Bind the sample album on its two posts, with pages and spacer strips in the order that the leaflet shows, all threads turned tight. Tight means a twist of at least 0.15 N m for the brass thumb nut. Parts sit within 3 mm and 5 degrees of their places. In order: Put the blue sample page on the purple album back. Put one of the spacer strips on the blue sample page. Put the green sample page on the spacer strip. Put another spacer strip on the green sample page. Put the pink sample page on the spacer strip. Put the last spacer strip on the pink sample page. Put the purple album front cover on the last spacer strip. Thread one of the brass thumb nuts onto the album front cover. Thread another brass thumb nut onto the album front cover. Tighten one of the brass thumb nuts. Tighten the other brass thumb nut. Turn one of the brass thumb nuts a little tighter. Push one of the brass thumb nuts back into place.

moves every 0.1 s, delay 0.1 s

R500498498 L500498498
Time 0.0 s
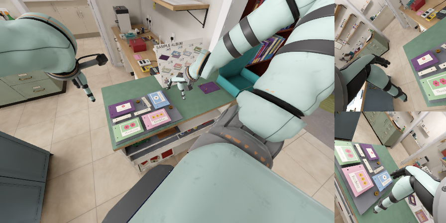C552 R513590351500600499429500570080t513490603i518589604m503590605e570490310 L433565323500600500572500430080t513510603i518411604m503411605e406514245 E454550

Lt500501500i500498500
Lt500507497i500492496m500495498
Lt500513493i500486493m500489494
Lt499517489i500482488m500482489
Lt499514489i500485489m500487490
Lt499509492i500490492m500491493
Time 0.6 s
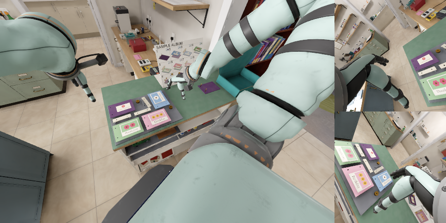C552 R513590351500600499429500570080t513490603i518589604m503590605e570490310 L433565323500600500572500430080t513522597i518400599m503400600e406513245 E454550

Li500493493m500494494
Lt501502498i500495495m500496497
Li500496496
Lt501501499i500497495
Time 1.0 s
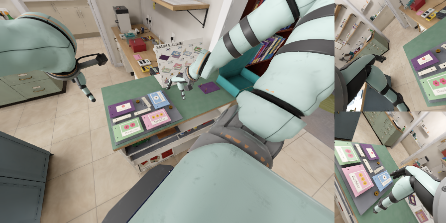C552 R513590351500600499429500570080t513490603i518589604m503590605e570490310 L433565323500600500572500430080t512531590i518392593m503390591e406513245 E454550

hold
Li500497496
Li500500499
R499499499
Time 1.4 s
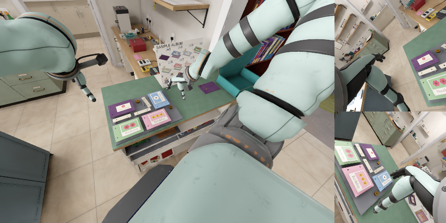C552 R513590351500600499429500570080t513490603i518589604m503590605e570490310 L433565323500600500572500430080t513531589i518389589m503389591e406513245 E454550

R494502499501497500500
R487507498502493499500e503514519
R479512498502490499500e506523528 L500499499
R474515497502488499500e509534534
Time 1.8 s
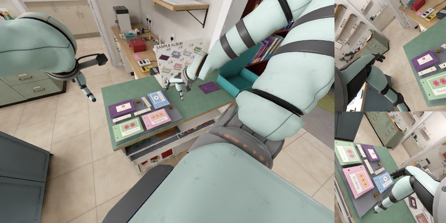C552 R508593351501600501424500565080t513490603i518589604m503590605e571496318 L433565323500600500572500430080t513531589i517390590m503389591e406514245 E454550

R472515497503486499500e514544535
R475512497502487500500e520554532
R482508498501489500500e527562525
R494503501500490500500e532565513
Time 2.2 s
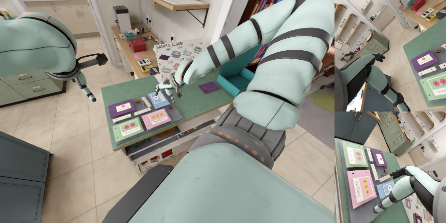C552 R498599351502600504414500551080t513490603i518589604m503590605e576511328 L433565323500600500572500430080t513531589i517390590m503389591e406513245 E454550

R507498505498492500500e535563500
R519495507497493501500e534556488
R529493508498494501500e535547478
R533492508499495501500
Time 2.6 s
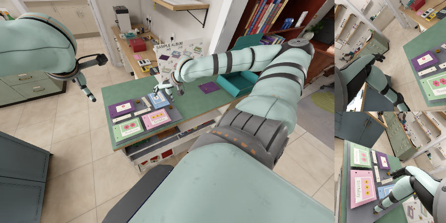C552 R500600353502600501408501539080t513490603i518589604m503590605e591538329 L433565323500600500572500430080t513531589i517390590m503389591e406513245 E454550

R531492506499496501500
R525494504500497500500
R515495501
R505497500
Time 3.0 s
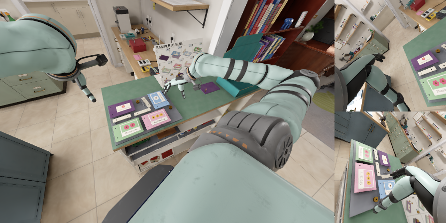C552 R513597357500600500406500533080t513490603i518589604m503590605e601552319 L432565323500600500572500430080t513531589i517390590m503389591e405514245 E454550

hold
hold
hold
hold
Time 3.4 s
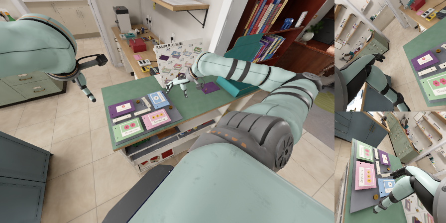C552 R515597357500600500406500533080t513490603i518589604m503590605e602552317 L432565323500600500572500430080t513531589i517390590m503389591e405514245 E454550

hold
R500497497
hold
R500497497
hold
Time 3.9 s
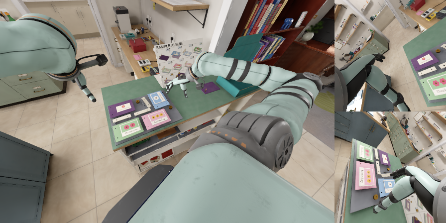C552 R515597357500600500406500533080t513490603i518589604m503590605e602552317 L432565323500600500572500430080t513531589i517390590m503389591e405514245 E454550

hold
hold
L500499498
L500501497499501498500
L501505496498503496500
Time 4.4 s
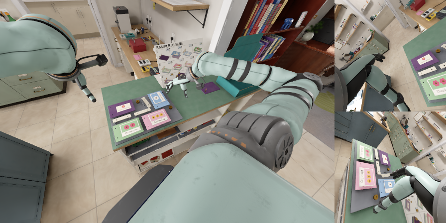C552 R515596356500600500406500533080t513490603i518589604m503590605e602552317 L432565323500600500571499430080t513531589i517390590m503389591e405514245 E454550

L501508495496505494500e491515499
L501511493495507492500e487524499
L500513491495509490500e484529497
L500515490494510488500e482533494
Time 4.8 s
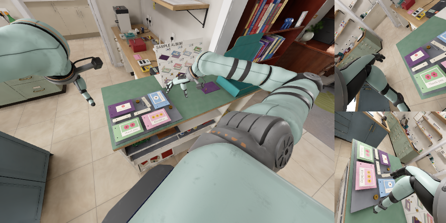C552 R515596356500600500406500533080t513490603i518589604m503590605e602552317 L433570320510599493564488424080t513531589i517390590m503389591e401520244 E454550

L498517488495512486500e482537492
L495517486496513484500e481542488
L492518484497513482500e481548483
L487519482499514481500e482552478
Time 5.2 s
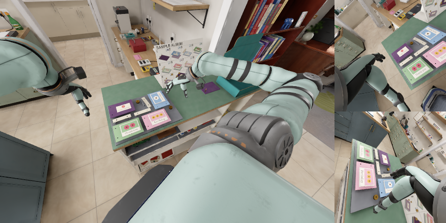C552 R515596356500600500406500533080t513490603i518589604m503590605e602552317 L432579314533592480541467415080t513531589i517390590m503389591e391542238 E454550

L481520480502514481500e485555472
L476522476505513481500e488557466
L471524472508511482500e493558460
L464527467511509483500e498558454
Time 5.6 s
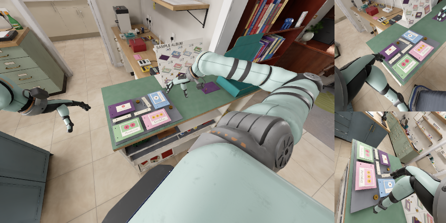C552 R515596356500600500406500533080t513490603i518589604m503590605e603552317 L424587306551583478516465408080t513531589i517390590m503389591e386560227 E454550

L460530461513507485500e504555448
L457535453515504489500e510551443
L455538446515501492500e516545438
L456539438515499496500e521538435
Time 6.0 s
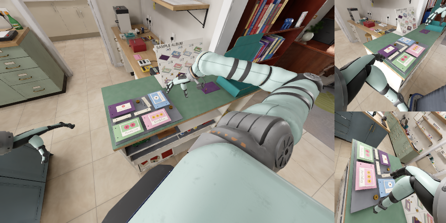C552 R515596356500600500406500533080t513490603i518589604m503590605e603552317 L404603285566574492502487401080t513531589i517390590m503389591e389589197 E454550

L458540430515497500500e526531433
L460539422514495504500e531522432
L465537416511495508500e534513433
R500499499 L471532411508495512500e536504436
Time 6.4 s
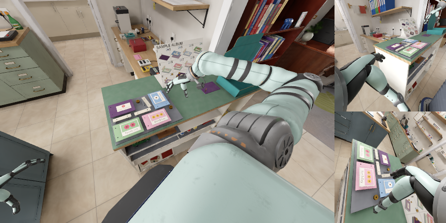C552 R515596357500600500406500533080t513490603i518589604m503590605e603552318 L388619257564576512509508401080t513531589i517390590m503389591e399599174 E454550

L476526409506495514500e537496439
L482520408503496516500e537487443
L487513410500498518500e536481448
L491505414498499519500e533476454
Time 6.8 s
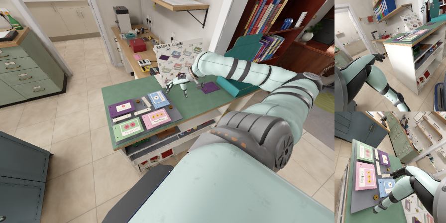C552 R515596357500600500406500533080t513490603i518589604m503590605e602552318 L376631212540589523513520403080t513531589i517390590m503389591e420595141 E454550

L494498420496501518500e531473460
L496492427494502518500e527470466
L498488435493503517500e524468471
L500486443493505515500e521468476
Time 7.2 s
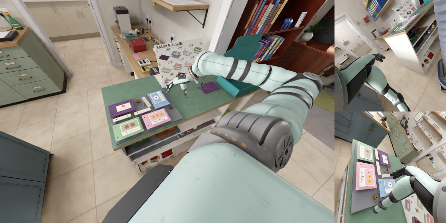C552 R515596357500600500406500533080t513490603i518589604m503590605e602552318 L373629183516597518507517402080t513531589i517390590m503389591e430586128 E454550

L500485452493505513500e517472482
L500484460493505511500e514475486
L500485468494505509500e511478489
L500487476495504508500e507482492
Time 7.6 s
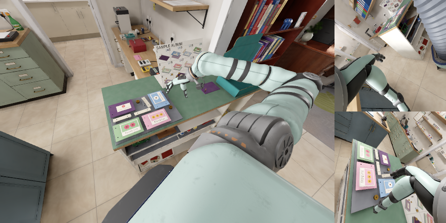C552 R515596357500600500406500533080t513490603i518589604m503590605e602552319 L372623162498600508497508400080t513531589i517390590m503389591e439574120 E454550

L500489483496503505500e506485494
L500492489497502503500e502491497
L500496495e501497499
Le501497499
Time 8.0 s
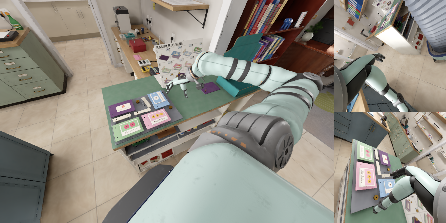C552 R515596357500600500406500533080t513490603i518589604m503590605e602552318 L372619155490599503493502400080t513531589i517390590m503389591e442568117 E454550

hold
hold
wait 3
L499498501
hold
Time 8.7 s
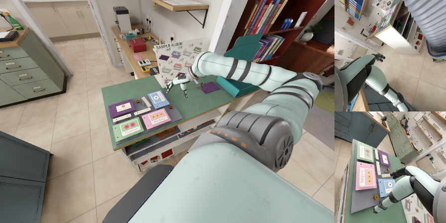C552 R515596357500600500406500533080t513490603i518589604m503590605e602552318 L372619155491600503493502400080t513531589i517390590m503389591e442567117 E454550

hold
hold
B500498498
B499490490
L501498501 B498479478
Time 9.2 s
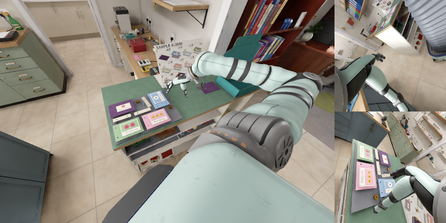C552 R515596357500600500406500533080t513490603i518589604m503590605e602552319 L372619155491600503493502400080t513531589i517390590m503389591e442567117 E454550

B497467466
B496457455
L504495505499501501500 B495449447
L502497502 B494443441
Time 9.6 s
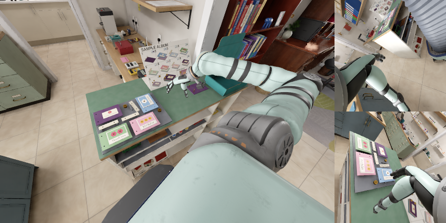C552 R516596358500600500406500533080t513490603i518589604m503590605e608552319 L373619155491600503493502400080t513531589i517390590m503389591e443566121 E454550

B493438436
B492437434
B492438435
B493440438
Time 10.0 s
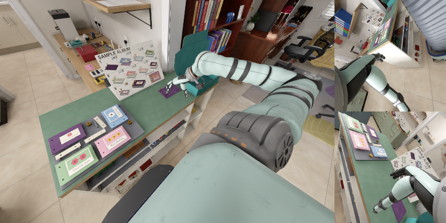C552 R515596357500600500406500533080t513490603i518589604m503590605e603552318 L372619154490600502492502400080t513531589i517390590m503389591e442567116 E454550

B494445443
B495453451
B496462461
B498472471
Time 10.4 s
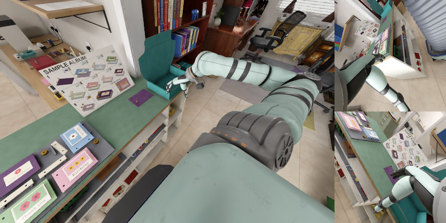C552 R514597356500600500406500533080t513490603i518589604m503590605e601552317 L372618154490599502492501400080t513531589i517390590m503389591e440567115 E454550

B499484483
B500493493
B504493491
B510484481
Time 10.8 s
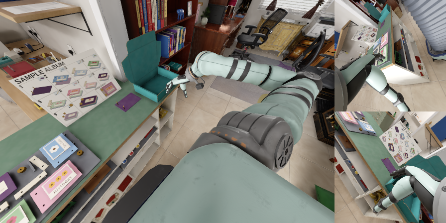C552 R514596356500600500406500533080t513490603i518589604m503590605e601552318 L371618154490599502492502400080t513531589i517390590m503389591e440567116 E454550

B516473469
B520463459
B523455450
L503496505 B526449444
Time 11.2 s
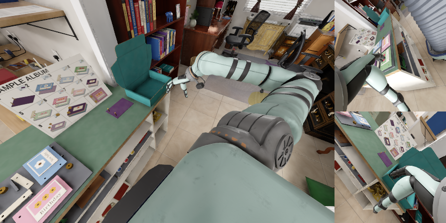C551 R515596358501600500406500533080t513490603i518589604m503590605e603552321 L373620156491600503492502400080t513531589i517390590m503389591e443567119 E454550

B528445440
B529443437
B528444437
B527447440
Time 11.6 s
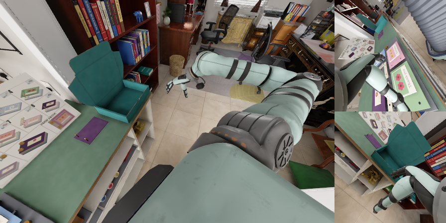C552 R515596357500600500406500533080t513490603i518589604m503590605e603552318 L372619155490600503492502400080t513531589i517390590m503389591e442567117 E454550

B526451445
B523457453
B518465461
B513475471
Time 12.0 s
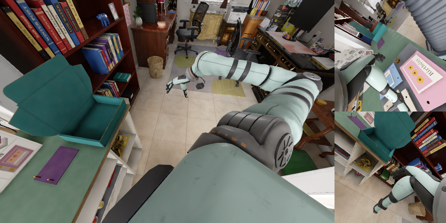C552 R515597356500600500406500533080t513490603i518589604m503590605e602552317 L372618154490600502492501400080t513531589i517390590m503389591e441567115 E454550

B508485483
hold
hold
hold
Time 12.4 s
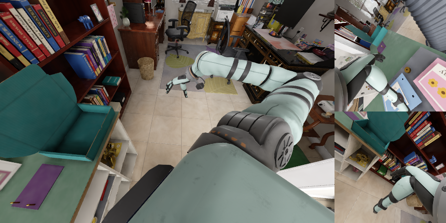C552 R514596356500600500406500533080t513490603i518589604m503590605e601552317 L372618154490599502492501400080t513531589i517390590m503389591e441567115 E454550

hold
hold
hold
hold
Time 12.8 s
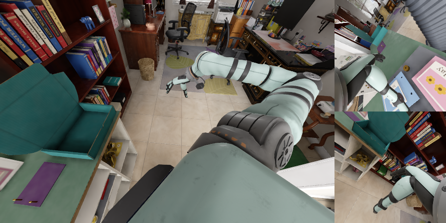C552 R515596357500600500406500533080t513490603i518589604m503590605e602552319 L372619155490599503492502400080t513531589i517390590m503389591e442567117 E454550

hold
hold
E503500
E516499
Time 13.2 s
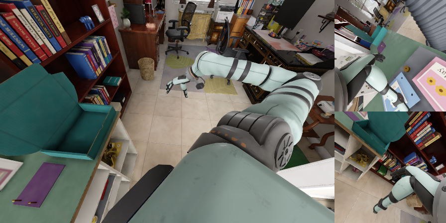C552 R515596357500600500406500533080t513490603i518589604m503590605e602552318 L372619155490599503492502400080t513531589i517390590m503389591e441567117 E454550

E538497
E566494
E594492
E619490
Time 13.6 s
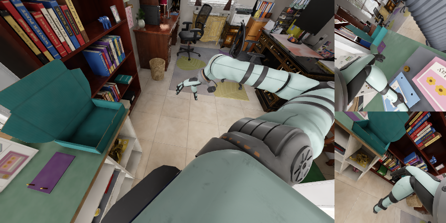C551 R532596353500600500411500546080t513490603i518589604m503590605e613552303 L363619173491599504478502402080t513531589i517390590m503389591e426567126 E462549

E640488
E655487
E664486
E666486
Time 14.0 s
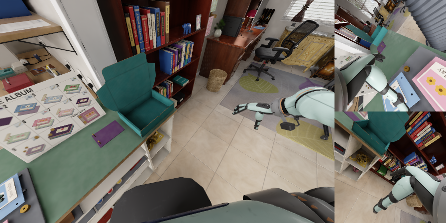C549 R593597315500600500450500587080t513490603i518589604m503590605e634553229 L353620256494599508429502430080t513531589i517390590m503389591e380567182 E495546

E661487
E649488
E632489
E610491
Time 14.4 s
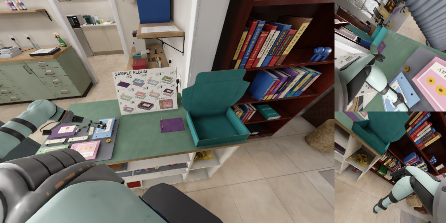C545 R625598232500600500520500598080t513490603i518589604m503590605e599554140 L405621345501599510400502494080t513531589i517390590m503389591e377569271 E536543

E583493
E553496
hold
hold
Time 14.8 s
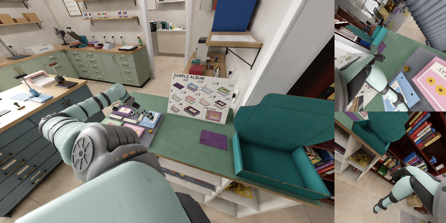C542 R615599180500600500557500582080t513490603i518589604m503590605e555555106 L459622372505599509406502535080t513531589i517390590m503389591e404570316 E560541

hold
hold
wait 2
L501499501t500499501i500501501m500501501
L503502507t500495504i500506504m500505504
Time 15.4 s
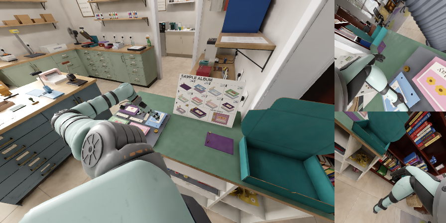C542 R613599176500600500560500580080t513490603i518589604m503590605e550555104 L465622374505599509408502538080t513531589i517390590m503389591e407570319 E562541

L507507515i500506504
L513514528t500496504i500505504m500505504
L517521539
L516527538
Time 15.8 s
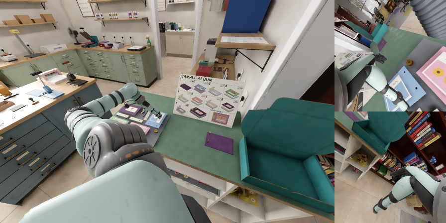C542 R613599176500600500560500580080t513490603i518589604m503590605e550555105 L469627383506600508408502538080t513527593i517396594m503395595e413572326 E562541

L514528531501501500500t500500499m500501501
L509521519t500495503i500506503m500504501
L504512508t500499500i500501501m500501500
Lt500495503i500504502m500502501
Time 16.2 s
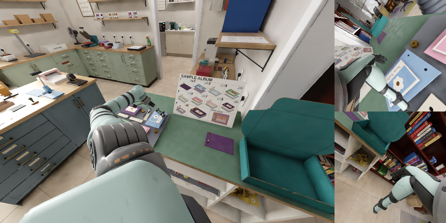C542 R613599176500600500560500580080t513490603i518589604m503590605e550555104 L473638394506600508408503539080t513524595i517399596m503398597e426580336 E562541

Lt500491505i500506503m500503501
Lt500501499i500498498m500498499
L500499500t500504498
hold
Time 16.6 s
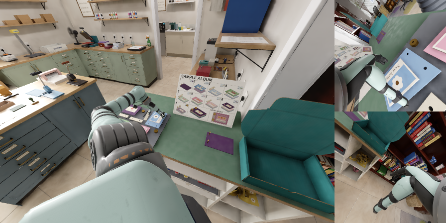C542 R613599176500600500560500580080t513490603i518589604m503590605e550555104 L474639395506599508408502539080t513521597i517400597m503398597e427581337 E562541

hold
Li500499500
hold
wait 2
L501501499
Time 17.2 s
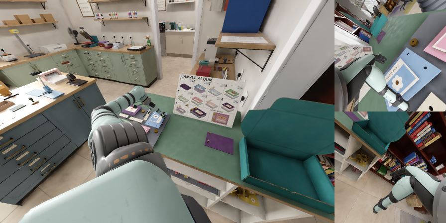C542 R613599176500600500560500580080t513490603i518589604m503590605e550555104 L474639395506599509408502539080t513525595i517396595m503396596e427581337 E562541

L502503499
L502506499
L503509499
L503510500
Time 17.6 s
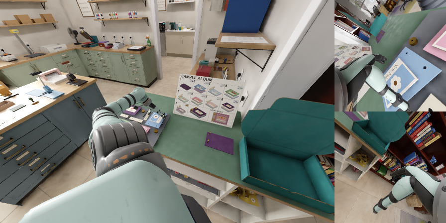C542 R613599176500600500560500580080t513490603i518589604m503590605e550555104 L475642394506599508408502539080t513525595i517396595m503396596e428583337 E562541

L501510499
L500508499
L500504500
hold
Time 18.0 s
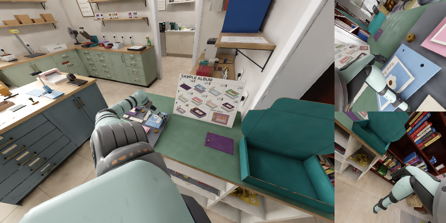C542 R613599176500600500560500580080t513490603i518589604m503590605e550555104 L475646394506599508408502539080t513525595i517396595m503396596e429585336 E562541

hold
Lt500497502i500502502m500502502
Lt500495503i500505503m500504503
Li500505504m500505504
Lt500499501i500506504m500505504
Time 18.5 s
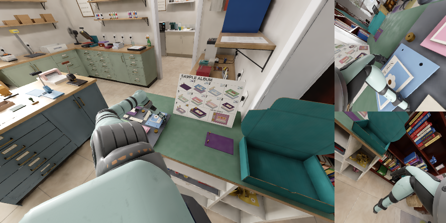C542 R613599176500600500560500580080t513490603i518589604m503590605e550555104 L475646394506599509408502539080t513522597i517400598m503399599e430585337 E562541

Lt500503498i500505503m500505503
Li500502501m500506503
Lm500506503
Lm500505503
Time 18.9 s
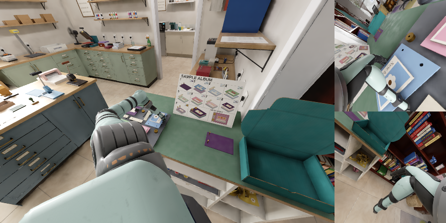C542 R613599176500600500560500580080t513490603i518589604m503590605e550555104 L475646394506599509408502539080t513524595i517403600m503404602e430585337 E562541

Lt500498501i500502501m500500499
Lt500494503i500504502m500500499
Lt500491505i500507503m500502500
Lm500504501
Lt499495502i500507502m500506501
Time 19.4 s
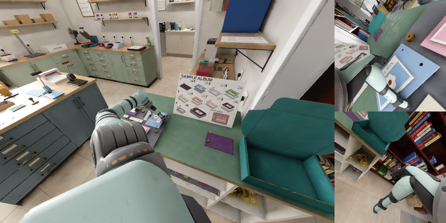C542 R613599176500600500560500580080t513490603i518589604m503590605e550555104 L475646394506599509408502539080t513521597i517404600m503404602e430585337 E562541

Lt499496501
Li500508503
Lt499498501
hold
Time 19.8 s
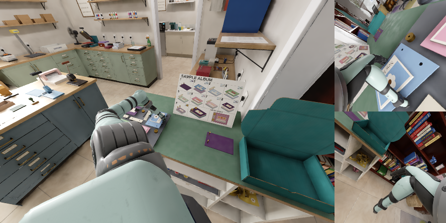C542 R613599176500600500560500580080t513490603i518589604m503590605e550555104 L475646394506599509408502539080t514519598i517403599m503404602e430585337 E562541

hold
L500494500
L500487500
L501476499t498498500m500507502
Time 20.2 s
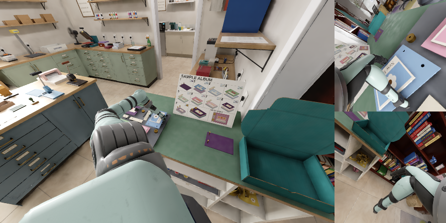C542 R613599176500600500560500580080t513490603i518589604m503590605e550555104 L475644394506599509408502539080t513521598i518404600m503405602e429585337 E562541

L505468497500502500500
L516471490499508500500
L528479483499513500500
L540489476499519500500
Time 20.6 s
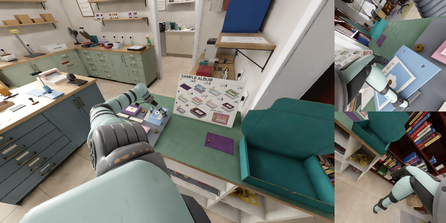C542 R613599176500600500560500580080t513490603i518589604m503590605e550555104 L480633391506600508411502546080t513520598i518404600m503405602e427579337 E562541

L549496471499523500500
L553498470499524500500
L553498470499525500500
L553498469499525500500
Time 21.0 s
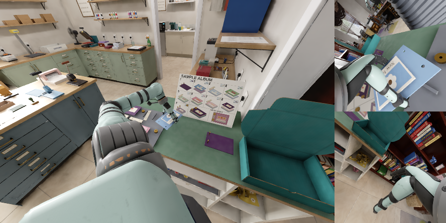C542 R613599176500600500560500580080t513490603i518589604m503590605e550555104 L504632377507600504436501577080t513520598i517407601m503407603e437579345 E562541

L553498468499525501500t500492503i500507502
L553498468499525501500i500503502m500501501
L553498469499524500500t501502500i500495499m500498501
L553498469499524500500t501500501i500500501m500503501
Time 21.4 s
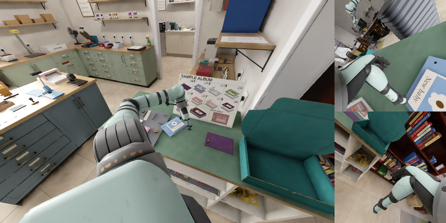C542 R613599176500600500560500580080t513490603i518589604m503590605e550555104 L524632365506600501465501594080t512513600i517412604m503411604e451582350 E562541

L547498472500522500500t500499502m500503501
L527498484500513500500t500496503
Lt500495502i500502501m500506500
L498498499t500493502
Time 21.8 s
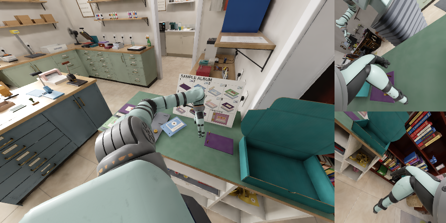C542 R613599176500600500560500580080t513490603i518589604m503590605e549555104 L540632356505600499490502599080t513513602i517412604m503414605e471585353 E562541

Lt500493502i500506501m500505500
Lt500493502i500507501m500506501
Lt500495501i500506500m500506500
Li501504500m500505500
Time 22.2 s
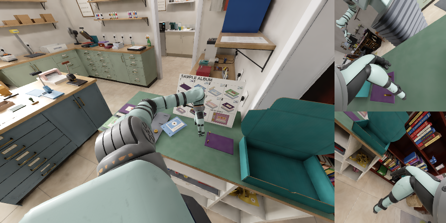C542 R613599176500600500560500580080t513490603i518589604m503590605e550555104 L540632355506600499490502599074t513506604i517419606m503421605e472585353 E562541

Lt500497500i501504500m500505500
Lt500498500i500505500m500505500
Lt500498499i500505500m500505500
Lt500497500i500505500m500505500
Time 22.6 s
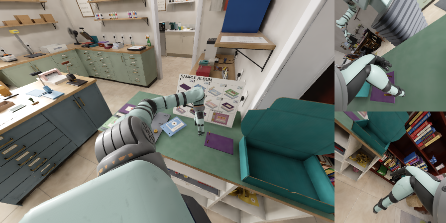C542 R613599176500600500560500580080t513490603i518589604m503590605e549555104 L540632356506600499490502599064t513502605i518424605m504427605e471585353 E562541

Lt500496500i500505500m500505500
Lt500496500i500505500m500505500
Lt500496500i500505500m500505500
Lt500496500i500505500m500505500
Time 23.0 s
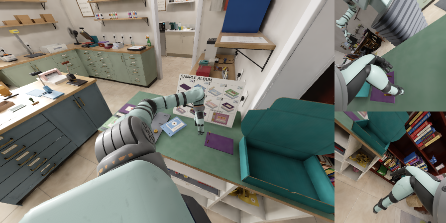C542 R613599176500600500560500580080t513490603i518589604m503590605e549555104 L540632356506600499490502599054t513498605i518430605m504433605e471585353 E562541

Lt500496500i500505500m500505500
Lt500496500i500505500m500505500
Lt500496500i500505500m500505500
Lt500496500i500505500m500505500
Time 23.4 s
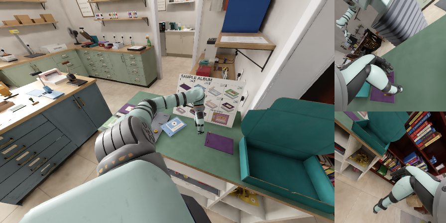C542 R613599176500600500560500580080t513490603i518589604m503590605e549555104 L540632356506600499490502599043t513493605i518436605m504439605e471585353 E562541

Lt500496500i500505500m500505500
Lt500495500i500505500m500505500
Lt500495500i500505500m500505500
Lt500494500i500505500m500505500
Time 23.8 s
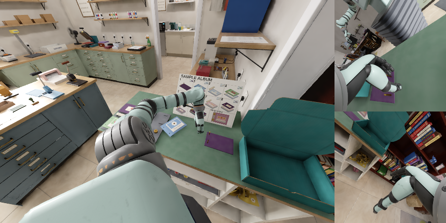C542 R613599176500600500560500580080t513490603i518589604m503590605e549555104 L540632356506600499490502599032t513489605i518442605m504445605e471585353 E562541

Lt500494500i500505500m500505500
Lt500494500i500506500m500505500
Lt500494500i500506500m500505500
Lt500494500i500506500m500505500
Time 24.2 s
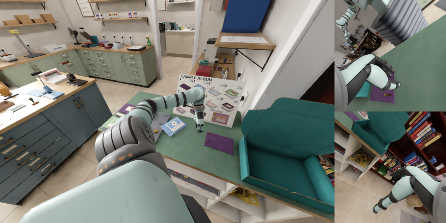C542 R613599176500600500560500580080t513490603i518589604m503590605e549555104 L540632356506600499490502599020t513482605i518448606m504451605e471585353 E562541

Lt500494500i500506500m500505500
Lt500494500i500506500m500505500
Lt500493500i500506500
Lt500493500
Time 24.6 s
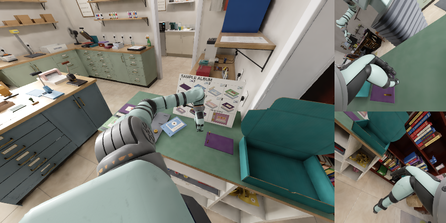C542 R613599176500600500560500580080t513490603i518589604m503590605e549555104 L540632356506600499490502599007t513475605i518455606m504457606e471585353 E562541

L498498500500497500500t500501500i500489500m500489500
L496498501500492500500t500509500i500485501m500487500
L494499503500484500500t499515500i500480500m500478501
L490499506500473501500t500518500i500484500m500479500
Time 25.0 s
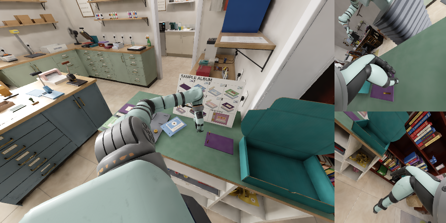C542 R613599176500600500560500580080t513490603i518589604m503590605e549555104 L539631356506600499480502598017t513476605i518447606m504448606e469585353 E562541

L488499508499466501500t500519499i500480499m500479499
L487499508499464500500t500519499i500479499m500483499
L487499508499463499500t500519499i500479499m500482500
L487499509499463500500t500518497i500481496m500481498e464500487
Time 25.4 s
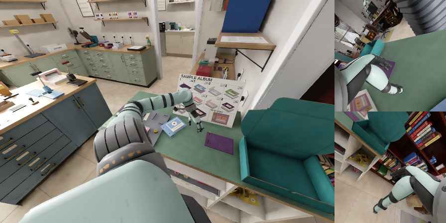C542 R613599176500600500560500580080t513490603i518589604m503590605e550555104 L534632360504600501434502575063t513498605i518422606m504423605e455585350 E562541

L487499509499463500500t500513496e466499486
L487499508499462499500t500507497e468497486
L488499508499462499500e471496486
L488499508500463500500t502501500e475496487
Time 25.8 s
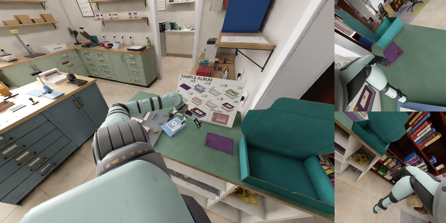C542 R613599176500600500560500580080t513490603i518589604m503590605e550555104 L529632364504600501404503526080t513514601i518408602m504407604e440584344 E562541

L487499508500463500500e479498487
L488499508499463499500e483505485
L488499508499462499500t499500500e488513484
L488500508500462499500e494520483
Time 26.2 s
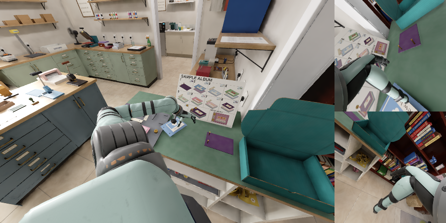C542 R613599176500600500560500580080t513490603i518589604m503590605e550555104 L523632368504600502407504463080t514514602i518407602m504407603e430585337 E562541

L488500509500462499500e500526482
L488500509500462500500
L488500509500462500500
L488500509500462500500
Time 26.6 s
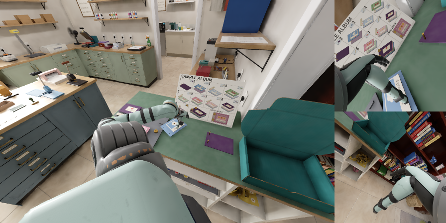C542 R613599176500600500560500580080t513490603i518589604m503590605e550555104 L518632372504600503437505422080t513514602i518407602m504407603e430593331 E562541

L488500508501462500500
L488500508501462500500
L488500509500462500500
L489501508500462501500
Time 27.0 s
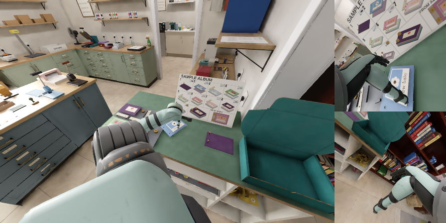C542 R613599176500600500560500580080t513490603i518589604m503590605e550555104 L512632376504600505491506401080t513514602i518407602m504407603e438605326 E562541

L490505507501465501500
L492511506501470501500
L495513504500479501500
L497511501500489502500
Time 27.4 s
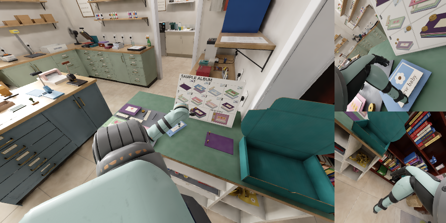C542 R613599176500600500560500580080t513490603i518589604m503590605e549555104 L508635379502600507540506408080t513514602i518407602m504407603e454618319 E562541

L499507500500496502500
hold
hold
hold
hold
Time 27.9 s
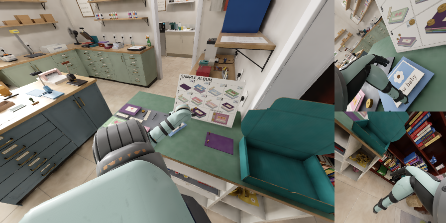C542 R613599176500600500560500580080t513490603i518589604m503590605e550555104 L507638379500600508545507411080t513514602i518407602m504407603e458619317 E562541

L499499500
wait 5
L499499500
hold
hold
L499501500
L499503500
L499507500
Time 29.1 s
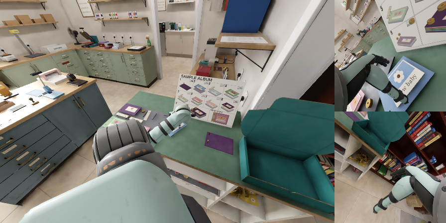C542 R613599176500600500560500580080t513490603i518589604m503590605e550555104 L507639379500600508545507411080t513514602i518407602m504407603e457619317 E562541

L499510500
L499511500e493497502
L499511501
L499508500
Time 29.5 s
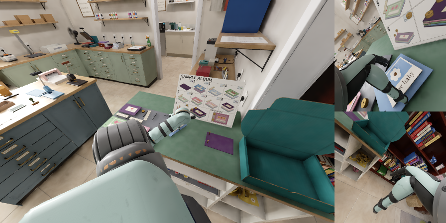C542 R613599176500600500560500580080t513490603i518589604m503590605e550555104 L507644379499600508545507411080t513514602i518407602m504407603e455619317 E562541

L499504500
L499501500
hold
L500499500
Lt499497501i500502501m500503501
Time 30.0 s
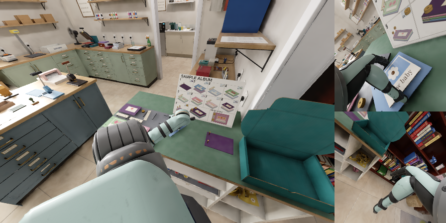C542 R613599176500600500560500580080t513490603i518589604m503590605e550555104 L507646379500600508545507411080t513514602i518407602m504407603e454618317 E562541

Lt499494503i500504503m500505502
hold
Li500505502m500504501
Lt500499500i500502501m499500500
Lt500495502i500503501m500502501
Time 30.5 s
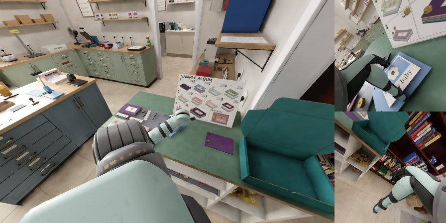C542 R613599176500600500560500580080t513490603i518589604m503590605e550555105 L507646380500600508545507411080t513509604i518414605m504411605e454618318 E562541

Lt500491502i500504501m500503500
Lt500487503i500508502m500507501
Lt500492502i500505501m500505500
hold
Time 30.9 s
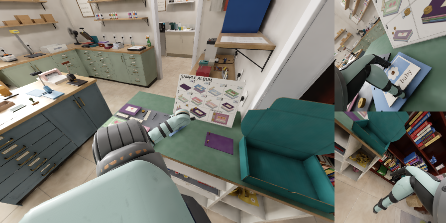C542 R613599176500600500560500580080t513490603i518589604m503590605e550555105 L507645380500600508545507411077t513505605i518416606m503415606e454618318 E562541

Lt500495501i500503501m500500499
Lt500497501i500502501
Lt500499500i500502500
Li500501500m500499500
L499500499499501499500t499500500
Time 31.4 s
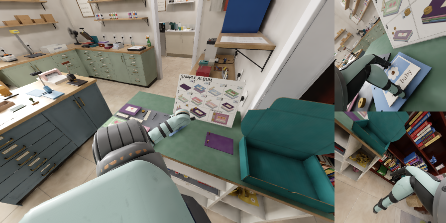C542 R613599176500600500560500580080t513490603i518589604m503590605e550555105 L507645380500600508545507411077t513506605i518416606m503416605e454618318 E562541

L500501497499503499500t500499500
L500501495499506500500
L500500492499509500500
L501501489499513500500
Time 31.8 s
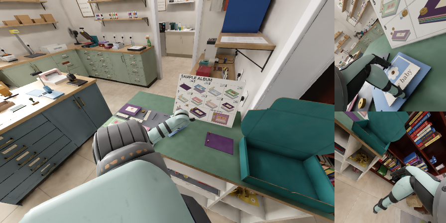C542 R613599176500600500560500580080t513490603i518589604m503590605e550555105 L507645378501600507539506408078t513506604i518416606m503415605e452618317 E562541

L500501487499515500500t499500500e476488504
L499500485498517500500
L498500484498520500500i500499499
L496501483498521500500
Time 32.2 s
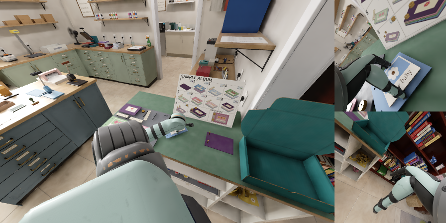C542 R613599176500600500560500580080t513490603i518589604m503590605e550555105 L507645372502600505516505401078t513507604i517417606m503415605e443613318 E562541

L495501483498521500500
L493500483499522500500e469472505
L492500483499522500500e469468506
L491501484498522501500
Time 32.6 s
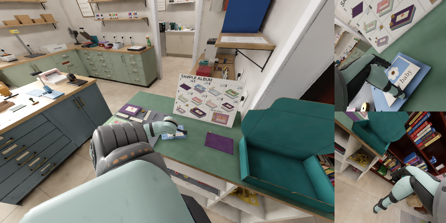C542 R613599176500600500560500580080t513490603i518589604m503590605e550555105 L505645364503600504484504401078t513506604i517416606m503415605e429603320 E562541

L491500486498521501500
L491500488498518501500
L491500490499516500500
L492500493499514500500
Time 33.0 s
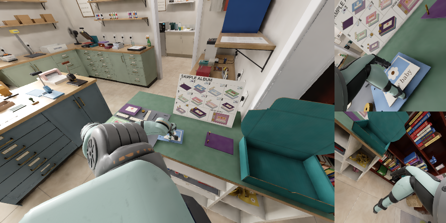C542 R613599176500600500560500580080t513490603i518589604m503590605e550555105 L501645358502600501456502410078t513506604i517416606m503415605e419590322 E562541

L493500494499511501500
L495501496499507501500
L497501498499505500500
L498500499
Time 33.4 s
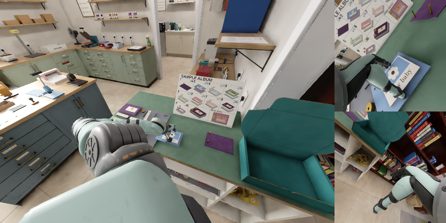C542 R613599176500600500560500580080t513490603i518589604m503590605e550555105 L499645356502600501444502417078t513506604i517416606m503415605e415583323 E562541

hold
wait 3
Lt500502500i501497499m500498500
Lt500508497i501488495m500491497
Lt502516492i501484492m500486494
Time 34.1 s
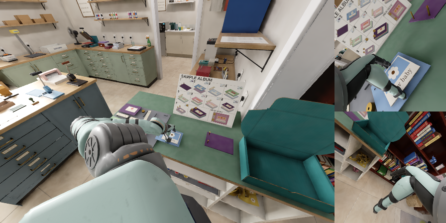C542 R613599176500600500560500580080t513490603i518589604m503590605e550555105 L499645356502600500443501418080t512508604i517415606m503414605e414582323 E562541

Lt504516491i500483491m500484492
Lt500511493i500488492
Lt501506496i500493495m500494496
Lt499502498i500495495
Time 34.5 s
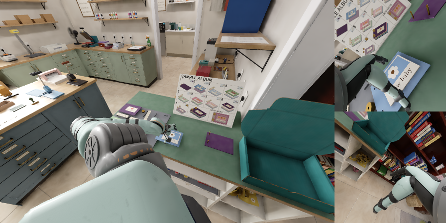C542 R613599176500600500560500580080t513490603i518589604m503590605e550555104 L499646356502600500443501418080t514524596i518399598m503397597e414582323 E562541

Lt499501499i500498498
Li500499499
hold
Lt499500500
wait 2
L498497501501497502500
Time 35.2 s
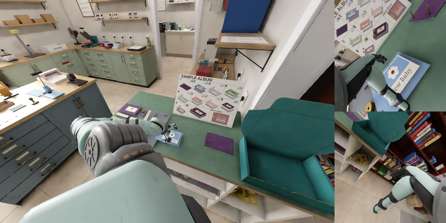C542 R613599176500600500560500580080t513490603i518589604m503590605e550555104 L499646356502600500443501418080t513525595i518396595m503396596e414582323 E562541

L495495503502493503500
L491491504503489505500
L489489505503486506500
L491490505503487505500e504507500
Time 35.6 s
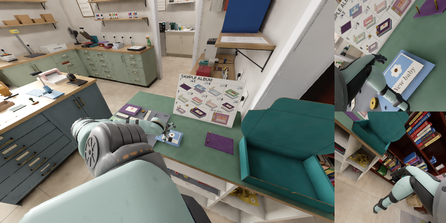C542 R613599176500600500560500580080t513490603i518589604m503590605e550555104 L496644357497600502451501413080t513525595i518396595m503396596e414584321 E562541

L494493503502491504500e504505502
L497496502501496503500e502503501
hold
hold
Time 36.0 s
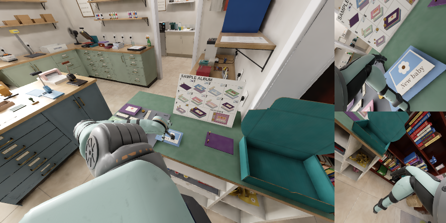C542 R613599176500600500560500580080t513490603i518589604m503590605e550555104 L493641358491600504464501407080t513525595i518396595m503396596e415586321 E562541

hold
hold
L500501500
L500504501
L500508501
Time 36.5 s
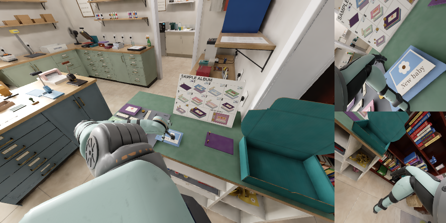C542 R613599176500600500560500580080t513490603i518589604m503590605e550555105 L493642359491599505464501407080t513525595i518396595m503396596e416586321 E562541

L500511500
L500511500
L500511500
L500508501
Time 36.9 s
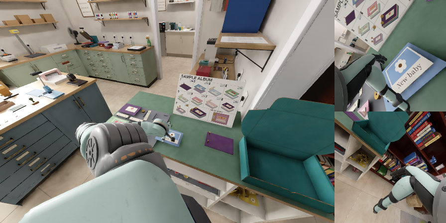C542 R613599176500600500560500580080t513490603i518589604m503590605e550555104 L493646359491599505464501407080t513525595i518396595m503396596e416588320 E562541

L500504501
L500502500
hold
hold
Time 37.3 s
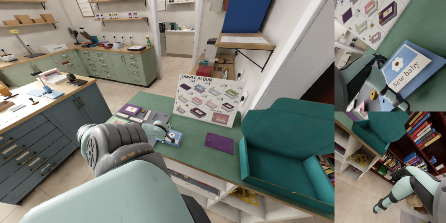C542 R613599176500600500560500580080t513490603i518589604m503590605e550555104 L493649359491599505464501407080t513525595i518396595m503396596e417590320 E562541

Lt500497502i500504503m500502502
Lt500495503i500506504m500504503
Li500507504m500504503
Lt500497502i500507504m500505503
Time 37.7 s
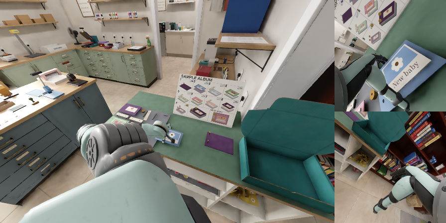C542 R613599176500600500560500580080t513490603i518589604m503590605e550555105 L493649359491599505464501407080t513522597i518400598m503399598e417590320 E562541

Lt500501499i500501500m500504503
Lt500503498m500504503
Lm500504503
Lm500505503
Li500499499m500506503
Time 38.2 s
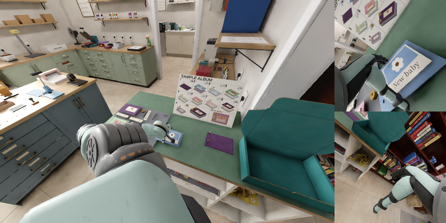C542 R613599176500600500560500580080t513490603i518589604m503590605e550555105 L493649359491599505464501407080t513524596i518402599m503402602e417590320 E562541

Li500498499m500507503
Lm500508503
Li500498499m500508503
Lm500509502
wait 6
Lm500502500
Lt500496502i500502501m500504501
Lt500493504i500504502m501506501
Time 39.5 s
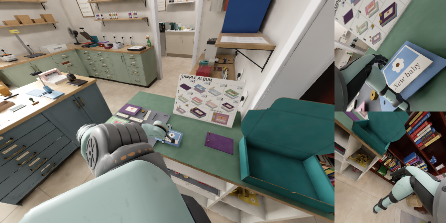C542 R613599176500600500560500580080t513490603i518589604m503590605e550555105 L493648359491599506464502407080t513524595i518399597m503404603e417590320 E562541

Lt500491505i500506503
Lt500493503m500508502
Lt500492503i500504502m500510503
Li500504502
hold
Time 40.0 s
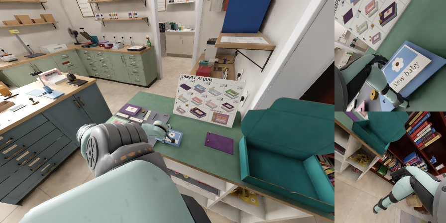C542 R613599176500600500560500580080t513490603i518589604m503590605e550555105 L493648359491599505464502407080t513519598i518403599m503404603e417590320 E562541

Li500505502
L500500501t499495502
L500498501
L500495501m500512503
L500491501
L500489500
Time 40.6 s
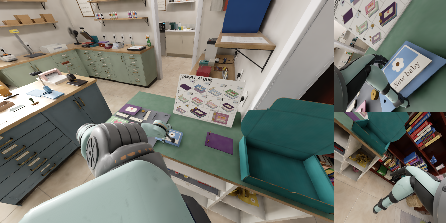C542 R613599176500600500560500580080t513490603i518589604m503590605e550555104 L493648359491599505464501407080t514519598i518403599m503404603e417589320 E562541

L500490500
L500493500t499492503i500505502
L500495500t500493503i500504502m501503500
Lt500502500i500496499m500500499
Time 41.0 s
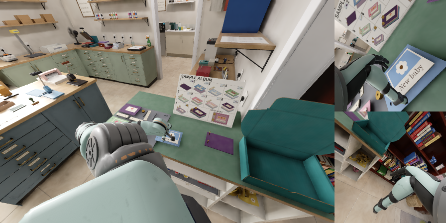C542 R613599176500600500560500580080t513490603i518589604m503590605e550555105 L493644359491599505464501407080t512514600i518408601m503415606e416588321 E562541

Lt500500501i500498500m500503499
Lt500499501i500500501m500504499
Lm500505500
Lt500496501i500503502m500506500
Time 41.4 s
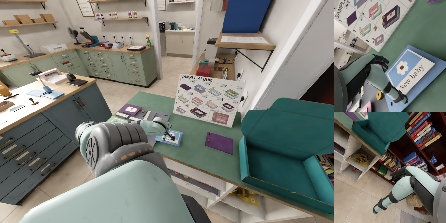C542 R613599176500600500560500580080t513490603i518589604m503590605e550555104 L493643359491599505464501407080t512512602i518407602m503418605e416588320 E562541

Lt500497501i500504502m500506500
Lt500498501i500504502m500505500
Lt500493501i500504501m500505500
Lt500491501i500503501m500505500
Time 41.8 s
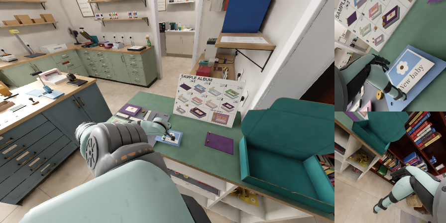C542 R613599176500600500560500580080t513490603i518589604m503590605e550555105 L493643359491599505464501407078t512509603i518411604m503424605e416588320 E562541

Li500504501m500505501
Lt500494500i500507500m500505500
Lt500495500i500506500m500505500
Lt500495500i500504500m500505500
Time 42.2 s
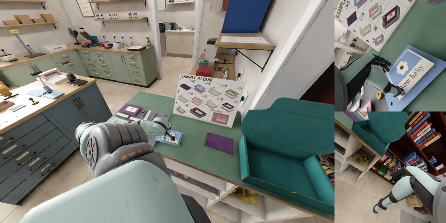C542 R613599176500600500560500580080t513490603i518589604m503590605e550555104 L493644359491599505464501407063t512500604i518417606m503430605e416588320 E562541

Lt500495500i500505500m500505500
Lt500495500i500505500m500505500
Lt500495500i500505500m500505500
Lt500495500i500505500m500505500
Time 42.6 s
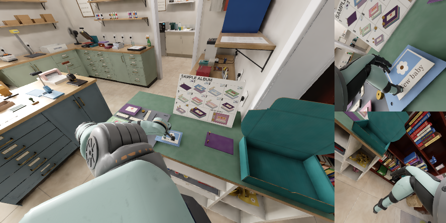C542 R613599176500600500560500580080t513490603i518589604m503590605e550555104 L493644359491599505464501407051t512494604i517424605m503436605e416588320 E562541

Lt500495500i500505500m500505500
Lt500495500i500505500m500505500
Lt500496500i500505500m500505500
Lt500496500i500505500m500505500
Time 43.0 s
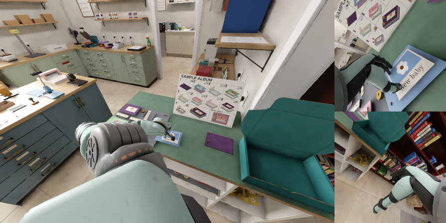C542 R613599176500600500560500580080t513490603i518589604m503590605e550555104 L493644359491599505464501407038t512488604i517430605m503443605e416588320 E562541

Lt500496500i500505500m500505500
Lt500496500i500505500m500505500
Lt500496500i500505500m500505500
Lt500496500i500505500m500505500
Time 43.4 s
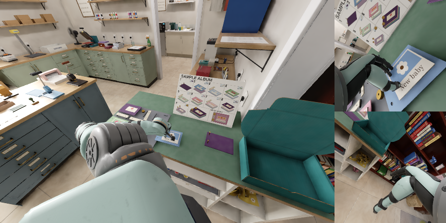C542 R613599176500600500560500580080t513490603i518589604m503590605e550555104 L493644359491599505464501407029t512484604i517435605m503448605e416588320 E562541

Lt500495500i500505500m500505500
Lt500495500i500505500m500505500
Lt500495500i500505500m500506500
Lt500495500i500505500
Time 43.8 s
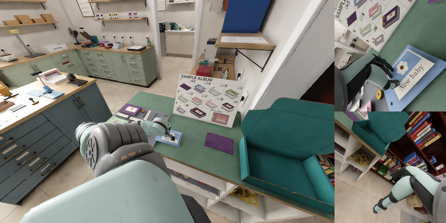C542 R613599176500600500560500580080t513490603i518589604m503590605e550555104 L493644359491599505464501407018t513479605i517441605m503454606e416588320 E562541

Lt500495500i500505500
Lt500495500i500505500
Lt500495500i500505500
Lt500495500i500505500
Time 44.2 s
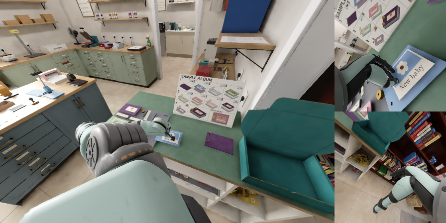C542 R613599176500600500560500580080t513490603i518589604m503590605e550555104 L493644359491599505464501407008t513473605i517447605m503459606e416588320 E562541

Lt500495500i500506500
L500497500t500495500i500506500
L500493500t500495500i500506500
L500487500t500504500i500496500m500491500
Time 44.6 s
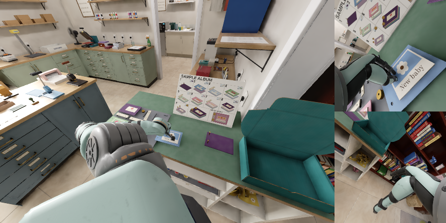C542 R613599176500600500560500580080t513490603i518589604m503590605e550555104 L493643359491599505464501407000t513467605i517454606m503459606e416587321 E562541

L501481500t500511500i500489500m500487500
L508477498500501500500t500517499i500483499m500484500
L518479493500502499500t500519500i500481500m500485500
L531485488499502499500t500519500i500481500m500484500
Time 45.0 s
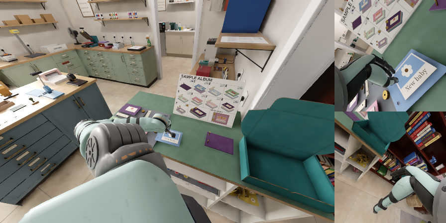C542 R613599176500600500560500580080t513490603i518589604m503590605e550555105 L496635358491599505463501407021t513478605i517443606m503445605e418586324 E562541

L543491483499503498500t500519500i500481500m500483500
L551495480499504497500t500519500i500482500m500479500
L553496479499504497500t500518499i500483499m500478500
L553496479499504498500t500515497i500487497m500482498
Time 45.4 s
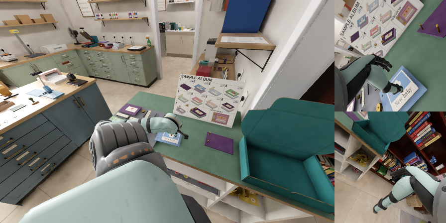C542 R613599176500600500560500580080t513490603i518589604m503590605e550555104 L512632351494600504459501409061t513498605i517422606m503426606e430596329 E562541

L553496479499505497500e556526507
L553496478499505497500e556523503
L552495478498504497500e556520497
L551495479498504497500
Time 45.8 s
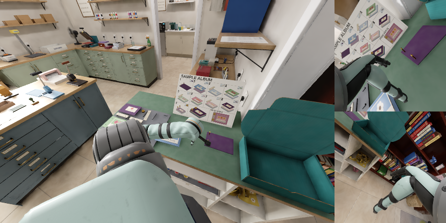C542 R613599176500600500560500580080t513490603i518589604m503590605e550555104 L536630341498600504453502412080t513512603i517412605m503409604e455609332 E562541

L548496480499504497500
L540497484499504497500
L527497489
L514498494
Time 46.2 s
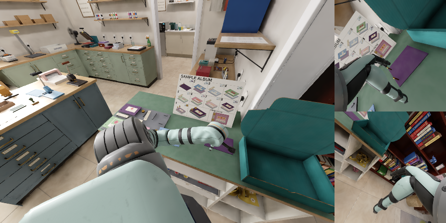C542 R613600176500600500560500580080t513490603i518589604m503590605e549555105 L557629333501600502448502414080t513513602i517412605m503408604e477614329 E562541

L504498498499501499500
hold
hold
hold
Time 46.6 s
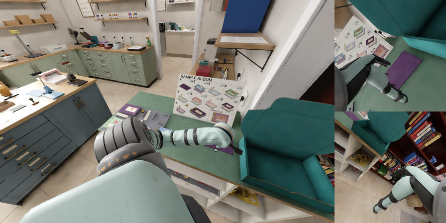C542 R613600176500600500560500580080t513490603i518589604m503590605e549555105 L561629331502600501447502415080t513513602i517412605m503408604e481615328 E562541

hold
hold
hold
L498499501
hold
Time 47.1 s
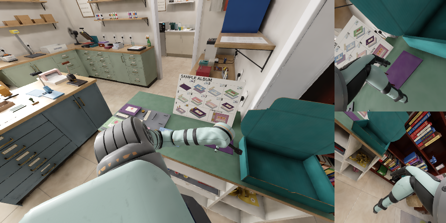C542 R613600176500600500560500580080t513490603i518589604m503590605e549555105 L561629331502600501447502415080t513513602i517412605m503408604e481614328 E562541

hold
hold
B498503503
B492511513
B483523527
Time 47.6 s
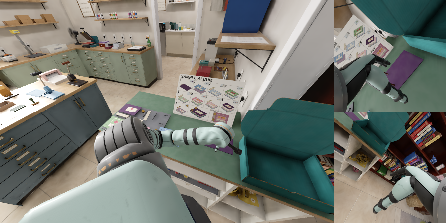C542 R613600176500600500560500580080t513490603i518589604m503590605e549555105 L561629331502600501447502415080t513513602i517412605m503408604e480614329 E562541

L494499503500500499500 B474533540
B468540548
B466542551
B468540549
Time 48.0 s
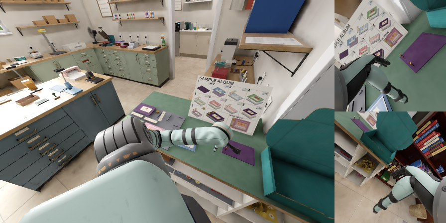C542 R612600176500600500560501580080t513490603i518589604m503590605e547555105 L559629332502600501447502415080t513513602i517412604m503408604e478614329 E562541

B474533541
B482524529
B491511514
hold
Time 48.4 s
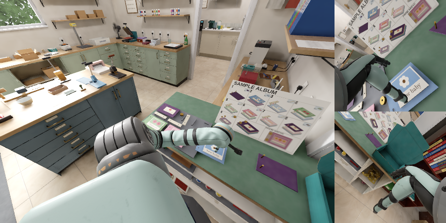C542 R614598175500600499560500580080t513490603i518589604m503590605e552555103 L562629330503600501447502415080t513513602i517412604m503408604e483614327 E562541

hold
hold
hold
hold
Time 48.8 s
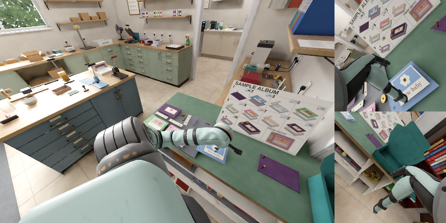C542 R613600176500600500560500580080t513490603i518589604m503590605e548555105 L561629332502600501447502415080t513513602i517411604m503408604e479614329 E562541

hold
hold
hold
E499500
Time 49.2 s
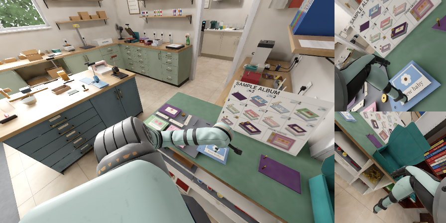C542 R613599176500600500560500580080t513490603i518589604m503590605e550555104 L561629331502600501447502415080t513513602i517411604m503408604e481614328 E562541

E486502
E459506
E426511
E398515
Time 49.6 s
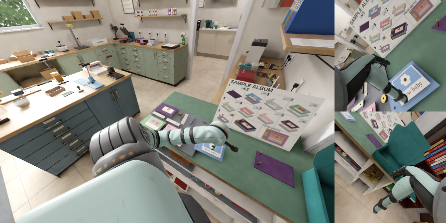C543 R616599183500600500556500583080t513490603i518589604m503590605e557555108 L555629335502600501452502412080t513513602i517411604m503408604e475614327 E559541

E384517
E389516
E411513
E445508
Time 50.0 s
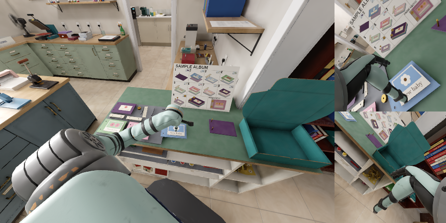C548 R624598248500600500507500600080t513490603i518589604m503590605e609553153 L495627350501600502502502400080t513513602i517411604m503408604e430612303 E529546

hold
hold
hold
hold
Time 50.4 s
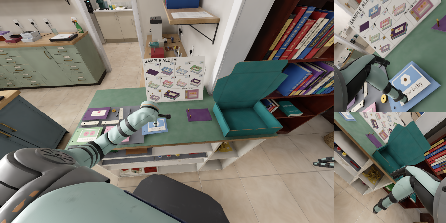C549 R620597265500600500493500600080t513490603i518589604m503590605e619553170 L479627348501600502516502401080t513513602i517410604m503408604e420612293 E521547

hold
hold
L499504499
L499511499
L499516499
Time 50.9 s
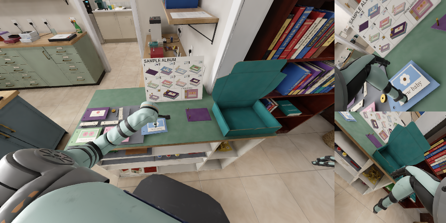C549 R620597265500600500493500600080t513490603i518589604m503590605e619553170 L479628348501600502516502401080t513513602i517410604m503408604e420612293 E521547

L499518498
L498514498
L498507499
L499503500
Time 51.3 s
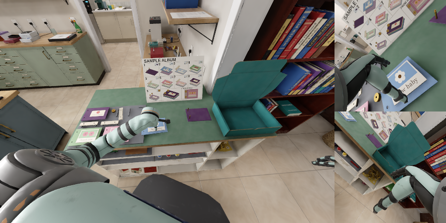C549 R620597265500600500493500600080t513490603i518589604m503590605e619553170 L479635348501600502516502401080t513513602i517410604m503408604e417612292 E521547

hold
hold
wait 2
L499500499
L499502499
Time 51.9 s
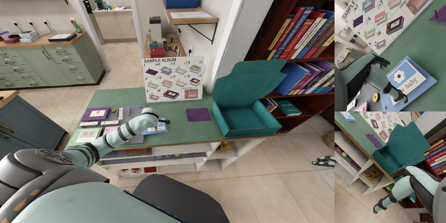C549 R620597265500600500493500600080t513490603i518589604m503590605e619553170 L479636348501600502516502401080t513513602i517410604m503408604e417612291 E521547

L499506499
L498509499
L498511499e496498500
L499510500e496498501
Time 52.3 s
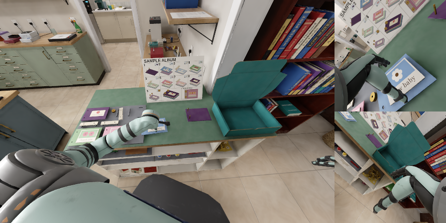C549 R620597265500600500493500600080t513490603i518589604m503590605e619553170 L479640348501600502516502401080t513513602i517410604m503408604e416612291 E521547

L499507500e498499500
L499504499e499500499
Le499500500
hold
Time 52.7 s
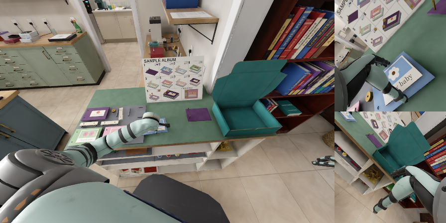C549 R620597265500600500493500600080t513490603i518589604m503590605e619553170 L479643348501600502516502401080t513513602i517410604m503408604e415611291 E521547

hold
Lt500497501i500503501m500502501
Lt500495502i500504501m500504501
Li500504501
Lm500503501
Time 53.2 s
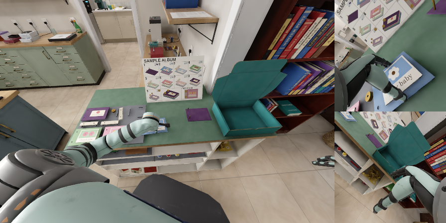C549 R620597265500600500493500600080t513490603i518589604m503590605e619553170 L479643348501600502516502401080t513510603i517415606m503411605e415611291 E521547

Lt500498501m500503501
Lt501500500i500497499
Lt500496501i500499500m500503500
hold
Lt500493502i500502500m500504500
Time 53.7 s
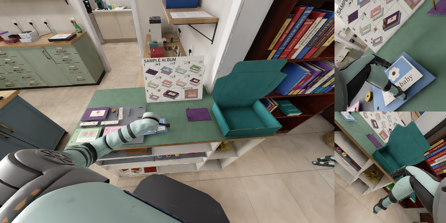C549 R620597265500600500493500600080t513490603i518589604m503590605e619553170 L479643348501600502516502401078t513507604i517417606m503415605e415611291 E521547

Li500504500m500504500
hold
hold
Lt500497501i500502500m500501500
Lt500498500i501500500
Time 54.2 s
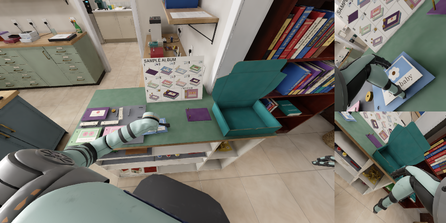C549 R620597265500600500493500600080t513490603i518589604m503590605e619553170 L479643348501600502516502401075t513506605i517418606m503417605e415611291 E521547

L499500497500501500500t500499500
L500499493500502500500t500499500
L502499488500503500500m500501500
L503500484500504500500t499500500
L502499483500504500500t500499500i499502500
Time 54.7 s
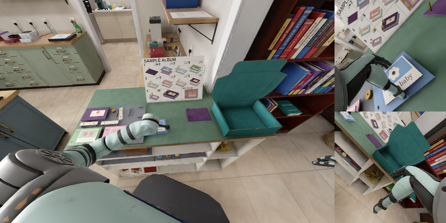C549 R620597265500600500493500600080t513490603i518589604m503590605e619553170 L479643345501600502513502401076t513506605i518417606m503417605e414611290 E521547

L501499482499503500500t500494502i499504501m500503501
L500499482499502499500t500495501m500502500
L500499482500502499500t500496501m500502500
L500500483t500498500i500502500e497501492
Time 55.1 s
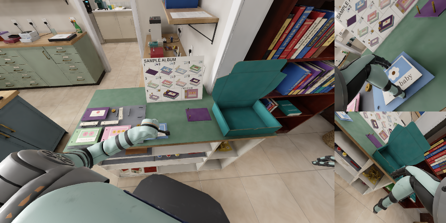C549 R620597265500600500493500600080t513490603i518589604m503590605e619553170 L480643336501600502508502400074t513505605i517418606m503417605e412613284 E521547

L499500485t500499500e498501494
L496500488t500500501i500501500
L494499489499500501500
L491499492m500501500
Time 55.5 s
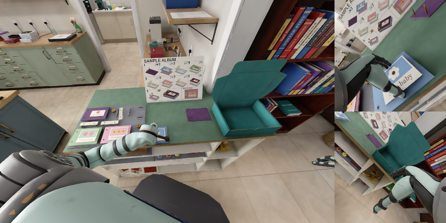C549 R620597265500600500493500600080t513490603i518589604m503590605e619553170 L480643331502600503507502400075t513505604i517418605m503417605e411613282 E521547

L489499496t499500500
L486499498500500501500
L485499498
L486499499500500501500t500499500
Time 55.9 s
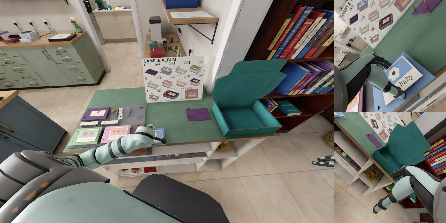C549 R620597265500600500493500600080t513490603i518589604m503590605e619553170 L475643329500600502507502400075t512506604i517418606m503418605e407612280 E521547

L487499500i501500500
L489499499499500501500
L491499499
L493499500e494495501
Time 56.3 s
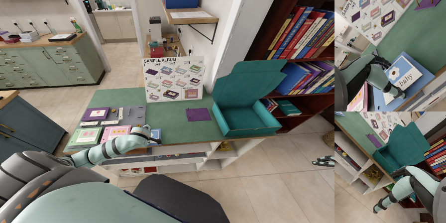C549 R620597265500600500493500600080t513490603i518589604m503590605e619553170 L470642328499600501507501400076t513506604i518418606m503418605e402609278 E521547

L495499500i499500500e495495502
hold
hold
hold
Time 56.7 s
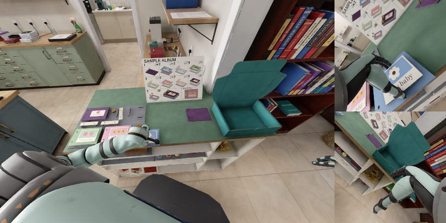C549 R620597265500600500493500600080t513490603i518589604m503590605e619553170 L468642328498600501507502400076t513506604i518418606m503418605e401608279 E521547

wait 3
Lt500501500m500500501
Li500499500m500499500
Lt500502500i500498500m500498500
Lt500502500i500497500m500497500
L499499500t500503500i500497500m500497500
Lt500507497i500493497m500490498
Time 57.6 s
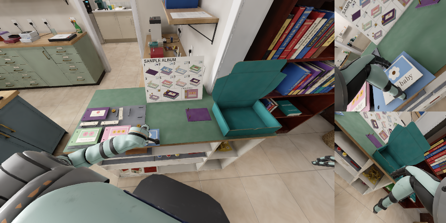C549 R620597265500600500493500600080t513490603i518589604m503590605e619553170 L468643328498600501507502400080t513508604i517415605m503416605e401608278 E521547

Lt500512494i500487493m500484493
Lt501514492i500484491m500482491
Lt502511494i500485492m500488493
Lt500506496i500490493m500495496
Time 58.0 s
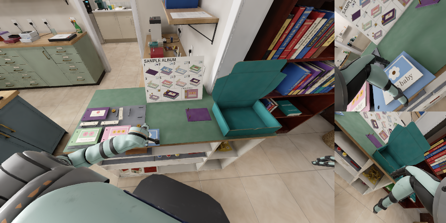C549 R620597265500600500493500600080t513490603i518589604m503590605e619553170 L468643328498600501507501400080t513519599i517406602m503401600e401608278 E521547

Li501493494
Lt500501499i501494495
Lt499501499i501495496
Li500496496
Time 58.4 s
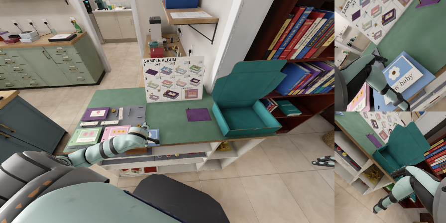C549 R620597265500600500493500600080t513490603i518589604m503590605e619553170 L468643328498600501507501400080t513525595i518397597m503396596e401608279 E521547

hold
Li500497497
Li500497497
Li500497497
Li500497497
Li500497497
Li500497497
Li500497497
Li501497497
Li501497497
Li501497497
Li500497497
Li500497497
Li500498497
Li500498497
Li500497497
Li500497497
Li500497497
Li500497497
Li500497497
Li500497497
Li500497497
Li501497497
Li501497497
Li500497497
Li500498497
Li500498497
Li500498497
Li500497497
Li500497497
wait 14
L499499500500500503500t500498501i501499499m500502502
L499499500500500505500t500503497i500495495m500497498
L499500500499500509500i500495495
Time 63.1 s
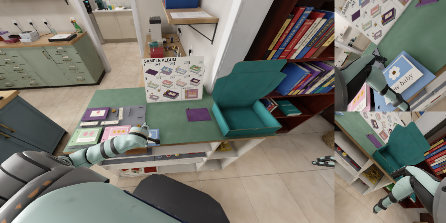C549 R620597265500600500493500600080t513490603i518589604m503590605e619553170 L468643328495600501507502400080t512525595i518397597m503397597e401609279 E521547

L499501500499500512500i500495495m500496497
L499503500500500510500i500496496
L499505499500500507500i501497496
L499505499500500504500i501497496
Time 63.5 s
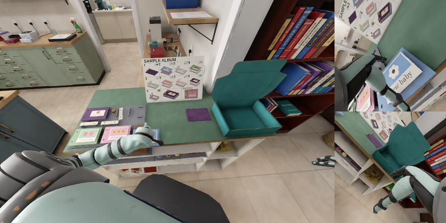C549 R620597265500600500493500600080t513490603i518589604m503590605e619553170 L467644328481598500507502400080t513528592i517394595m503393594e407613279 E521547

L498504500i500497497
L499503500i500497497
L499501500i500498497
Li500498497
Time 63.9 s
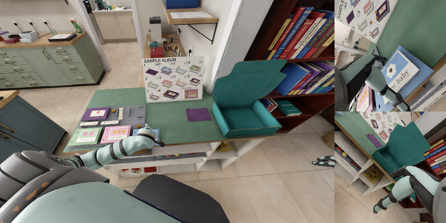C549 R620597265500600500493500600080t513490603i518589604m503590605e619553170 L467646328479598500507502400080t513528592i518394595m503392594e408613279 E521547

L499499500i500498497
Lt500497502i500506503m500503502
Lt500495504i500520510m500505504
Li500519509m500505504
Li501509504m500505504
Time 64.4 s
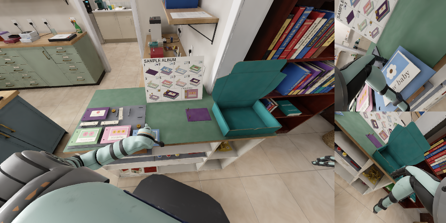C549 R620597265500600500493500600080t513490603i518589604m503590605e619553170 L467646328479598500507502400080t512526594i517405602m503396596e408613279 E521547

Lt500501499m500505504
Lm500506504
Lm500506503
Lm500506503
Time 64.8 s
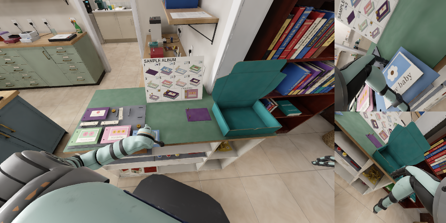C549 R620597265500600500493500600080t513490603i518589604m503590605e619553170 L467646328479598501507502400080t512527593i518408603m503403601e408613279 E521547

Li500502501m500506503
Lm500505503
Lm500505502
Lm500505501
Lm500506501
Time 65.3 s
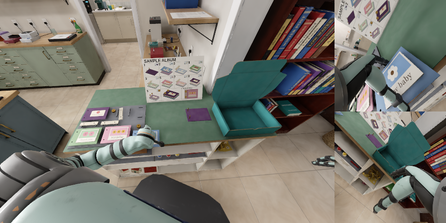C549 R620597265500600500493500600080t513490603i518589604m503590605e619553170 L467646328479598501507503400080t512528593i517408603m503409604e408613279 E521547

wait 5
Lt500498501i500504501m501500500
Lt500495503i500507502m500502500
hold
hold
L499499499t500498501i500503501m500501500
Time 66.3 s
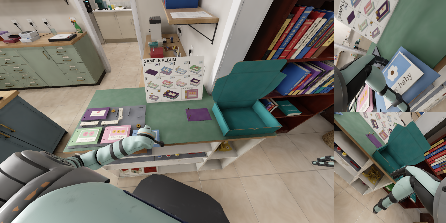C549 R620597265500600500493500600080t513490603i518589604m503590605e619553170 L467646328479598501507502400080t512526593i517410603m503410604e408613279 E521547

L499498499t500501499i500499500m500499500
L499498500t500502498i500499499m500498499
L499497500t500503498i500498499m500497499
Lt500503497i500497498m500496498
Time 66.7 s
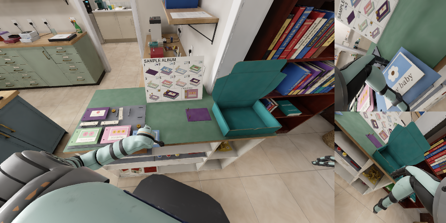C549 R620597265500600500493500600080t513490603i518589604m503590605e619553170 L467645328479598500507502400080t512528592i517410604m503409603e409613279 E521547

Li500490495m500494497
Lt500502498i500486491m500489493
Li500486491m500489493
Li501490493m500491494
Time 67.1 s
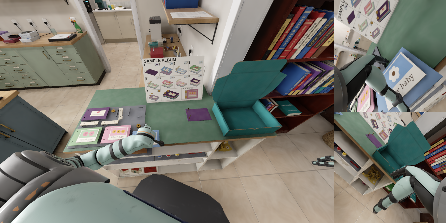C549 R620597265500600500493500600080t513490603i518589604m503590605e619553170 L467645328479598500507502400080t512530590i517401599m503400599e409613279 E521547

Lt501499501i501495495
Lt501498502
Lt500498503
Lt500498502
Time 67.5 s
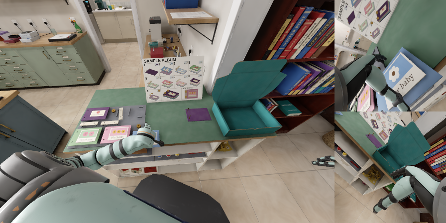C549 R620597265500600500493500600080t513490603i518589604m503590605e619553170 L467645328479598500507502400080t513528592i518394593m503394594e409613279 E521547

hold
L499499499
L499499497
L499499495
L499500494
L499501494
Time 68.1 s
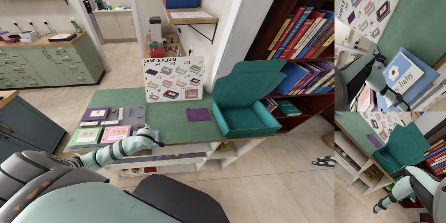C549 R620597265500600500493500600080t513490603i518589604m503590605e619553170 L467645327479598500507502400080t513528592i518394593m503394594e408614278 E521547

L499502497e499499500
L499502499e499499502
Le500499502
hold
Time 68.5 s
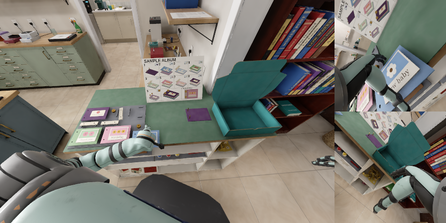C549 R620597265500600500493500600080t513490603i518589604m503590605e619553170 L467646326479598500507502400080t513528592i518394593m503394594e408614277 E521547

hold
Lt500498502i500501501m500503502
Lt500495504i500503503m500505504
Li500504503
Li500504503m500505503
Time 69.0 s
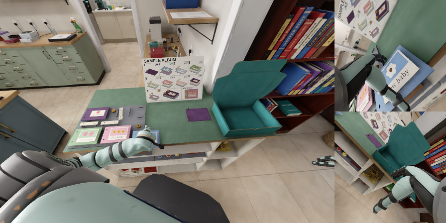C549 R620597265500600500493500600080t513490603i518589604m503590605e619553170 L467646326479598500507502400080t513526594i518395594m503396596e408613278 E521547

Lt500498501i500505503m500505503
Lt500498501i500504503m500505503
Lt500498501i500504503m500504503
Lt500497502i500503503m501500500
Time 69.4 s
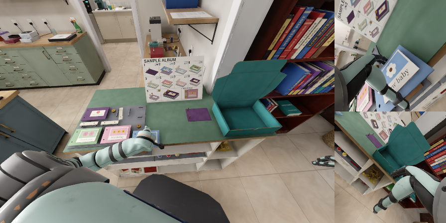C549 R620597265500600500493500600080t513490603i518589604m503590605e619553170 L467646326479598500507502400080t513522597i518401598m503402600e408613277 E521547

Lt500502499i500505503m500499499
Lt500498500i500502500m500502500
Lt500495502i500504501m500504501
Lt500490504i500504501m500505502
Li500505502
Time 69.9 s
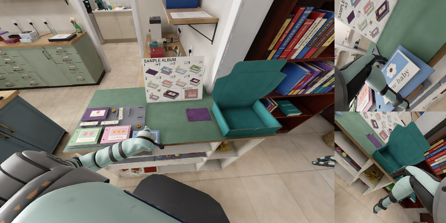C549 R620597265500600500493500600080t513490603i518589604m503590605e619553170 L467646326479598500507502400080t513520597i518403599m503403601e408613278 E521547

Li500506503m500505502
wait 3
L499499500
L499497501
L499495502
L499492503
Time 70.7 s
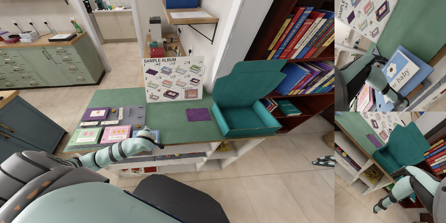C549 R620597265500600500493500600080t513490603i518589604m503590605e619553170 L467646326479598500507502400080t514519598i518402599m503402601e408613277 E521547

L499491504
L499491506
L499493505
L499496503
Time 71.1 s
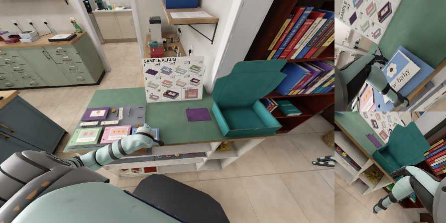C549 R620597265500600500493500600080t513490603i518589604m503590605e619553170 L467642328479598500507502400080t514519598i518402599m503402601e409614278 E521547

L499497502t498494502
hold
hold
hold
hold
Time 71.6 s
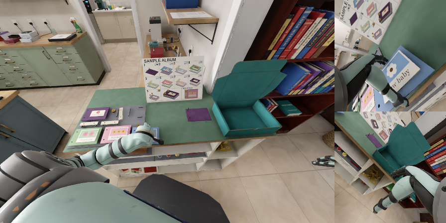C549 R620597265500600500493500600080t513490603i518589604m503590605e619553170 L467642329479598500507502400080t513519598i518402599m503402601e409614279 E521547

L500497500
L499495500
L499491499
L499488499
L499485500e507503499
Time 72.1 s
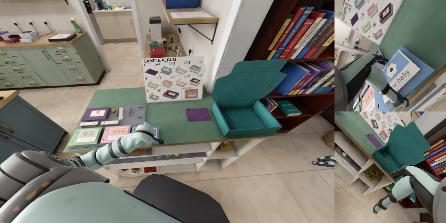C549 R620597265500600500493500600080t513490603i518589604m503590605e619553170 L467640329479598500507502400080t513519598i518402599m503402601e410614278 E521547

L500482500e510505500
L502482501e514507500
L505484504e518508501
L512487508e523506506
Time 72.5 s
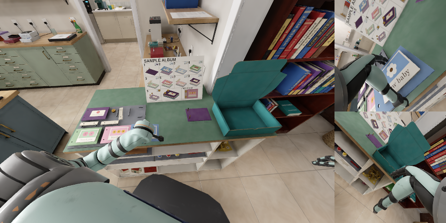C549 R620597265500600500493500600080t513490603i518589604m503590605e619553170 L468633329479598500507502400080t513519598i518402599m503402601e414617278 E521547

L519491512500500499500e526505511
L525495516500500498500e528502517
L530497519e528500521
L532498521501500498500
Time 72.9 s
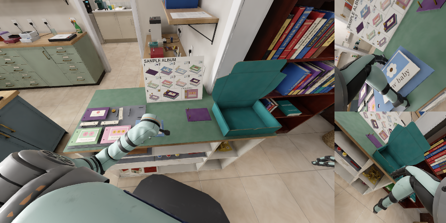C549 R620597265500600500493500600080t513490603i518589604m503590605e619553170 L476629334480598500507501400080t513519598i518402599m503402601e425619282 E521547

L533498521t500495502i499507503m500507502
L534498521501501498500
L533498521501501497500e522488526
L533499521e521486526
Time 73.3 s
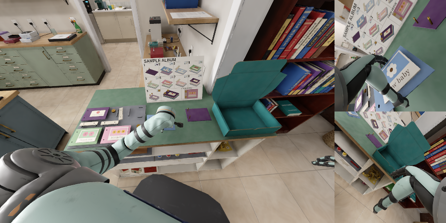C549 R620597265500600500493500600080t513490603i518589604m503590605e619553170 L491629343481598500507502400080t513519598i518402600m503403601e438617292 E521547

L533499521501500497500e522485524
L533498521e522484522
L532498521501501497500e522482522
L533498521t498495502i500506502m501505501e523481520
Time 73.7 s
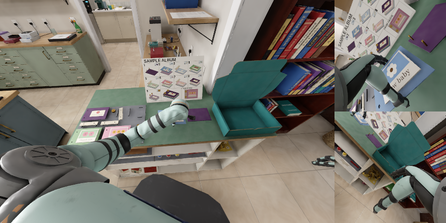C549 R620597265500600500493500600080t513490603i518589604m503590605e619553170 L506629353484599501507502400080t514519598i517403600m503403602e449610303 E521547

L533498521501501497500e525479519
L533498521e525478517
L532499521501501497500e527476515
L533499521e528474513
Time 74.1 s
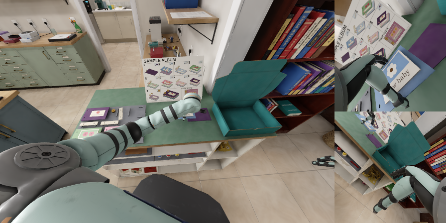C549 R620597265500600500493500600080t513490603i518589604m503590605e619553169 L522629362486599501506502400080t513519598i518403599m504403602e460601311 E521547

L532500521501500497500
L529503519501500497500
L525504516
L518505512501501498500
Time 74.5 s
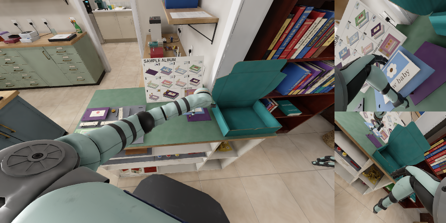C549 R620597265500600500493500600080t513490603i518589604m503590605e619553169 L536631371489599501506502400080t512520598i518403599m504403602e474589315 E521547

L510506508
L504504504
L500502501
L499500500
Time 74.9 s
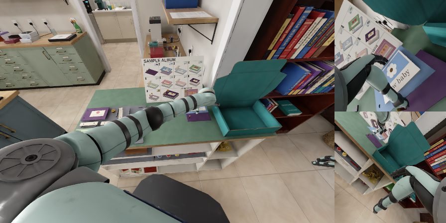C549 R620597265500600500493500600080t513490603i518589604m503590605e618553169 L542634375490599502505502400080t512520598i518403599m504403602e482584314 E521547

hold
L499498499500500499500
Lt500495502i500506502m499506501
hold
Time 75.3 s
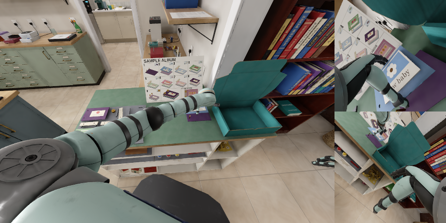C549 R620597265500600500493500600080t513490603i518589604m503590605e619553169 L543634376491600502505502400080t512520598i518403599m504403602e482584314 E521547

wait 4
L498498499
hold
hold
L500499498
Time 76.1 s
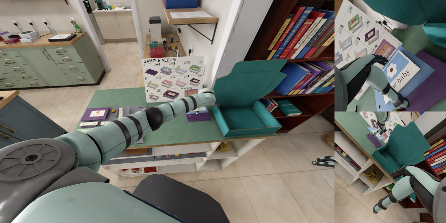C549 R620597265500600500493500600080t513490603i518589604m503590605e618553169 L543634375491600502505502400080t513520598i518403599m503403601e482584315 E521547

L503499496
L507500493
L510501491
L511502490500501499500
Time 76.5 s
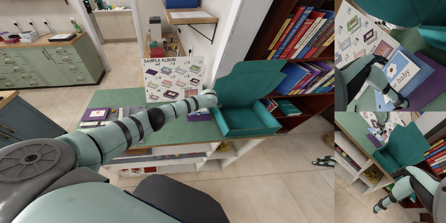C549 R620597265500600500493500600080t513490603i518589604m503590605e619553169 L546635373491600502505502400080t513520598i518403599m503403601e485583313 E521547

L510502490
L506502493499500499500
L503501496
L500501499
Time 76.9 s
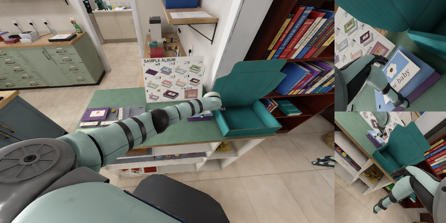C549 R620597265500600500493500600080t513490603i518589604m503590605e618553169 L549636370492600501504501400080t513520598i518403599m503403601e488583311 E521547

L499501500t498495502
L498502499
L498502498e501497501
L499502498e502495501
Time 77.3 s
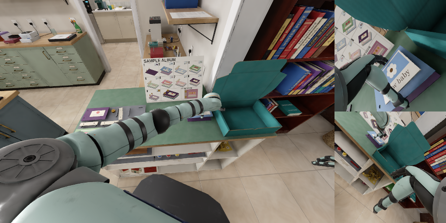C549 R620597265500600500493500600080t513490603i518589604m503590605e618553169 L550638370492600501504501400080t513520598i518403599m503404601e488582311 E521547

L499502499e504496500
L499502499e503498499
L499501499
hold
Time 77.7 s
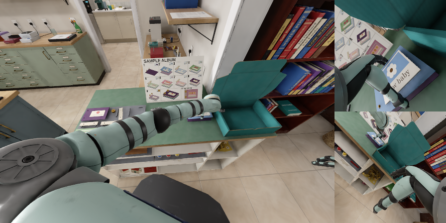C549 R620597265500600500493500600080t513490603i518589604m503590605e618553169 L550640370492600501504501400080t512520598i518403599m503404601e489581311 E521547

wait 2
L498499499
L498501499
L498504499
L498507500e506495498
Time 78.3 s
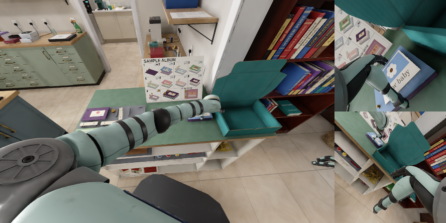C549 R620597265500600500493500600080t513490603i518589604m503590605e618553169 L550641370492600501504501400080t512520598i518403599m503404601e489581310 E521547

L499507499e507494498
L498506500e507496497
L498504499e506497497
L498502499t500496502i500505502m500504501e505498497
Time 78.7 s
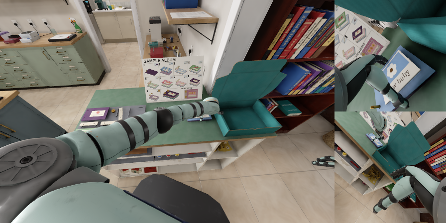C549 R620597265500600500493500600080t513490603i518589604m503590605e618553169 L550645370492600501504501400080t512520598i518403599m503404601e492580310 E521547

Lt500499501i500502501m500501501e504498498
Lt500501500i500499500m500499500
Lt499501499i500498499m500498499
Lt500502498i500498498m500498498
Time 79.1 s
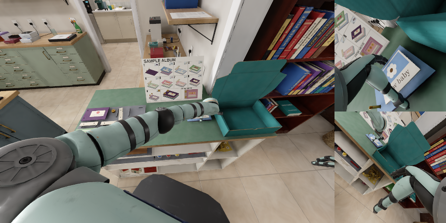C549 R620597265500600500493500600080t513490603i518589604m503590605e618553169 L550646370492600501504501400080t513521598i518402599m503402601e492579309 E521547

Lt499502498i500497498m500497498
Lt500504497i500495496m500494495
hold
Lt501502498i500497498
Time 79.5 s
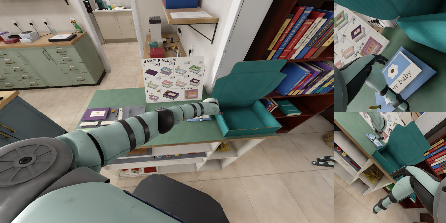C549 R620597265500600500493500600080t513490603i518589604m503590605e618553169 L550646370492600501504501400080t512525595i518398595m503397597e492579309 E521547

hold
hold
hold
L499492499
L499485499t500498501i500502501m501501501
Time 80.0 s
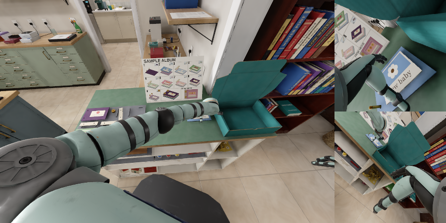C549 R620597265500600500493500600080t513490603i518589604m503590605e618553169 L550645370492600501504501400080t513526594i518396595m503396596e492579309 E521547

L496475499t500499501i500501501m501500500
L493468499500502500500t500496503i500503502m500502501
L481471498500505500500t500500501i500499499m500499500
L467479496500507500500t500498501i500502501m500502501
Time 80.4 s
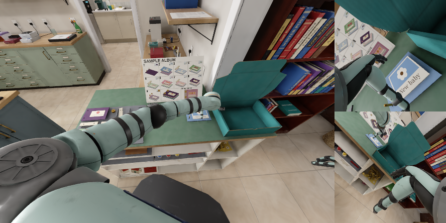C549 R620597265500600500493500600080t513490603i518589604m503590605e618553169 L546633370492600502501502400080t513523596i518398596m503397596e480581317 E521547

L453488494500511500500t500501499i500499500m500501501e437516519
L443495493499514501500t500499500i500502501m500501500e429513515
L438499492499515501500t500501499i500499500m500500501e427509508
L438499493499515501500e428502502
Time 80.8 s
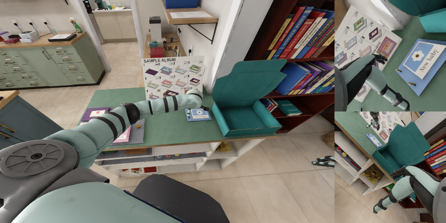C549 R620597265500600500493500600080t513490603i518589604m503590605e619553169 L527630368493600504484502401080t513523596i518399596m503398597e458586323 E521547

L439499492499515501500t500501500i500499500e430496497
L439500492499515501500e431490492
L439500493499515501500
L439499493499515500500
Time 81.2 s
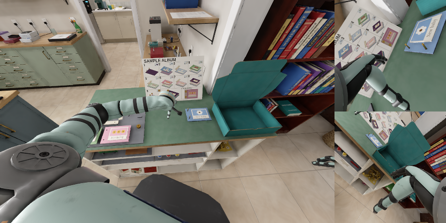C549 R620597265500600500493500600080t513490603i518589604m503590605e619553169 L501630365493600506462502408080t513524596i518398596m503397598e426585322 E521547

L438500493499515500500
L438500493499515501500
L438499493499515501500
L439499493499515500500
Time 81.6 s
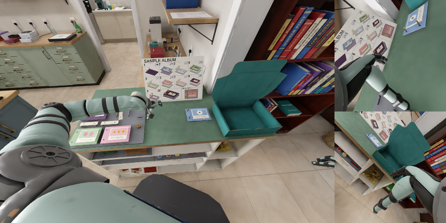C549 R620597265500600500493500600080t513490603i518589604m503590605e619553169 L471630361493600507439502421080t513524596i518398596m503397598e394570309 E521547

L439499492499515500500
L440500492499515500500
L444499493500514500500
L448499494500512500500
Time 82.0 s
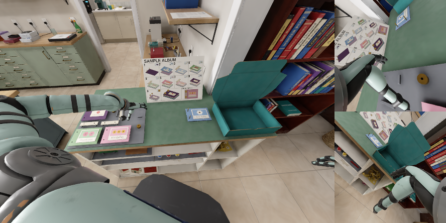C549 R620597265500600500493500600080t513490603i518589604m503590605e619553170 L449630358495600508424501435080t513524596i518398596m503397598e383556301 E521547

L449499496500511500500
L450498497500511500500e490490481
L450499496500512500500e488502477
L446499493500514500500e491502481
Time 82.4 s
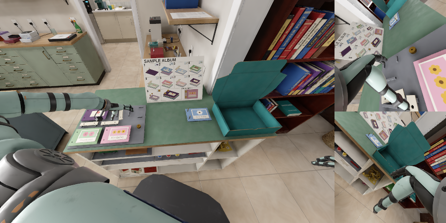C549 R620597265500600500493500600080t513490603i518589604m503590605e619553170 L427630357496600509414501449080t513524596i518398596m503397598e378545293 E521547

L443498493500515500500e491508481
L442498494500515499500
L439498493500515500500e492530482
L440502492500515501500e495544484
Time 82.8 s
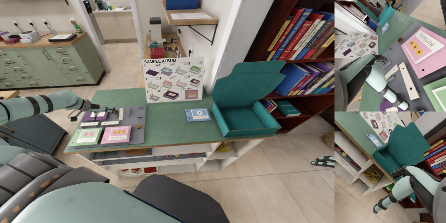C549 R621598266500600500493500600080t513490603i518589604m503590605e620553170 L402630355499600510405502470080t513524596i518398596m503397598e375549285 E521547

L440504492500514501500e502543494
L448508494500512501500e509539505
L461514495499509502500e512532515
L478514496499505502500e510522512
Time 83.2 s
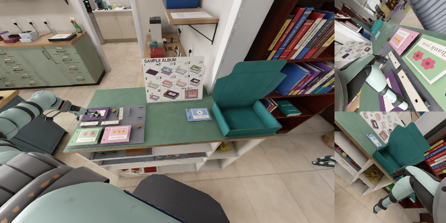C549 R621597265500600500493500600080t513490603i518589604m503590605e620553170 L378632352502599511401503490080t513524596i518398596m503397598e375566281 E521547

L492509498499502501500e507513507
L498504499
hold
hold
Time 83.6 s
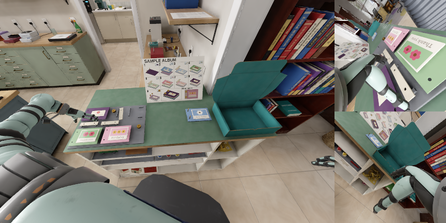C549 R620597265500600500493500600080t513490603i518589604m503590605e620552170 L374636351502599510400503493080t513524596i518398596m503397598e378573285 E521547

hold
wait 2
L501498500
L502498500
hold
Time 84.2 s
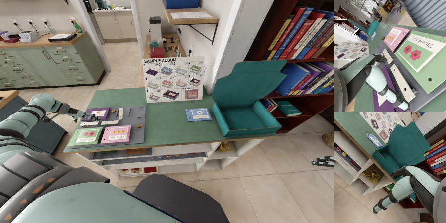C549 R621597265500600500493500600080t513490603i518589604m503590605e620552170 L374636351501599510400502493080t513524596i518398596m503397598e378573285 E521547

hold
L500499500
hold
hold
L501500500
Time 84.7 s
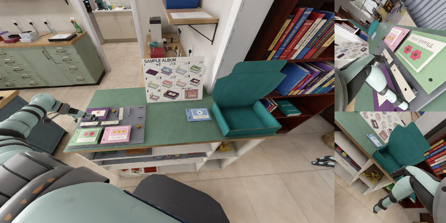C549 R621597265500600500493500600080t513490603i518589604m503590605e620552170 L374636351501599510400502493080t513524596i518398596m503397598e378573285 E521547

L500502500
L500506499e504510501
L500510499e505513502
L500512500
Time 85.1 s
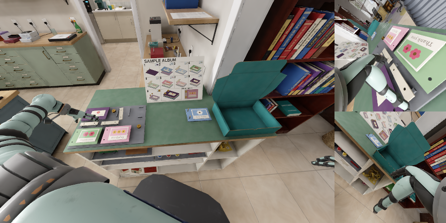C549 R621597265500600500493500600080t513490603i518589604m503590605e620553170 L374638351501599510400502493080t513524596i518398596m503397598e379575286 E521547

L501511500
L500508499
L500504499
hold
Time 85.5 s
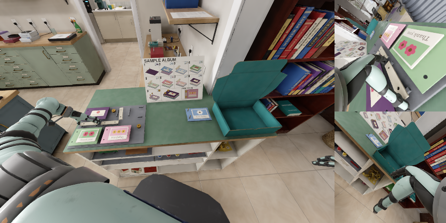C549 R620597265500600500493500600080t513490603i518589604m503590605e620552170 L374644351501599510400502493080t513524596i518398596m503397598e382579287 E521547

hold
Lt500497501i500505502m500504502
Lt500495503i500507504m500506504
hold
Li500498499m500505503
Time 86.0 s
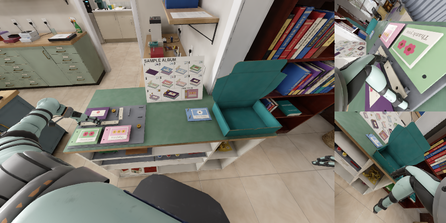C549 R620597265500600500493500600080t513490603i518589604m503590605e620552170 L374644351501599510400502493080t513522597i518401598m503400600e382579287 E521547

Lt500500499i500501500m500501500
Lt500497501i500503501m500502500
Lt500493503i500506503m500503500
L500499500t500491504i500506503m500504501
Li500506503m500505502
Lt500491504
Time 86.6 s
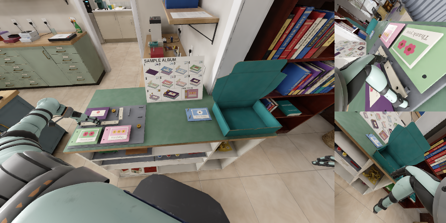C549 R620597265500600500493500600080t513490603i518589604m503590605e619552170 L374644351501599510400502493080t513520598i518402599m503403601e382579287 E521547

Li500507503
Lm500505501
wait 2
L500494499
L501488499
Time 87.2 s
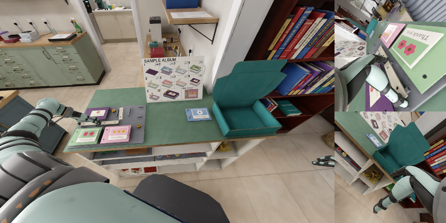C549 R620597265500600500493500600080t513490603i518589604m503590605e619552170 L374643351501599510400502493080t513520598i518403600m503403601e381578287 E521547

L503479500
L506472500500498500500
L520476502500494500500
L536483504499490500500i499505502
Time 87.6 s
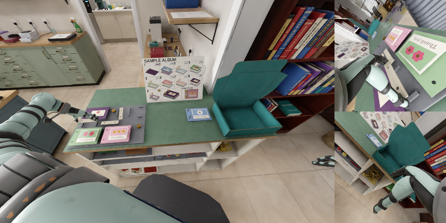C549 R621597265500600500493500600080t513490603i518589604m503590605e620552170 L377634351500599510400501490080t513520598i518403600m503403601e378574283 E521547

L549491505499486500500
L559496506500484499500
L563498507500483498500
L563499508500482498500
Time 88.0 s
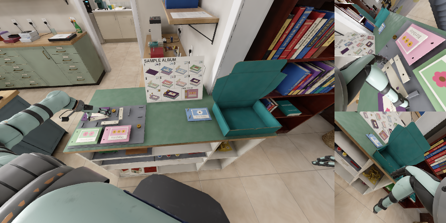C549 R620597265500600500493500600080t513490603i518589604m503590605e620552170 L399631354498600509405500469080t513520598i518403600m503403601e374570276 E521547

L563499508500482499500
L563498507500483499500
L563498507500483498500
L563499507500483498500
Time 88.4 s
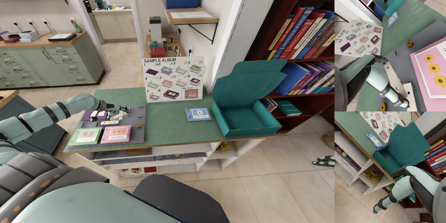C549 R620597265500600500493500600080t513490603i518589604m503590605e619552170 L426632357496600506417500445080t513520598i518403600m503403601e375567281 E521547

L563499507500483499500e519527524
L563498508501482499500e527541524
L563497509501482499500e536545526
L563497509501482499500
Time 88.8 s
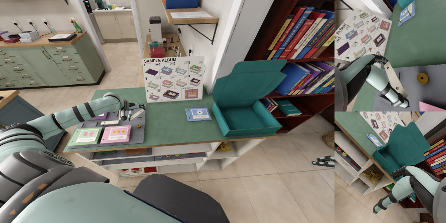C549 R620597265500600500493500600080t513490603i518589604m503590605e619552170 L454632360495600504434500425080t513520598i518403600m503403601e383577292 E521547

L564497508501482499500
L563498508501482499500
L563498508501482499500t499491503i500505502
L563498507501483499500
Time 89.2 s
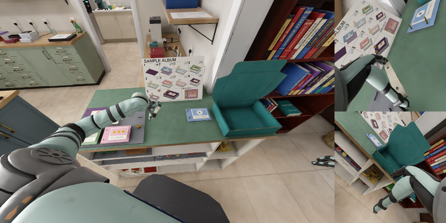C549 R620597265500600500493500600080t513490603i518589604m503590605e619552170 L485632364496600503460501408080t513520598i518403600m503403601e412597306 E521547

L563498507501483500500
L563498507501482500500
L563498506501482500500
L561499506501483500500
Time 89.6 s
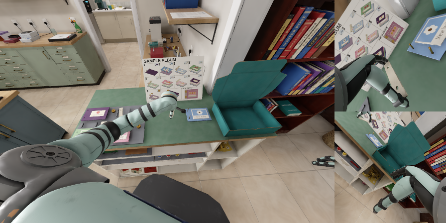C549 R620597265500600500493500600080t513490603i518589604m503590605e619552169 L509632367496600502483501401080t513519598i518403599m503403601e436602311 E521547

L553501505501485499500
L542502504501489499500
L525502502501493500500
L510501500501497500500
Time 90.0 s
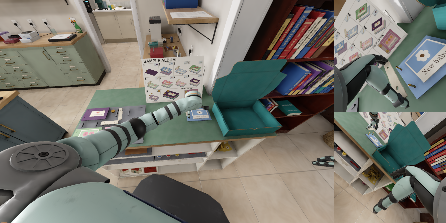C549 R620597265500600500493500600080t513490603i518589604m503590605e618552169 L530633369496600501503501400080t513519598i518403599m503403601e463599312 E521547

L502500500
hold
hold
Lm500506502
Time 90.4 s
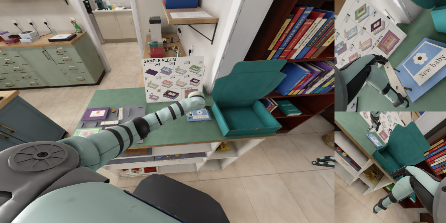C549 R620597265500600500493500600080t513490603i518589604m503590605e619552169 L532634370496600502505502400080t513519598i518403599m503403601e467597312 E521547

hold
hold
hold
hold
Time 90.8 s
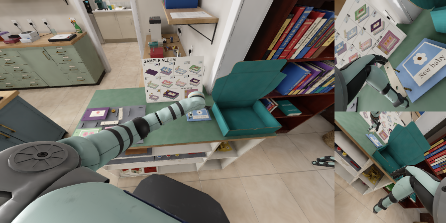C549 R620597265500600500493500600080t513490603i518589604m503590605e619552169 L532634370496600502505502400080t513519598i518403599m503403602e467597312 E521547

hold
hold
L498499499
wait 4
L500500499
L501503498500500501500
L502505498
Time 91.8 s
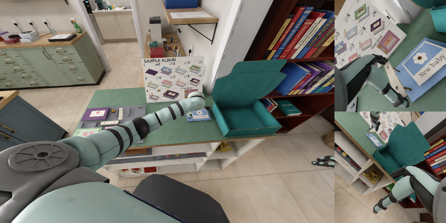C549 R620597265500600500493500600080t513490603i518589604m503590605e619552169 L532634369496600502505502400080t513519598i518403599m503403602e467598312 E521547

L501505499501499501500e503497502
L500505499
L499504499
L499502499
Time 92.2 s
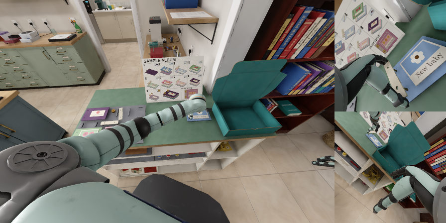C549 R620597265500600500493500600080t513490603i518589604m503590605e619552169 L533637369494600502506503400080t513519598i518403599m503403602e468597312 E521547

L498501499
L498502499
L499502499
L500502499
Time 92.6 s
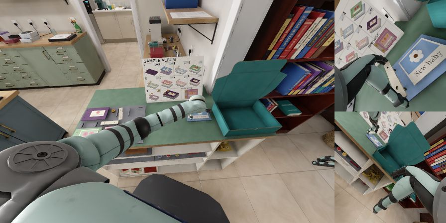C549 R620597265500600500493500600080t513490603i518589604m503590605e619552169 L533639369495600502506503400080t513519598i518402599m503403602e468597312 E521547

L499502500
L498501500
hold
L499499499
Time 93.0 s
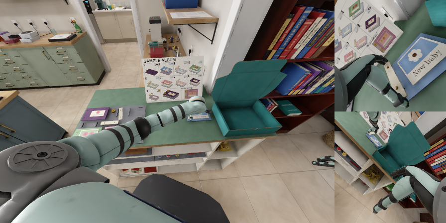C549 R620597265500600500493500600080t513490603i518589604m503590605e619552169 L533640369495600502506503400080t513519598i518402599m503403602e468597312 E521547

hold
hold
L499500500
L499503499
L498506499
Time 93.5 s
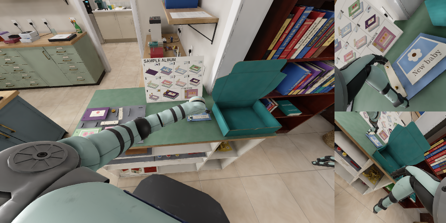C549 R620597265500600500493500600080t513490603i518589604m503590605e619552169 L533641369495600502506503400080t513519598i518402599m503403602e468597312 E521547

L498508499
L499507500
L499505500t498495502i500504502m500505501
Lt500498501i500501501m500502501
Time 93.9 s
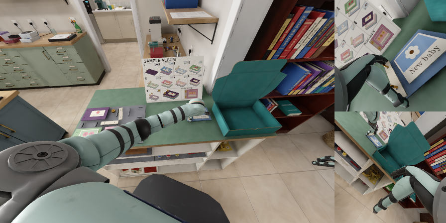C549 R620597265500600500493500600080t513490603i518589604m503590605e619552169 L533644369494600502506503400080t513519598i518402599m503403602e469598311 E521547

Lt500501500i500499500m500499500
Lt500501499i500499499m500499499
Lt500502498i500499498m500498498
Lt500503498i500498498m500498498
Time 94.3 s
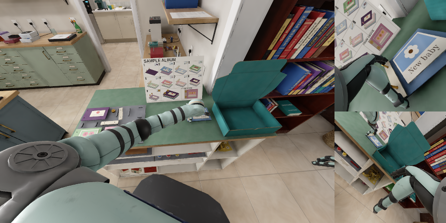C549 R620597265500600500493500600080t513490603i518589604m503590605e619552169 L533645369495600502506503400080t513521598i518401599m503401601e469598311 E521547

Lt499506496i500495496m500493495
Lt500504497m500495496
Lt500502498
hold
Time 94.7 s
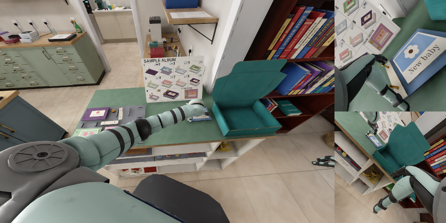C549 R620597265500600500493500600080t513490603i518589604m503590605e619552169 L533645369495600502506503400080t512526594i518397595m503396597e469598311 E521547

hold
hold
L499492499
L499485499t500499501i500501501m500501500
L497475499m500502501
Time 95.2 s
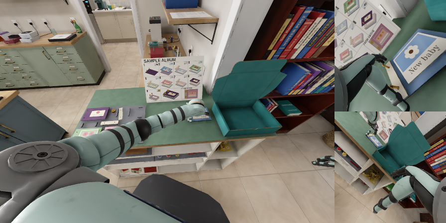C549 R620597265500600500493500600080t513490603i518589604m503590605e619552169 L533644369495600502506503400080t513526594i518396594m503395596e469598311 E521547

L492468498500500501500m500501500
L480472494e484505501
L466480491e472513498
L451489488500500501500m500499500e461520491
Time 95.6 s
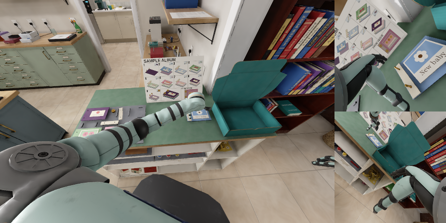C549 R620597265500600500493500600080t513490603i518589604m503590605e618552169 L529633368494600502506503400080t513525595i518397595m503396596e464599312 E521547

L442496485499500502500e454522486
L439499483e452519483
L438500483499499502500e451516481
L439500484e451511479
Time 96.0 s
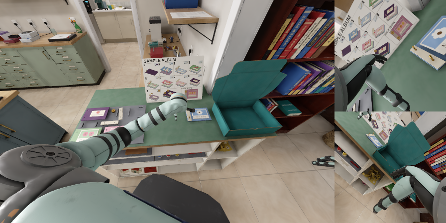C549 R620597265500600500493500600080t513490603i518589604m503590605e619553169 L502630361493600502505503400080t513525595i518397595m503395596e439609304 E521547

L439500484499499502500e450506478
L439500484
L438500484500500502500
L438500484500500502500
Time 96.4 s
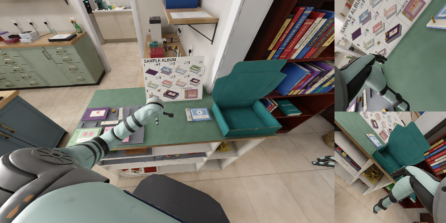C549 R620597265500600500493500600080t513490603i518589604m503590605e619552170 L476630354492600502506503400080t513525595i518397595m503395596e416610293 E521547

L438500484499499502500e446483472
L439499483e446476470
L439499483499500502500
L440499484499500502500
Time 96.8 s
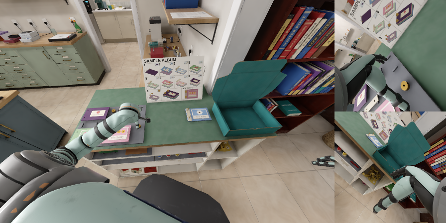C549 R620597265500600500493500600080t513490603i518589604m503590605e619552170 L452630348490599502506503400080t513525595i518397595m503395596e398603283 E521547

L440499484
L440499484500499502500
L440499484
L440499484
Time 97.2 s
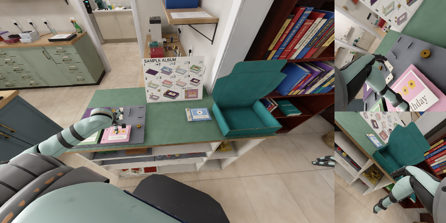C549 R620597265500600500493500600080t513490603i518589604m503590605e619552170 L426630341488599501506502400080t513525595i518397595m503395596e379588265 E521547

L440499485500500502500
L441501484
L442503484499499502500
L449508487
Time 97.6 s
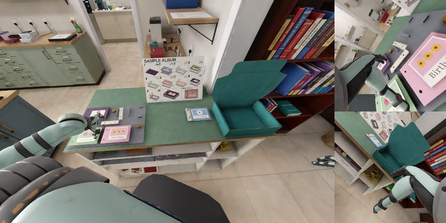C549 R620597265500600500493500600080t513490603i518589604m503590605e619552170 L396630334486599501506502400080t513525595i518397595m503395596e371570243 E521547

L460513490
L476513494
L490509498
L497505500500500501500
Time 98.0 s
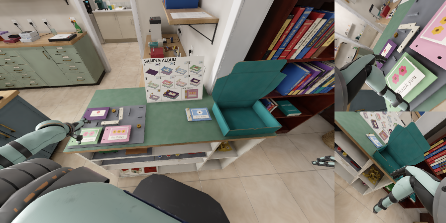C549 R621597265500600500493500600080t513490603i518589604m503590605e620552170 L382635330486599500507501400080t513525595i518397595m503395596e371568239 E521547

L500501500
hold
hold
hold
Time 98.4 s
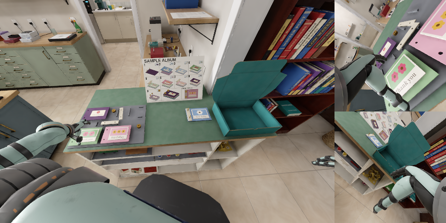C549 R620597265500600500493500600080t513490603i518589604m503590605e620552170 L381637330485599500507502400080t513525595i518397595m503395596e371569239 E521547

hold
hold
L501499501
L502499501
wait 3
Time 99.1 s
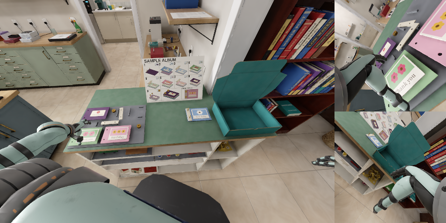C549 R620597265500600500493500600080t513490603i518589604m503590605e619552170 L381637330485599500507502400080t513525595i518397595m503395596e371570239 E521547

L499501500
L499503500
L500507500
L500510500
L500512500
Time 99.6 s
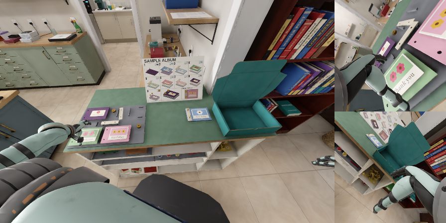C549 R620597265500600500493500600080t513490603i518589604m503590605e619552170 L381639330485599500507501400080t513525595i518397595m503395596e372571239 E521547

L500511501
L500508501
L500504500
L500501500
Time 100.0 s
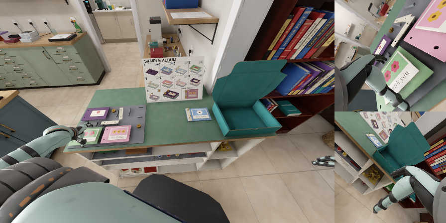C549 R620597265500600500493500600080t513490603i518589604m503590605e620552170 L381644330485599500507501400080t513525595i518397595m503395596e373575239 E521547

hold
L500499500
Lt500498502i500503502m500503502
Lt500495504i500505504m500506504
Lt500495503i500505504
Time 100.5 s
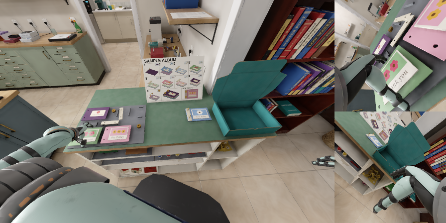C549 R620597265500600500493500600080t513490603i518589604m503590605e619552170 L381644330485599500507501400080t512524596i518398596m503397597e373575239 E521547

Lt500498501i500506503m500505503
Lt500503498i500502501m500505503
Lm500505503
Lm500503502
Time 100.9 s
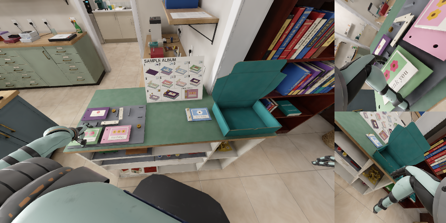C549 R620597265500600500493500600080t513490603i518589604m503590605e619552170 L381644330485599500507502400080t512524596i518402599m503403601e373575239 E521547

Lt500496501i500503501m500500499
Lt500492503i500505502m500501499
Lt500490505i500507503m500503500
Lm500505501
Lt500495503
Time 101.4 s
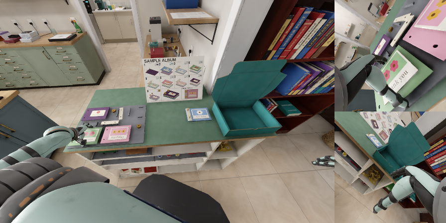C549 R620597265500600500493500600080t513490603i518589604m503590605e619552170 L381644330485599500507501400080t512521597i518403599m503403601e373575240 E521547

hold
hold
L500496500
L500492500
L500486501
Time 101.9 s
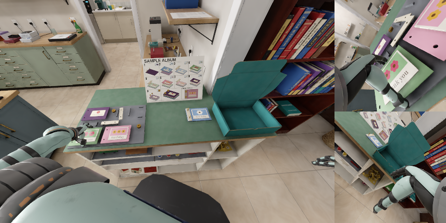C549 R620597265500600500493500600080t513490603i518589604m503590605e619552170 L381644330485599500507501400080t513521598i518403600m503404601e373574239 E521547

L500480501
L502475500
L505474501t499496501
L513479504
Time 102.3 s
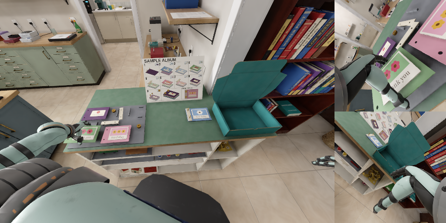C549 R620597265500600500493500600080t513490603i518589604m503590605e620552170 L381636330485599501507502400080t513521598i518403600m503404601e371569239 E521547

L523485507
L535491511m501506502
L543496513500500499500
L547498514
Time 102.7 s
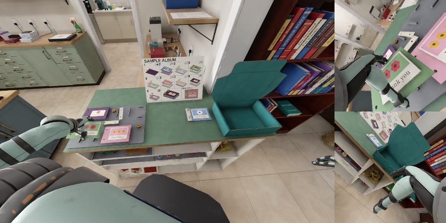C549 R620597265500600500493500600080t513490603i518589604m503590605e620552170 L391629333485599500507502400080t513520598i518403600m503403601e371569243 E521547

L548499514
L548499514
L549498514500501499500
L549498514
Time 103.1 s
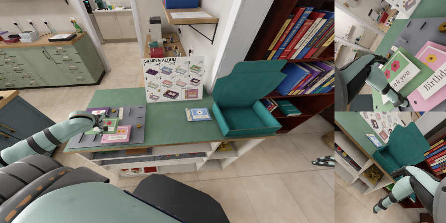C549 R620597265500600500493500600080t513490603i518589604m503590605e619552170 L415629340485599501507502400080t513520598i518403600m504404602e375581262 E521547

L548499514500500498500
L548499514
L548498513500501499500
L548498513t498498501i500508503
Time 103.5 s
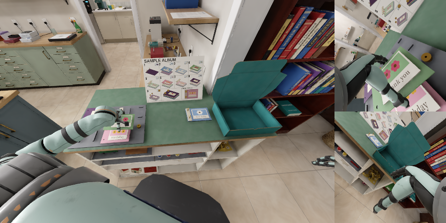C549 R620597265500600500493500600080t513490603i518589604m503590605e619552170 L434629345486599501507502400080t513520598i518403600m504404602e383590275 E521547

L548499513
L548499513500500498500
L547498513
L547498514
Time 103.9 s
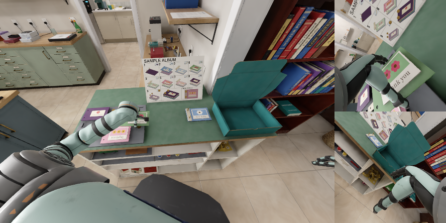C549 R620597265500600500493500600080t513490603i518589604m503590605e619552170 L455629351487599501507501400080t512520598i519403600m504404602e400602289 E521547

L548498514
L548498513501501499500
L547499512
L546499512e541498519
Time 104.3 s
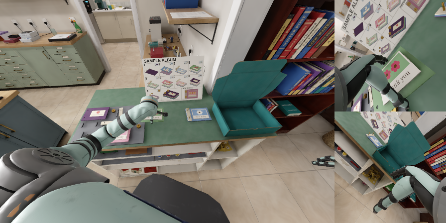C549 R620597265500600500493500600080t513490603i518589604m503590605e619552170 L477629357488599501506501400080t512521598i519403600m504404602e420608300 E521547

L547498513500500498500e541494519
L546498513e541492518
L546499513
L547499513t500497500i499507502m499506501
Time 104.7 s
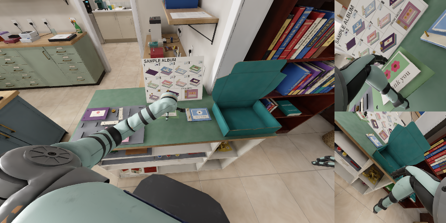C549 R620597265500600500493500600080t513490603i518589604m503590605e619552170 L498629363489599500506501400080t512521598i519403600m504404602e440606308 E521547

L547499513501501498500
L546499514
L545499513
L544501513
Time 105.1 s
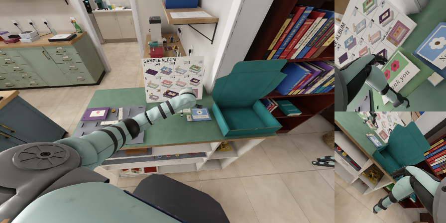C549 R620597265500600500493500600080t513490603i518589604m503590605e619552169 L523629370489599501506501400080t514520598i518403599m503404602e464596314 E521547

L542503513500500498500
L534506510
L523508507
L511507504
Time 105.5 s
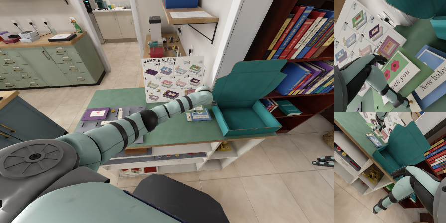C549 R620597265500600500493500600080t513490603i518589604m503590605e618552169 L539631374489599500506501400080t514520598i518403599m503404602e478587315 E521547

L502504501t497498501i500508504m501506502
L498502500
hold
hold
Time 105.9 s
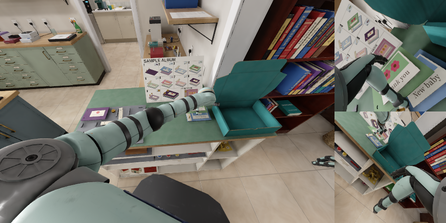C549 R620597265500600500493500600080t513490603i518589604m503590605e618552169 L542634376490600501506501400080t513520598i518403600m504404602e482584314 E521547

hold
hold
hold
hold
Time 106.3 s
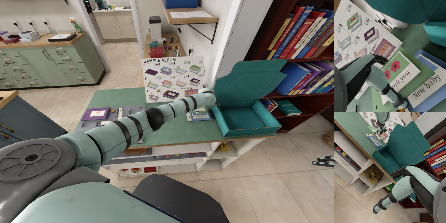C549 R620597265500600500493500600080t513490603i518589604m503590605e618552169 L542634376491600501506501400080t512520598i518403600m504404602e482584314 E521547

hold
hold
L497498499
L497498498
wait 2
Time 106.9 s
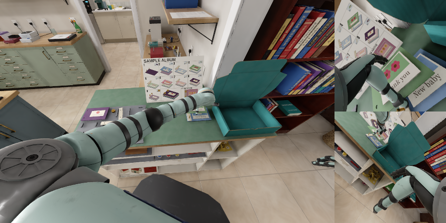C549 R620597265500600500493500600080t513490603i518589604m503590605e618552169 L542634375491600501506501400080t512520598i518403600m504404602e482585314 E521547

L501498498500500499500
L504499496500500498500
L507501494500500497500
L510502492500500496500t500498500i499509503m500507501
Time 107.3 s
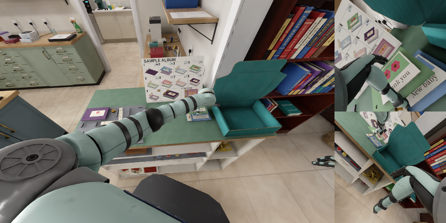C549 R620597265500600500493500600080t513490603i518589604m503590605e619552169 L543634374493600501506501400080t512520598i518403600m504404602e482585314 E521547

L512502490500500495500
L512503490501500495500
L508503493501500497500
L505502495500500498500e504497500
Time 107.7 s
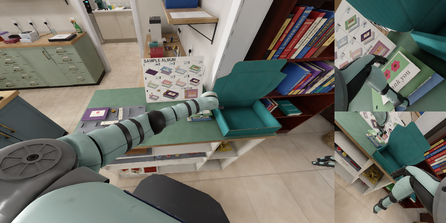C549 R620597265500600500493500600080t513490603i518589604m503590605e618552169 L549636371499600501506501400080t514520598i518403600m503404602e484586312 E521547

L502500497
L499501499
L498502499
L498502498t497498501i500509503m500506501
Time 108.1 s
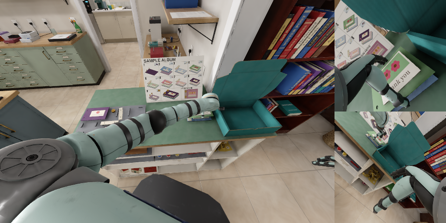C549 R620597265500600500493500600080t513490603i518589604m503590605e618552169 L550638370500600501506501400080t514520598i518403600m503404602e485585312 E521547

L499502499
L500502499
L499502499
hold
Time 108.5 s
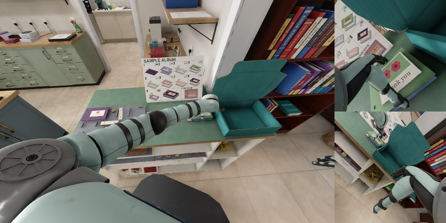C549 R620597265500600500493500600080t513490603i518589604m503590605e618552169 L551639370500600501506501400080t513520598i518404600m503404602e485585311 E521547

L498500500
hold
hold
hold
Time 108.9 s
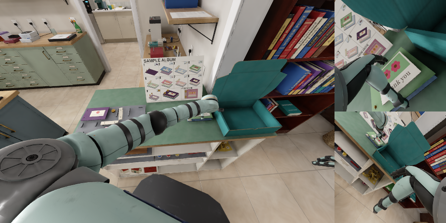C549 R620597265500600500493500600080t513490603i518589604m503590605e618552169 L550640370500600501506501400080t512520598i518403600m503404602e485585311 E521547

L498496499
L498494499
L499492499
L498489499
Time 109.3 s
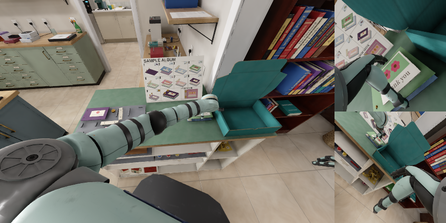C549 R620597265500600500493500600080t513490603i518589604m503590605e618552169 L550639370500600501506501400080t512520598i518403600m503404602e485585311 E521547

L495488501
L491489504
L485491509500500502500
L480493511
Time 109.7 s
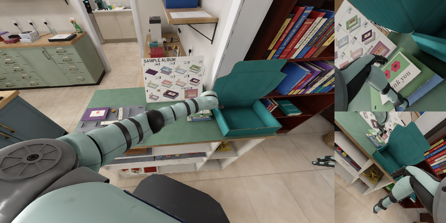C549 R620597265500600500493500600080t513490603i518589604m503590605e618552169 L548635371500600501506501400080t512520598i518403600m503404602e482586313 E521547

L483496509499500502500
L488498506
L493498503
hold
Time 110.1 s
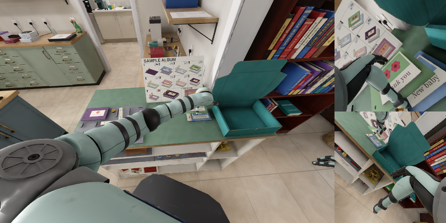C550 R620597265500600500493500600080t513490603i518589604m503590605e619552169 L542634375497600500506500400080t512520598i518403600m503404602e479586315 E521547

hold
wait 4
L501499498
L504499496500500498500
L508500494500500497500
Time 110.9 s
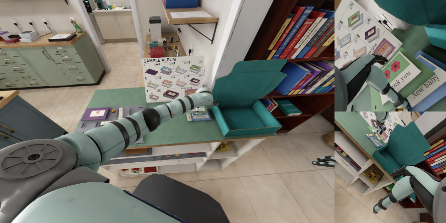C549 R620597265500600500493500600080t513490603i518589604m503590605e619552169 L543634375498600500506500400080t512520598i518403600m503404602e479586315 E521547

L510502492500500497500
L512503491500500496500
L512504491500500496500t500497500
L509503493500500497500
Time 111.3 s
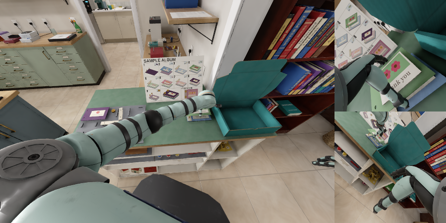C549 R620597265500600500493500600080t513490603i518589604m503590605e618552169 L548636372503600500506500400080t513520598i518403600m503404602e481587313 E521547

L505501495500500498500
L502501497
L499501499
L498501499
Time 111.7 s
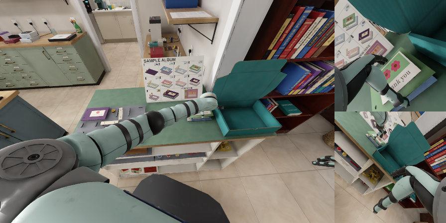C549 R620597265500600500493500600080t513490603i518589604m503590605e618552169 L551637370505600500506500400080t514519598i518403599m503404601e483587312 E521547

L498502499
L499503499
L500503500t497498501m501506501
L499502500
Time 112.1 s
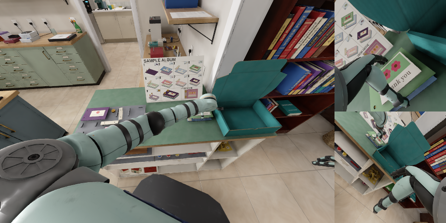C549 R620597265500600500493500600080t513490603i518589604m503590605e619552169 L551639370505600500506500400080t514519598i518403599m503404601e484587311 E521547

L498501499
hold
hold
hold
L499497499
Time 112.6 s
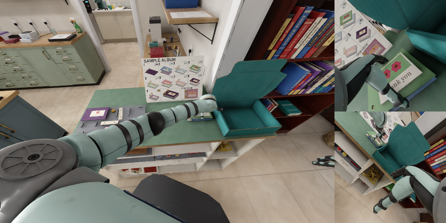C549 R620597265500600500493500600080t513490603i518589604m503590605e618552169 L550640370505600500506500400080t513519598i518403599m504404601e483587311 E521547

L499494499
L499491499
L498489500
L494488502
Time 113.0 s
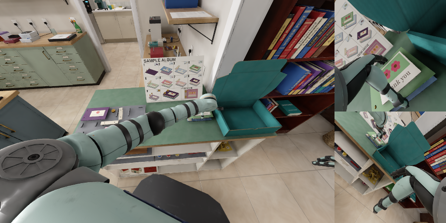C549 R620597265500600500493500600080t513490603i518589604m503590605e618552169 L551638370505600500506500400080t513519598i518403599m504404601e483587311 E521547

L490488504e492497507
L485491508500500501500e490497508
L480493511500500502500
L483496509500500502500
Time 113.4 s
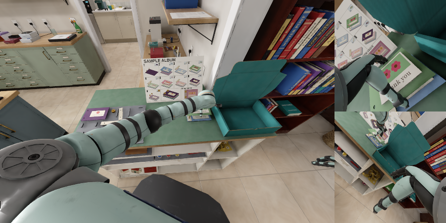C549 R620597265500600500493500600080t513490603i518589604m503590605e618552169 L547635373504600500506500400080t513519598i518403599m504404601e479587314 E521547

L488498506
L493499503
hold
hold
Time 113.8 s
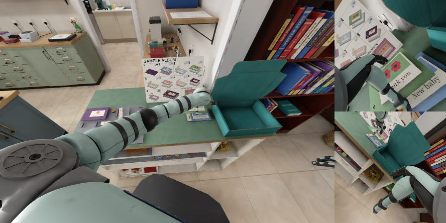C549 R620597265500600500493500600080t513490603i518589604m503590605e619552169 L542634376502600500506500400080t513519598i518403599m504404601e476588316 E521547

hold
Lt500498501m499506502
hold
hold
L501498498
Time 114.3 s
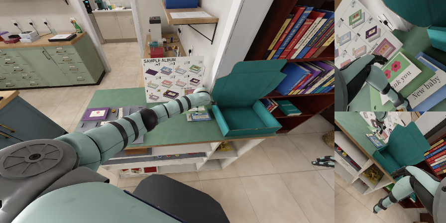C549 R620597265500600500493500600080t513490603i518589604m503590605e619552169 L542634376502600500506500400080t514520598i518404600m503405602e476587316 E521547

L503499496500500499500
L507501493500499498500
L511502491500499497500
L513502491500500496500
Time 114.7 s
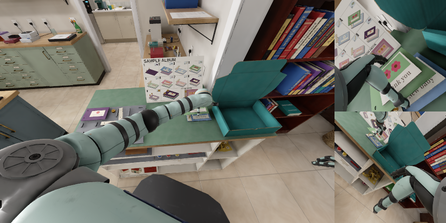C549 R620597265500600500493500600080t513490603i518589604m503590605e619552169 L545635374504600500507500400080t514520598i518404600m503405602e477588315 E521547

L512503491500500496500
L509503492500500497500
L506502494500500498500t498497501m501505501
L502501497
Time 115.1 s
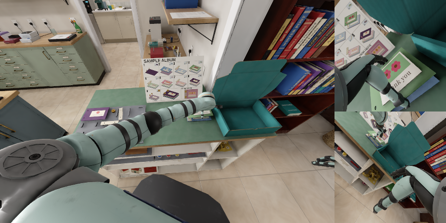C549 R620597265500600500493500600080t513490603i518589604m503590605e618552169 L550637370509600500506499400080t514520598i518404600m503405602e480588313 E521547

L499501499
L498502500
L498502499
L499502499
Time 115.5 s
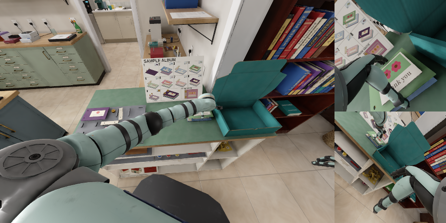C549 R620597265500600500493500600080t513490603i518589604m503590605e619552169 L550639370509600500507499400080t513520598i518404600m504405602e481588312 E521547

L500502499
L499502499
L499501499
hold
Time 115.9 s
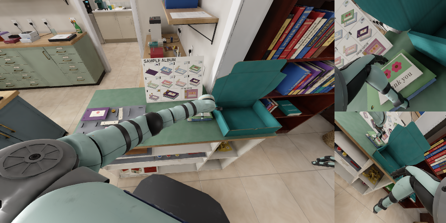C549 R620597265500600500493500600080t513490603i518589604m503590605e618552169 L551640370509600500507499400080t513520598i518404600m504405602e481588312 E521547

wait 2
L498497499
L498495499
L498492499
L498489500
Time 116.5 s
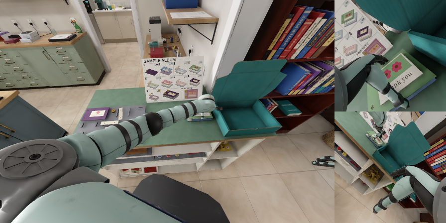C549 R620597265500600500493500600080t513490603i518589604m503590605e618552169 L551640370509600500507499400080t513520598i518404600m504405602e481588312 E521547

L495488502
L491488505
L484491509500500501500
L480494511500500502500
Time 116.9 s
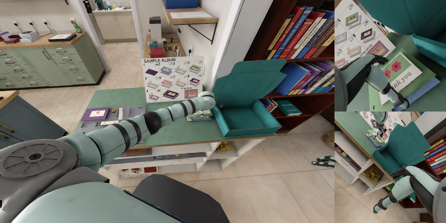C549 R620597265500600500493500600080t513490603i518589604m503590605e618552169 L549635371509600500507499400080t513520598i518404600m504405602e479588313 E521547

L482496509500500502500
L488497506
Le496497504
hold
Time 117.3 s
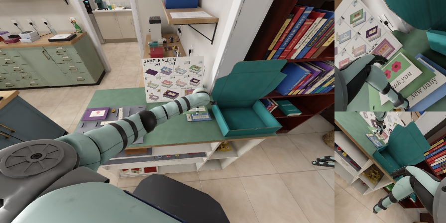C549 R620597265500600500493500600080t513490603i518589604m503590605e619552169 L542634376507600500507499400080t513520598i518404600m504405602e474589316 E521547

hold
hold
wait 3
L500499498
L503500497
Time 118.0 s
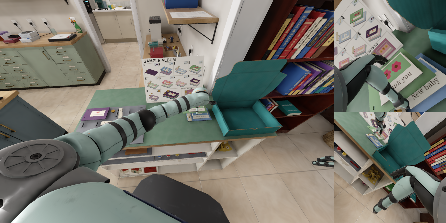C549 R620597265500600500493500600080t513490603i518589604m503590605e619552169 L542634375507600500507499400080t513520598i518404600m504405602e474589316 E521547

L508501494500500499500
L512501492499500498500
L513502491499500498500
L512503491500500498500
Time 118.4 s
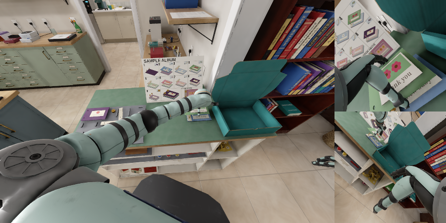C549 R620597265500600500493500600080t513490603i518589604m503590605e619552169 L546635373508600499507499400080t513520598i518404600m504405602e477588315 E521547

L510502492500500498500
L506501495500500498500
L503501497
L500501499
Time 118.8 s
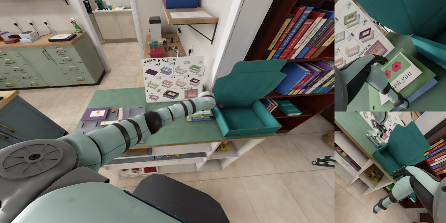C549 R620597265500600500493500600080t513490603i518589604m503590605e618552169 L551637370511599499507498400080t513520598i518404600m504405602e480588313 E521547

L498502499
L498502499
L499502499
L500502499
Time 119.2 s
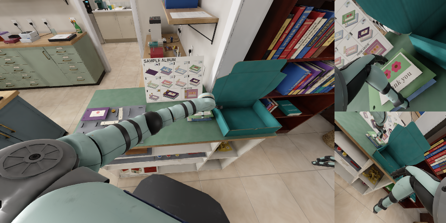C549 R620597265500600500493500600080t513490603i518589604m503590605e619552169 L551638370511599499507498400080t513520598i518404600m504405602e481588312 E521547

L499502499
L498501500
L498500500
hold
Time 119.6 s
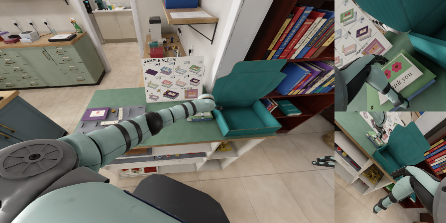C549 R620597265500600500493500600080t513490603i518589604m503590605e618552169 L551640370511599499507498400080t513520598i518404600m504405602e481588312 E521547

hold
L499497499
L499495499
L499491499
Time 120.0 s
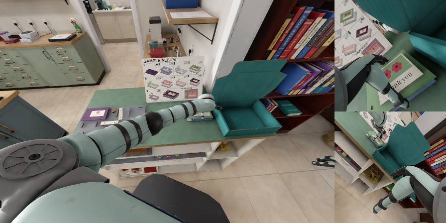C549 R620597265500600500493500600080t513490603i518589604m503590605e618552169 L551639370511599499506498400080t513520598i518404600m504405602e481588312 E521547

L497489499
L494488502
L490489505500500501500
L483492508499501502500
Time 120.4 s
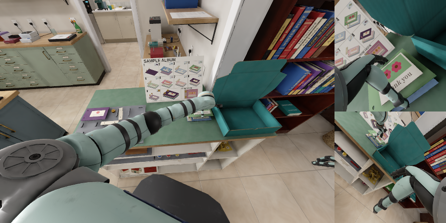C549 R620597265500600500493500600080t513490603i518589604m503590605e618552169 L550635371511599499506498400080t513520598i518404600m504405602e480588313 E521547

L479494510
L482496509500500501500
L487498506
L493499502500500501500
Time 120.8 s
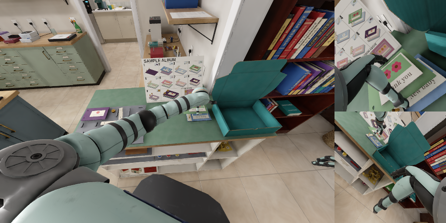C549 R620597265500600500493500600080t513490603i518589604m503590605e619552169 L543634375508600498506498400080t513520598i518404600m504405602e475589315 E521547

hold
hold
hold
hold
hold
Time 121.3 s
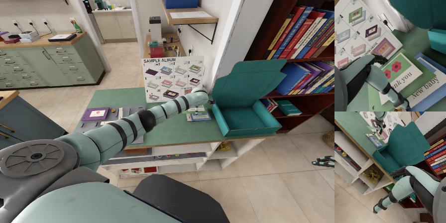C549 R620597265500600500493500600080t513490603i518589604m503590605e619552169 L542634375508600498506498400080t513520598i518404600m504405602e474589315 E521547

hold
L501498498
L504499497500500499500
L508500494500500497500
L511501491501500496500
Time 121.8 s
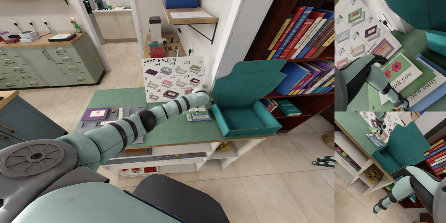C549 R620597265500600500493500600080t513490603i518589604m503590605e619552169 L543634375509600498506498400080t513520598i518404600m504405602e475589315 E521547

L512503491501500497500e506499498
L512503492500500497500e507497498
L509502493500499497500
L506501495
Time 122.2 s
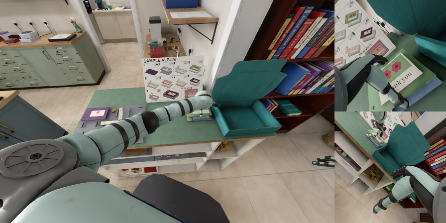C549 R620597265500600500493500600080t513490603i518589604m503590605e618552169 L549636371514599499506498400080t513520598i518404600m504405602e477589314 E521547

L502501498500500499500
L499501499
L498501499t500497501m500504501
L498502499
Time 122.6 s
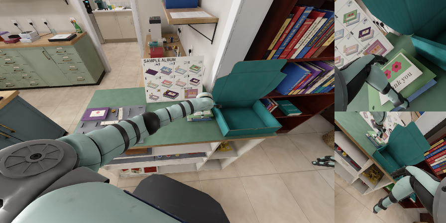C549 R620597265500600500493500600080t513490603i518589604m503590605e618552169 L550638370515599499506498400080t513520598i518404600m504405602e478589313 E521547

L499503499
L500503499
L499501499
L498500499
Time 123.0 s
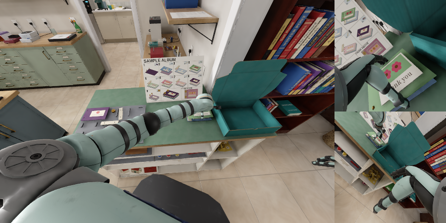C549 R620597265500600500493500600080t513490603i518589604m503590605e619552169 L551639370515599499506498400080t513520598i518404600m504405602e479590313 E521547

hold
L499499500
hold
hold
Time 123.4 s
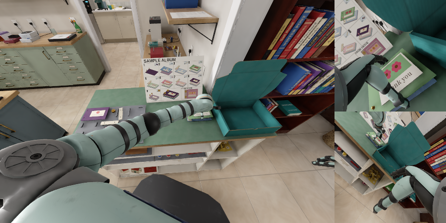C549 R620597265500600500493500600080t513490603i518589604m503590605e619552169 L551640370515599499506498400080t513520598i518404600m504405602e479590313 E521547

L499500499
L498502499
L498505499
L499508499
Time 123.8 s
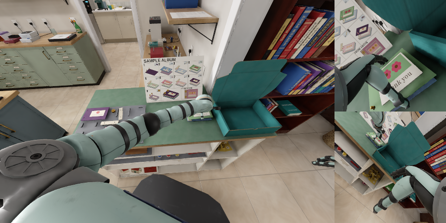C549 R620597265500600500493500600080t513490603i518589604m503590605e619552169 L550641370515599499506498400080t513520598i518404600m504405602e479590312 E521547

L499506499
L498503500t500498501i499506503m500503501
L498501500t499499500i500502501m500501500
Lt500501500i500500499m500499500
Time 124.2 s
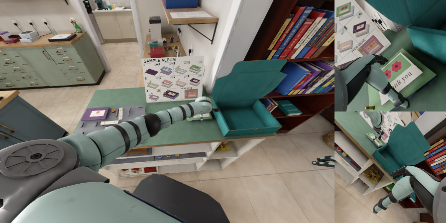C549 R620597265500600500493500600080t513490603i518589604m503590605e618552169 L550644370515599499506498400080t514520598i518403600m504405602e479590312 E521547

Lt499501499i500499499m500499499
Lt500502499i500498499m500498499
Lt500502498i500498499m500498498
Lt500505496i500495496m500493495
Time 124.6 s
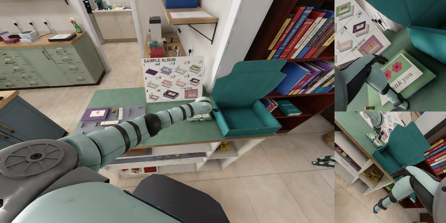C549 R620597265500600500493500600080t513490603i518589604m503590605e619552169 L550644370515599499506498400080t513522597i518401598m504403601e480590312 E521547

Lt499504497
Li500496497
hold
Lt500499500m500499499
hold
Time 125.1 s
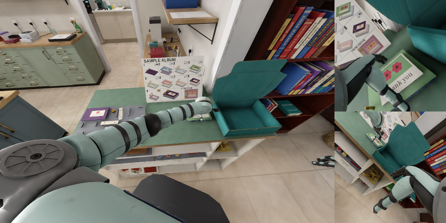C549 R620597265500600500493500600080t513490603i518589604m503590605e619552169 L550644370515599499506498400080t512526594i518396595m503396596e480590312 E521547

hold
L499492499
L498485499t500499501i500501501m500502501
L496476499500501500500i499500500m500501500
L493470498500502500500t500496503i499503502m500502501
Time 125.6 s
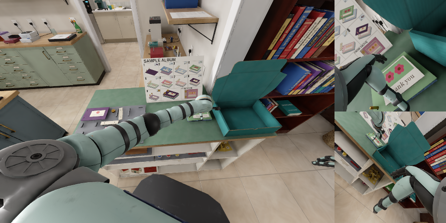C549 R620597265500600500493500600080t513490603i518589604m503590605e618552169 L550640370515599499506498400080t513525594i518397595m503396596e479590312 E521547

L479474497500506501500t500499500i500499500m500499500e473507509
L463482495500511502500t500498501i500502501m500500501e456513509
L449490494500515503500t500501500i500500501e443517506
L440496492500518503500t500499500i500502501e435514502
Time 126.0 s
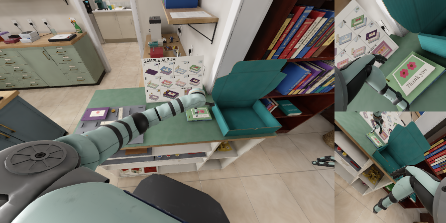C549 R620597265500600500493500600080t513490603i518589604m503590605e618552169 L539630369513599498494499400080t513523596i518398596m503396597e466594316 E521547

L437499491501519503500t500496502i500504502m500502501e431508499
L437499491501520503500t500501499i500500499m500501500
L437500491500520504500i500498499
L437500492500520504500m500499500
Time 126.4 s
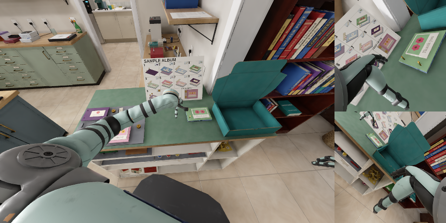C549 R620597265500600500493500600080t513490603i518589604m503590605e619553169 L508630365506600497462500408080t513523596i518399596m503398597e429597314 E521547

L437500492501519503500i500499500
L437499491501519503500
L437499491501520502500
L436499491502520502500
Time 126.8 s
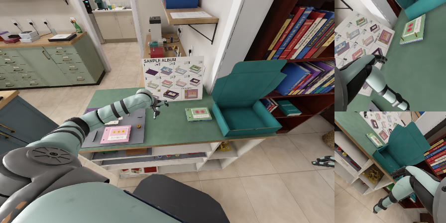C549 R620597265500600500493500600080t513490603i518589604m503590605e619553169 L485630362502600499439500421080t513524595i518398596m503397597e408591309 E521547

L436499491502519502500
L437500491502519502500
L437500491502520502500e466465474
L437499492502519502500e473471474
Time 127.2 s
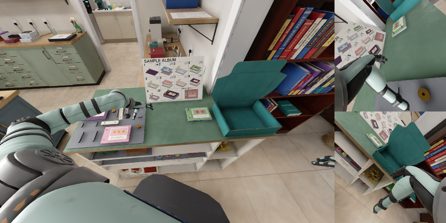C549 R620597265500600500493500600080t513490603i518589604m503590605e619552170 L457630358499600503418501442080t513524595i518398596m503397597e387576298 E521547

L436499492502519501500e479478474
L436499492503519501500e484487474
L436500492503519501500
L438503491503519501500
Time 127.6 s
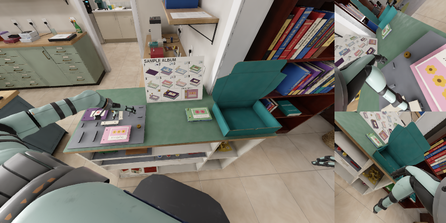C549 R620597265500600500493500600080t513490603i518589604m503590605e619553170 L430630355499600508405501469080t513524595i518398596m503397597e377567286 E521547

L445508493503516501500
L456513494502513501500
L473513496501508500500
L488509499500503501500
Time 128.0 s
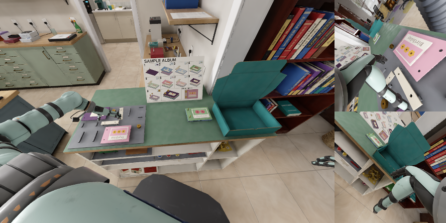C549 R621597265500600500493500600080t513490603i518589604m503590605e620552170 L409634352501599512400502492080t513524595i518398596m503397597e375570280 E521547

L495504499
hold
L500499499500500500500
hold
L500499500
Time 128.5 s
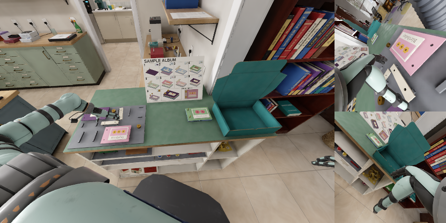C549 R620597265500600500493500600080t513490603i518589604m503590605e619552170 L407637352501599512400502493080t513524595i518398596m503397597e376572280 E521547

hold
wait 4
L501498500
hold
hold
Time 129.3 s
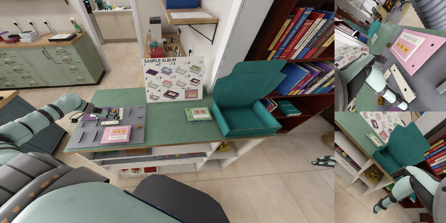C549 R620597265500600500493500600080t513490603i518589604m503590605e620552170 L407637352501599512400502493080t513524595i518398596m503397597e376572280 E521547

hold
L500501500
L500503500
L501506500
L501509500
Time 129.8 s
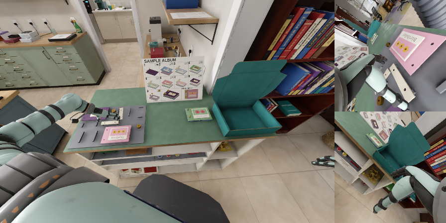C549 R620597265500600500493500600080t513490603i518589604m503590605e619552170 L407638352501599512400502493080t513524595i518398596m503397597e376572280 E521547

L500511500
L500511500
L500507499
L499503499
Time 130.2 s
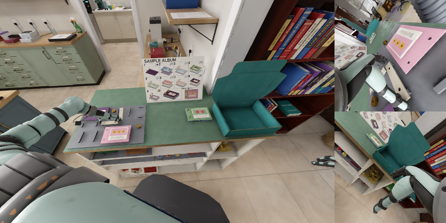C549 R620597265500600500493500600080t513490603i518589604m503590605e619552170 L407643353501599512400502493080t513524595i518398596m503397597e378576281 E521547

L500501499
hold
hold
Lt500498502i500504502m500503502
Lt500495504i500506504m500506504
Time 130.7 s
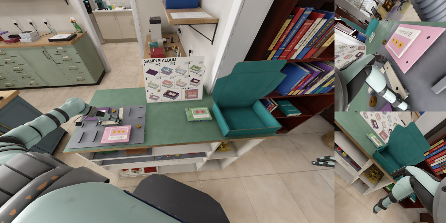C549 R620597265500600500493500600080t513490603i518589604m503590605e619552170 L407644352501599512400502493080t513524596i518399597m503397598e378577281 E521547

Lt500495503
Lt500497502i500502502m500505504
Lt500502498i500499499m500506503
Lt500499500i500504502m500501500
Lt500495502i500507503m500502499
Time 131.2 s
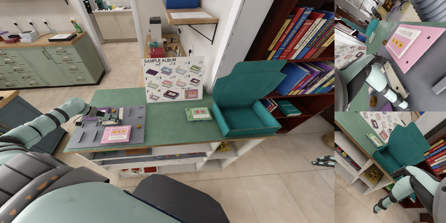C549 R620597265500600500493500600080t513490603i518589604m503590605e619552170 L407644353501599512400502493080t513523597i518401599m503403602e378577281 E521547

Lt500490504i500508503
Lm500503500
L500499500t500491504i500508504m500505502
Li500509504
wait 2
L499495500
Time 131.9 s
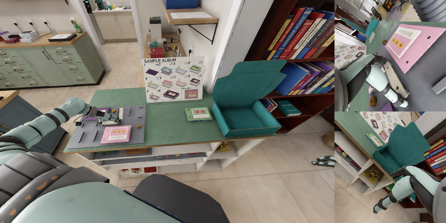C549 R620597265500600500493500600080t513490603i518589604m503590605e619552170 L407644353501599512400502493080t513520598i518403600m504403601e378577281 E521547

L500489500
L502480500500499500500
L506473500500498500500
L518476502500494500500
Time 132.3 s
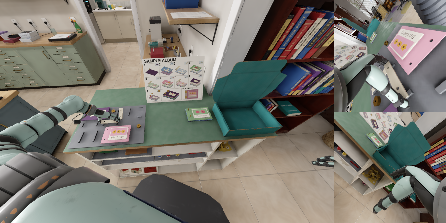C549 R621597265500600500493500600080t513490603i518589604m503590605e620552170 L407639353501599512400502493080t513520598i518403600m503404602e377574280 E521547

L532483504499489500500
L546490506499484500500
L556496507500480499500
L560498508500479499500
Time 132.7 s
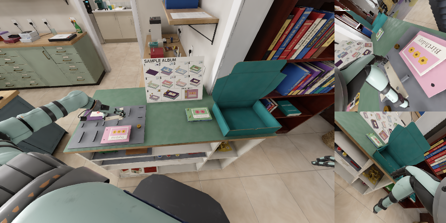C549 R621597265500600500493500600080t513490603i518589604m503590605e620552170 L421632355498599511403500476080t513520598i518403600m503404602e375568282 E521547

L561498508499479499500
L561499508500479498500
L562498508500478498500
L562497508500478499500e532544524
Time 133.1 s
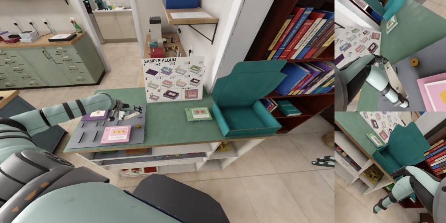C549 R620597265500600500493500600080t513490603i518589604m503590605e619552170 L447632358495600508415500447080t513520598i518403600m503404602e380569292 E521547

L561497508501478499500
L561498509501478499500
L562498509501478499500
L561498508500478499500
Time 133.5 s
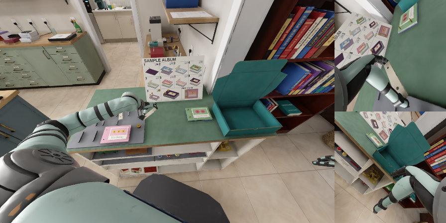C549 R620597265500600500493500600080t513490603i518589604m503590605e619552170 L474632361494600506438501422080t513520598i518403600m503404602e398588303 E521547

L561498508500479499500
L561498508501479500500t499490504i499507503m501503501
L561498507501478500500
L561498507501478499500
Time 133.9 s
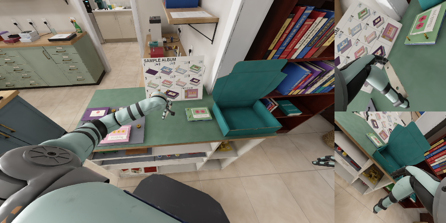C550 R620597265500600500493500600080t513490603i518589604m503590605e619552169 L500632365494600503467501406080t513520598i518403600m504403602e427599312 E521547

L559499507501479499500
L551501506501482500500
L540503504501486500500
L523503501501492500500
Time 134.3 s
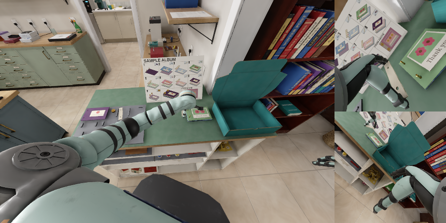C550 R620597265500600500493500600080t513490603i518589604m503590605e618552169 L525632369494600501498501400080t512520598i518403600m504403602e459599313 E521547

L509502499501497500500t501490503m500504500
hold
hold
hold
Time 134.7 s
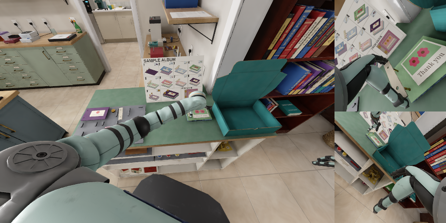C549 R620597265500600500493500600080t513490603i518589604m503590605e618552169 L532634369494600501505502400080t513519598i518403600m504403601e468596313 E521547

hold
hold
hold
hold
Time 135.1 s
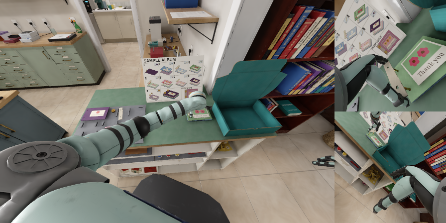C549 R620597265500600500493500600080t513490603i518589604m503590605e618552169 L532634369494600502505502400080t514519598i518402600m504402601e468596313 E521547

hold
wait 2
L498499500t498492503i500508503m500506502
hold
hold
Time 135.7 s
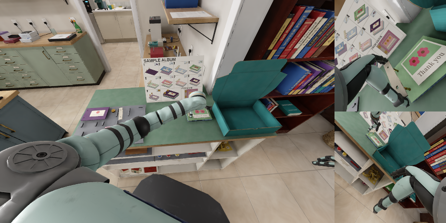C549 R620597265500600500493500600080t513490603i518589604m503590605e619552169 L532634369494600501505502400080t513519598i518402600m504402601e468596313 E521547

L498498499
hold
L498498499500500498500
L497499498501500496500
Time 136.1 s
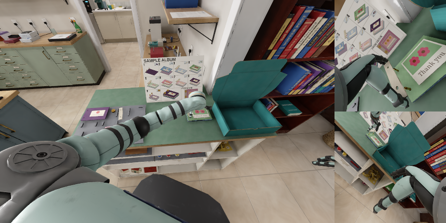C549 R620597265500600500493500600080t513490603i518589604m503590605e619552169 L532634369494600501505502400080t512519598i518403600m504403601e467596313 E521547

L496499498501500494500
L496498498501500493500
L497498498500500495500
hold
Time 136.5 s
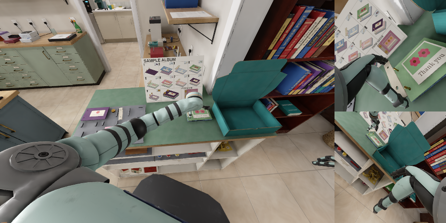C549 R620597265500600500493500600080t513490603i518589604m503590605e619552169 L531634369503600503505503400080t512519598i518403600m504403601e463599312 E521547

Lt501492503
hold
hold
hold
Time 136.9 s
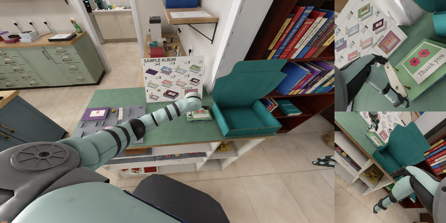C549 R620597265500600500493500600080t513490603i518589604m503590605e619552169 L531634369504600502505502400080t513519598i518403600m504403601e463599312 E521547

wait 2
L499500500
L501501500500500501500
L503503500500499502500
L503505500500499502500
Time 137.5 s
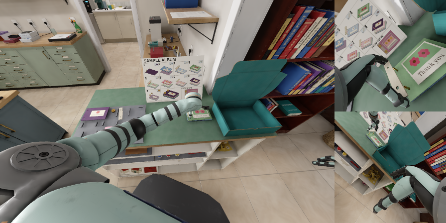C549 R620597265500600500493500600080t513490603i518589604m503590605e619552169 L531634369503600502505502400080t513519598i518403600m504403601e463599312 E521547

L502505500500500502500
L502504499
L500503499
L498502500500500500500e500496502
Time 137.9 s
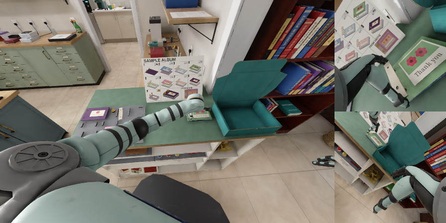C550 R620597265500600500493500600080t513490603i518589604m503590605e618552169 L533637369500600502506502400080t513519598i518403600m504403601e466598312 E521547

L498502500e500496502
L499502499t499491503
L500502499
L500502499
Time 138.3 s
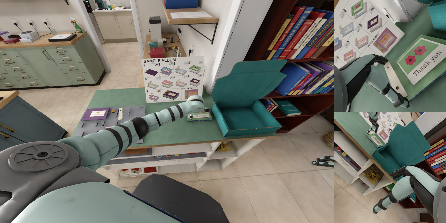C549 R620597265500600500493500600080t513490603i518589604m503590605e619552169 L533639369500600502506502400080t513519598i518403600m504403601e466598312 E521547

L499501499
L498501500
hold
hold
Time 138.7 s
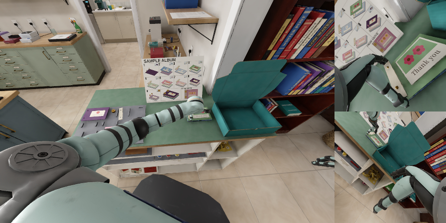C549 R620597265500600500493500600080t513490603i518589604m503590605e619552169 L533640369500600502506502400080t513519598i518403600m504403601e466598312 E521547

hold
L499499499
L499501499
L499504499
L499505499
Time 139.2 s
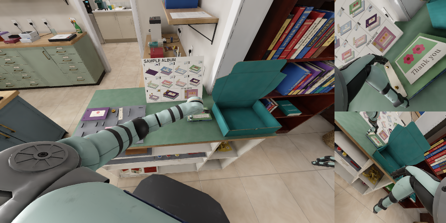C549 R620597265500600500493500600080t513490603i518589604m503590605e619552169 L533642369500600502506502400080t513519598i518403600m504403601e466598312 E521547

L498504499
L498502500t498494503i499505502m500504501
Lt500498501i500502501m500501501
L499499499t501500500i500499500m500499500
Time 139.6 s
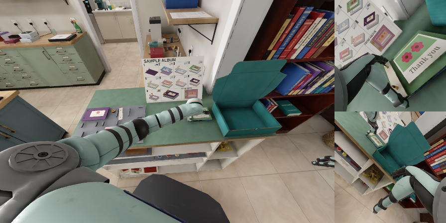C549 R620597265500600500493500600080t513490603i518589604m503590605e619552169 L533643369500600502506502400080t512520598i518403600m504403601e466598312 E521547

Lt499500500i500498499m500498499
Lt502502499i500499499m500498498
Lt500503498i500498498m500498498
Lt501506495i500494494m500494495
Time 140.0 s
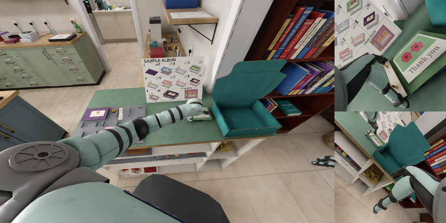C549 R620597265500600500493500600080t513490603i518589604m503590605e619552169 L533644369500600502506502400080t513521598i518400599m504400600e466598311 E521547

Lt498505496i500494495m500495496
Lt499502498i500497497
hold
Li500501501
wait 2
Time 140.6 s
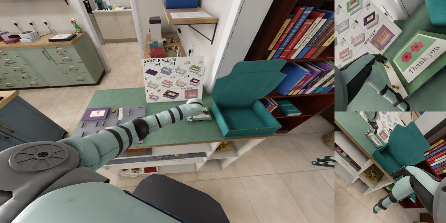C549 R620597265500600500493500600080t513490603i518589604m503590605e619552169 L533644369500600502506502400080t512525594i518395594m504395596e466598311 E521547

L499493500
L498486500i500501501m500501500
L497478499i500501500
L493472497
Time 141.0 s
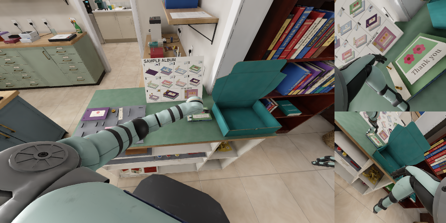C549 R620597265500600500493500600080t513490603i518589604m503590605e619552169 L533640369500600502506502400080t512525594i518396595m504396596e466598312 E521547

L481475493500500501500
L467482488500500502500e474513497
L454490485500500502500e463518492
L445497482499500502500e456521485
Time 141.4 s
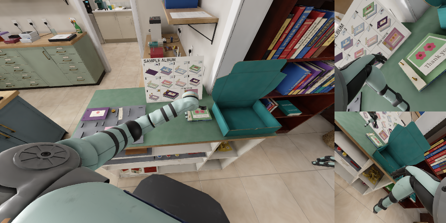C549 R620597265500600500493500600080t513490603i518589604m503590605e618552169 L522630365499600503506503400080t512525594i518397595m504396596e459601311 E521547

L440499480499499503500e454519481
L440500479e453516479
L441500480499500503500e453511478
L441500480499500503500e452507477
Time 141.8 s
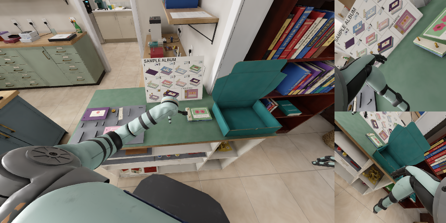C549 R620597265500600500493500600080t513490603i518589604m503590605e619552169 L497630357497600502506502400080t512525594i518397595m504396596e438610303 E521547

L441500480499499503500e451502475
L440500480499499503500e449497474
L440499480499499503500e447491472
L440500479499500503500
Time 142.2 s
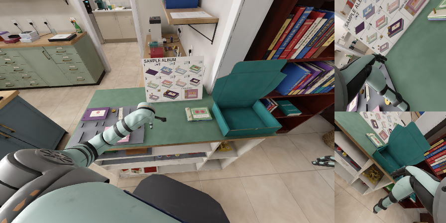C549 R620597265500600500493500600080t513490603i518589604m503590605e619552170 L468630347493600502507502400080t512525594i518397595m504396596e410609289 E521547

L441500479499500503500
L441499480499499503500
L441500480
L443503480500500502500
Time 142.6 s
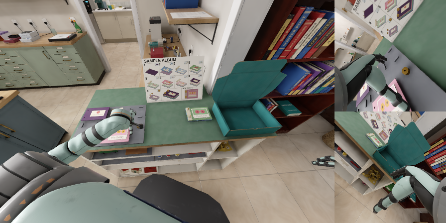C549 R620597265500600500493500600080t513490603i518589604m503590605e619552170 L445630340490599501507502400080t512525594i518397595m504396596e392601278 E521547

L450509483500500503500
L461513487e479473471
L476512492
L490509497
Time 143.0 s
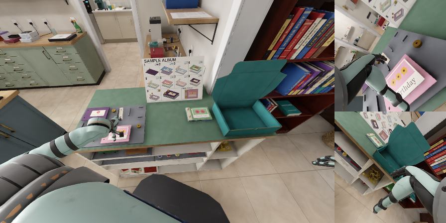C549 R620597265500600500493500600080t513490603i518589604m503590605e620552170 L426635333487599501507502400080t512525594i518397595m504396596e377586262 E521547

L497505500500500501500
hold
hold
hold
hold
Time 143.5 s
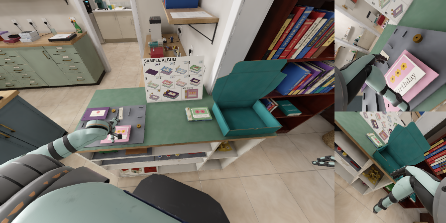C549 R620597265500600500493500600080t513490603i518589604m503590605e619552170 L424637333486599501507502400080t512525594i518397595m504396596e376585259 E521547

hold
hold
L501499500
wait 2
L500499500
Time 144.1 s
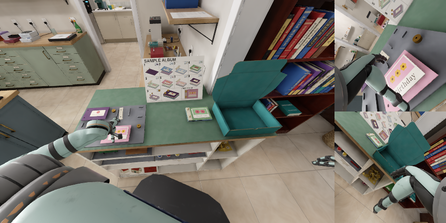C549 R620597265500600500493500600080t513490603i518589604m503590605e619552170 L425637333486599501507502400080t512525594i518397595m504396596e377586259 E521547

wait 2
L500501500
L499503500
L499507499
L499510499
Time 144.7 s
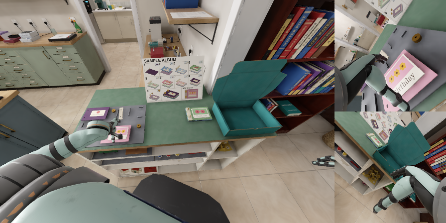C549 R620597265500600500493500600080t513490603i518589604m503590605e619552170 L424638333486599501507502400080t512525594i518397595m504396596e377586259 E521547

L498511500
L499511500
L500508500
L500504500
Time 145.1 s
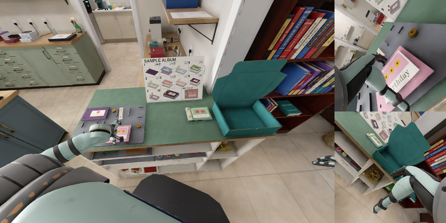C549 R620597265500600500493500600080t513490603i518589604m503590605e619552170 L424643333486599501507502400080t512525594i518397595m504396596e378588258 E521547

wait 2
Lt500498501i500501501m500502502
Lt500496503i500503502m500504503
Li500503503m500504504
Li500503502m500505503
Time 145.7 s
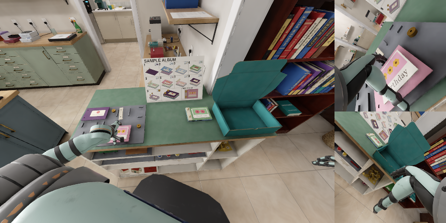C549 R620597265500600500493500600080t513490603i518589604m503590605e619552170 L424644333486599501507502400080t512523596i518398596m504398598e378589258 E521547

Lt500498502i500504503m500505504
Lt500498501i500505503m500506503
Lt500501499i500499500m500501500
Lt500498500i500501500m500501499
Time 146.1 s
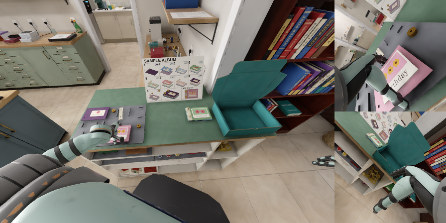C549 R620597265500600500493500600080t513490603i518589604m503590605e619552170 L424644333486599501507502400080t512522597i518401598m504402601e378589258 E521547

Lt500493503i500503501m500501500
Lt500491504i500505502m500503501
Lt500493503
Lt500492504i500507503m500506502
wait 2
L500497500t501491503m500504501
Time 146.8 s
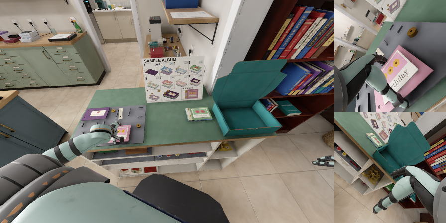C549 R620597265500600500493500600080t513490603i518589604m503590605e619552170 L424644333486599501507502400080t512520598i518402599m504403601e378589258 E521547

L500493500
L499487500
L500481500
L501477500t498493503m500505501
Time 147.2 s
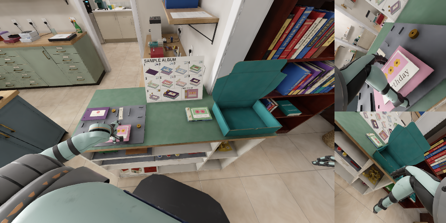C549 R620597265500600500493500600080t513490603i518589604m503590605e619552170 L424640333486599501507502400080t514519598i518402599m504403601e377587258 E521547

L503475501e495489508
L510479504
L518484507
L529490511
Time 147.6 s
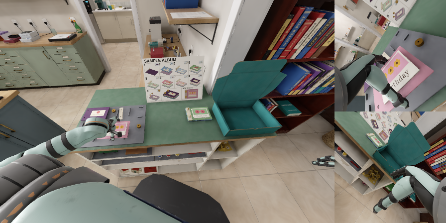C549 R620597265500600500493500600080t513490603i518589604m503590605e619552170 L426632334486599501507502400080t512520598i518403599m504403601e376585262 E521547

L537495514500500499500
L542497516
L545498517
L546498517500500499500
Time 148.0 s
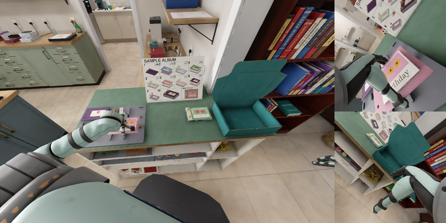C549 R620597265500600500493500600080t513490603i518589604m503590605e619552170 L442629339487599501507502400080t512520598i518403599m504403601e386596275 E521547

L545498516
L544499515
L544499515500501498500
L544498516e540508524
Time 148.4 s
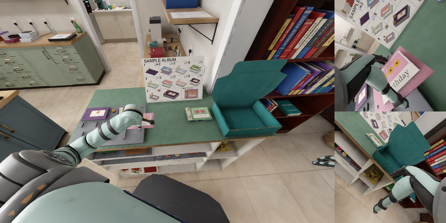C549 R620597265500600500493500600080t513490603i518589604m503590605e619552170 L464629347488599501507502400080t512520598i518403599m504403601e410608291 E521547

L544498516e540504524
L544498516501500499500t501492503
L544499516
L543499515501500498500
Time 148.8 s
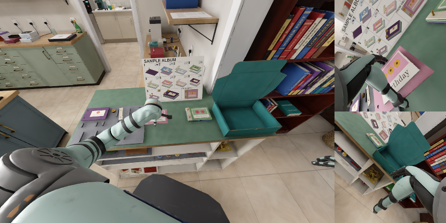C549 R620597265500600500493500600080t513490603i518589604m503590605e619552170 L482629354489599501506502400080t512520598i518403599m504403601e424610299 E521547

L543498515
L543498516e536489519
L543499516500501498500e535485519
L543499516e536484516
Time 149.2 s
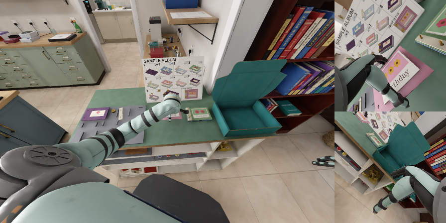C549 R620597265500600500493500600080t513490603i518589604m503590605e619552170 L502629361489599501506502400080t513520598i518403599m504403601e442607307 E521547

L543498516e537481515
L543499516501500498500
L542499516
L541501516501501498500
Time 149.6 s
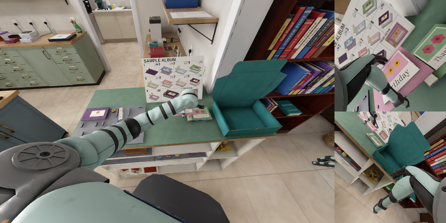C549 R620597265500600500493500600080t513490603i518589604m503590605e619552169 L522629368490600501506502400080t513520598i518403599m504403601e460598314 E521547

L538504515
L529507511
L520508507t499493503
L509506505501500498500
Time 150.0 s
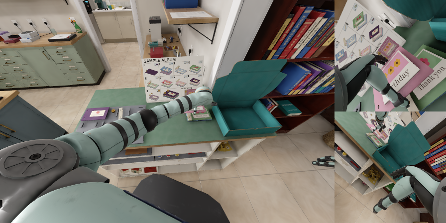C549 R620597265500600500493500600080t513490603i518589604m503590605e618552169 L539632374491600501505502400080t513520598i518403599m504403601e477587315 E521547

L501504502
hold
hold
L499499500500500499500
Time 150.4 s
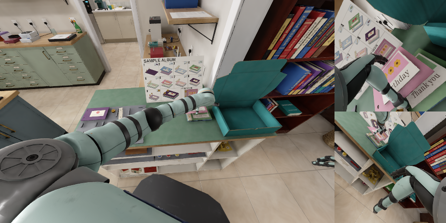C549 R620597265500600500493500600080t513490603i518589604m503590605e618552169 L542634376492600502505502400080t512520598i518403599m504403601e481585314 E521547

hold
L499498499
hold
hold
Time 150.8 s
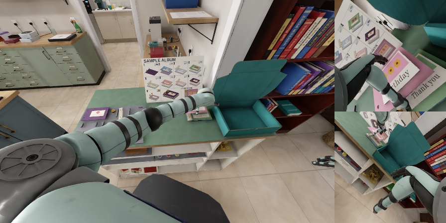C549 R620597265500600500493500600080t513490603i518589604m503590605e618552169 L542634376493600502505502400080t512520598i518403599m504403601e481585314 E521547

hold
hold
L497498499
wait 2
L498498499
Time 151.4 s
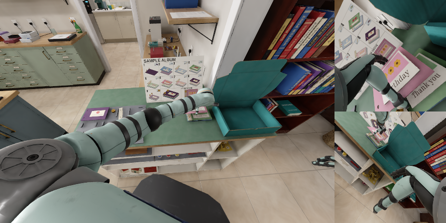C549 R620597265500600500493500600080t513490603i518589604m503590605e618552169 L542634376493600502505502400080t512520598i518403599m504403601e480585315 E521547

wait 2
L501499498
L504499496
L508500493
L511502491499500499500
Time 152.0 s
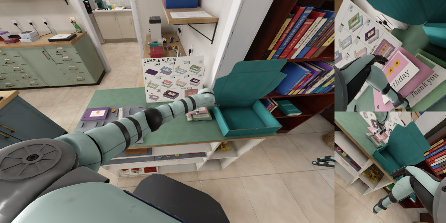C549 R620597265500600500493500600080t513490603i518589604m503590605e619552169 L543634375493600502505502400080t512520598i518403599m504403601e481585314 E521547

L512503491
L511504490
L508503493
L505501495500501499500
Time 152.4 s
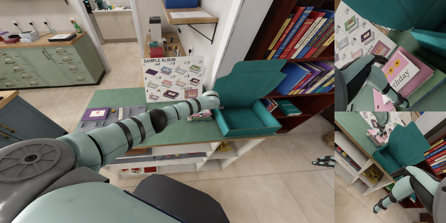C549 R620597265500600500493500600080t513490603i518589604m503590605e618552169 L548636371493600501506501400080t512520598i518403599m504403601e486584311 E521547

L501501497
L499502499e503495501
L498501499e503494503
L498500499e502496503
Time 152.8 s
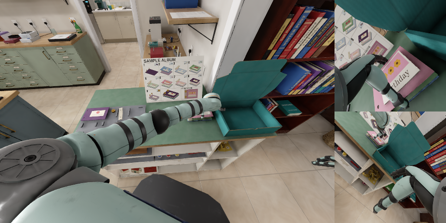C549 R620597265500600500493500600080t513490603i518589604m503590605e619552169 L550638370494600501505501400080t512520598i518403599m504403601e488582311 E521547

L498500500
hold
L498499499
Li499506503
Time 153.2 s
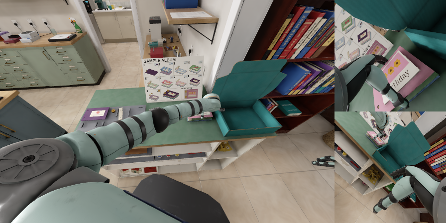C549 R620597265500600500493500600080t513490603i518589604m503590605e618552169 L550639370494600501505501400080t512520598i518403599m504403601e487582312 E521547

L498499498
L499500498
hold
L500499499
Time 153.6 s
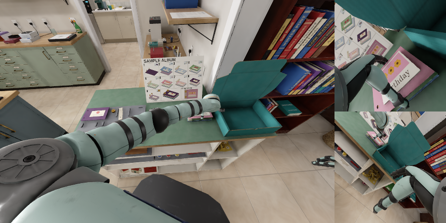C549 R620597265500600500493500600080t513490603i518589604m503590605e618552169 L550639370494600501505501400080t512520598i518403600m504403601e488582311 E521547

L500499500
L499499501
L498500500
L497501498e501497503
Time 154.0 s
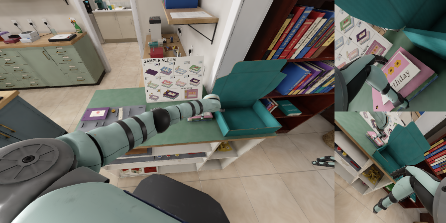C549 R620597265500600500493500600080t513490603i518589604m503590605e618552169 L550640370494600501505501400080t512520598i518403600m504403601e489581311 E521547

Le500496503
hold
hold
hold
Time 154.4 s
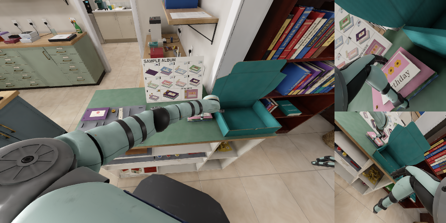C549 R620597265500600500493500600080t513490603i518589604m503590605e619552169 L550641370494600501505501400080t512520598i518403600m504403601e488581312 E521547

L499500499
L499502499
L498502499
L498502499t499494502i500504501m500503501
Lt500498501i500501501m500501501
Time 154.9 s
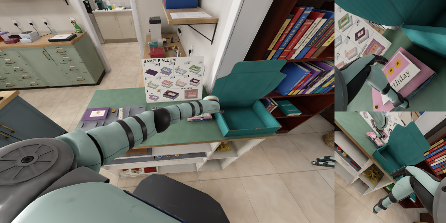C549 R620597265500600500493500600080t513490603i518589604m503590605e618552169 L550642370494600501505501400080t512520598i518403600m504403601e489581311 E521547

Lt500501500i500499500m500499500
Lt499502499i500499500m500499499
Lt499502498i500499498m500499498
Lt501503498i500498498m500498498
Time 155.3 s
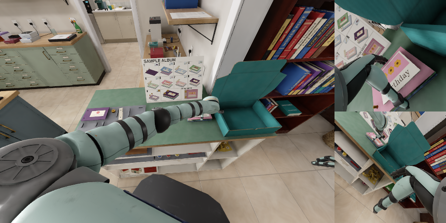C549 R620597265500600500493500600080t513490603i518589604m503590605e618552169 L550643370494600501505501400080t512521598i518401599m504402601e489581311 E521547

Lt499504497i500494495m500494496
Lt501503497
Lm500496497
Li500499499
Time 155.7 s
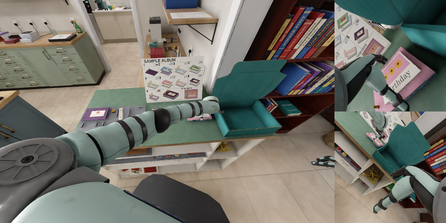C549 R620597265500600500493500600080t513490603i518589604m503590605e618552169 L550643370494600501505501400080t512526595i518397595m504397597e489581311 E521547

hold
hold
L499494499
L498487500
L496478500
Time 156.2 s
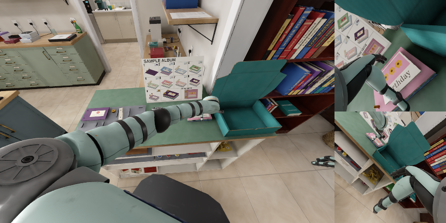C549 R620597265500600500493500600080t513490603i518589604m503590605e618552169 L550642370494600501505501400080t513526594i518396594m504395596e489581311 E521547

L492473499499499500500
L478477499e471506516
L462484500500499500500
L448491501500498501500
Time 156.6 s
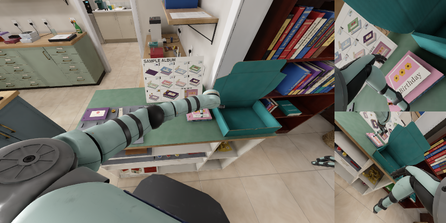C549 R620597265500600500493500600080t513490603i518589604m503590605e618552170 L546632370494600500506501400080t513526594i518396594m504395596e480582317 E521547

L439497501500497501500
L436499500499497501500e443516504
L436500500499497501500e443511501
L436500501e444508497
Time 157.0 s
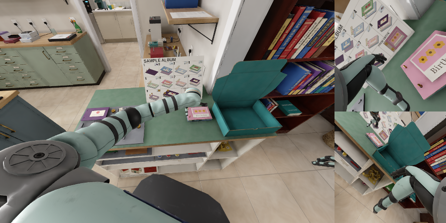C549 R620597265500600500493500600080t513490603i518589604m503590605e619552169 L521630371494600501509501400080t513526594i518396594m504395596e455591320 E521547

L436500501499498501500e445504494
L436500500499497501500e447500492
L436499500499497501500e447496489
L435500501499497501500e448492487
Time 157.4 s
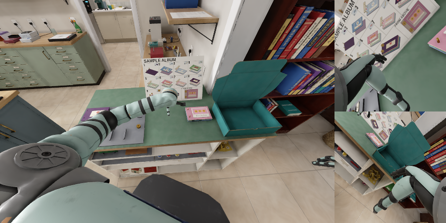C549 R620597265500600500493500600080t513490603i518589604m503590605e619552169 L494630371493600501512502401080t513526594i518396594m504395596e430593318 E521547

L435500501500497501500e449488485
L436499500500498501500
L437499501499498501500
L437499501499497501500
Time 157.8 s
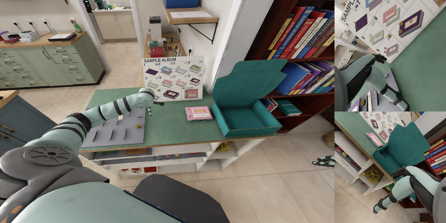C550 R620597265500600500493500600080t513490603i518589604m503590605e619552169 L466630372492600501516502401080t513526594i518396594m504395596e407587311 E521547

L437499501500497501500
L437500501500497501500
L438502500
L446507500500498501500
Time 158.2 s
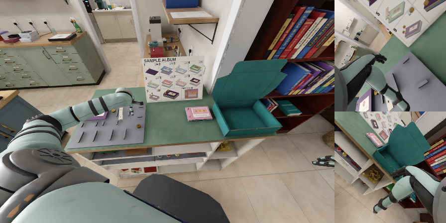C549 R620597265500600500493500600080t513490603i518589604m503590605e619552170 L438630373491600499520501402080t513526594i518396594m504395596e390578301 E521547

L458512500500498501500
L474513500
L488509500
L496504500
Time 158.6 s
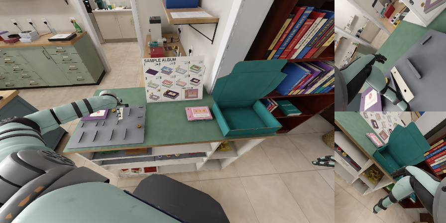C549 R620597265500600500493500600080t513490603i518589604m503590605e619552170 L420635373491600499522501402080t513526594i518396594m504395596e383572294 E521547

hold
hold
hold
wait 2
L501499499
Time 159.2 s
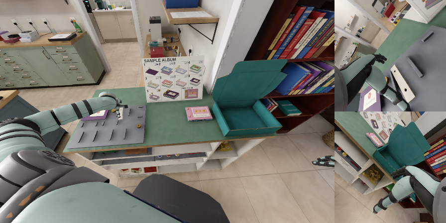C549 R620597265500600500493500600080t513490603i518589604m503590605e619552170 L419637373491600499522501402080t513526594i518396594m504395596e383573294 E521547

L502499499
hold
hold
hold
L499500499
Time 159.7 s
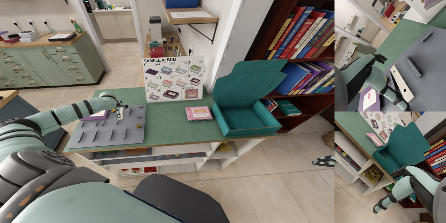C549 R620597265500600500493500600080t513490603i518589604m503590605e619552170 L419637373490600499522501402080t513526594i518396594m504395596e383573294 E521547

L499503499
L499506499
L498509499
L498511500e502504500
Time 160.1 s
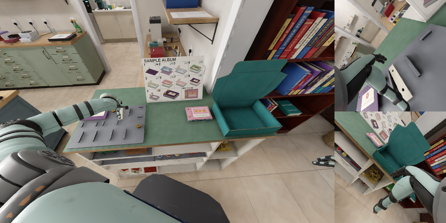C549 R620597265500600500493500600080t513490603i518589604m503590605e619552170 L419639373491600499522501402080t513526594i518396594m504395596e383574294 E521547

L499511500
L500507499
L500504499
hold
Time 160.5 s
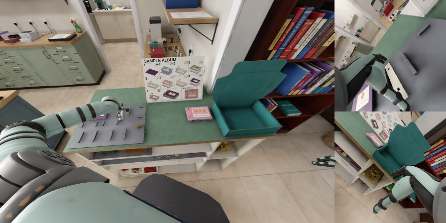C549 R620597265500600500493500600080t513490603i518589604m503590605e619552170 L418644373491600499522501402080t513526594i518396594m504395596e384577294 E521547

L500499499
Li500502502m500503502
Lt500498502i500504503m500505503
Li500505503m500505503
Lt500498502i500505504m500504503
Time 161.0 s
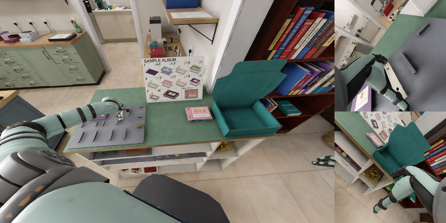C549 R620597265500600500493500600080t513490603i518589604m503590605e619552170 L419644373491600499522501402080t513524595i518399597m504399598e385577294 E521547

Lt500498502i500504503
Lt500497502m500502502
Lt500497502
Li500502500
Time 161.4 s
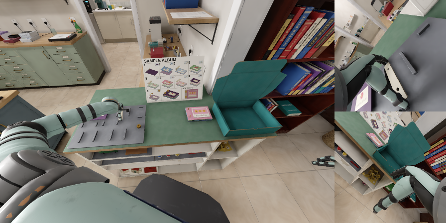C549 R620597265500600500493500600080t513490603i518589604m503590605e619552170 L419644373491600499522501402080t513521597i518402600m504402600e385577294 E521547

Lt500496501i500504501m500502500
Lt500495502i500506503m500503501
hold
hold
Lt500496502i500506503m500502501
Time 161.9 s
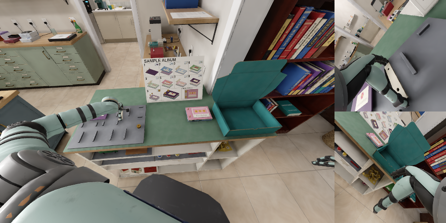C549 R620597265500600500493500600080t513490603i518589604m503590605e619552170 L419644373490600499522501402080t513519598i518404601m504404601e385577294 E521547

hold
L500500499t500498501i500504502
L502500497t500499500
L504500494i500503501m500501500
L505500491t501500500
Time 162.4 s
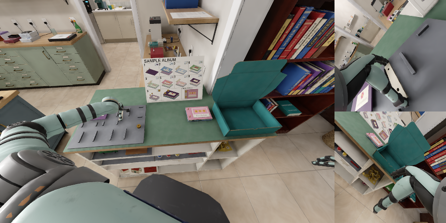C549 R620597265500600500493500600080t513490603i518589604m503590605e619552170 L419644372491600499522501402080t513519599i517404601m504404602e385577294 E521547

L504500488t500501500i500503501
L504500487i500503501
L503500487m500500501
L502500488t498500500i500502501
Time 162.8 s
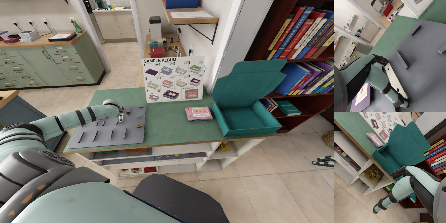C549 R620597265500600500493500600080t513490603i518589604m503590605e619552170 L421644368490600499522502402080t513520598i517405601m504404601e383577292 E521547

L501500491t500499500i500501500m500501500
L501500495t501500500i500499500m500500499
Lt500501499i500499499m500499498
Lt500503499i500498499m500498499
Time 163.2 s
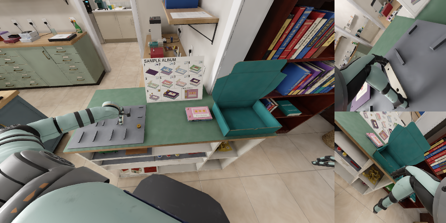C549 R620597265500600500493500600080t513490603i518589604m503590605e619552170 L422644365490600499522501402080t512520598i517403600m504403601e382577291 E521547

Lt501503498i500498498m500497498
L500498499t500505496i500493495m500494496
L500496499t499504497i500493495m500494496
L499493500t500502498i500495496
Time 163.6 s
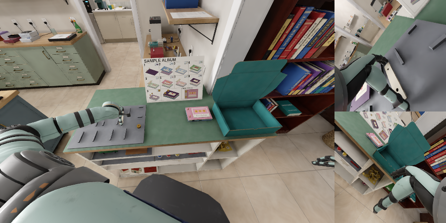C549 R620597265500600500493500600080t513490603i518589604m503590605e619552170 L422644364490600499522501402080t512525595i518399597m504399598e382577290 E521547

L499487500
L500481499
L500478499500504500500
L500478499500510499500
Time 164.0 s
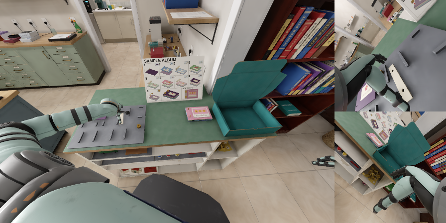C549 R620597265500600500493500600080t513490603i518589604m503590605e619552170 L422638365491600499521501402080t513526594i518396594m503396596e381573291 E521547

L500484499500520498500
L499491499500529498500
L499496499499535498500
L500498499498537498500
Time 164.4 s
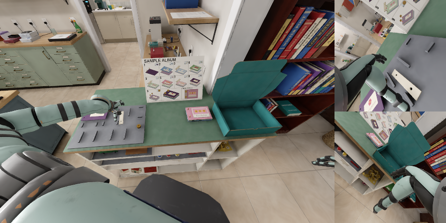C549 R620597265500600500493500600080t513490603i518589604m503590605e619552170 L422633364493600502486501401080t513526594i518396594m504396596e377562289 E521547

L499498499499534498500
L498498500499531497500
L498499501499530498500e502501504
L498498502499532499500
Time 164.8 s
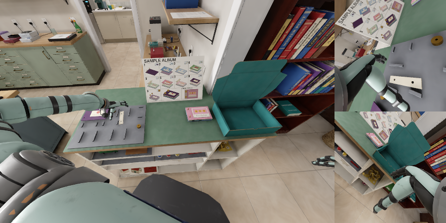C549 R620597265500600500493500600080t513490603i518589604m503590605e619552170 L422633364496600502439499420080t513526594i518396594m504396596e377551291 E521547

L499498500498535498500
L501498499498536497500
L501499500498532498500
L500499500499523500500
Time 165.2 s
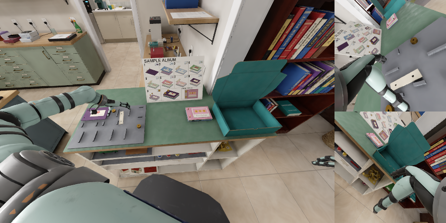C549 R620597265500600500493500600080t513490603i518589604m503590605e620552170 L422633365500600501408500461080t513526594i518396594m504396596e379562292 E521547

L501499499499513500500
L501498499499505500500
L500498499
hold
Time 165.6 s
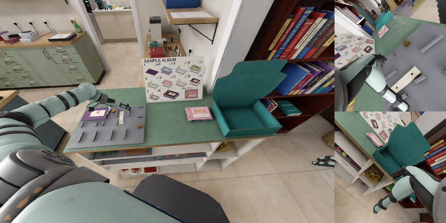C549 R620597265500600500493500600080t513490603i518589604m503590605e619552169 L422632365500600500402500478080t513526594i518396594m504396596e382567295 E521547

hold
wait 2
Lt500499501i500502502m500503501
Lt501495504i498506505m500520502
Lt500490507i496511508m500554491
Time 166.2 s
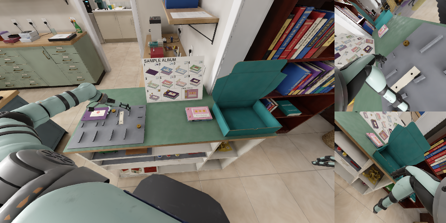C549 R620597265500600500493500600080t513490603i518589604m503590605e619552170 L422633365500600500403500478080t513525595i517396595m504398597e382567295 E521547

Lt501487508i496513508m501561472
Lt500489505i497511505m502544465
Lt500493503
hold
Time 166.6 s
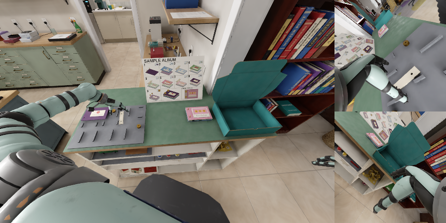C549 R620597265500600500493500600080t513490603i518589604m503590605e619552170 L422633365500600500403500478064t513512602i513410603m505461569e382567295 E521547

Lm500501496
hold
hold
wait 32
L500505498500501500500t500498501i500506502
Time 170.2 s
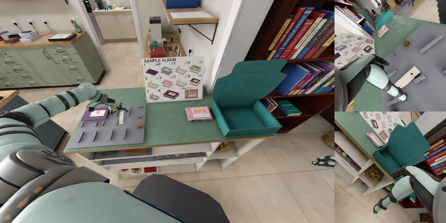C549 R620597265500600500493500600080t513490603i518589604m503590605e619552170 L422633365500600500403500478061t513511603i513411604m505463562e382567295 E521547

L499511497500501499500t500492501i500512496
L499512497t500490498i500516489
L499511497501501499500t500488494i500513487
L499507498i500510491
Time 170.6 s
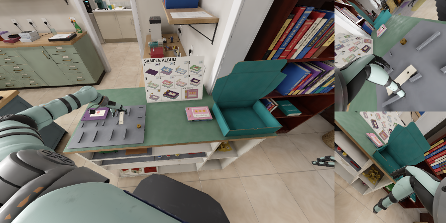C549 R620597265500600500493500600080t513490603i518589604m503590605e619552170 L422638364501600500402501479046t512504603i513427598m505463562e383570295 E521547

Li501509496
Lt496502492i500503499
Li501503499
Lt499501488
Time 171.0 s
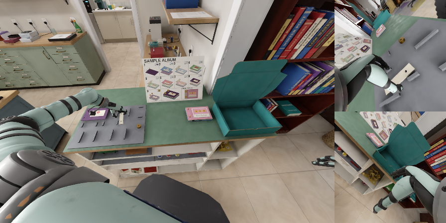C549 R620597265500600500493500600080t513490603i518589604m503590605e619552170 L421639363502600501402502479031t513493599i513435592m505463562e383571295 E521547

L500498499t500494492i500502500
Lt501496498i500501500
Lt500498501i500504500m500500499
Lt500498498i500501500m500501500
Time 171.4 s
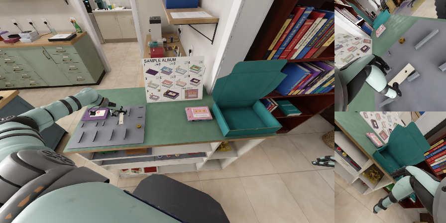C549 R620597265500600500493500600080t513490603i518589604m503590605e619552170 L421639363502600501402502479026t513490593i514438591m505463562e383571295 E521547

Li500499500
Li500498500
Lt500496499
Lt500498500i500502500
Lt500501500i499500500
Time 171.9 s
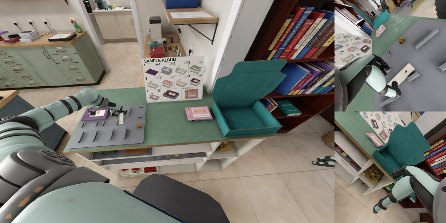C549 R620597265500600500493500600080t513490603i518589604m503590605e619552170 L421639363502600501402502479023t513486590i514437591m505464562e383571295 E521547

Lt500501500i500501500
Lt500498500i500499500
hold
hold
L500500499
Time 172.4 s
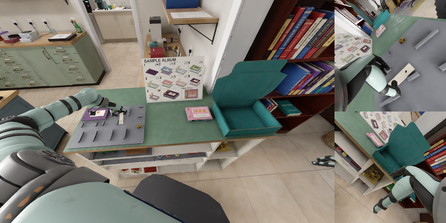C549 R620597265500600500493500600080t513490603i518589604m503590605e619552170 L421639363502600501402502479021t513484591i514437591m505464562e383571295 E521547

L499503499
L499506500
L499509500
L499511499
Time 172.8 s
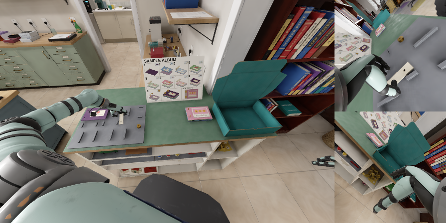C549 R620597265500600500493500600080t513490603i518589604m503590605e619552170 L421641364502600501402502479020t513484591i514437591m505464562e383573295 E521547

L499511499
L500507499
L500504499
hold
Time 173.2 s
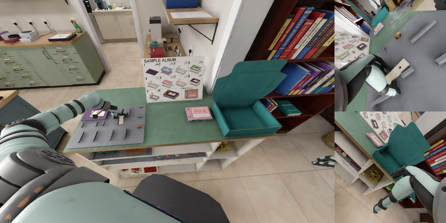C549 R620597265500600500493500600080t513490603i518589604m503590605e619552170 L421646363502600500402502479020t513484591i514437591m505464562e385576295 E521547

hold
Lt500498500i500503500
Lt501495500i501505500
hold
Li501505500
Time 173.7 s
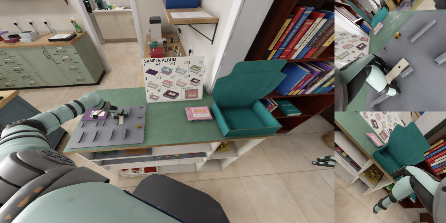C549 R620597265500600500493500600080t513490603i518589604m503590605e619552170 L421646363502600501402502479018t513482590i514440591m505464562e385576295 E521547

Li500505500
Lt500498500
Lt500498500i500505500
Lt500501500i500501500m500499500
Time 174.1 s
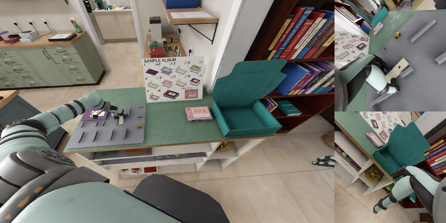C549 R620597265500600500493500600080t513490603i518589604m503590605e619552170 L421646363502600501402502479011t514478591i515445592m505464562e385576295 E521547

Lt500499499i500502499m500499498
Lm500500497
Lt501496499i501503499
Lm500500497
hold
Lt500498499i500504499m500500497
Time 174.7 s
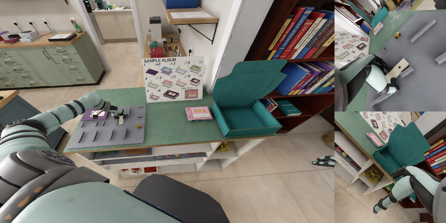C549 R620597265500600500493500600080t513490603i518589604m503590605e619552170 L421646363502600501402502479011t514478590i515446591m505464559e385576295 E521547

Lm500500498
hold
L500498500
L500496500
L500493500
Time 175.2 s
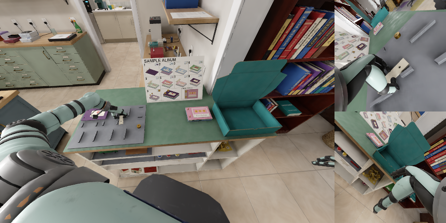C549 R620597265500600500493500600080t513490603i518589604m503590605e619552170 L421646364502600501402502479010t514478591i514445592m505463556e385576295 E521547

L500490499
L500488499
L500487499
L500485499
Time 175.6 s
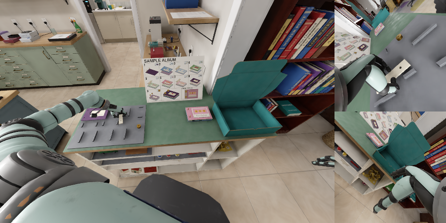C549 R620597265500600500493500600080t513490603i518589604m503590605e619552170 L421642364502600501402502479010t515478591i514446592m505463556e384573295 E521547

L500485499
L500486499
L500486499
L503486500
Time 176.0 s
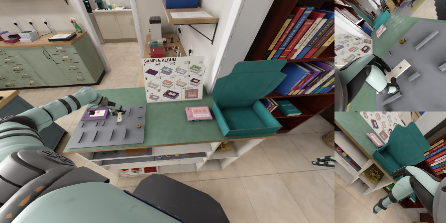C549 R620597265500600500493500600080t513490603i518589604m503590605e619552170 L421636363501600501402502479010t515478591i514445592m505463556e382569294 E521547

L508488500499500499500
L517491500499501499500
L526493501499501500500
L534495502498501500500
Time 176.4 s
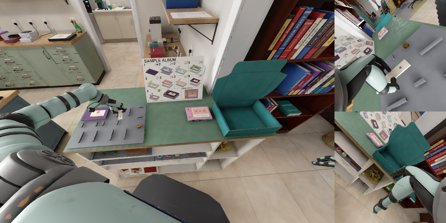C549 R620597265500600500493500600080t513490603i518589604m503590605e619552170 L425632364502600500402502480010t515478591i514445592m505463556e382568295 E521547

L540497501498502499500
L542498501498502499500
L542499502498501500500
L543498502498502500500
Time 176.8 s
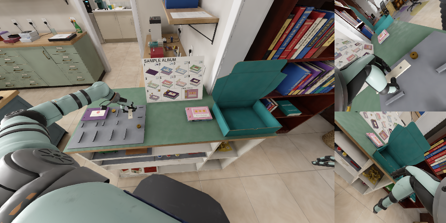C549 R620597265500600500493500600080t513490603i518589604m503590605e619552170 L442632364502600496402502482010t515478591i514445592m505463556e387571301 E521547

L543498501498502499500
L542498501498501499500e520506518
L543498501498501499500
L542498501498502500500
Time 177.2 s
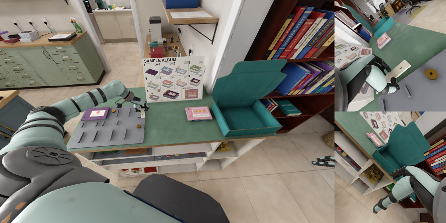C549 R620597265500600500493500600080t513490603i518589604m503590605e619552170 L461632365502600493401501484010t515478591i514445592m505463556e396574309 E521547

L542498502498502500500
L543498501498501499500
L543498501498501499500
L542498501498502500500
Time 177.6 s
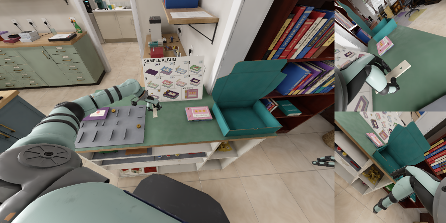C549 R620597265500600500493500600080t513490603i518589604m503590605e619552169 L480632366502599489401501487010t515478591i514445592m505463556e408578317 E521547

L542498501498502500500
L542498502
L542498502499501499500
L542499501498502499500
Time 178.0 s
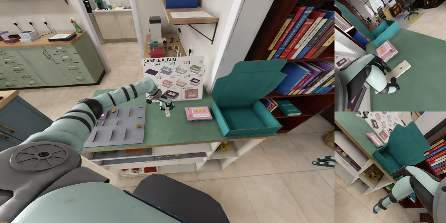C549 R620597265500600500493500600080t513490603i518589604m503590605e619552169 L499632367502599485401500490010t515478591i514446592m505463556e423580323 E521547

L542499501498502500500
L542499501499501500500
L542499501499501500500
L538501502499501500500
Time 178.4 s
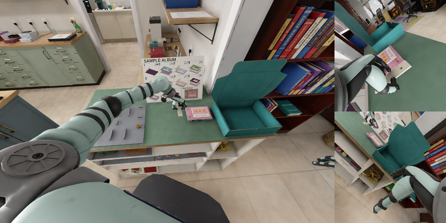C550 R620597265500600500493500600080t513490603i518589604m503590605e619552169 L519632367502598482400500492010t515478591i514445592m505463556e442580327 E521547

L534504502499501500500
L525505501499501499500
L516505500
L507504500
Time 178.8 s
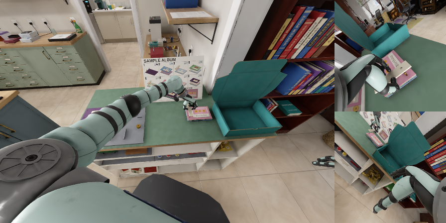C549 R620597265500600500493500600080t513490603i518589604m503590605e618552169 L534634368501598478400500494010t515478591i514445592m505463556e461578326 E521547

L501502500
hold
Lt499499499i501505497
L499499499
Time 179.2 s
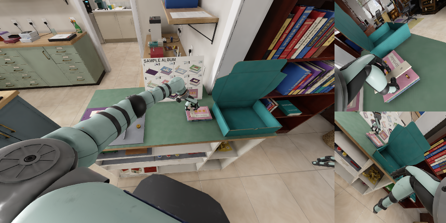C549 R620597265500600500493500600080t513490603i518589604m503590605e619552169 L536635368501598479400500494010t515478591i514445592m505463556e466578325 E521547

L499499499
hold
hold
hold
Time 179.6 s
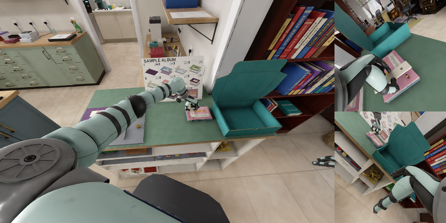C549 R620597265500600500493500600080t513490603i518589604m503590605e619552169 L536636368501598479400500494011t514478591i515446591m505463556e466578325 E521547

hold
hold
L497498499
hold
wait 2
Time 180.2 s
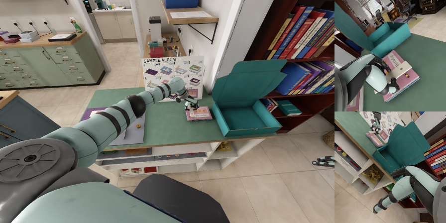C549 R620597265500600500493500600080t513490603i518589604m503590605e619552169 L536635368501598479400500494011t514478591i515446591m505463556e465578325 E521547

L497499498499500501500
L496500498499500502500
L494502499499500503500
L493503499499500504500
L494503499499500503500t499498499i500503499
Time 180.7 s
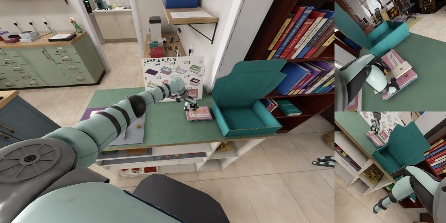C549 R620597265500600500493500600080t513490603i518589604m503590605e619552169 L534636368499597478400497494011t514478591i515446591m505463556e465578325 E521547

L495502499499500502500
L496501499
L498501500
L499501499
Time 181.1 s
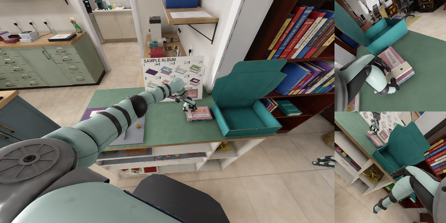C549 R620597265500600500493500600080t513490603i518589604m503590605e619552169 L533638368495597476400494494011t514478591i515446591m505463556e467578325 E521547

L499501498
L499501499
L499501499
L499501499
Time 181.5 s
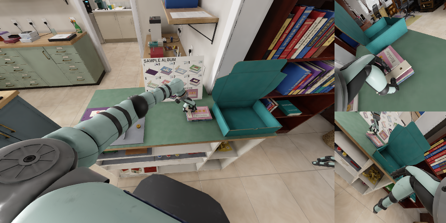C549 R620597265500600500493500600080t513490603i518589604m503590605e619552169 L533639368495597476400494494011t513478591i515446591m505463556e468578324 E521547

L498501499
hold
hold
hold
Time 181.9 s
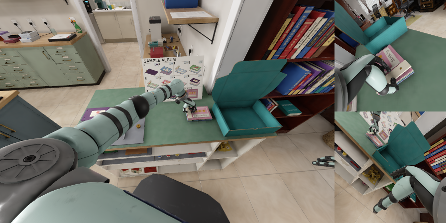C549 R620597265500600500493500600080t513490603i518589604m503590605e619552169 L533640368495597476400494494010t514478591i515446591m505463556e468578324 E521547

hold
L498499499
L498500499
Lt500499499
L499499499i500501500
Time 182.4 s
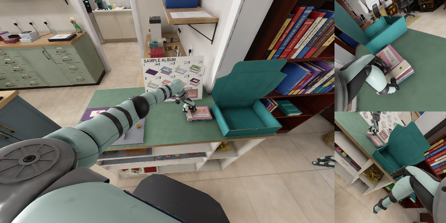C549 R620597265500600500493500600080t513490603i518589604m503590605e619552169 L533641368495597476400494494010t514478591i515446591m505463556e469578324 E521547

Lt500501500i500499500
Lt500502500
Lt500503500i500498500
Lt499504500i499495500m500500501
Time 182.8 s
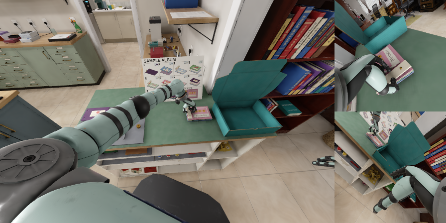C549 R620597265500600500493500600080t513490603i518589604m503590605e619552169 L533641368495597476400494494011t514479591i515445591m505463556e469578324 E521547

Lt500503500i499495500m500500504
Lm500500505
Li500498500
Lm500500503
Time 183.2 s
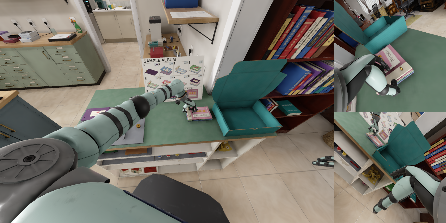C549 R620597265500600500493500600080t513490603i518589604m503590605e619552169 L533641368495597476400494494018t514482591i514440592m505464560e469578324 E521547

hold
hold
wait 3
L498494499
L498488499
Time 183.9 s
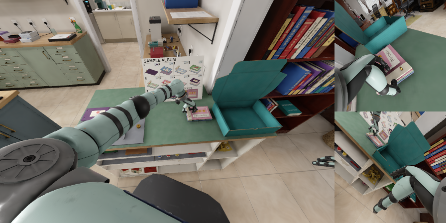C549 R620597265500600500493500600080t513490603i518589604m503590605e619552169 L533641368495597476400494494018t514482591i514439592m505464562e469578324 E521547

L498481499
L499476499
L499478499
L498485499
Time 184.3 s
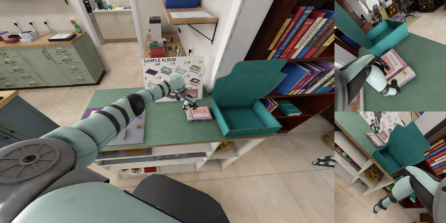C550 R620597265500600500493500600080t513490603i518589604m503590605e619552169 L533633368495597477400494494018t514482591i514439592m505464562e464577326 E521547

L498492499
hold
L499498499
hold
hold
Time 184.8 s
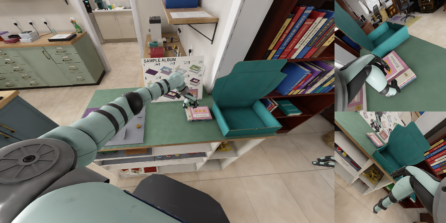C550 R620597265500600500493500600080t513490603i518589604m503590605e619552169 L533630368495597476400494494018t514482591i514439592m505464562e462576327 E521547

Lt500503504i499493503m500499504
Lt500516511i499478506m499489521
Lt500531509i502461502m498461534
Lt499542496i504462496m498434525
Lt499535488i505474493m499436507
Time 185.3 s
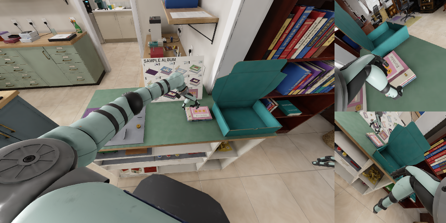C549 R620597265500600500493500600080t513490603i518589604m503590605e619552169 L533630368495597476400494494063t514503602i514410597m503444592e462576327 E521547

Lt498520488i503486494
Lt500507493
Lt500502497
L497499499t500498502i500503502m501501502
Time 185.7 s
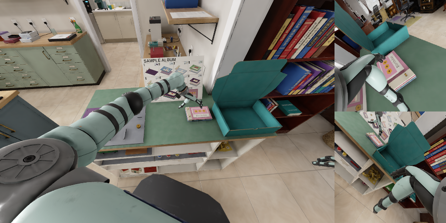C549 R620597265500600500493500600080t513490603i518589604m503590605e619552169 L533630368495597476400494494080t513530590i518390590m503391591e462576327 E521547

L491499499501498500500t500496504i500506505m501504504e487499503
L481498500501495500500
L464498500502490499500t500497503i500504503m500504503
L450499500503486499500t500498502
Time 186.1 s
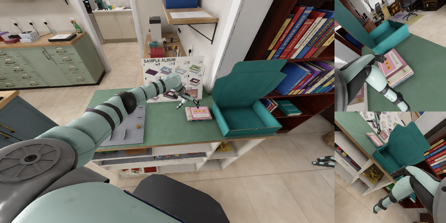C549 R620597265500600500493500600080t513490603i518589604m503590605e618552169 L527630368496597478401494488080t513527593i518395594m504394594e455576328 E521547

L443499500503485500500t500501499i500503501m500501500
L440498499503484500500t500499500i500503502m500501501
L439498499504483500500i500499500m500499500
L440499500504483501500t500498501i500501500m500500501
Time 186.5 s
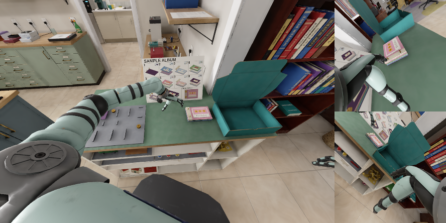C549 R620597265500600500493500600080t513490603i518589604m503590605e619553169 L499630369502599485408496461080t513526594i517398596m504395596e420576323 E521547

L440499500503483501500t500500501i500498499
L440499500503483501500i500501500m500501500
L440499500503483502500t500498501i500501501m500502500
L441499501503483502500t500500499i500499500m500501500
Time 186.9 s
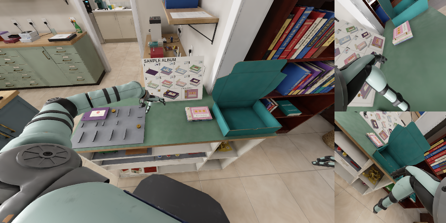C549 R620597265500600500493500600080t513490603i518589604m503590605e619552169 L473630369503600491422497438080t513525595i517398596m504396596e398570313 E521547

L441499500503483502500
L441499500503483503500t500501500m500499500
L441499500503483503500t500501500
L441499500503484503500
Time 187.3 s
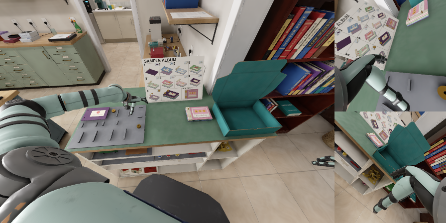C549 R620597265500600500493500600080t513490603i518589604m503590605e619552170 L450630370502600496438498421080t513525594i517396595m504396596e388563305 E521547

L441499500503484503500t500500499
L442498500503483503500t500499500
L441498500502483504500t500499500
L441498501502483504500t500501500
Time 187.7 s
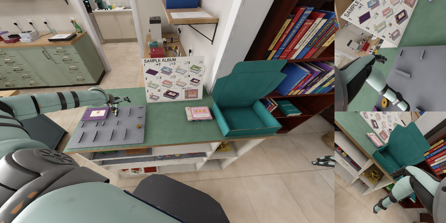C549 R620597265500600500493500600080t513490603i518589604m503590605e619552170 L424630371498600501460500408080t513525594i517396595m504396596e380553296 E521547

L442499501502483504500t500501500
L442499501501483505500
L442500501501483505500t500499500
L443502501502483504500
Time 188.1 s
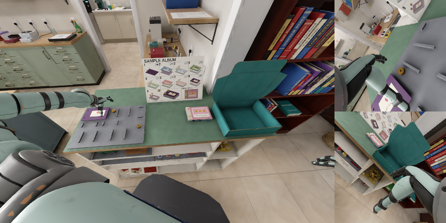C549 R620597265500600500493500600080t513490603i518589604m503590605e619552170 L397630371492600502486500401080t513526594i517396595m504396596e377546291 E521547

L452508501501485504500
L463512501501489504500t500501500
L478512500500493502500
L491508500500497501500
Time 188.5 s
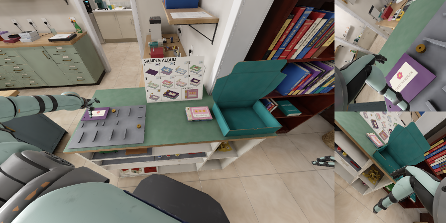C549 R620597265500600500493500600080t513490603i518589604m503590605e620552170 L378634372487599501505502400080t513525594i517396595m504396596e377547289 E521547

L498504500t500499500
Lt500499500
hold
hold
hold
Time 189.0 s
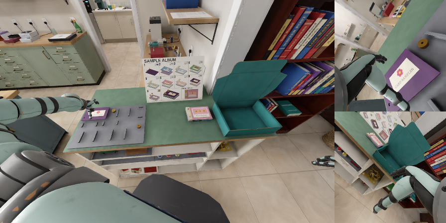C549 R620597265500600500493500600080t513490603i518589604m503590605e619552170 L377636372487599501507502400080t513525594i517396595m504396596e377550289 E521547

Lt500501500
hold
L501498500
L502498500
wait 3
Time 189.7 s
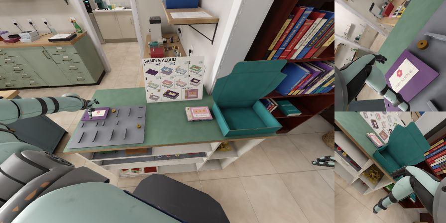C549 R620597265500600500493500600080t513490603i518589604m503590605e619552170 L377636372487599501507502400080t513526594i517396595m504396596e377550289 E521547

L499501499t500499500
L499503499
L499506499
L499509499
L499511499
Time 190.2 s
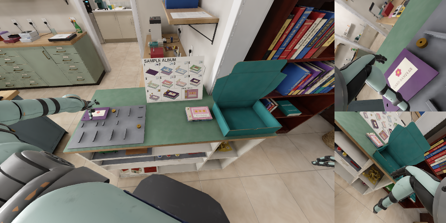C549 R620597265500600500493500600080t513490603i518589604m503590605e619552170 L377638372487599501507502400080t513525594i517396595m504396596e377552289 E521547

L500511500
L500507500
L500504499
hold
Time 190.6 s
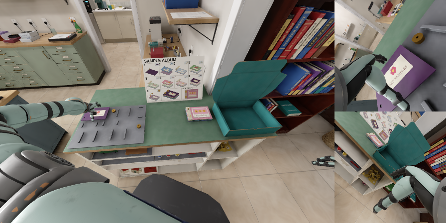C549 R620597265500600500493500600080t513490603i518589604m503590605e620552170 L377643372487599501507502400080t513525594i517396595m504396596e377556290 E521547

hold
hold
Lt500497503i500508505m500505504
hold
Li500508505m500505504
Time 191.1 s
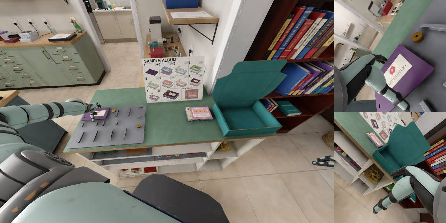C549 R620597265500600500493500600080t513490603i518589604m503590605e619552170 L377644372487599501507502400080t513523596i517400598m504398598e377557290 E521547

Lt500503498i500502501m500505504
Lm500506503
Lm500506503
Lm500506503
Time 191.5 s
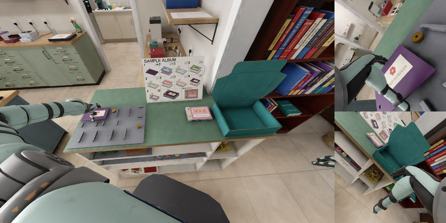C549 R620597265500600500493500600080t513490603i518589604m503590605e619552170 L377644372486599501507502400080t513526595i517403600m504404602e377557290 E521547

Lt500498500i500502501m500501500
Lt500495503i500504502m500502500
Lt500491505i500507503m500503500
Lm500504500
Li500506502m500504501
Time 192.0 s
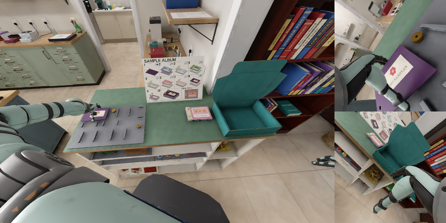C549 R620597265500600500493500600080t513490603i518589604m503590605e619552170 L377644372486599501507502400080t513524596i517405601m504406603e377557290 E521547

Lt499496501i500508502m500506501
Li500508503
Lt498498500i500509503
L500498500
L500495500
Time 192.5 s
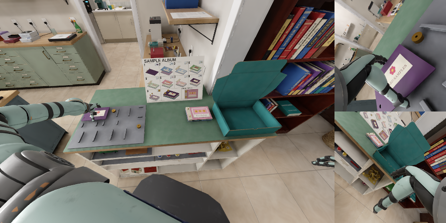C549 R620597265500600500493500600080t513490603i518589604m503590605e619552170 L377644372487599501507501400080t514520598i517403600m504404602e377557290 E521547

L500489500
L500482500
L501477499t498499500m500508502
L502474499
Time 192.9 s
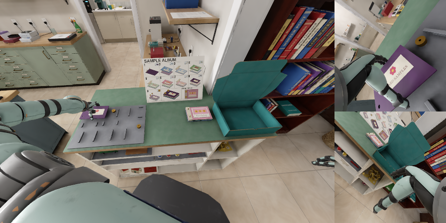C549 R621597265500600500493500600080t513490603i518589604m503590605e620552170 L377637372486599501507502400080t513521597i518404600m504405602e377551289 E521547

L508476499
L517481500
L529487500
L540493501500500499500
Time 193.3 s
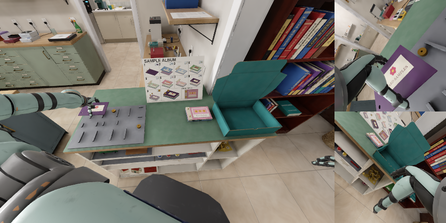C549 R620597265500600500493500600080t513490603i518589604m503590605e620552170 L382630372486599501507502400080t513521597i518405600m504406603e377545289 E521547

L546497501
L549498501t501493504i500503502m500501501e503512509
L549499500t501491504i500504502m500502501e505517510
L548499500500500499500t501498502i500496500m500507501e507521512
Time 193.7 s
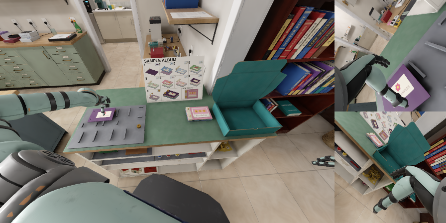C549 R620597265500600500493500600080t513490603i518589604m503590605e619552170 L403629373487599501507502400080t512517599i517412603m504412605e378549292 E521547

L530498500t500501500i500501501m500506500e505514508
Lt500502500i500506501m500505500
Li500503501m500505500
L499498499i500502501m500505501
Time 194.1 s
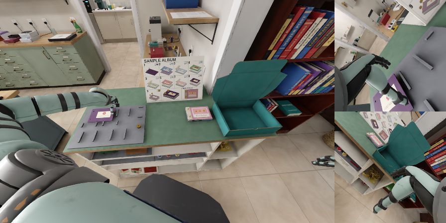C549 R620597265500600500493500600080t513490603i518589604m503590605e619552170 L413629373488599501507502400080t513516600i517416605m504418605e379555295 E521547

Lt500496502i500505500m500505500
L500499499t500494503m500505500
Lm500505500
Lt500495502i500505500m500505500
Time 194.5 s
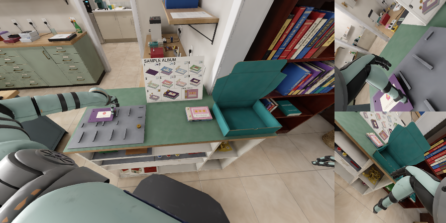C549 R620597265500600500493500600080t513490603i518589604m503590605e619552170 L413629373488599501507502400075t512511603i517421605m504425605e380555295 E521547

Lt500495501i500506500m500505500
Lt500496501i500506500m500505500
Lt500497501i501505500m500505500
Lt500494500i501506500m500505500
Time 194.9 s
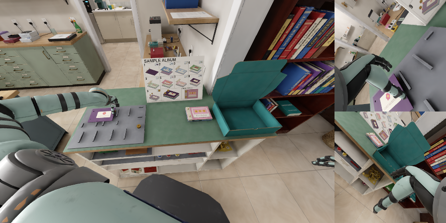C549 R620597265500600500493500600080t513490603i518589604m503590605e619552170 L413629373488599501507502400065t513507604i517427605m504431605e380555295 E521547

Li500506500m500505500
Li500505500m500505500
Lt500496500i500505500m500505500
Lt500495500i500505500m500505500
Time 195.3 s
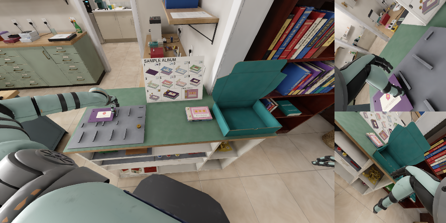C549 R620597265500600500493500600080t513490603i518589604m503590605e619552170 L413629373488599501507502400053t513501604i518433605m504437605e380555295 E521547

Lt500494500i500505500m500505500
Lt500495500i500505500m499505500
Lt500495500i500504500m499505500
Lt500494500i500504500m500505500
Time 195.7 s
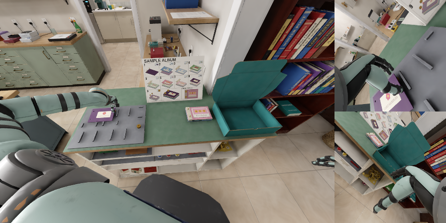C549 R620597265500600500493500600080t513490603i518589604m503590605e619552170 L413629373488599501507502400041t513495604i518439605m503443605e380555295 E521547

Lt500494500i500504500m500505500
Lt500494500i500504500m500505500
Lt500494500i500504500m500505500
Lt500494500i500504500m500506500
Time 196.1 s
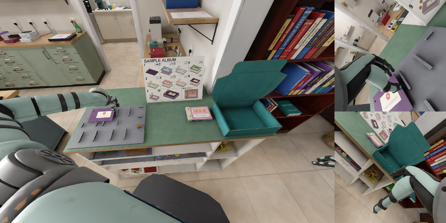C549 R620597265500600500493500600080t513490603i518589604m503590605e619552170 L413629373488599501507502400028t513487604i518445605m503449606e380555295 E521547

Lt500494500i500504500m500506500
Lt500494500i500505500m500506500
Lt500494500i500505500m500505500
Lt500494500i500505500
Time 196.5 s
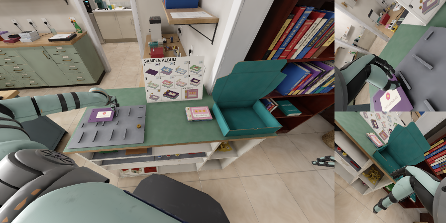C549 R620597265500600500493500600080t513490603i518589604m503590605e619552170 L413629373488599501507502400016t513481605i518449605m503456606e380555295 E521547

Lt500494500i500505500
Lt500494500i500505500
Lt500494500i500505500
Lt500494500i500504500
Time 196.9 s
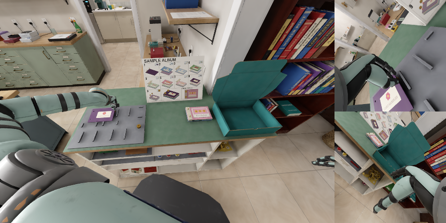C549 R620597265500600500493500600080t513490603i518589604m503590605e619552170 L413629373488599501507502400004t513474605i518455606m503458606e380555295 E521547

L497499499t500501500i500490500m500489500
L491501498t500509500i500485500m500485500
L480504496501500501500t500515500i500480500m500481501
L468507494503500501500t500518500i500480500m500483500
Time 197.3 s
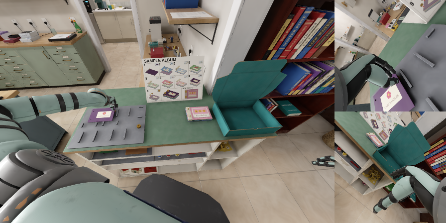C549 R620597265500600500493500600080t513490603i518589604m503590605e619552170 L410630372488599501507502400017t513476605i518447606m503447606e379554294 E521547

L460510493503500501500t500519500i500480500m500483500
L458510493503500501500t500519499i500481499m500481499
L465508494t500515500i500482499m500479499
L476505496502500500500t500518496i500483496m500480498
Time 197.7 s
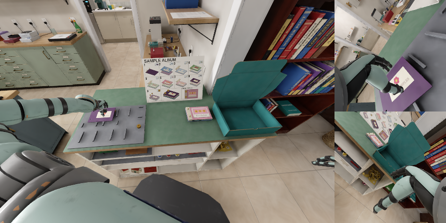C549 R620597265500600500493500600080t513490603i518589604m503590605e619552170 L393635370486599505507506400062t513498605i518422606m503425606e377550289 E521547

L487502497t500518494i500483493m500483496
Lt501519491i500486492m500482492
L499499499t498514492i500487492m500486492
Lt498508495i500489493
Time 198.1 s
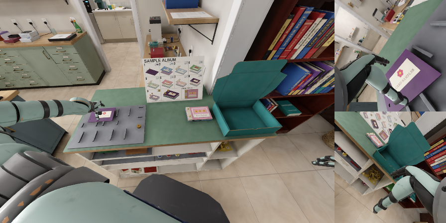C549 R620597265500600500493500600080t513490603i518589604m503590605e619552170 L388636369487599507507508401080t513520598i518404601m503402600e376549288 E521547

Lt500503497i500492494
Lt501501499i500493494
Li500495496
Li500496496
Li500497497
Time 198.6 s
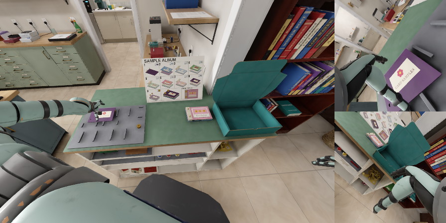C549 R620597265500600500493500600080t513490603i518589604m503590605e619552170 L388636369486599507507508401080t513525594i517397597m503396596e376549288 E521547

Li500497497
Li500497497
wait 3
Li501497497
Li501497497
hold
Li500497497
Li500497497
Li500497497
Li500497497
Li500497497
Li500497497
Li500497497
Li500497497
Li500497497
Lt500499501i500501499m500501501
L501500500t500503498i500495495m500497498
L501502499t500503497i500494494
L500506499i501494494
L500510499
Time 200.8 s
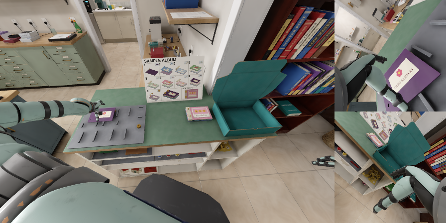C549 R620597265500600500493500600080t513490603i518589604m503590605e619552170 L389638369486599507507507401080t513528592i517393594m503393595e376551288 E521547

L500511499
L501510499i500501499
L500507499
L500504499
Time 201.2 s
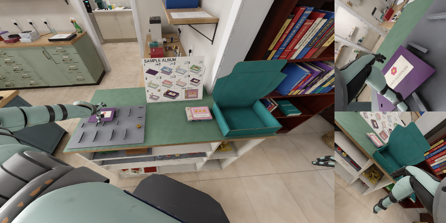C549 R620597265500600500493500600080t513490603i518589604m503590605e619552170 L389642369486599506507507401080t513528592i518393592m503393594e376555288 E521547

hold
hold
Lt500499501i500501501m500503502
L500499500t500496503i500503503m500506504
Li500504503
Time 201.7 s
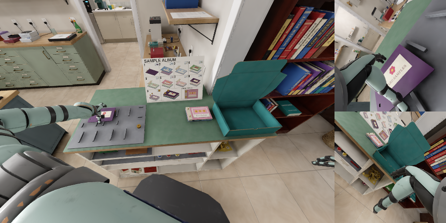C549 R620597265500600500493500600080t513490603i518589604m503590605e619552170 L389643369486599507507508401080t513528592i518394593m503394595e376557288 E521547

Lt500497503i500504504m500505504
Lt500498502i500505503m500505503
Lt500498501i500505503m500505503
Lt500498502i500506504m500505503
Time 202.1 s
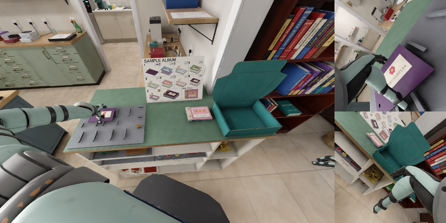C549 R620597265500600500493500600080t513490603i518589604m503590605e619552170 L389644369486599507507508401080t513523596i518399597m503401600e376557288 E521547

Lt500497502m500505503
Lt500497503i500499500m501500500
Lt500497501i500501500m500501500
Lt500494502i500504501m500502500
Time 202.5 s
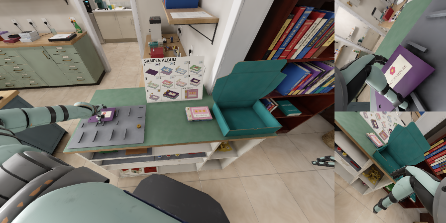C549 R620597265500600500493500600080t513490603i518589604m503590605e619552170 L389643369486599507507508401080t513522598i518401599m503403601e376557288 E521547

Lt500493502i500507502m500505501
hold
Lt500493503i500508503m500507502
hold
Lt499493503
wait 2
L500498500
L500497500
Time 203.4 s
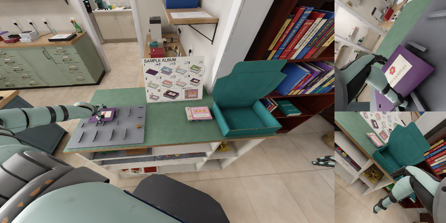C549 R620597265500600500493500600080t513490603i518589604m503590605e619552170 L389643369486599507507508401080t513520598i518403599m503403601e376557288 E521547

L500494501
L500491501
L500489500
L500488499
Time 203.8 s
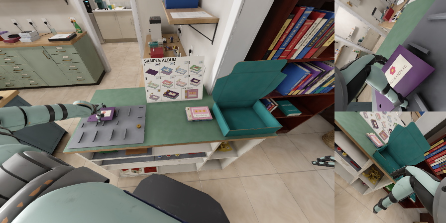C549 R620597265500600500493500600080t513490603i518589604m503590605e620552170 L389641369486599507507508401080t513520598i518403599m503403602e376555288 E521547

L500488499
L500490500
L500493500
L500495499t500494502
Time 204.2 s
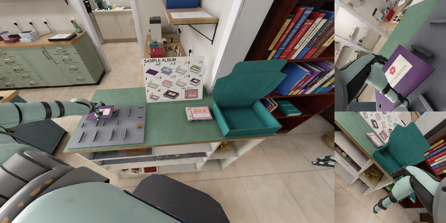C549 R620597265500600500493500600080t513490603i518589604m503590605e619552170 L389637369486599507507508401080t513520598i518403599m503403602e376551288 E521547

L500497499
hold
hold
L500497499
L500495499t498495502i500508504m500507502
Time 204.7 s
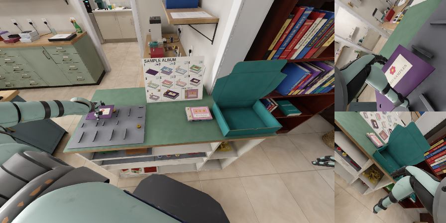C549 R620597265500600500493500600080t513490603i518589604m503590605e619552170 L389636369486599507507508401080t514519598i518403599m503403602e376550288 E521547

L500493500
L500491500
L500489499
L502488499
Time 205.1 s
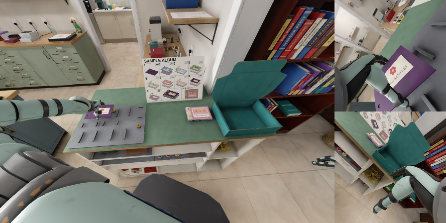C549 R620597265500600500493500600080t513490603i518589604m503590605e619552170 L389634369486599507507508401080t513520598i518403600m503403602e376548288 E521547

L507488500
L514490500
L524493501
L532495501
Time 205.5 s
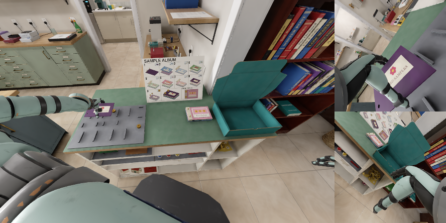C549 R620597265500600500493500600080t513490603i518589604m503590605e619552170 L393630370486599507507508401080t513520598i518403600m503403602e376546288 E521547

L539497501499500500500
L543498502
L544498502
L544498501
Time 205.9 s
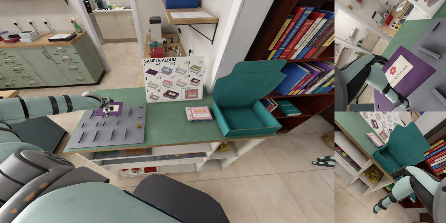C549 R620597265500600500493500600080t513490603i518589604m503590605e619552170 L411629370486599506507507400080t513520598i518403600m503404602e378555292 E521547

L544498501
L545498501499501500500e515524518
L545499501e519525520
L544498502e521525519
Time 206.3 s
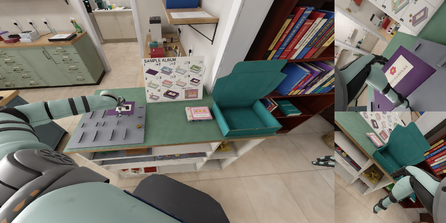C549 R620597265500600500493500600080t513490603i518589604m503590605e619552170 L428629371486599505507506400080t513520598i518403600m503404602e383564298 E521547

L544498501e523524519
L544499501
L544499501
L544498501499500499500
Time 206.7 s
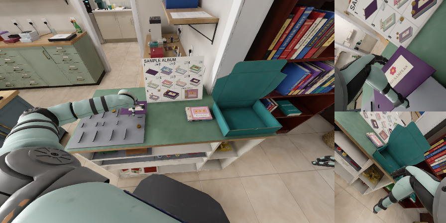C549 R620597265500600500493500600080t513490603i518589604m503590605e619552170 L450629372486599505506506400080t513520598i518403600m503404602e396577308 E521547

L544498501
L544498501500501500500
L544498501500501500500
L543498501
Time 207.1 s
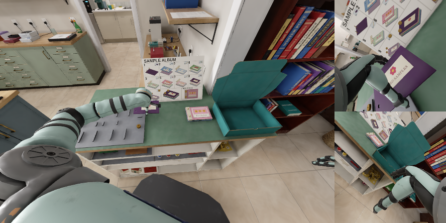C549 R620597265500600500493500600080t513490603i518589604m503590605e619552169 L468629373486599504506504400080t513520598i518403600m503404602e408583314 E521547

L543498501e539508514
L544498501e540505513
L544498501
L543499501499500500500
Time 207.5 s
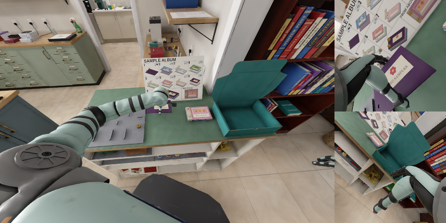C549 R620597265500600500493500600080t513490603i518589604m503590605e619552169 L488629373486599503506504400080t513520598i518403600m503404602e425587320 E521547

L543498501
L543498501500501499500
L543498501
L543498501
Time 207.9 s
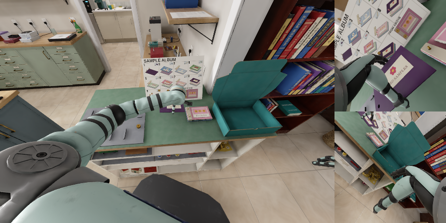C549 R620597265500600500493500600080t513490603i518589604m503590605e619552169 L507629374486599502506502400080t513520598i518403600m503404602e444588323 E521547

L543499501500500499500e545488500
L543499501t500495502i499508503m501507502e546485498
L540501502e545486495
L535504501500501499500
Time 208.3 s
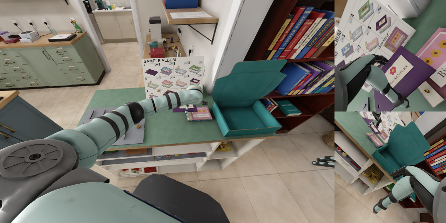C549 R620597265500600500493500600080t513490603i518589604m503590605e619552169 L527630375486599501506502400080t513520598i518403600m503404602e465584322 E521547

L526506501
L517507501
L508505501
L502502500
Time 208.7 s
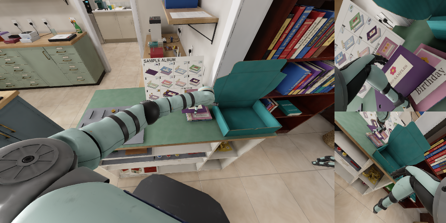C549 R620597265500600500493500600080t513490603i518589604m503590605e618552169 L540633375486599501505501400080t514520598i518403600m504404602e479579318 E521547

hold
L498499499500500500500
hold
hold
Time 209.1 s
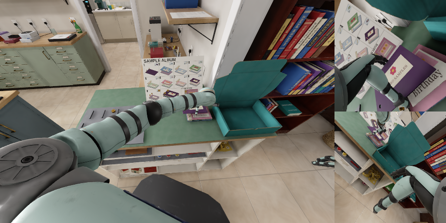C549 R620597265500600500493500600080t513490603i518589604m503590605e619552169 L541634375486599501505501400080t514520598i518403600m504404602e481579318 E521547

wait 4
Lt498495502
L498498499
L497498499
hold
hold
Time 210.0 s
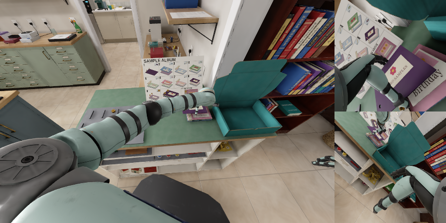C549 R620597265500600500493500600080t513490603i518589604m503590605e618552169 L540634375486599501505502400080t513520598i518403600m504404602e480579318 E521547

hold
L501498498
L504499496500500499500
L508500494500500498500
L511502492501500497500
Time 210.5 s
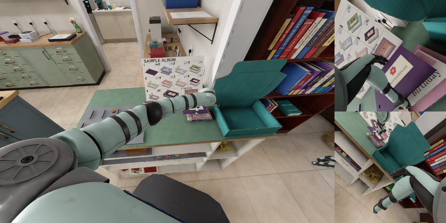C549 R620597265500600500493500600080t513490603i518589604m503590605e619552169 L542634374487599501505501400080t513520598i518403600m504404602e482579317 E521547

L512503491501500497500
L512503491
L509502493500501498500
L505501495
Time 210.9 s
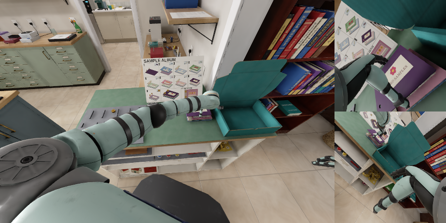C549 R620597265500600500493500600080t513490603i518589604m503590605e618552169 L547636371490600501505502400080t513520598i518403600m504404602e486579315 E521547

L501502497500500499500
L499502498
L498501499
L498500499i501508503m499507502
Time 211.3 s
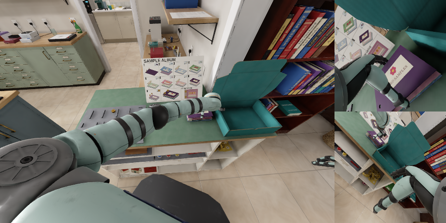C549 R620597265500600500493500600080t513490603i518589604m503590605e618552169 L549637370492600501505502400080t513520598i518403600m504404602e487580313 E521547

L498500500
hold
L498499499
hold
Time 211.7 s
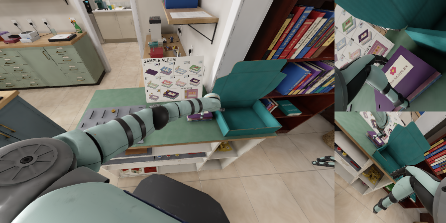C549 R620597265500600500493500600080t513490603i518589604m503590605e618552169 L549638370492600501504502400080t513520598i519404600m503404603e487580313 E521547

L498499498
L499499498
L499500499
L500500500
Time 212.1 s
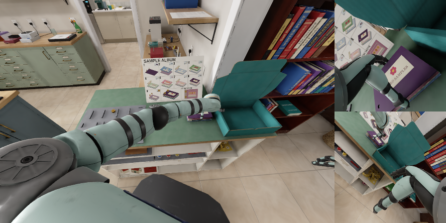C549 R620597265500600500493500600080t513490603i518589604m503590605e618552169 L549639370492600501504502400080t513520598i519404600m503404603e487580313 E521547

hold
L499499500
L498500500
L497500499
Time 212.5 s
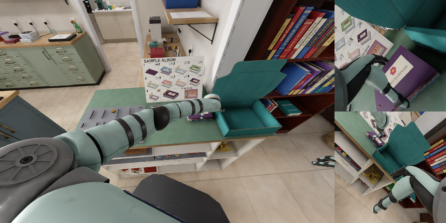C549 R620597265500600500493500600080t513490603i518589604m503590605e618552169 L549639370492600501505502400080t513520598i519404600m503404603e488580313 E521547

hold
Li499508503m501507501
hold
hold
L499499499
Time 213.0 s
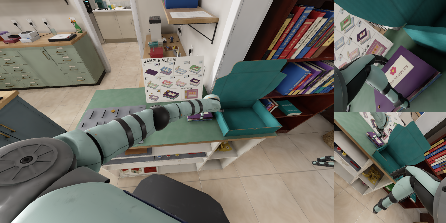C549 R620597265500600500493500600080t513490603i518589604m503590605e618552169 L549640370492600501505502400080t513520598i518404600m504404603e488580313 E521547

L499500499
L499501499
Lt499495502i499506502m500505501
L498499499t500499501i500502501m500502501
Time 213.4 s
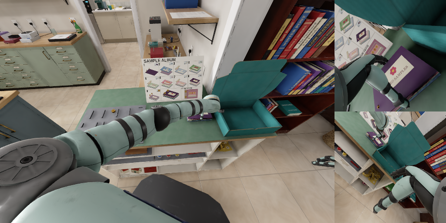C549 R620597265500600500493500600080t513490603i518589604m503590605e618552169 L549641371492600502504502400080t513520598i518404600m504404602e489580312 E521547

Lt500501500i500499500m500499500
Lt499501499i500499499m500499499
Lt500501499i500499499m500498499
Lt501502498i500498498m500498498
Lt500505496i500494496m500493495
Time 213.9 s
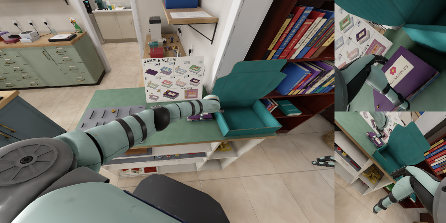C549 R620597265500600500493500600080t513490603i518589604m503590605e618552169 L549641370492600501505502400080t513522597i518402599m503402602e489580312 E521547

Lt497505495i500494496m500493494
Lt499502498
Lm500498498
Lt501498501
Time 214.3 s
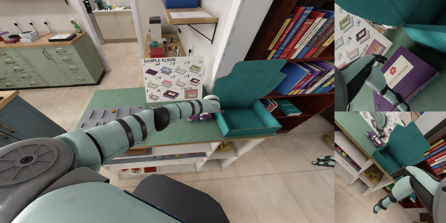C549 R620597265500600500493500600080t513490603i518589604m503590605e618552169 L549641370492600501505502400080t513526594i518395595m503395596e489580312 E521547

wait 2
L499495499
L498490499t500499501i499504503m500503502
L497484499t500495504i499510506m500509506
L496481499t500490507i500514509m500512508
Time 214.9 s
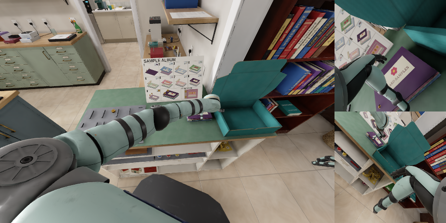C549 R620597265500600500493500600080t513490603i518589604m503590605e618552169 L549639370492600501505502400080t513525594i518396595m503395596e488580313 E521547

L493485499500500499500t500490506i500513507m500512507
L488492498t500492504i500507503m500512504
L483496498500500498500t500495502i500506502m500505502e477507510
L479498498t500495503m500504501
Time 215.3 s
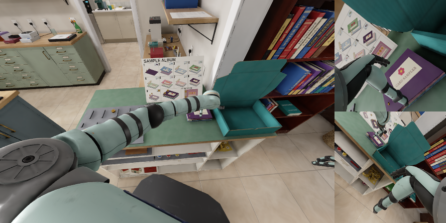C549 R620597265500600500493500600080t513490603i518589604m503590605e618552169 L547633370493600502504502400080t513515601i518411604m503409604e481581316 E521547

L480498497499500498500t500495502i500501501m500503500
L483498498t500497501i500502501m500503500
L488499499t500497501
L494500499t500498501
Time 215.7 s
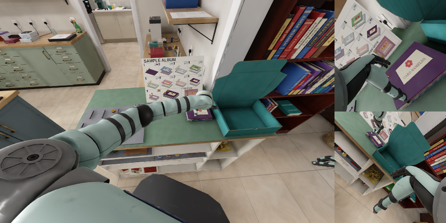C549 R620597265500600500493500600080t513490603i518589604m503590605e619552169 L539633369496600501504502400080t513509603i518412605m504414605e471585320 E521547

L497501499t500498501
L499503499500500499500
L499506500
L498508500
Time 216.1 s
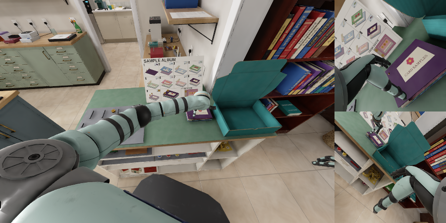C549 R620597265500600500493500600080t513490603i518589604m503590605e618552169 L538634369496600501504501400080t513508604i518414605m504415605e469586320 E521547

L498506499
L499504499
L499503499
Lm500500501
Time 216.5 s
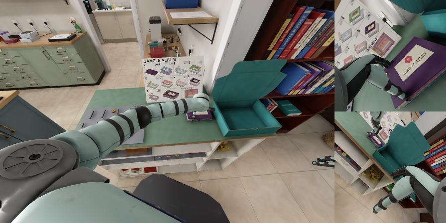C549 R620597265500600500493500600080t513490603i518589604m503590605e619552170 L538637370496600502504502400080t513507604i518414605m503414605e470587319 E521547

L499501500
L499498500t500499500
L498490499
L498482499
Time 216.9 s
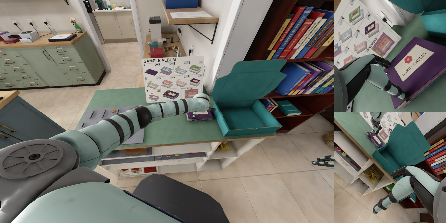C549 R620597265500600500493500600080t513490603i518589604m503590605e619552170 L538637370496600501504502400080t512507604i518414605m503414605e470587319 E521547

L499482499
L499486499t500501500
L499491499
hold
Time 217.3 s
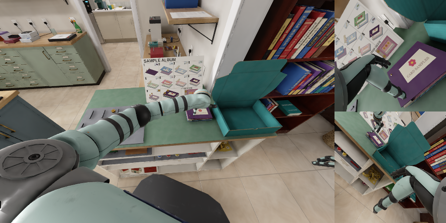C549 R620597265500600500493500600080t513490603i518589604m503590605e619552169 L537630369496600501504501400080t513507604i518414605m503414605e469586320 E521547

hold
hold
L498500500
L498503499
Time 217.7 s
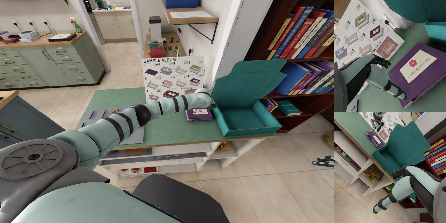C549 R620597265500600500493500600080t513490603i518589604m503590605e619552169 L538630369496600501504501400080t512507604i518414605m503414605e469585320 E521547

L498506499
L498509500
L498510500
L498509499
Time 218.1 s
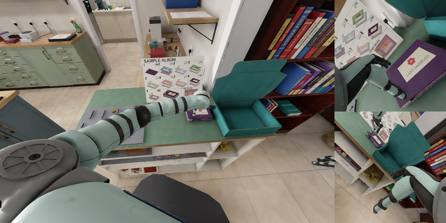C549 R620597265500600500493500600080t513490603i518589604m503590605e619552169 L537634369496600501504501400080t512507604i518414605m503414605e469586320 E521547

L498505500e501498501
L498502500
L498500500500499500500
L498499499500498500500
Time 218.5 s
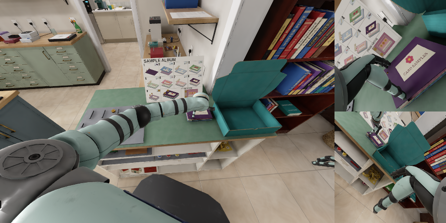C549 R620597265500600500493500600080t513490603i518589604m503590605e619552169 L537636370496600501505501400080t512507604i518414605m503414605e469586320 E521547

L499499499500497500500
hold
L499500500500499500500
L498502500500499500500
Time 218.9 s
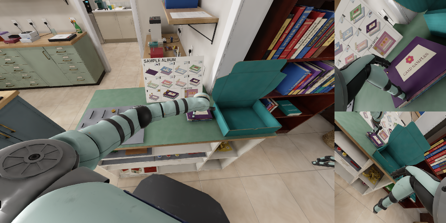C549 R620597265500600500493500600080t513490603i518589604m503590605e619552169 L537637370496600501508501400080t512507604i518414605m503414605e470586319 E521547

L498503499
L499503499
L499504500499501500500
Lt501499500m500501500
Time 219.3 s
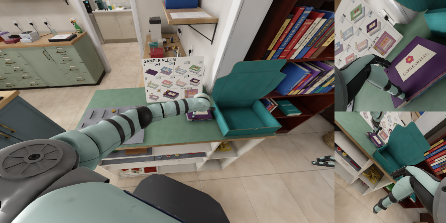C549 R620597265500600500493500600080t513490603i518589604m503590605e619552170 L537637370496600502508502400080t512507604i518414605m503414605e471587319 E521547

L498504500
hold
Lm500501501
Lt501498501
hold
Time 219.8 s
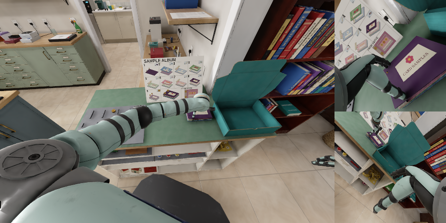C549 R620597266500600500493500600080t513490603i518589604m503590605e619552170 L537637370495600502508502400080t512508604i518414605m503414604e471586319 E521547

Lt501497501
L498503499m500501502
L498500499
L499496499t501500500i500498500m500498502
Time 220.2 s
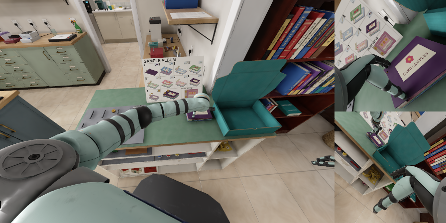C549 R620597265500600500493500600080t513490603i518589604m503590605e619552170 L537637370495600502508502400080t513507604i518414605m503414605e470587319 E521547

L500494500t500508497i500493497m500492499
L503492500t500514493i500488493m500485493
L509494499500501499500t500518490i500485491m500483489
L515497499t499515491i500485490m500489492
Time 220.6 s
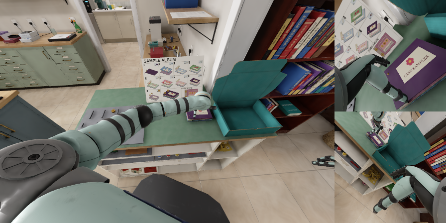C550 R620597265500600500493500600080t513490603i518589604m503590605e619552169 L538635370496600501507501400080t513516601i518407602m503404603e471586319 E521547

L519499500500501500500m500492494
L523499500t500504497
L524500501i500498498
L521500501499501500500
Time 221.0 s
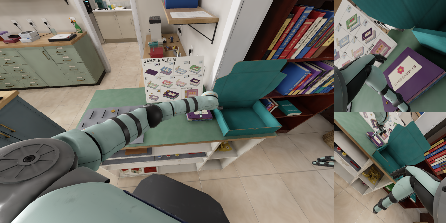C549 R620597265500600500493500600080t513490603i518589604m503590605e619552169 L548635370496600500506501400080t513527593i518394594m503394595e481582316 E521547

L515499500
L508498499
L503497499501500499500
hold
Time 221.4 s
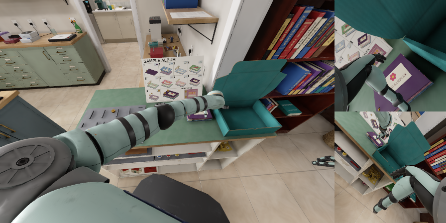C549 R620597265500600500493500600080t513490603i518589604m503590605e618552169 L554636371496600500505500400080t513527593i518394593m503393595e493576311 E521547

L498498500
hold
hold
hold
L494499498
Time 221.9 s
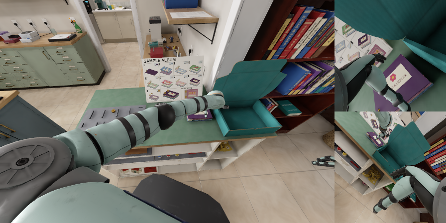C549 R620597265500600500493500600080t513490603i518589604m503590605e618552169 L554635371496600500505500400080t513527593i518394593m503393595e493575311 E521547

L488499498e483506511
L480499498
L473499497
L470502496
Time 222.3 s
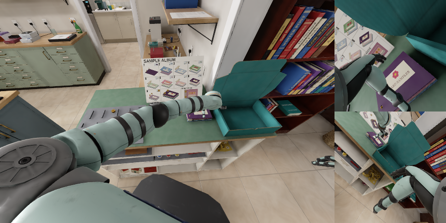C549 R620597265500600500493500600080t513490603i518589604m503590605e618552170 L550636370496600500505500400080t513527593i518394593m503393595e485579315 E521547

L472504496
L479506497
L486508498
L493506498
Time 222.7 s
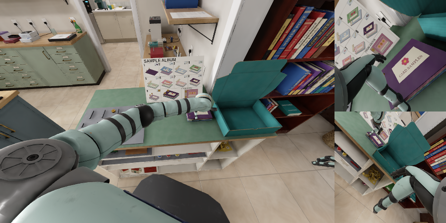C549 R620597265500600500493500600080t513490603i518589604m503590605e619552169 L539638369496600500505500400080t513527593i518394593m503393595e472585319 E521547

L497503499
L499501499
L499500498
L499499497
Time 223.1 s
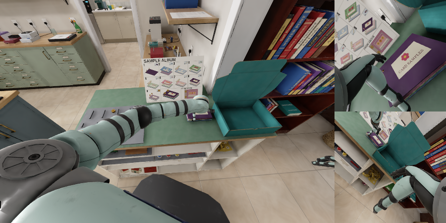C549 R620597265500600500493500600080t513490603i518589604m503590605e619552169 L538640369496600500505500400080t513527593i518394593m503393595e470587319 E521547

L499499497
L499499497
hold
hold
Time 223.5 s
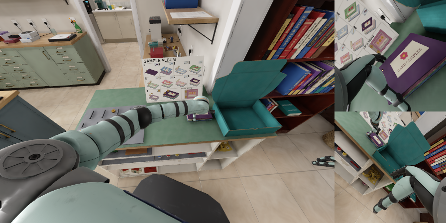C549 R620597265500600500493500600080t513490603i518589604m503590605e619552169 L538641368496600500505500400080t513527593i518394593m503393595e470587319 E521547

hold
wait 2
L499499498
hold
hold
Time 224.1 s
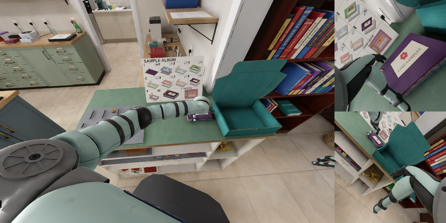C549 R620597265500600500493500600080t513490603i518589604m503590605e619552169 L538641367496600500505500400080t513527593i518394593m503393595e470587319 E521547

hold
L499499499
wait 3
L499494499
L499488499
L498480500
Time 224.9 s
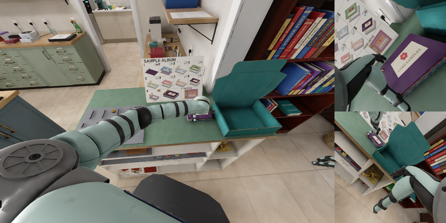C549 R620597265500600500493500600080t513490603i518589604m503590605e619552169 L538639367496600500505500400080t513527593i518394593m503393595e470587319 E521547

L498475500e497492507
L498479500e498492506
L499486499
L499492499
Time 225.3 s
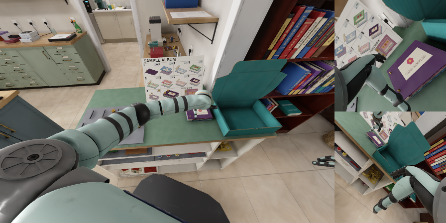C549 R620597265500600500493500600080t513490603i518589604m503590605e619552169 L538631367496600500505500400080t513527593i518394593m503393595e468585321 E521547

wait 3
Li500501501
Lt499497503i501505505m500503502
Lt500491507i502509508m501508506
Lt500486509i502515510m502512509
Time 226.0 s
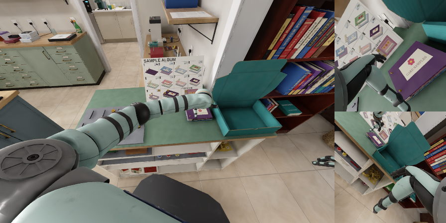C549 R620597265500600500493500600080t513490603i518589604m503590605e619552169 L538630367496600500505500400080t513527594i518395594m503394595e468584321 E521547

Lt501486507i502511506m502513508
Lt500490504i500509504m501511505
Li500504502
Lm500503501
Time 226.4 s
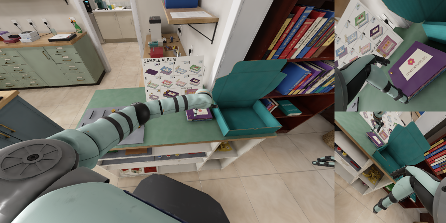C549 R620597265500600500493500600080t513490603i518589604m503590605e619552169 L538630367496600500505500400080t513512602i520410604m505407604e468584321 E521547

hold
L494498500t500490501i500506501m500507500
L486498500t500485501i500512501m500512500
L472499501t500485501i500514501m500513500
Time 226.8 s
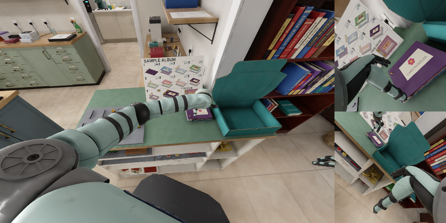C549 R620597265500600500493500600080t513490603i518589604m503590605e618552169 L536630367496600500505500400078t513505604i520415605m505414605e466585321 E521547

L456499503t500487500i500511500m500513500
L445499504500500499500t500488500i500511500m500512500e448506504
L439499504t500494500i500511500m500512500e443502502
L437499504t500494500i500504500m500505500e443500498
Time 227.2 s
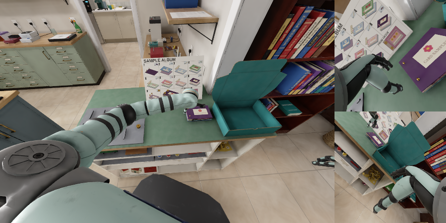C549 R620597265500600500493500600080t513490603i518589604m503590605e618552169 L520630369497600500505501400050t513491605i520428606m505428605e450588323 E521547

L438499504500499500500i500504500m500505500e444497494
L438499504t500497500i500501500m500501500
L438499504500500500500t499500500i500502500m500502500
L438499505t500498500i500502500
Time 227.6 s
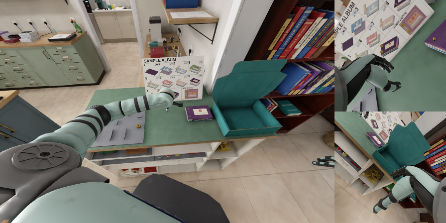C549 R620597265500600500493500600080t513490603i518589604m503590605e619552169 L493630371498600501506501400037t513485605i520435606m505435605e425587320 E521547

L438499505t500494499i500504499m500503499
L438499504t500499500i500501500m500501500
L438499504500499499500t500501500e456474479
L438498504t500503500m500499501
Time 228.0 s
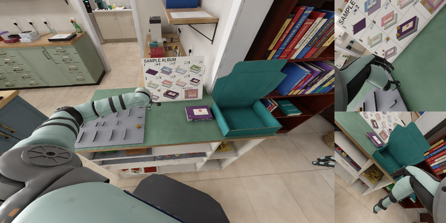C549 R620597265500600500493500600080t513490603i518589604m503590605e619552169 L466630373498600501506501400032t513482604i520438605m505437604e403580312 E521547

L439498504t500502500
L439499504
L439499504
L439499504
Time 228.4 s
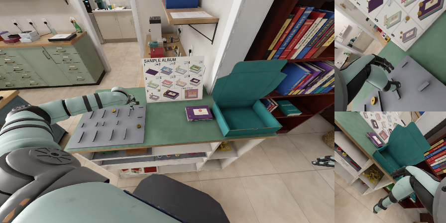C549 R620597265500600500493500600080t513490603i518589604m503590605e619552170 L435630376499600501506501400035t513484604i520436606m505436605e384564300 E521547

L439499504501500499500
L444502504
L453505503
L467506502
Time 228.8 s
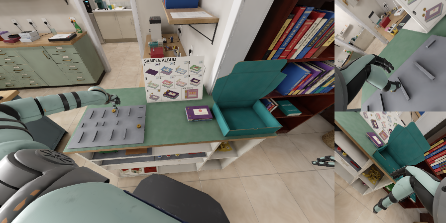C549 R620597265500600500493500600080t513490603i518589604m503590605e619552170 L413631377500600502506502400035t513485604i520436606m505436605e380557295 E521547

L483505501
L494503500
hold
hold
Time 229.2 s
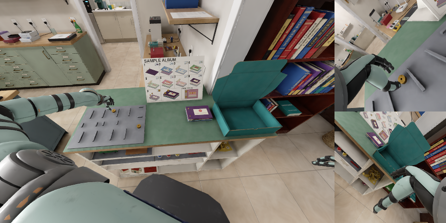C549 R620597265500600500493500600080t513490603i518589604m503590605e619552170 L403634378500600502506502400035t513485604i520436606m505436605e379556294 E521547

hold
hold
L500499499
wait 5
L501498499
L502498499
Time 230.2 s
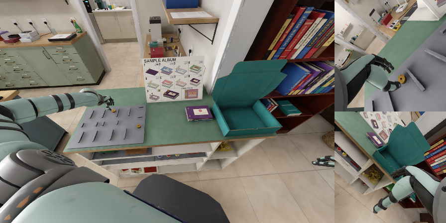C549 R620597265500600500493500600080t513490603i518589604m503590605e619552170 L403634378500600502507502400035t513485604i520436606m505436605e379556294 E521547

hold
hold
hold
L500501499
L500503499
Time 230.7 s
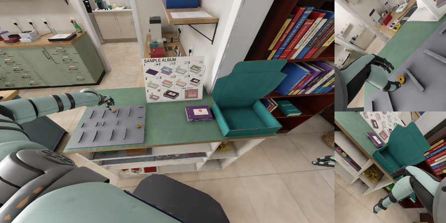C549 R620597265500600500493500600080t513490603i518589604m503590605e619552170 L404634378500600502506502400035t513485604i520436606m505436605e379556294 E521547

L500507499
L500511500
L500513500
L500512499
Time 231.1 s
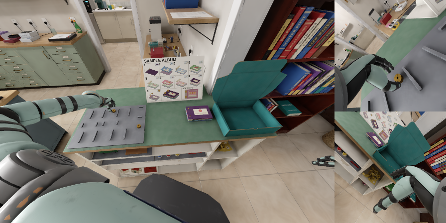C549 R620597265500600500493500600080t513490603i518589604m503590605e619552170 L404638378500600502506502400035t513485604i520436606m505436605e380559294 E521547

L500509499
L500504499
L500501499
hold
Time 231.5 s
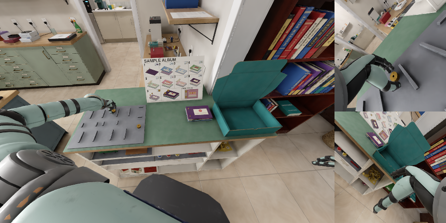C549 R620597265500600500493500600080t513490603i518589604m503590605e619552170 L404642378500600502506502400035t513485604i520436606m505436605e380563294 E521547

hold
Lt500498500i500504500m500503500
Lt500495500i500506500m500505500
Li500506500m500505500
Lt500496500i500506500m500505500
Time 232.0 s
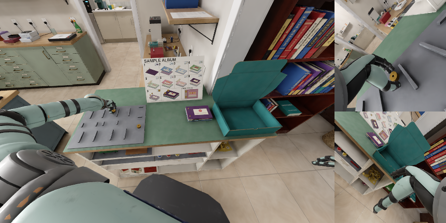C549 R620597265500600500493500600080t513490603i518589604m503590605e619552170 L404642378500600502506502400031t513483604i520440606m505439605e380563294 E521547

Lt500496500i500506500m500505500
Li500506500m500505500
Lt500496500i500507500m500505500
Lt500501500i500501499m500506500
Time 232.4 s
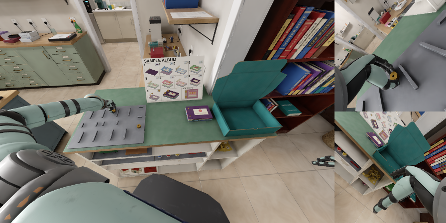C549 R620597265500600500493500600080t513490603i518589604m503590605e619552170 L404642378500600502506502400020t513479604i520446606m505445606e380563294 E521547

Lm500506500
Lt500495499i499505499m500501499
Lt501489498i499507499m500501498
Lt500492499i500505500m500500499
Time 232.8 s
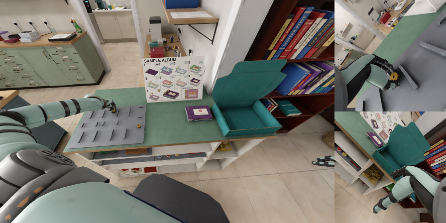C549 R620597265500600500493500600080t513490603i518589604m503590605e619552170 L404642378500600502506502400020t513480605i520448605m505449606e380563294 E521547

Li500505499m500501499
Lt501493498
Lm500502499
Lt502492498
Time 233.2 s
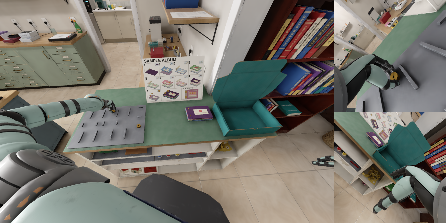C549 R620597265500600500493500600080t513490603i518589604m503590605e619552170 L404642378500600502507502400018t512479605i521448606m505448605e380563294 E521547

Li498506498
L500498500
L500494500
L500489499
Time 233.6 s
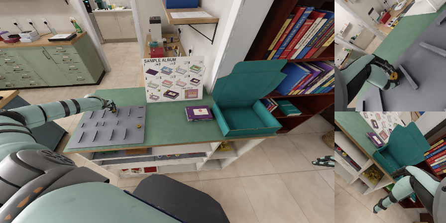C549 R620597265500600500493500600080t513490603i518589604m503590605e619552170 L404642378500600502506502400018t512479604i520448606m505448605e380563294 E521547

L502481499500499500500
L506475498
L518477495500497500500t502491499i499507498
L533482493500495500500
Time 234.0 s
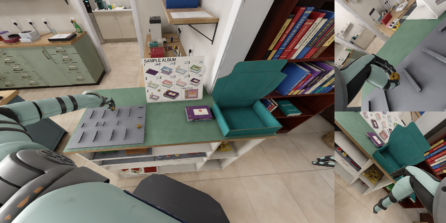C549 R620597265500600500493500600080t513490603i518589604m503590605e620552169 L405635378500600502507502400018t513479604i520448606m505448605e379558294 E521547

L547487491500494500500t502491498
L557491489500493500500e511516514
L560492488500492500500
L559492488500491500500t501491498
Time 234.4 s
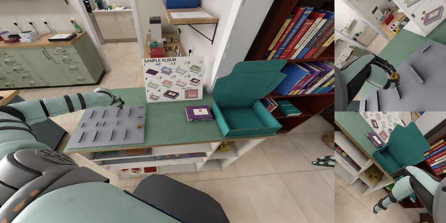C549 R620597265500600500493500600080t513490603i518589604m503590605e619552170 L425630374499600502517502401018t513478605i520448606m505448605e382561297 E521547

L557493488500492500500
L553493489500493500500
L539494492499495500500
L524496494499497500500
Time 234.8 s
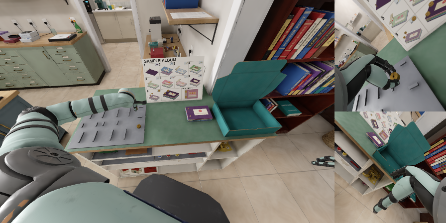C549 R620597265500600500493500600080t513490603i518589604m503590605e619552170 L450627369499600502529502404018t513478604i520448606m505448605e393574307 E521547

L511497497
hold
hold
hold
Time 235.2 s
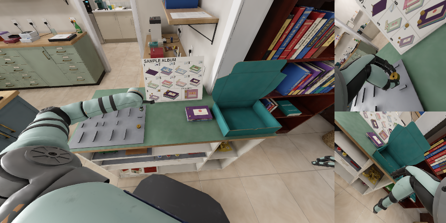C549 R620597265500600500493500600080t513490603i518589604m503590605e619552170 L456626368499600501531502405018t513478604i520448606m505448605e398577310 E521547

hold
hold
L499499499
Lt502491498i499508497
hold
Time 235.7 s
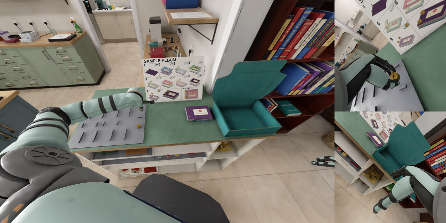C549 R620597265500600500493500600080t513490603i518589604m503590605e619552170 L456627368499600501531502405018t513478604i520448606m505448605e398577310 E521547

hold
B501498500
B505490500
B511480500
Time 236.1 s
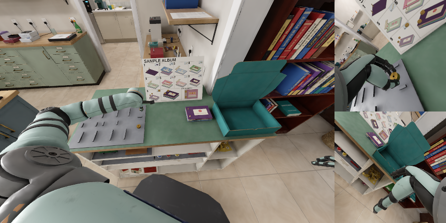C549 R621597265500600500493500600080t513490603i518589604m503590605e620552170 L457627368500600501531501405017t513478604i521449606m505448605e398577310 E521547

B517471500
B522462500
B526454501
B528449501
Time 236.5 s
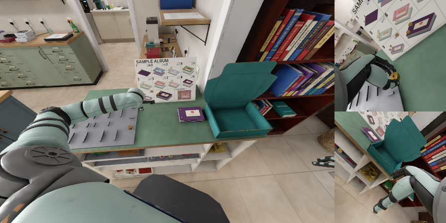C549 R621597265500600500493500600080t513490603i518589604m503590605e620553169 L457627368500600501531502405017t513478604i521449606m505448605e399577310 E521547

L500499500 B530446500
B531445500
B531446500
B529448500
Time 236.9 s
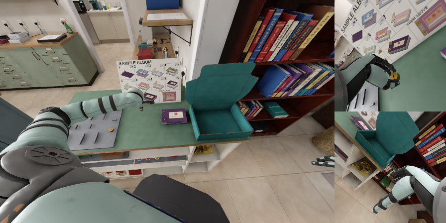C549 R620597265500600500493500600080t513490603i518589604m503590605e616552169 L456627368499600501531502405017t513478604i521449606m505448605e394577309 E521547

B526453500
B523459500
B518467500
Lt503491498m500501500 B513477500
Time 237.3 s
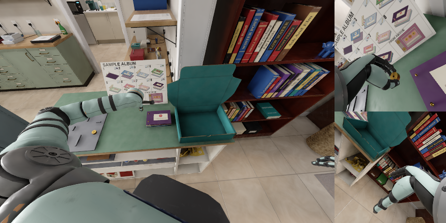C549 R619598265500600500493500600080t513490603i518589604m503590605e617552169 L455627368499600501531502405017t513478604i521449606m505448605e395577309 E521547

B507487500
hold
hold
hold
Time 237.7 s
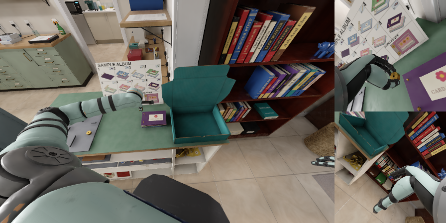C549 R619597265500600500493500600080t513490603i518589604m503590605e618552169 L455627368499600501531502405018t513478605i521448606m505448605e396577309 E521547

hold
hold
hold
hold
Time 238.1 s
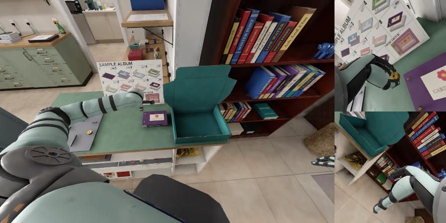C549 R620597265500600500493500600080t513490603i518589604m503590605e619552170 L456627368499600501531502405018t514478605i521448606m505448605e398577310 E521547

hold
hold
L498503498
L499508497
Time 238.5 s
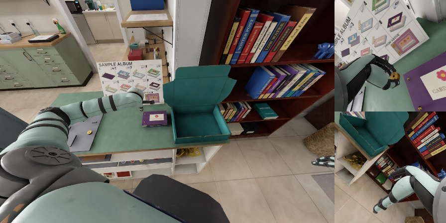C549 R620597265500600500493500600080t513490603i518589604m503590605e619552170 L456627368499600502531502405018t514478605i521448606m505448605e398577310 E521547

L500511496500499500500
L500512495
L499509497
L499503499
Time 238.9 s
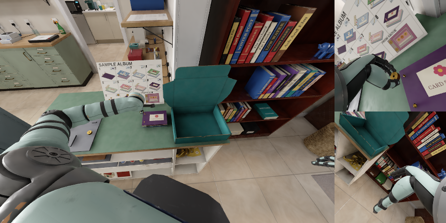C549 R620597265500600500493500600080t513490603i518589604m503590605e619552170 L456632366499600501532501405018t514478605i521448606m505448605e398580308 E521547

L499500499
hold
hold
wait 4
L501499499501500500500
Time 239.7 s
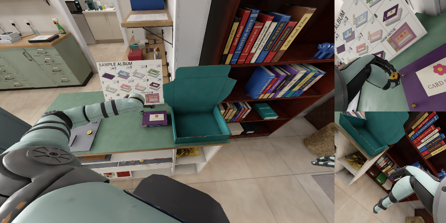C549 R620597265500600500493500600080t513490603i518589604m503590605e619552170 L456633366499600501532502405018t514478605i521448606m505448605e398580308 E521547

L504499500
L507500500501500500500
L508501500
L507501501501500501500
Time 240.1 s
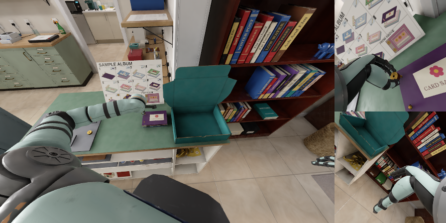C549 R620597265500600500493500600080t513490603i518589604m503590605e619552170 L458634367499600503532503405018t514478605i521448606m505448605e400582309 E521547

L505501500
L501500499501500500500
L499500499
L499501499
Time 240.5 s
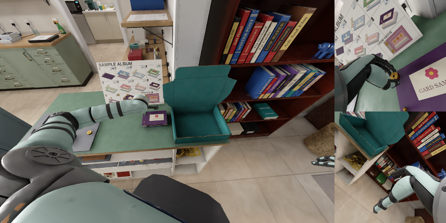C549 R620597265500600500493500600080t513490603i518589604m503590605e619552170 L460635367498600504532504405018t514478605i521448606m505448605e402583309 E521547

L499502499
L500501499
L500501499
hold
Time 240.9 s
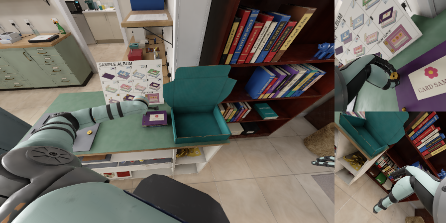C549 R620597265500600500493500600080t513490603i518589604m503590605e619552170 L460636367498600504532504405018t514478605i521448606m505448605e402584309 E521547

L499500499
hold
hold
hold
L499499500500521500500
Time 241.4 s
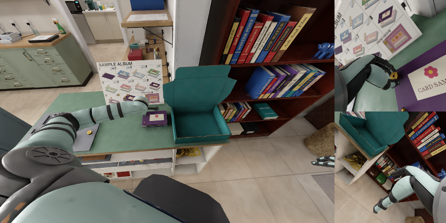C549 R620597265500600500493500600080t513490603i518589604m503590605e619552170 L460637367498600504532504405018t514478605i521448606m505448605e402584309 E521547

L500499500500542500500
L499498499500549500500t501491498m500503498
L499499498500549499500
L499499498500547499500
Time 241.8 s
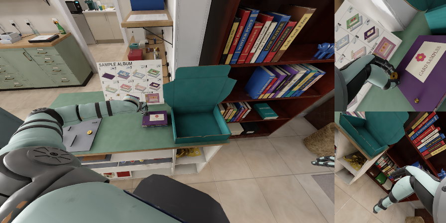C549 R620597265500600500493500600080t513490603i518589604m503590605e619552170 L461637367500600504474503404017t514479605i521448606m505448605e394575307 E521547

L499499498499544499500e497462510
L499499499499539499500
L498498501500534499500
L498498502501532500500e504506503
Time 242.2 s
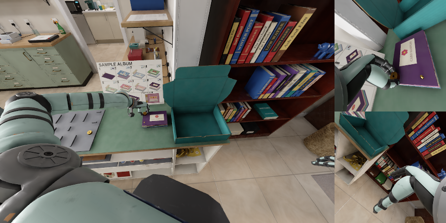C549 R620597265500600500493500600080t513490603i518589604m503590605e619552170 L461637367502600502422503438017t514478604i521448606m505449604e391561310 E521547

L498498501501535500500
L499498499500543499500t499491498m500501500
L499498499499549499500
L500498499499550499500
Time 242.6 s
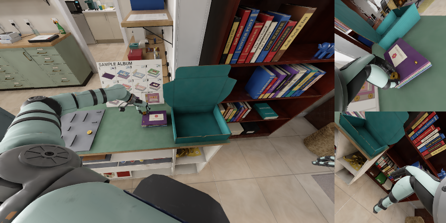C549 R620597265500600500493500600080t513490603i518589604m503590605e619552170 L460636367503600501400503492017t514478604i521448606m505449604e395566312 E521547

L501498499500538499500
L501498499500518500500
L500498499500505501500
hold
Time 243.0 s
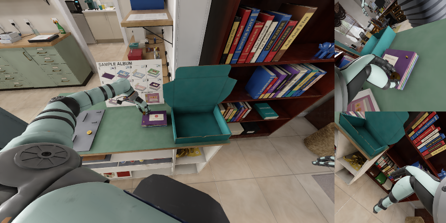C550 R620597265500600500493500600080t513490603i518589604m503590605e619552169 L461636367504600499407505536017t514478604i521448606m505448605e405572317 E521547

hold
Lt500496499i499504499m500501500
Lt501500500i500501500m500501500
Lt500501500i500499500m500499500
Lt500501500i500498500m500498500
Lt500502500i500498500m500497500
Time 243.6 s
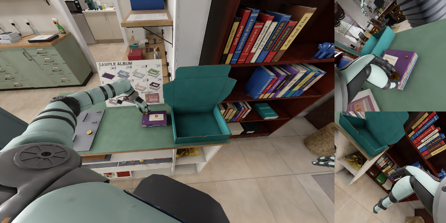C549 R620597265500600500493500600080t513490603i518589604m503590605e619552169 L461636367504600499407504536020t514480605i521447606m505448605e405572318 E521547

Lt500503500i500497500m500497500
Lt500508500i500489499m500491500
Lt499505500i499491499m500491500
Lt499502500
Li499498500
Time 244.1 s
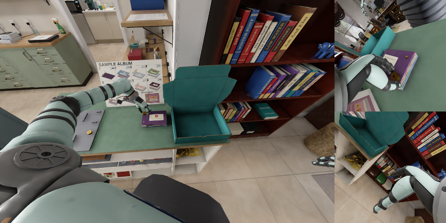C549 R620597265500600500493500600080t513490603i518589604m503590605e619552169 L461636367504600499407504536034t513486605i521438605m505440605e405572318 E521547

hold
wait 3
L500496499
L500493499
L498489498500499500500
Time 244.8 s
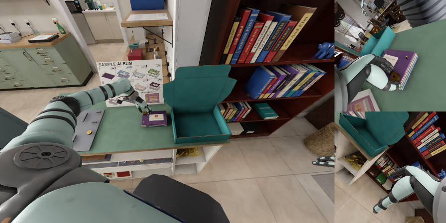C549 R620597265500600500493500600080t513490603i518589604m503590605e619552169 L461636367504600499407504536036t513485605i520436605m505437605e405572318 E521547

L494486497500497500500
L482487493500491500500
L469491487500484500500
L456495482500478500500
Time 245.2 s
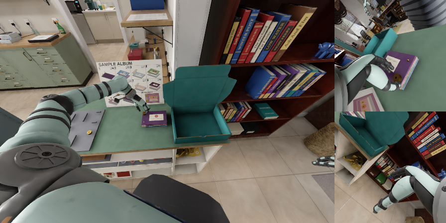C550 R620597265500600500493500600080t513490603i518589604m503590605e619552169 L457631365503600499404503529036t513485605i520436605m505437605e399568315 E521547

L446497478500473499500
L443499477500470499500
L444499477499470500500
L445499478499471500500
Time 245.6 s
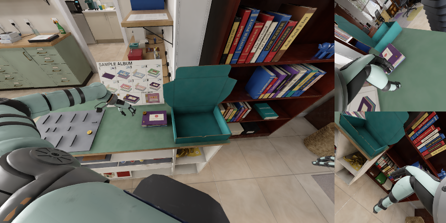C549 R620597265500600500493500600080t513490603i518589604m503590605e619552169 L435630357504600501401504490036t513485605i520436605m505437605e382556298 E521547

L447499479499472500500e487463470
L456499482499476501500e492472476
L464500485499481501500e493485478
L468501486500484500500e492493476
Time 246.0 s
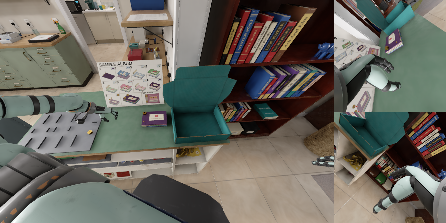C549 R620597265500600500493500600080t513490603i518589604m503590605e619552170 L413630349503600502413503450036t513485605i520436605m505437605e375541285 E521547

L464501484500481500500e490499471
L454501481499476500500e488501462
L448502479499474501500e488506458
L453505481500476501500e491509463
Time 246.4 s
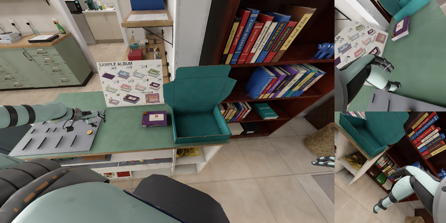C549 R620597265500600500493500600080t513490603i518589604m503590605e619552170 L396631342503600502433503426036t513485605i520436605m505437605e371539272 E521547

L466507486500482501500e495508476
L481507492499490501500e498506488
L493504497499496500500
hold
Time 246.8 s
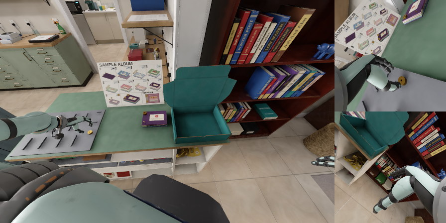C549 R621597266500600500493500600080t513490603i518589604m503590605e620552170 L381633337501600502455502411036t513485605i520436605m505437605e369543261 E521547

L500500500
hold
hold
hold
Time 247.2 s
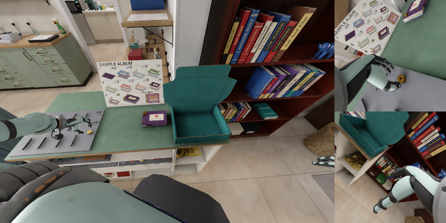C549 R620597265500600500493500600080t513490603i518589604m503590605e620552170 L380634336501600502456502410036t513485605i520436605m505437605e368544260 E521547

hold
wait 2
L501498500
L502498501
hold
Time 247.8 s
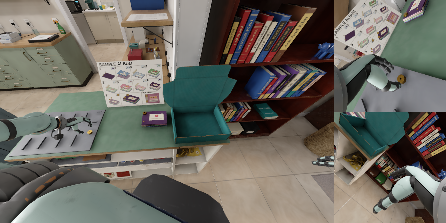C549 R620597265500600500493500600080t513490603i518589604m503590605e620552170 L381634336501600502456502410036t513485605i520436605m505437605e368543260 E521547

hold
L500501500
L500503500
L500507500e499511498
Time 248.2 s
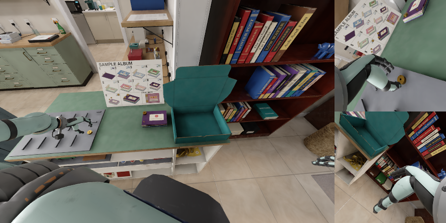C549 R620597265500600500493500600080t513490603i518589604m503590605e620552170 L381634336501600501456502410036t513485605i520436605m505437605e368544261 E521547

L501511500e499515497
L501513500e499518496
L500513500
L500508500
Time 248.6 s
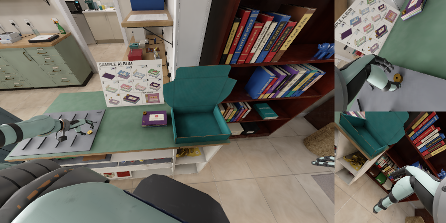C549 R621597265500600500493500600080t513490603i518589604m503590605e620552170 L381640337501600501456502410036t513485605i520436605m505437605e368550260 E521547

L501505500
hold
hold
L500498500t500496500i500503500m500502500
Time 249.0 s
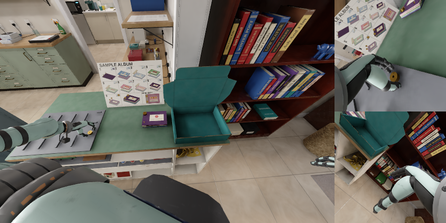C549 R621598266500600500493500600080t513490603i518589604m503590605e620552170 L381643337501600501456502410036t513485605i520436605m505437605e368554260 E521547

Lt500494500i500505500m500505500
Lt500494500i500505500
Lt500495500i500505500m500505500
Lt500495500i500505500m500504500
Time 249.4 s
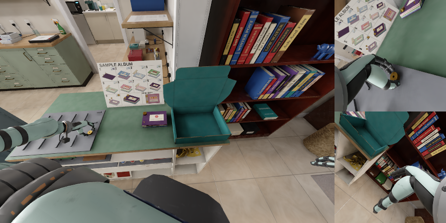C549 R621598266500600500493500600080t513490603i518589604m503590605e620552170 L381643337501600501456502410026t513480605i520441605m505441605e368554260 E521547

Lt500495500i500505500m500504500
Lt500495500i500505500m500505500
Lt500501500i500501500m500502500
Lt500496498i499502499
Lt501491497i499503498m500503498
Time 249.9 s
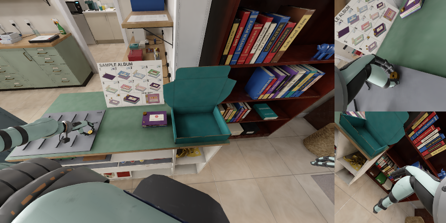C549 R621598266500600500493500600080t513490603i518589604m503590605e620552170 L381643337501600502456502410019t513477605i520446606m505445606e368554260 E521547

hold
Li500504499
hold
hold
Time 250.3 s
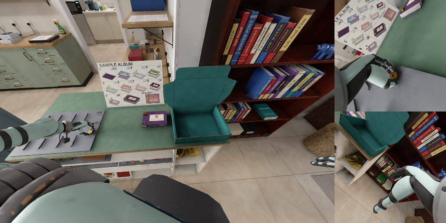C549 R621598266500600500493500600080t513490603i518589604m503590605e620552170 L381643337501600501456502410018t513476604i520446605m505445605e368554260 E521547

L500494500
L500488500
L502481500500499500500
L506476501500498500500e500480498
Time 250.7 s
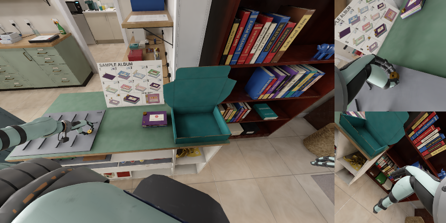C549 R621598266500600500493500600080t513490603i518589604m503590605e620552170 L381641337501600502456502410018t513476604i520446605m505445605e368552260 E521547

L511482502500497500500e501482502
L516491503500496500500e502483509
L517494504500496500500
L517495503500496500500e505481517
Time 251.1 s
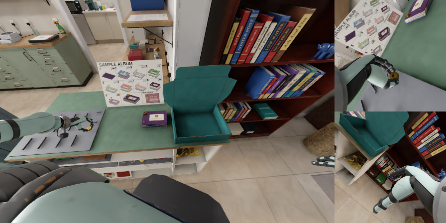C549 R621597265500600500493500600080t513490603i518589604m503590605e620552170 L385633338501600502460502408018t513476604i520446605m505445605e368543261 E521547

L518496502500496500500e503491509
L520497503500496500500e500503501
L520497503500495500500e496518490
L519498504500494500500
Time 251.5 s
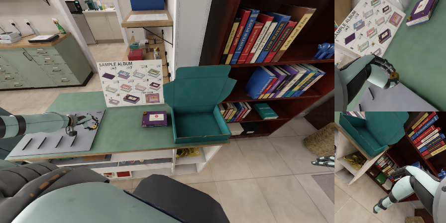C549 R621597265500600500493500600080t513490603i518589604m503590605e619552170 L393632339501600502465502406018t513476604i520446605m505445605e370539265 E521547

L519498504500494499500
R500499500 L519498504500495499500
L520498504500495500500
L533499506500492500500
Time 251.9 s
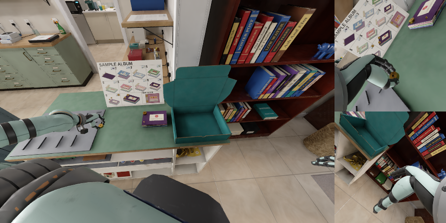C549 R621597265500600500493500600080t513490603i518589604m503590605e620552170 L402632341501600502474502404018t513476604i520446605m505445605e368551261 E521547

L550500509500487500500
L560498512500484500500
L562497513500483500500
L562498513500483500500e533559540
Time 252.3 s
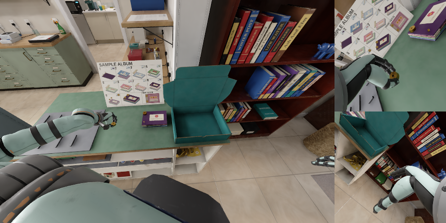C549 R621597266500600500493500600080t513490603i518589604m503590605e620552170 L422632344501600501491501400018t513476604i521446605m505445605e372571266 E521547

L562498513501484499500
L556498511501486499500
L547500509500488500500
L532501505500492501500
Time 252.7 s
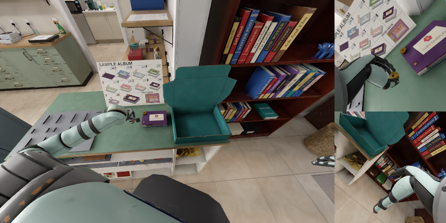C549 R620597265500600500493500600080t513490603i518589604m503590605e619552170 L448632349501600502516502401018t513476604i521446605m505445605e389595283 E521547

L515500502500496500500
L503500500
L499499499
hold
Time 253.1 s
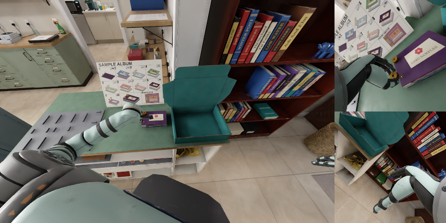C549 R620597265500600500493500600080t513490603i518589604m503590605e619552170 L457633351500600502524502403018t513476604i521446605m505445605e399602288 E521547

hold
hold
hold
hold
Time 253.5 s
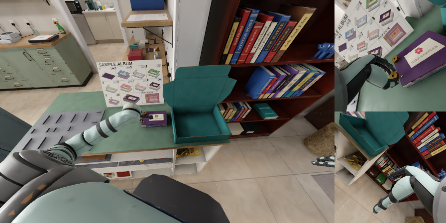C549 R620597265500600500493500600080t513490603i518589604m503590605e619552170 L457633351501600502524502403018t513476604i521446605m505445605e400603288 E521547

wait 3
L498499499
hold
hold
L500499499
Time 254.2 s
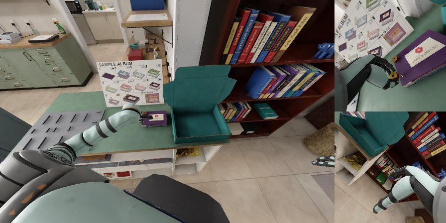C549 R620597265500600500493500600080t513490603i518589604m503590605e619552170 L457633351501600502524502403018t513476604i521446605m505445605e399602288 E521547

L502499499501500501500
L506501499
L508502499
L506502499501500501500
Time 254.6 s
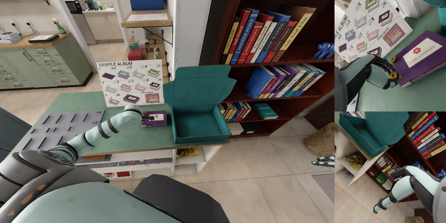C549 R620597265500600500493500600080t513490603i518589604m503590605e619552170 L459634351500600503524503403018t513476604i521446605m505445605e401603288 E521547

L503502499
L501501500
L500501500
L499501499
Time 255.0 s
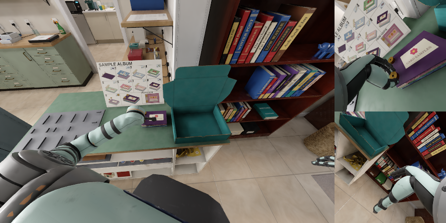C549 R620597265500600500493500600080t513490603i518589604m503590605e619552170 L461635351499600504524504403018t513476604i521446605m505445605e403605289 E521547

L499501499
L500501499
L500502499
L499502500
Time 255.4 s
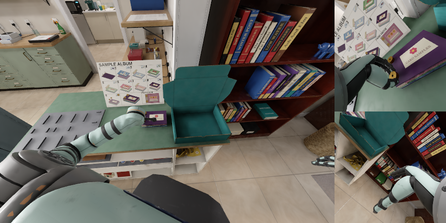C549 R620597265500600500493500600080t513490603i518589604m503590605e619552170 L461636351499600504524504403017t513475604i521446605m505445605e403605289 E521547

L499502500
hold
hold
hold
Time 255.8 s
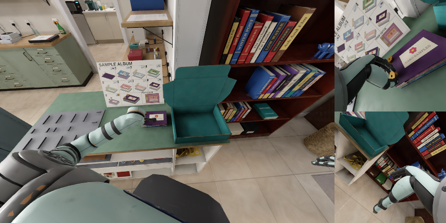C549 R620597265500600500493500600080t513490603i518589604m503590605e619552170 L460636351499600504524504403017t513475604i520446605m505444605e402605289 E521547

L499499500
L498496500
L495492500t500494499m500504499
L492490499e493494500
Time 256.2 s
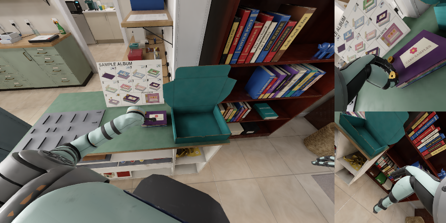C549 R620597265500600500493500600080t513490603i518589604m503590605e619552170 L460635351499600504524504403017t513475604i520446605m505444605e402605288 E521547

L490492499500500499500e491492499
L490495499e491493498
L494497499
L497498500
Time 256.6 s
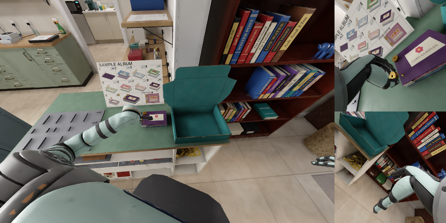C549 R620597265500600500493500600080t513490603i518589604m503590605e619552170 L457633351500600503524503403017t513476604i520447605m505445605e399602288 E521547

hold
hold
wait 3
L502499499500500501500
L505500500501499502500
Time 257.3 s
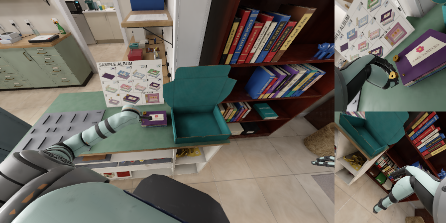C549 R620597265500600500493500600080t513490603i518589604m503590605e619552170 L456633351500600503524503403017t513476604i520447605m505445605e398602288 E521547

L509501500502500503500
L511502500501500505500
L509503500501500504500
L507503500501500502500
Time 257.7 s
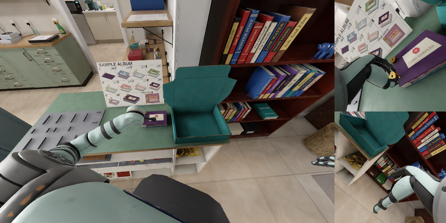C549 R620597265500600500493500600080t513490603i518589604m503590605e619552170 L460634351494600505524506403017t513476604i520447605m505445605e403605289 E521547

hold
L500501499
L499501499
L499501499
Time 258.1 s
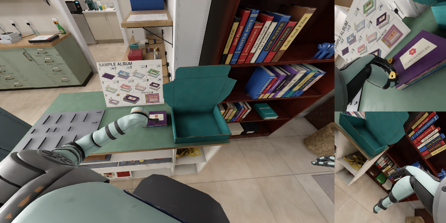C549 R620597265500600500493500600080t513490603i518589604m503590605e619552170 L462635351492600506524508403017t513476604i520447605m505445605e405606290 E521547

L499501499
L499502500
L499502500
L499502500
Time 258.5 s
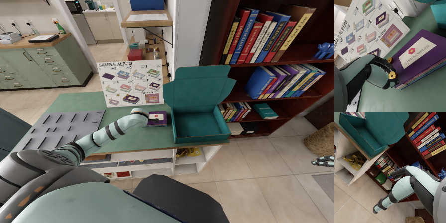C549 R620597265500600500493500600080t513490603i518589604m503590605e619552170 L462636351492600506524508403017t513476604i520447605m505445605e405606290 E521547

hold
L498501499
hold
hold
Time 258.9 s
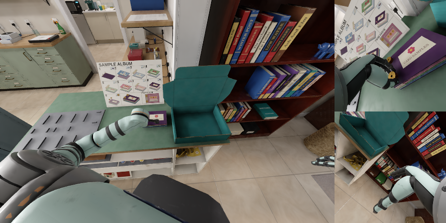C549 R620597265500600500493500600080t513490603i518589604m503590605e619552170 L462637351492600506524507403017t513476604i520447605m505445605e405606290 E521547

L499498499500522500500
L498498498500544500500
L497498498500552500500
L497498498500553500500
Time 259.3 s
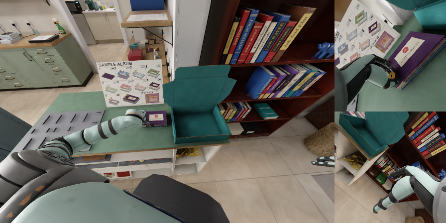C549 R620597265500600500493500600080t513490603i518589604m503590605e619552170 L461637351494600508491507401017t513475604i520447605m505444605e394595291 E521547

L497499498500552499500
L498499498499550499500
L498498499499542499500e500444526
L497497501500533498500i499502500m500506498
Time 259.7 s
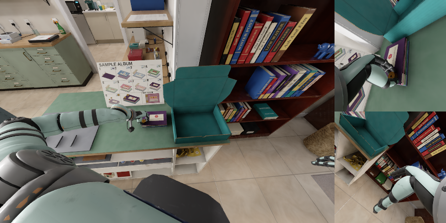C549 R621597265500600500493500600080t513490603i518589604m503590605e620552170 L462638350500600510423506436016t513475604i520447605m505444605e384570297 E521547

L496497502500529499500
L497498502500532500500e505508505
L498498501499541500500
L499498500499549499500
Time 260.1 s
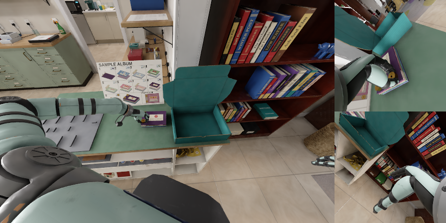C549 R620597265500600500493500600080t513490603i518589604m503590605e619552170 L460637350504600508402506480017t514475604i520447605m505445605e386561303 E521547

L499498501500553498500
L500498501500553499500
L501498501499553500500
L501497501499545500500t498493498m500504498
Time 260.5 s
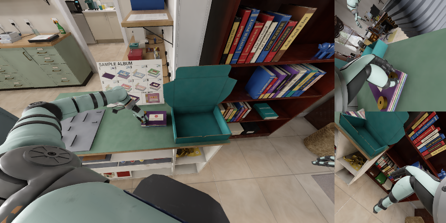C549 R621597265500600500493500600080t513490603i518589604m503590605e620552170 L460637351510599502416508554017t514476604i520447605m505445605e396571311 E521547

L501497501500524500500
hold
hold
hold
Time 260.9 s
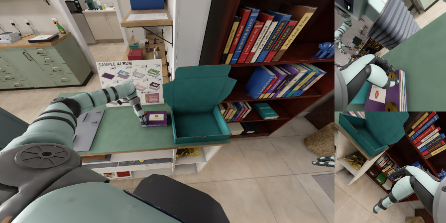C550 R620597265500600500493500600080t513490603i518589604m503590605e619552169 L460637351510599497444508583017t514475604i520447605m505445605e405573317 E521547

hold
Lt499496499i500501500m500503499
Lt500499500i500501500m500501500
Lt500501500i500499500m500499500
Lt500502500i500498500m500498500
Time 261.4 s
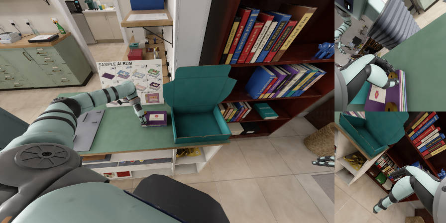C549 R620597265500600500493500600080t513490603i518589604m503590605e619552169 L460637351510599497444508583018t513476604i520447606m505444605e405573317 E521547

Lt500502500i500497500m500498500
Lt500503500i500497500m500497500
Lt500507500i500492500m500493500
Li500492500m500495500
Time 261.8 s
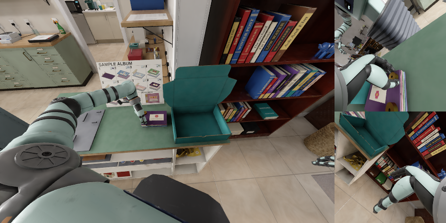C549 R620597265500600500493500600080t513490603i518589604m503590605e619552169 L460637351510599497444508583024t513479604i520444605m506441605e405573317 E521547

hold
Lt499503500
hold
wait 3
Re501504500
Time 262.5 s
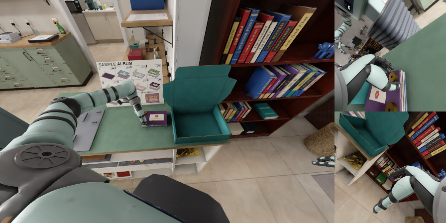C549 R620597265500600500493500600080t513490603i518589604m503590605e619552169 L460637351510599497444508583036t513485605i520436606m506437605e405573317 E521547

Re499518500
Re498529501
Re498529504
R496499502t500505501i500495501m500495500e499527506 L500499498500493501500t500497500i500501500m500501500
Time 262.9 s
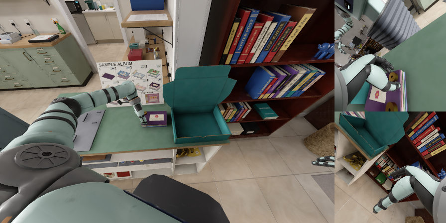C549 R620598265500600500493500600080t513490603i518589604m503590605e619560170 L460637351510599497445508583036t513485605i520436606m506437605e406573317 E521547

R489500507499499500500t500510501i500490501m500489500e503517510 L500499499500477501500t500493499i500503499m500503499
R478501517498497501500t500511501i500488501m500488500 L499499499500462501500t500498500i500501500m500501500
R463502528498495502500t500513500i500488500m500488500 L498499498500453502500t500495499i500503499m500503499
R453502536497494503500t500512500i500489500m500488500e524480546 L499499499500450502500t500502500i500501500m500500501e468483476
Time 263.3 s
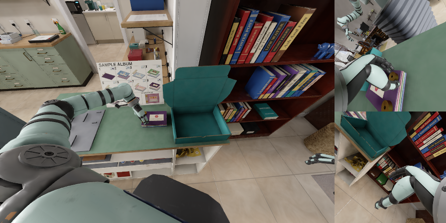C549 R615598269499600498491502600069t513498605i518579606m503580605e621565175 L460637351508600500421507561030t513481604i520438605m506439605e398572313 E521547

R452503540496494503500t500512500i500489500m500488500e522490560 L499499500500451501500
R455502540496494503500t500512500i500489500m500488500e515508565 L499499500500454500500
R460500536496494503500t500506500i500497500m500499500e507518563 L500498499500460500500
R463499533496494503500t500499500i500499500m500499500e500520562 L501498498499465500500m500500499
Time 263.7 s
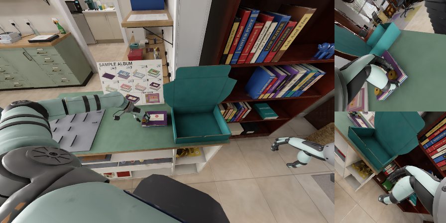C549 R596600286497600491482509598041t513512605i518566606m503566605e630562200 L460637351503600504400503491031t513482604i520439605m506438606e388564304 E521547

R463498533495493502500t500502500i500497500m500497500 L501497497499467500500e494497493
R462498536494493501500t500506499i500493499m500496499 L501497497499466499500
R460498538494493501500t501519496i500487497m500493498 L500499499499463499500
R456499542493493502500t500501500i500499500m500499500 L499499500499459500500
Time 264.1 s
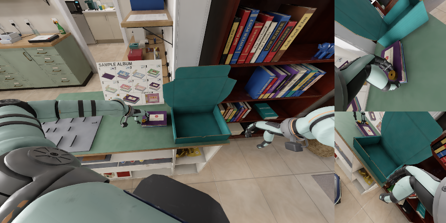C549 R579600302495598481472517595034t513516605i518562605m503563605e628569228 L460637350501600503418502442031t513483604i520439605m506439605e384562301 E521547

R452500545493493502500t500497501m500500501 L499498501500456500500
R451500545493493501500m500501501e460503566 L499498501500453500500
R450501544494493501500e454502560 L499498500499454500500
R448504541496493502500i500501500e451502550 L500498499499466501500
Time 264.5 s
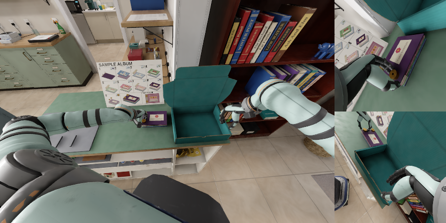C550 R559601321497595468462528588029t513519604i518560605m503562605e615570258 L460637351501600501471501404031t513483604i520439605m506438605e387576297 E521547

R448506536499494502500e451504540 L500498498500479501500
R449509529502496503500 L500499498500490501500
R450512523505498505500 L500499498
R453516515509500507500
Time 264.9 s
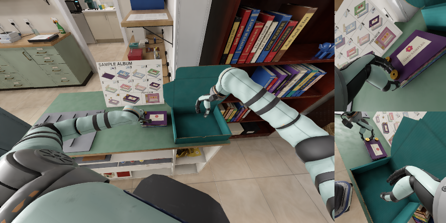C550 R536604337497593464453531583031t513518605i518561605m503561605e594571277 L460637350501600500507500400031t513483604i520439605m506438605e392585297 E521547

R455519509512502508500
R455520505513503508500
R455521504513503508500
R455521507512502508500e475521497
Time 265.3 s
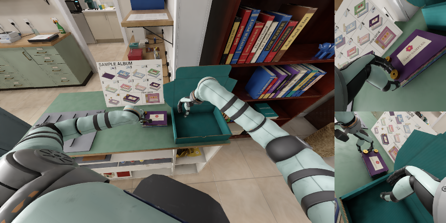C550 R515612343488597477452514586031t513518605i518561605m503561605e581579280 L460637350500600500507500400031t513483604i520439605m506438605e393585298 E521547

R455522510510501507500e470516499
R458528512508500507500
R466534512506500506500
R479534508e474509497
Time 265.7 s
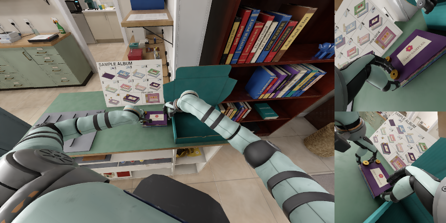C550 R495623348478597491452498588031t513518605i518561605m503561605e568586279 L460637351500600500507500400031t513483604i520439605m506438605e393585298 E521547

R490530503503501502500e487502499
R498521500e496499500
R501512499e499499501
R502508499e499499501
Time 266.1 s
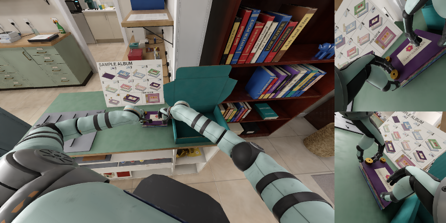C550 R489636351475597495453493588031t513518605i518561605m503561605e561588279 L460637351500600500507500400031t513483604i520439605m506438605e393586298 E521547

R501507499e498498501
R501508499
R501509499
R501509499500500500500t499500500
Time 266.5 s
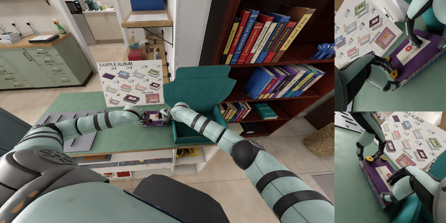C549 R489638352475597495453492588031t513518604i518561605m504562605e560587281 L460637351500600500507500400031t513483604i520439605m506438605e393586299 E521547

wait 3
Rm499499501
Rt499499501
hold
Rt499499501
Rm500499501
hold
L501499501
Rt498499500m500499501 L502499501
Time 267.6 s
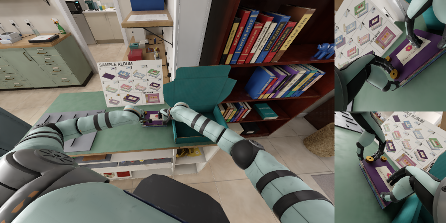C549 R489638352475597495452492588031t513518604i518561605m503561605e560587281 L460637351500600500507500400031t513483604i520439605m506438605e393586299 E521547

hold
hold
hold
L502499502
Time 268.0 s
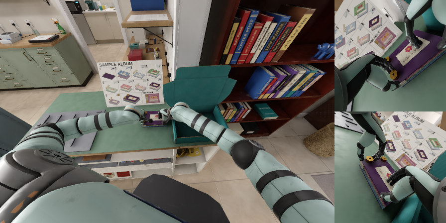C549 R489638352475597495453492588031t513517604i518561605m503561605e560587281 L461637351500600500507500400031t513483604i520439605m506438605e393586299 E521547

L503499503t500498500i500502500m500502500
Rt498500501 L503499502t500496500i500504500m500504500
Lm500504500
Lt500497500i500504500m500504500
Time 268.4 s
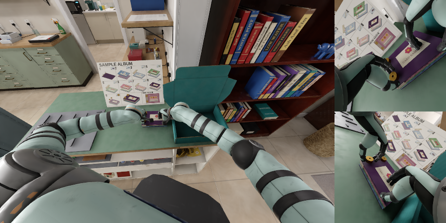C549 R488638352475597495453492588031t513518604i518561605m503561605e560587281 L462637352500600500507500400025t513480604i520442605m506441605e394587300 E521547

Rt497499501 Lt500497500i500504500m500504500
Lt500497500i500504500m500504500
Lt500497500i500504500m500504500
Rt497499500 Lt500502500i500504500m500499500
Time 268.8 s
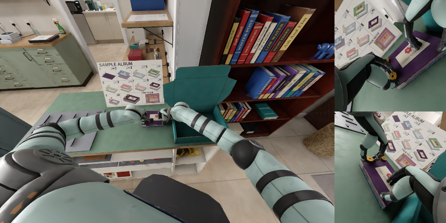C549 R489638352475597495453492588031t513518605i518561605m503561606e560587281 L462637352500600500507500400020t513478604i520446605m506445605e394587300 E521547

Lt500499500i499500500m500501500
Rm500499500 Lt500495499i500501499m500503499
L500499500t501490498i499503499m500505499
Lt500493499m500504499
Lt500493498
Rt497499500 Li500504499m499504498
hold
Lt500493498
Lt501492499m500504499
L500499500500503500500
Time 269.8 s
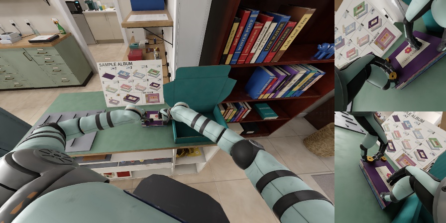C549 R488638352475597495453492588031t513517605i518561605m504561605e560587281 L462637352500600500507500400018t513477604i520448605m505446605e394587300 E521547

L500499500500522500500t501492498
Rt496499500 L500499500500543500500t500491498m500505498
L500500500500553500500t499490497i499504499
L500499500499554500500m500505498
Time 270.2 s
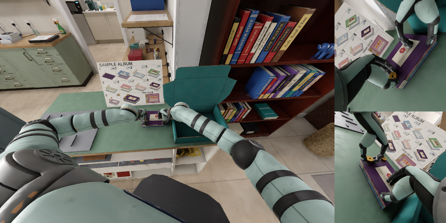C549 R489638352475597495453492588031t513517604i518561605m503561605e560587281 L462637352499600500464499407017t514476604i520448605m505446605e387574300 E521547

L500499500499548499500
L500499501500542499500
L499499502500540499500
L499499503500542499500
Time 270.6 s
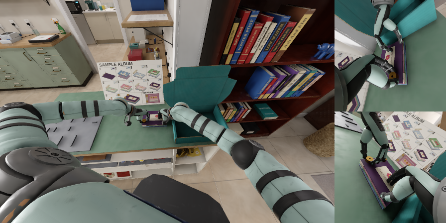C549 R489638352475597495453492588031t513517604i518561605m503561605e560587281 L462637352499600500415499447016t513476604i520448605m505446605e387563304 E521547

L500498502500545499500
L501498502500549499500
L501499502499552499500
L502498501499553500500
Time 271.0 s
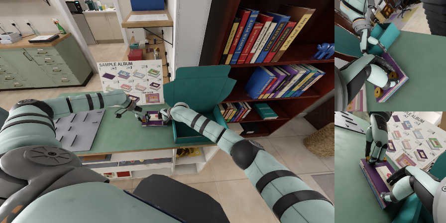C549 R489638352475597495453492588031t513518604i518561605m503561605e560587281 L461637352500600501401500512017t515476604i520447605m505446605e392567309 E521547

L502498501500554500500t497492498i499505498
L502499501500554500500e539503527
L502498501500555501500
L502498501500554501500
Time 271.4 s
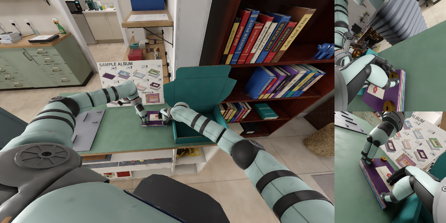C549 R489638352475597495453492588031t513517604i518561605m503561605e561587281 L461637352501600500441500580017t514476604i520448605m505446605e407572319 E521547

L502498501500551501500t498493498i499504499m500504499
L502498501500533501500t499497500i500501500m500502500
L503499500500509501500t500501500i500499500m500499500
Rt496500501m499500501 L502499500500481500500t500502500
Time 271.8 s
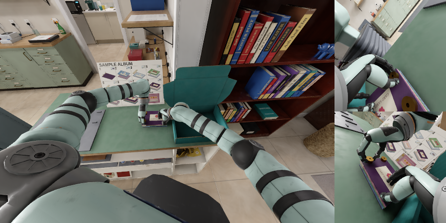C549 R488638352475597495453492588031t513517604i518561605m503561605e560587281 L461637352500600500505500600017t514476604i520447605m506445605e419572325 E521547

L501499500500458500500t500502500i500499500m500498500
L501499500500449500500t500502500i500498500m500498500
L500499500500447500500t500504500i500495500m500495500
Rm500500501 L500499500500447499500t499505500i500495500
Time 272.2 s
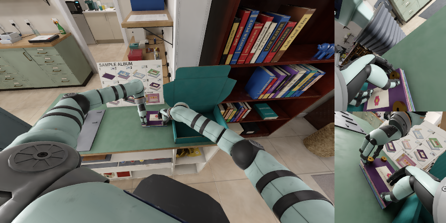C549 R488638352475597495453492588030t512518605i518561605m503561605e560587281 L462637352499600500455500589022t514479604i520445605m506443605e411572321 E521547

Rt497499500 L500499500500447499500e463491475
L500499500500446499500t499501500
L500499500500447499500
L500499500501450500500
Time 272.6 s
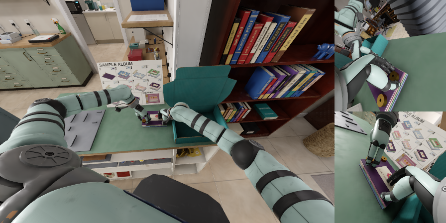C549 R489638352475597495453492588030t512518605i518561605m503561605e560587281 L462637352499600500404499528031t513483604i520440605m506439605e395569311 E521547

Rt497499500m501500501 L500499500501453500500i500499500
L501499499501457499500
L503499498500461498500e491499490
Rt497498499 L503499498500462498500e492524483
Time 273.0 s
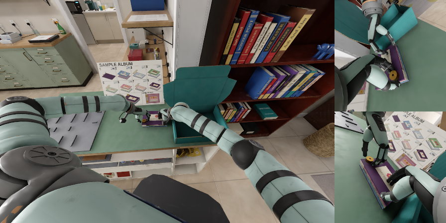C549 R489638352475597495453492588030t513518605i518561605m504561606e560587281 L461638353498600500409498458031t513483604i520439605m506439605e388561306 E521547

L501499500500458500500
Rt496498500 L499498502501451501500t500499500i500501500m500501500e504542486
L500498502502447500500t500495500i500505500m500505500
L501499501502446500500
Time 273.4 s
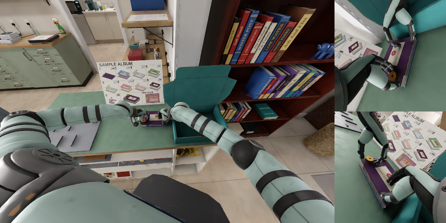C549 R489638352475597495453492588031t513517604i518561605m504561605e560587281 L462637352500600498463499407030t513482604i520439605m506440605e389579299 E521547

L501498500501462501500t500495500i499505500m500505500
Rm499500500 L501498500501484502500t500496500i499505500m500505500
R501509499 Lt500496500i500505500m500505500
Lt500501500i500505500m500500499
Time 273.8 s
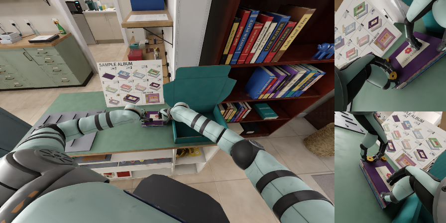C549 R488638352475597495453492588031t513518604i518561605m504561605e560587281 L461637352500600500507500400020t513477605i520445605m506445606e394588299 E521547

Rt496498501 Lt500498500i500501500m500502499
Lt500494498i499502499m500504498
L500500500500507500500t500491498i499503499m499506499
Rm500500501 L500500500500527500500
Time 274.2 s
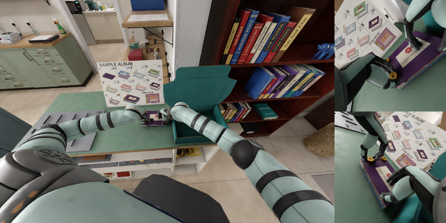C549 R489638352475597495453493588031t513517604i518561605m503561605e560587281 L462637352500600500507500400019t513477605i520446606m506445605e395588299 E521547

L500499500499546500500t500491498i500505499
L500500500499553500500t500490498m500506498
L500500499500553499500t499489497i499506498
L500499500500547499500m500507497e498459515
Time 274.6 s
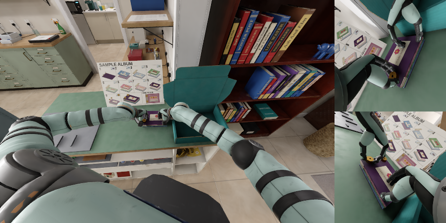C549 R489638352475597495453492588031t512518605i518561605m503561605e560587281 L462637352499600499451499413017t514476604i520447606m505446606e387574299 E521547

L500499501500541499500t500490497
L499499502500541500500
L499499503500542500500
Rm500500501 L500499502499545499500
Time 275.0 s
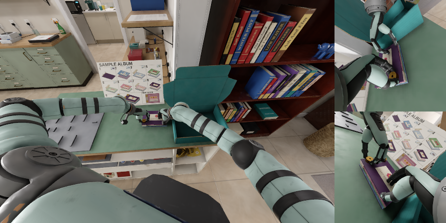C549 R488638352475597495453492588031t513518605i518561605m503561605e560587281 L461637352499600500407499463016t514476604i520447605m505446605e388561305 E521547

L501499501499550499500
L501499501500553499500
L502499501500554500500t497490497
L502498501499554500500
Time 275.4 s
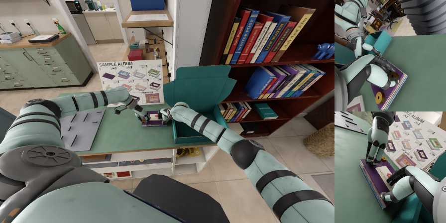C549 R489638352475597495453492588031t513518605i518561605m503561605e560587281 L461637352500600501407500535016t515476604i520447605m505446605e396569312 E521547

L502498501499554500500
L502499501500554501500
L502499501501554501500
Rm501501501 L502498501500549501500t498493498i500503499m500504499
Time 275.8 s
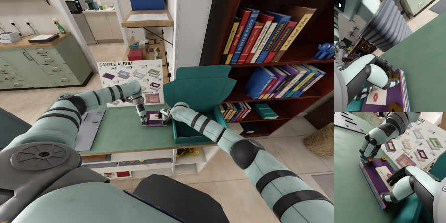C549 R489638352475597495453493588031t513517605i518561605m503561605e560587281 L461637352501600500462500593016t514476604i520448605m505447605e412573322 E521547

L503499501500528501500t499498500i500501500m500501500
L503499500500503500500t500501500i500499500m500499500
Rt496498500 L502499500500476500500t499502500i499499500
L501499500500456500500t499502500i499499500m500498500e476497490
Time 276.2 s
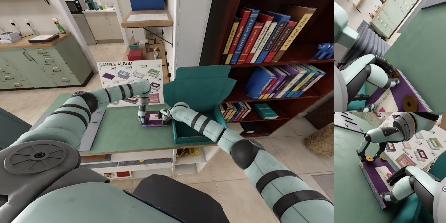C549 R488638352475597495453492588031t513518605i518561605m504561605e560587281 L461637352500600500503500600018t515477605i520446606m505446606e419573325 E521547

Rm499501501 L500499500500448500500t500502500i500498500m500498500
L500499500500447499500t500505500i500494500m500494500
L500499500500447499500t499505500
L500499500500447499500
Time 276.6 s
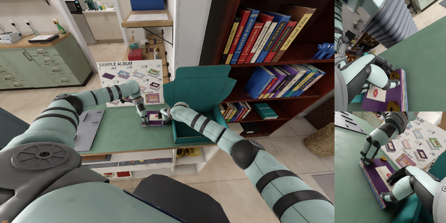C549 R488638352475597495453492588031t513518604i518561605m504561605e560587281 L462637352499600500435499576025t514480605i520443606m505443606e406572318 E521547

Rt496498500m500502500 L500499500500446499500t499501500
L500498500500447499500t499499500e471481478
L500498500501451499500
L500500500501454500500
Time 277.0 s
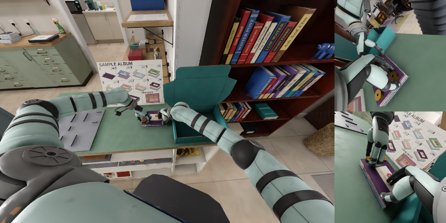C549 R489638352475597495453492588031t513518604i518561605m504561605e560587281 L462637352499600500400499505032t513483605i520439606m505439606e392566309 E521547

Rm500501501 L501499499500458499500
Rt496497501m500502502 L502499498500461498500m501500500e492507488
Rt499502500i500497499m500500501 L502500498500462499500e492530481
Rt500507499i500495499m500499500 L501499500501456500500
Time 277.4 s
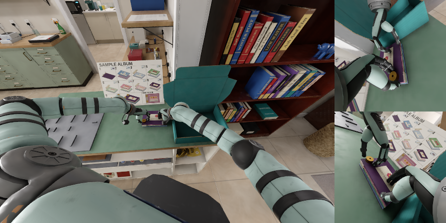C549 R488638352475597495453492588031t513518604i518561605m504562605e560587281 L461637352499600499418499443031t513482605i520439606m505439606e387562304 E521547

Rt500509499i500494499m500498500 L500498502501449501500t500497500i500504500m500503500
Rt500508499 L500498503502446501500t500495500i500506500m500505500
Rt500506499i500499500 L500499502502449501500t500495500i500507500m500506500
Rt500505500i500502501 L501499501501467501500t500495500i500507500m500506500
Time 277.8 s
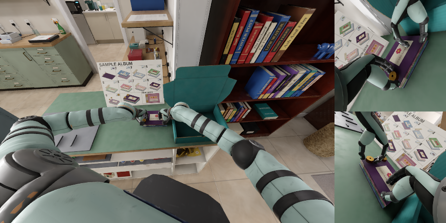C549 R489638352475597495453493588027t513519604i518555604m504563605e560587281 L462637352501600499477499403026t513480605i520442606m506442606e389579300 E521547

Rt500503500 L501499500501488501500t500495500i500507500m500506500
Rt499502500i500503500m500498500 Lt500501500i500507500m500501500
Rt499501500 Lt500498499i500503499m499503499
Rt499501500i500502500 Lt501493498i499504498m499505498
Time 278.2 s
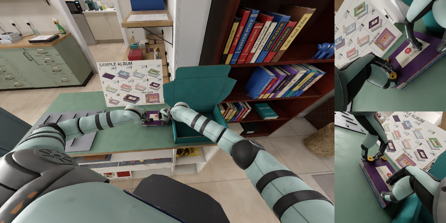C549 R489638352475597495452492588028t513519604i518557605m504562605e560587281 L462637352501600500506500400018t513478605i521448606m506445606e394586300 E521547

Rt499501500 L499500500500505500500t501488497i499505497m499506497
Rt499504500i500499500m499498500 L499500500500512500500t501488497i499506498m500506497
L499499500499527501500m500506498
Rt499505500 L499499500499543501500t499489497
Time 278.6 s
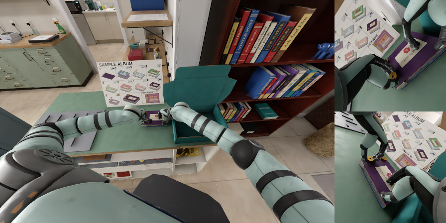C549 R488638352475597495452492588029t513519604i518559605m504562605e560587281 L461637352500600500492500400016t514476604i521448605m505446605e390581299 E521547

Rt500504500 L499500500499552500500
L499500499499553499500
Rt500503500i500501500 L499499500500548499500
Rt500502500 L498499502500542499500
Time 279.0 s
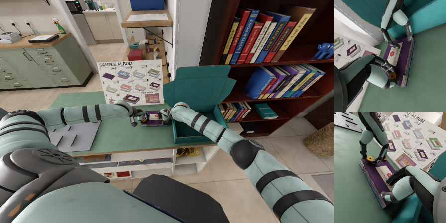C549 R489638352475597495452492588028t513519604i518558605m504561604e560587281 L462637352499600499426499433016t513476604i521448606m505446606e386565303 E521547

L498500503500541500500
L499499503500546500500
Rt499502500 L500499502500551499500
Rt499503500i500499500 L500499502499553498500i498507497
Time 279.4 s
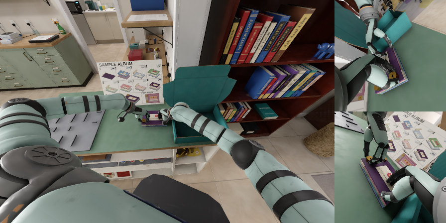C549 R488638352475597495452492588028t514520604i518559605m504562604e560587281 L461637352498600500401498484016t514476604i521448606m505446606e389564307 E521547

L500499502499553499500
L501499502500552500500e534509526
L501499501500552500500
L501499501500553501500
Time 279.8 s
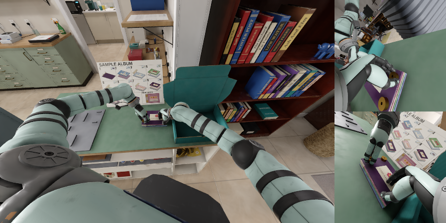C549 R489638352475597495453492588028t513519604i518558605m503561604e560587281 L461637352500600500420500560016t514476604i521448605m505446606e401571315 E521547

Rt499503500i500501500 L502499501500553501500
Rt499502500m500499501 L502499501500552501500
L502498501500544501500t499494498i499504499m500504498
L502499501500523500500t500499500i500501500m500501500
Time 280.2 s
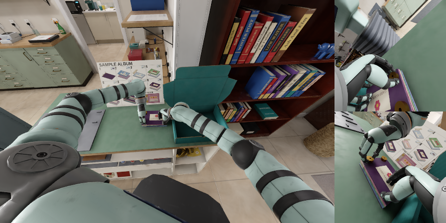C549 R489638352475597495453493588028t513519604i518558605m503561604e560587281 L461637352500600500486500599016t514476604i520448605m505446606e416572324 E521547

L502499500500497500500t500501500i500499500m500499500
Rt499502500 L501499500500471500500t499501500i500499500m500498500
L501499500500454500500t499502500i500498500m500497500
L500499500500448500500t499502500i500498500m500497500
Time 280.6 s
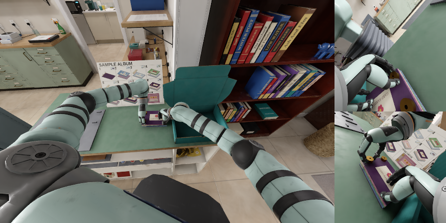C549 R488638352475597495453492588028t514519604i518559605m504561605e560587281 L461637352500600500485500599020t514478604i521446605m505445606e416572324 E521547

L500499500500447499500t500506500i500493500m500494500e464495480
L500499500500447499500t499506500i499494500
Ri500501500 L500499500500447499500t499503500
L500499501500447499500t499500500
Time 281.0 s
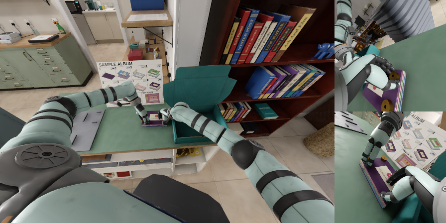C549 R489638352475597495453492588028t514519604i518559605m504561605e560587281 L461637352499600500418499558030t513483604i521441606m505440606e401571315 E521547

L499499501500448499500
Ri500499500 L499499500501451499500
Rt499503500 L500499499501455500500m500501500
L501499498500459499500
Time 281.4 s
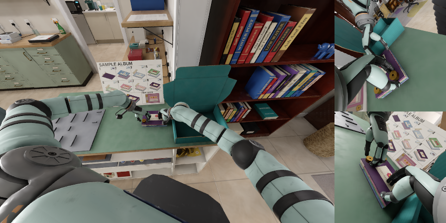C549 R489638352475597495453492588028t514519604i518559605m504561605e560587281 L461637353499600500402499483032t513483604i520439606m505438606e389564307 E521547

L503499498500462499500e492508488
L502499499501461499500e494530482
Rt499502500i500501500 L500499501501454500500
L499499501501449500500t500497500i500504500m500504500
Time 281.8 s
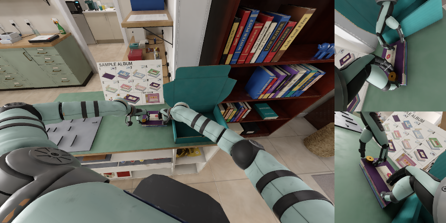C549 R489638352475597495453492588028t514519604i518558605m504561605e560587281 L461637352500600499429499429031t513483604i520439606m505439606e386567301 E521547

Rt499501500 L500499502502446501500t500495500i500506500m500506500
L501498502502451501500t500495500i500506500m500506500
Rt499502500 L501498501501472501500t500495500i500506500m500506500
Rt499504500i500499500 L500499500501491501500t500496500i500506500m500506500
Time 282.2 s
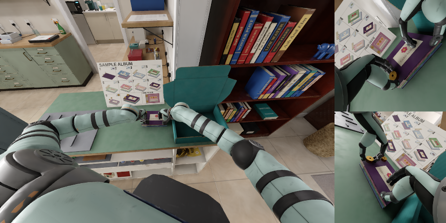C549 R489638352475597495453492588028t514519604i518559605m504561605e560587281 L461637353501600500498500400022t513479604i520444606m505444606e392584299 E521547

Rt499505500i500498500m500499500 Lt500501500i500506500m500501499
Rm500498500 L500499500500500501500t500497499i500502499m500503498
Lt501492498i499503498m500504497
Rt499504500m500499500 Lt501488497i499504498m500506498
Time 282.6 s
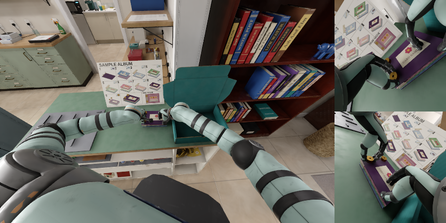C549 R489638352475597495453492588027t514519604i518558605m504561605e560587281 L461637353500600500506500400019t513478605i520447606m505446605e394587299 E521547

Rt499502500i500501500 L500499499t501490498
Rt499501500i500502500
L500499500500503500500
L499499500500509500500
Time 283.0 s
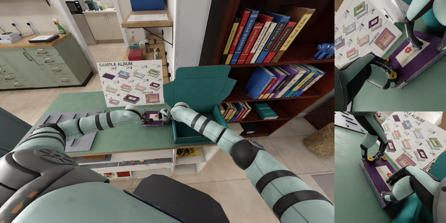C549 R489638352475597495453493588028t514519604i518559605m504561604e560587281 L461637352500600500506500400017t513477604i520447605m506446606e394586299 E521547

Rt499503500i500499500 L499499500500522500500
Rt499506500i500497500m500498501 L500500500499539500500t499490497i499506498
Rt499507500 L500500499499550500500
Rm500498500 L500500499499553500500
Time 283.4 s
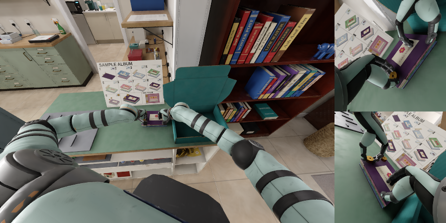C549 R489638352475597495453492588028t514519604i518558605m504561604e560587281 L461637352500600500472500404017t514477604i520447605m506446606e388579299 E521547

Rt499505500 L500500499500550499500
Rt499503500i500502500 L499499501500543499500
Rt499501500i500503500m500499500 L498499502500540500500
Rt499500500 L498499502500545500500
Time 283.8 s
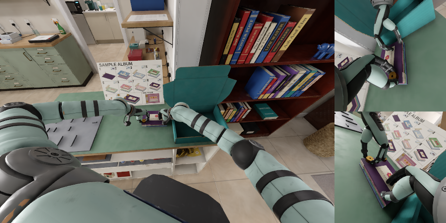C549 R489638352475597495453493588026t514520604i518557605m504561604e560587281 L461638352499600500415499448017t512476604i520448605m506446606e387563304 E521547

Rm499500501 L499499501499550499500
L500499501499552499500
L500499501499553499500
Rt499502500i500499500 L501499501499553500500m499507497
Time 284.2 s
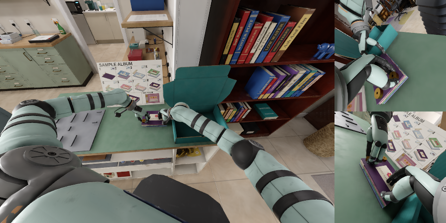C549 R489638352475597495453492588028t514519604i518559605m504560604e560587281 L461637352500600501402499518017t513476604i520447605m506446606e393568309 E521547

Rt499503500m500500501 L501499501500552500500
L501499501500552500500e537502525
L501498500500553501500
Rt499502500 L501498500500553501500
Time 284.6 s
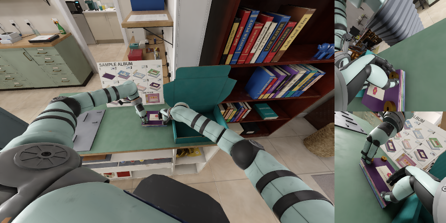C549 R489638352475597495453492588027t514519604i518558605m504560604e560587281 L461638352501600500444500583017t513476604i520447605m505446605e408572320 E521547

Ri500501500 L501499501500548501500t500493498i499504499m500504498
Rt499501500 L501499501500529501500t500497500i500501500m500501500
L501499500500506501500t500501500i500499500m500499500
L501499500500479501500i500499500m500498500
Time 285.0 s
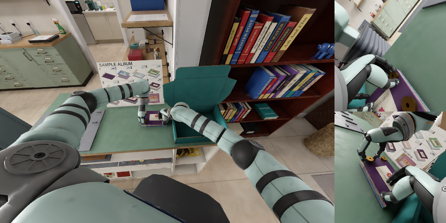C549 R488638352475597495453492588028t514519604i518559605m504560604e560587281 L461637352501600500505500600018t514477604i520447605m505446605e419572325 E521547

Rt499502500 L500499500500457500500t499502500i500498500m500498500
Ri500499500 L500499500500448500500t499502500i500497500m500497500
Rt499503500 L500499500500447500500t500505500i500494500m500495500
L500499500500447499500t500504500i500494500m500495500
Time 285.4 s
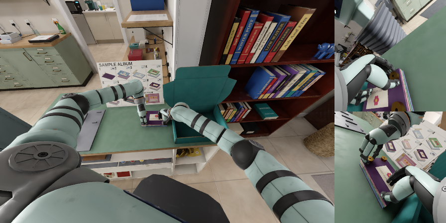C549 R489638352475597495453492588028t514519604i518559605m504560604e560587281 L461637352499600500445499583023t513480604i521444605m505443605e406572319 E521547

L499499500500446499500t500503500e463491475
L499499500500446499500t500501500
Rt499502500 L500499500501448499500
Ri500501500 L500499500501451500500
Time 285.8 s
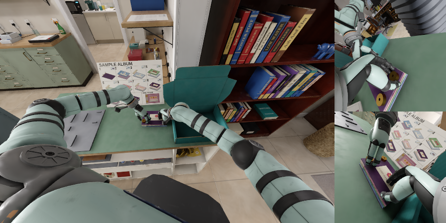C549 R489638352475597495453492588027t514519604i518558605m504560604e560587281 L461638352499600500401499517031t513483604i521439606m505439606e392567308 E521547

L500500500501453500500
Rt499501501 L500499500501457499500
L502499498500461498500m501500500e492501490
Rt499502500 L503499498500463499500e492525483
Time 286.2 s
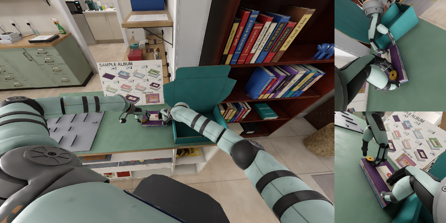C549 R489638352475597495453492588028t514519604i518559605m504560604e560587281 L460638353499600500410499456031t513483604i521439606m505439605e388561306 E521547

Rt499502500i500499500 L501499500500457500500
L499499501501450500500t500498500i499503500m500502500
L500499502502446500500t500495500i499506500m500505500e514547492
L500499502502447501500
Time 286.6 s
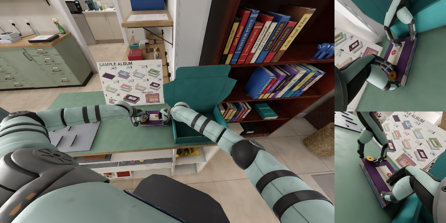C549 R489638352475597495453492588027t514519604i518559605m504560605e560587281 L461637352500600498455499411031t513483604i520439606m506439605e387573299 E521547

Rt499501500i500501500 L500498501501465501500t500496500i500506500m500505500
L501498501501486501500t500496500i500506500m500505500
Rt499500500 Li500506500m500505500
Lt499500500i500502500m500501500
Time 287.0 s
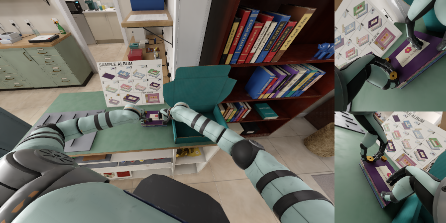C549 R488638352475597495453492588028t514519604i518559605m504560605e560587281 L461637352501600500507500400020t513478604i520446606m506445606e393587299 E521547

Rt499502500 Lt500496499i500503499m499502499
Rt499504500i500498500m500499500 Lt500491498i499504498m499503498
Rt499506500i500497500 L500499499500502501500t501489497i499505498m500504498
L500499500500508501500t501489497i499507498m500506498
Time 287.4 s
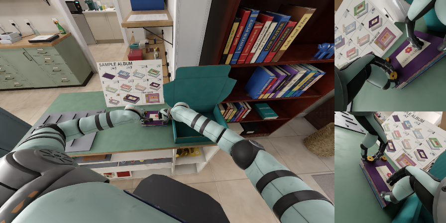C549 R489638352475597495453492588027t514519603i518558605m504560604e560587281 L461637352500600500506500400018t513477604i520447606m505446605e394587299 E521547

Rt499504500i500499500 L499500501500518500500
Rt499502500i500501500 L499500501500534500500
Rt499501500i500502500m500499500 L500500500499547500500t500489497
Rt499500500i500503500 L500500499499552500500
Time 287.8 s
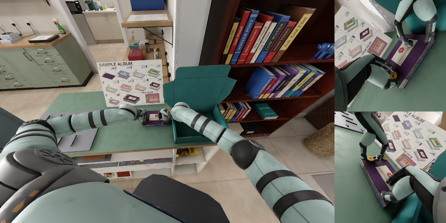C549 R489638352475597495453492588026t514520604i518557605m504561604e560587281 L461637353499600500468500405017t514477604i520447606m505447605e389580299 E521547

Rt499500501m500500501 L500500499499551499500e495457513
L499499500499546499500
Rt499503500i500499500m500499501 L498499502500541499500
Ri500498500 L498499502500543500500
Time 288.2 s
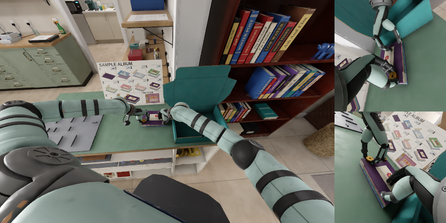C549 R489638352475597495453493588028t514519604i518560605m504560604e560587281 L461638352499600500413499451017t514476604i521447606m505446605e387563303 E521547

L499499501500548500500
Rt499502500m499499500 L500499501499551499500t498491498
Rt499501500i500501500 L500499501499552499500
Rt499500500m499500500 L500499501499553499500
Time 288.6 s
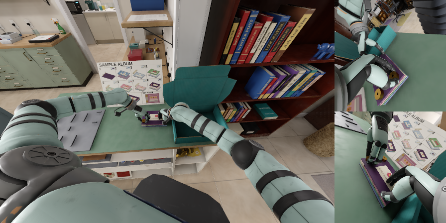C549 R489638352475597495453492588027t514520604i518558605m504560604e560587281 L461637353499600501402499522017t514476604i521447606m505446606e392567309 E521547

Rt499500501m500500501 L500499501499553500500
Ri500501500 L500499501500552501500
Rt499502501i500499500 L501499501500553501500
L501499500500553501500e536498521
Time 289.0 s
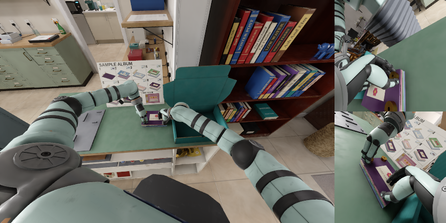C549 R489638352475597495453492588027t514520604i518559605m504560605e560587281 L461637352501600500447500585017t513476604i521447606m505446606e406573319 E521547

Ri500499500 L500499500500552501500t500491498
Rt499501500i500501500 L500499501500536501500t500496499i499503499m500502499
Rt499500500 L501499501500513501500t500499500i500499500m500499500
Ri500502500 L500499500500486501500t500501500i500499500m500499500
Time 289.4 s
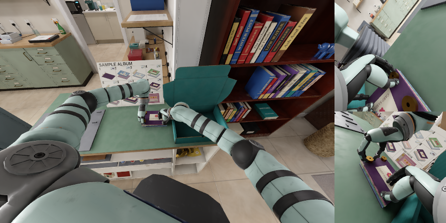C549 R488638352475597495453493588027t514520604i518559605m504560605e560587281 L461637352500600500506500600018t514477604i520447606m505446606e418572325 E521547

Rt499499500 L500499500500462500500t499502500i500498500m500498500
L500499500500450500500t500502500i500498500m500498500
Rt499502500i500499500 L499500500500447500500t500504500i500496500m500496500
Rt499503500i500498500 L500499500500446499500t500505500i499493500m500495500
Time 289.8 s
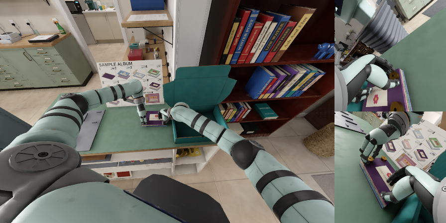C549 R489638352475597495453492588028t514519603i518560605m504560604e560587281 L461637352499600500450499587022t513479605i521444606m505443606e411572322 E521547

Rt499505500i500497500m500499500 L500499500500446499500i499494500
L500499500500447499500t500501500i500497499e465488475
Rt499503500i500499500m500499500 L500499500500447499500
Rt499502500i500501500 L500499500501449499500
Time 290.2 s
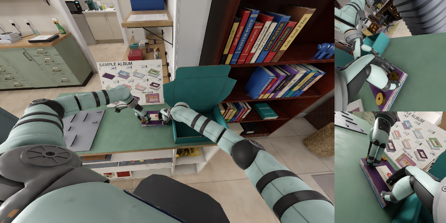C549 R489638352475597495453492588026t514520604i518557605m504560604e560587281 L461637353499600500403499523031t513483605i520439605m505439606e396569312 E521547

Rt499501500i500502500m499500500 L499500500501453500500
Rt499500501m499500501 L500499500500456499500
L501499499500459499500e492495491
Rt499501501m500499501 L502500498500462499500e492518485
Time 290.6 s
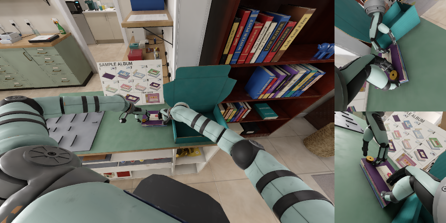C549 R489638352475597495452492588027t514520604i518559605m503561604e560587281 L460637353499600499411499454031t513482605i521439605m505438606e388561306 E521547

Rt499502500i500499500 L502500499501459499500m500500499e495535481
Rt499501500i499500500 L500500501501452500500
Rt499500500 L499499502501447500500t500495500i499504500m500505500
Ri500501500 L500498502501446501500m500504500
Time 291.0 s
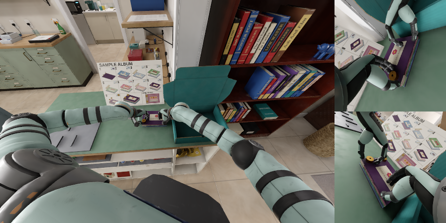C549 R489638352475597495452492588027t514520604i517559605m504560605e560587281 L461638352500600498459499409030t513482605i521439605m505439605e387573300 E521547

Rt499499500m500500501 L501498501502458501500t500495500i500504500m500504500
Rt499500500 L501498500502480501500t500496500i500504500m500505500
Lt500501500i500504500
Rt499502500i500499500 L500499501500499501500i500504500m500504500
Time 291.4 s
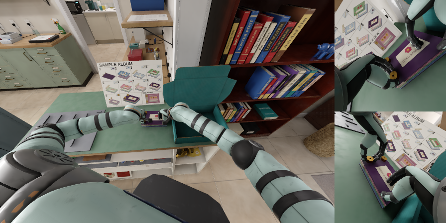C549 R488638352475597495453492588028t514519603i518560605m504560605e560587281 L461638352501600500506500400021t513478605i520444605m505444605e393587299 E521547

Rt499504500i500498500m500499500 Li500502500m500499500
Lt500494499i499500500m500501500
L500499500500503500500t500489498i499502499m500503499
Rt499503500 L500499500500508500500t501489497i499503499m500505498
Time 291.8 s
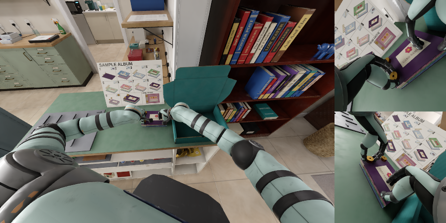C549 R489638352475597495453492588027t514520603i518558605m504560604e560587281 L461638353500600500506500400020t513478605i520445605m505445605e394587299 E521547

Rt499502501i500501500m499499501 L500499501500521500500t500492498i500503499m500504498
Rt499501501 L500500501500538500500t500492498i500504499
Rt499500501i500502500m500500501 L500500500500549500500t499491498m500504499
L500500500499552500500t500489498i500504499m500505499
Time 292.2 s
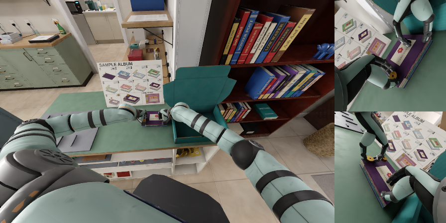C549 R489638352475597495452492588027t514520604i518559605m503560605e560587281 L461638353499600500455500411018t513476604i520446605m506446605e387575299 E521547

Rt499499500 L500499500499550499500t500489497
L499499501500544499500m499506498
L498499502500540499500t500490497
Rt499501500 L499499502500544500500
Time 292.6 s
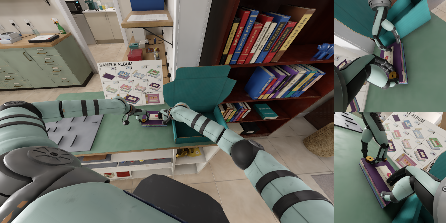C549 R489638352475597495453492588028t514519604i518560605m504560605e560587281 L461638352499600500411499453017t514475604i520446605m505446605e387563303 E521547

Rt499502500i500499500 L500499502500549500500
Rm499499500 L500499501499552499500
Ri500498500 L501499501499553499500
Ri500499500 L501499501499553500500t498492498i499506499
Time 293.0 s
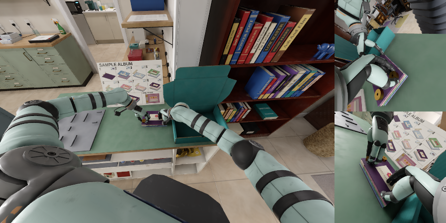C549 R489638352475597495453492588027t514520603i518559605m504560604e560587281 L461638353500600501403500526017t514475604i520445605m505445605e393568309 E521547

L501499501499552500500
L501499500500552500500e537503526
Rt499501501i500501500m500500501 L501499500500553501500
L501499500500553501500
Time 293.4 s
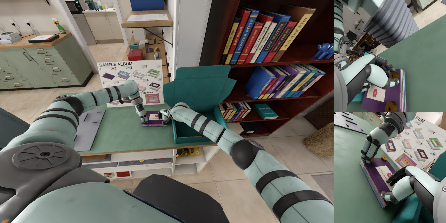C549 R489638352475597495452492588027t514520603i518558605m503560604e560587281 L461638353501600500451500587017t513476604i520446605m505446605e407572319 E521547

L501498501500550501500t499492498i499503499m501505498
L501499501500531501500t499497499i500501499m500502499
Rt499500500 L500499500500508501500t500501500i500499500m500499500
Ri500501500 L500499500500481501500i500499500m499499500
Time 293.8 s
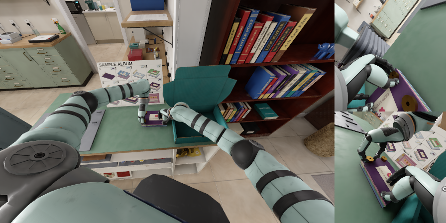C549 R488638352475597495453493588027t514520604i518559605m504560605e560587281 L461637353501600500506500600018t514476604i520445605m505445605e419572325 E521547

Rt499499500 L500499500500458500500t500502500i500498500m500498500
L500499500500449500500t500502500i500498500m500498500
Rt499501500i500499500 L500499500500447500500t500505500i500495500m500495500
Rt499503500i500498500m500499500 L500499500500447499500i500495500
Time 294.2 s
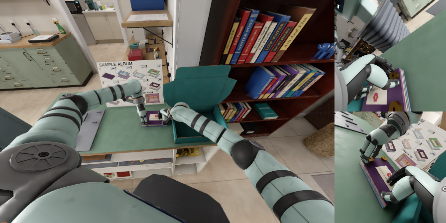C549 R489638352475597495453492588028t514519603i518560605m504560604e560587281 L461637353499600500447499584023t513479604i520443605m505443606e411572321 E521547

Rt499505500i500497500 L499499500500447499500m500497500e463491475
L499499500500447499500i500499500m501499500
Rt499504501i500499500 L500500500500447499500t499501500
Rt499502501i500501500m500499501 L500500500500450500500
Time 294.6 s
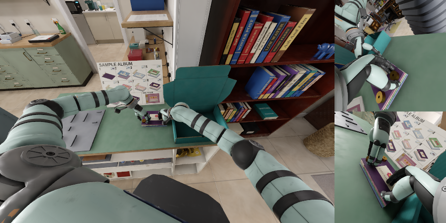C549 R489638352475597495453492588026t514520603i518557605m504561604e560587281 L461638353499600500402499519030t513482604i520439605m505439606e395569311 E521547

Rt499501500i500502500 L500500499501453500500
Rt499499500 L500500499501457499500
Ri500502500m499500500 L501499498500461498500e491498490
L502499498500462499500e492523483
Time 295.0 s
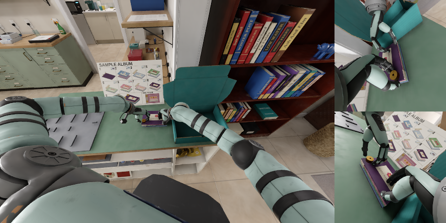C549 R489638352475597495453492588027t514520604i518559605m504560605e560587281 L460638353499600500412499452031t513483604i520439605m506439605e388561306 E521547

Rt499499501 L501500499500458500500
Rt499500501m500500501 L499500501501450500500t500499500i500501500m500501500
Rt499502501i500499500 L500499502501447501500t500495500i500505500m500505500
Rt499502500i500498500 L500499502501447501500
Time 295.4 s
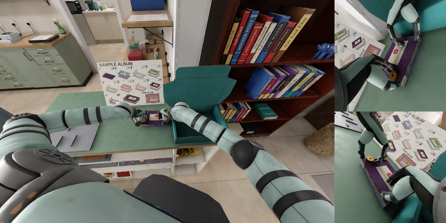C549 R489638352475597495452493588027t514520604i518560605m503560604e560587281 L461638353501600499463499407030t513482604i520440605m506440605e387573300 E521547

L501499501502462501500t500495500i500505500m500505500
Rt499500500i500500501 L501499500501484501500t500496500i500505500m500505500
Ri500501500 Lt500501500i500505500m500505500
Rt499499501 Li500505500m500503500
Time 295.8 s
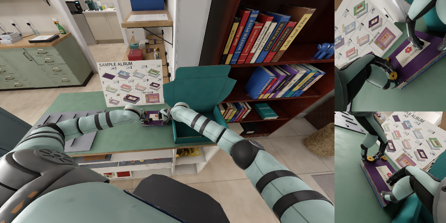C549 R488638352475597495453492588027t514520604i518559605m504560605e560587281 L461637353501600500506500400020t512478605i521446605m506445606e393586299 E521547

Ri500501500m500501501 L500499500500500501500t501496499i499501499m500502499
Lt501491498i499502499m500503498
Rt499499501i500501500 L500500500500502500500t501488498i499503499m499504498
L499499500500507500500t501491498
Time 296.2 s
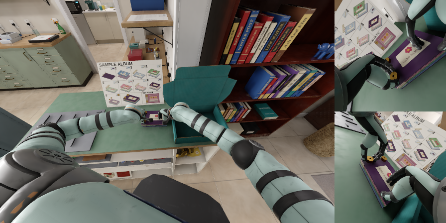C549 R489638352475597495453492588027t514520604i518560605m504560605e560587281 L461637353500600500506500400018t513478604i520447605m506446605e394586299 E521547

L499499500500516500500t500493499i499503499m500503499
L500500501500532500500t499494499
L500500500500546500500t499495499
L499500499499552500500i500502499m500502499
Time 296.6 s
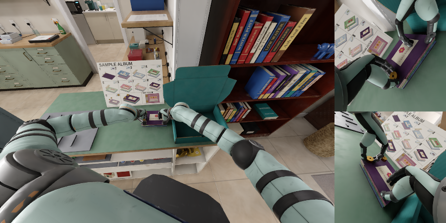C549 R489638352475597495453492588027t514520604i518560605m504560605e560587281 L461638353500600500470500405018t513477605i520447605m505446605e389580299 E521547

L500500499499552500500
L499499501500546499500t499496499
L498499502500541499500t499497499
L498499502500543500500
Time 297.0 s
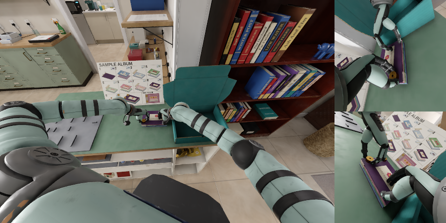C549 R489638352475597495453493588027t514520604i518560605m504560605e560587281 L461638353499600500414499449018t513477604i520446605m505445605e386564303 E521547

Rt498498500 L499499502500548499500t498497499
L501499501499551499500
L501499499499552499500
L500498499499552500500
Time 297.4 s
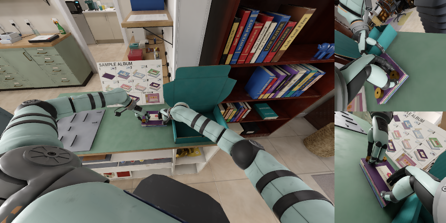C549 R489638352475597495453493588028t514520604i518560605m504560605e560587281 L461638353500600500402500520018t512476604i520444605m505446605e392567309 E521547

Rt499500501 L500498500500552500500
Rt499501501i500499500m499501501 L500499500500552501500t501498500
Rt499502501 L499499499500552501500e537500524
L499499500500552501500
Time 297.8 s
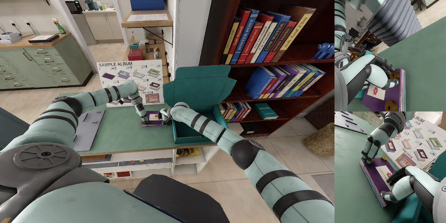C549 R488638352475597495453493588027t514520604i518560605m504560605e560587281 L461638353501600500455501589018t512477604i520445605m505447605e410573321 E521547

Rt499500500 L499499500500552501500m500501500
Rt499499500 L499499501501537501500t500499500i500502500
Ri500501500 Lt499500500i500499500m500500499
Rt499498501 L499500500500488501500t500501500m500499500
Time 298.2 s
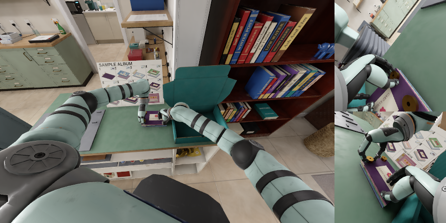C549 R488638352475597495452492588027t514521604i518559605m504560605e560587281 L461637353501600500506500600019t512477604i521444606m505446605e418572325 E521547

L499500500500463501500t500502500i500499500m500498500
L499499501500450501500t500503500i500498500m500498500
L499499500500446500500t500504500i500496500m500497500
L499499500500445499500i500496500m500496500
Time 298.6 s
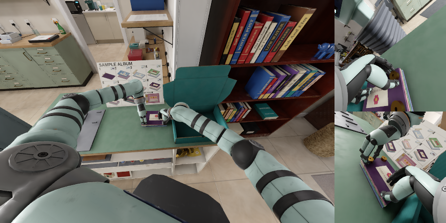C549 R488638352475597495452493588027t514520604i518560605m503560605e560587281 L461638353499600500453499588024t512479605i521443605m505444605e412573322 E521547

L499499500500445499500
L500499500500445499500m500497500e464488475
L500499500500446499500
L500499500500448499500t501501500
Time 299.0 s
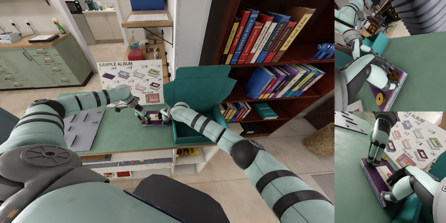C549 R489638352475597495452493588027t514520604i518560605m503560605e560587281 L461638353499600500403499526029t512482605i521439605m505440605e397570312 E521547

L500499501500451499500
L500499500501454499500i499499500
L501499499501459499500
L503500498500462498500e492516485
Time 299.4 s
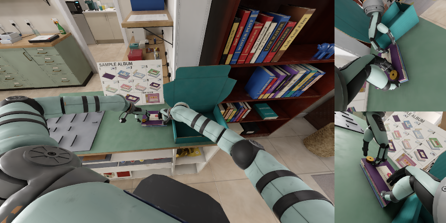C549 R489638352475597495452492588027t514520604i518560605m503560605e560587281 L460638353498600500410498456030t513482604i520439605m505439605e388561306 E521547

L502500499500459498500t500495500i500505500m500505500e493537479
L500499500501452499500i500504500
L500499501501447500500t500495500i500505500m500505500
L500499502501445500500t500495500i500505500m500505500
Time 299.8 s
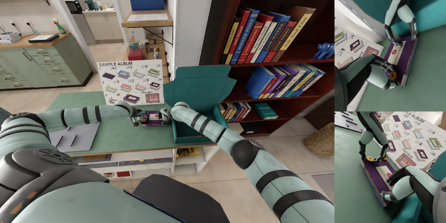C549 R489638352475597495452493588027t514521604i518560605m503560605e560587281 L461638353500600499457499410023t513479605i520443605m505443605e386572300 E521547

L501498501502456500500t500496500m500505500
L501498500501478500500t500501500i500499500m500505500
L501499500m500505500
L501499500500499500500t501494499i499503499m500501499
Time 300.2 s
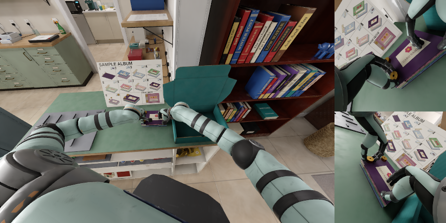C549 R488638352475597495452493588027t514520604i518560605m503560605e560587281 L460637353500600500506500400020t512478605i520445606m505448606e393586299 E521547

Lt501492498
hold
Lt501494499m500502499
hold
L501499500500505500500
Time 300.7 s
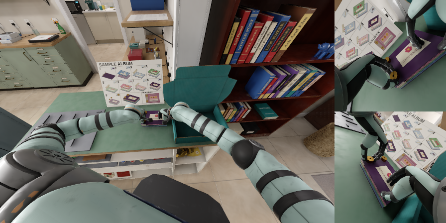C549 R489638352475597495452493588027t514520604i518560605m503560605e560587281 L461637353500600500506500400018t512477604i520446605m505447605e394587299 E521547

L501499500500512500500
L500499500500527500500
L501500500500543500500
L501500499499551500500
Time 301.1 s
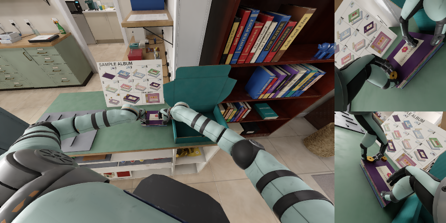C549 R489638352475597495452493588027t514520604i518560605m503560605e560587281 L461637353500600500475500403018t512477605i520445605m505447605e388578298 E521547

L501500499499552500500
L500500499500548499500e500460516
L499499500500542499500
L499499501499541500500
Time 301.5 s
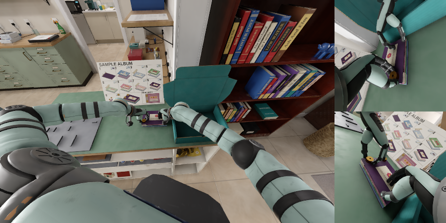C549 R489638352475597495452493588027t514520604i518560605m503560605e561587281 L461638352499600500420499440018t512476605i520445605m505446605e387564303 E521547

L500499500499546500500
L501499499499551499500
L501499499500553499500t498497499i500505499
L500499499500553499500
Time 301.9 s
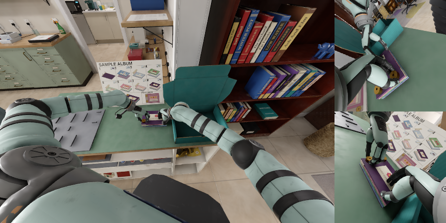C549 R488638352475597495452493588027t514520604i518560605m503560605e560587281 L460637353499600500400499504018t514476605i520444606m505447605e391566308 E521547

L500499499500552500500
L500499499500552501500
L500499500500552501500
L500499500500552502500
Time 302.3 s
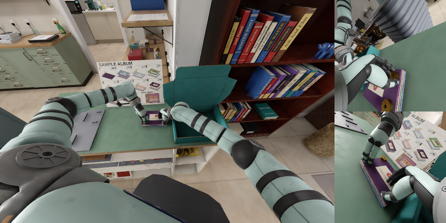C549 R488638352475597495452493588027t514520604i518560605m503560605e560587281 L461637352501600500434501575018t512477605i520445605m505446605e405572318 E521547

L499499500501552502500
L499499500500543501500t499497499i500502499m500502499
L499499500500522501500t499499500i500499500m500501500
L499500501500496501500t500501500i500499500m500499500
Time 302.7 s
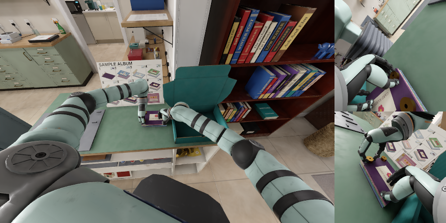C549 R488638352475597495452493588027t514520604i518560605m503560605e560587281 L461637352501600500502500600018t512477605i520445605m505447605e418573325 E521547

L499500501500471501500t500502500i500498500m500498500
L499500500500455501500t500503500i500498500m500498500e475497489
L499499500500450500500t500503500i500497500m500498500
L499499500500449500500t500504500i500495500m500494500
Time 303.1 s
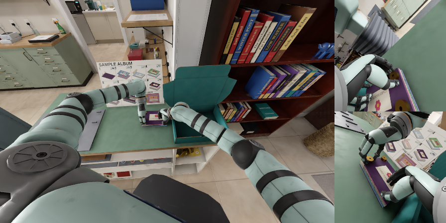C549 R488638352475597495452493588027t514520604i518560605m503560605e560587281 L461637352500600500460500592023t512479605i520443605m505444606e410572321 E521547

L500499500500448500500m500494500
L500499500500448499500i500498500
L500499500500448499500m500498500
L500499501501448499500e471483478
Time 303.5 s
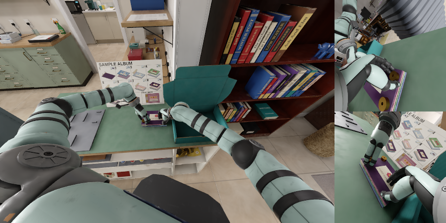C549 R489638352475597495452493588027t514520604i518560605m503560605e560587281 L461637352499600500412499547031t512482605i520439605m505438605e399570313 E521547

L499500501501448500500m500501500
L499500500500450499500
L501500499500455498500
L502500498500460499500i499500500e491506487
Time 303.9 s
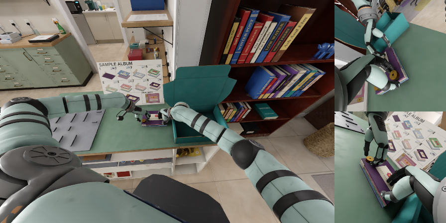C549 R489638352475597495452492588027t514521604i518560605m503560605e560587281 L460638353498600500407498464031t512483605i521439605m505439605e388560306 E521547

L502500499500458499500i499499500e492531480
L501499500501453499500
L500499501502464499500
L500499502502484499500
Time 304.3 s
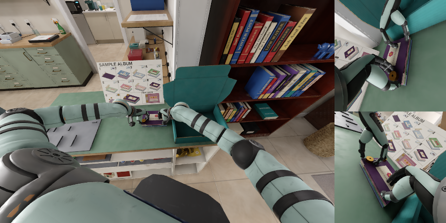C549 R489638352475597495452492588027t514521604i518560605m503560605e560587281 L461638352500600499447499415031t512483605i520439605m505439605e386573299 E521547

hold
hold
hold
L501498500
L502498500t501497500i500502500m500503500
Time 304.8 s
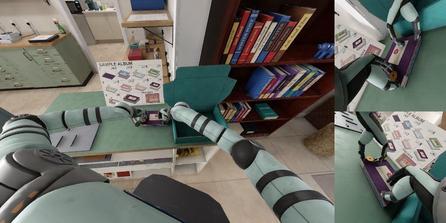C549 R489638352475597495453493588027t514520604i518560605m503560605e560587281 L461638353500600500453500412031t512483605i520439605m505439605e386574299 E521547

Lt501494500i500504500m500505500
Li500504500m500505500
Lt500495500i500504500m500505500
Lt500500499i500504500m500505500
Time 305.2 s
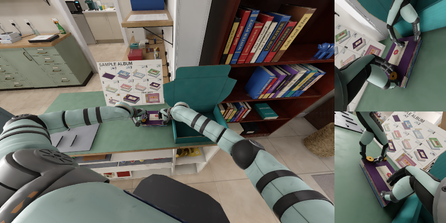C549 R489638352475597495453493588027t514520604i518560605m503560605e560587281 L461637353500600500453501412023t513479605i520442605m505444605e386574299 E521547

Lt500501500i500504500m500505500
Li500504500m500501500
Li500505500
Li500505500
Lt500493498i500502499m500504498
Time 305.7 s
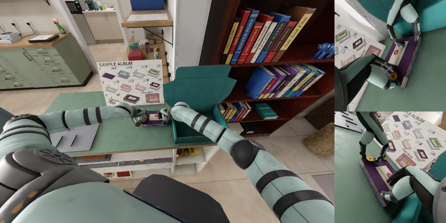C549 R489638352475597495452493588027t514520604i518560605m503560605e560587281 L461637353500600500453501412021t513480605i520447605m505446606e386574299 E521547

Lt501483495i499506497m500509496
Lt502475491i498511495m499513494
Lt502478493m499512495
Lt501481494i499509497m499511496
hold
L500499501
hold
L500499500500502500500
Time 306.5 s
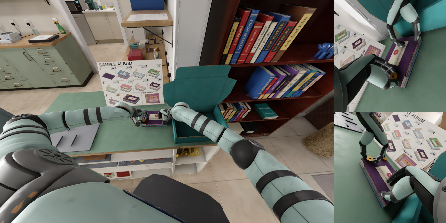C549 R489638352475597495453493588027t514520604i518560605m503560605e560587281 L461637353500600500453501412016t513477604i520449605m505448605e386574299 E521547

L500499500499516501500
L500500500499532501500
L500500499500538500500t500478492i498510497m500511495
L500499499500539499500t499475490i498511496m500512494
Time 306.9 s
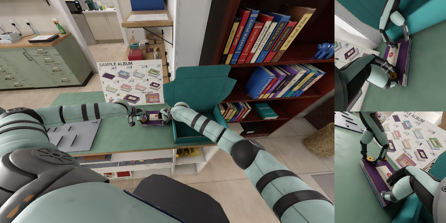C549 R489638352475597495452493588027t514520604i518560605m503560605e560587281 L461638353499600500428499431016t516477604i520448605m504449605e386568301 E521547

L499499500499539500500t499473489i497513495m500513493
L499499501500539500500
L500499500500539499500t496474489i497515494
L500499500499539499500
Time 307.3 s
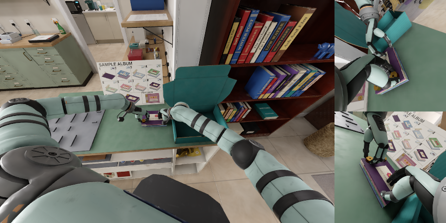C549 R488638352475597495452492588027t514521604i518560605m503560605e560587281 L461637353499600501401500483015t518475604i519447605m504449605e388563306 E521547

L500499500499540500500
L501499500500540500500t494475489i499515494
L501499500500540500500
L500499500500540501500
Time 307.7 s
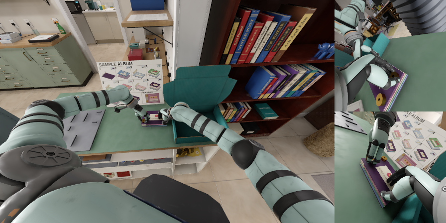C549 R489638352475597495453493588027t514520604i518560605m503560605e560587281 L461637352501600500409501541015t518475604i519447605m504449605e396570311 E521547

L501499500500539501500t493474490i498514495
L501499500500539501500
L501499500500540501500t492474489
L501499500500537501500
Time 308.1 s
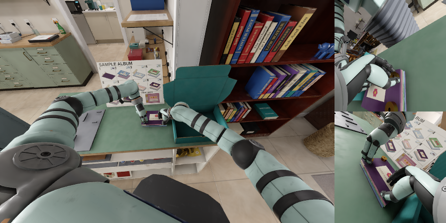C549 R489638352475597495453493588027t515521604i518560605m503560605e560587281 L461637352501600500448500585015t517476604i519447605m504449605e407573319 E521547

L501499500500523501500
L501499500500509501500t490474489
hold
L499499499
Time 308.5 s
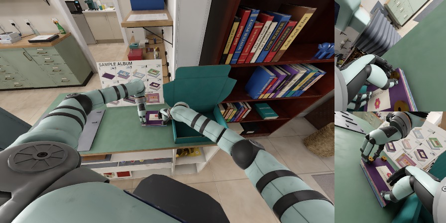C549 R488638352475597495452493588027t515521604i518560605m503560605e560587281 L461637353500600500473500596015t510476604i519446605m504450605e414573323 E521547

Lt499481493i499512496m500509496
Lt500493498i500504499m500503499
Lt501500500i500499500m500499500
Lt501501500i500498500m500498500
Lt500501500i500498500m500497500
Lt500502500i500498500m500497500
Lt500505500i500495500m500493500
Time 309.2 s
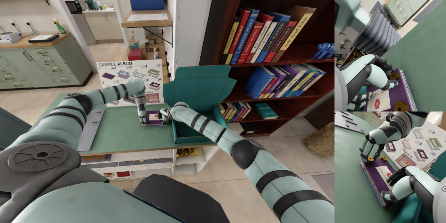C549 R488638352475597495452492588027t515521604i518560605m503560605e560587281 L461637352500600500474500596020t510478604i519444606m503448605e414573323 E521547

Lt502507500i500494500m501491500
Lt502504500
Lt502502500m501496500
hold
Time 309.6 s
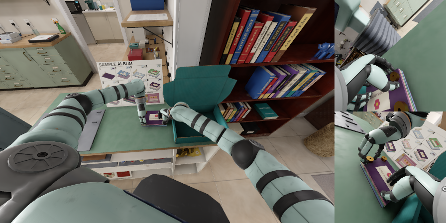C549 R488638352475597495452492588027t515521604i518560605m503560605e560587281 L461637352500600500474500596033t511484604i519438606m504438605e414573323 E521547

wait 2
Lm501500501
hold
L500498500500498500500t501498500i500501499m501501500
L500496500500490500500t501496500i500503499m500502499
L500493500500480500500t501499501i501501500m500501500
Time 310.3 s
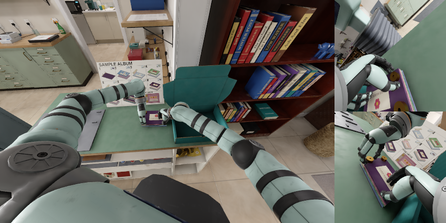C549 R488638352475597495452492588027t515521604i518560605m503560605e560587281 L461637352500600500467500594031t512483604i519439605m506439605e413573322 E521547

L500490500500468500500t501497500i500501500m500502500
L500489500500457499500t500501500i500499500m500500501
L500492501500453499500
L499496503500452500500m500499500e469489479
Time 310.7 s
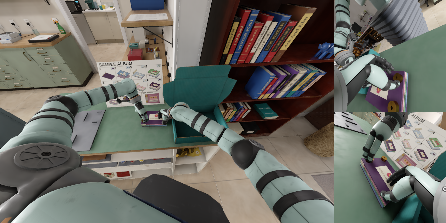C549 R489638352475597495452493588027t515521604i518560605m503560605e560587281 L461633353500600500420500560030t513482604i520439605m505439606e401570315 E521547

L499498507500451500500e473487480
L500499511500451499500e478488482
L500500512501452499500e483484487
L499500513501452500500e487482491
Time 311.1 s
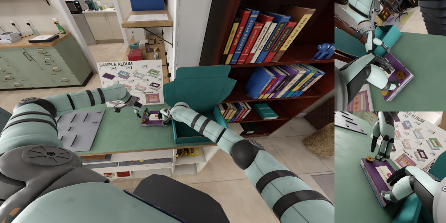C549 R489638352475597495452492588027t515521604i518560605m503560605e560587281 L461633357499600500401499490031t513483604i520439605m506439605e391564308 E521547

L499499513501454499500
L501499511501457499500
L501499511500457499500e498512495
L501499513500454500500e502527495
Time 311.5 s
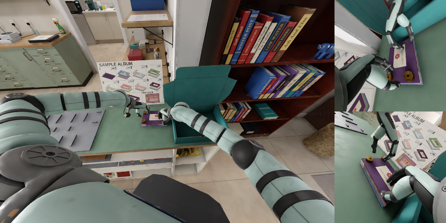C549 R489638352475597495452492588027t515521604i518560605m503560605e560587281 L460633362499600499423499436031t513483604i520439605m506439605e389560307 E521547

L499499514501451500500
L500498514502451500500
L500498511502458501500
L500498507502470501500
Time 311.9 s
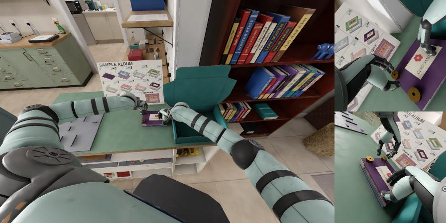C549 R489638352475597495453492588027t515521604i518560605m503560605e560587281 L460633368501600499491499400031t513483604i520439605m506439605e394574308 E521547

L501499503501483501500
hold
L500499500500498501500
hold
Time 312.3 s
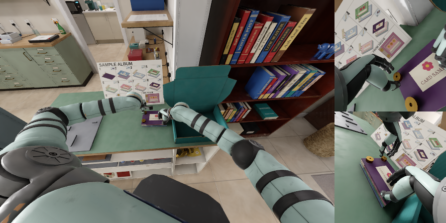C549 R489638352475597495452492588027t515521604i518560605m503560605e560587281 L460633368501600500506500400031t513483604i520439605m506439605e397577309 E521547

hold
L500500501
L501501502
L501504501
L500507501
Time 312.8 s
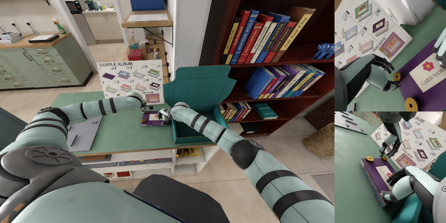C549 R489638352475597495453492588027t515521604i518560605m503560605e560587281 L460633369500600500507500400031t513483604i520439605m506439605e397577309 E521547

L500508501
L501506500
L500503499
hold
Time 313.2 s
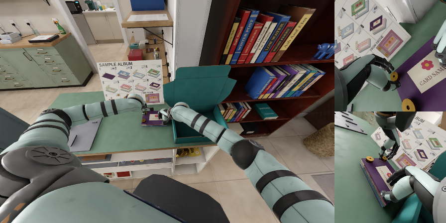C549 R489638352475597495452492588027t515521604i518560605m503560605e560587281 L460637369500600500507500400031t513483604i520439605m506439605e398579309 E521547

L500499500
Lt500498500i500501500m500503500
Lt500495501i500503501m500505500
Lt500495500m500505500
Lt500495500i500504500m500505500
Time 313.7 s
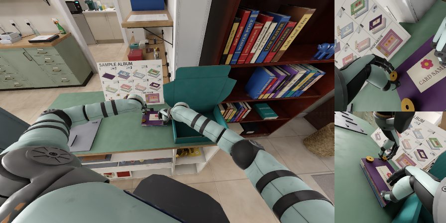C549 R489638352475597495452492588027t515521604i518560605m503560605e560587281 L460637369500600500507500400028t513481604i520440605m505441605e398579309 E521547

Lt500494500i500506500m500505500
Lt500499500i500506500m500505500
Li500505500m500501500
Lt500496499i500501499m500502499
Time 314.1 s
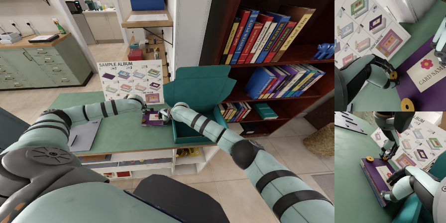C549 R489638352475597495453492588027t515521604i518560605m503560605e560587281 L460637369500600500507500400020t513478605i520445606m506446606e398579309 E521547

Lt501490498i500502499m500503498
Lt501487497i499504499m500505498
Lt501489497i499504499m500504498
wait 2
L500499500500522500500
L501499500500543500500
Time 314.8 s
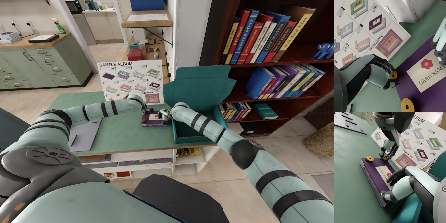C549 R489638352475597495453492588027t515521604i518560605m503560605e560587281 L460637369500600500507500400018t513477605i520446605m506446605e398579309 E521547

L500499500500549500500t500490498m499505499
L500499499499549500500t500489497i500505498m499506498
L500499500499546499500t499488497e500471510
L499499501500542499500t499489497i499506498
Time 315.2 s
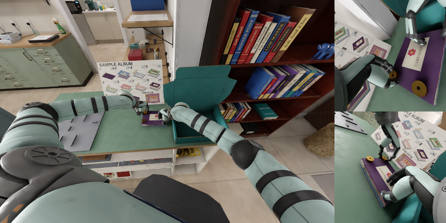C549 R489638352475597495453492588027t515521604i518560605m503560605e560587281 L461637369499600499441499419017t514476604i520445605m505446605e393568308 E521547

L499499502501542500500i499505499
L500499501500546499500
L500498501499549499500
L500499501500551499500
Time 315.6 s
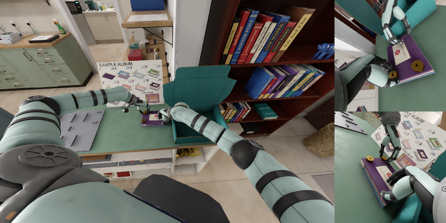C549 R488638352475597495452492588026t515521604i518560605m503561605e560587281 L460637369499600500404499472017t514475604i520445605m505446605e396567312 E521547

L501499501500551499500
L501498500500551500500t497490497i499507498m501507497
L501498500500551501500
L501499500500551501500
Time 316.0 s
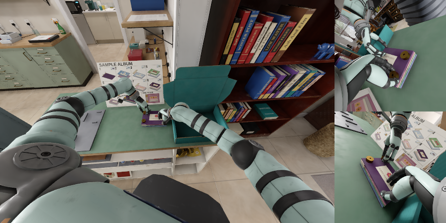C549 R489638352475597495453492588027t515521604i518560605m503560605e560587281 L460637369501600501412500547017t514475604i520445605m505446605e411574320 E521547

L500499500500551501500
L500498500500551501500
L500498500500551501500
L501498500500551501500
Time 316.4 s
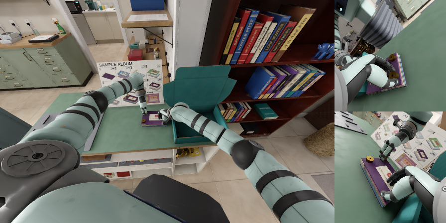C549 R488638352475597495453492588027t515521604i518560605m503560605e560587281 L460637369501600500470500595017t512475604i520446605m506445605e430574328 E521547

L500498500500551501500
L500498500501551501500e506499502
L501498500501540501500t501494499i500502500m500504499e500496502
L500499500500519501500t500499500i500501500m500501500
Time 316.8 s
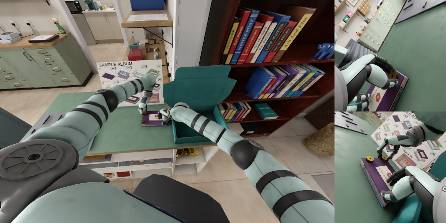C549 R488638352475597495453492588027t515521604i518560605m503560605e560587281 L460637369501600500546499589017t511476604i520447605m506445605e437574329 E521547

L500499500500494501500t500501500i500499500m500499500
L500499500500469500500t500501500i500498500m500498500
L500499500500455500500t500502500i500497500m500498500
L500499500500451500500t500503500i500497500m500498500
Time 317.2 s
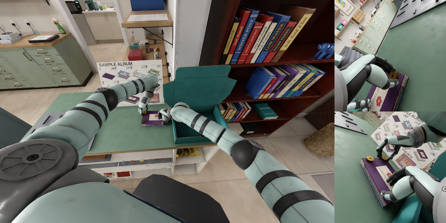C549 R488638352475597495453492588026t515521604i518560605m503560605e560587281 L460637369500600501541499591021t511477605i520445605m506443606e438572330 E521547

L500499500500450499500t500505500i500495500m500496500
L500499499500450499500t501504500
L499499499500450499500
L499499500500450499500e456499486
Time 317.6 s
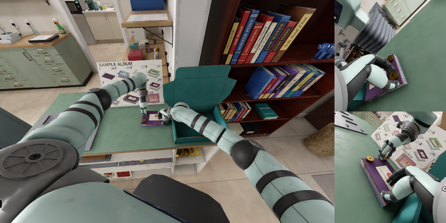C549 R488638352475597495453492588027t515521604i518560605m503560605e560587281 L460637369499600501466499594029t512481605i521440605m506440606e430572328 E521547

L500499500500450499500
L500499499500451499500
L500499499500451499500e457493478
L500499500500450499500
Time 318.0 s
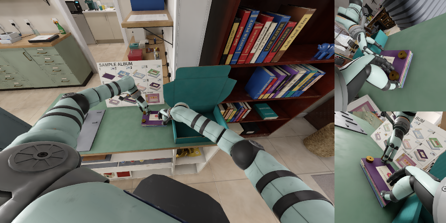C549 R489638352475597495453492588027t515521604i518560605m503560605e560587281 L460637369499600500411499545031t512482605i521439605m506439606e410572321 E521547

L500499499501450499500
L500499499501450499500
L500499499501453499500
L501499498501460499500
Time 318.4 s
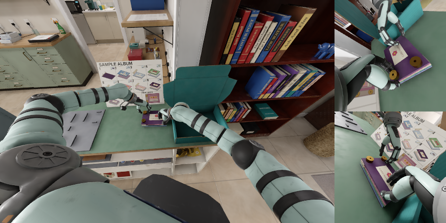C549 R489638352475597495453492588027t515521604i518560605m503560605e561587281 L460637369499600499405498469031t512482605i521439605m506439606e396564313 E521547

L503499497500465499500m499500500e494496495
L503499498500463499500e495520490
L501499500501456500500
L499498501501451500500t500494500i499506500m500506500
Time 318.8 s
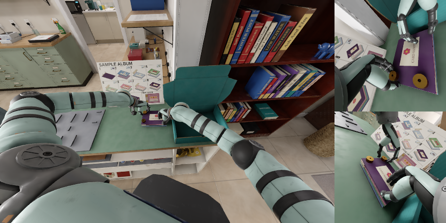C549 R488638352475597495452492588026t515521604i518560605m503560605e560587281 L460638369500600499438499421031t512483605i521439605m505439606e393563310 E521547

L500498501501449500500
L501498500502461501500i500506500m500506500
L501499500501482501500i500506500m500506500
L501499500500495501500t501500500i500506500m500506500
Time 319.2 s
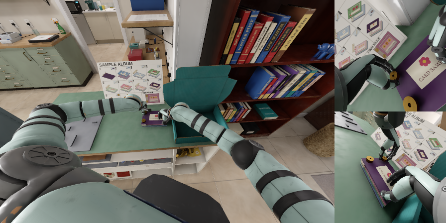C549 R489638352475597495453492588026t515521604i518560605m503560605e560587281 L460637369501600500502500400022t512479605i520444606m505444606e397574310 E521547

Li500506500m500506500
Lt501495499i500502499m500502499
L501500499500512500500t501490498i499503499m500503498
L501500498500532500500t502486497i499504498m500504497
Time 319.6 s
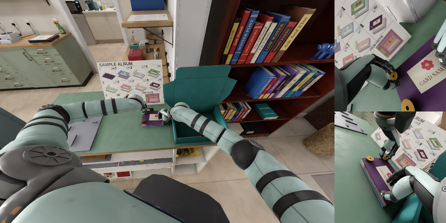C549 R489638352475597495453492588027t515521604i518560605m503560605e560587281 L460637369500600500504500400019t512480605i521448606m505448606e397574310 E521547

L500499499499545500500i499506498m500505497
L500500499499549500500m500506497
L501499499500547499500e498471507
L500499499500541499500t501490497
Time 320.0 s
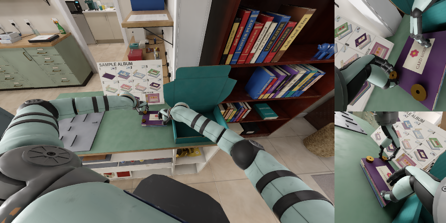C549 R489638352475597495453492588027t515521604i518560605m503560605e561587281 L461638369499600499449499414017t512477605i521446606m506447605e393566309 E521547

L500499500500536500500e505495506
L500499501500539500500e506518501
L500499500500546500500
L500499499500550499500
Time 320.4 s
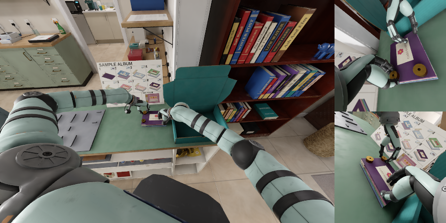C549 R488638352475597495452492588026t515521604i518560605m503561605e560587281 L460637369499600500406499467017t513476604i521446606m506448605e396567313 E521547

L500499500499551499500
L500499500500551500500
L500499499500550500500
L500498499500550501500t499491498i498508497
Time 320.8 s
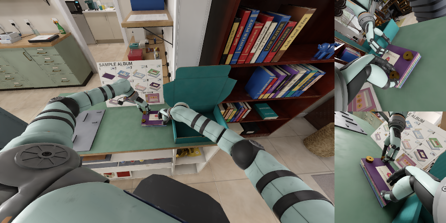C549 R488638352475597495452492588026t515521604i518560605m504560605e560587281 L460637369501600500406501534017t513476604i521446606m506447605e407573319 E521547

L500499500500550502500
L500499500501550502500
L499498500501550501500
L499498500500550502500
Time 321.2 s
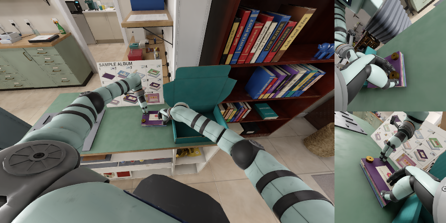C549 R488638352475597495452492588026t515521604i518560605m504561605e560587281 L460637369502600500465500593017t512477604i520447605m506447605e431574328 E521547

L499498501501551502500e528494507
L499498501501551502500
L499498501501550502500i499507498
L499498501500536501500t501495499i500503499m500503499
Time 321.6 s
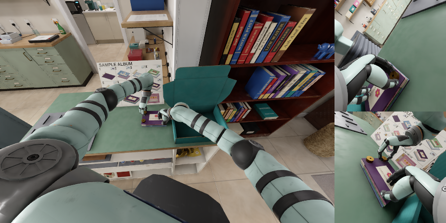C549 R488638352475597495452492588026t515521604i518560605m503561605e560587281 L460638369501600500531500595017t511477604i520447605m506447605e438573330 E521547

L499499500t501500500i500499500m500499500
L499499500501488501500t500501500
L499499500501465501500t500501500i500498500m500498500
L500499500500453500500t501502500i500497500m500498500
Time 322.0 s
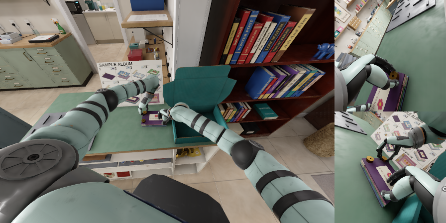C549 R488638352475597495453492588026t515522604i518560605m503561605e560587281 L460637369500600500553500585020t511479605i520446605m506446606e438573330 E521547

L500499500500449500500t501503500i500496500m500497500
L500499500500449500500t501504500i500494500m500493499
L499499500500449500500i500496500m500494500
L499499500500449499500t501501500m500497500
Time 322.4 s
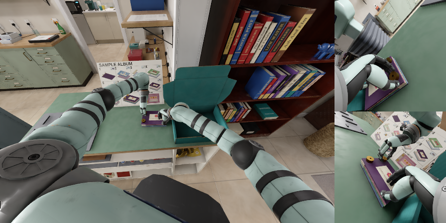C549 R488638352475597495453492588026t515521604i518560605m503561605e560587281 L460638369499600500482500598027t512481605i520442605m506442605e433573329 E521547

L500499500500449499500e453499485
L500499500500449499500
L500499499500449499500
L500498500500449499500
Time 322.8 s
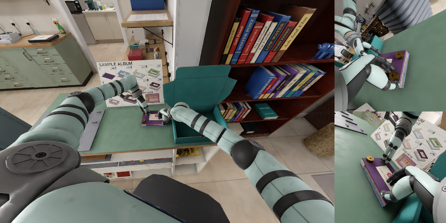C549 R488638352475597495453492588026t515521604i518560605m503560605e560587281 L460637369499600500419499558031t513482605i520439605m506439605e414572323 E521547

L499499500500449499500e462487478
L500499499501450499500
L500499499501450500500
L500499499501453499500
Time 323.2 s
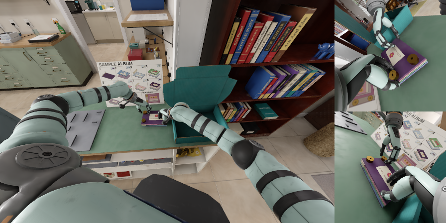C549 R489638352475597495453492588026t515521604i518560605m503560605e561587281 L460637369498600500401498485030t513482605i520439605m506439605e398567314 E521547

L502498498501460498500
L503499497500464498500e493505492
L502499498500460499500e494526487
L500499500501453500500t500497500i500502500m500502500
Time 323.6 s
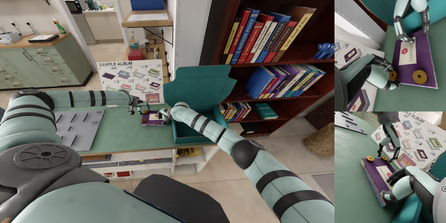C549 R488638352475597495453492588026t515521604i518560605m503560605e560587281 L460638369499600499435498424030t513482605i520439605m506439605e393565310 E521547

L500498501501450500500t500494500i500505500m500505500
L501498501501451500500t500494500m500505500
L502498500502467501500t500495500i500505500m500505500
L501499500501487501500t500495500i500505500m500505500
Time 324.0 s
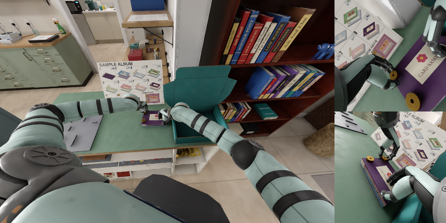C549 R489638352475597495453492588026t515521604i518560605m503560605e560587281 L460637369501600499495499400022t513478605i520443605m506443605e396574310 E521547

Lt501500500i500505500m500506500
Li500501500m500506500
Lt501495499i499502499m500501499
Lt501490498i499503499m499502499
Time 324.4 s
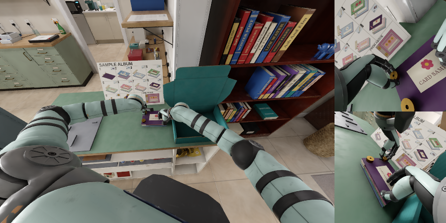C549 R489638352475597495453492588026t515521604i518560605m503560605e560587281 L460637369500600500507500400019t512479605i521446606m506448606e398576310 E521547

L501499499500502500500t501486497i499505499m499503498
L501499500500507500500t501488497
L501499500500517500500i499506498m500505498
L501500500500533500500t501488497
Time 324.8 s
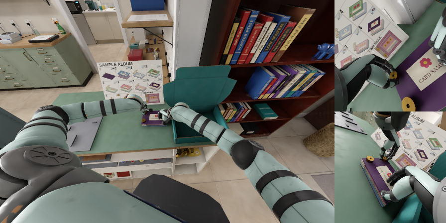C549 R489638352475597495453492588026t515521604i518560605m503560605e560587281 L460637369500600500498500400017t512476605i520446606m505447605e397575310 E521547

L500500500500544500500
L500499499499546500500t502487497m500505498
L501500499499544500500i499507499e500471509
L500499500500540499500i499508498
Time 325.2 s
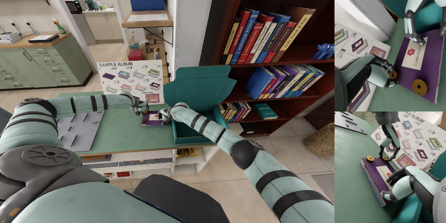C549 R489638352475597495453492588026t515521604i518560605m503560605e560587281 L461638369499600499439499421016t512475605i520446605m505447606e393566309 E521547

L500499501500537499500
L500500500500539500500
L500499500500544500500
L500499499500548500500
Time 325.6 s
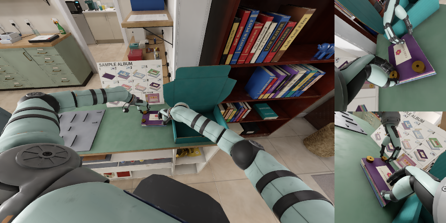C549 R488638352475597495453492588026t515522604i518560605m503561605e560587281 L460637370499600500405499469016t513475605i520445606m505447605e395563313 E521547

L500499499500550500500
L501499499499550500500t500489497
L501500499500549500500
L500500499500549501500
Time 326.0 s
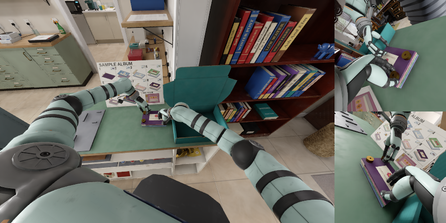C549 R488638352475597495453492588026t515521604i518560605m503560605e560587281 L460637369501600500414501551016t512475605i520445606m505447606e412573321 E521547

L500499500500549501500
L500499500500549501500
L500499500501549502500
L499499500501549502500
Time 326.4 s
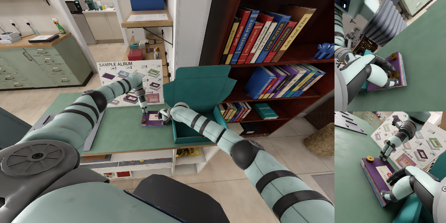C549 R488638352475597495453492588026t515521604i518560605m503560605e560587281 L460637369502600500463501593016t512475605i520446606m505447606e427573327 E521547

L499499500501550502500
L499499500501550502500
L499499500500549502500
L499499500500538501500t501494499i499504499m500504499
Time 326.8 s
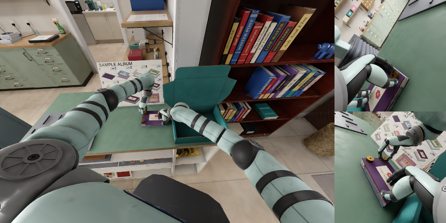C549 R488638352475597495452492588026t515522604i518560605m503561605e560587281 L460637369501600500546500589016t511475605i520446606m505447606e438574330 E521547

L499499500500517501500t500499500i500501500m500501500
L499500501501494501500t500501500i500499500m500499500
L499500501501469500500t500501500i500498500m500498500
L500500500500454500500t501502500i500497500m500498500
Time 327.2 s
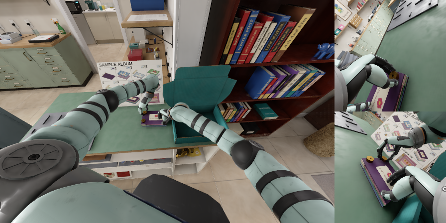C549 R488638352475597495453492588026t515522604i518560605m503561605e560587281 L460637369500600500542500591020t510478605i520445606m505445606e439574330 E521547

L500499500500450500500t501502500i500497500m500498500
L500499500500449500500t501506499i500494500m500494499
L500499500500449500500t501505500i500496500m500493499e469498495
L500499500500449500500t501503499m500496499
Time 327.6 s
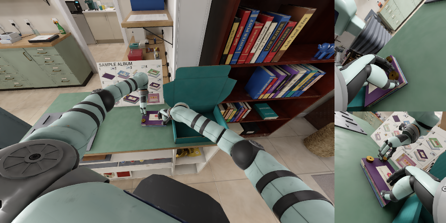C549 R488638352475597495453492588026t515521604i518560605m503561605e560587281 L460638369500600500477500597028t511481605i520440606m505441606e435573329 E521547

L499499500500449499500t501501500
L500498500500449499500m500501500
L500498500500449499500t501500500
L500499500500449499500e456493477
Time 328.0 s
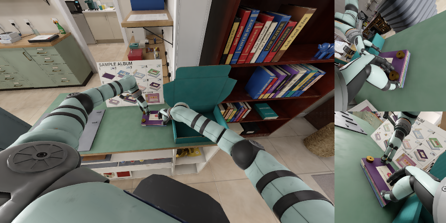C549 R488638352475597495453492588026t515521604i518560605m503560605e560587281 L460637369499600500416499554032t512483605i520439606m505438605e416573323 E521547

L500499500500449498500
L500498499501449499500
L500499500501449500500
L501499500501452499500
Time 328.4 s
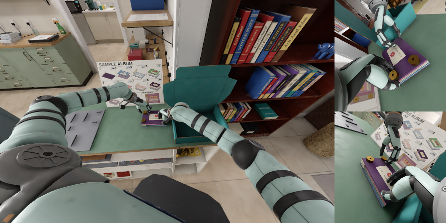C549 R489638352475597495453492588026t515521604i518560605m503561605e561587281 L460637369498600500402498479031t513483605i520439606m505439605e399568314 E521547

L501499499501458498500
L502499498500463498500e493499493
L502499498500461499500e494521488
L501499500501455500500t500499500i499502499
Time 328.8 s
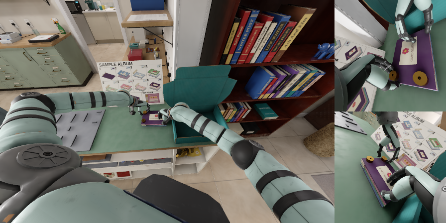C549 R488638352475597495452492588026t515522604i518560605m503561605e560587281 L460638369499600499433498426031t513483605i520439606m505439605e393562311 E521547

L500499501501450500500t500495500i500507500m500505500
L501499501501449500500i500506500
L501498501502463500500t500495500i500505500m500505500
L501498500501484501500t500496500i500506500m500505500
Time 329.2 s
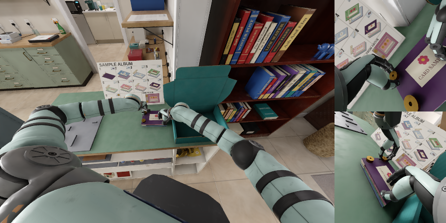C549 R489638352475597495453492588026t515522604i518560605m503561605e560587281 L460638369501600499499500400023t513479605i520444606m505443605e396574309 E521547

L501499499500496501500t500500499i500506500m500505500
Li500501500m500505500
Lm500505500
L500500499500513500500t501496500i499505499m500501500
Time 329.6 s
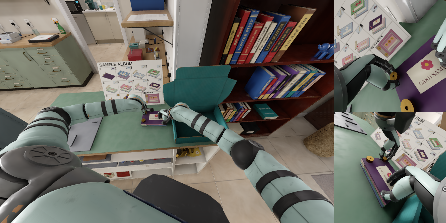C549 R489638352475597495453492588026t515521604i518560605m503560605e560587281 L460637369500600500507500400020t512479604i521447606m505447606e398577310 E521547

L500500499499534500500t501492499i499507498m500502498
L501500499499546500500t501490499i499508498m500502498
L501500498500549500500t500491498i499509498m500504498
L500499498500547500500t501490497i498509497m500505498e498470508
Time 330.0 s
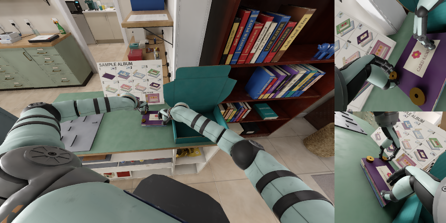C549 R489638352475597495453492588026t515521604i518560605m503560605e560587281 L461638369499600500448499415017t512477604i521447606m505447605e393568309 E521547

L499499500500541499500t501491498
L499499501500538499500t502491498
L499499501500541500500
L499499501500547500500
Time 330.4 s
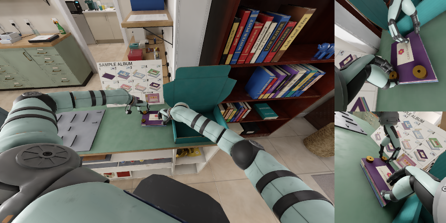C549 R488638352475597495452492588026t515522604i518560605m504561605e560587281 L460638369499600500411499454017t513476604i521446606m505447605e394562312 E521547

L500499500500550499500
L500499500499551499500
L500499501499551500500
L500499501500551500500
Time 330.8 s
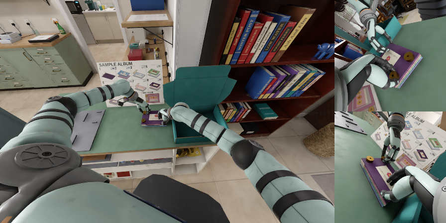C549 R488638352475597495452492588026t515522604i518560605m504561605e560587281 L460638369500600500404500527017t513476604i521446606m505447605e404571317 E521547

L500499500500551500500
L500499500500551501500t499492498
L500499501501551501500
L500498501500550501500
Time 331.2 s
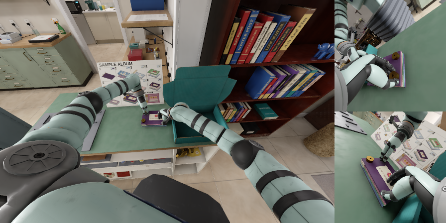C549 R488638352475597495453492588026t515522604i518560605m504561605e560587281 L460638369501600500451500587017t513476604i521446606m505447605e423574326 E521547

L500498500500550501500
L500499501500551501500
L500499501500551501500
L501498500500550501500t501493498i499508498
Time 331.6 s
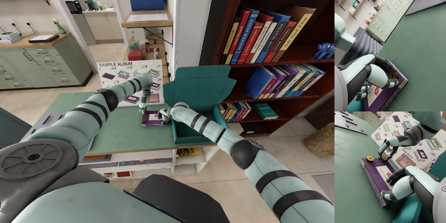C549 R488638352475597495453492588026t515522604i518560605m504561605e560587281 L460638369501600500525500597017t512476604i521447606m505446605e438574330 E521547

L500499500500533500500t501497499i499503499m500502499
L500499501500510500500t501500500i500499500m500499500
L500499501500484500500t500501500i500498500m500498500
L500499500500462500500t500502500i500498500m500498500
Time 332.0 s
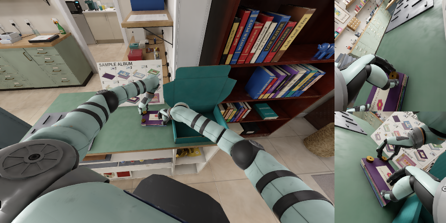C549 R488638352475597495453492588026t515522604i518560605m503561605e560587281 L460638369500600500555500583019t512477604i521445606m505446605e438575329 E521547

L501499500500452500500t500502500i500498500m500498500
L500499500500450500500t500504500i500495500m500495500
L500499500500450500500t500504500i500494499m500495500
L500499500500450500500t501503500i499494499e465499493
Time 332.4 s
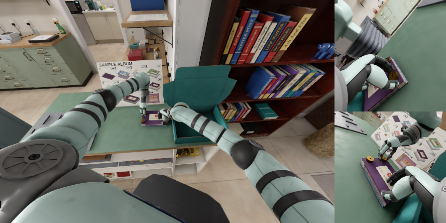C549 R488638352475597495452492588026t515522604i518560605m503561605e560587281 L460638369500600500487500599026t512480604i521442606m505442605e436574329 E521547

L500499500500450499500i499497500
L500499499500450499500i499500500
L500499499500450499500i500501500
L500499500500450499500e454495477
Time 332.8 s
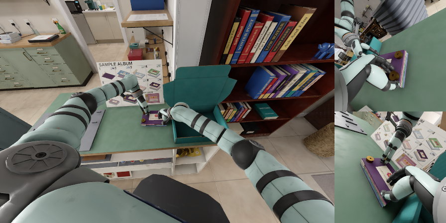C549 R488638352475597495452492588026t515522604i518560605m503561605e560587281 L460638369499600500422499562031t513482604i520438605m505439605e419573324 E521547

L500499500500450499500
L500499499501450499500
L500499499501450499500
L500499499501450499500
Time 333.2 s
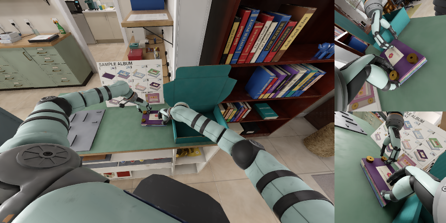C549 R489638352475597495452492588026t515522604i518560605m503561605e561587281 L460637369498600500402498481031t513483604i520439605m505439605e397568313 E521547

L500499499501454499500
L502499498500460498500
L503500498500463499500e495509492
L502499499500458500500e497529488
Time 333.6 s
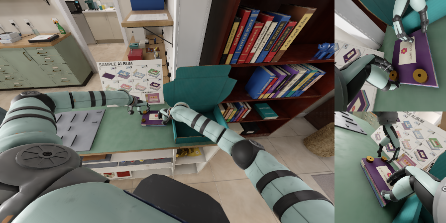C549 R488638352475597495453492588026t515522604i518560605m503561605e560587281 L460637369499600499428499431031t513483604i520439605m505439605e394561312 E521547

L500499500501451500500t500497500i500503500m500503500
L500499501502449500500t500496500i500505500m500505500
L501498501501454500500t500496500m500505500
L501498500501473501500t500496500i500505500m500505500
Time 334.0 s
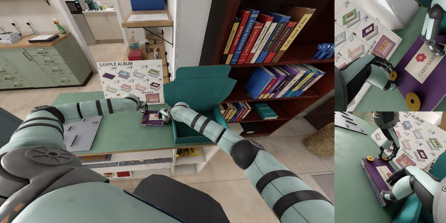C549 R489638352475597495453492588026t515522604i518560605m503561605e561587281 L460638369501600500492500400025t513480604i520442605m505442605e395574309 E521547

Lt500497500i500505500m500505500
L500500500500499501500t500501500i500505500m500505500
Lt500501500i500501500m500501500
L500499499500505500500t500495499i499501499m500501499
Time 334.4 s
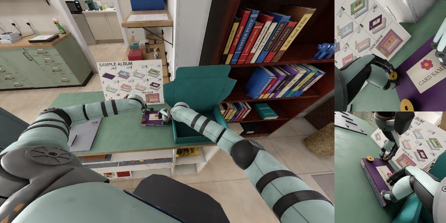C549 R488638352475597495453492588026t515522604i518560605m503561605e560587281 L460637370500600500507500400020t513479604i520447606m505447606e398578309 E521547

L501500499500523500500t501490498i499502499m500502498
L501500499499541500500t501488498i499504499m500504498
L500499499499549500500m500505498
L500499499500549500500t499491498i499505499m500506498
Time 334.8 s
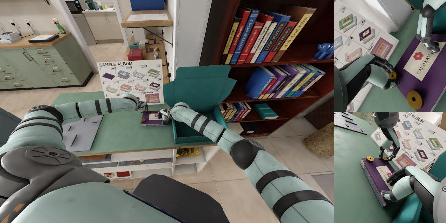C549 R488638352475597495452492588026t515522604i518560605m503561605e560587281 L461638369499600499465499406017t514476604i520446605m505446605e394573308 E521547

L500499500500544499500e501472510
L499499501500540499500
L499499502500541500500e507506505
L499499501500546500500
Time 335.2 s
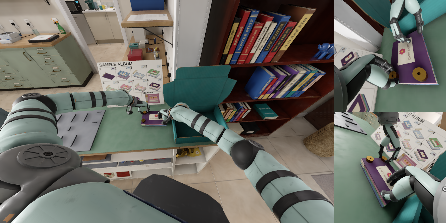C549 R488638352475597495452492588026t515522604i518560605m504561605e560587281 L460638369499600500415499448017t515476604i520446605m505446605e394563311 E521547

L500499501500550499500
L500499501499550499500t497492498i500506498
L501499501499551499500
L501499500500551500500
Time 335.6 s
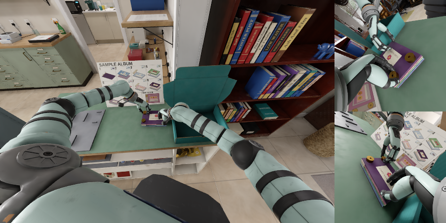C549 R488638352475597495453492588026t515522604i518560605m503561605e560587281 L460638369500600500402500520017t515476604i520446605m505446605e402572316 E521547

L501498500500550500500
L501498501500551500500
L501499500500551501500
L501499500500551501500
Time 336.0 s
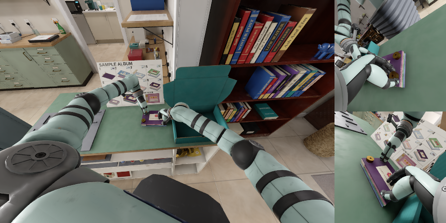C549 R488638352475597495453492588026t515522604i518560605m503561605e560587281 L460638369501600500452500588017t514476604i521447605m505446605e426574327 E521547

L501498500500551501500
L501498500500551501500
L501499500500551501500
L501499500501551501500e506499501
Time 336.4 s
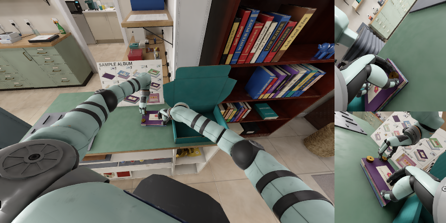C549 R488638352475597495453492588026t515522604i518560605m504561605e560587281 L460638369500600500527500596017t513476604i520447605m505446605e439574329 E521547

L501498500500541500500t499495499i499502500m500504499
L501499500t500499500i500501500m500501500
L501499500500494500500t500501500i500499500m500499500
L501499499500470500500t500502500i500498500m500498500
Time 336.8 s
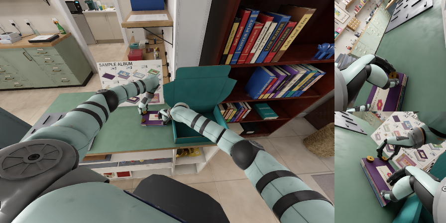C549 R488638352475597495453492588026t515522604i518560605m503561605e560587281 L460638369501600500557500582018t513477605i521447605m505445606e438574329 E521547

L501499499500455500500t500502500i500498500m500498500
L501499500500451500500t500503500i500497500m500498500
L500499500500451500500t500504500i500494500m500495500
L499499500500450500500
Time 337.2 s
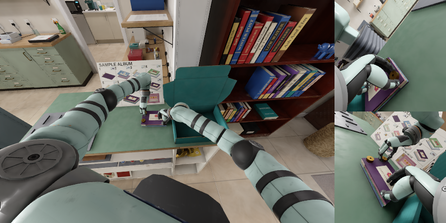C549 R488638352475597495453492588026t515522604i518560605m503561605e560587281 L460638369500600501495499600024t513480605i521444605m505443606e437573329 E521547

L500499500500450500500m500496500e461499491
L500499500500450499500
L499499499500450499500i499500500
L499499499500450499500
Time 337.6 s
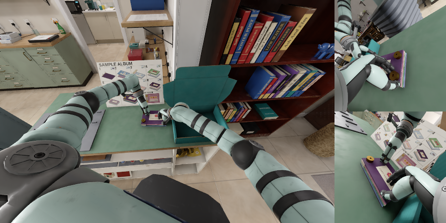C549 R488638352475597495453492588026t515522604i518560605m503561605e560587281 L460638369499600500426499568031t513482605i521439605m505438605e421573325 E521547

L500499500500450499500e456493476
L500499500501451499500m500501500
L500499499501450499500
L500500499501450500500
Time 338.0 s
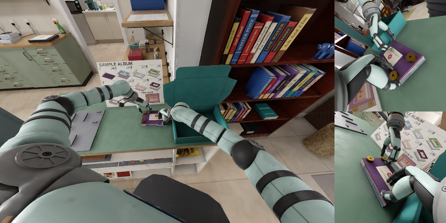C549 R489638352475597495453492588026t515522604i518560605m503561605e561587281 L460638370499600500400499497031t513483605i520439605m505439605e402570316 E521547

L500500499501453500500
L501500498501459499500
L502500497500464498500e493500493
L502500498500462499500e494521488
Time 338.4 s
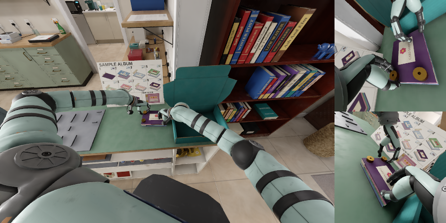C549 R488638352475597495452492588026t515522604i518560605m503561605e560587281 L460638369500600499428499430030t513483605i520439605m505439605e393562311 E521547

L500500500500455500500t500499500i501500500m500501500
L500499501501450500500t500495500i500505500m500505500
L501499501501449501500i500505500
L501499500501463501500t500495500i500505500m500505500
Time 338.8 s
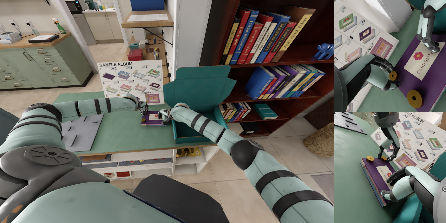C549 R489638352475597495452492588026t515522604i518560605m503561605e560587281 L461638370501600499483499401026t513480605i520442605m506442605e394571309 E521547

L501499500501484501500t500495500i500505500m500505500
L500499500t500501500i500505500m500505500
Lt500501500i500506500m500505500
L500499499t500496499i500501499m500501499
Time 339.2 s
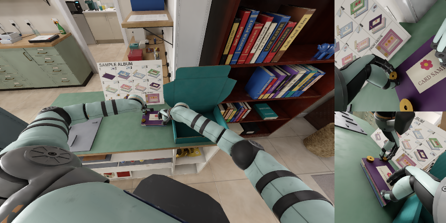C549 R488638352475597495452492588026t515522604i518560605m503561605e560587281 L460638370501600500507500400020t513479605i520447606m506446606e398577310 E521547

Lt500490498i499502499m500502499
L500499499500501500500t501486497i499504498m499504498
L500499500500506500500t500489498
L500499500500514500500t500492498i499504499m500504498
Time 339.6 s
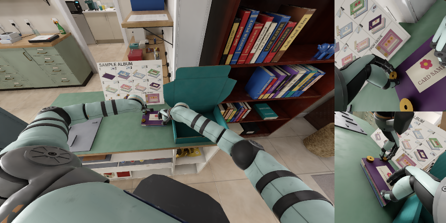C549 R488638352475597495452492588026t515522604i518560605m503561605e560587281 L460638369500600500503500400018t514477605i520447605m505447606e398576310 E521547

L500499500500529500500t499493498
L500500500499543500500i499503499m500503499
L500500499499548500500t499494498i500503499
L500500499500547500500t499494499m500503499
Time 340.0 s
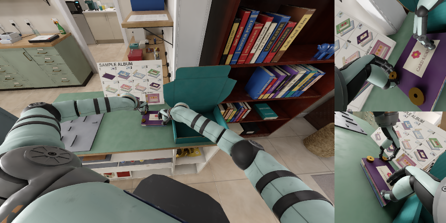C549 R489638352475597495452492588026t515522604i518560605m503561605e560587281 L461638369499600499448499414018t513477604i520446605m505446605e393568309 E521547

L499499500500543500500t499495499m500503499
L499499501500539500500
L499499501500540499500t499496499
L500499500500545499500
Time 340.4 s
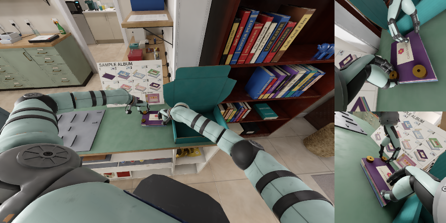C549 R488638352475597495452492588026t515522604i518560605m504561605e560587281 L460638370498600500411499454018t513477604i520445605m505446605e394563312 E521547

L501499500500548499500
L501499500499549499500
L501499500499549500500t501497499m500502499
L500499499500549501500
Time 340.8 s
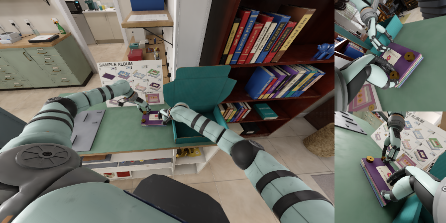C549 R488638352475597495452492588026t515522604i518560605m504561605e560587281 L460638370501600500403501525018t512476604i520445606m505447605e404572317 E521547

L500499499500549501500
L500499500500549501500
L500499500500549501500
L499499499500549502500
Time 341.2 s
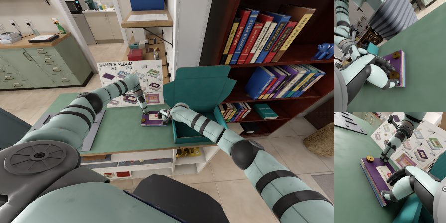C549 R488638352475597495452492588026t515522604i518560605m504561605e560587281 L460638369502600500455501589018t512476604i520445606m505446605e428574327 E521547

L499499500501549502500
L499499500501549501500
L499499500500548501500e515497503
L499499500501549502500
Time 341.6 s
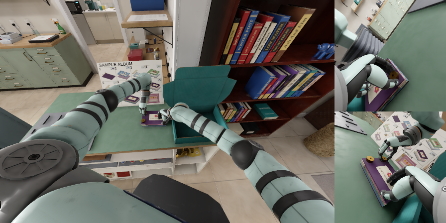C549 R488638352475597495452492588026t516522604i518560605m504561605e560587281 L460638369502600500519500598018t512476604i520445606m505446605e438574329 E521547

L499499500501539501500t501498500i499503500m500501500
Lt500499500i500501500m500501500
L500500501500493501500t500501500i500499500m500499500
L500500501500469501500t500501500i500498500m500498500
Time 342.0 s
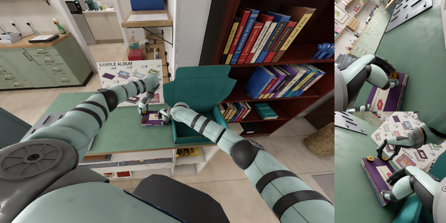C549 R488638352475597495453492588026t515522604i518560605m504561605e560587281 L460638369500600500558500582019t512477604i520445606m505446605e438574330 E521547

L500500500500454500500t501502500i500497500m500498500
L500499500500450500500t501503500i500496500m500498500
L500499500500450500500t501504500i500493500m500495500
L500500499500450499500i500495499m500494499
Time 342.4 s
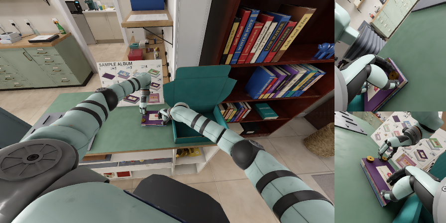C549 R488638352475597495452492588026t515522604i518560605m504561605e560587281 L460638369499600500485500599026t512480604i520441606m505442606e435573329 E521547

L500500499500450499500i500498499m500496499
L500499500500450500500m500497500
L499499500500450500500m500500501
L500499499501449499500e450495478
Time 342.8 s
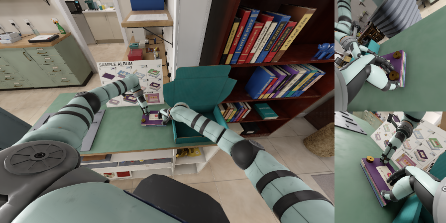C549 R488638352475597495453492588026t515522604i518560605m503561605e560587281 L460638370499600500427499568031t513482604i520439605m505438605e422574325 E521547

L500499499501449499500m500501500
L500500499500450499500m500501500
L500500500500450499500
L500500500501450500500
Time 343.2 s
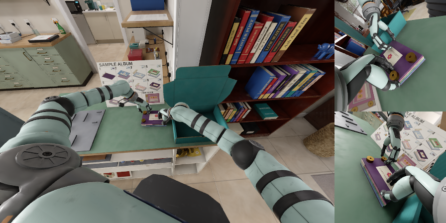C549 R489638352475597495453492588026t515522604i518560605m503561605e561587281 L460638370499600499400499498031t513482604i520439605m505439605e402570316 E521547

L500500499501452500500
L501500498501458499500
L502500497500463498500m500501500e492501492
L502500498500460499500t500496500i500503500m500505500e493527485
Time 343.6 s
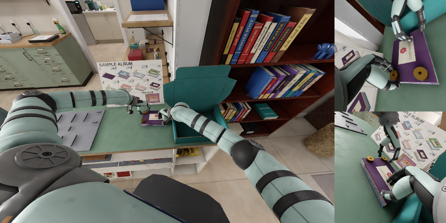C549 R488638352475597495452492588026t515522604i518560605m503561605e560587281 L460638370499600499424499435031t513482604i520439605m505439605e394561312 E521547

L501500499501454500500
L500499500502450500500t500496500i500503500
L501499501501450500500t500496500i500503500m500504500
L501499501501465501500i500503500m500504500
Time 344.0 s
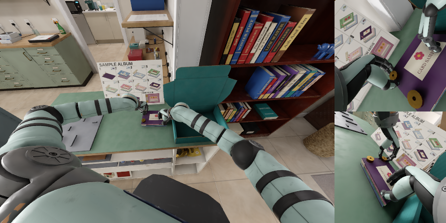C549 R489638352475597495453492588026t515522604i518560605m503561605e561587281 L460638370501600499494499400022t512479604i520442605m505445605e397577309 E521547

L501498500501485501500t500501500i500503500m500504500
Li500503501m500504501
L501499499i500503501m500504501
L501499499500501501500i500504500m500499500
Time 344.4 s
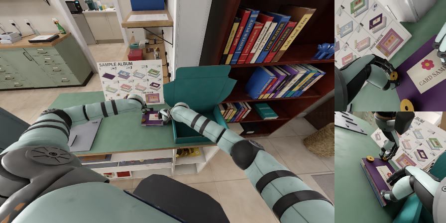C549 R488638352475597495453492588026t515522604i518560605m503561605e560587281 L460638370501600500508500400020t512480604i520445605m505448606e398579309 E521547

L501500499500516500500i500506500m500499499
L502500499500536500500t501498500i499502500m500503499
L501500498499547500500t501495499i499503499m500505499
L500501498499550500500i499502499
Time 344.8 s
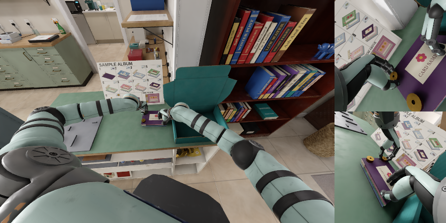C549 R488638352475597495453492588026t515522604i518560605m503561605e560587281 L460638370500600500472500404020t513480604i520447606m505448606e395575308 E521547

L500500498500547499500
L499500499500542499500t498496499
L499500501500539500500
L499500500500543500500
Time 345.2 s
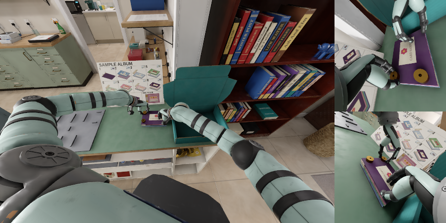C549 R488638352475597495452492588026t515522604i518560605m504561605e560587281 L460638370499600500418499443018t513479604i520447606m505449606e393565310 E521547

L500500499500549500500
L500500499499551499500t500498500
L500500499499551499500
L500500499500551500500
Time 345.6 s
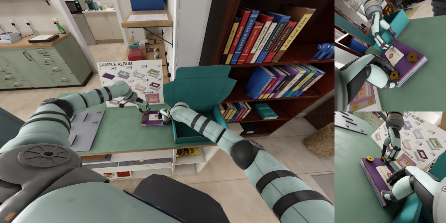C549 R488638352475597495452492588026t515522604i518560605m504561605e560587281 L460638370501600500403501522017t512477604i520445606m505449606e405573317 E521547

L500500499500550501500
L499500499500550501500
L499500500500550501500
L498500500501550502500
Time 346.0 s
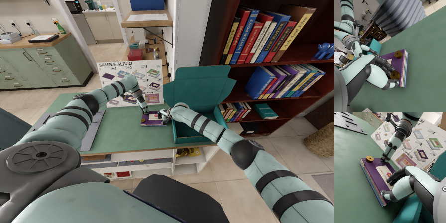C549 R488638352475597495452492588026t515522604i518560605m504561605e560587281 L460638369502600500446501584017t512477604i520445606m505450606e425575326 E521547

L498500500501550502500
L497500501500550502500
L497500501501550502500
L497500501501550502500m500502499
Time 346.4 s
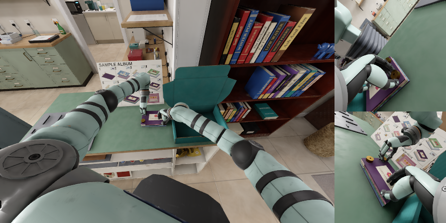C549 R488638352474597495452492588025t516523604i518560605m504562605e559587281 L460638369502600499510500600017t512477604i520444606m505450606e437574330 E521547

L496500502501547501500t500499500i500505499e500498501
L496500503501528501500t499500500i500502500m500499500e497497501
L496500502501504501500t500501500i500499500m500497501
L496500502501479501500t500502500i500498500m501496501
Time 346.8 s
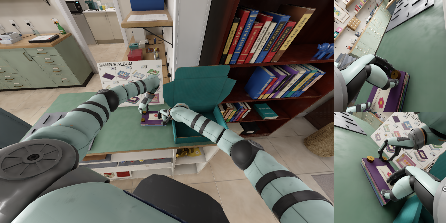C549 R488638352474597496453491588025t516524604i518560605m504562605e560587281 L461638369501600500559500581016t512476604i520444606m504452605e438574330 E521547

L496500502500459501500t500503500i500497500m501495501
L497500501500450500500t500504500i499497500m501495501
L498500500501448500500t501506500i499493499m500491500
L499500500500448501500m500489499
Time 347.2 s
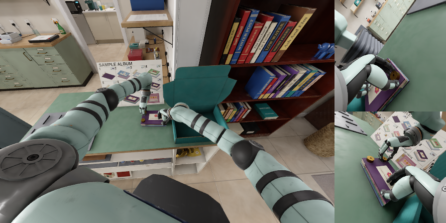C549 R488638352474597495452492588025t516523604i518560605m504561605e560587281 L460638369500600500502500600023t512480604i520442606m505446606e438573330 E521547

L500500500500448500500t501502500m500490499
L500499500500448500500i501498500
L500499500500448500500i501500500m500499500e451499482
L500499500500448499500i501501500m500502500
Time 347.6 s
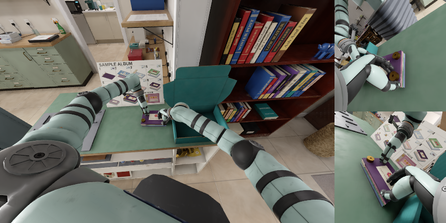C549 R488638352475597495453492588025t516523604i518560605m504561605e560587281 L460638369499600500431499573034t513483604i520436605m505436605e423574326 E521547

L500499499500448499500i500502500
L501499499501448499500m500502500
L501499500501448499500i499502500e463485478
L500500500500449499500
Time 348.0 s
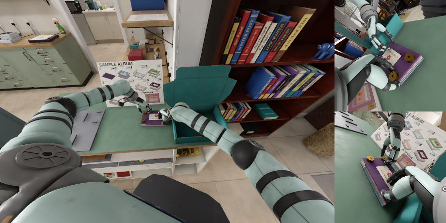C549 R489638352475597495453492588025t516523604i518560605m504561605e561587281 L460638370498600500400498494031t513483604i520439605m505439605e400569315 E521547

L500500500500450499500
L501500499501455499500
L503500498501461498500e492493494
L503499498501467498500i500498501e493512490
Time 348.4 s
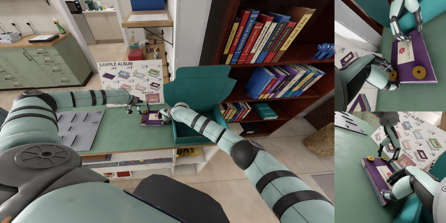C549 R488638352475597496453492588025t516523604i518560605m504562605e560587281 L460638370498600499422498438030t513483604i520441605m505439605e395561313 E521547

L501499500501480499500i500497501
L501499500
hold
Li500498500
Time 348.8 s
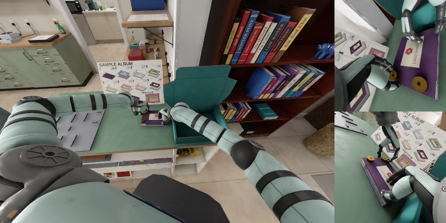C549 R488638352475597495453492588025t516523604i518560605m504562605e561587281 L460638370499600500439500421031t513483604i520440605m505439605e393565310 E521547

hold
hold
Li501498500
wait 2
L502499499
hold
L501499500
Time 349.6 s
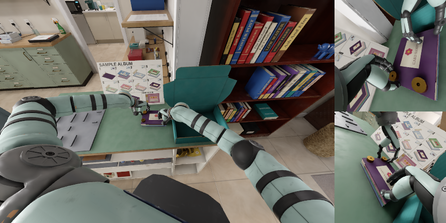C549 R488638352475597495453492588025t516523604i518560605m504561605e561587281 L460638369500600500439500421032t513483604i520438605m505439605e393565310 E521547

hold
Li500501500
hold
L500499501
Lt500496500i500505500m500504500
L501499501
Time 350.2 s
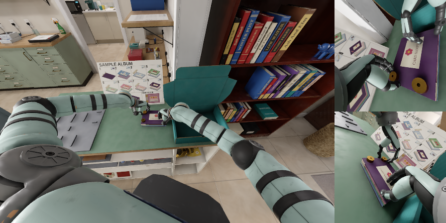C549 R488638352475597495453492588025t516523604i518560605m504561605e561587281 L460638370500600500439500421031t513483604i520439605m505439605e393565310 E521547

Lt500496500i500505500m500504500
Lt500497500i500505500m500504500
Lt500501500i500505500m500504500
Li500505500m500504500
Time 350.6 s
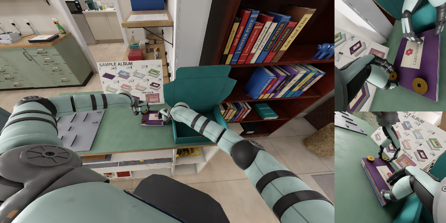C549 R488638352475597495453492588025t516523604i518560605m504561605e561587281 L461638370500600500439500421021t513479604i521446605m505445605e393565310 E521547

Li499505500m500504500
Li499500500m500504500
Li499502499m500499500
L500499499t501488498i499507498m500504498
Lt502478494i498512496m500509496
Lt501484496i499510497m500507497
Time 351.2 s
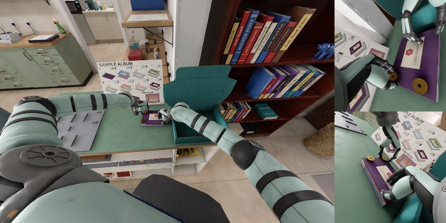C549 R488638352475597495453492588025t516523604i518560605m504561605e561587281 L461638370500600500439500421018t513478604i520448606m505447605e393565310 E521547

Lt502483495i498511496m500508497
Lt502482494i498512496m499508496
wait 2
L500499499500515500500
L500500499499531500500
L500499500500535500500t502480493i498514495m501510496
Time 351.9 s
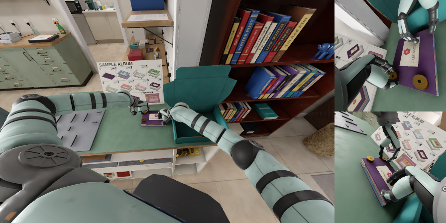C549 R488638352475597495453492588025t516523604i518560605m504561605e561587281 L461638370500600500422500437016t515477604i520448606m504448604e394562311 E521547

L500499500500536500500t500478492i498515494m501511496
L500499500500536500500t499475490i497517493m501511495
L501499499500537500500
L501499498500537500500t497475490
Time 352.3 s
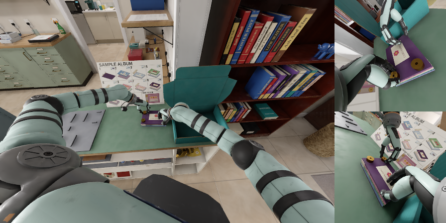C549 R488638352475597495452492588025t516523604i518560605m504561605e561587281 L460638370500600500402500479015t517476604i521448606m505449605e397566313 E521547

L500499499500536500500
L500499499500536501500
L500499499500536501500
L500499499500536501500t495476490
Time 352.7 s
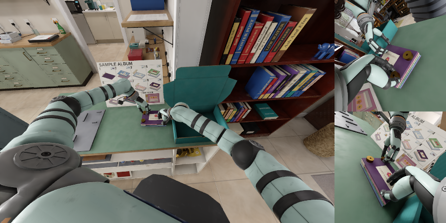C549 R488638352475597495452492588025t516522604i518560605m504561605e561587281 L460638370501600500406501534015t518476604i521448606m505449604e406572318 E521547

L500499499500537501500
L499499499500537501500t493476490
L499499499500537501500
L498499499501536502500t491476490
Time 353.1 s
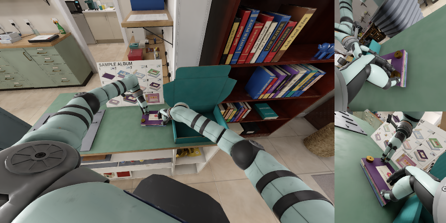C549 R488638352475597495452492588025t516523604i518560605m504561605e560587281 L460638369502600500444501583015t519476603i520446606m505450604e424574326 E521547

L498499500501536502500
L498499500500537502500
L498499500500535501500t489477490m500509495
L497499501501522501500
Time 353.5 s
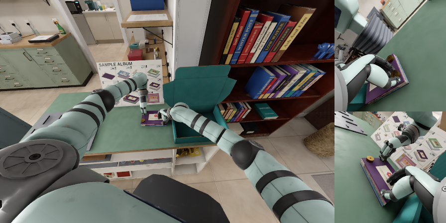C549 R488638352474597495452492588025t516523604i518560605m504562605e560587281 L460638369501600500488501599015t519476603i520446606m505450604e434574329 E521547

L496499501t496476490i496523491m500510495
Lt505484495i496524491
L496499502500500501500t510488497i495517494m499509497
Lt510490497m499509496
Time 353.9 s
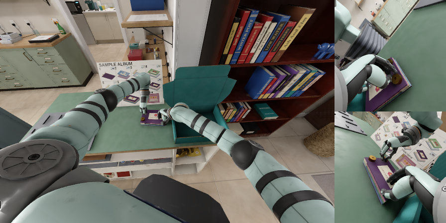C549 R488638352475597496453491588027t515522604i518560605m504563605e560587281 L460638370501600500501500600000t505458597i521460602m506455602e437574330 E521547

Rt498497500i500501500 Lt509490496i497507497m499511495
Rt498497500 L500499500t509490496i499510496m499513494
L500497500
Rm500497502 L501493500
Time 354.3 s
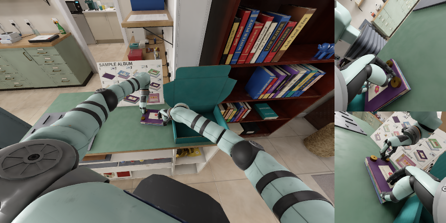C549 R488638352474597497453491588031t513518604i518561605m504563604e560587281 L460637370500600500501500600000t507457598i515462602m508454605e438573330 E521547

L501489500t507498500i502503499m497508496
Rt499499500m500497502 L500489499500496500500t504513505i504488503m498497499
L501493496500485500500t502523506i503477504m498489500
Rm499497503 L500497494500472500500t503523505i503476503m499489499e476497496
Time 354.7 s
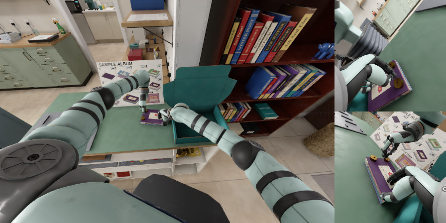C549 R488638352474597497453490588032t513517604i518561605m504562604e560587280 L460634369500600500496500600000t509461600i518459603m507452605e435571329 E521547

L500498491500461500500t503516502i502485501m499488500
Rt499500500 L500499489500455500500i501494500m499493501
L500499488500453499500t502503500
Rt500501500 L500499488500452499500i500499500
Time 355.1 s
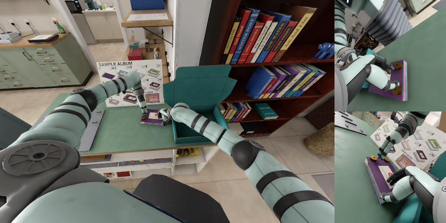C550 R488638352474597497453490587032t512516604i518561605m504561605e561587280 L460634365499600500440499580029t512481604i520440605m505440605e420571325 E521547

L500499488500452499500
L500499487500452499500e456489471
L500499487500452498500e461484472
L500499488500453498500e468481475
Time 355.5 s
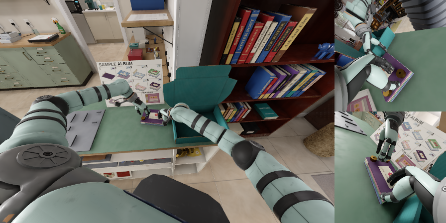C549 R488638352474597497453490587032t512517604i518561605m504561605e561587280 L460634360498600500402498520031t513483604i520439605m505439606e399568314 E521547

L500499489500455499500e477477482
L500499490501459500500e485475489
L501499491501465499500e490482492
L502498492500472498500e494496493
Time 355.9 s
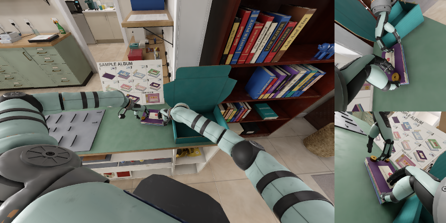C549 R489638352474597497453490587032t512517604i518561605m504562605e561587280 L459634356498600500410498456031t513483604i520439605m505439606e389558307 E521547

L502498495500481498500e495500494
Rm499497501 Le499502498
hold
hold
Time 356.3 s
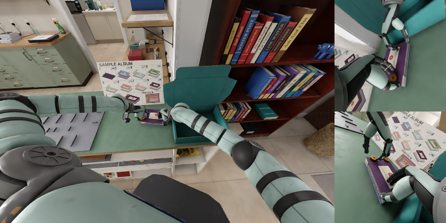C549 R489638352474597497453490587031t512517604i518561605m503561605e561587280 L460634355500600500422500437031t513483604i520439605m505439606e387557305 E521547

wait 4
L500498500
Rt501501500
hold
L500499499
hold
hold
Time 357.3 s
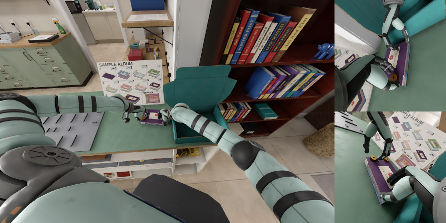C549 R488638352474597497453490587031t513518605i518561605m503561605e561587280 L460634355500600500422500437031t513483604i520439605m505439606e387557304 E521547

L501499500
L501499501
L501499503
L500499504
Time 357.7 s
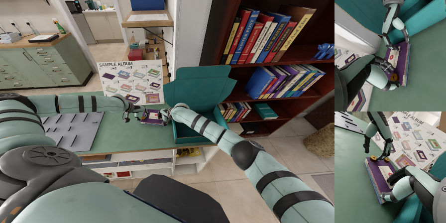C549 R488638352474597497453490587031t513518605i518561605m503561605e561587280 L460634355500600500422500437031t513483604i520439605m505439606e387557304 E521547

L500500504
L500502504
L501505502
L501506500
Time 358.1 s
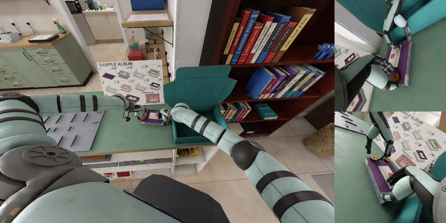C549 R488638352474597497453490587031t513518605i518561605m503561605e561587280 L459635357500600500422500437031t513483604i520439605m505439606e388558305 E521547

L501505500
Rt499500500 L500504500
Rm499498502
hold
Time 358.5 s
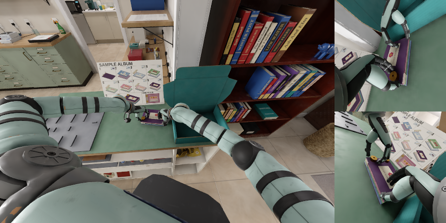C549 R488638352474597497453490587031t513518605i518561605m503561605e561587280 L459638357500600500422500437031t513483604i520439605m505439606e388560305 E521547

Lm500501500
Rm500498502 Lt500495500i500505500m500506500
hold
Li500505500m500506499
Lt500496500i500505500m500506499
Lt500497500i500505500m500501500
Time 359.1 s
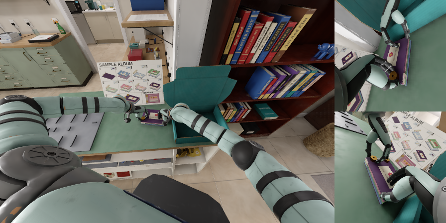C549 R488638352474597497453490588031t513518605i518561605m504561605e561587280 L459638357500600500422500437021t513478604i520444605m505445605e388560305 E521547

Lt500501500i500505500
Rm499499502 Lt500495499i499503499m500504499
Lt501483495i498507497m500509496
Lt502479493i498509496m500511495
hold
Lt501482494
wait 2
L500499499500514501500
L500499499500528501500
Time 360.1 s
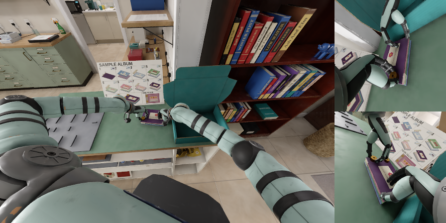C549 R488638352474597497453490587031t513518605i518561605m504561605e561587280 L459638357500600500422500437016t513476604i520447605m506446605e388560305 E521547

L500499500500533500500t501480492i499510497m499512495
L500499499500535500500t500477491i499512496m499512495
L501498499500535499500t499475489i498514495m499513494
Rm499500502 L501498499500532499500
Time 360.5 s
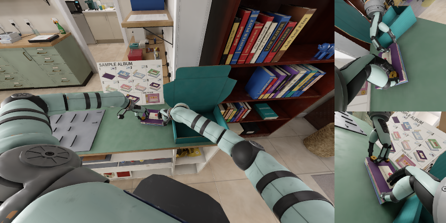C549 R488638352474597497453490587031t513517605i518561605m504561605e561587280 L459638357499600500402500480015t516474604i520446605m505447605e391561308 E521547

L501498499500520500500
Lt498479492i498512496m501512495
Lt497477490i498513495m501512494
Lt497476490i498514495m501513494
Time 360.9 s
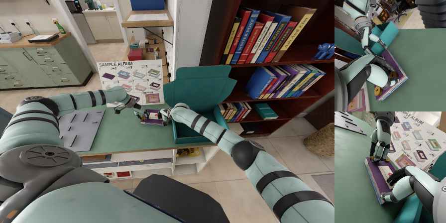C549 R488638352474597497453490587031t513517605i518561605m503560605e561587280 L459638357500600500401500510015t516474604i519446605m504447605e394566310 E521547

Rm499501502 L501498499500502500500
L501498499500514500500
L500499499500526500500
L500499500500531501500
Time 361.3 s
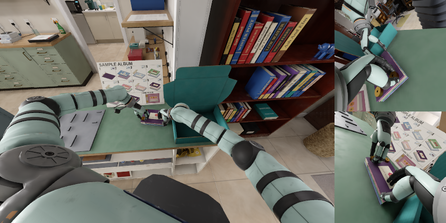C549 R489638352474597497453490587031t513517605i518561605m503561605e561587280 L459638357501600500402501519015t516475604i519447605m505447605e396567311 E521547

L501498500500530501500
Rm499501502 L501498500500518500500t496475490
L500498500500506500500
L500498499
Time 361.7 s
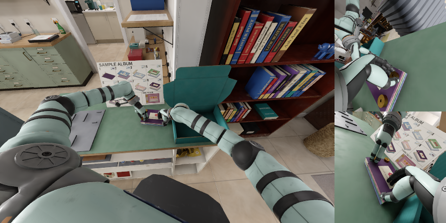C549 R488638352474597497452490587031t513517605i518561605m503561605e561587280 L459638357501600500417501555015t516475604i519446605m505447605e403570316 E521547

hold
L500499499500502501500
L500499500500509501500t495475489i499513496
L500498500500516500500
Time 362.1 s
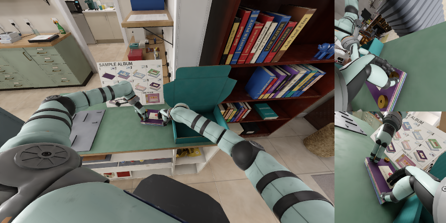C549 R488638352474597497452490587031t513517605i518561605m503561605e561587280 L459638357500600500419500558015t515475604i519447605m505447605e404570317 E521547

L500499500500520500500
Rm499501503 L501499500500520500500
L501499499500512500500
Rm499502503 L500499499500504501500
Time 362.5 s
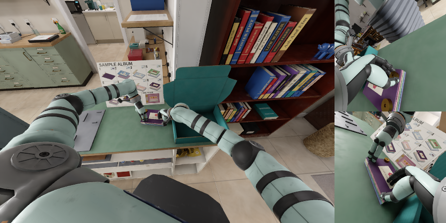C549 R488638352474597497452490587031t513517605i518561605m503561605e561587280 L459638357501600500435500576015t516475604i520446605m505447605e409571320 E521547

Lt492475489
hold
L500499499500502500500
L500499499500511500500
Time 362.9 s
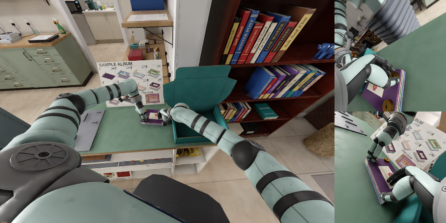C549 R488638352474597497452490587031t513517605i518561605m503561605e561587280 L459638357500600500438500578015t517475604i520446605m505447605e409571321 E521547

L500499499500519500500
L500499500500523501500t490475489
L500499500500522501500
Rt500501499m499503503 L500499500500514501500
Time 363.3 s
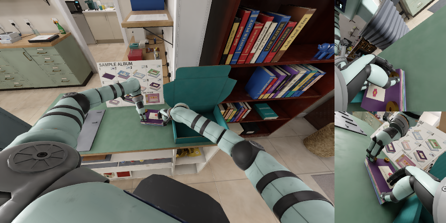C549 R488638352474597497453490587031t513517605i518561605m503561605e561587280 L459638357501600500458500591015t518475604i521447605m504447605e414572323 E521547

hold
hold
Rm499503504
Lt498481493i498510497m500510496
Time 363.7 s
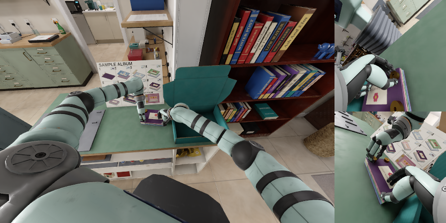C549 R488638352474597497452490587030t513518604i518561605m504561605e560587280 L459638357500600500468500595016t511475604i521446606m504447605e417572324 E521547

Rt500500501 Lt499494498i499503499m500503499
Lt500501500i500499500m500499500
Rt500499501 L499499499t500501500i500499500m500498500
Lt500502500i500498500m500497500
Rm499504503 Lt500502500i500498500m500498500
Lt500505500i500494500m501495500
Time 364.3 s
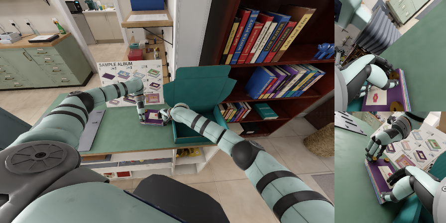C549 R488638352474597497453490587030t513518605i518561605m504561606e561587280 L459638357500600500469500595021t511478604i521444606m504444605e417572324 E521547

Lt501506500i500494500m501493500
Li499495500m501495500
Li499498500
R500499500500500500500m499504502
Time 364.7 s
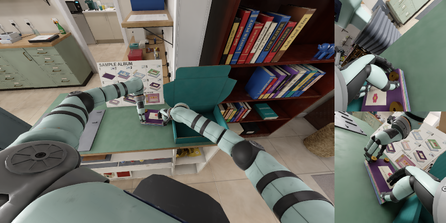C549 R488638352474597497453490587031t513518605i518561605m504561606e561587281 L459638357500600500469500595032t512483604i521438606m505438605e417572324 E521547

Lt501500501
Rm499504501
hold
Rm500503500
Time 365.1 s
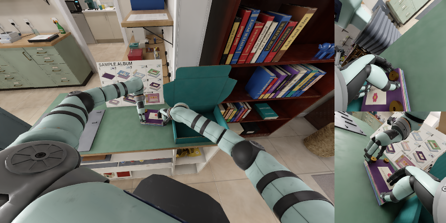C550 R488637352474597498452490587032t513517605i518561605m503562607e561587280 L459638357500600500469500595033t512484605i520438606m505437605e416572323 E521547

Rm500502500 Lt500499500i500501500m500501500
R502499499 L500497499
R502497499m500501500 L500494499
R500497501 L501491499500495500500
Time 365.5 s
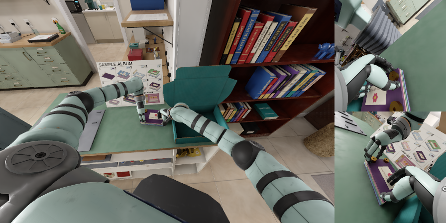C550 R488637352475597497452490587032t513517605i518561605m503563606e561587280 L459638357500600500469500595032t512483605i520438606m505438605e416571323 E521547

R499497504m500498499e494492505 L501489498500488500500
R499498506t500502499e493489506 L501492500500476500500
R500498505e493491505 L501496505500465500500
R500501502e494494503 L502498513500460500500
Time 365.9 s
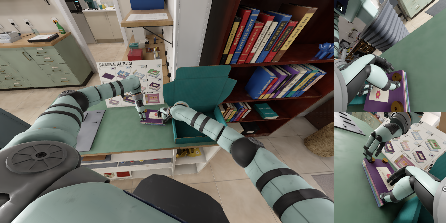C550 R488637354474597497453490588033t513517605i518561605m503562606e559584281 L459634357499600500450500587032t512483605i520439606m505438605e411569322 E521547

R500503500e495496502 L504498520501458499500
R501505499e496498502 L504498525501457499500
R501509498t499500501e496500501 L504498527501458500500
R501510498e495501500 L503500522501465500500
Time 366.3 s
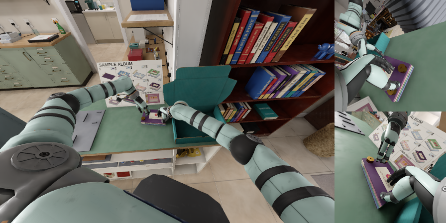C549 R488638356474597497453490587030t514519603i518561605m503562606e558581284 L460634368499600500406500533032t512483605i520439606m505439605e405569318 E521547

R500510500e495501499 L502500515501475499500
R499511500t498496502m501499500e496502499 L501500508501486499500
hold
Rt497496502
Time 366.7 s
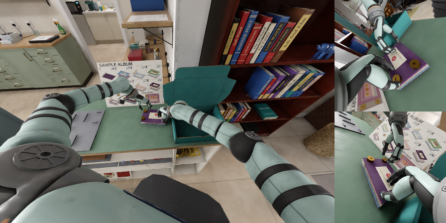C549 R488638356475597496453491588029t514520604i518561605m503562606e557580285 L461634373500600500400500503032t512483605i520439606m505439605e403568318 E521547

hold
Rt497495501
Rt496495501
Rt496494501
hold
Rt496494501 L500499501
Rt496493501
hold
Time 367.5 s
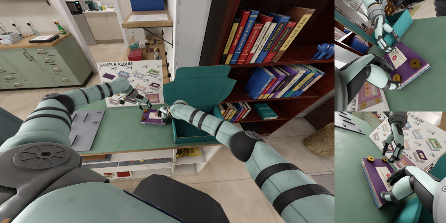C549 R488638356475597496452491588029t513519604i518561605m504561606e557580285 L461634373500600501400500502032t512483605i520439606m505439605e403568318 E521547

Rt496493501 L499500502
Rt496493501
Rt496492501
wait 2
Rt495492501 L500500501
L500501501
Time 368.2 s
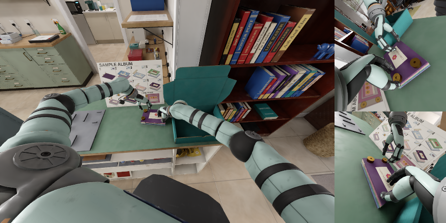C549 R488638356475597496452491588030t513519604i518561605m504561606e557580285 L461634374500600501400500502032t512483605i520439606m505439605e403569318 E521547

Rt495491501 L500505501
L500508501
L500507501
L500504501
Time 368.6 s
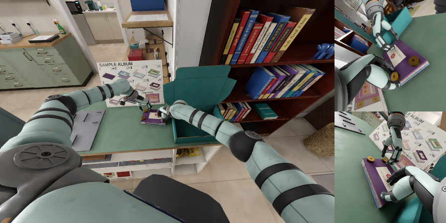C549 R487638356475597496453491588030t513519604i518561605m504561606e557580285 L461637374500600500400500502032t512483605i520439606m505439605e404570318 E521547

Rt495490501
L501500500
Lt500496500i500504500m500503500
Lt500494500i500506500m500505500
Lt500494500i500506500m500505500
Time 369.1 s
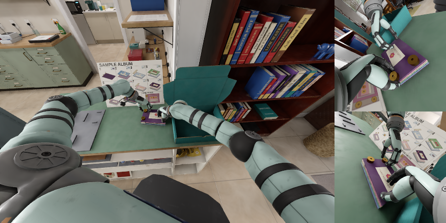C549 R487637356475597496453491588030t513518604i518561605m504561606e557580285 L461638374500600501400500502030t512482605i520439606m505439605e404571318 E521547

Lt500494500i500506500m500505500
Rt495490501 Lt500499500i500506500m500505500
Lm500505500
Lt500500499i500501499m500505500
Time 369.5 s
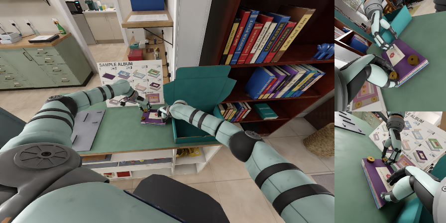C549 R487637356475597496453491588030t513518604i518561605m504561606e557580285 L461638374500600501400500502020t512478605i520446606m505445606e404571318 E521547

Rt496489500 Lt501490497i499505498m500502498
Lt502478493i498510496m500506496
Lt503475491i498512496m500508495
Lt503477492
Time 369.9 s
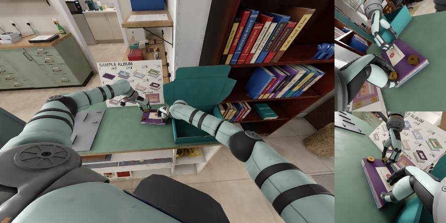C549 R487638356475597496453491588031t513518604i518561605m504561606e557580285 L461638374500600501400500502017t512476604i520447605m505447605e404571318 E521547

Li498513496
R502511498
hold
Rt495490502
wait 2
Rt495490501
L501499499
hold
Lt503476491m499509496
Lt504473490i498514495m499510496
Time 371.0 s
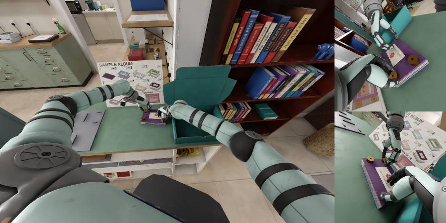C549 R488637356475597496453491588030t513518605i518561605m504561606e558580285 L461638374500600501400500502016t512476604i520447606m505447605e404571317 E521547

Lt504471488i497516494m499512495
L501499500500507500500t505470487
Rt495490500 L501499500500520500500
L501499500499529500500
L501499499499532501500
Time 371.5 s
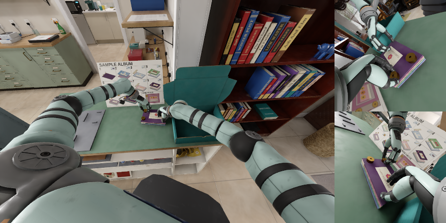C549 R488637356475597496453491588031t513518604i518561605m504561606e558580285 L461638374501600500402500522015t515476604i519446606m504449605e407572319 E521547

L501499499500532501500t500470487i498518493
L500499499500532501500
Rt494491501 L500499499500525501500t494471488i498519493m501508496
L500499499500513501500t491472487i498520492m501507496
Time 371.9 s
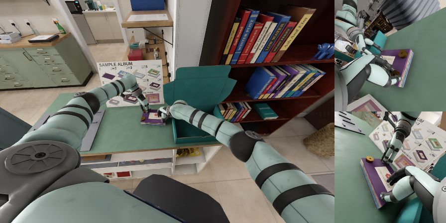C549 R487638356475597496453491588031t514517604i518561605m504561606e557580284 L461638374500600500425500566012t523474604i520446606m504452604e423574326 E521547

Rt494492501 Lt488472487
hold
Rt493492501 Lt486472488i495518493
Lt495485495i497509497m500503498
Lt501500500i499500500m501500500
Lt500501500i501500500m500499500
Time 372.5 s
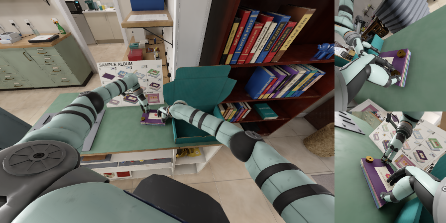C549 R487638356475597496453491588031t513518604i518561605m504561606e557580285 L461638374500600500427500568012t523474604i521445606m504452604e424574326 E521547

Lt499502500i501499500m500498500
Lt499502500i501498500m500497500
L500499499500500500500t499502500i501497500m500496500
Rt493492501 Lt495508500i499493499m501489500
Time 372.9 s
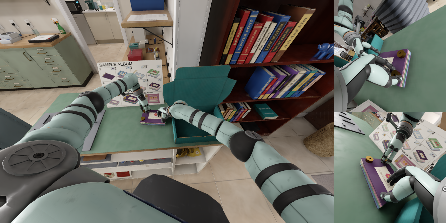C549 R487638356475597496453491588030t513518604i518561605m504561606e557580285 L461638374500600500427500568018t524477604i522443606m504449604e424574327 E521547

Lt492510500i499492499m501485500
L500500501t491507500i498494499m501489501
Lt493503500
Li499500500
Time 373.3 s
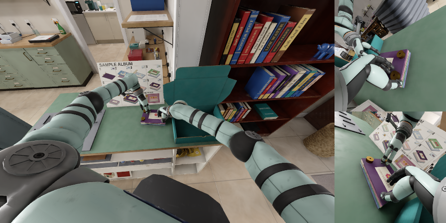C549 R487638356475597496453491588030t513518604i518561605m504561606e557580285 L461638374500600500427500568036t518485604i521436605m505436604e424574327 E521547

hold
Lt499500500m500501500
Lt499500500
hold
Rt494491500
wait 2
R502507499 L501494500
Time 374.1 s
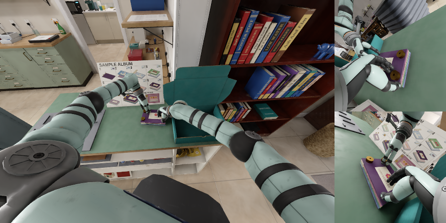C549 R487638356475597496453491588030t513518604i518561605m504561606e557580285 L461638374500600500427500568037t513486604i520436605m505436605e425574327 E521547

R502501499t494487501i500504500m500504500e505499500 L500489500t500503500i500497500m500497500
R503489498t494480500i500510500m500510500 L499480500t500508500i500491500m500491500
R504477496t494474498i500514500m500514500 L498472499t500511500i500489500m500489500e488483501
R508468491t501488499 L492467496
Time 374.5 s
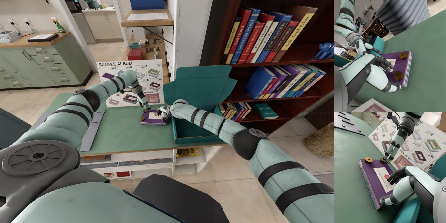C550 R488634355475597496453491588050t508504605i518567605m504567606e560578284 L461632373500600500427500568046t513490604i520431605m505431605e422571325 E521547

R513466485t505501500 L484466495
R517467481t505507501 L478467496m500498500
R519470479 L474470497
R520477480 L473478498
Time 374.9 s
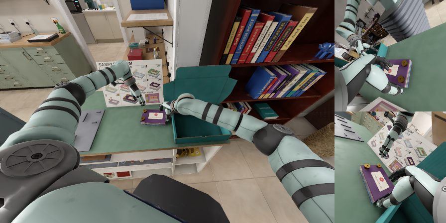C550 R494620349474597498453490588062t512501604i518576605m504575606e573573285 L452617372500600501427500568059t513497604i520425605m505425605e413562324 E521547

R519485482t501502500 L475487498
R515493485 L481493498
R510497490 L489497498
R505499495 L495498498
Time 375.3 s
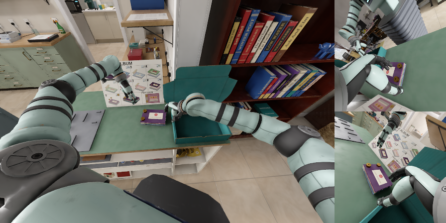C550 R501615342474597497453490588060t513503604i518576605m504575606e585570282 L442613372500600500427500568059t513497604i520425605m505424605e407558322 E521547

R501499497
hold
hold
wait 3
R502499498 L501499497
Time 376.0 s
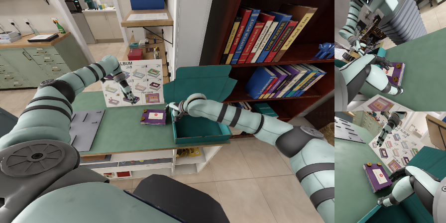C550 R501615342474597497453490587059t513503604i518576605m504575606e585570281 L442613372500600500427500568059t513497604i520425605m505424605e407558321 E521547

R503499498
R502499498
L501498498
hold
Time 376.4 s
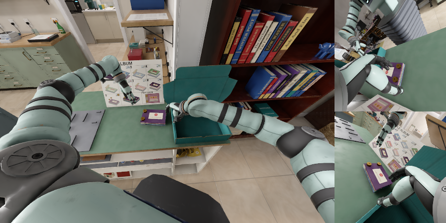C550 R502615342474597497453490587059t513503604i518576605m504575606e586570281 L442613372500600500427500568059t513497604i520425605m505424605e407558321 E521547

hold
hold
hold
hold
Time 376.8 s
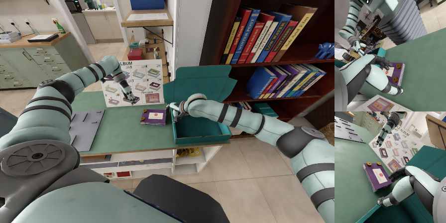C550 R502615341474597497453490587059t513503604i518576605m504575606e586570281 L442613372500600500427500568059t513497604i520425605m505424605e407558321 E521547

hold
hold
hold
hold
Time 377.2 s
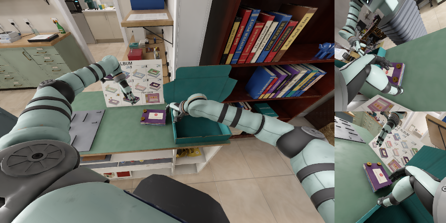C550 R502615342474597497453490587059t513503604i518576605m504575606e586570281 L442613372500600500427500568059t513497604i520425605m505424605e407558321 E521547

done
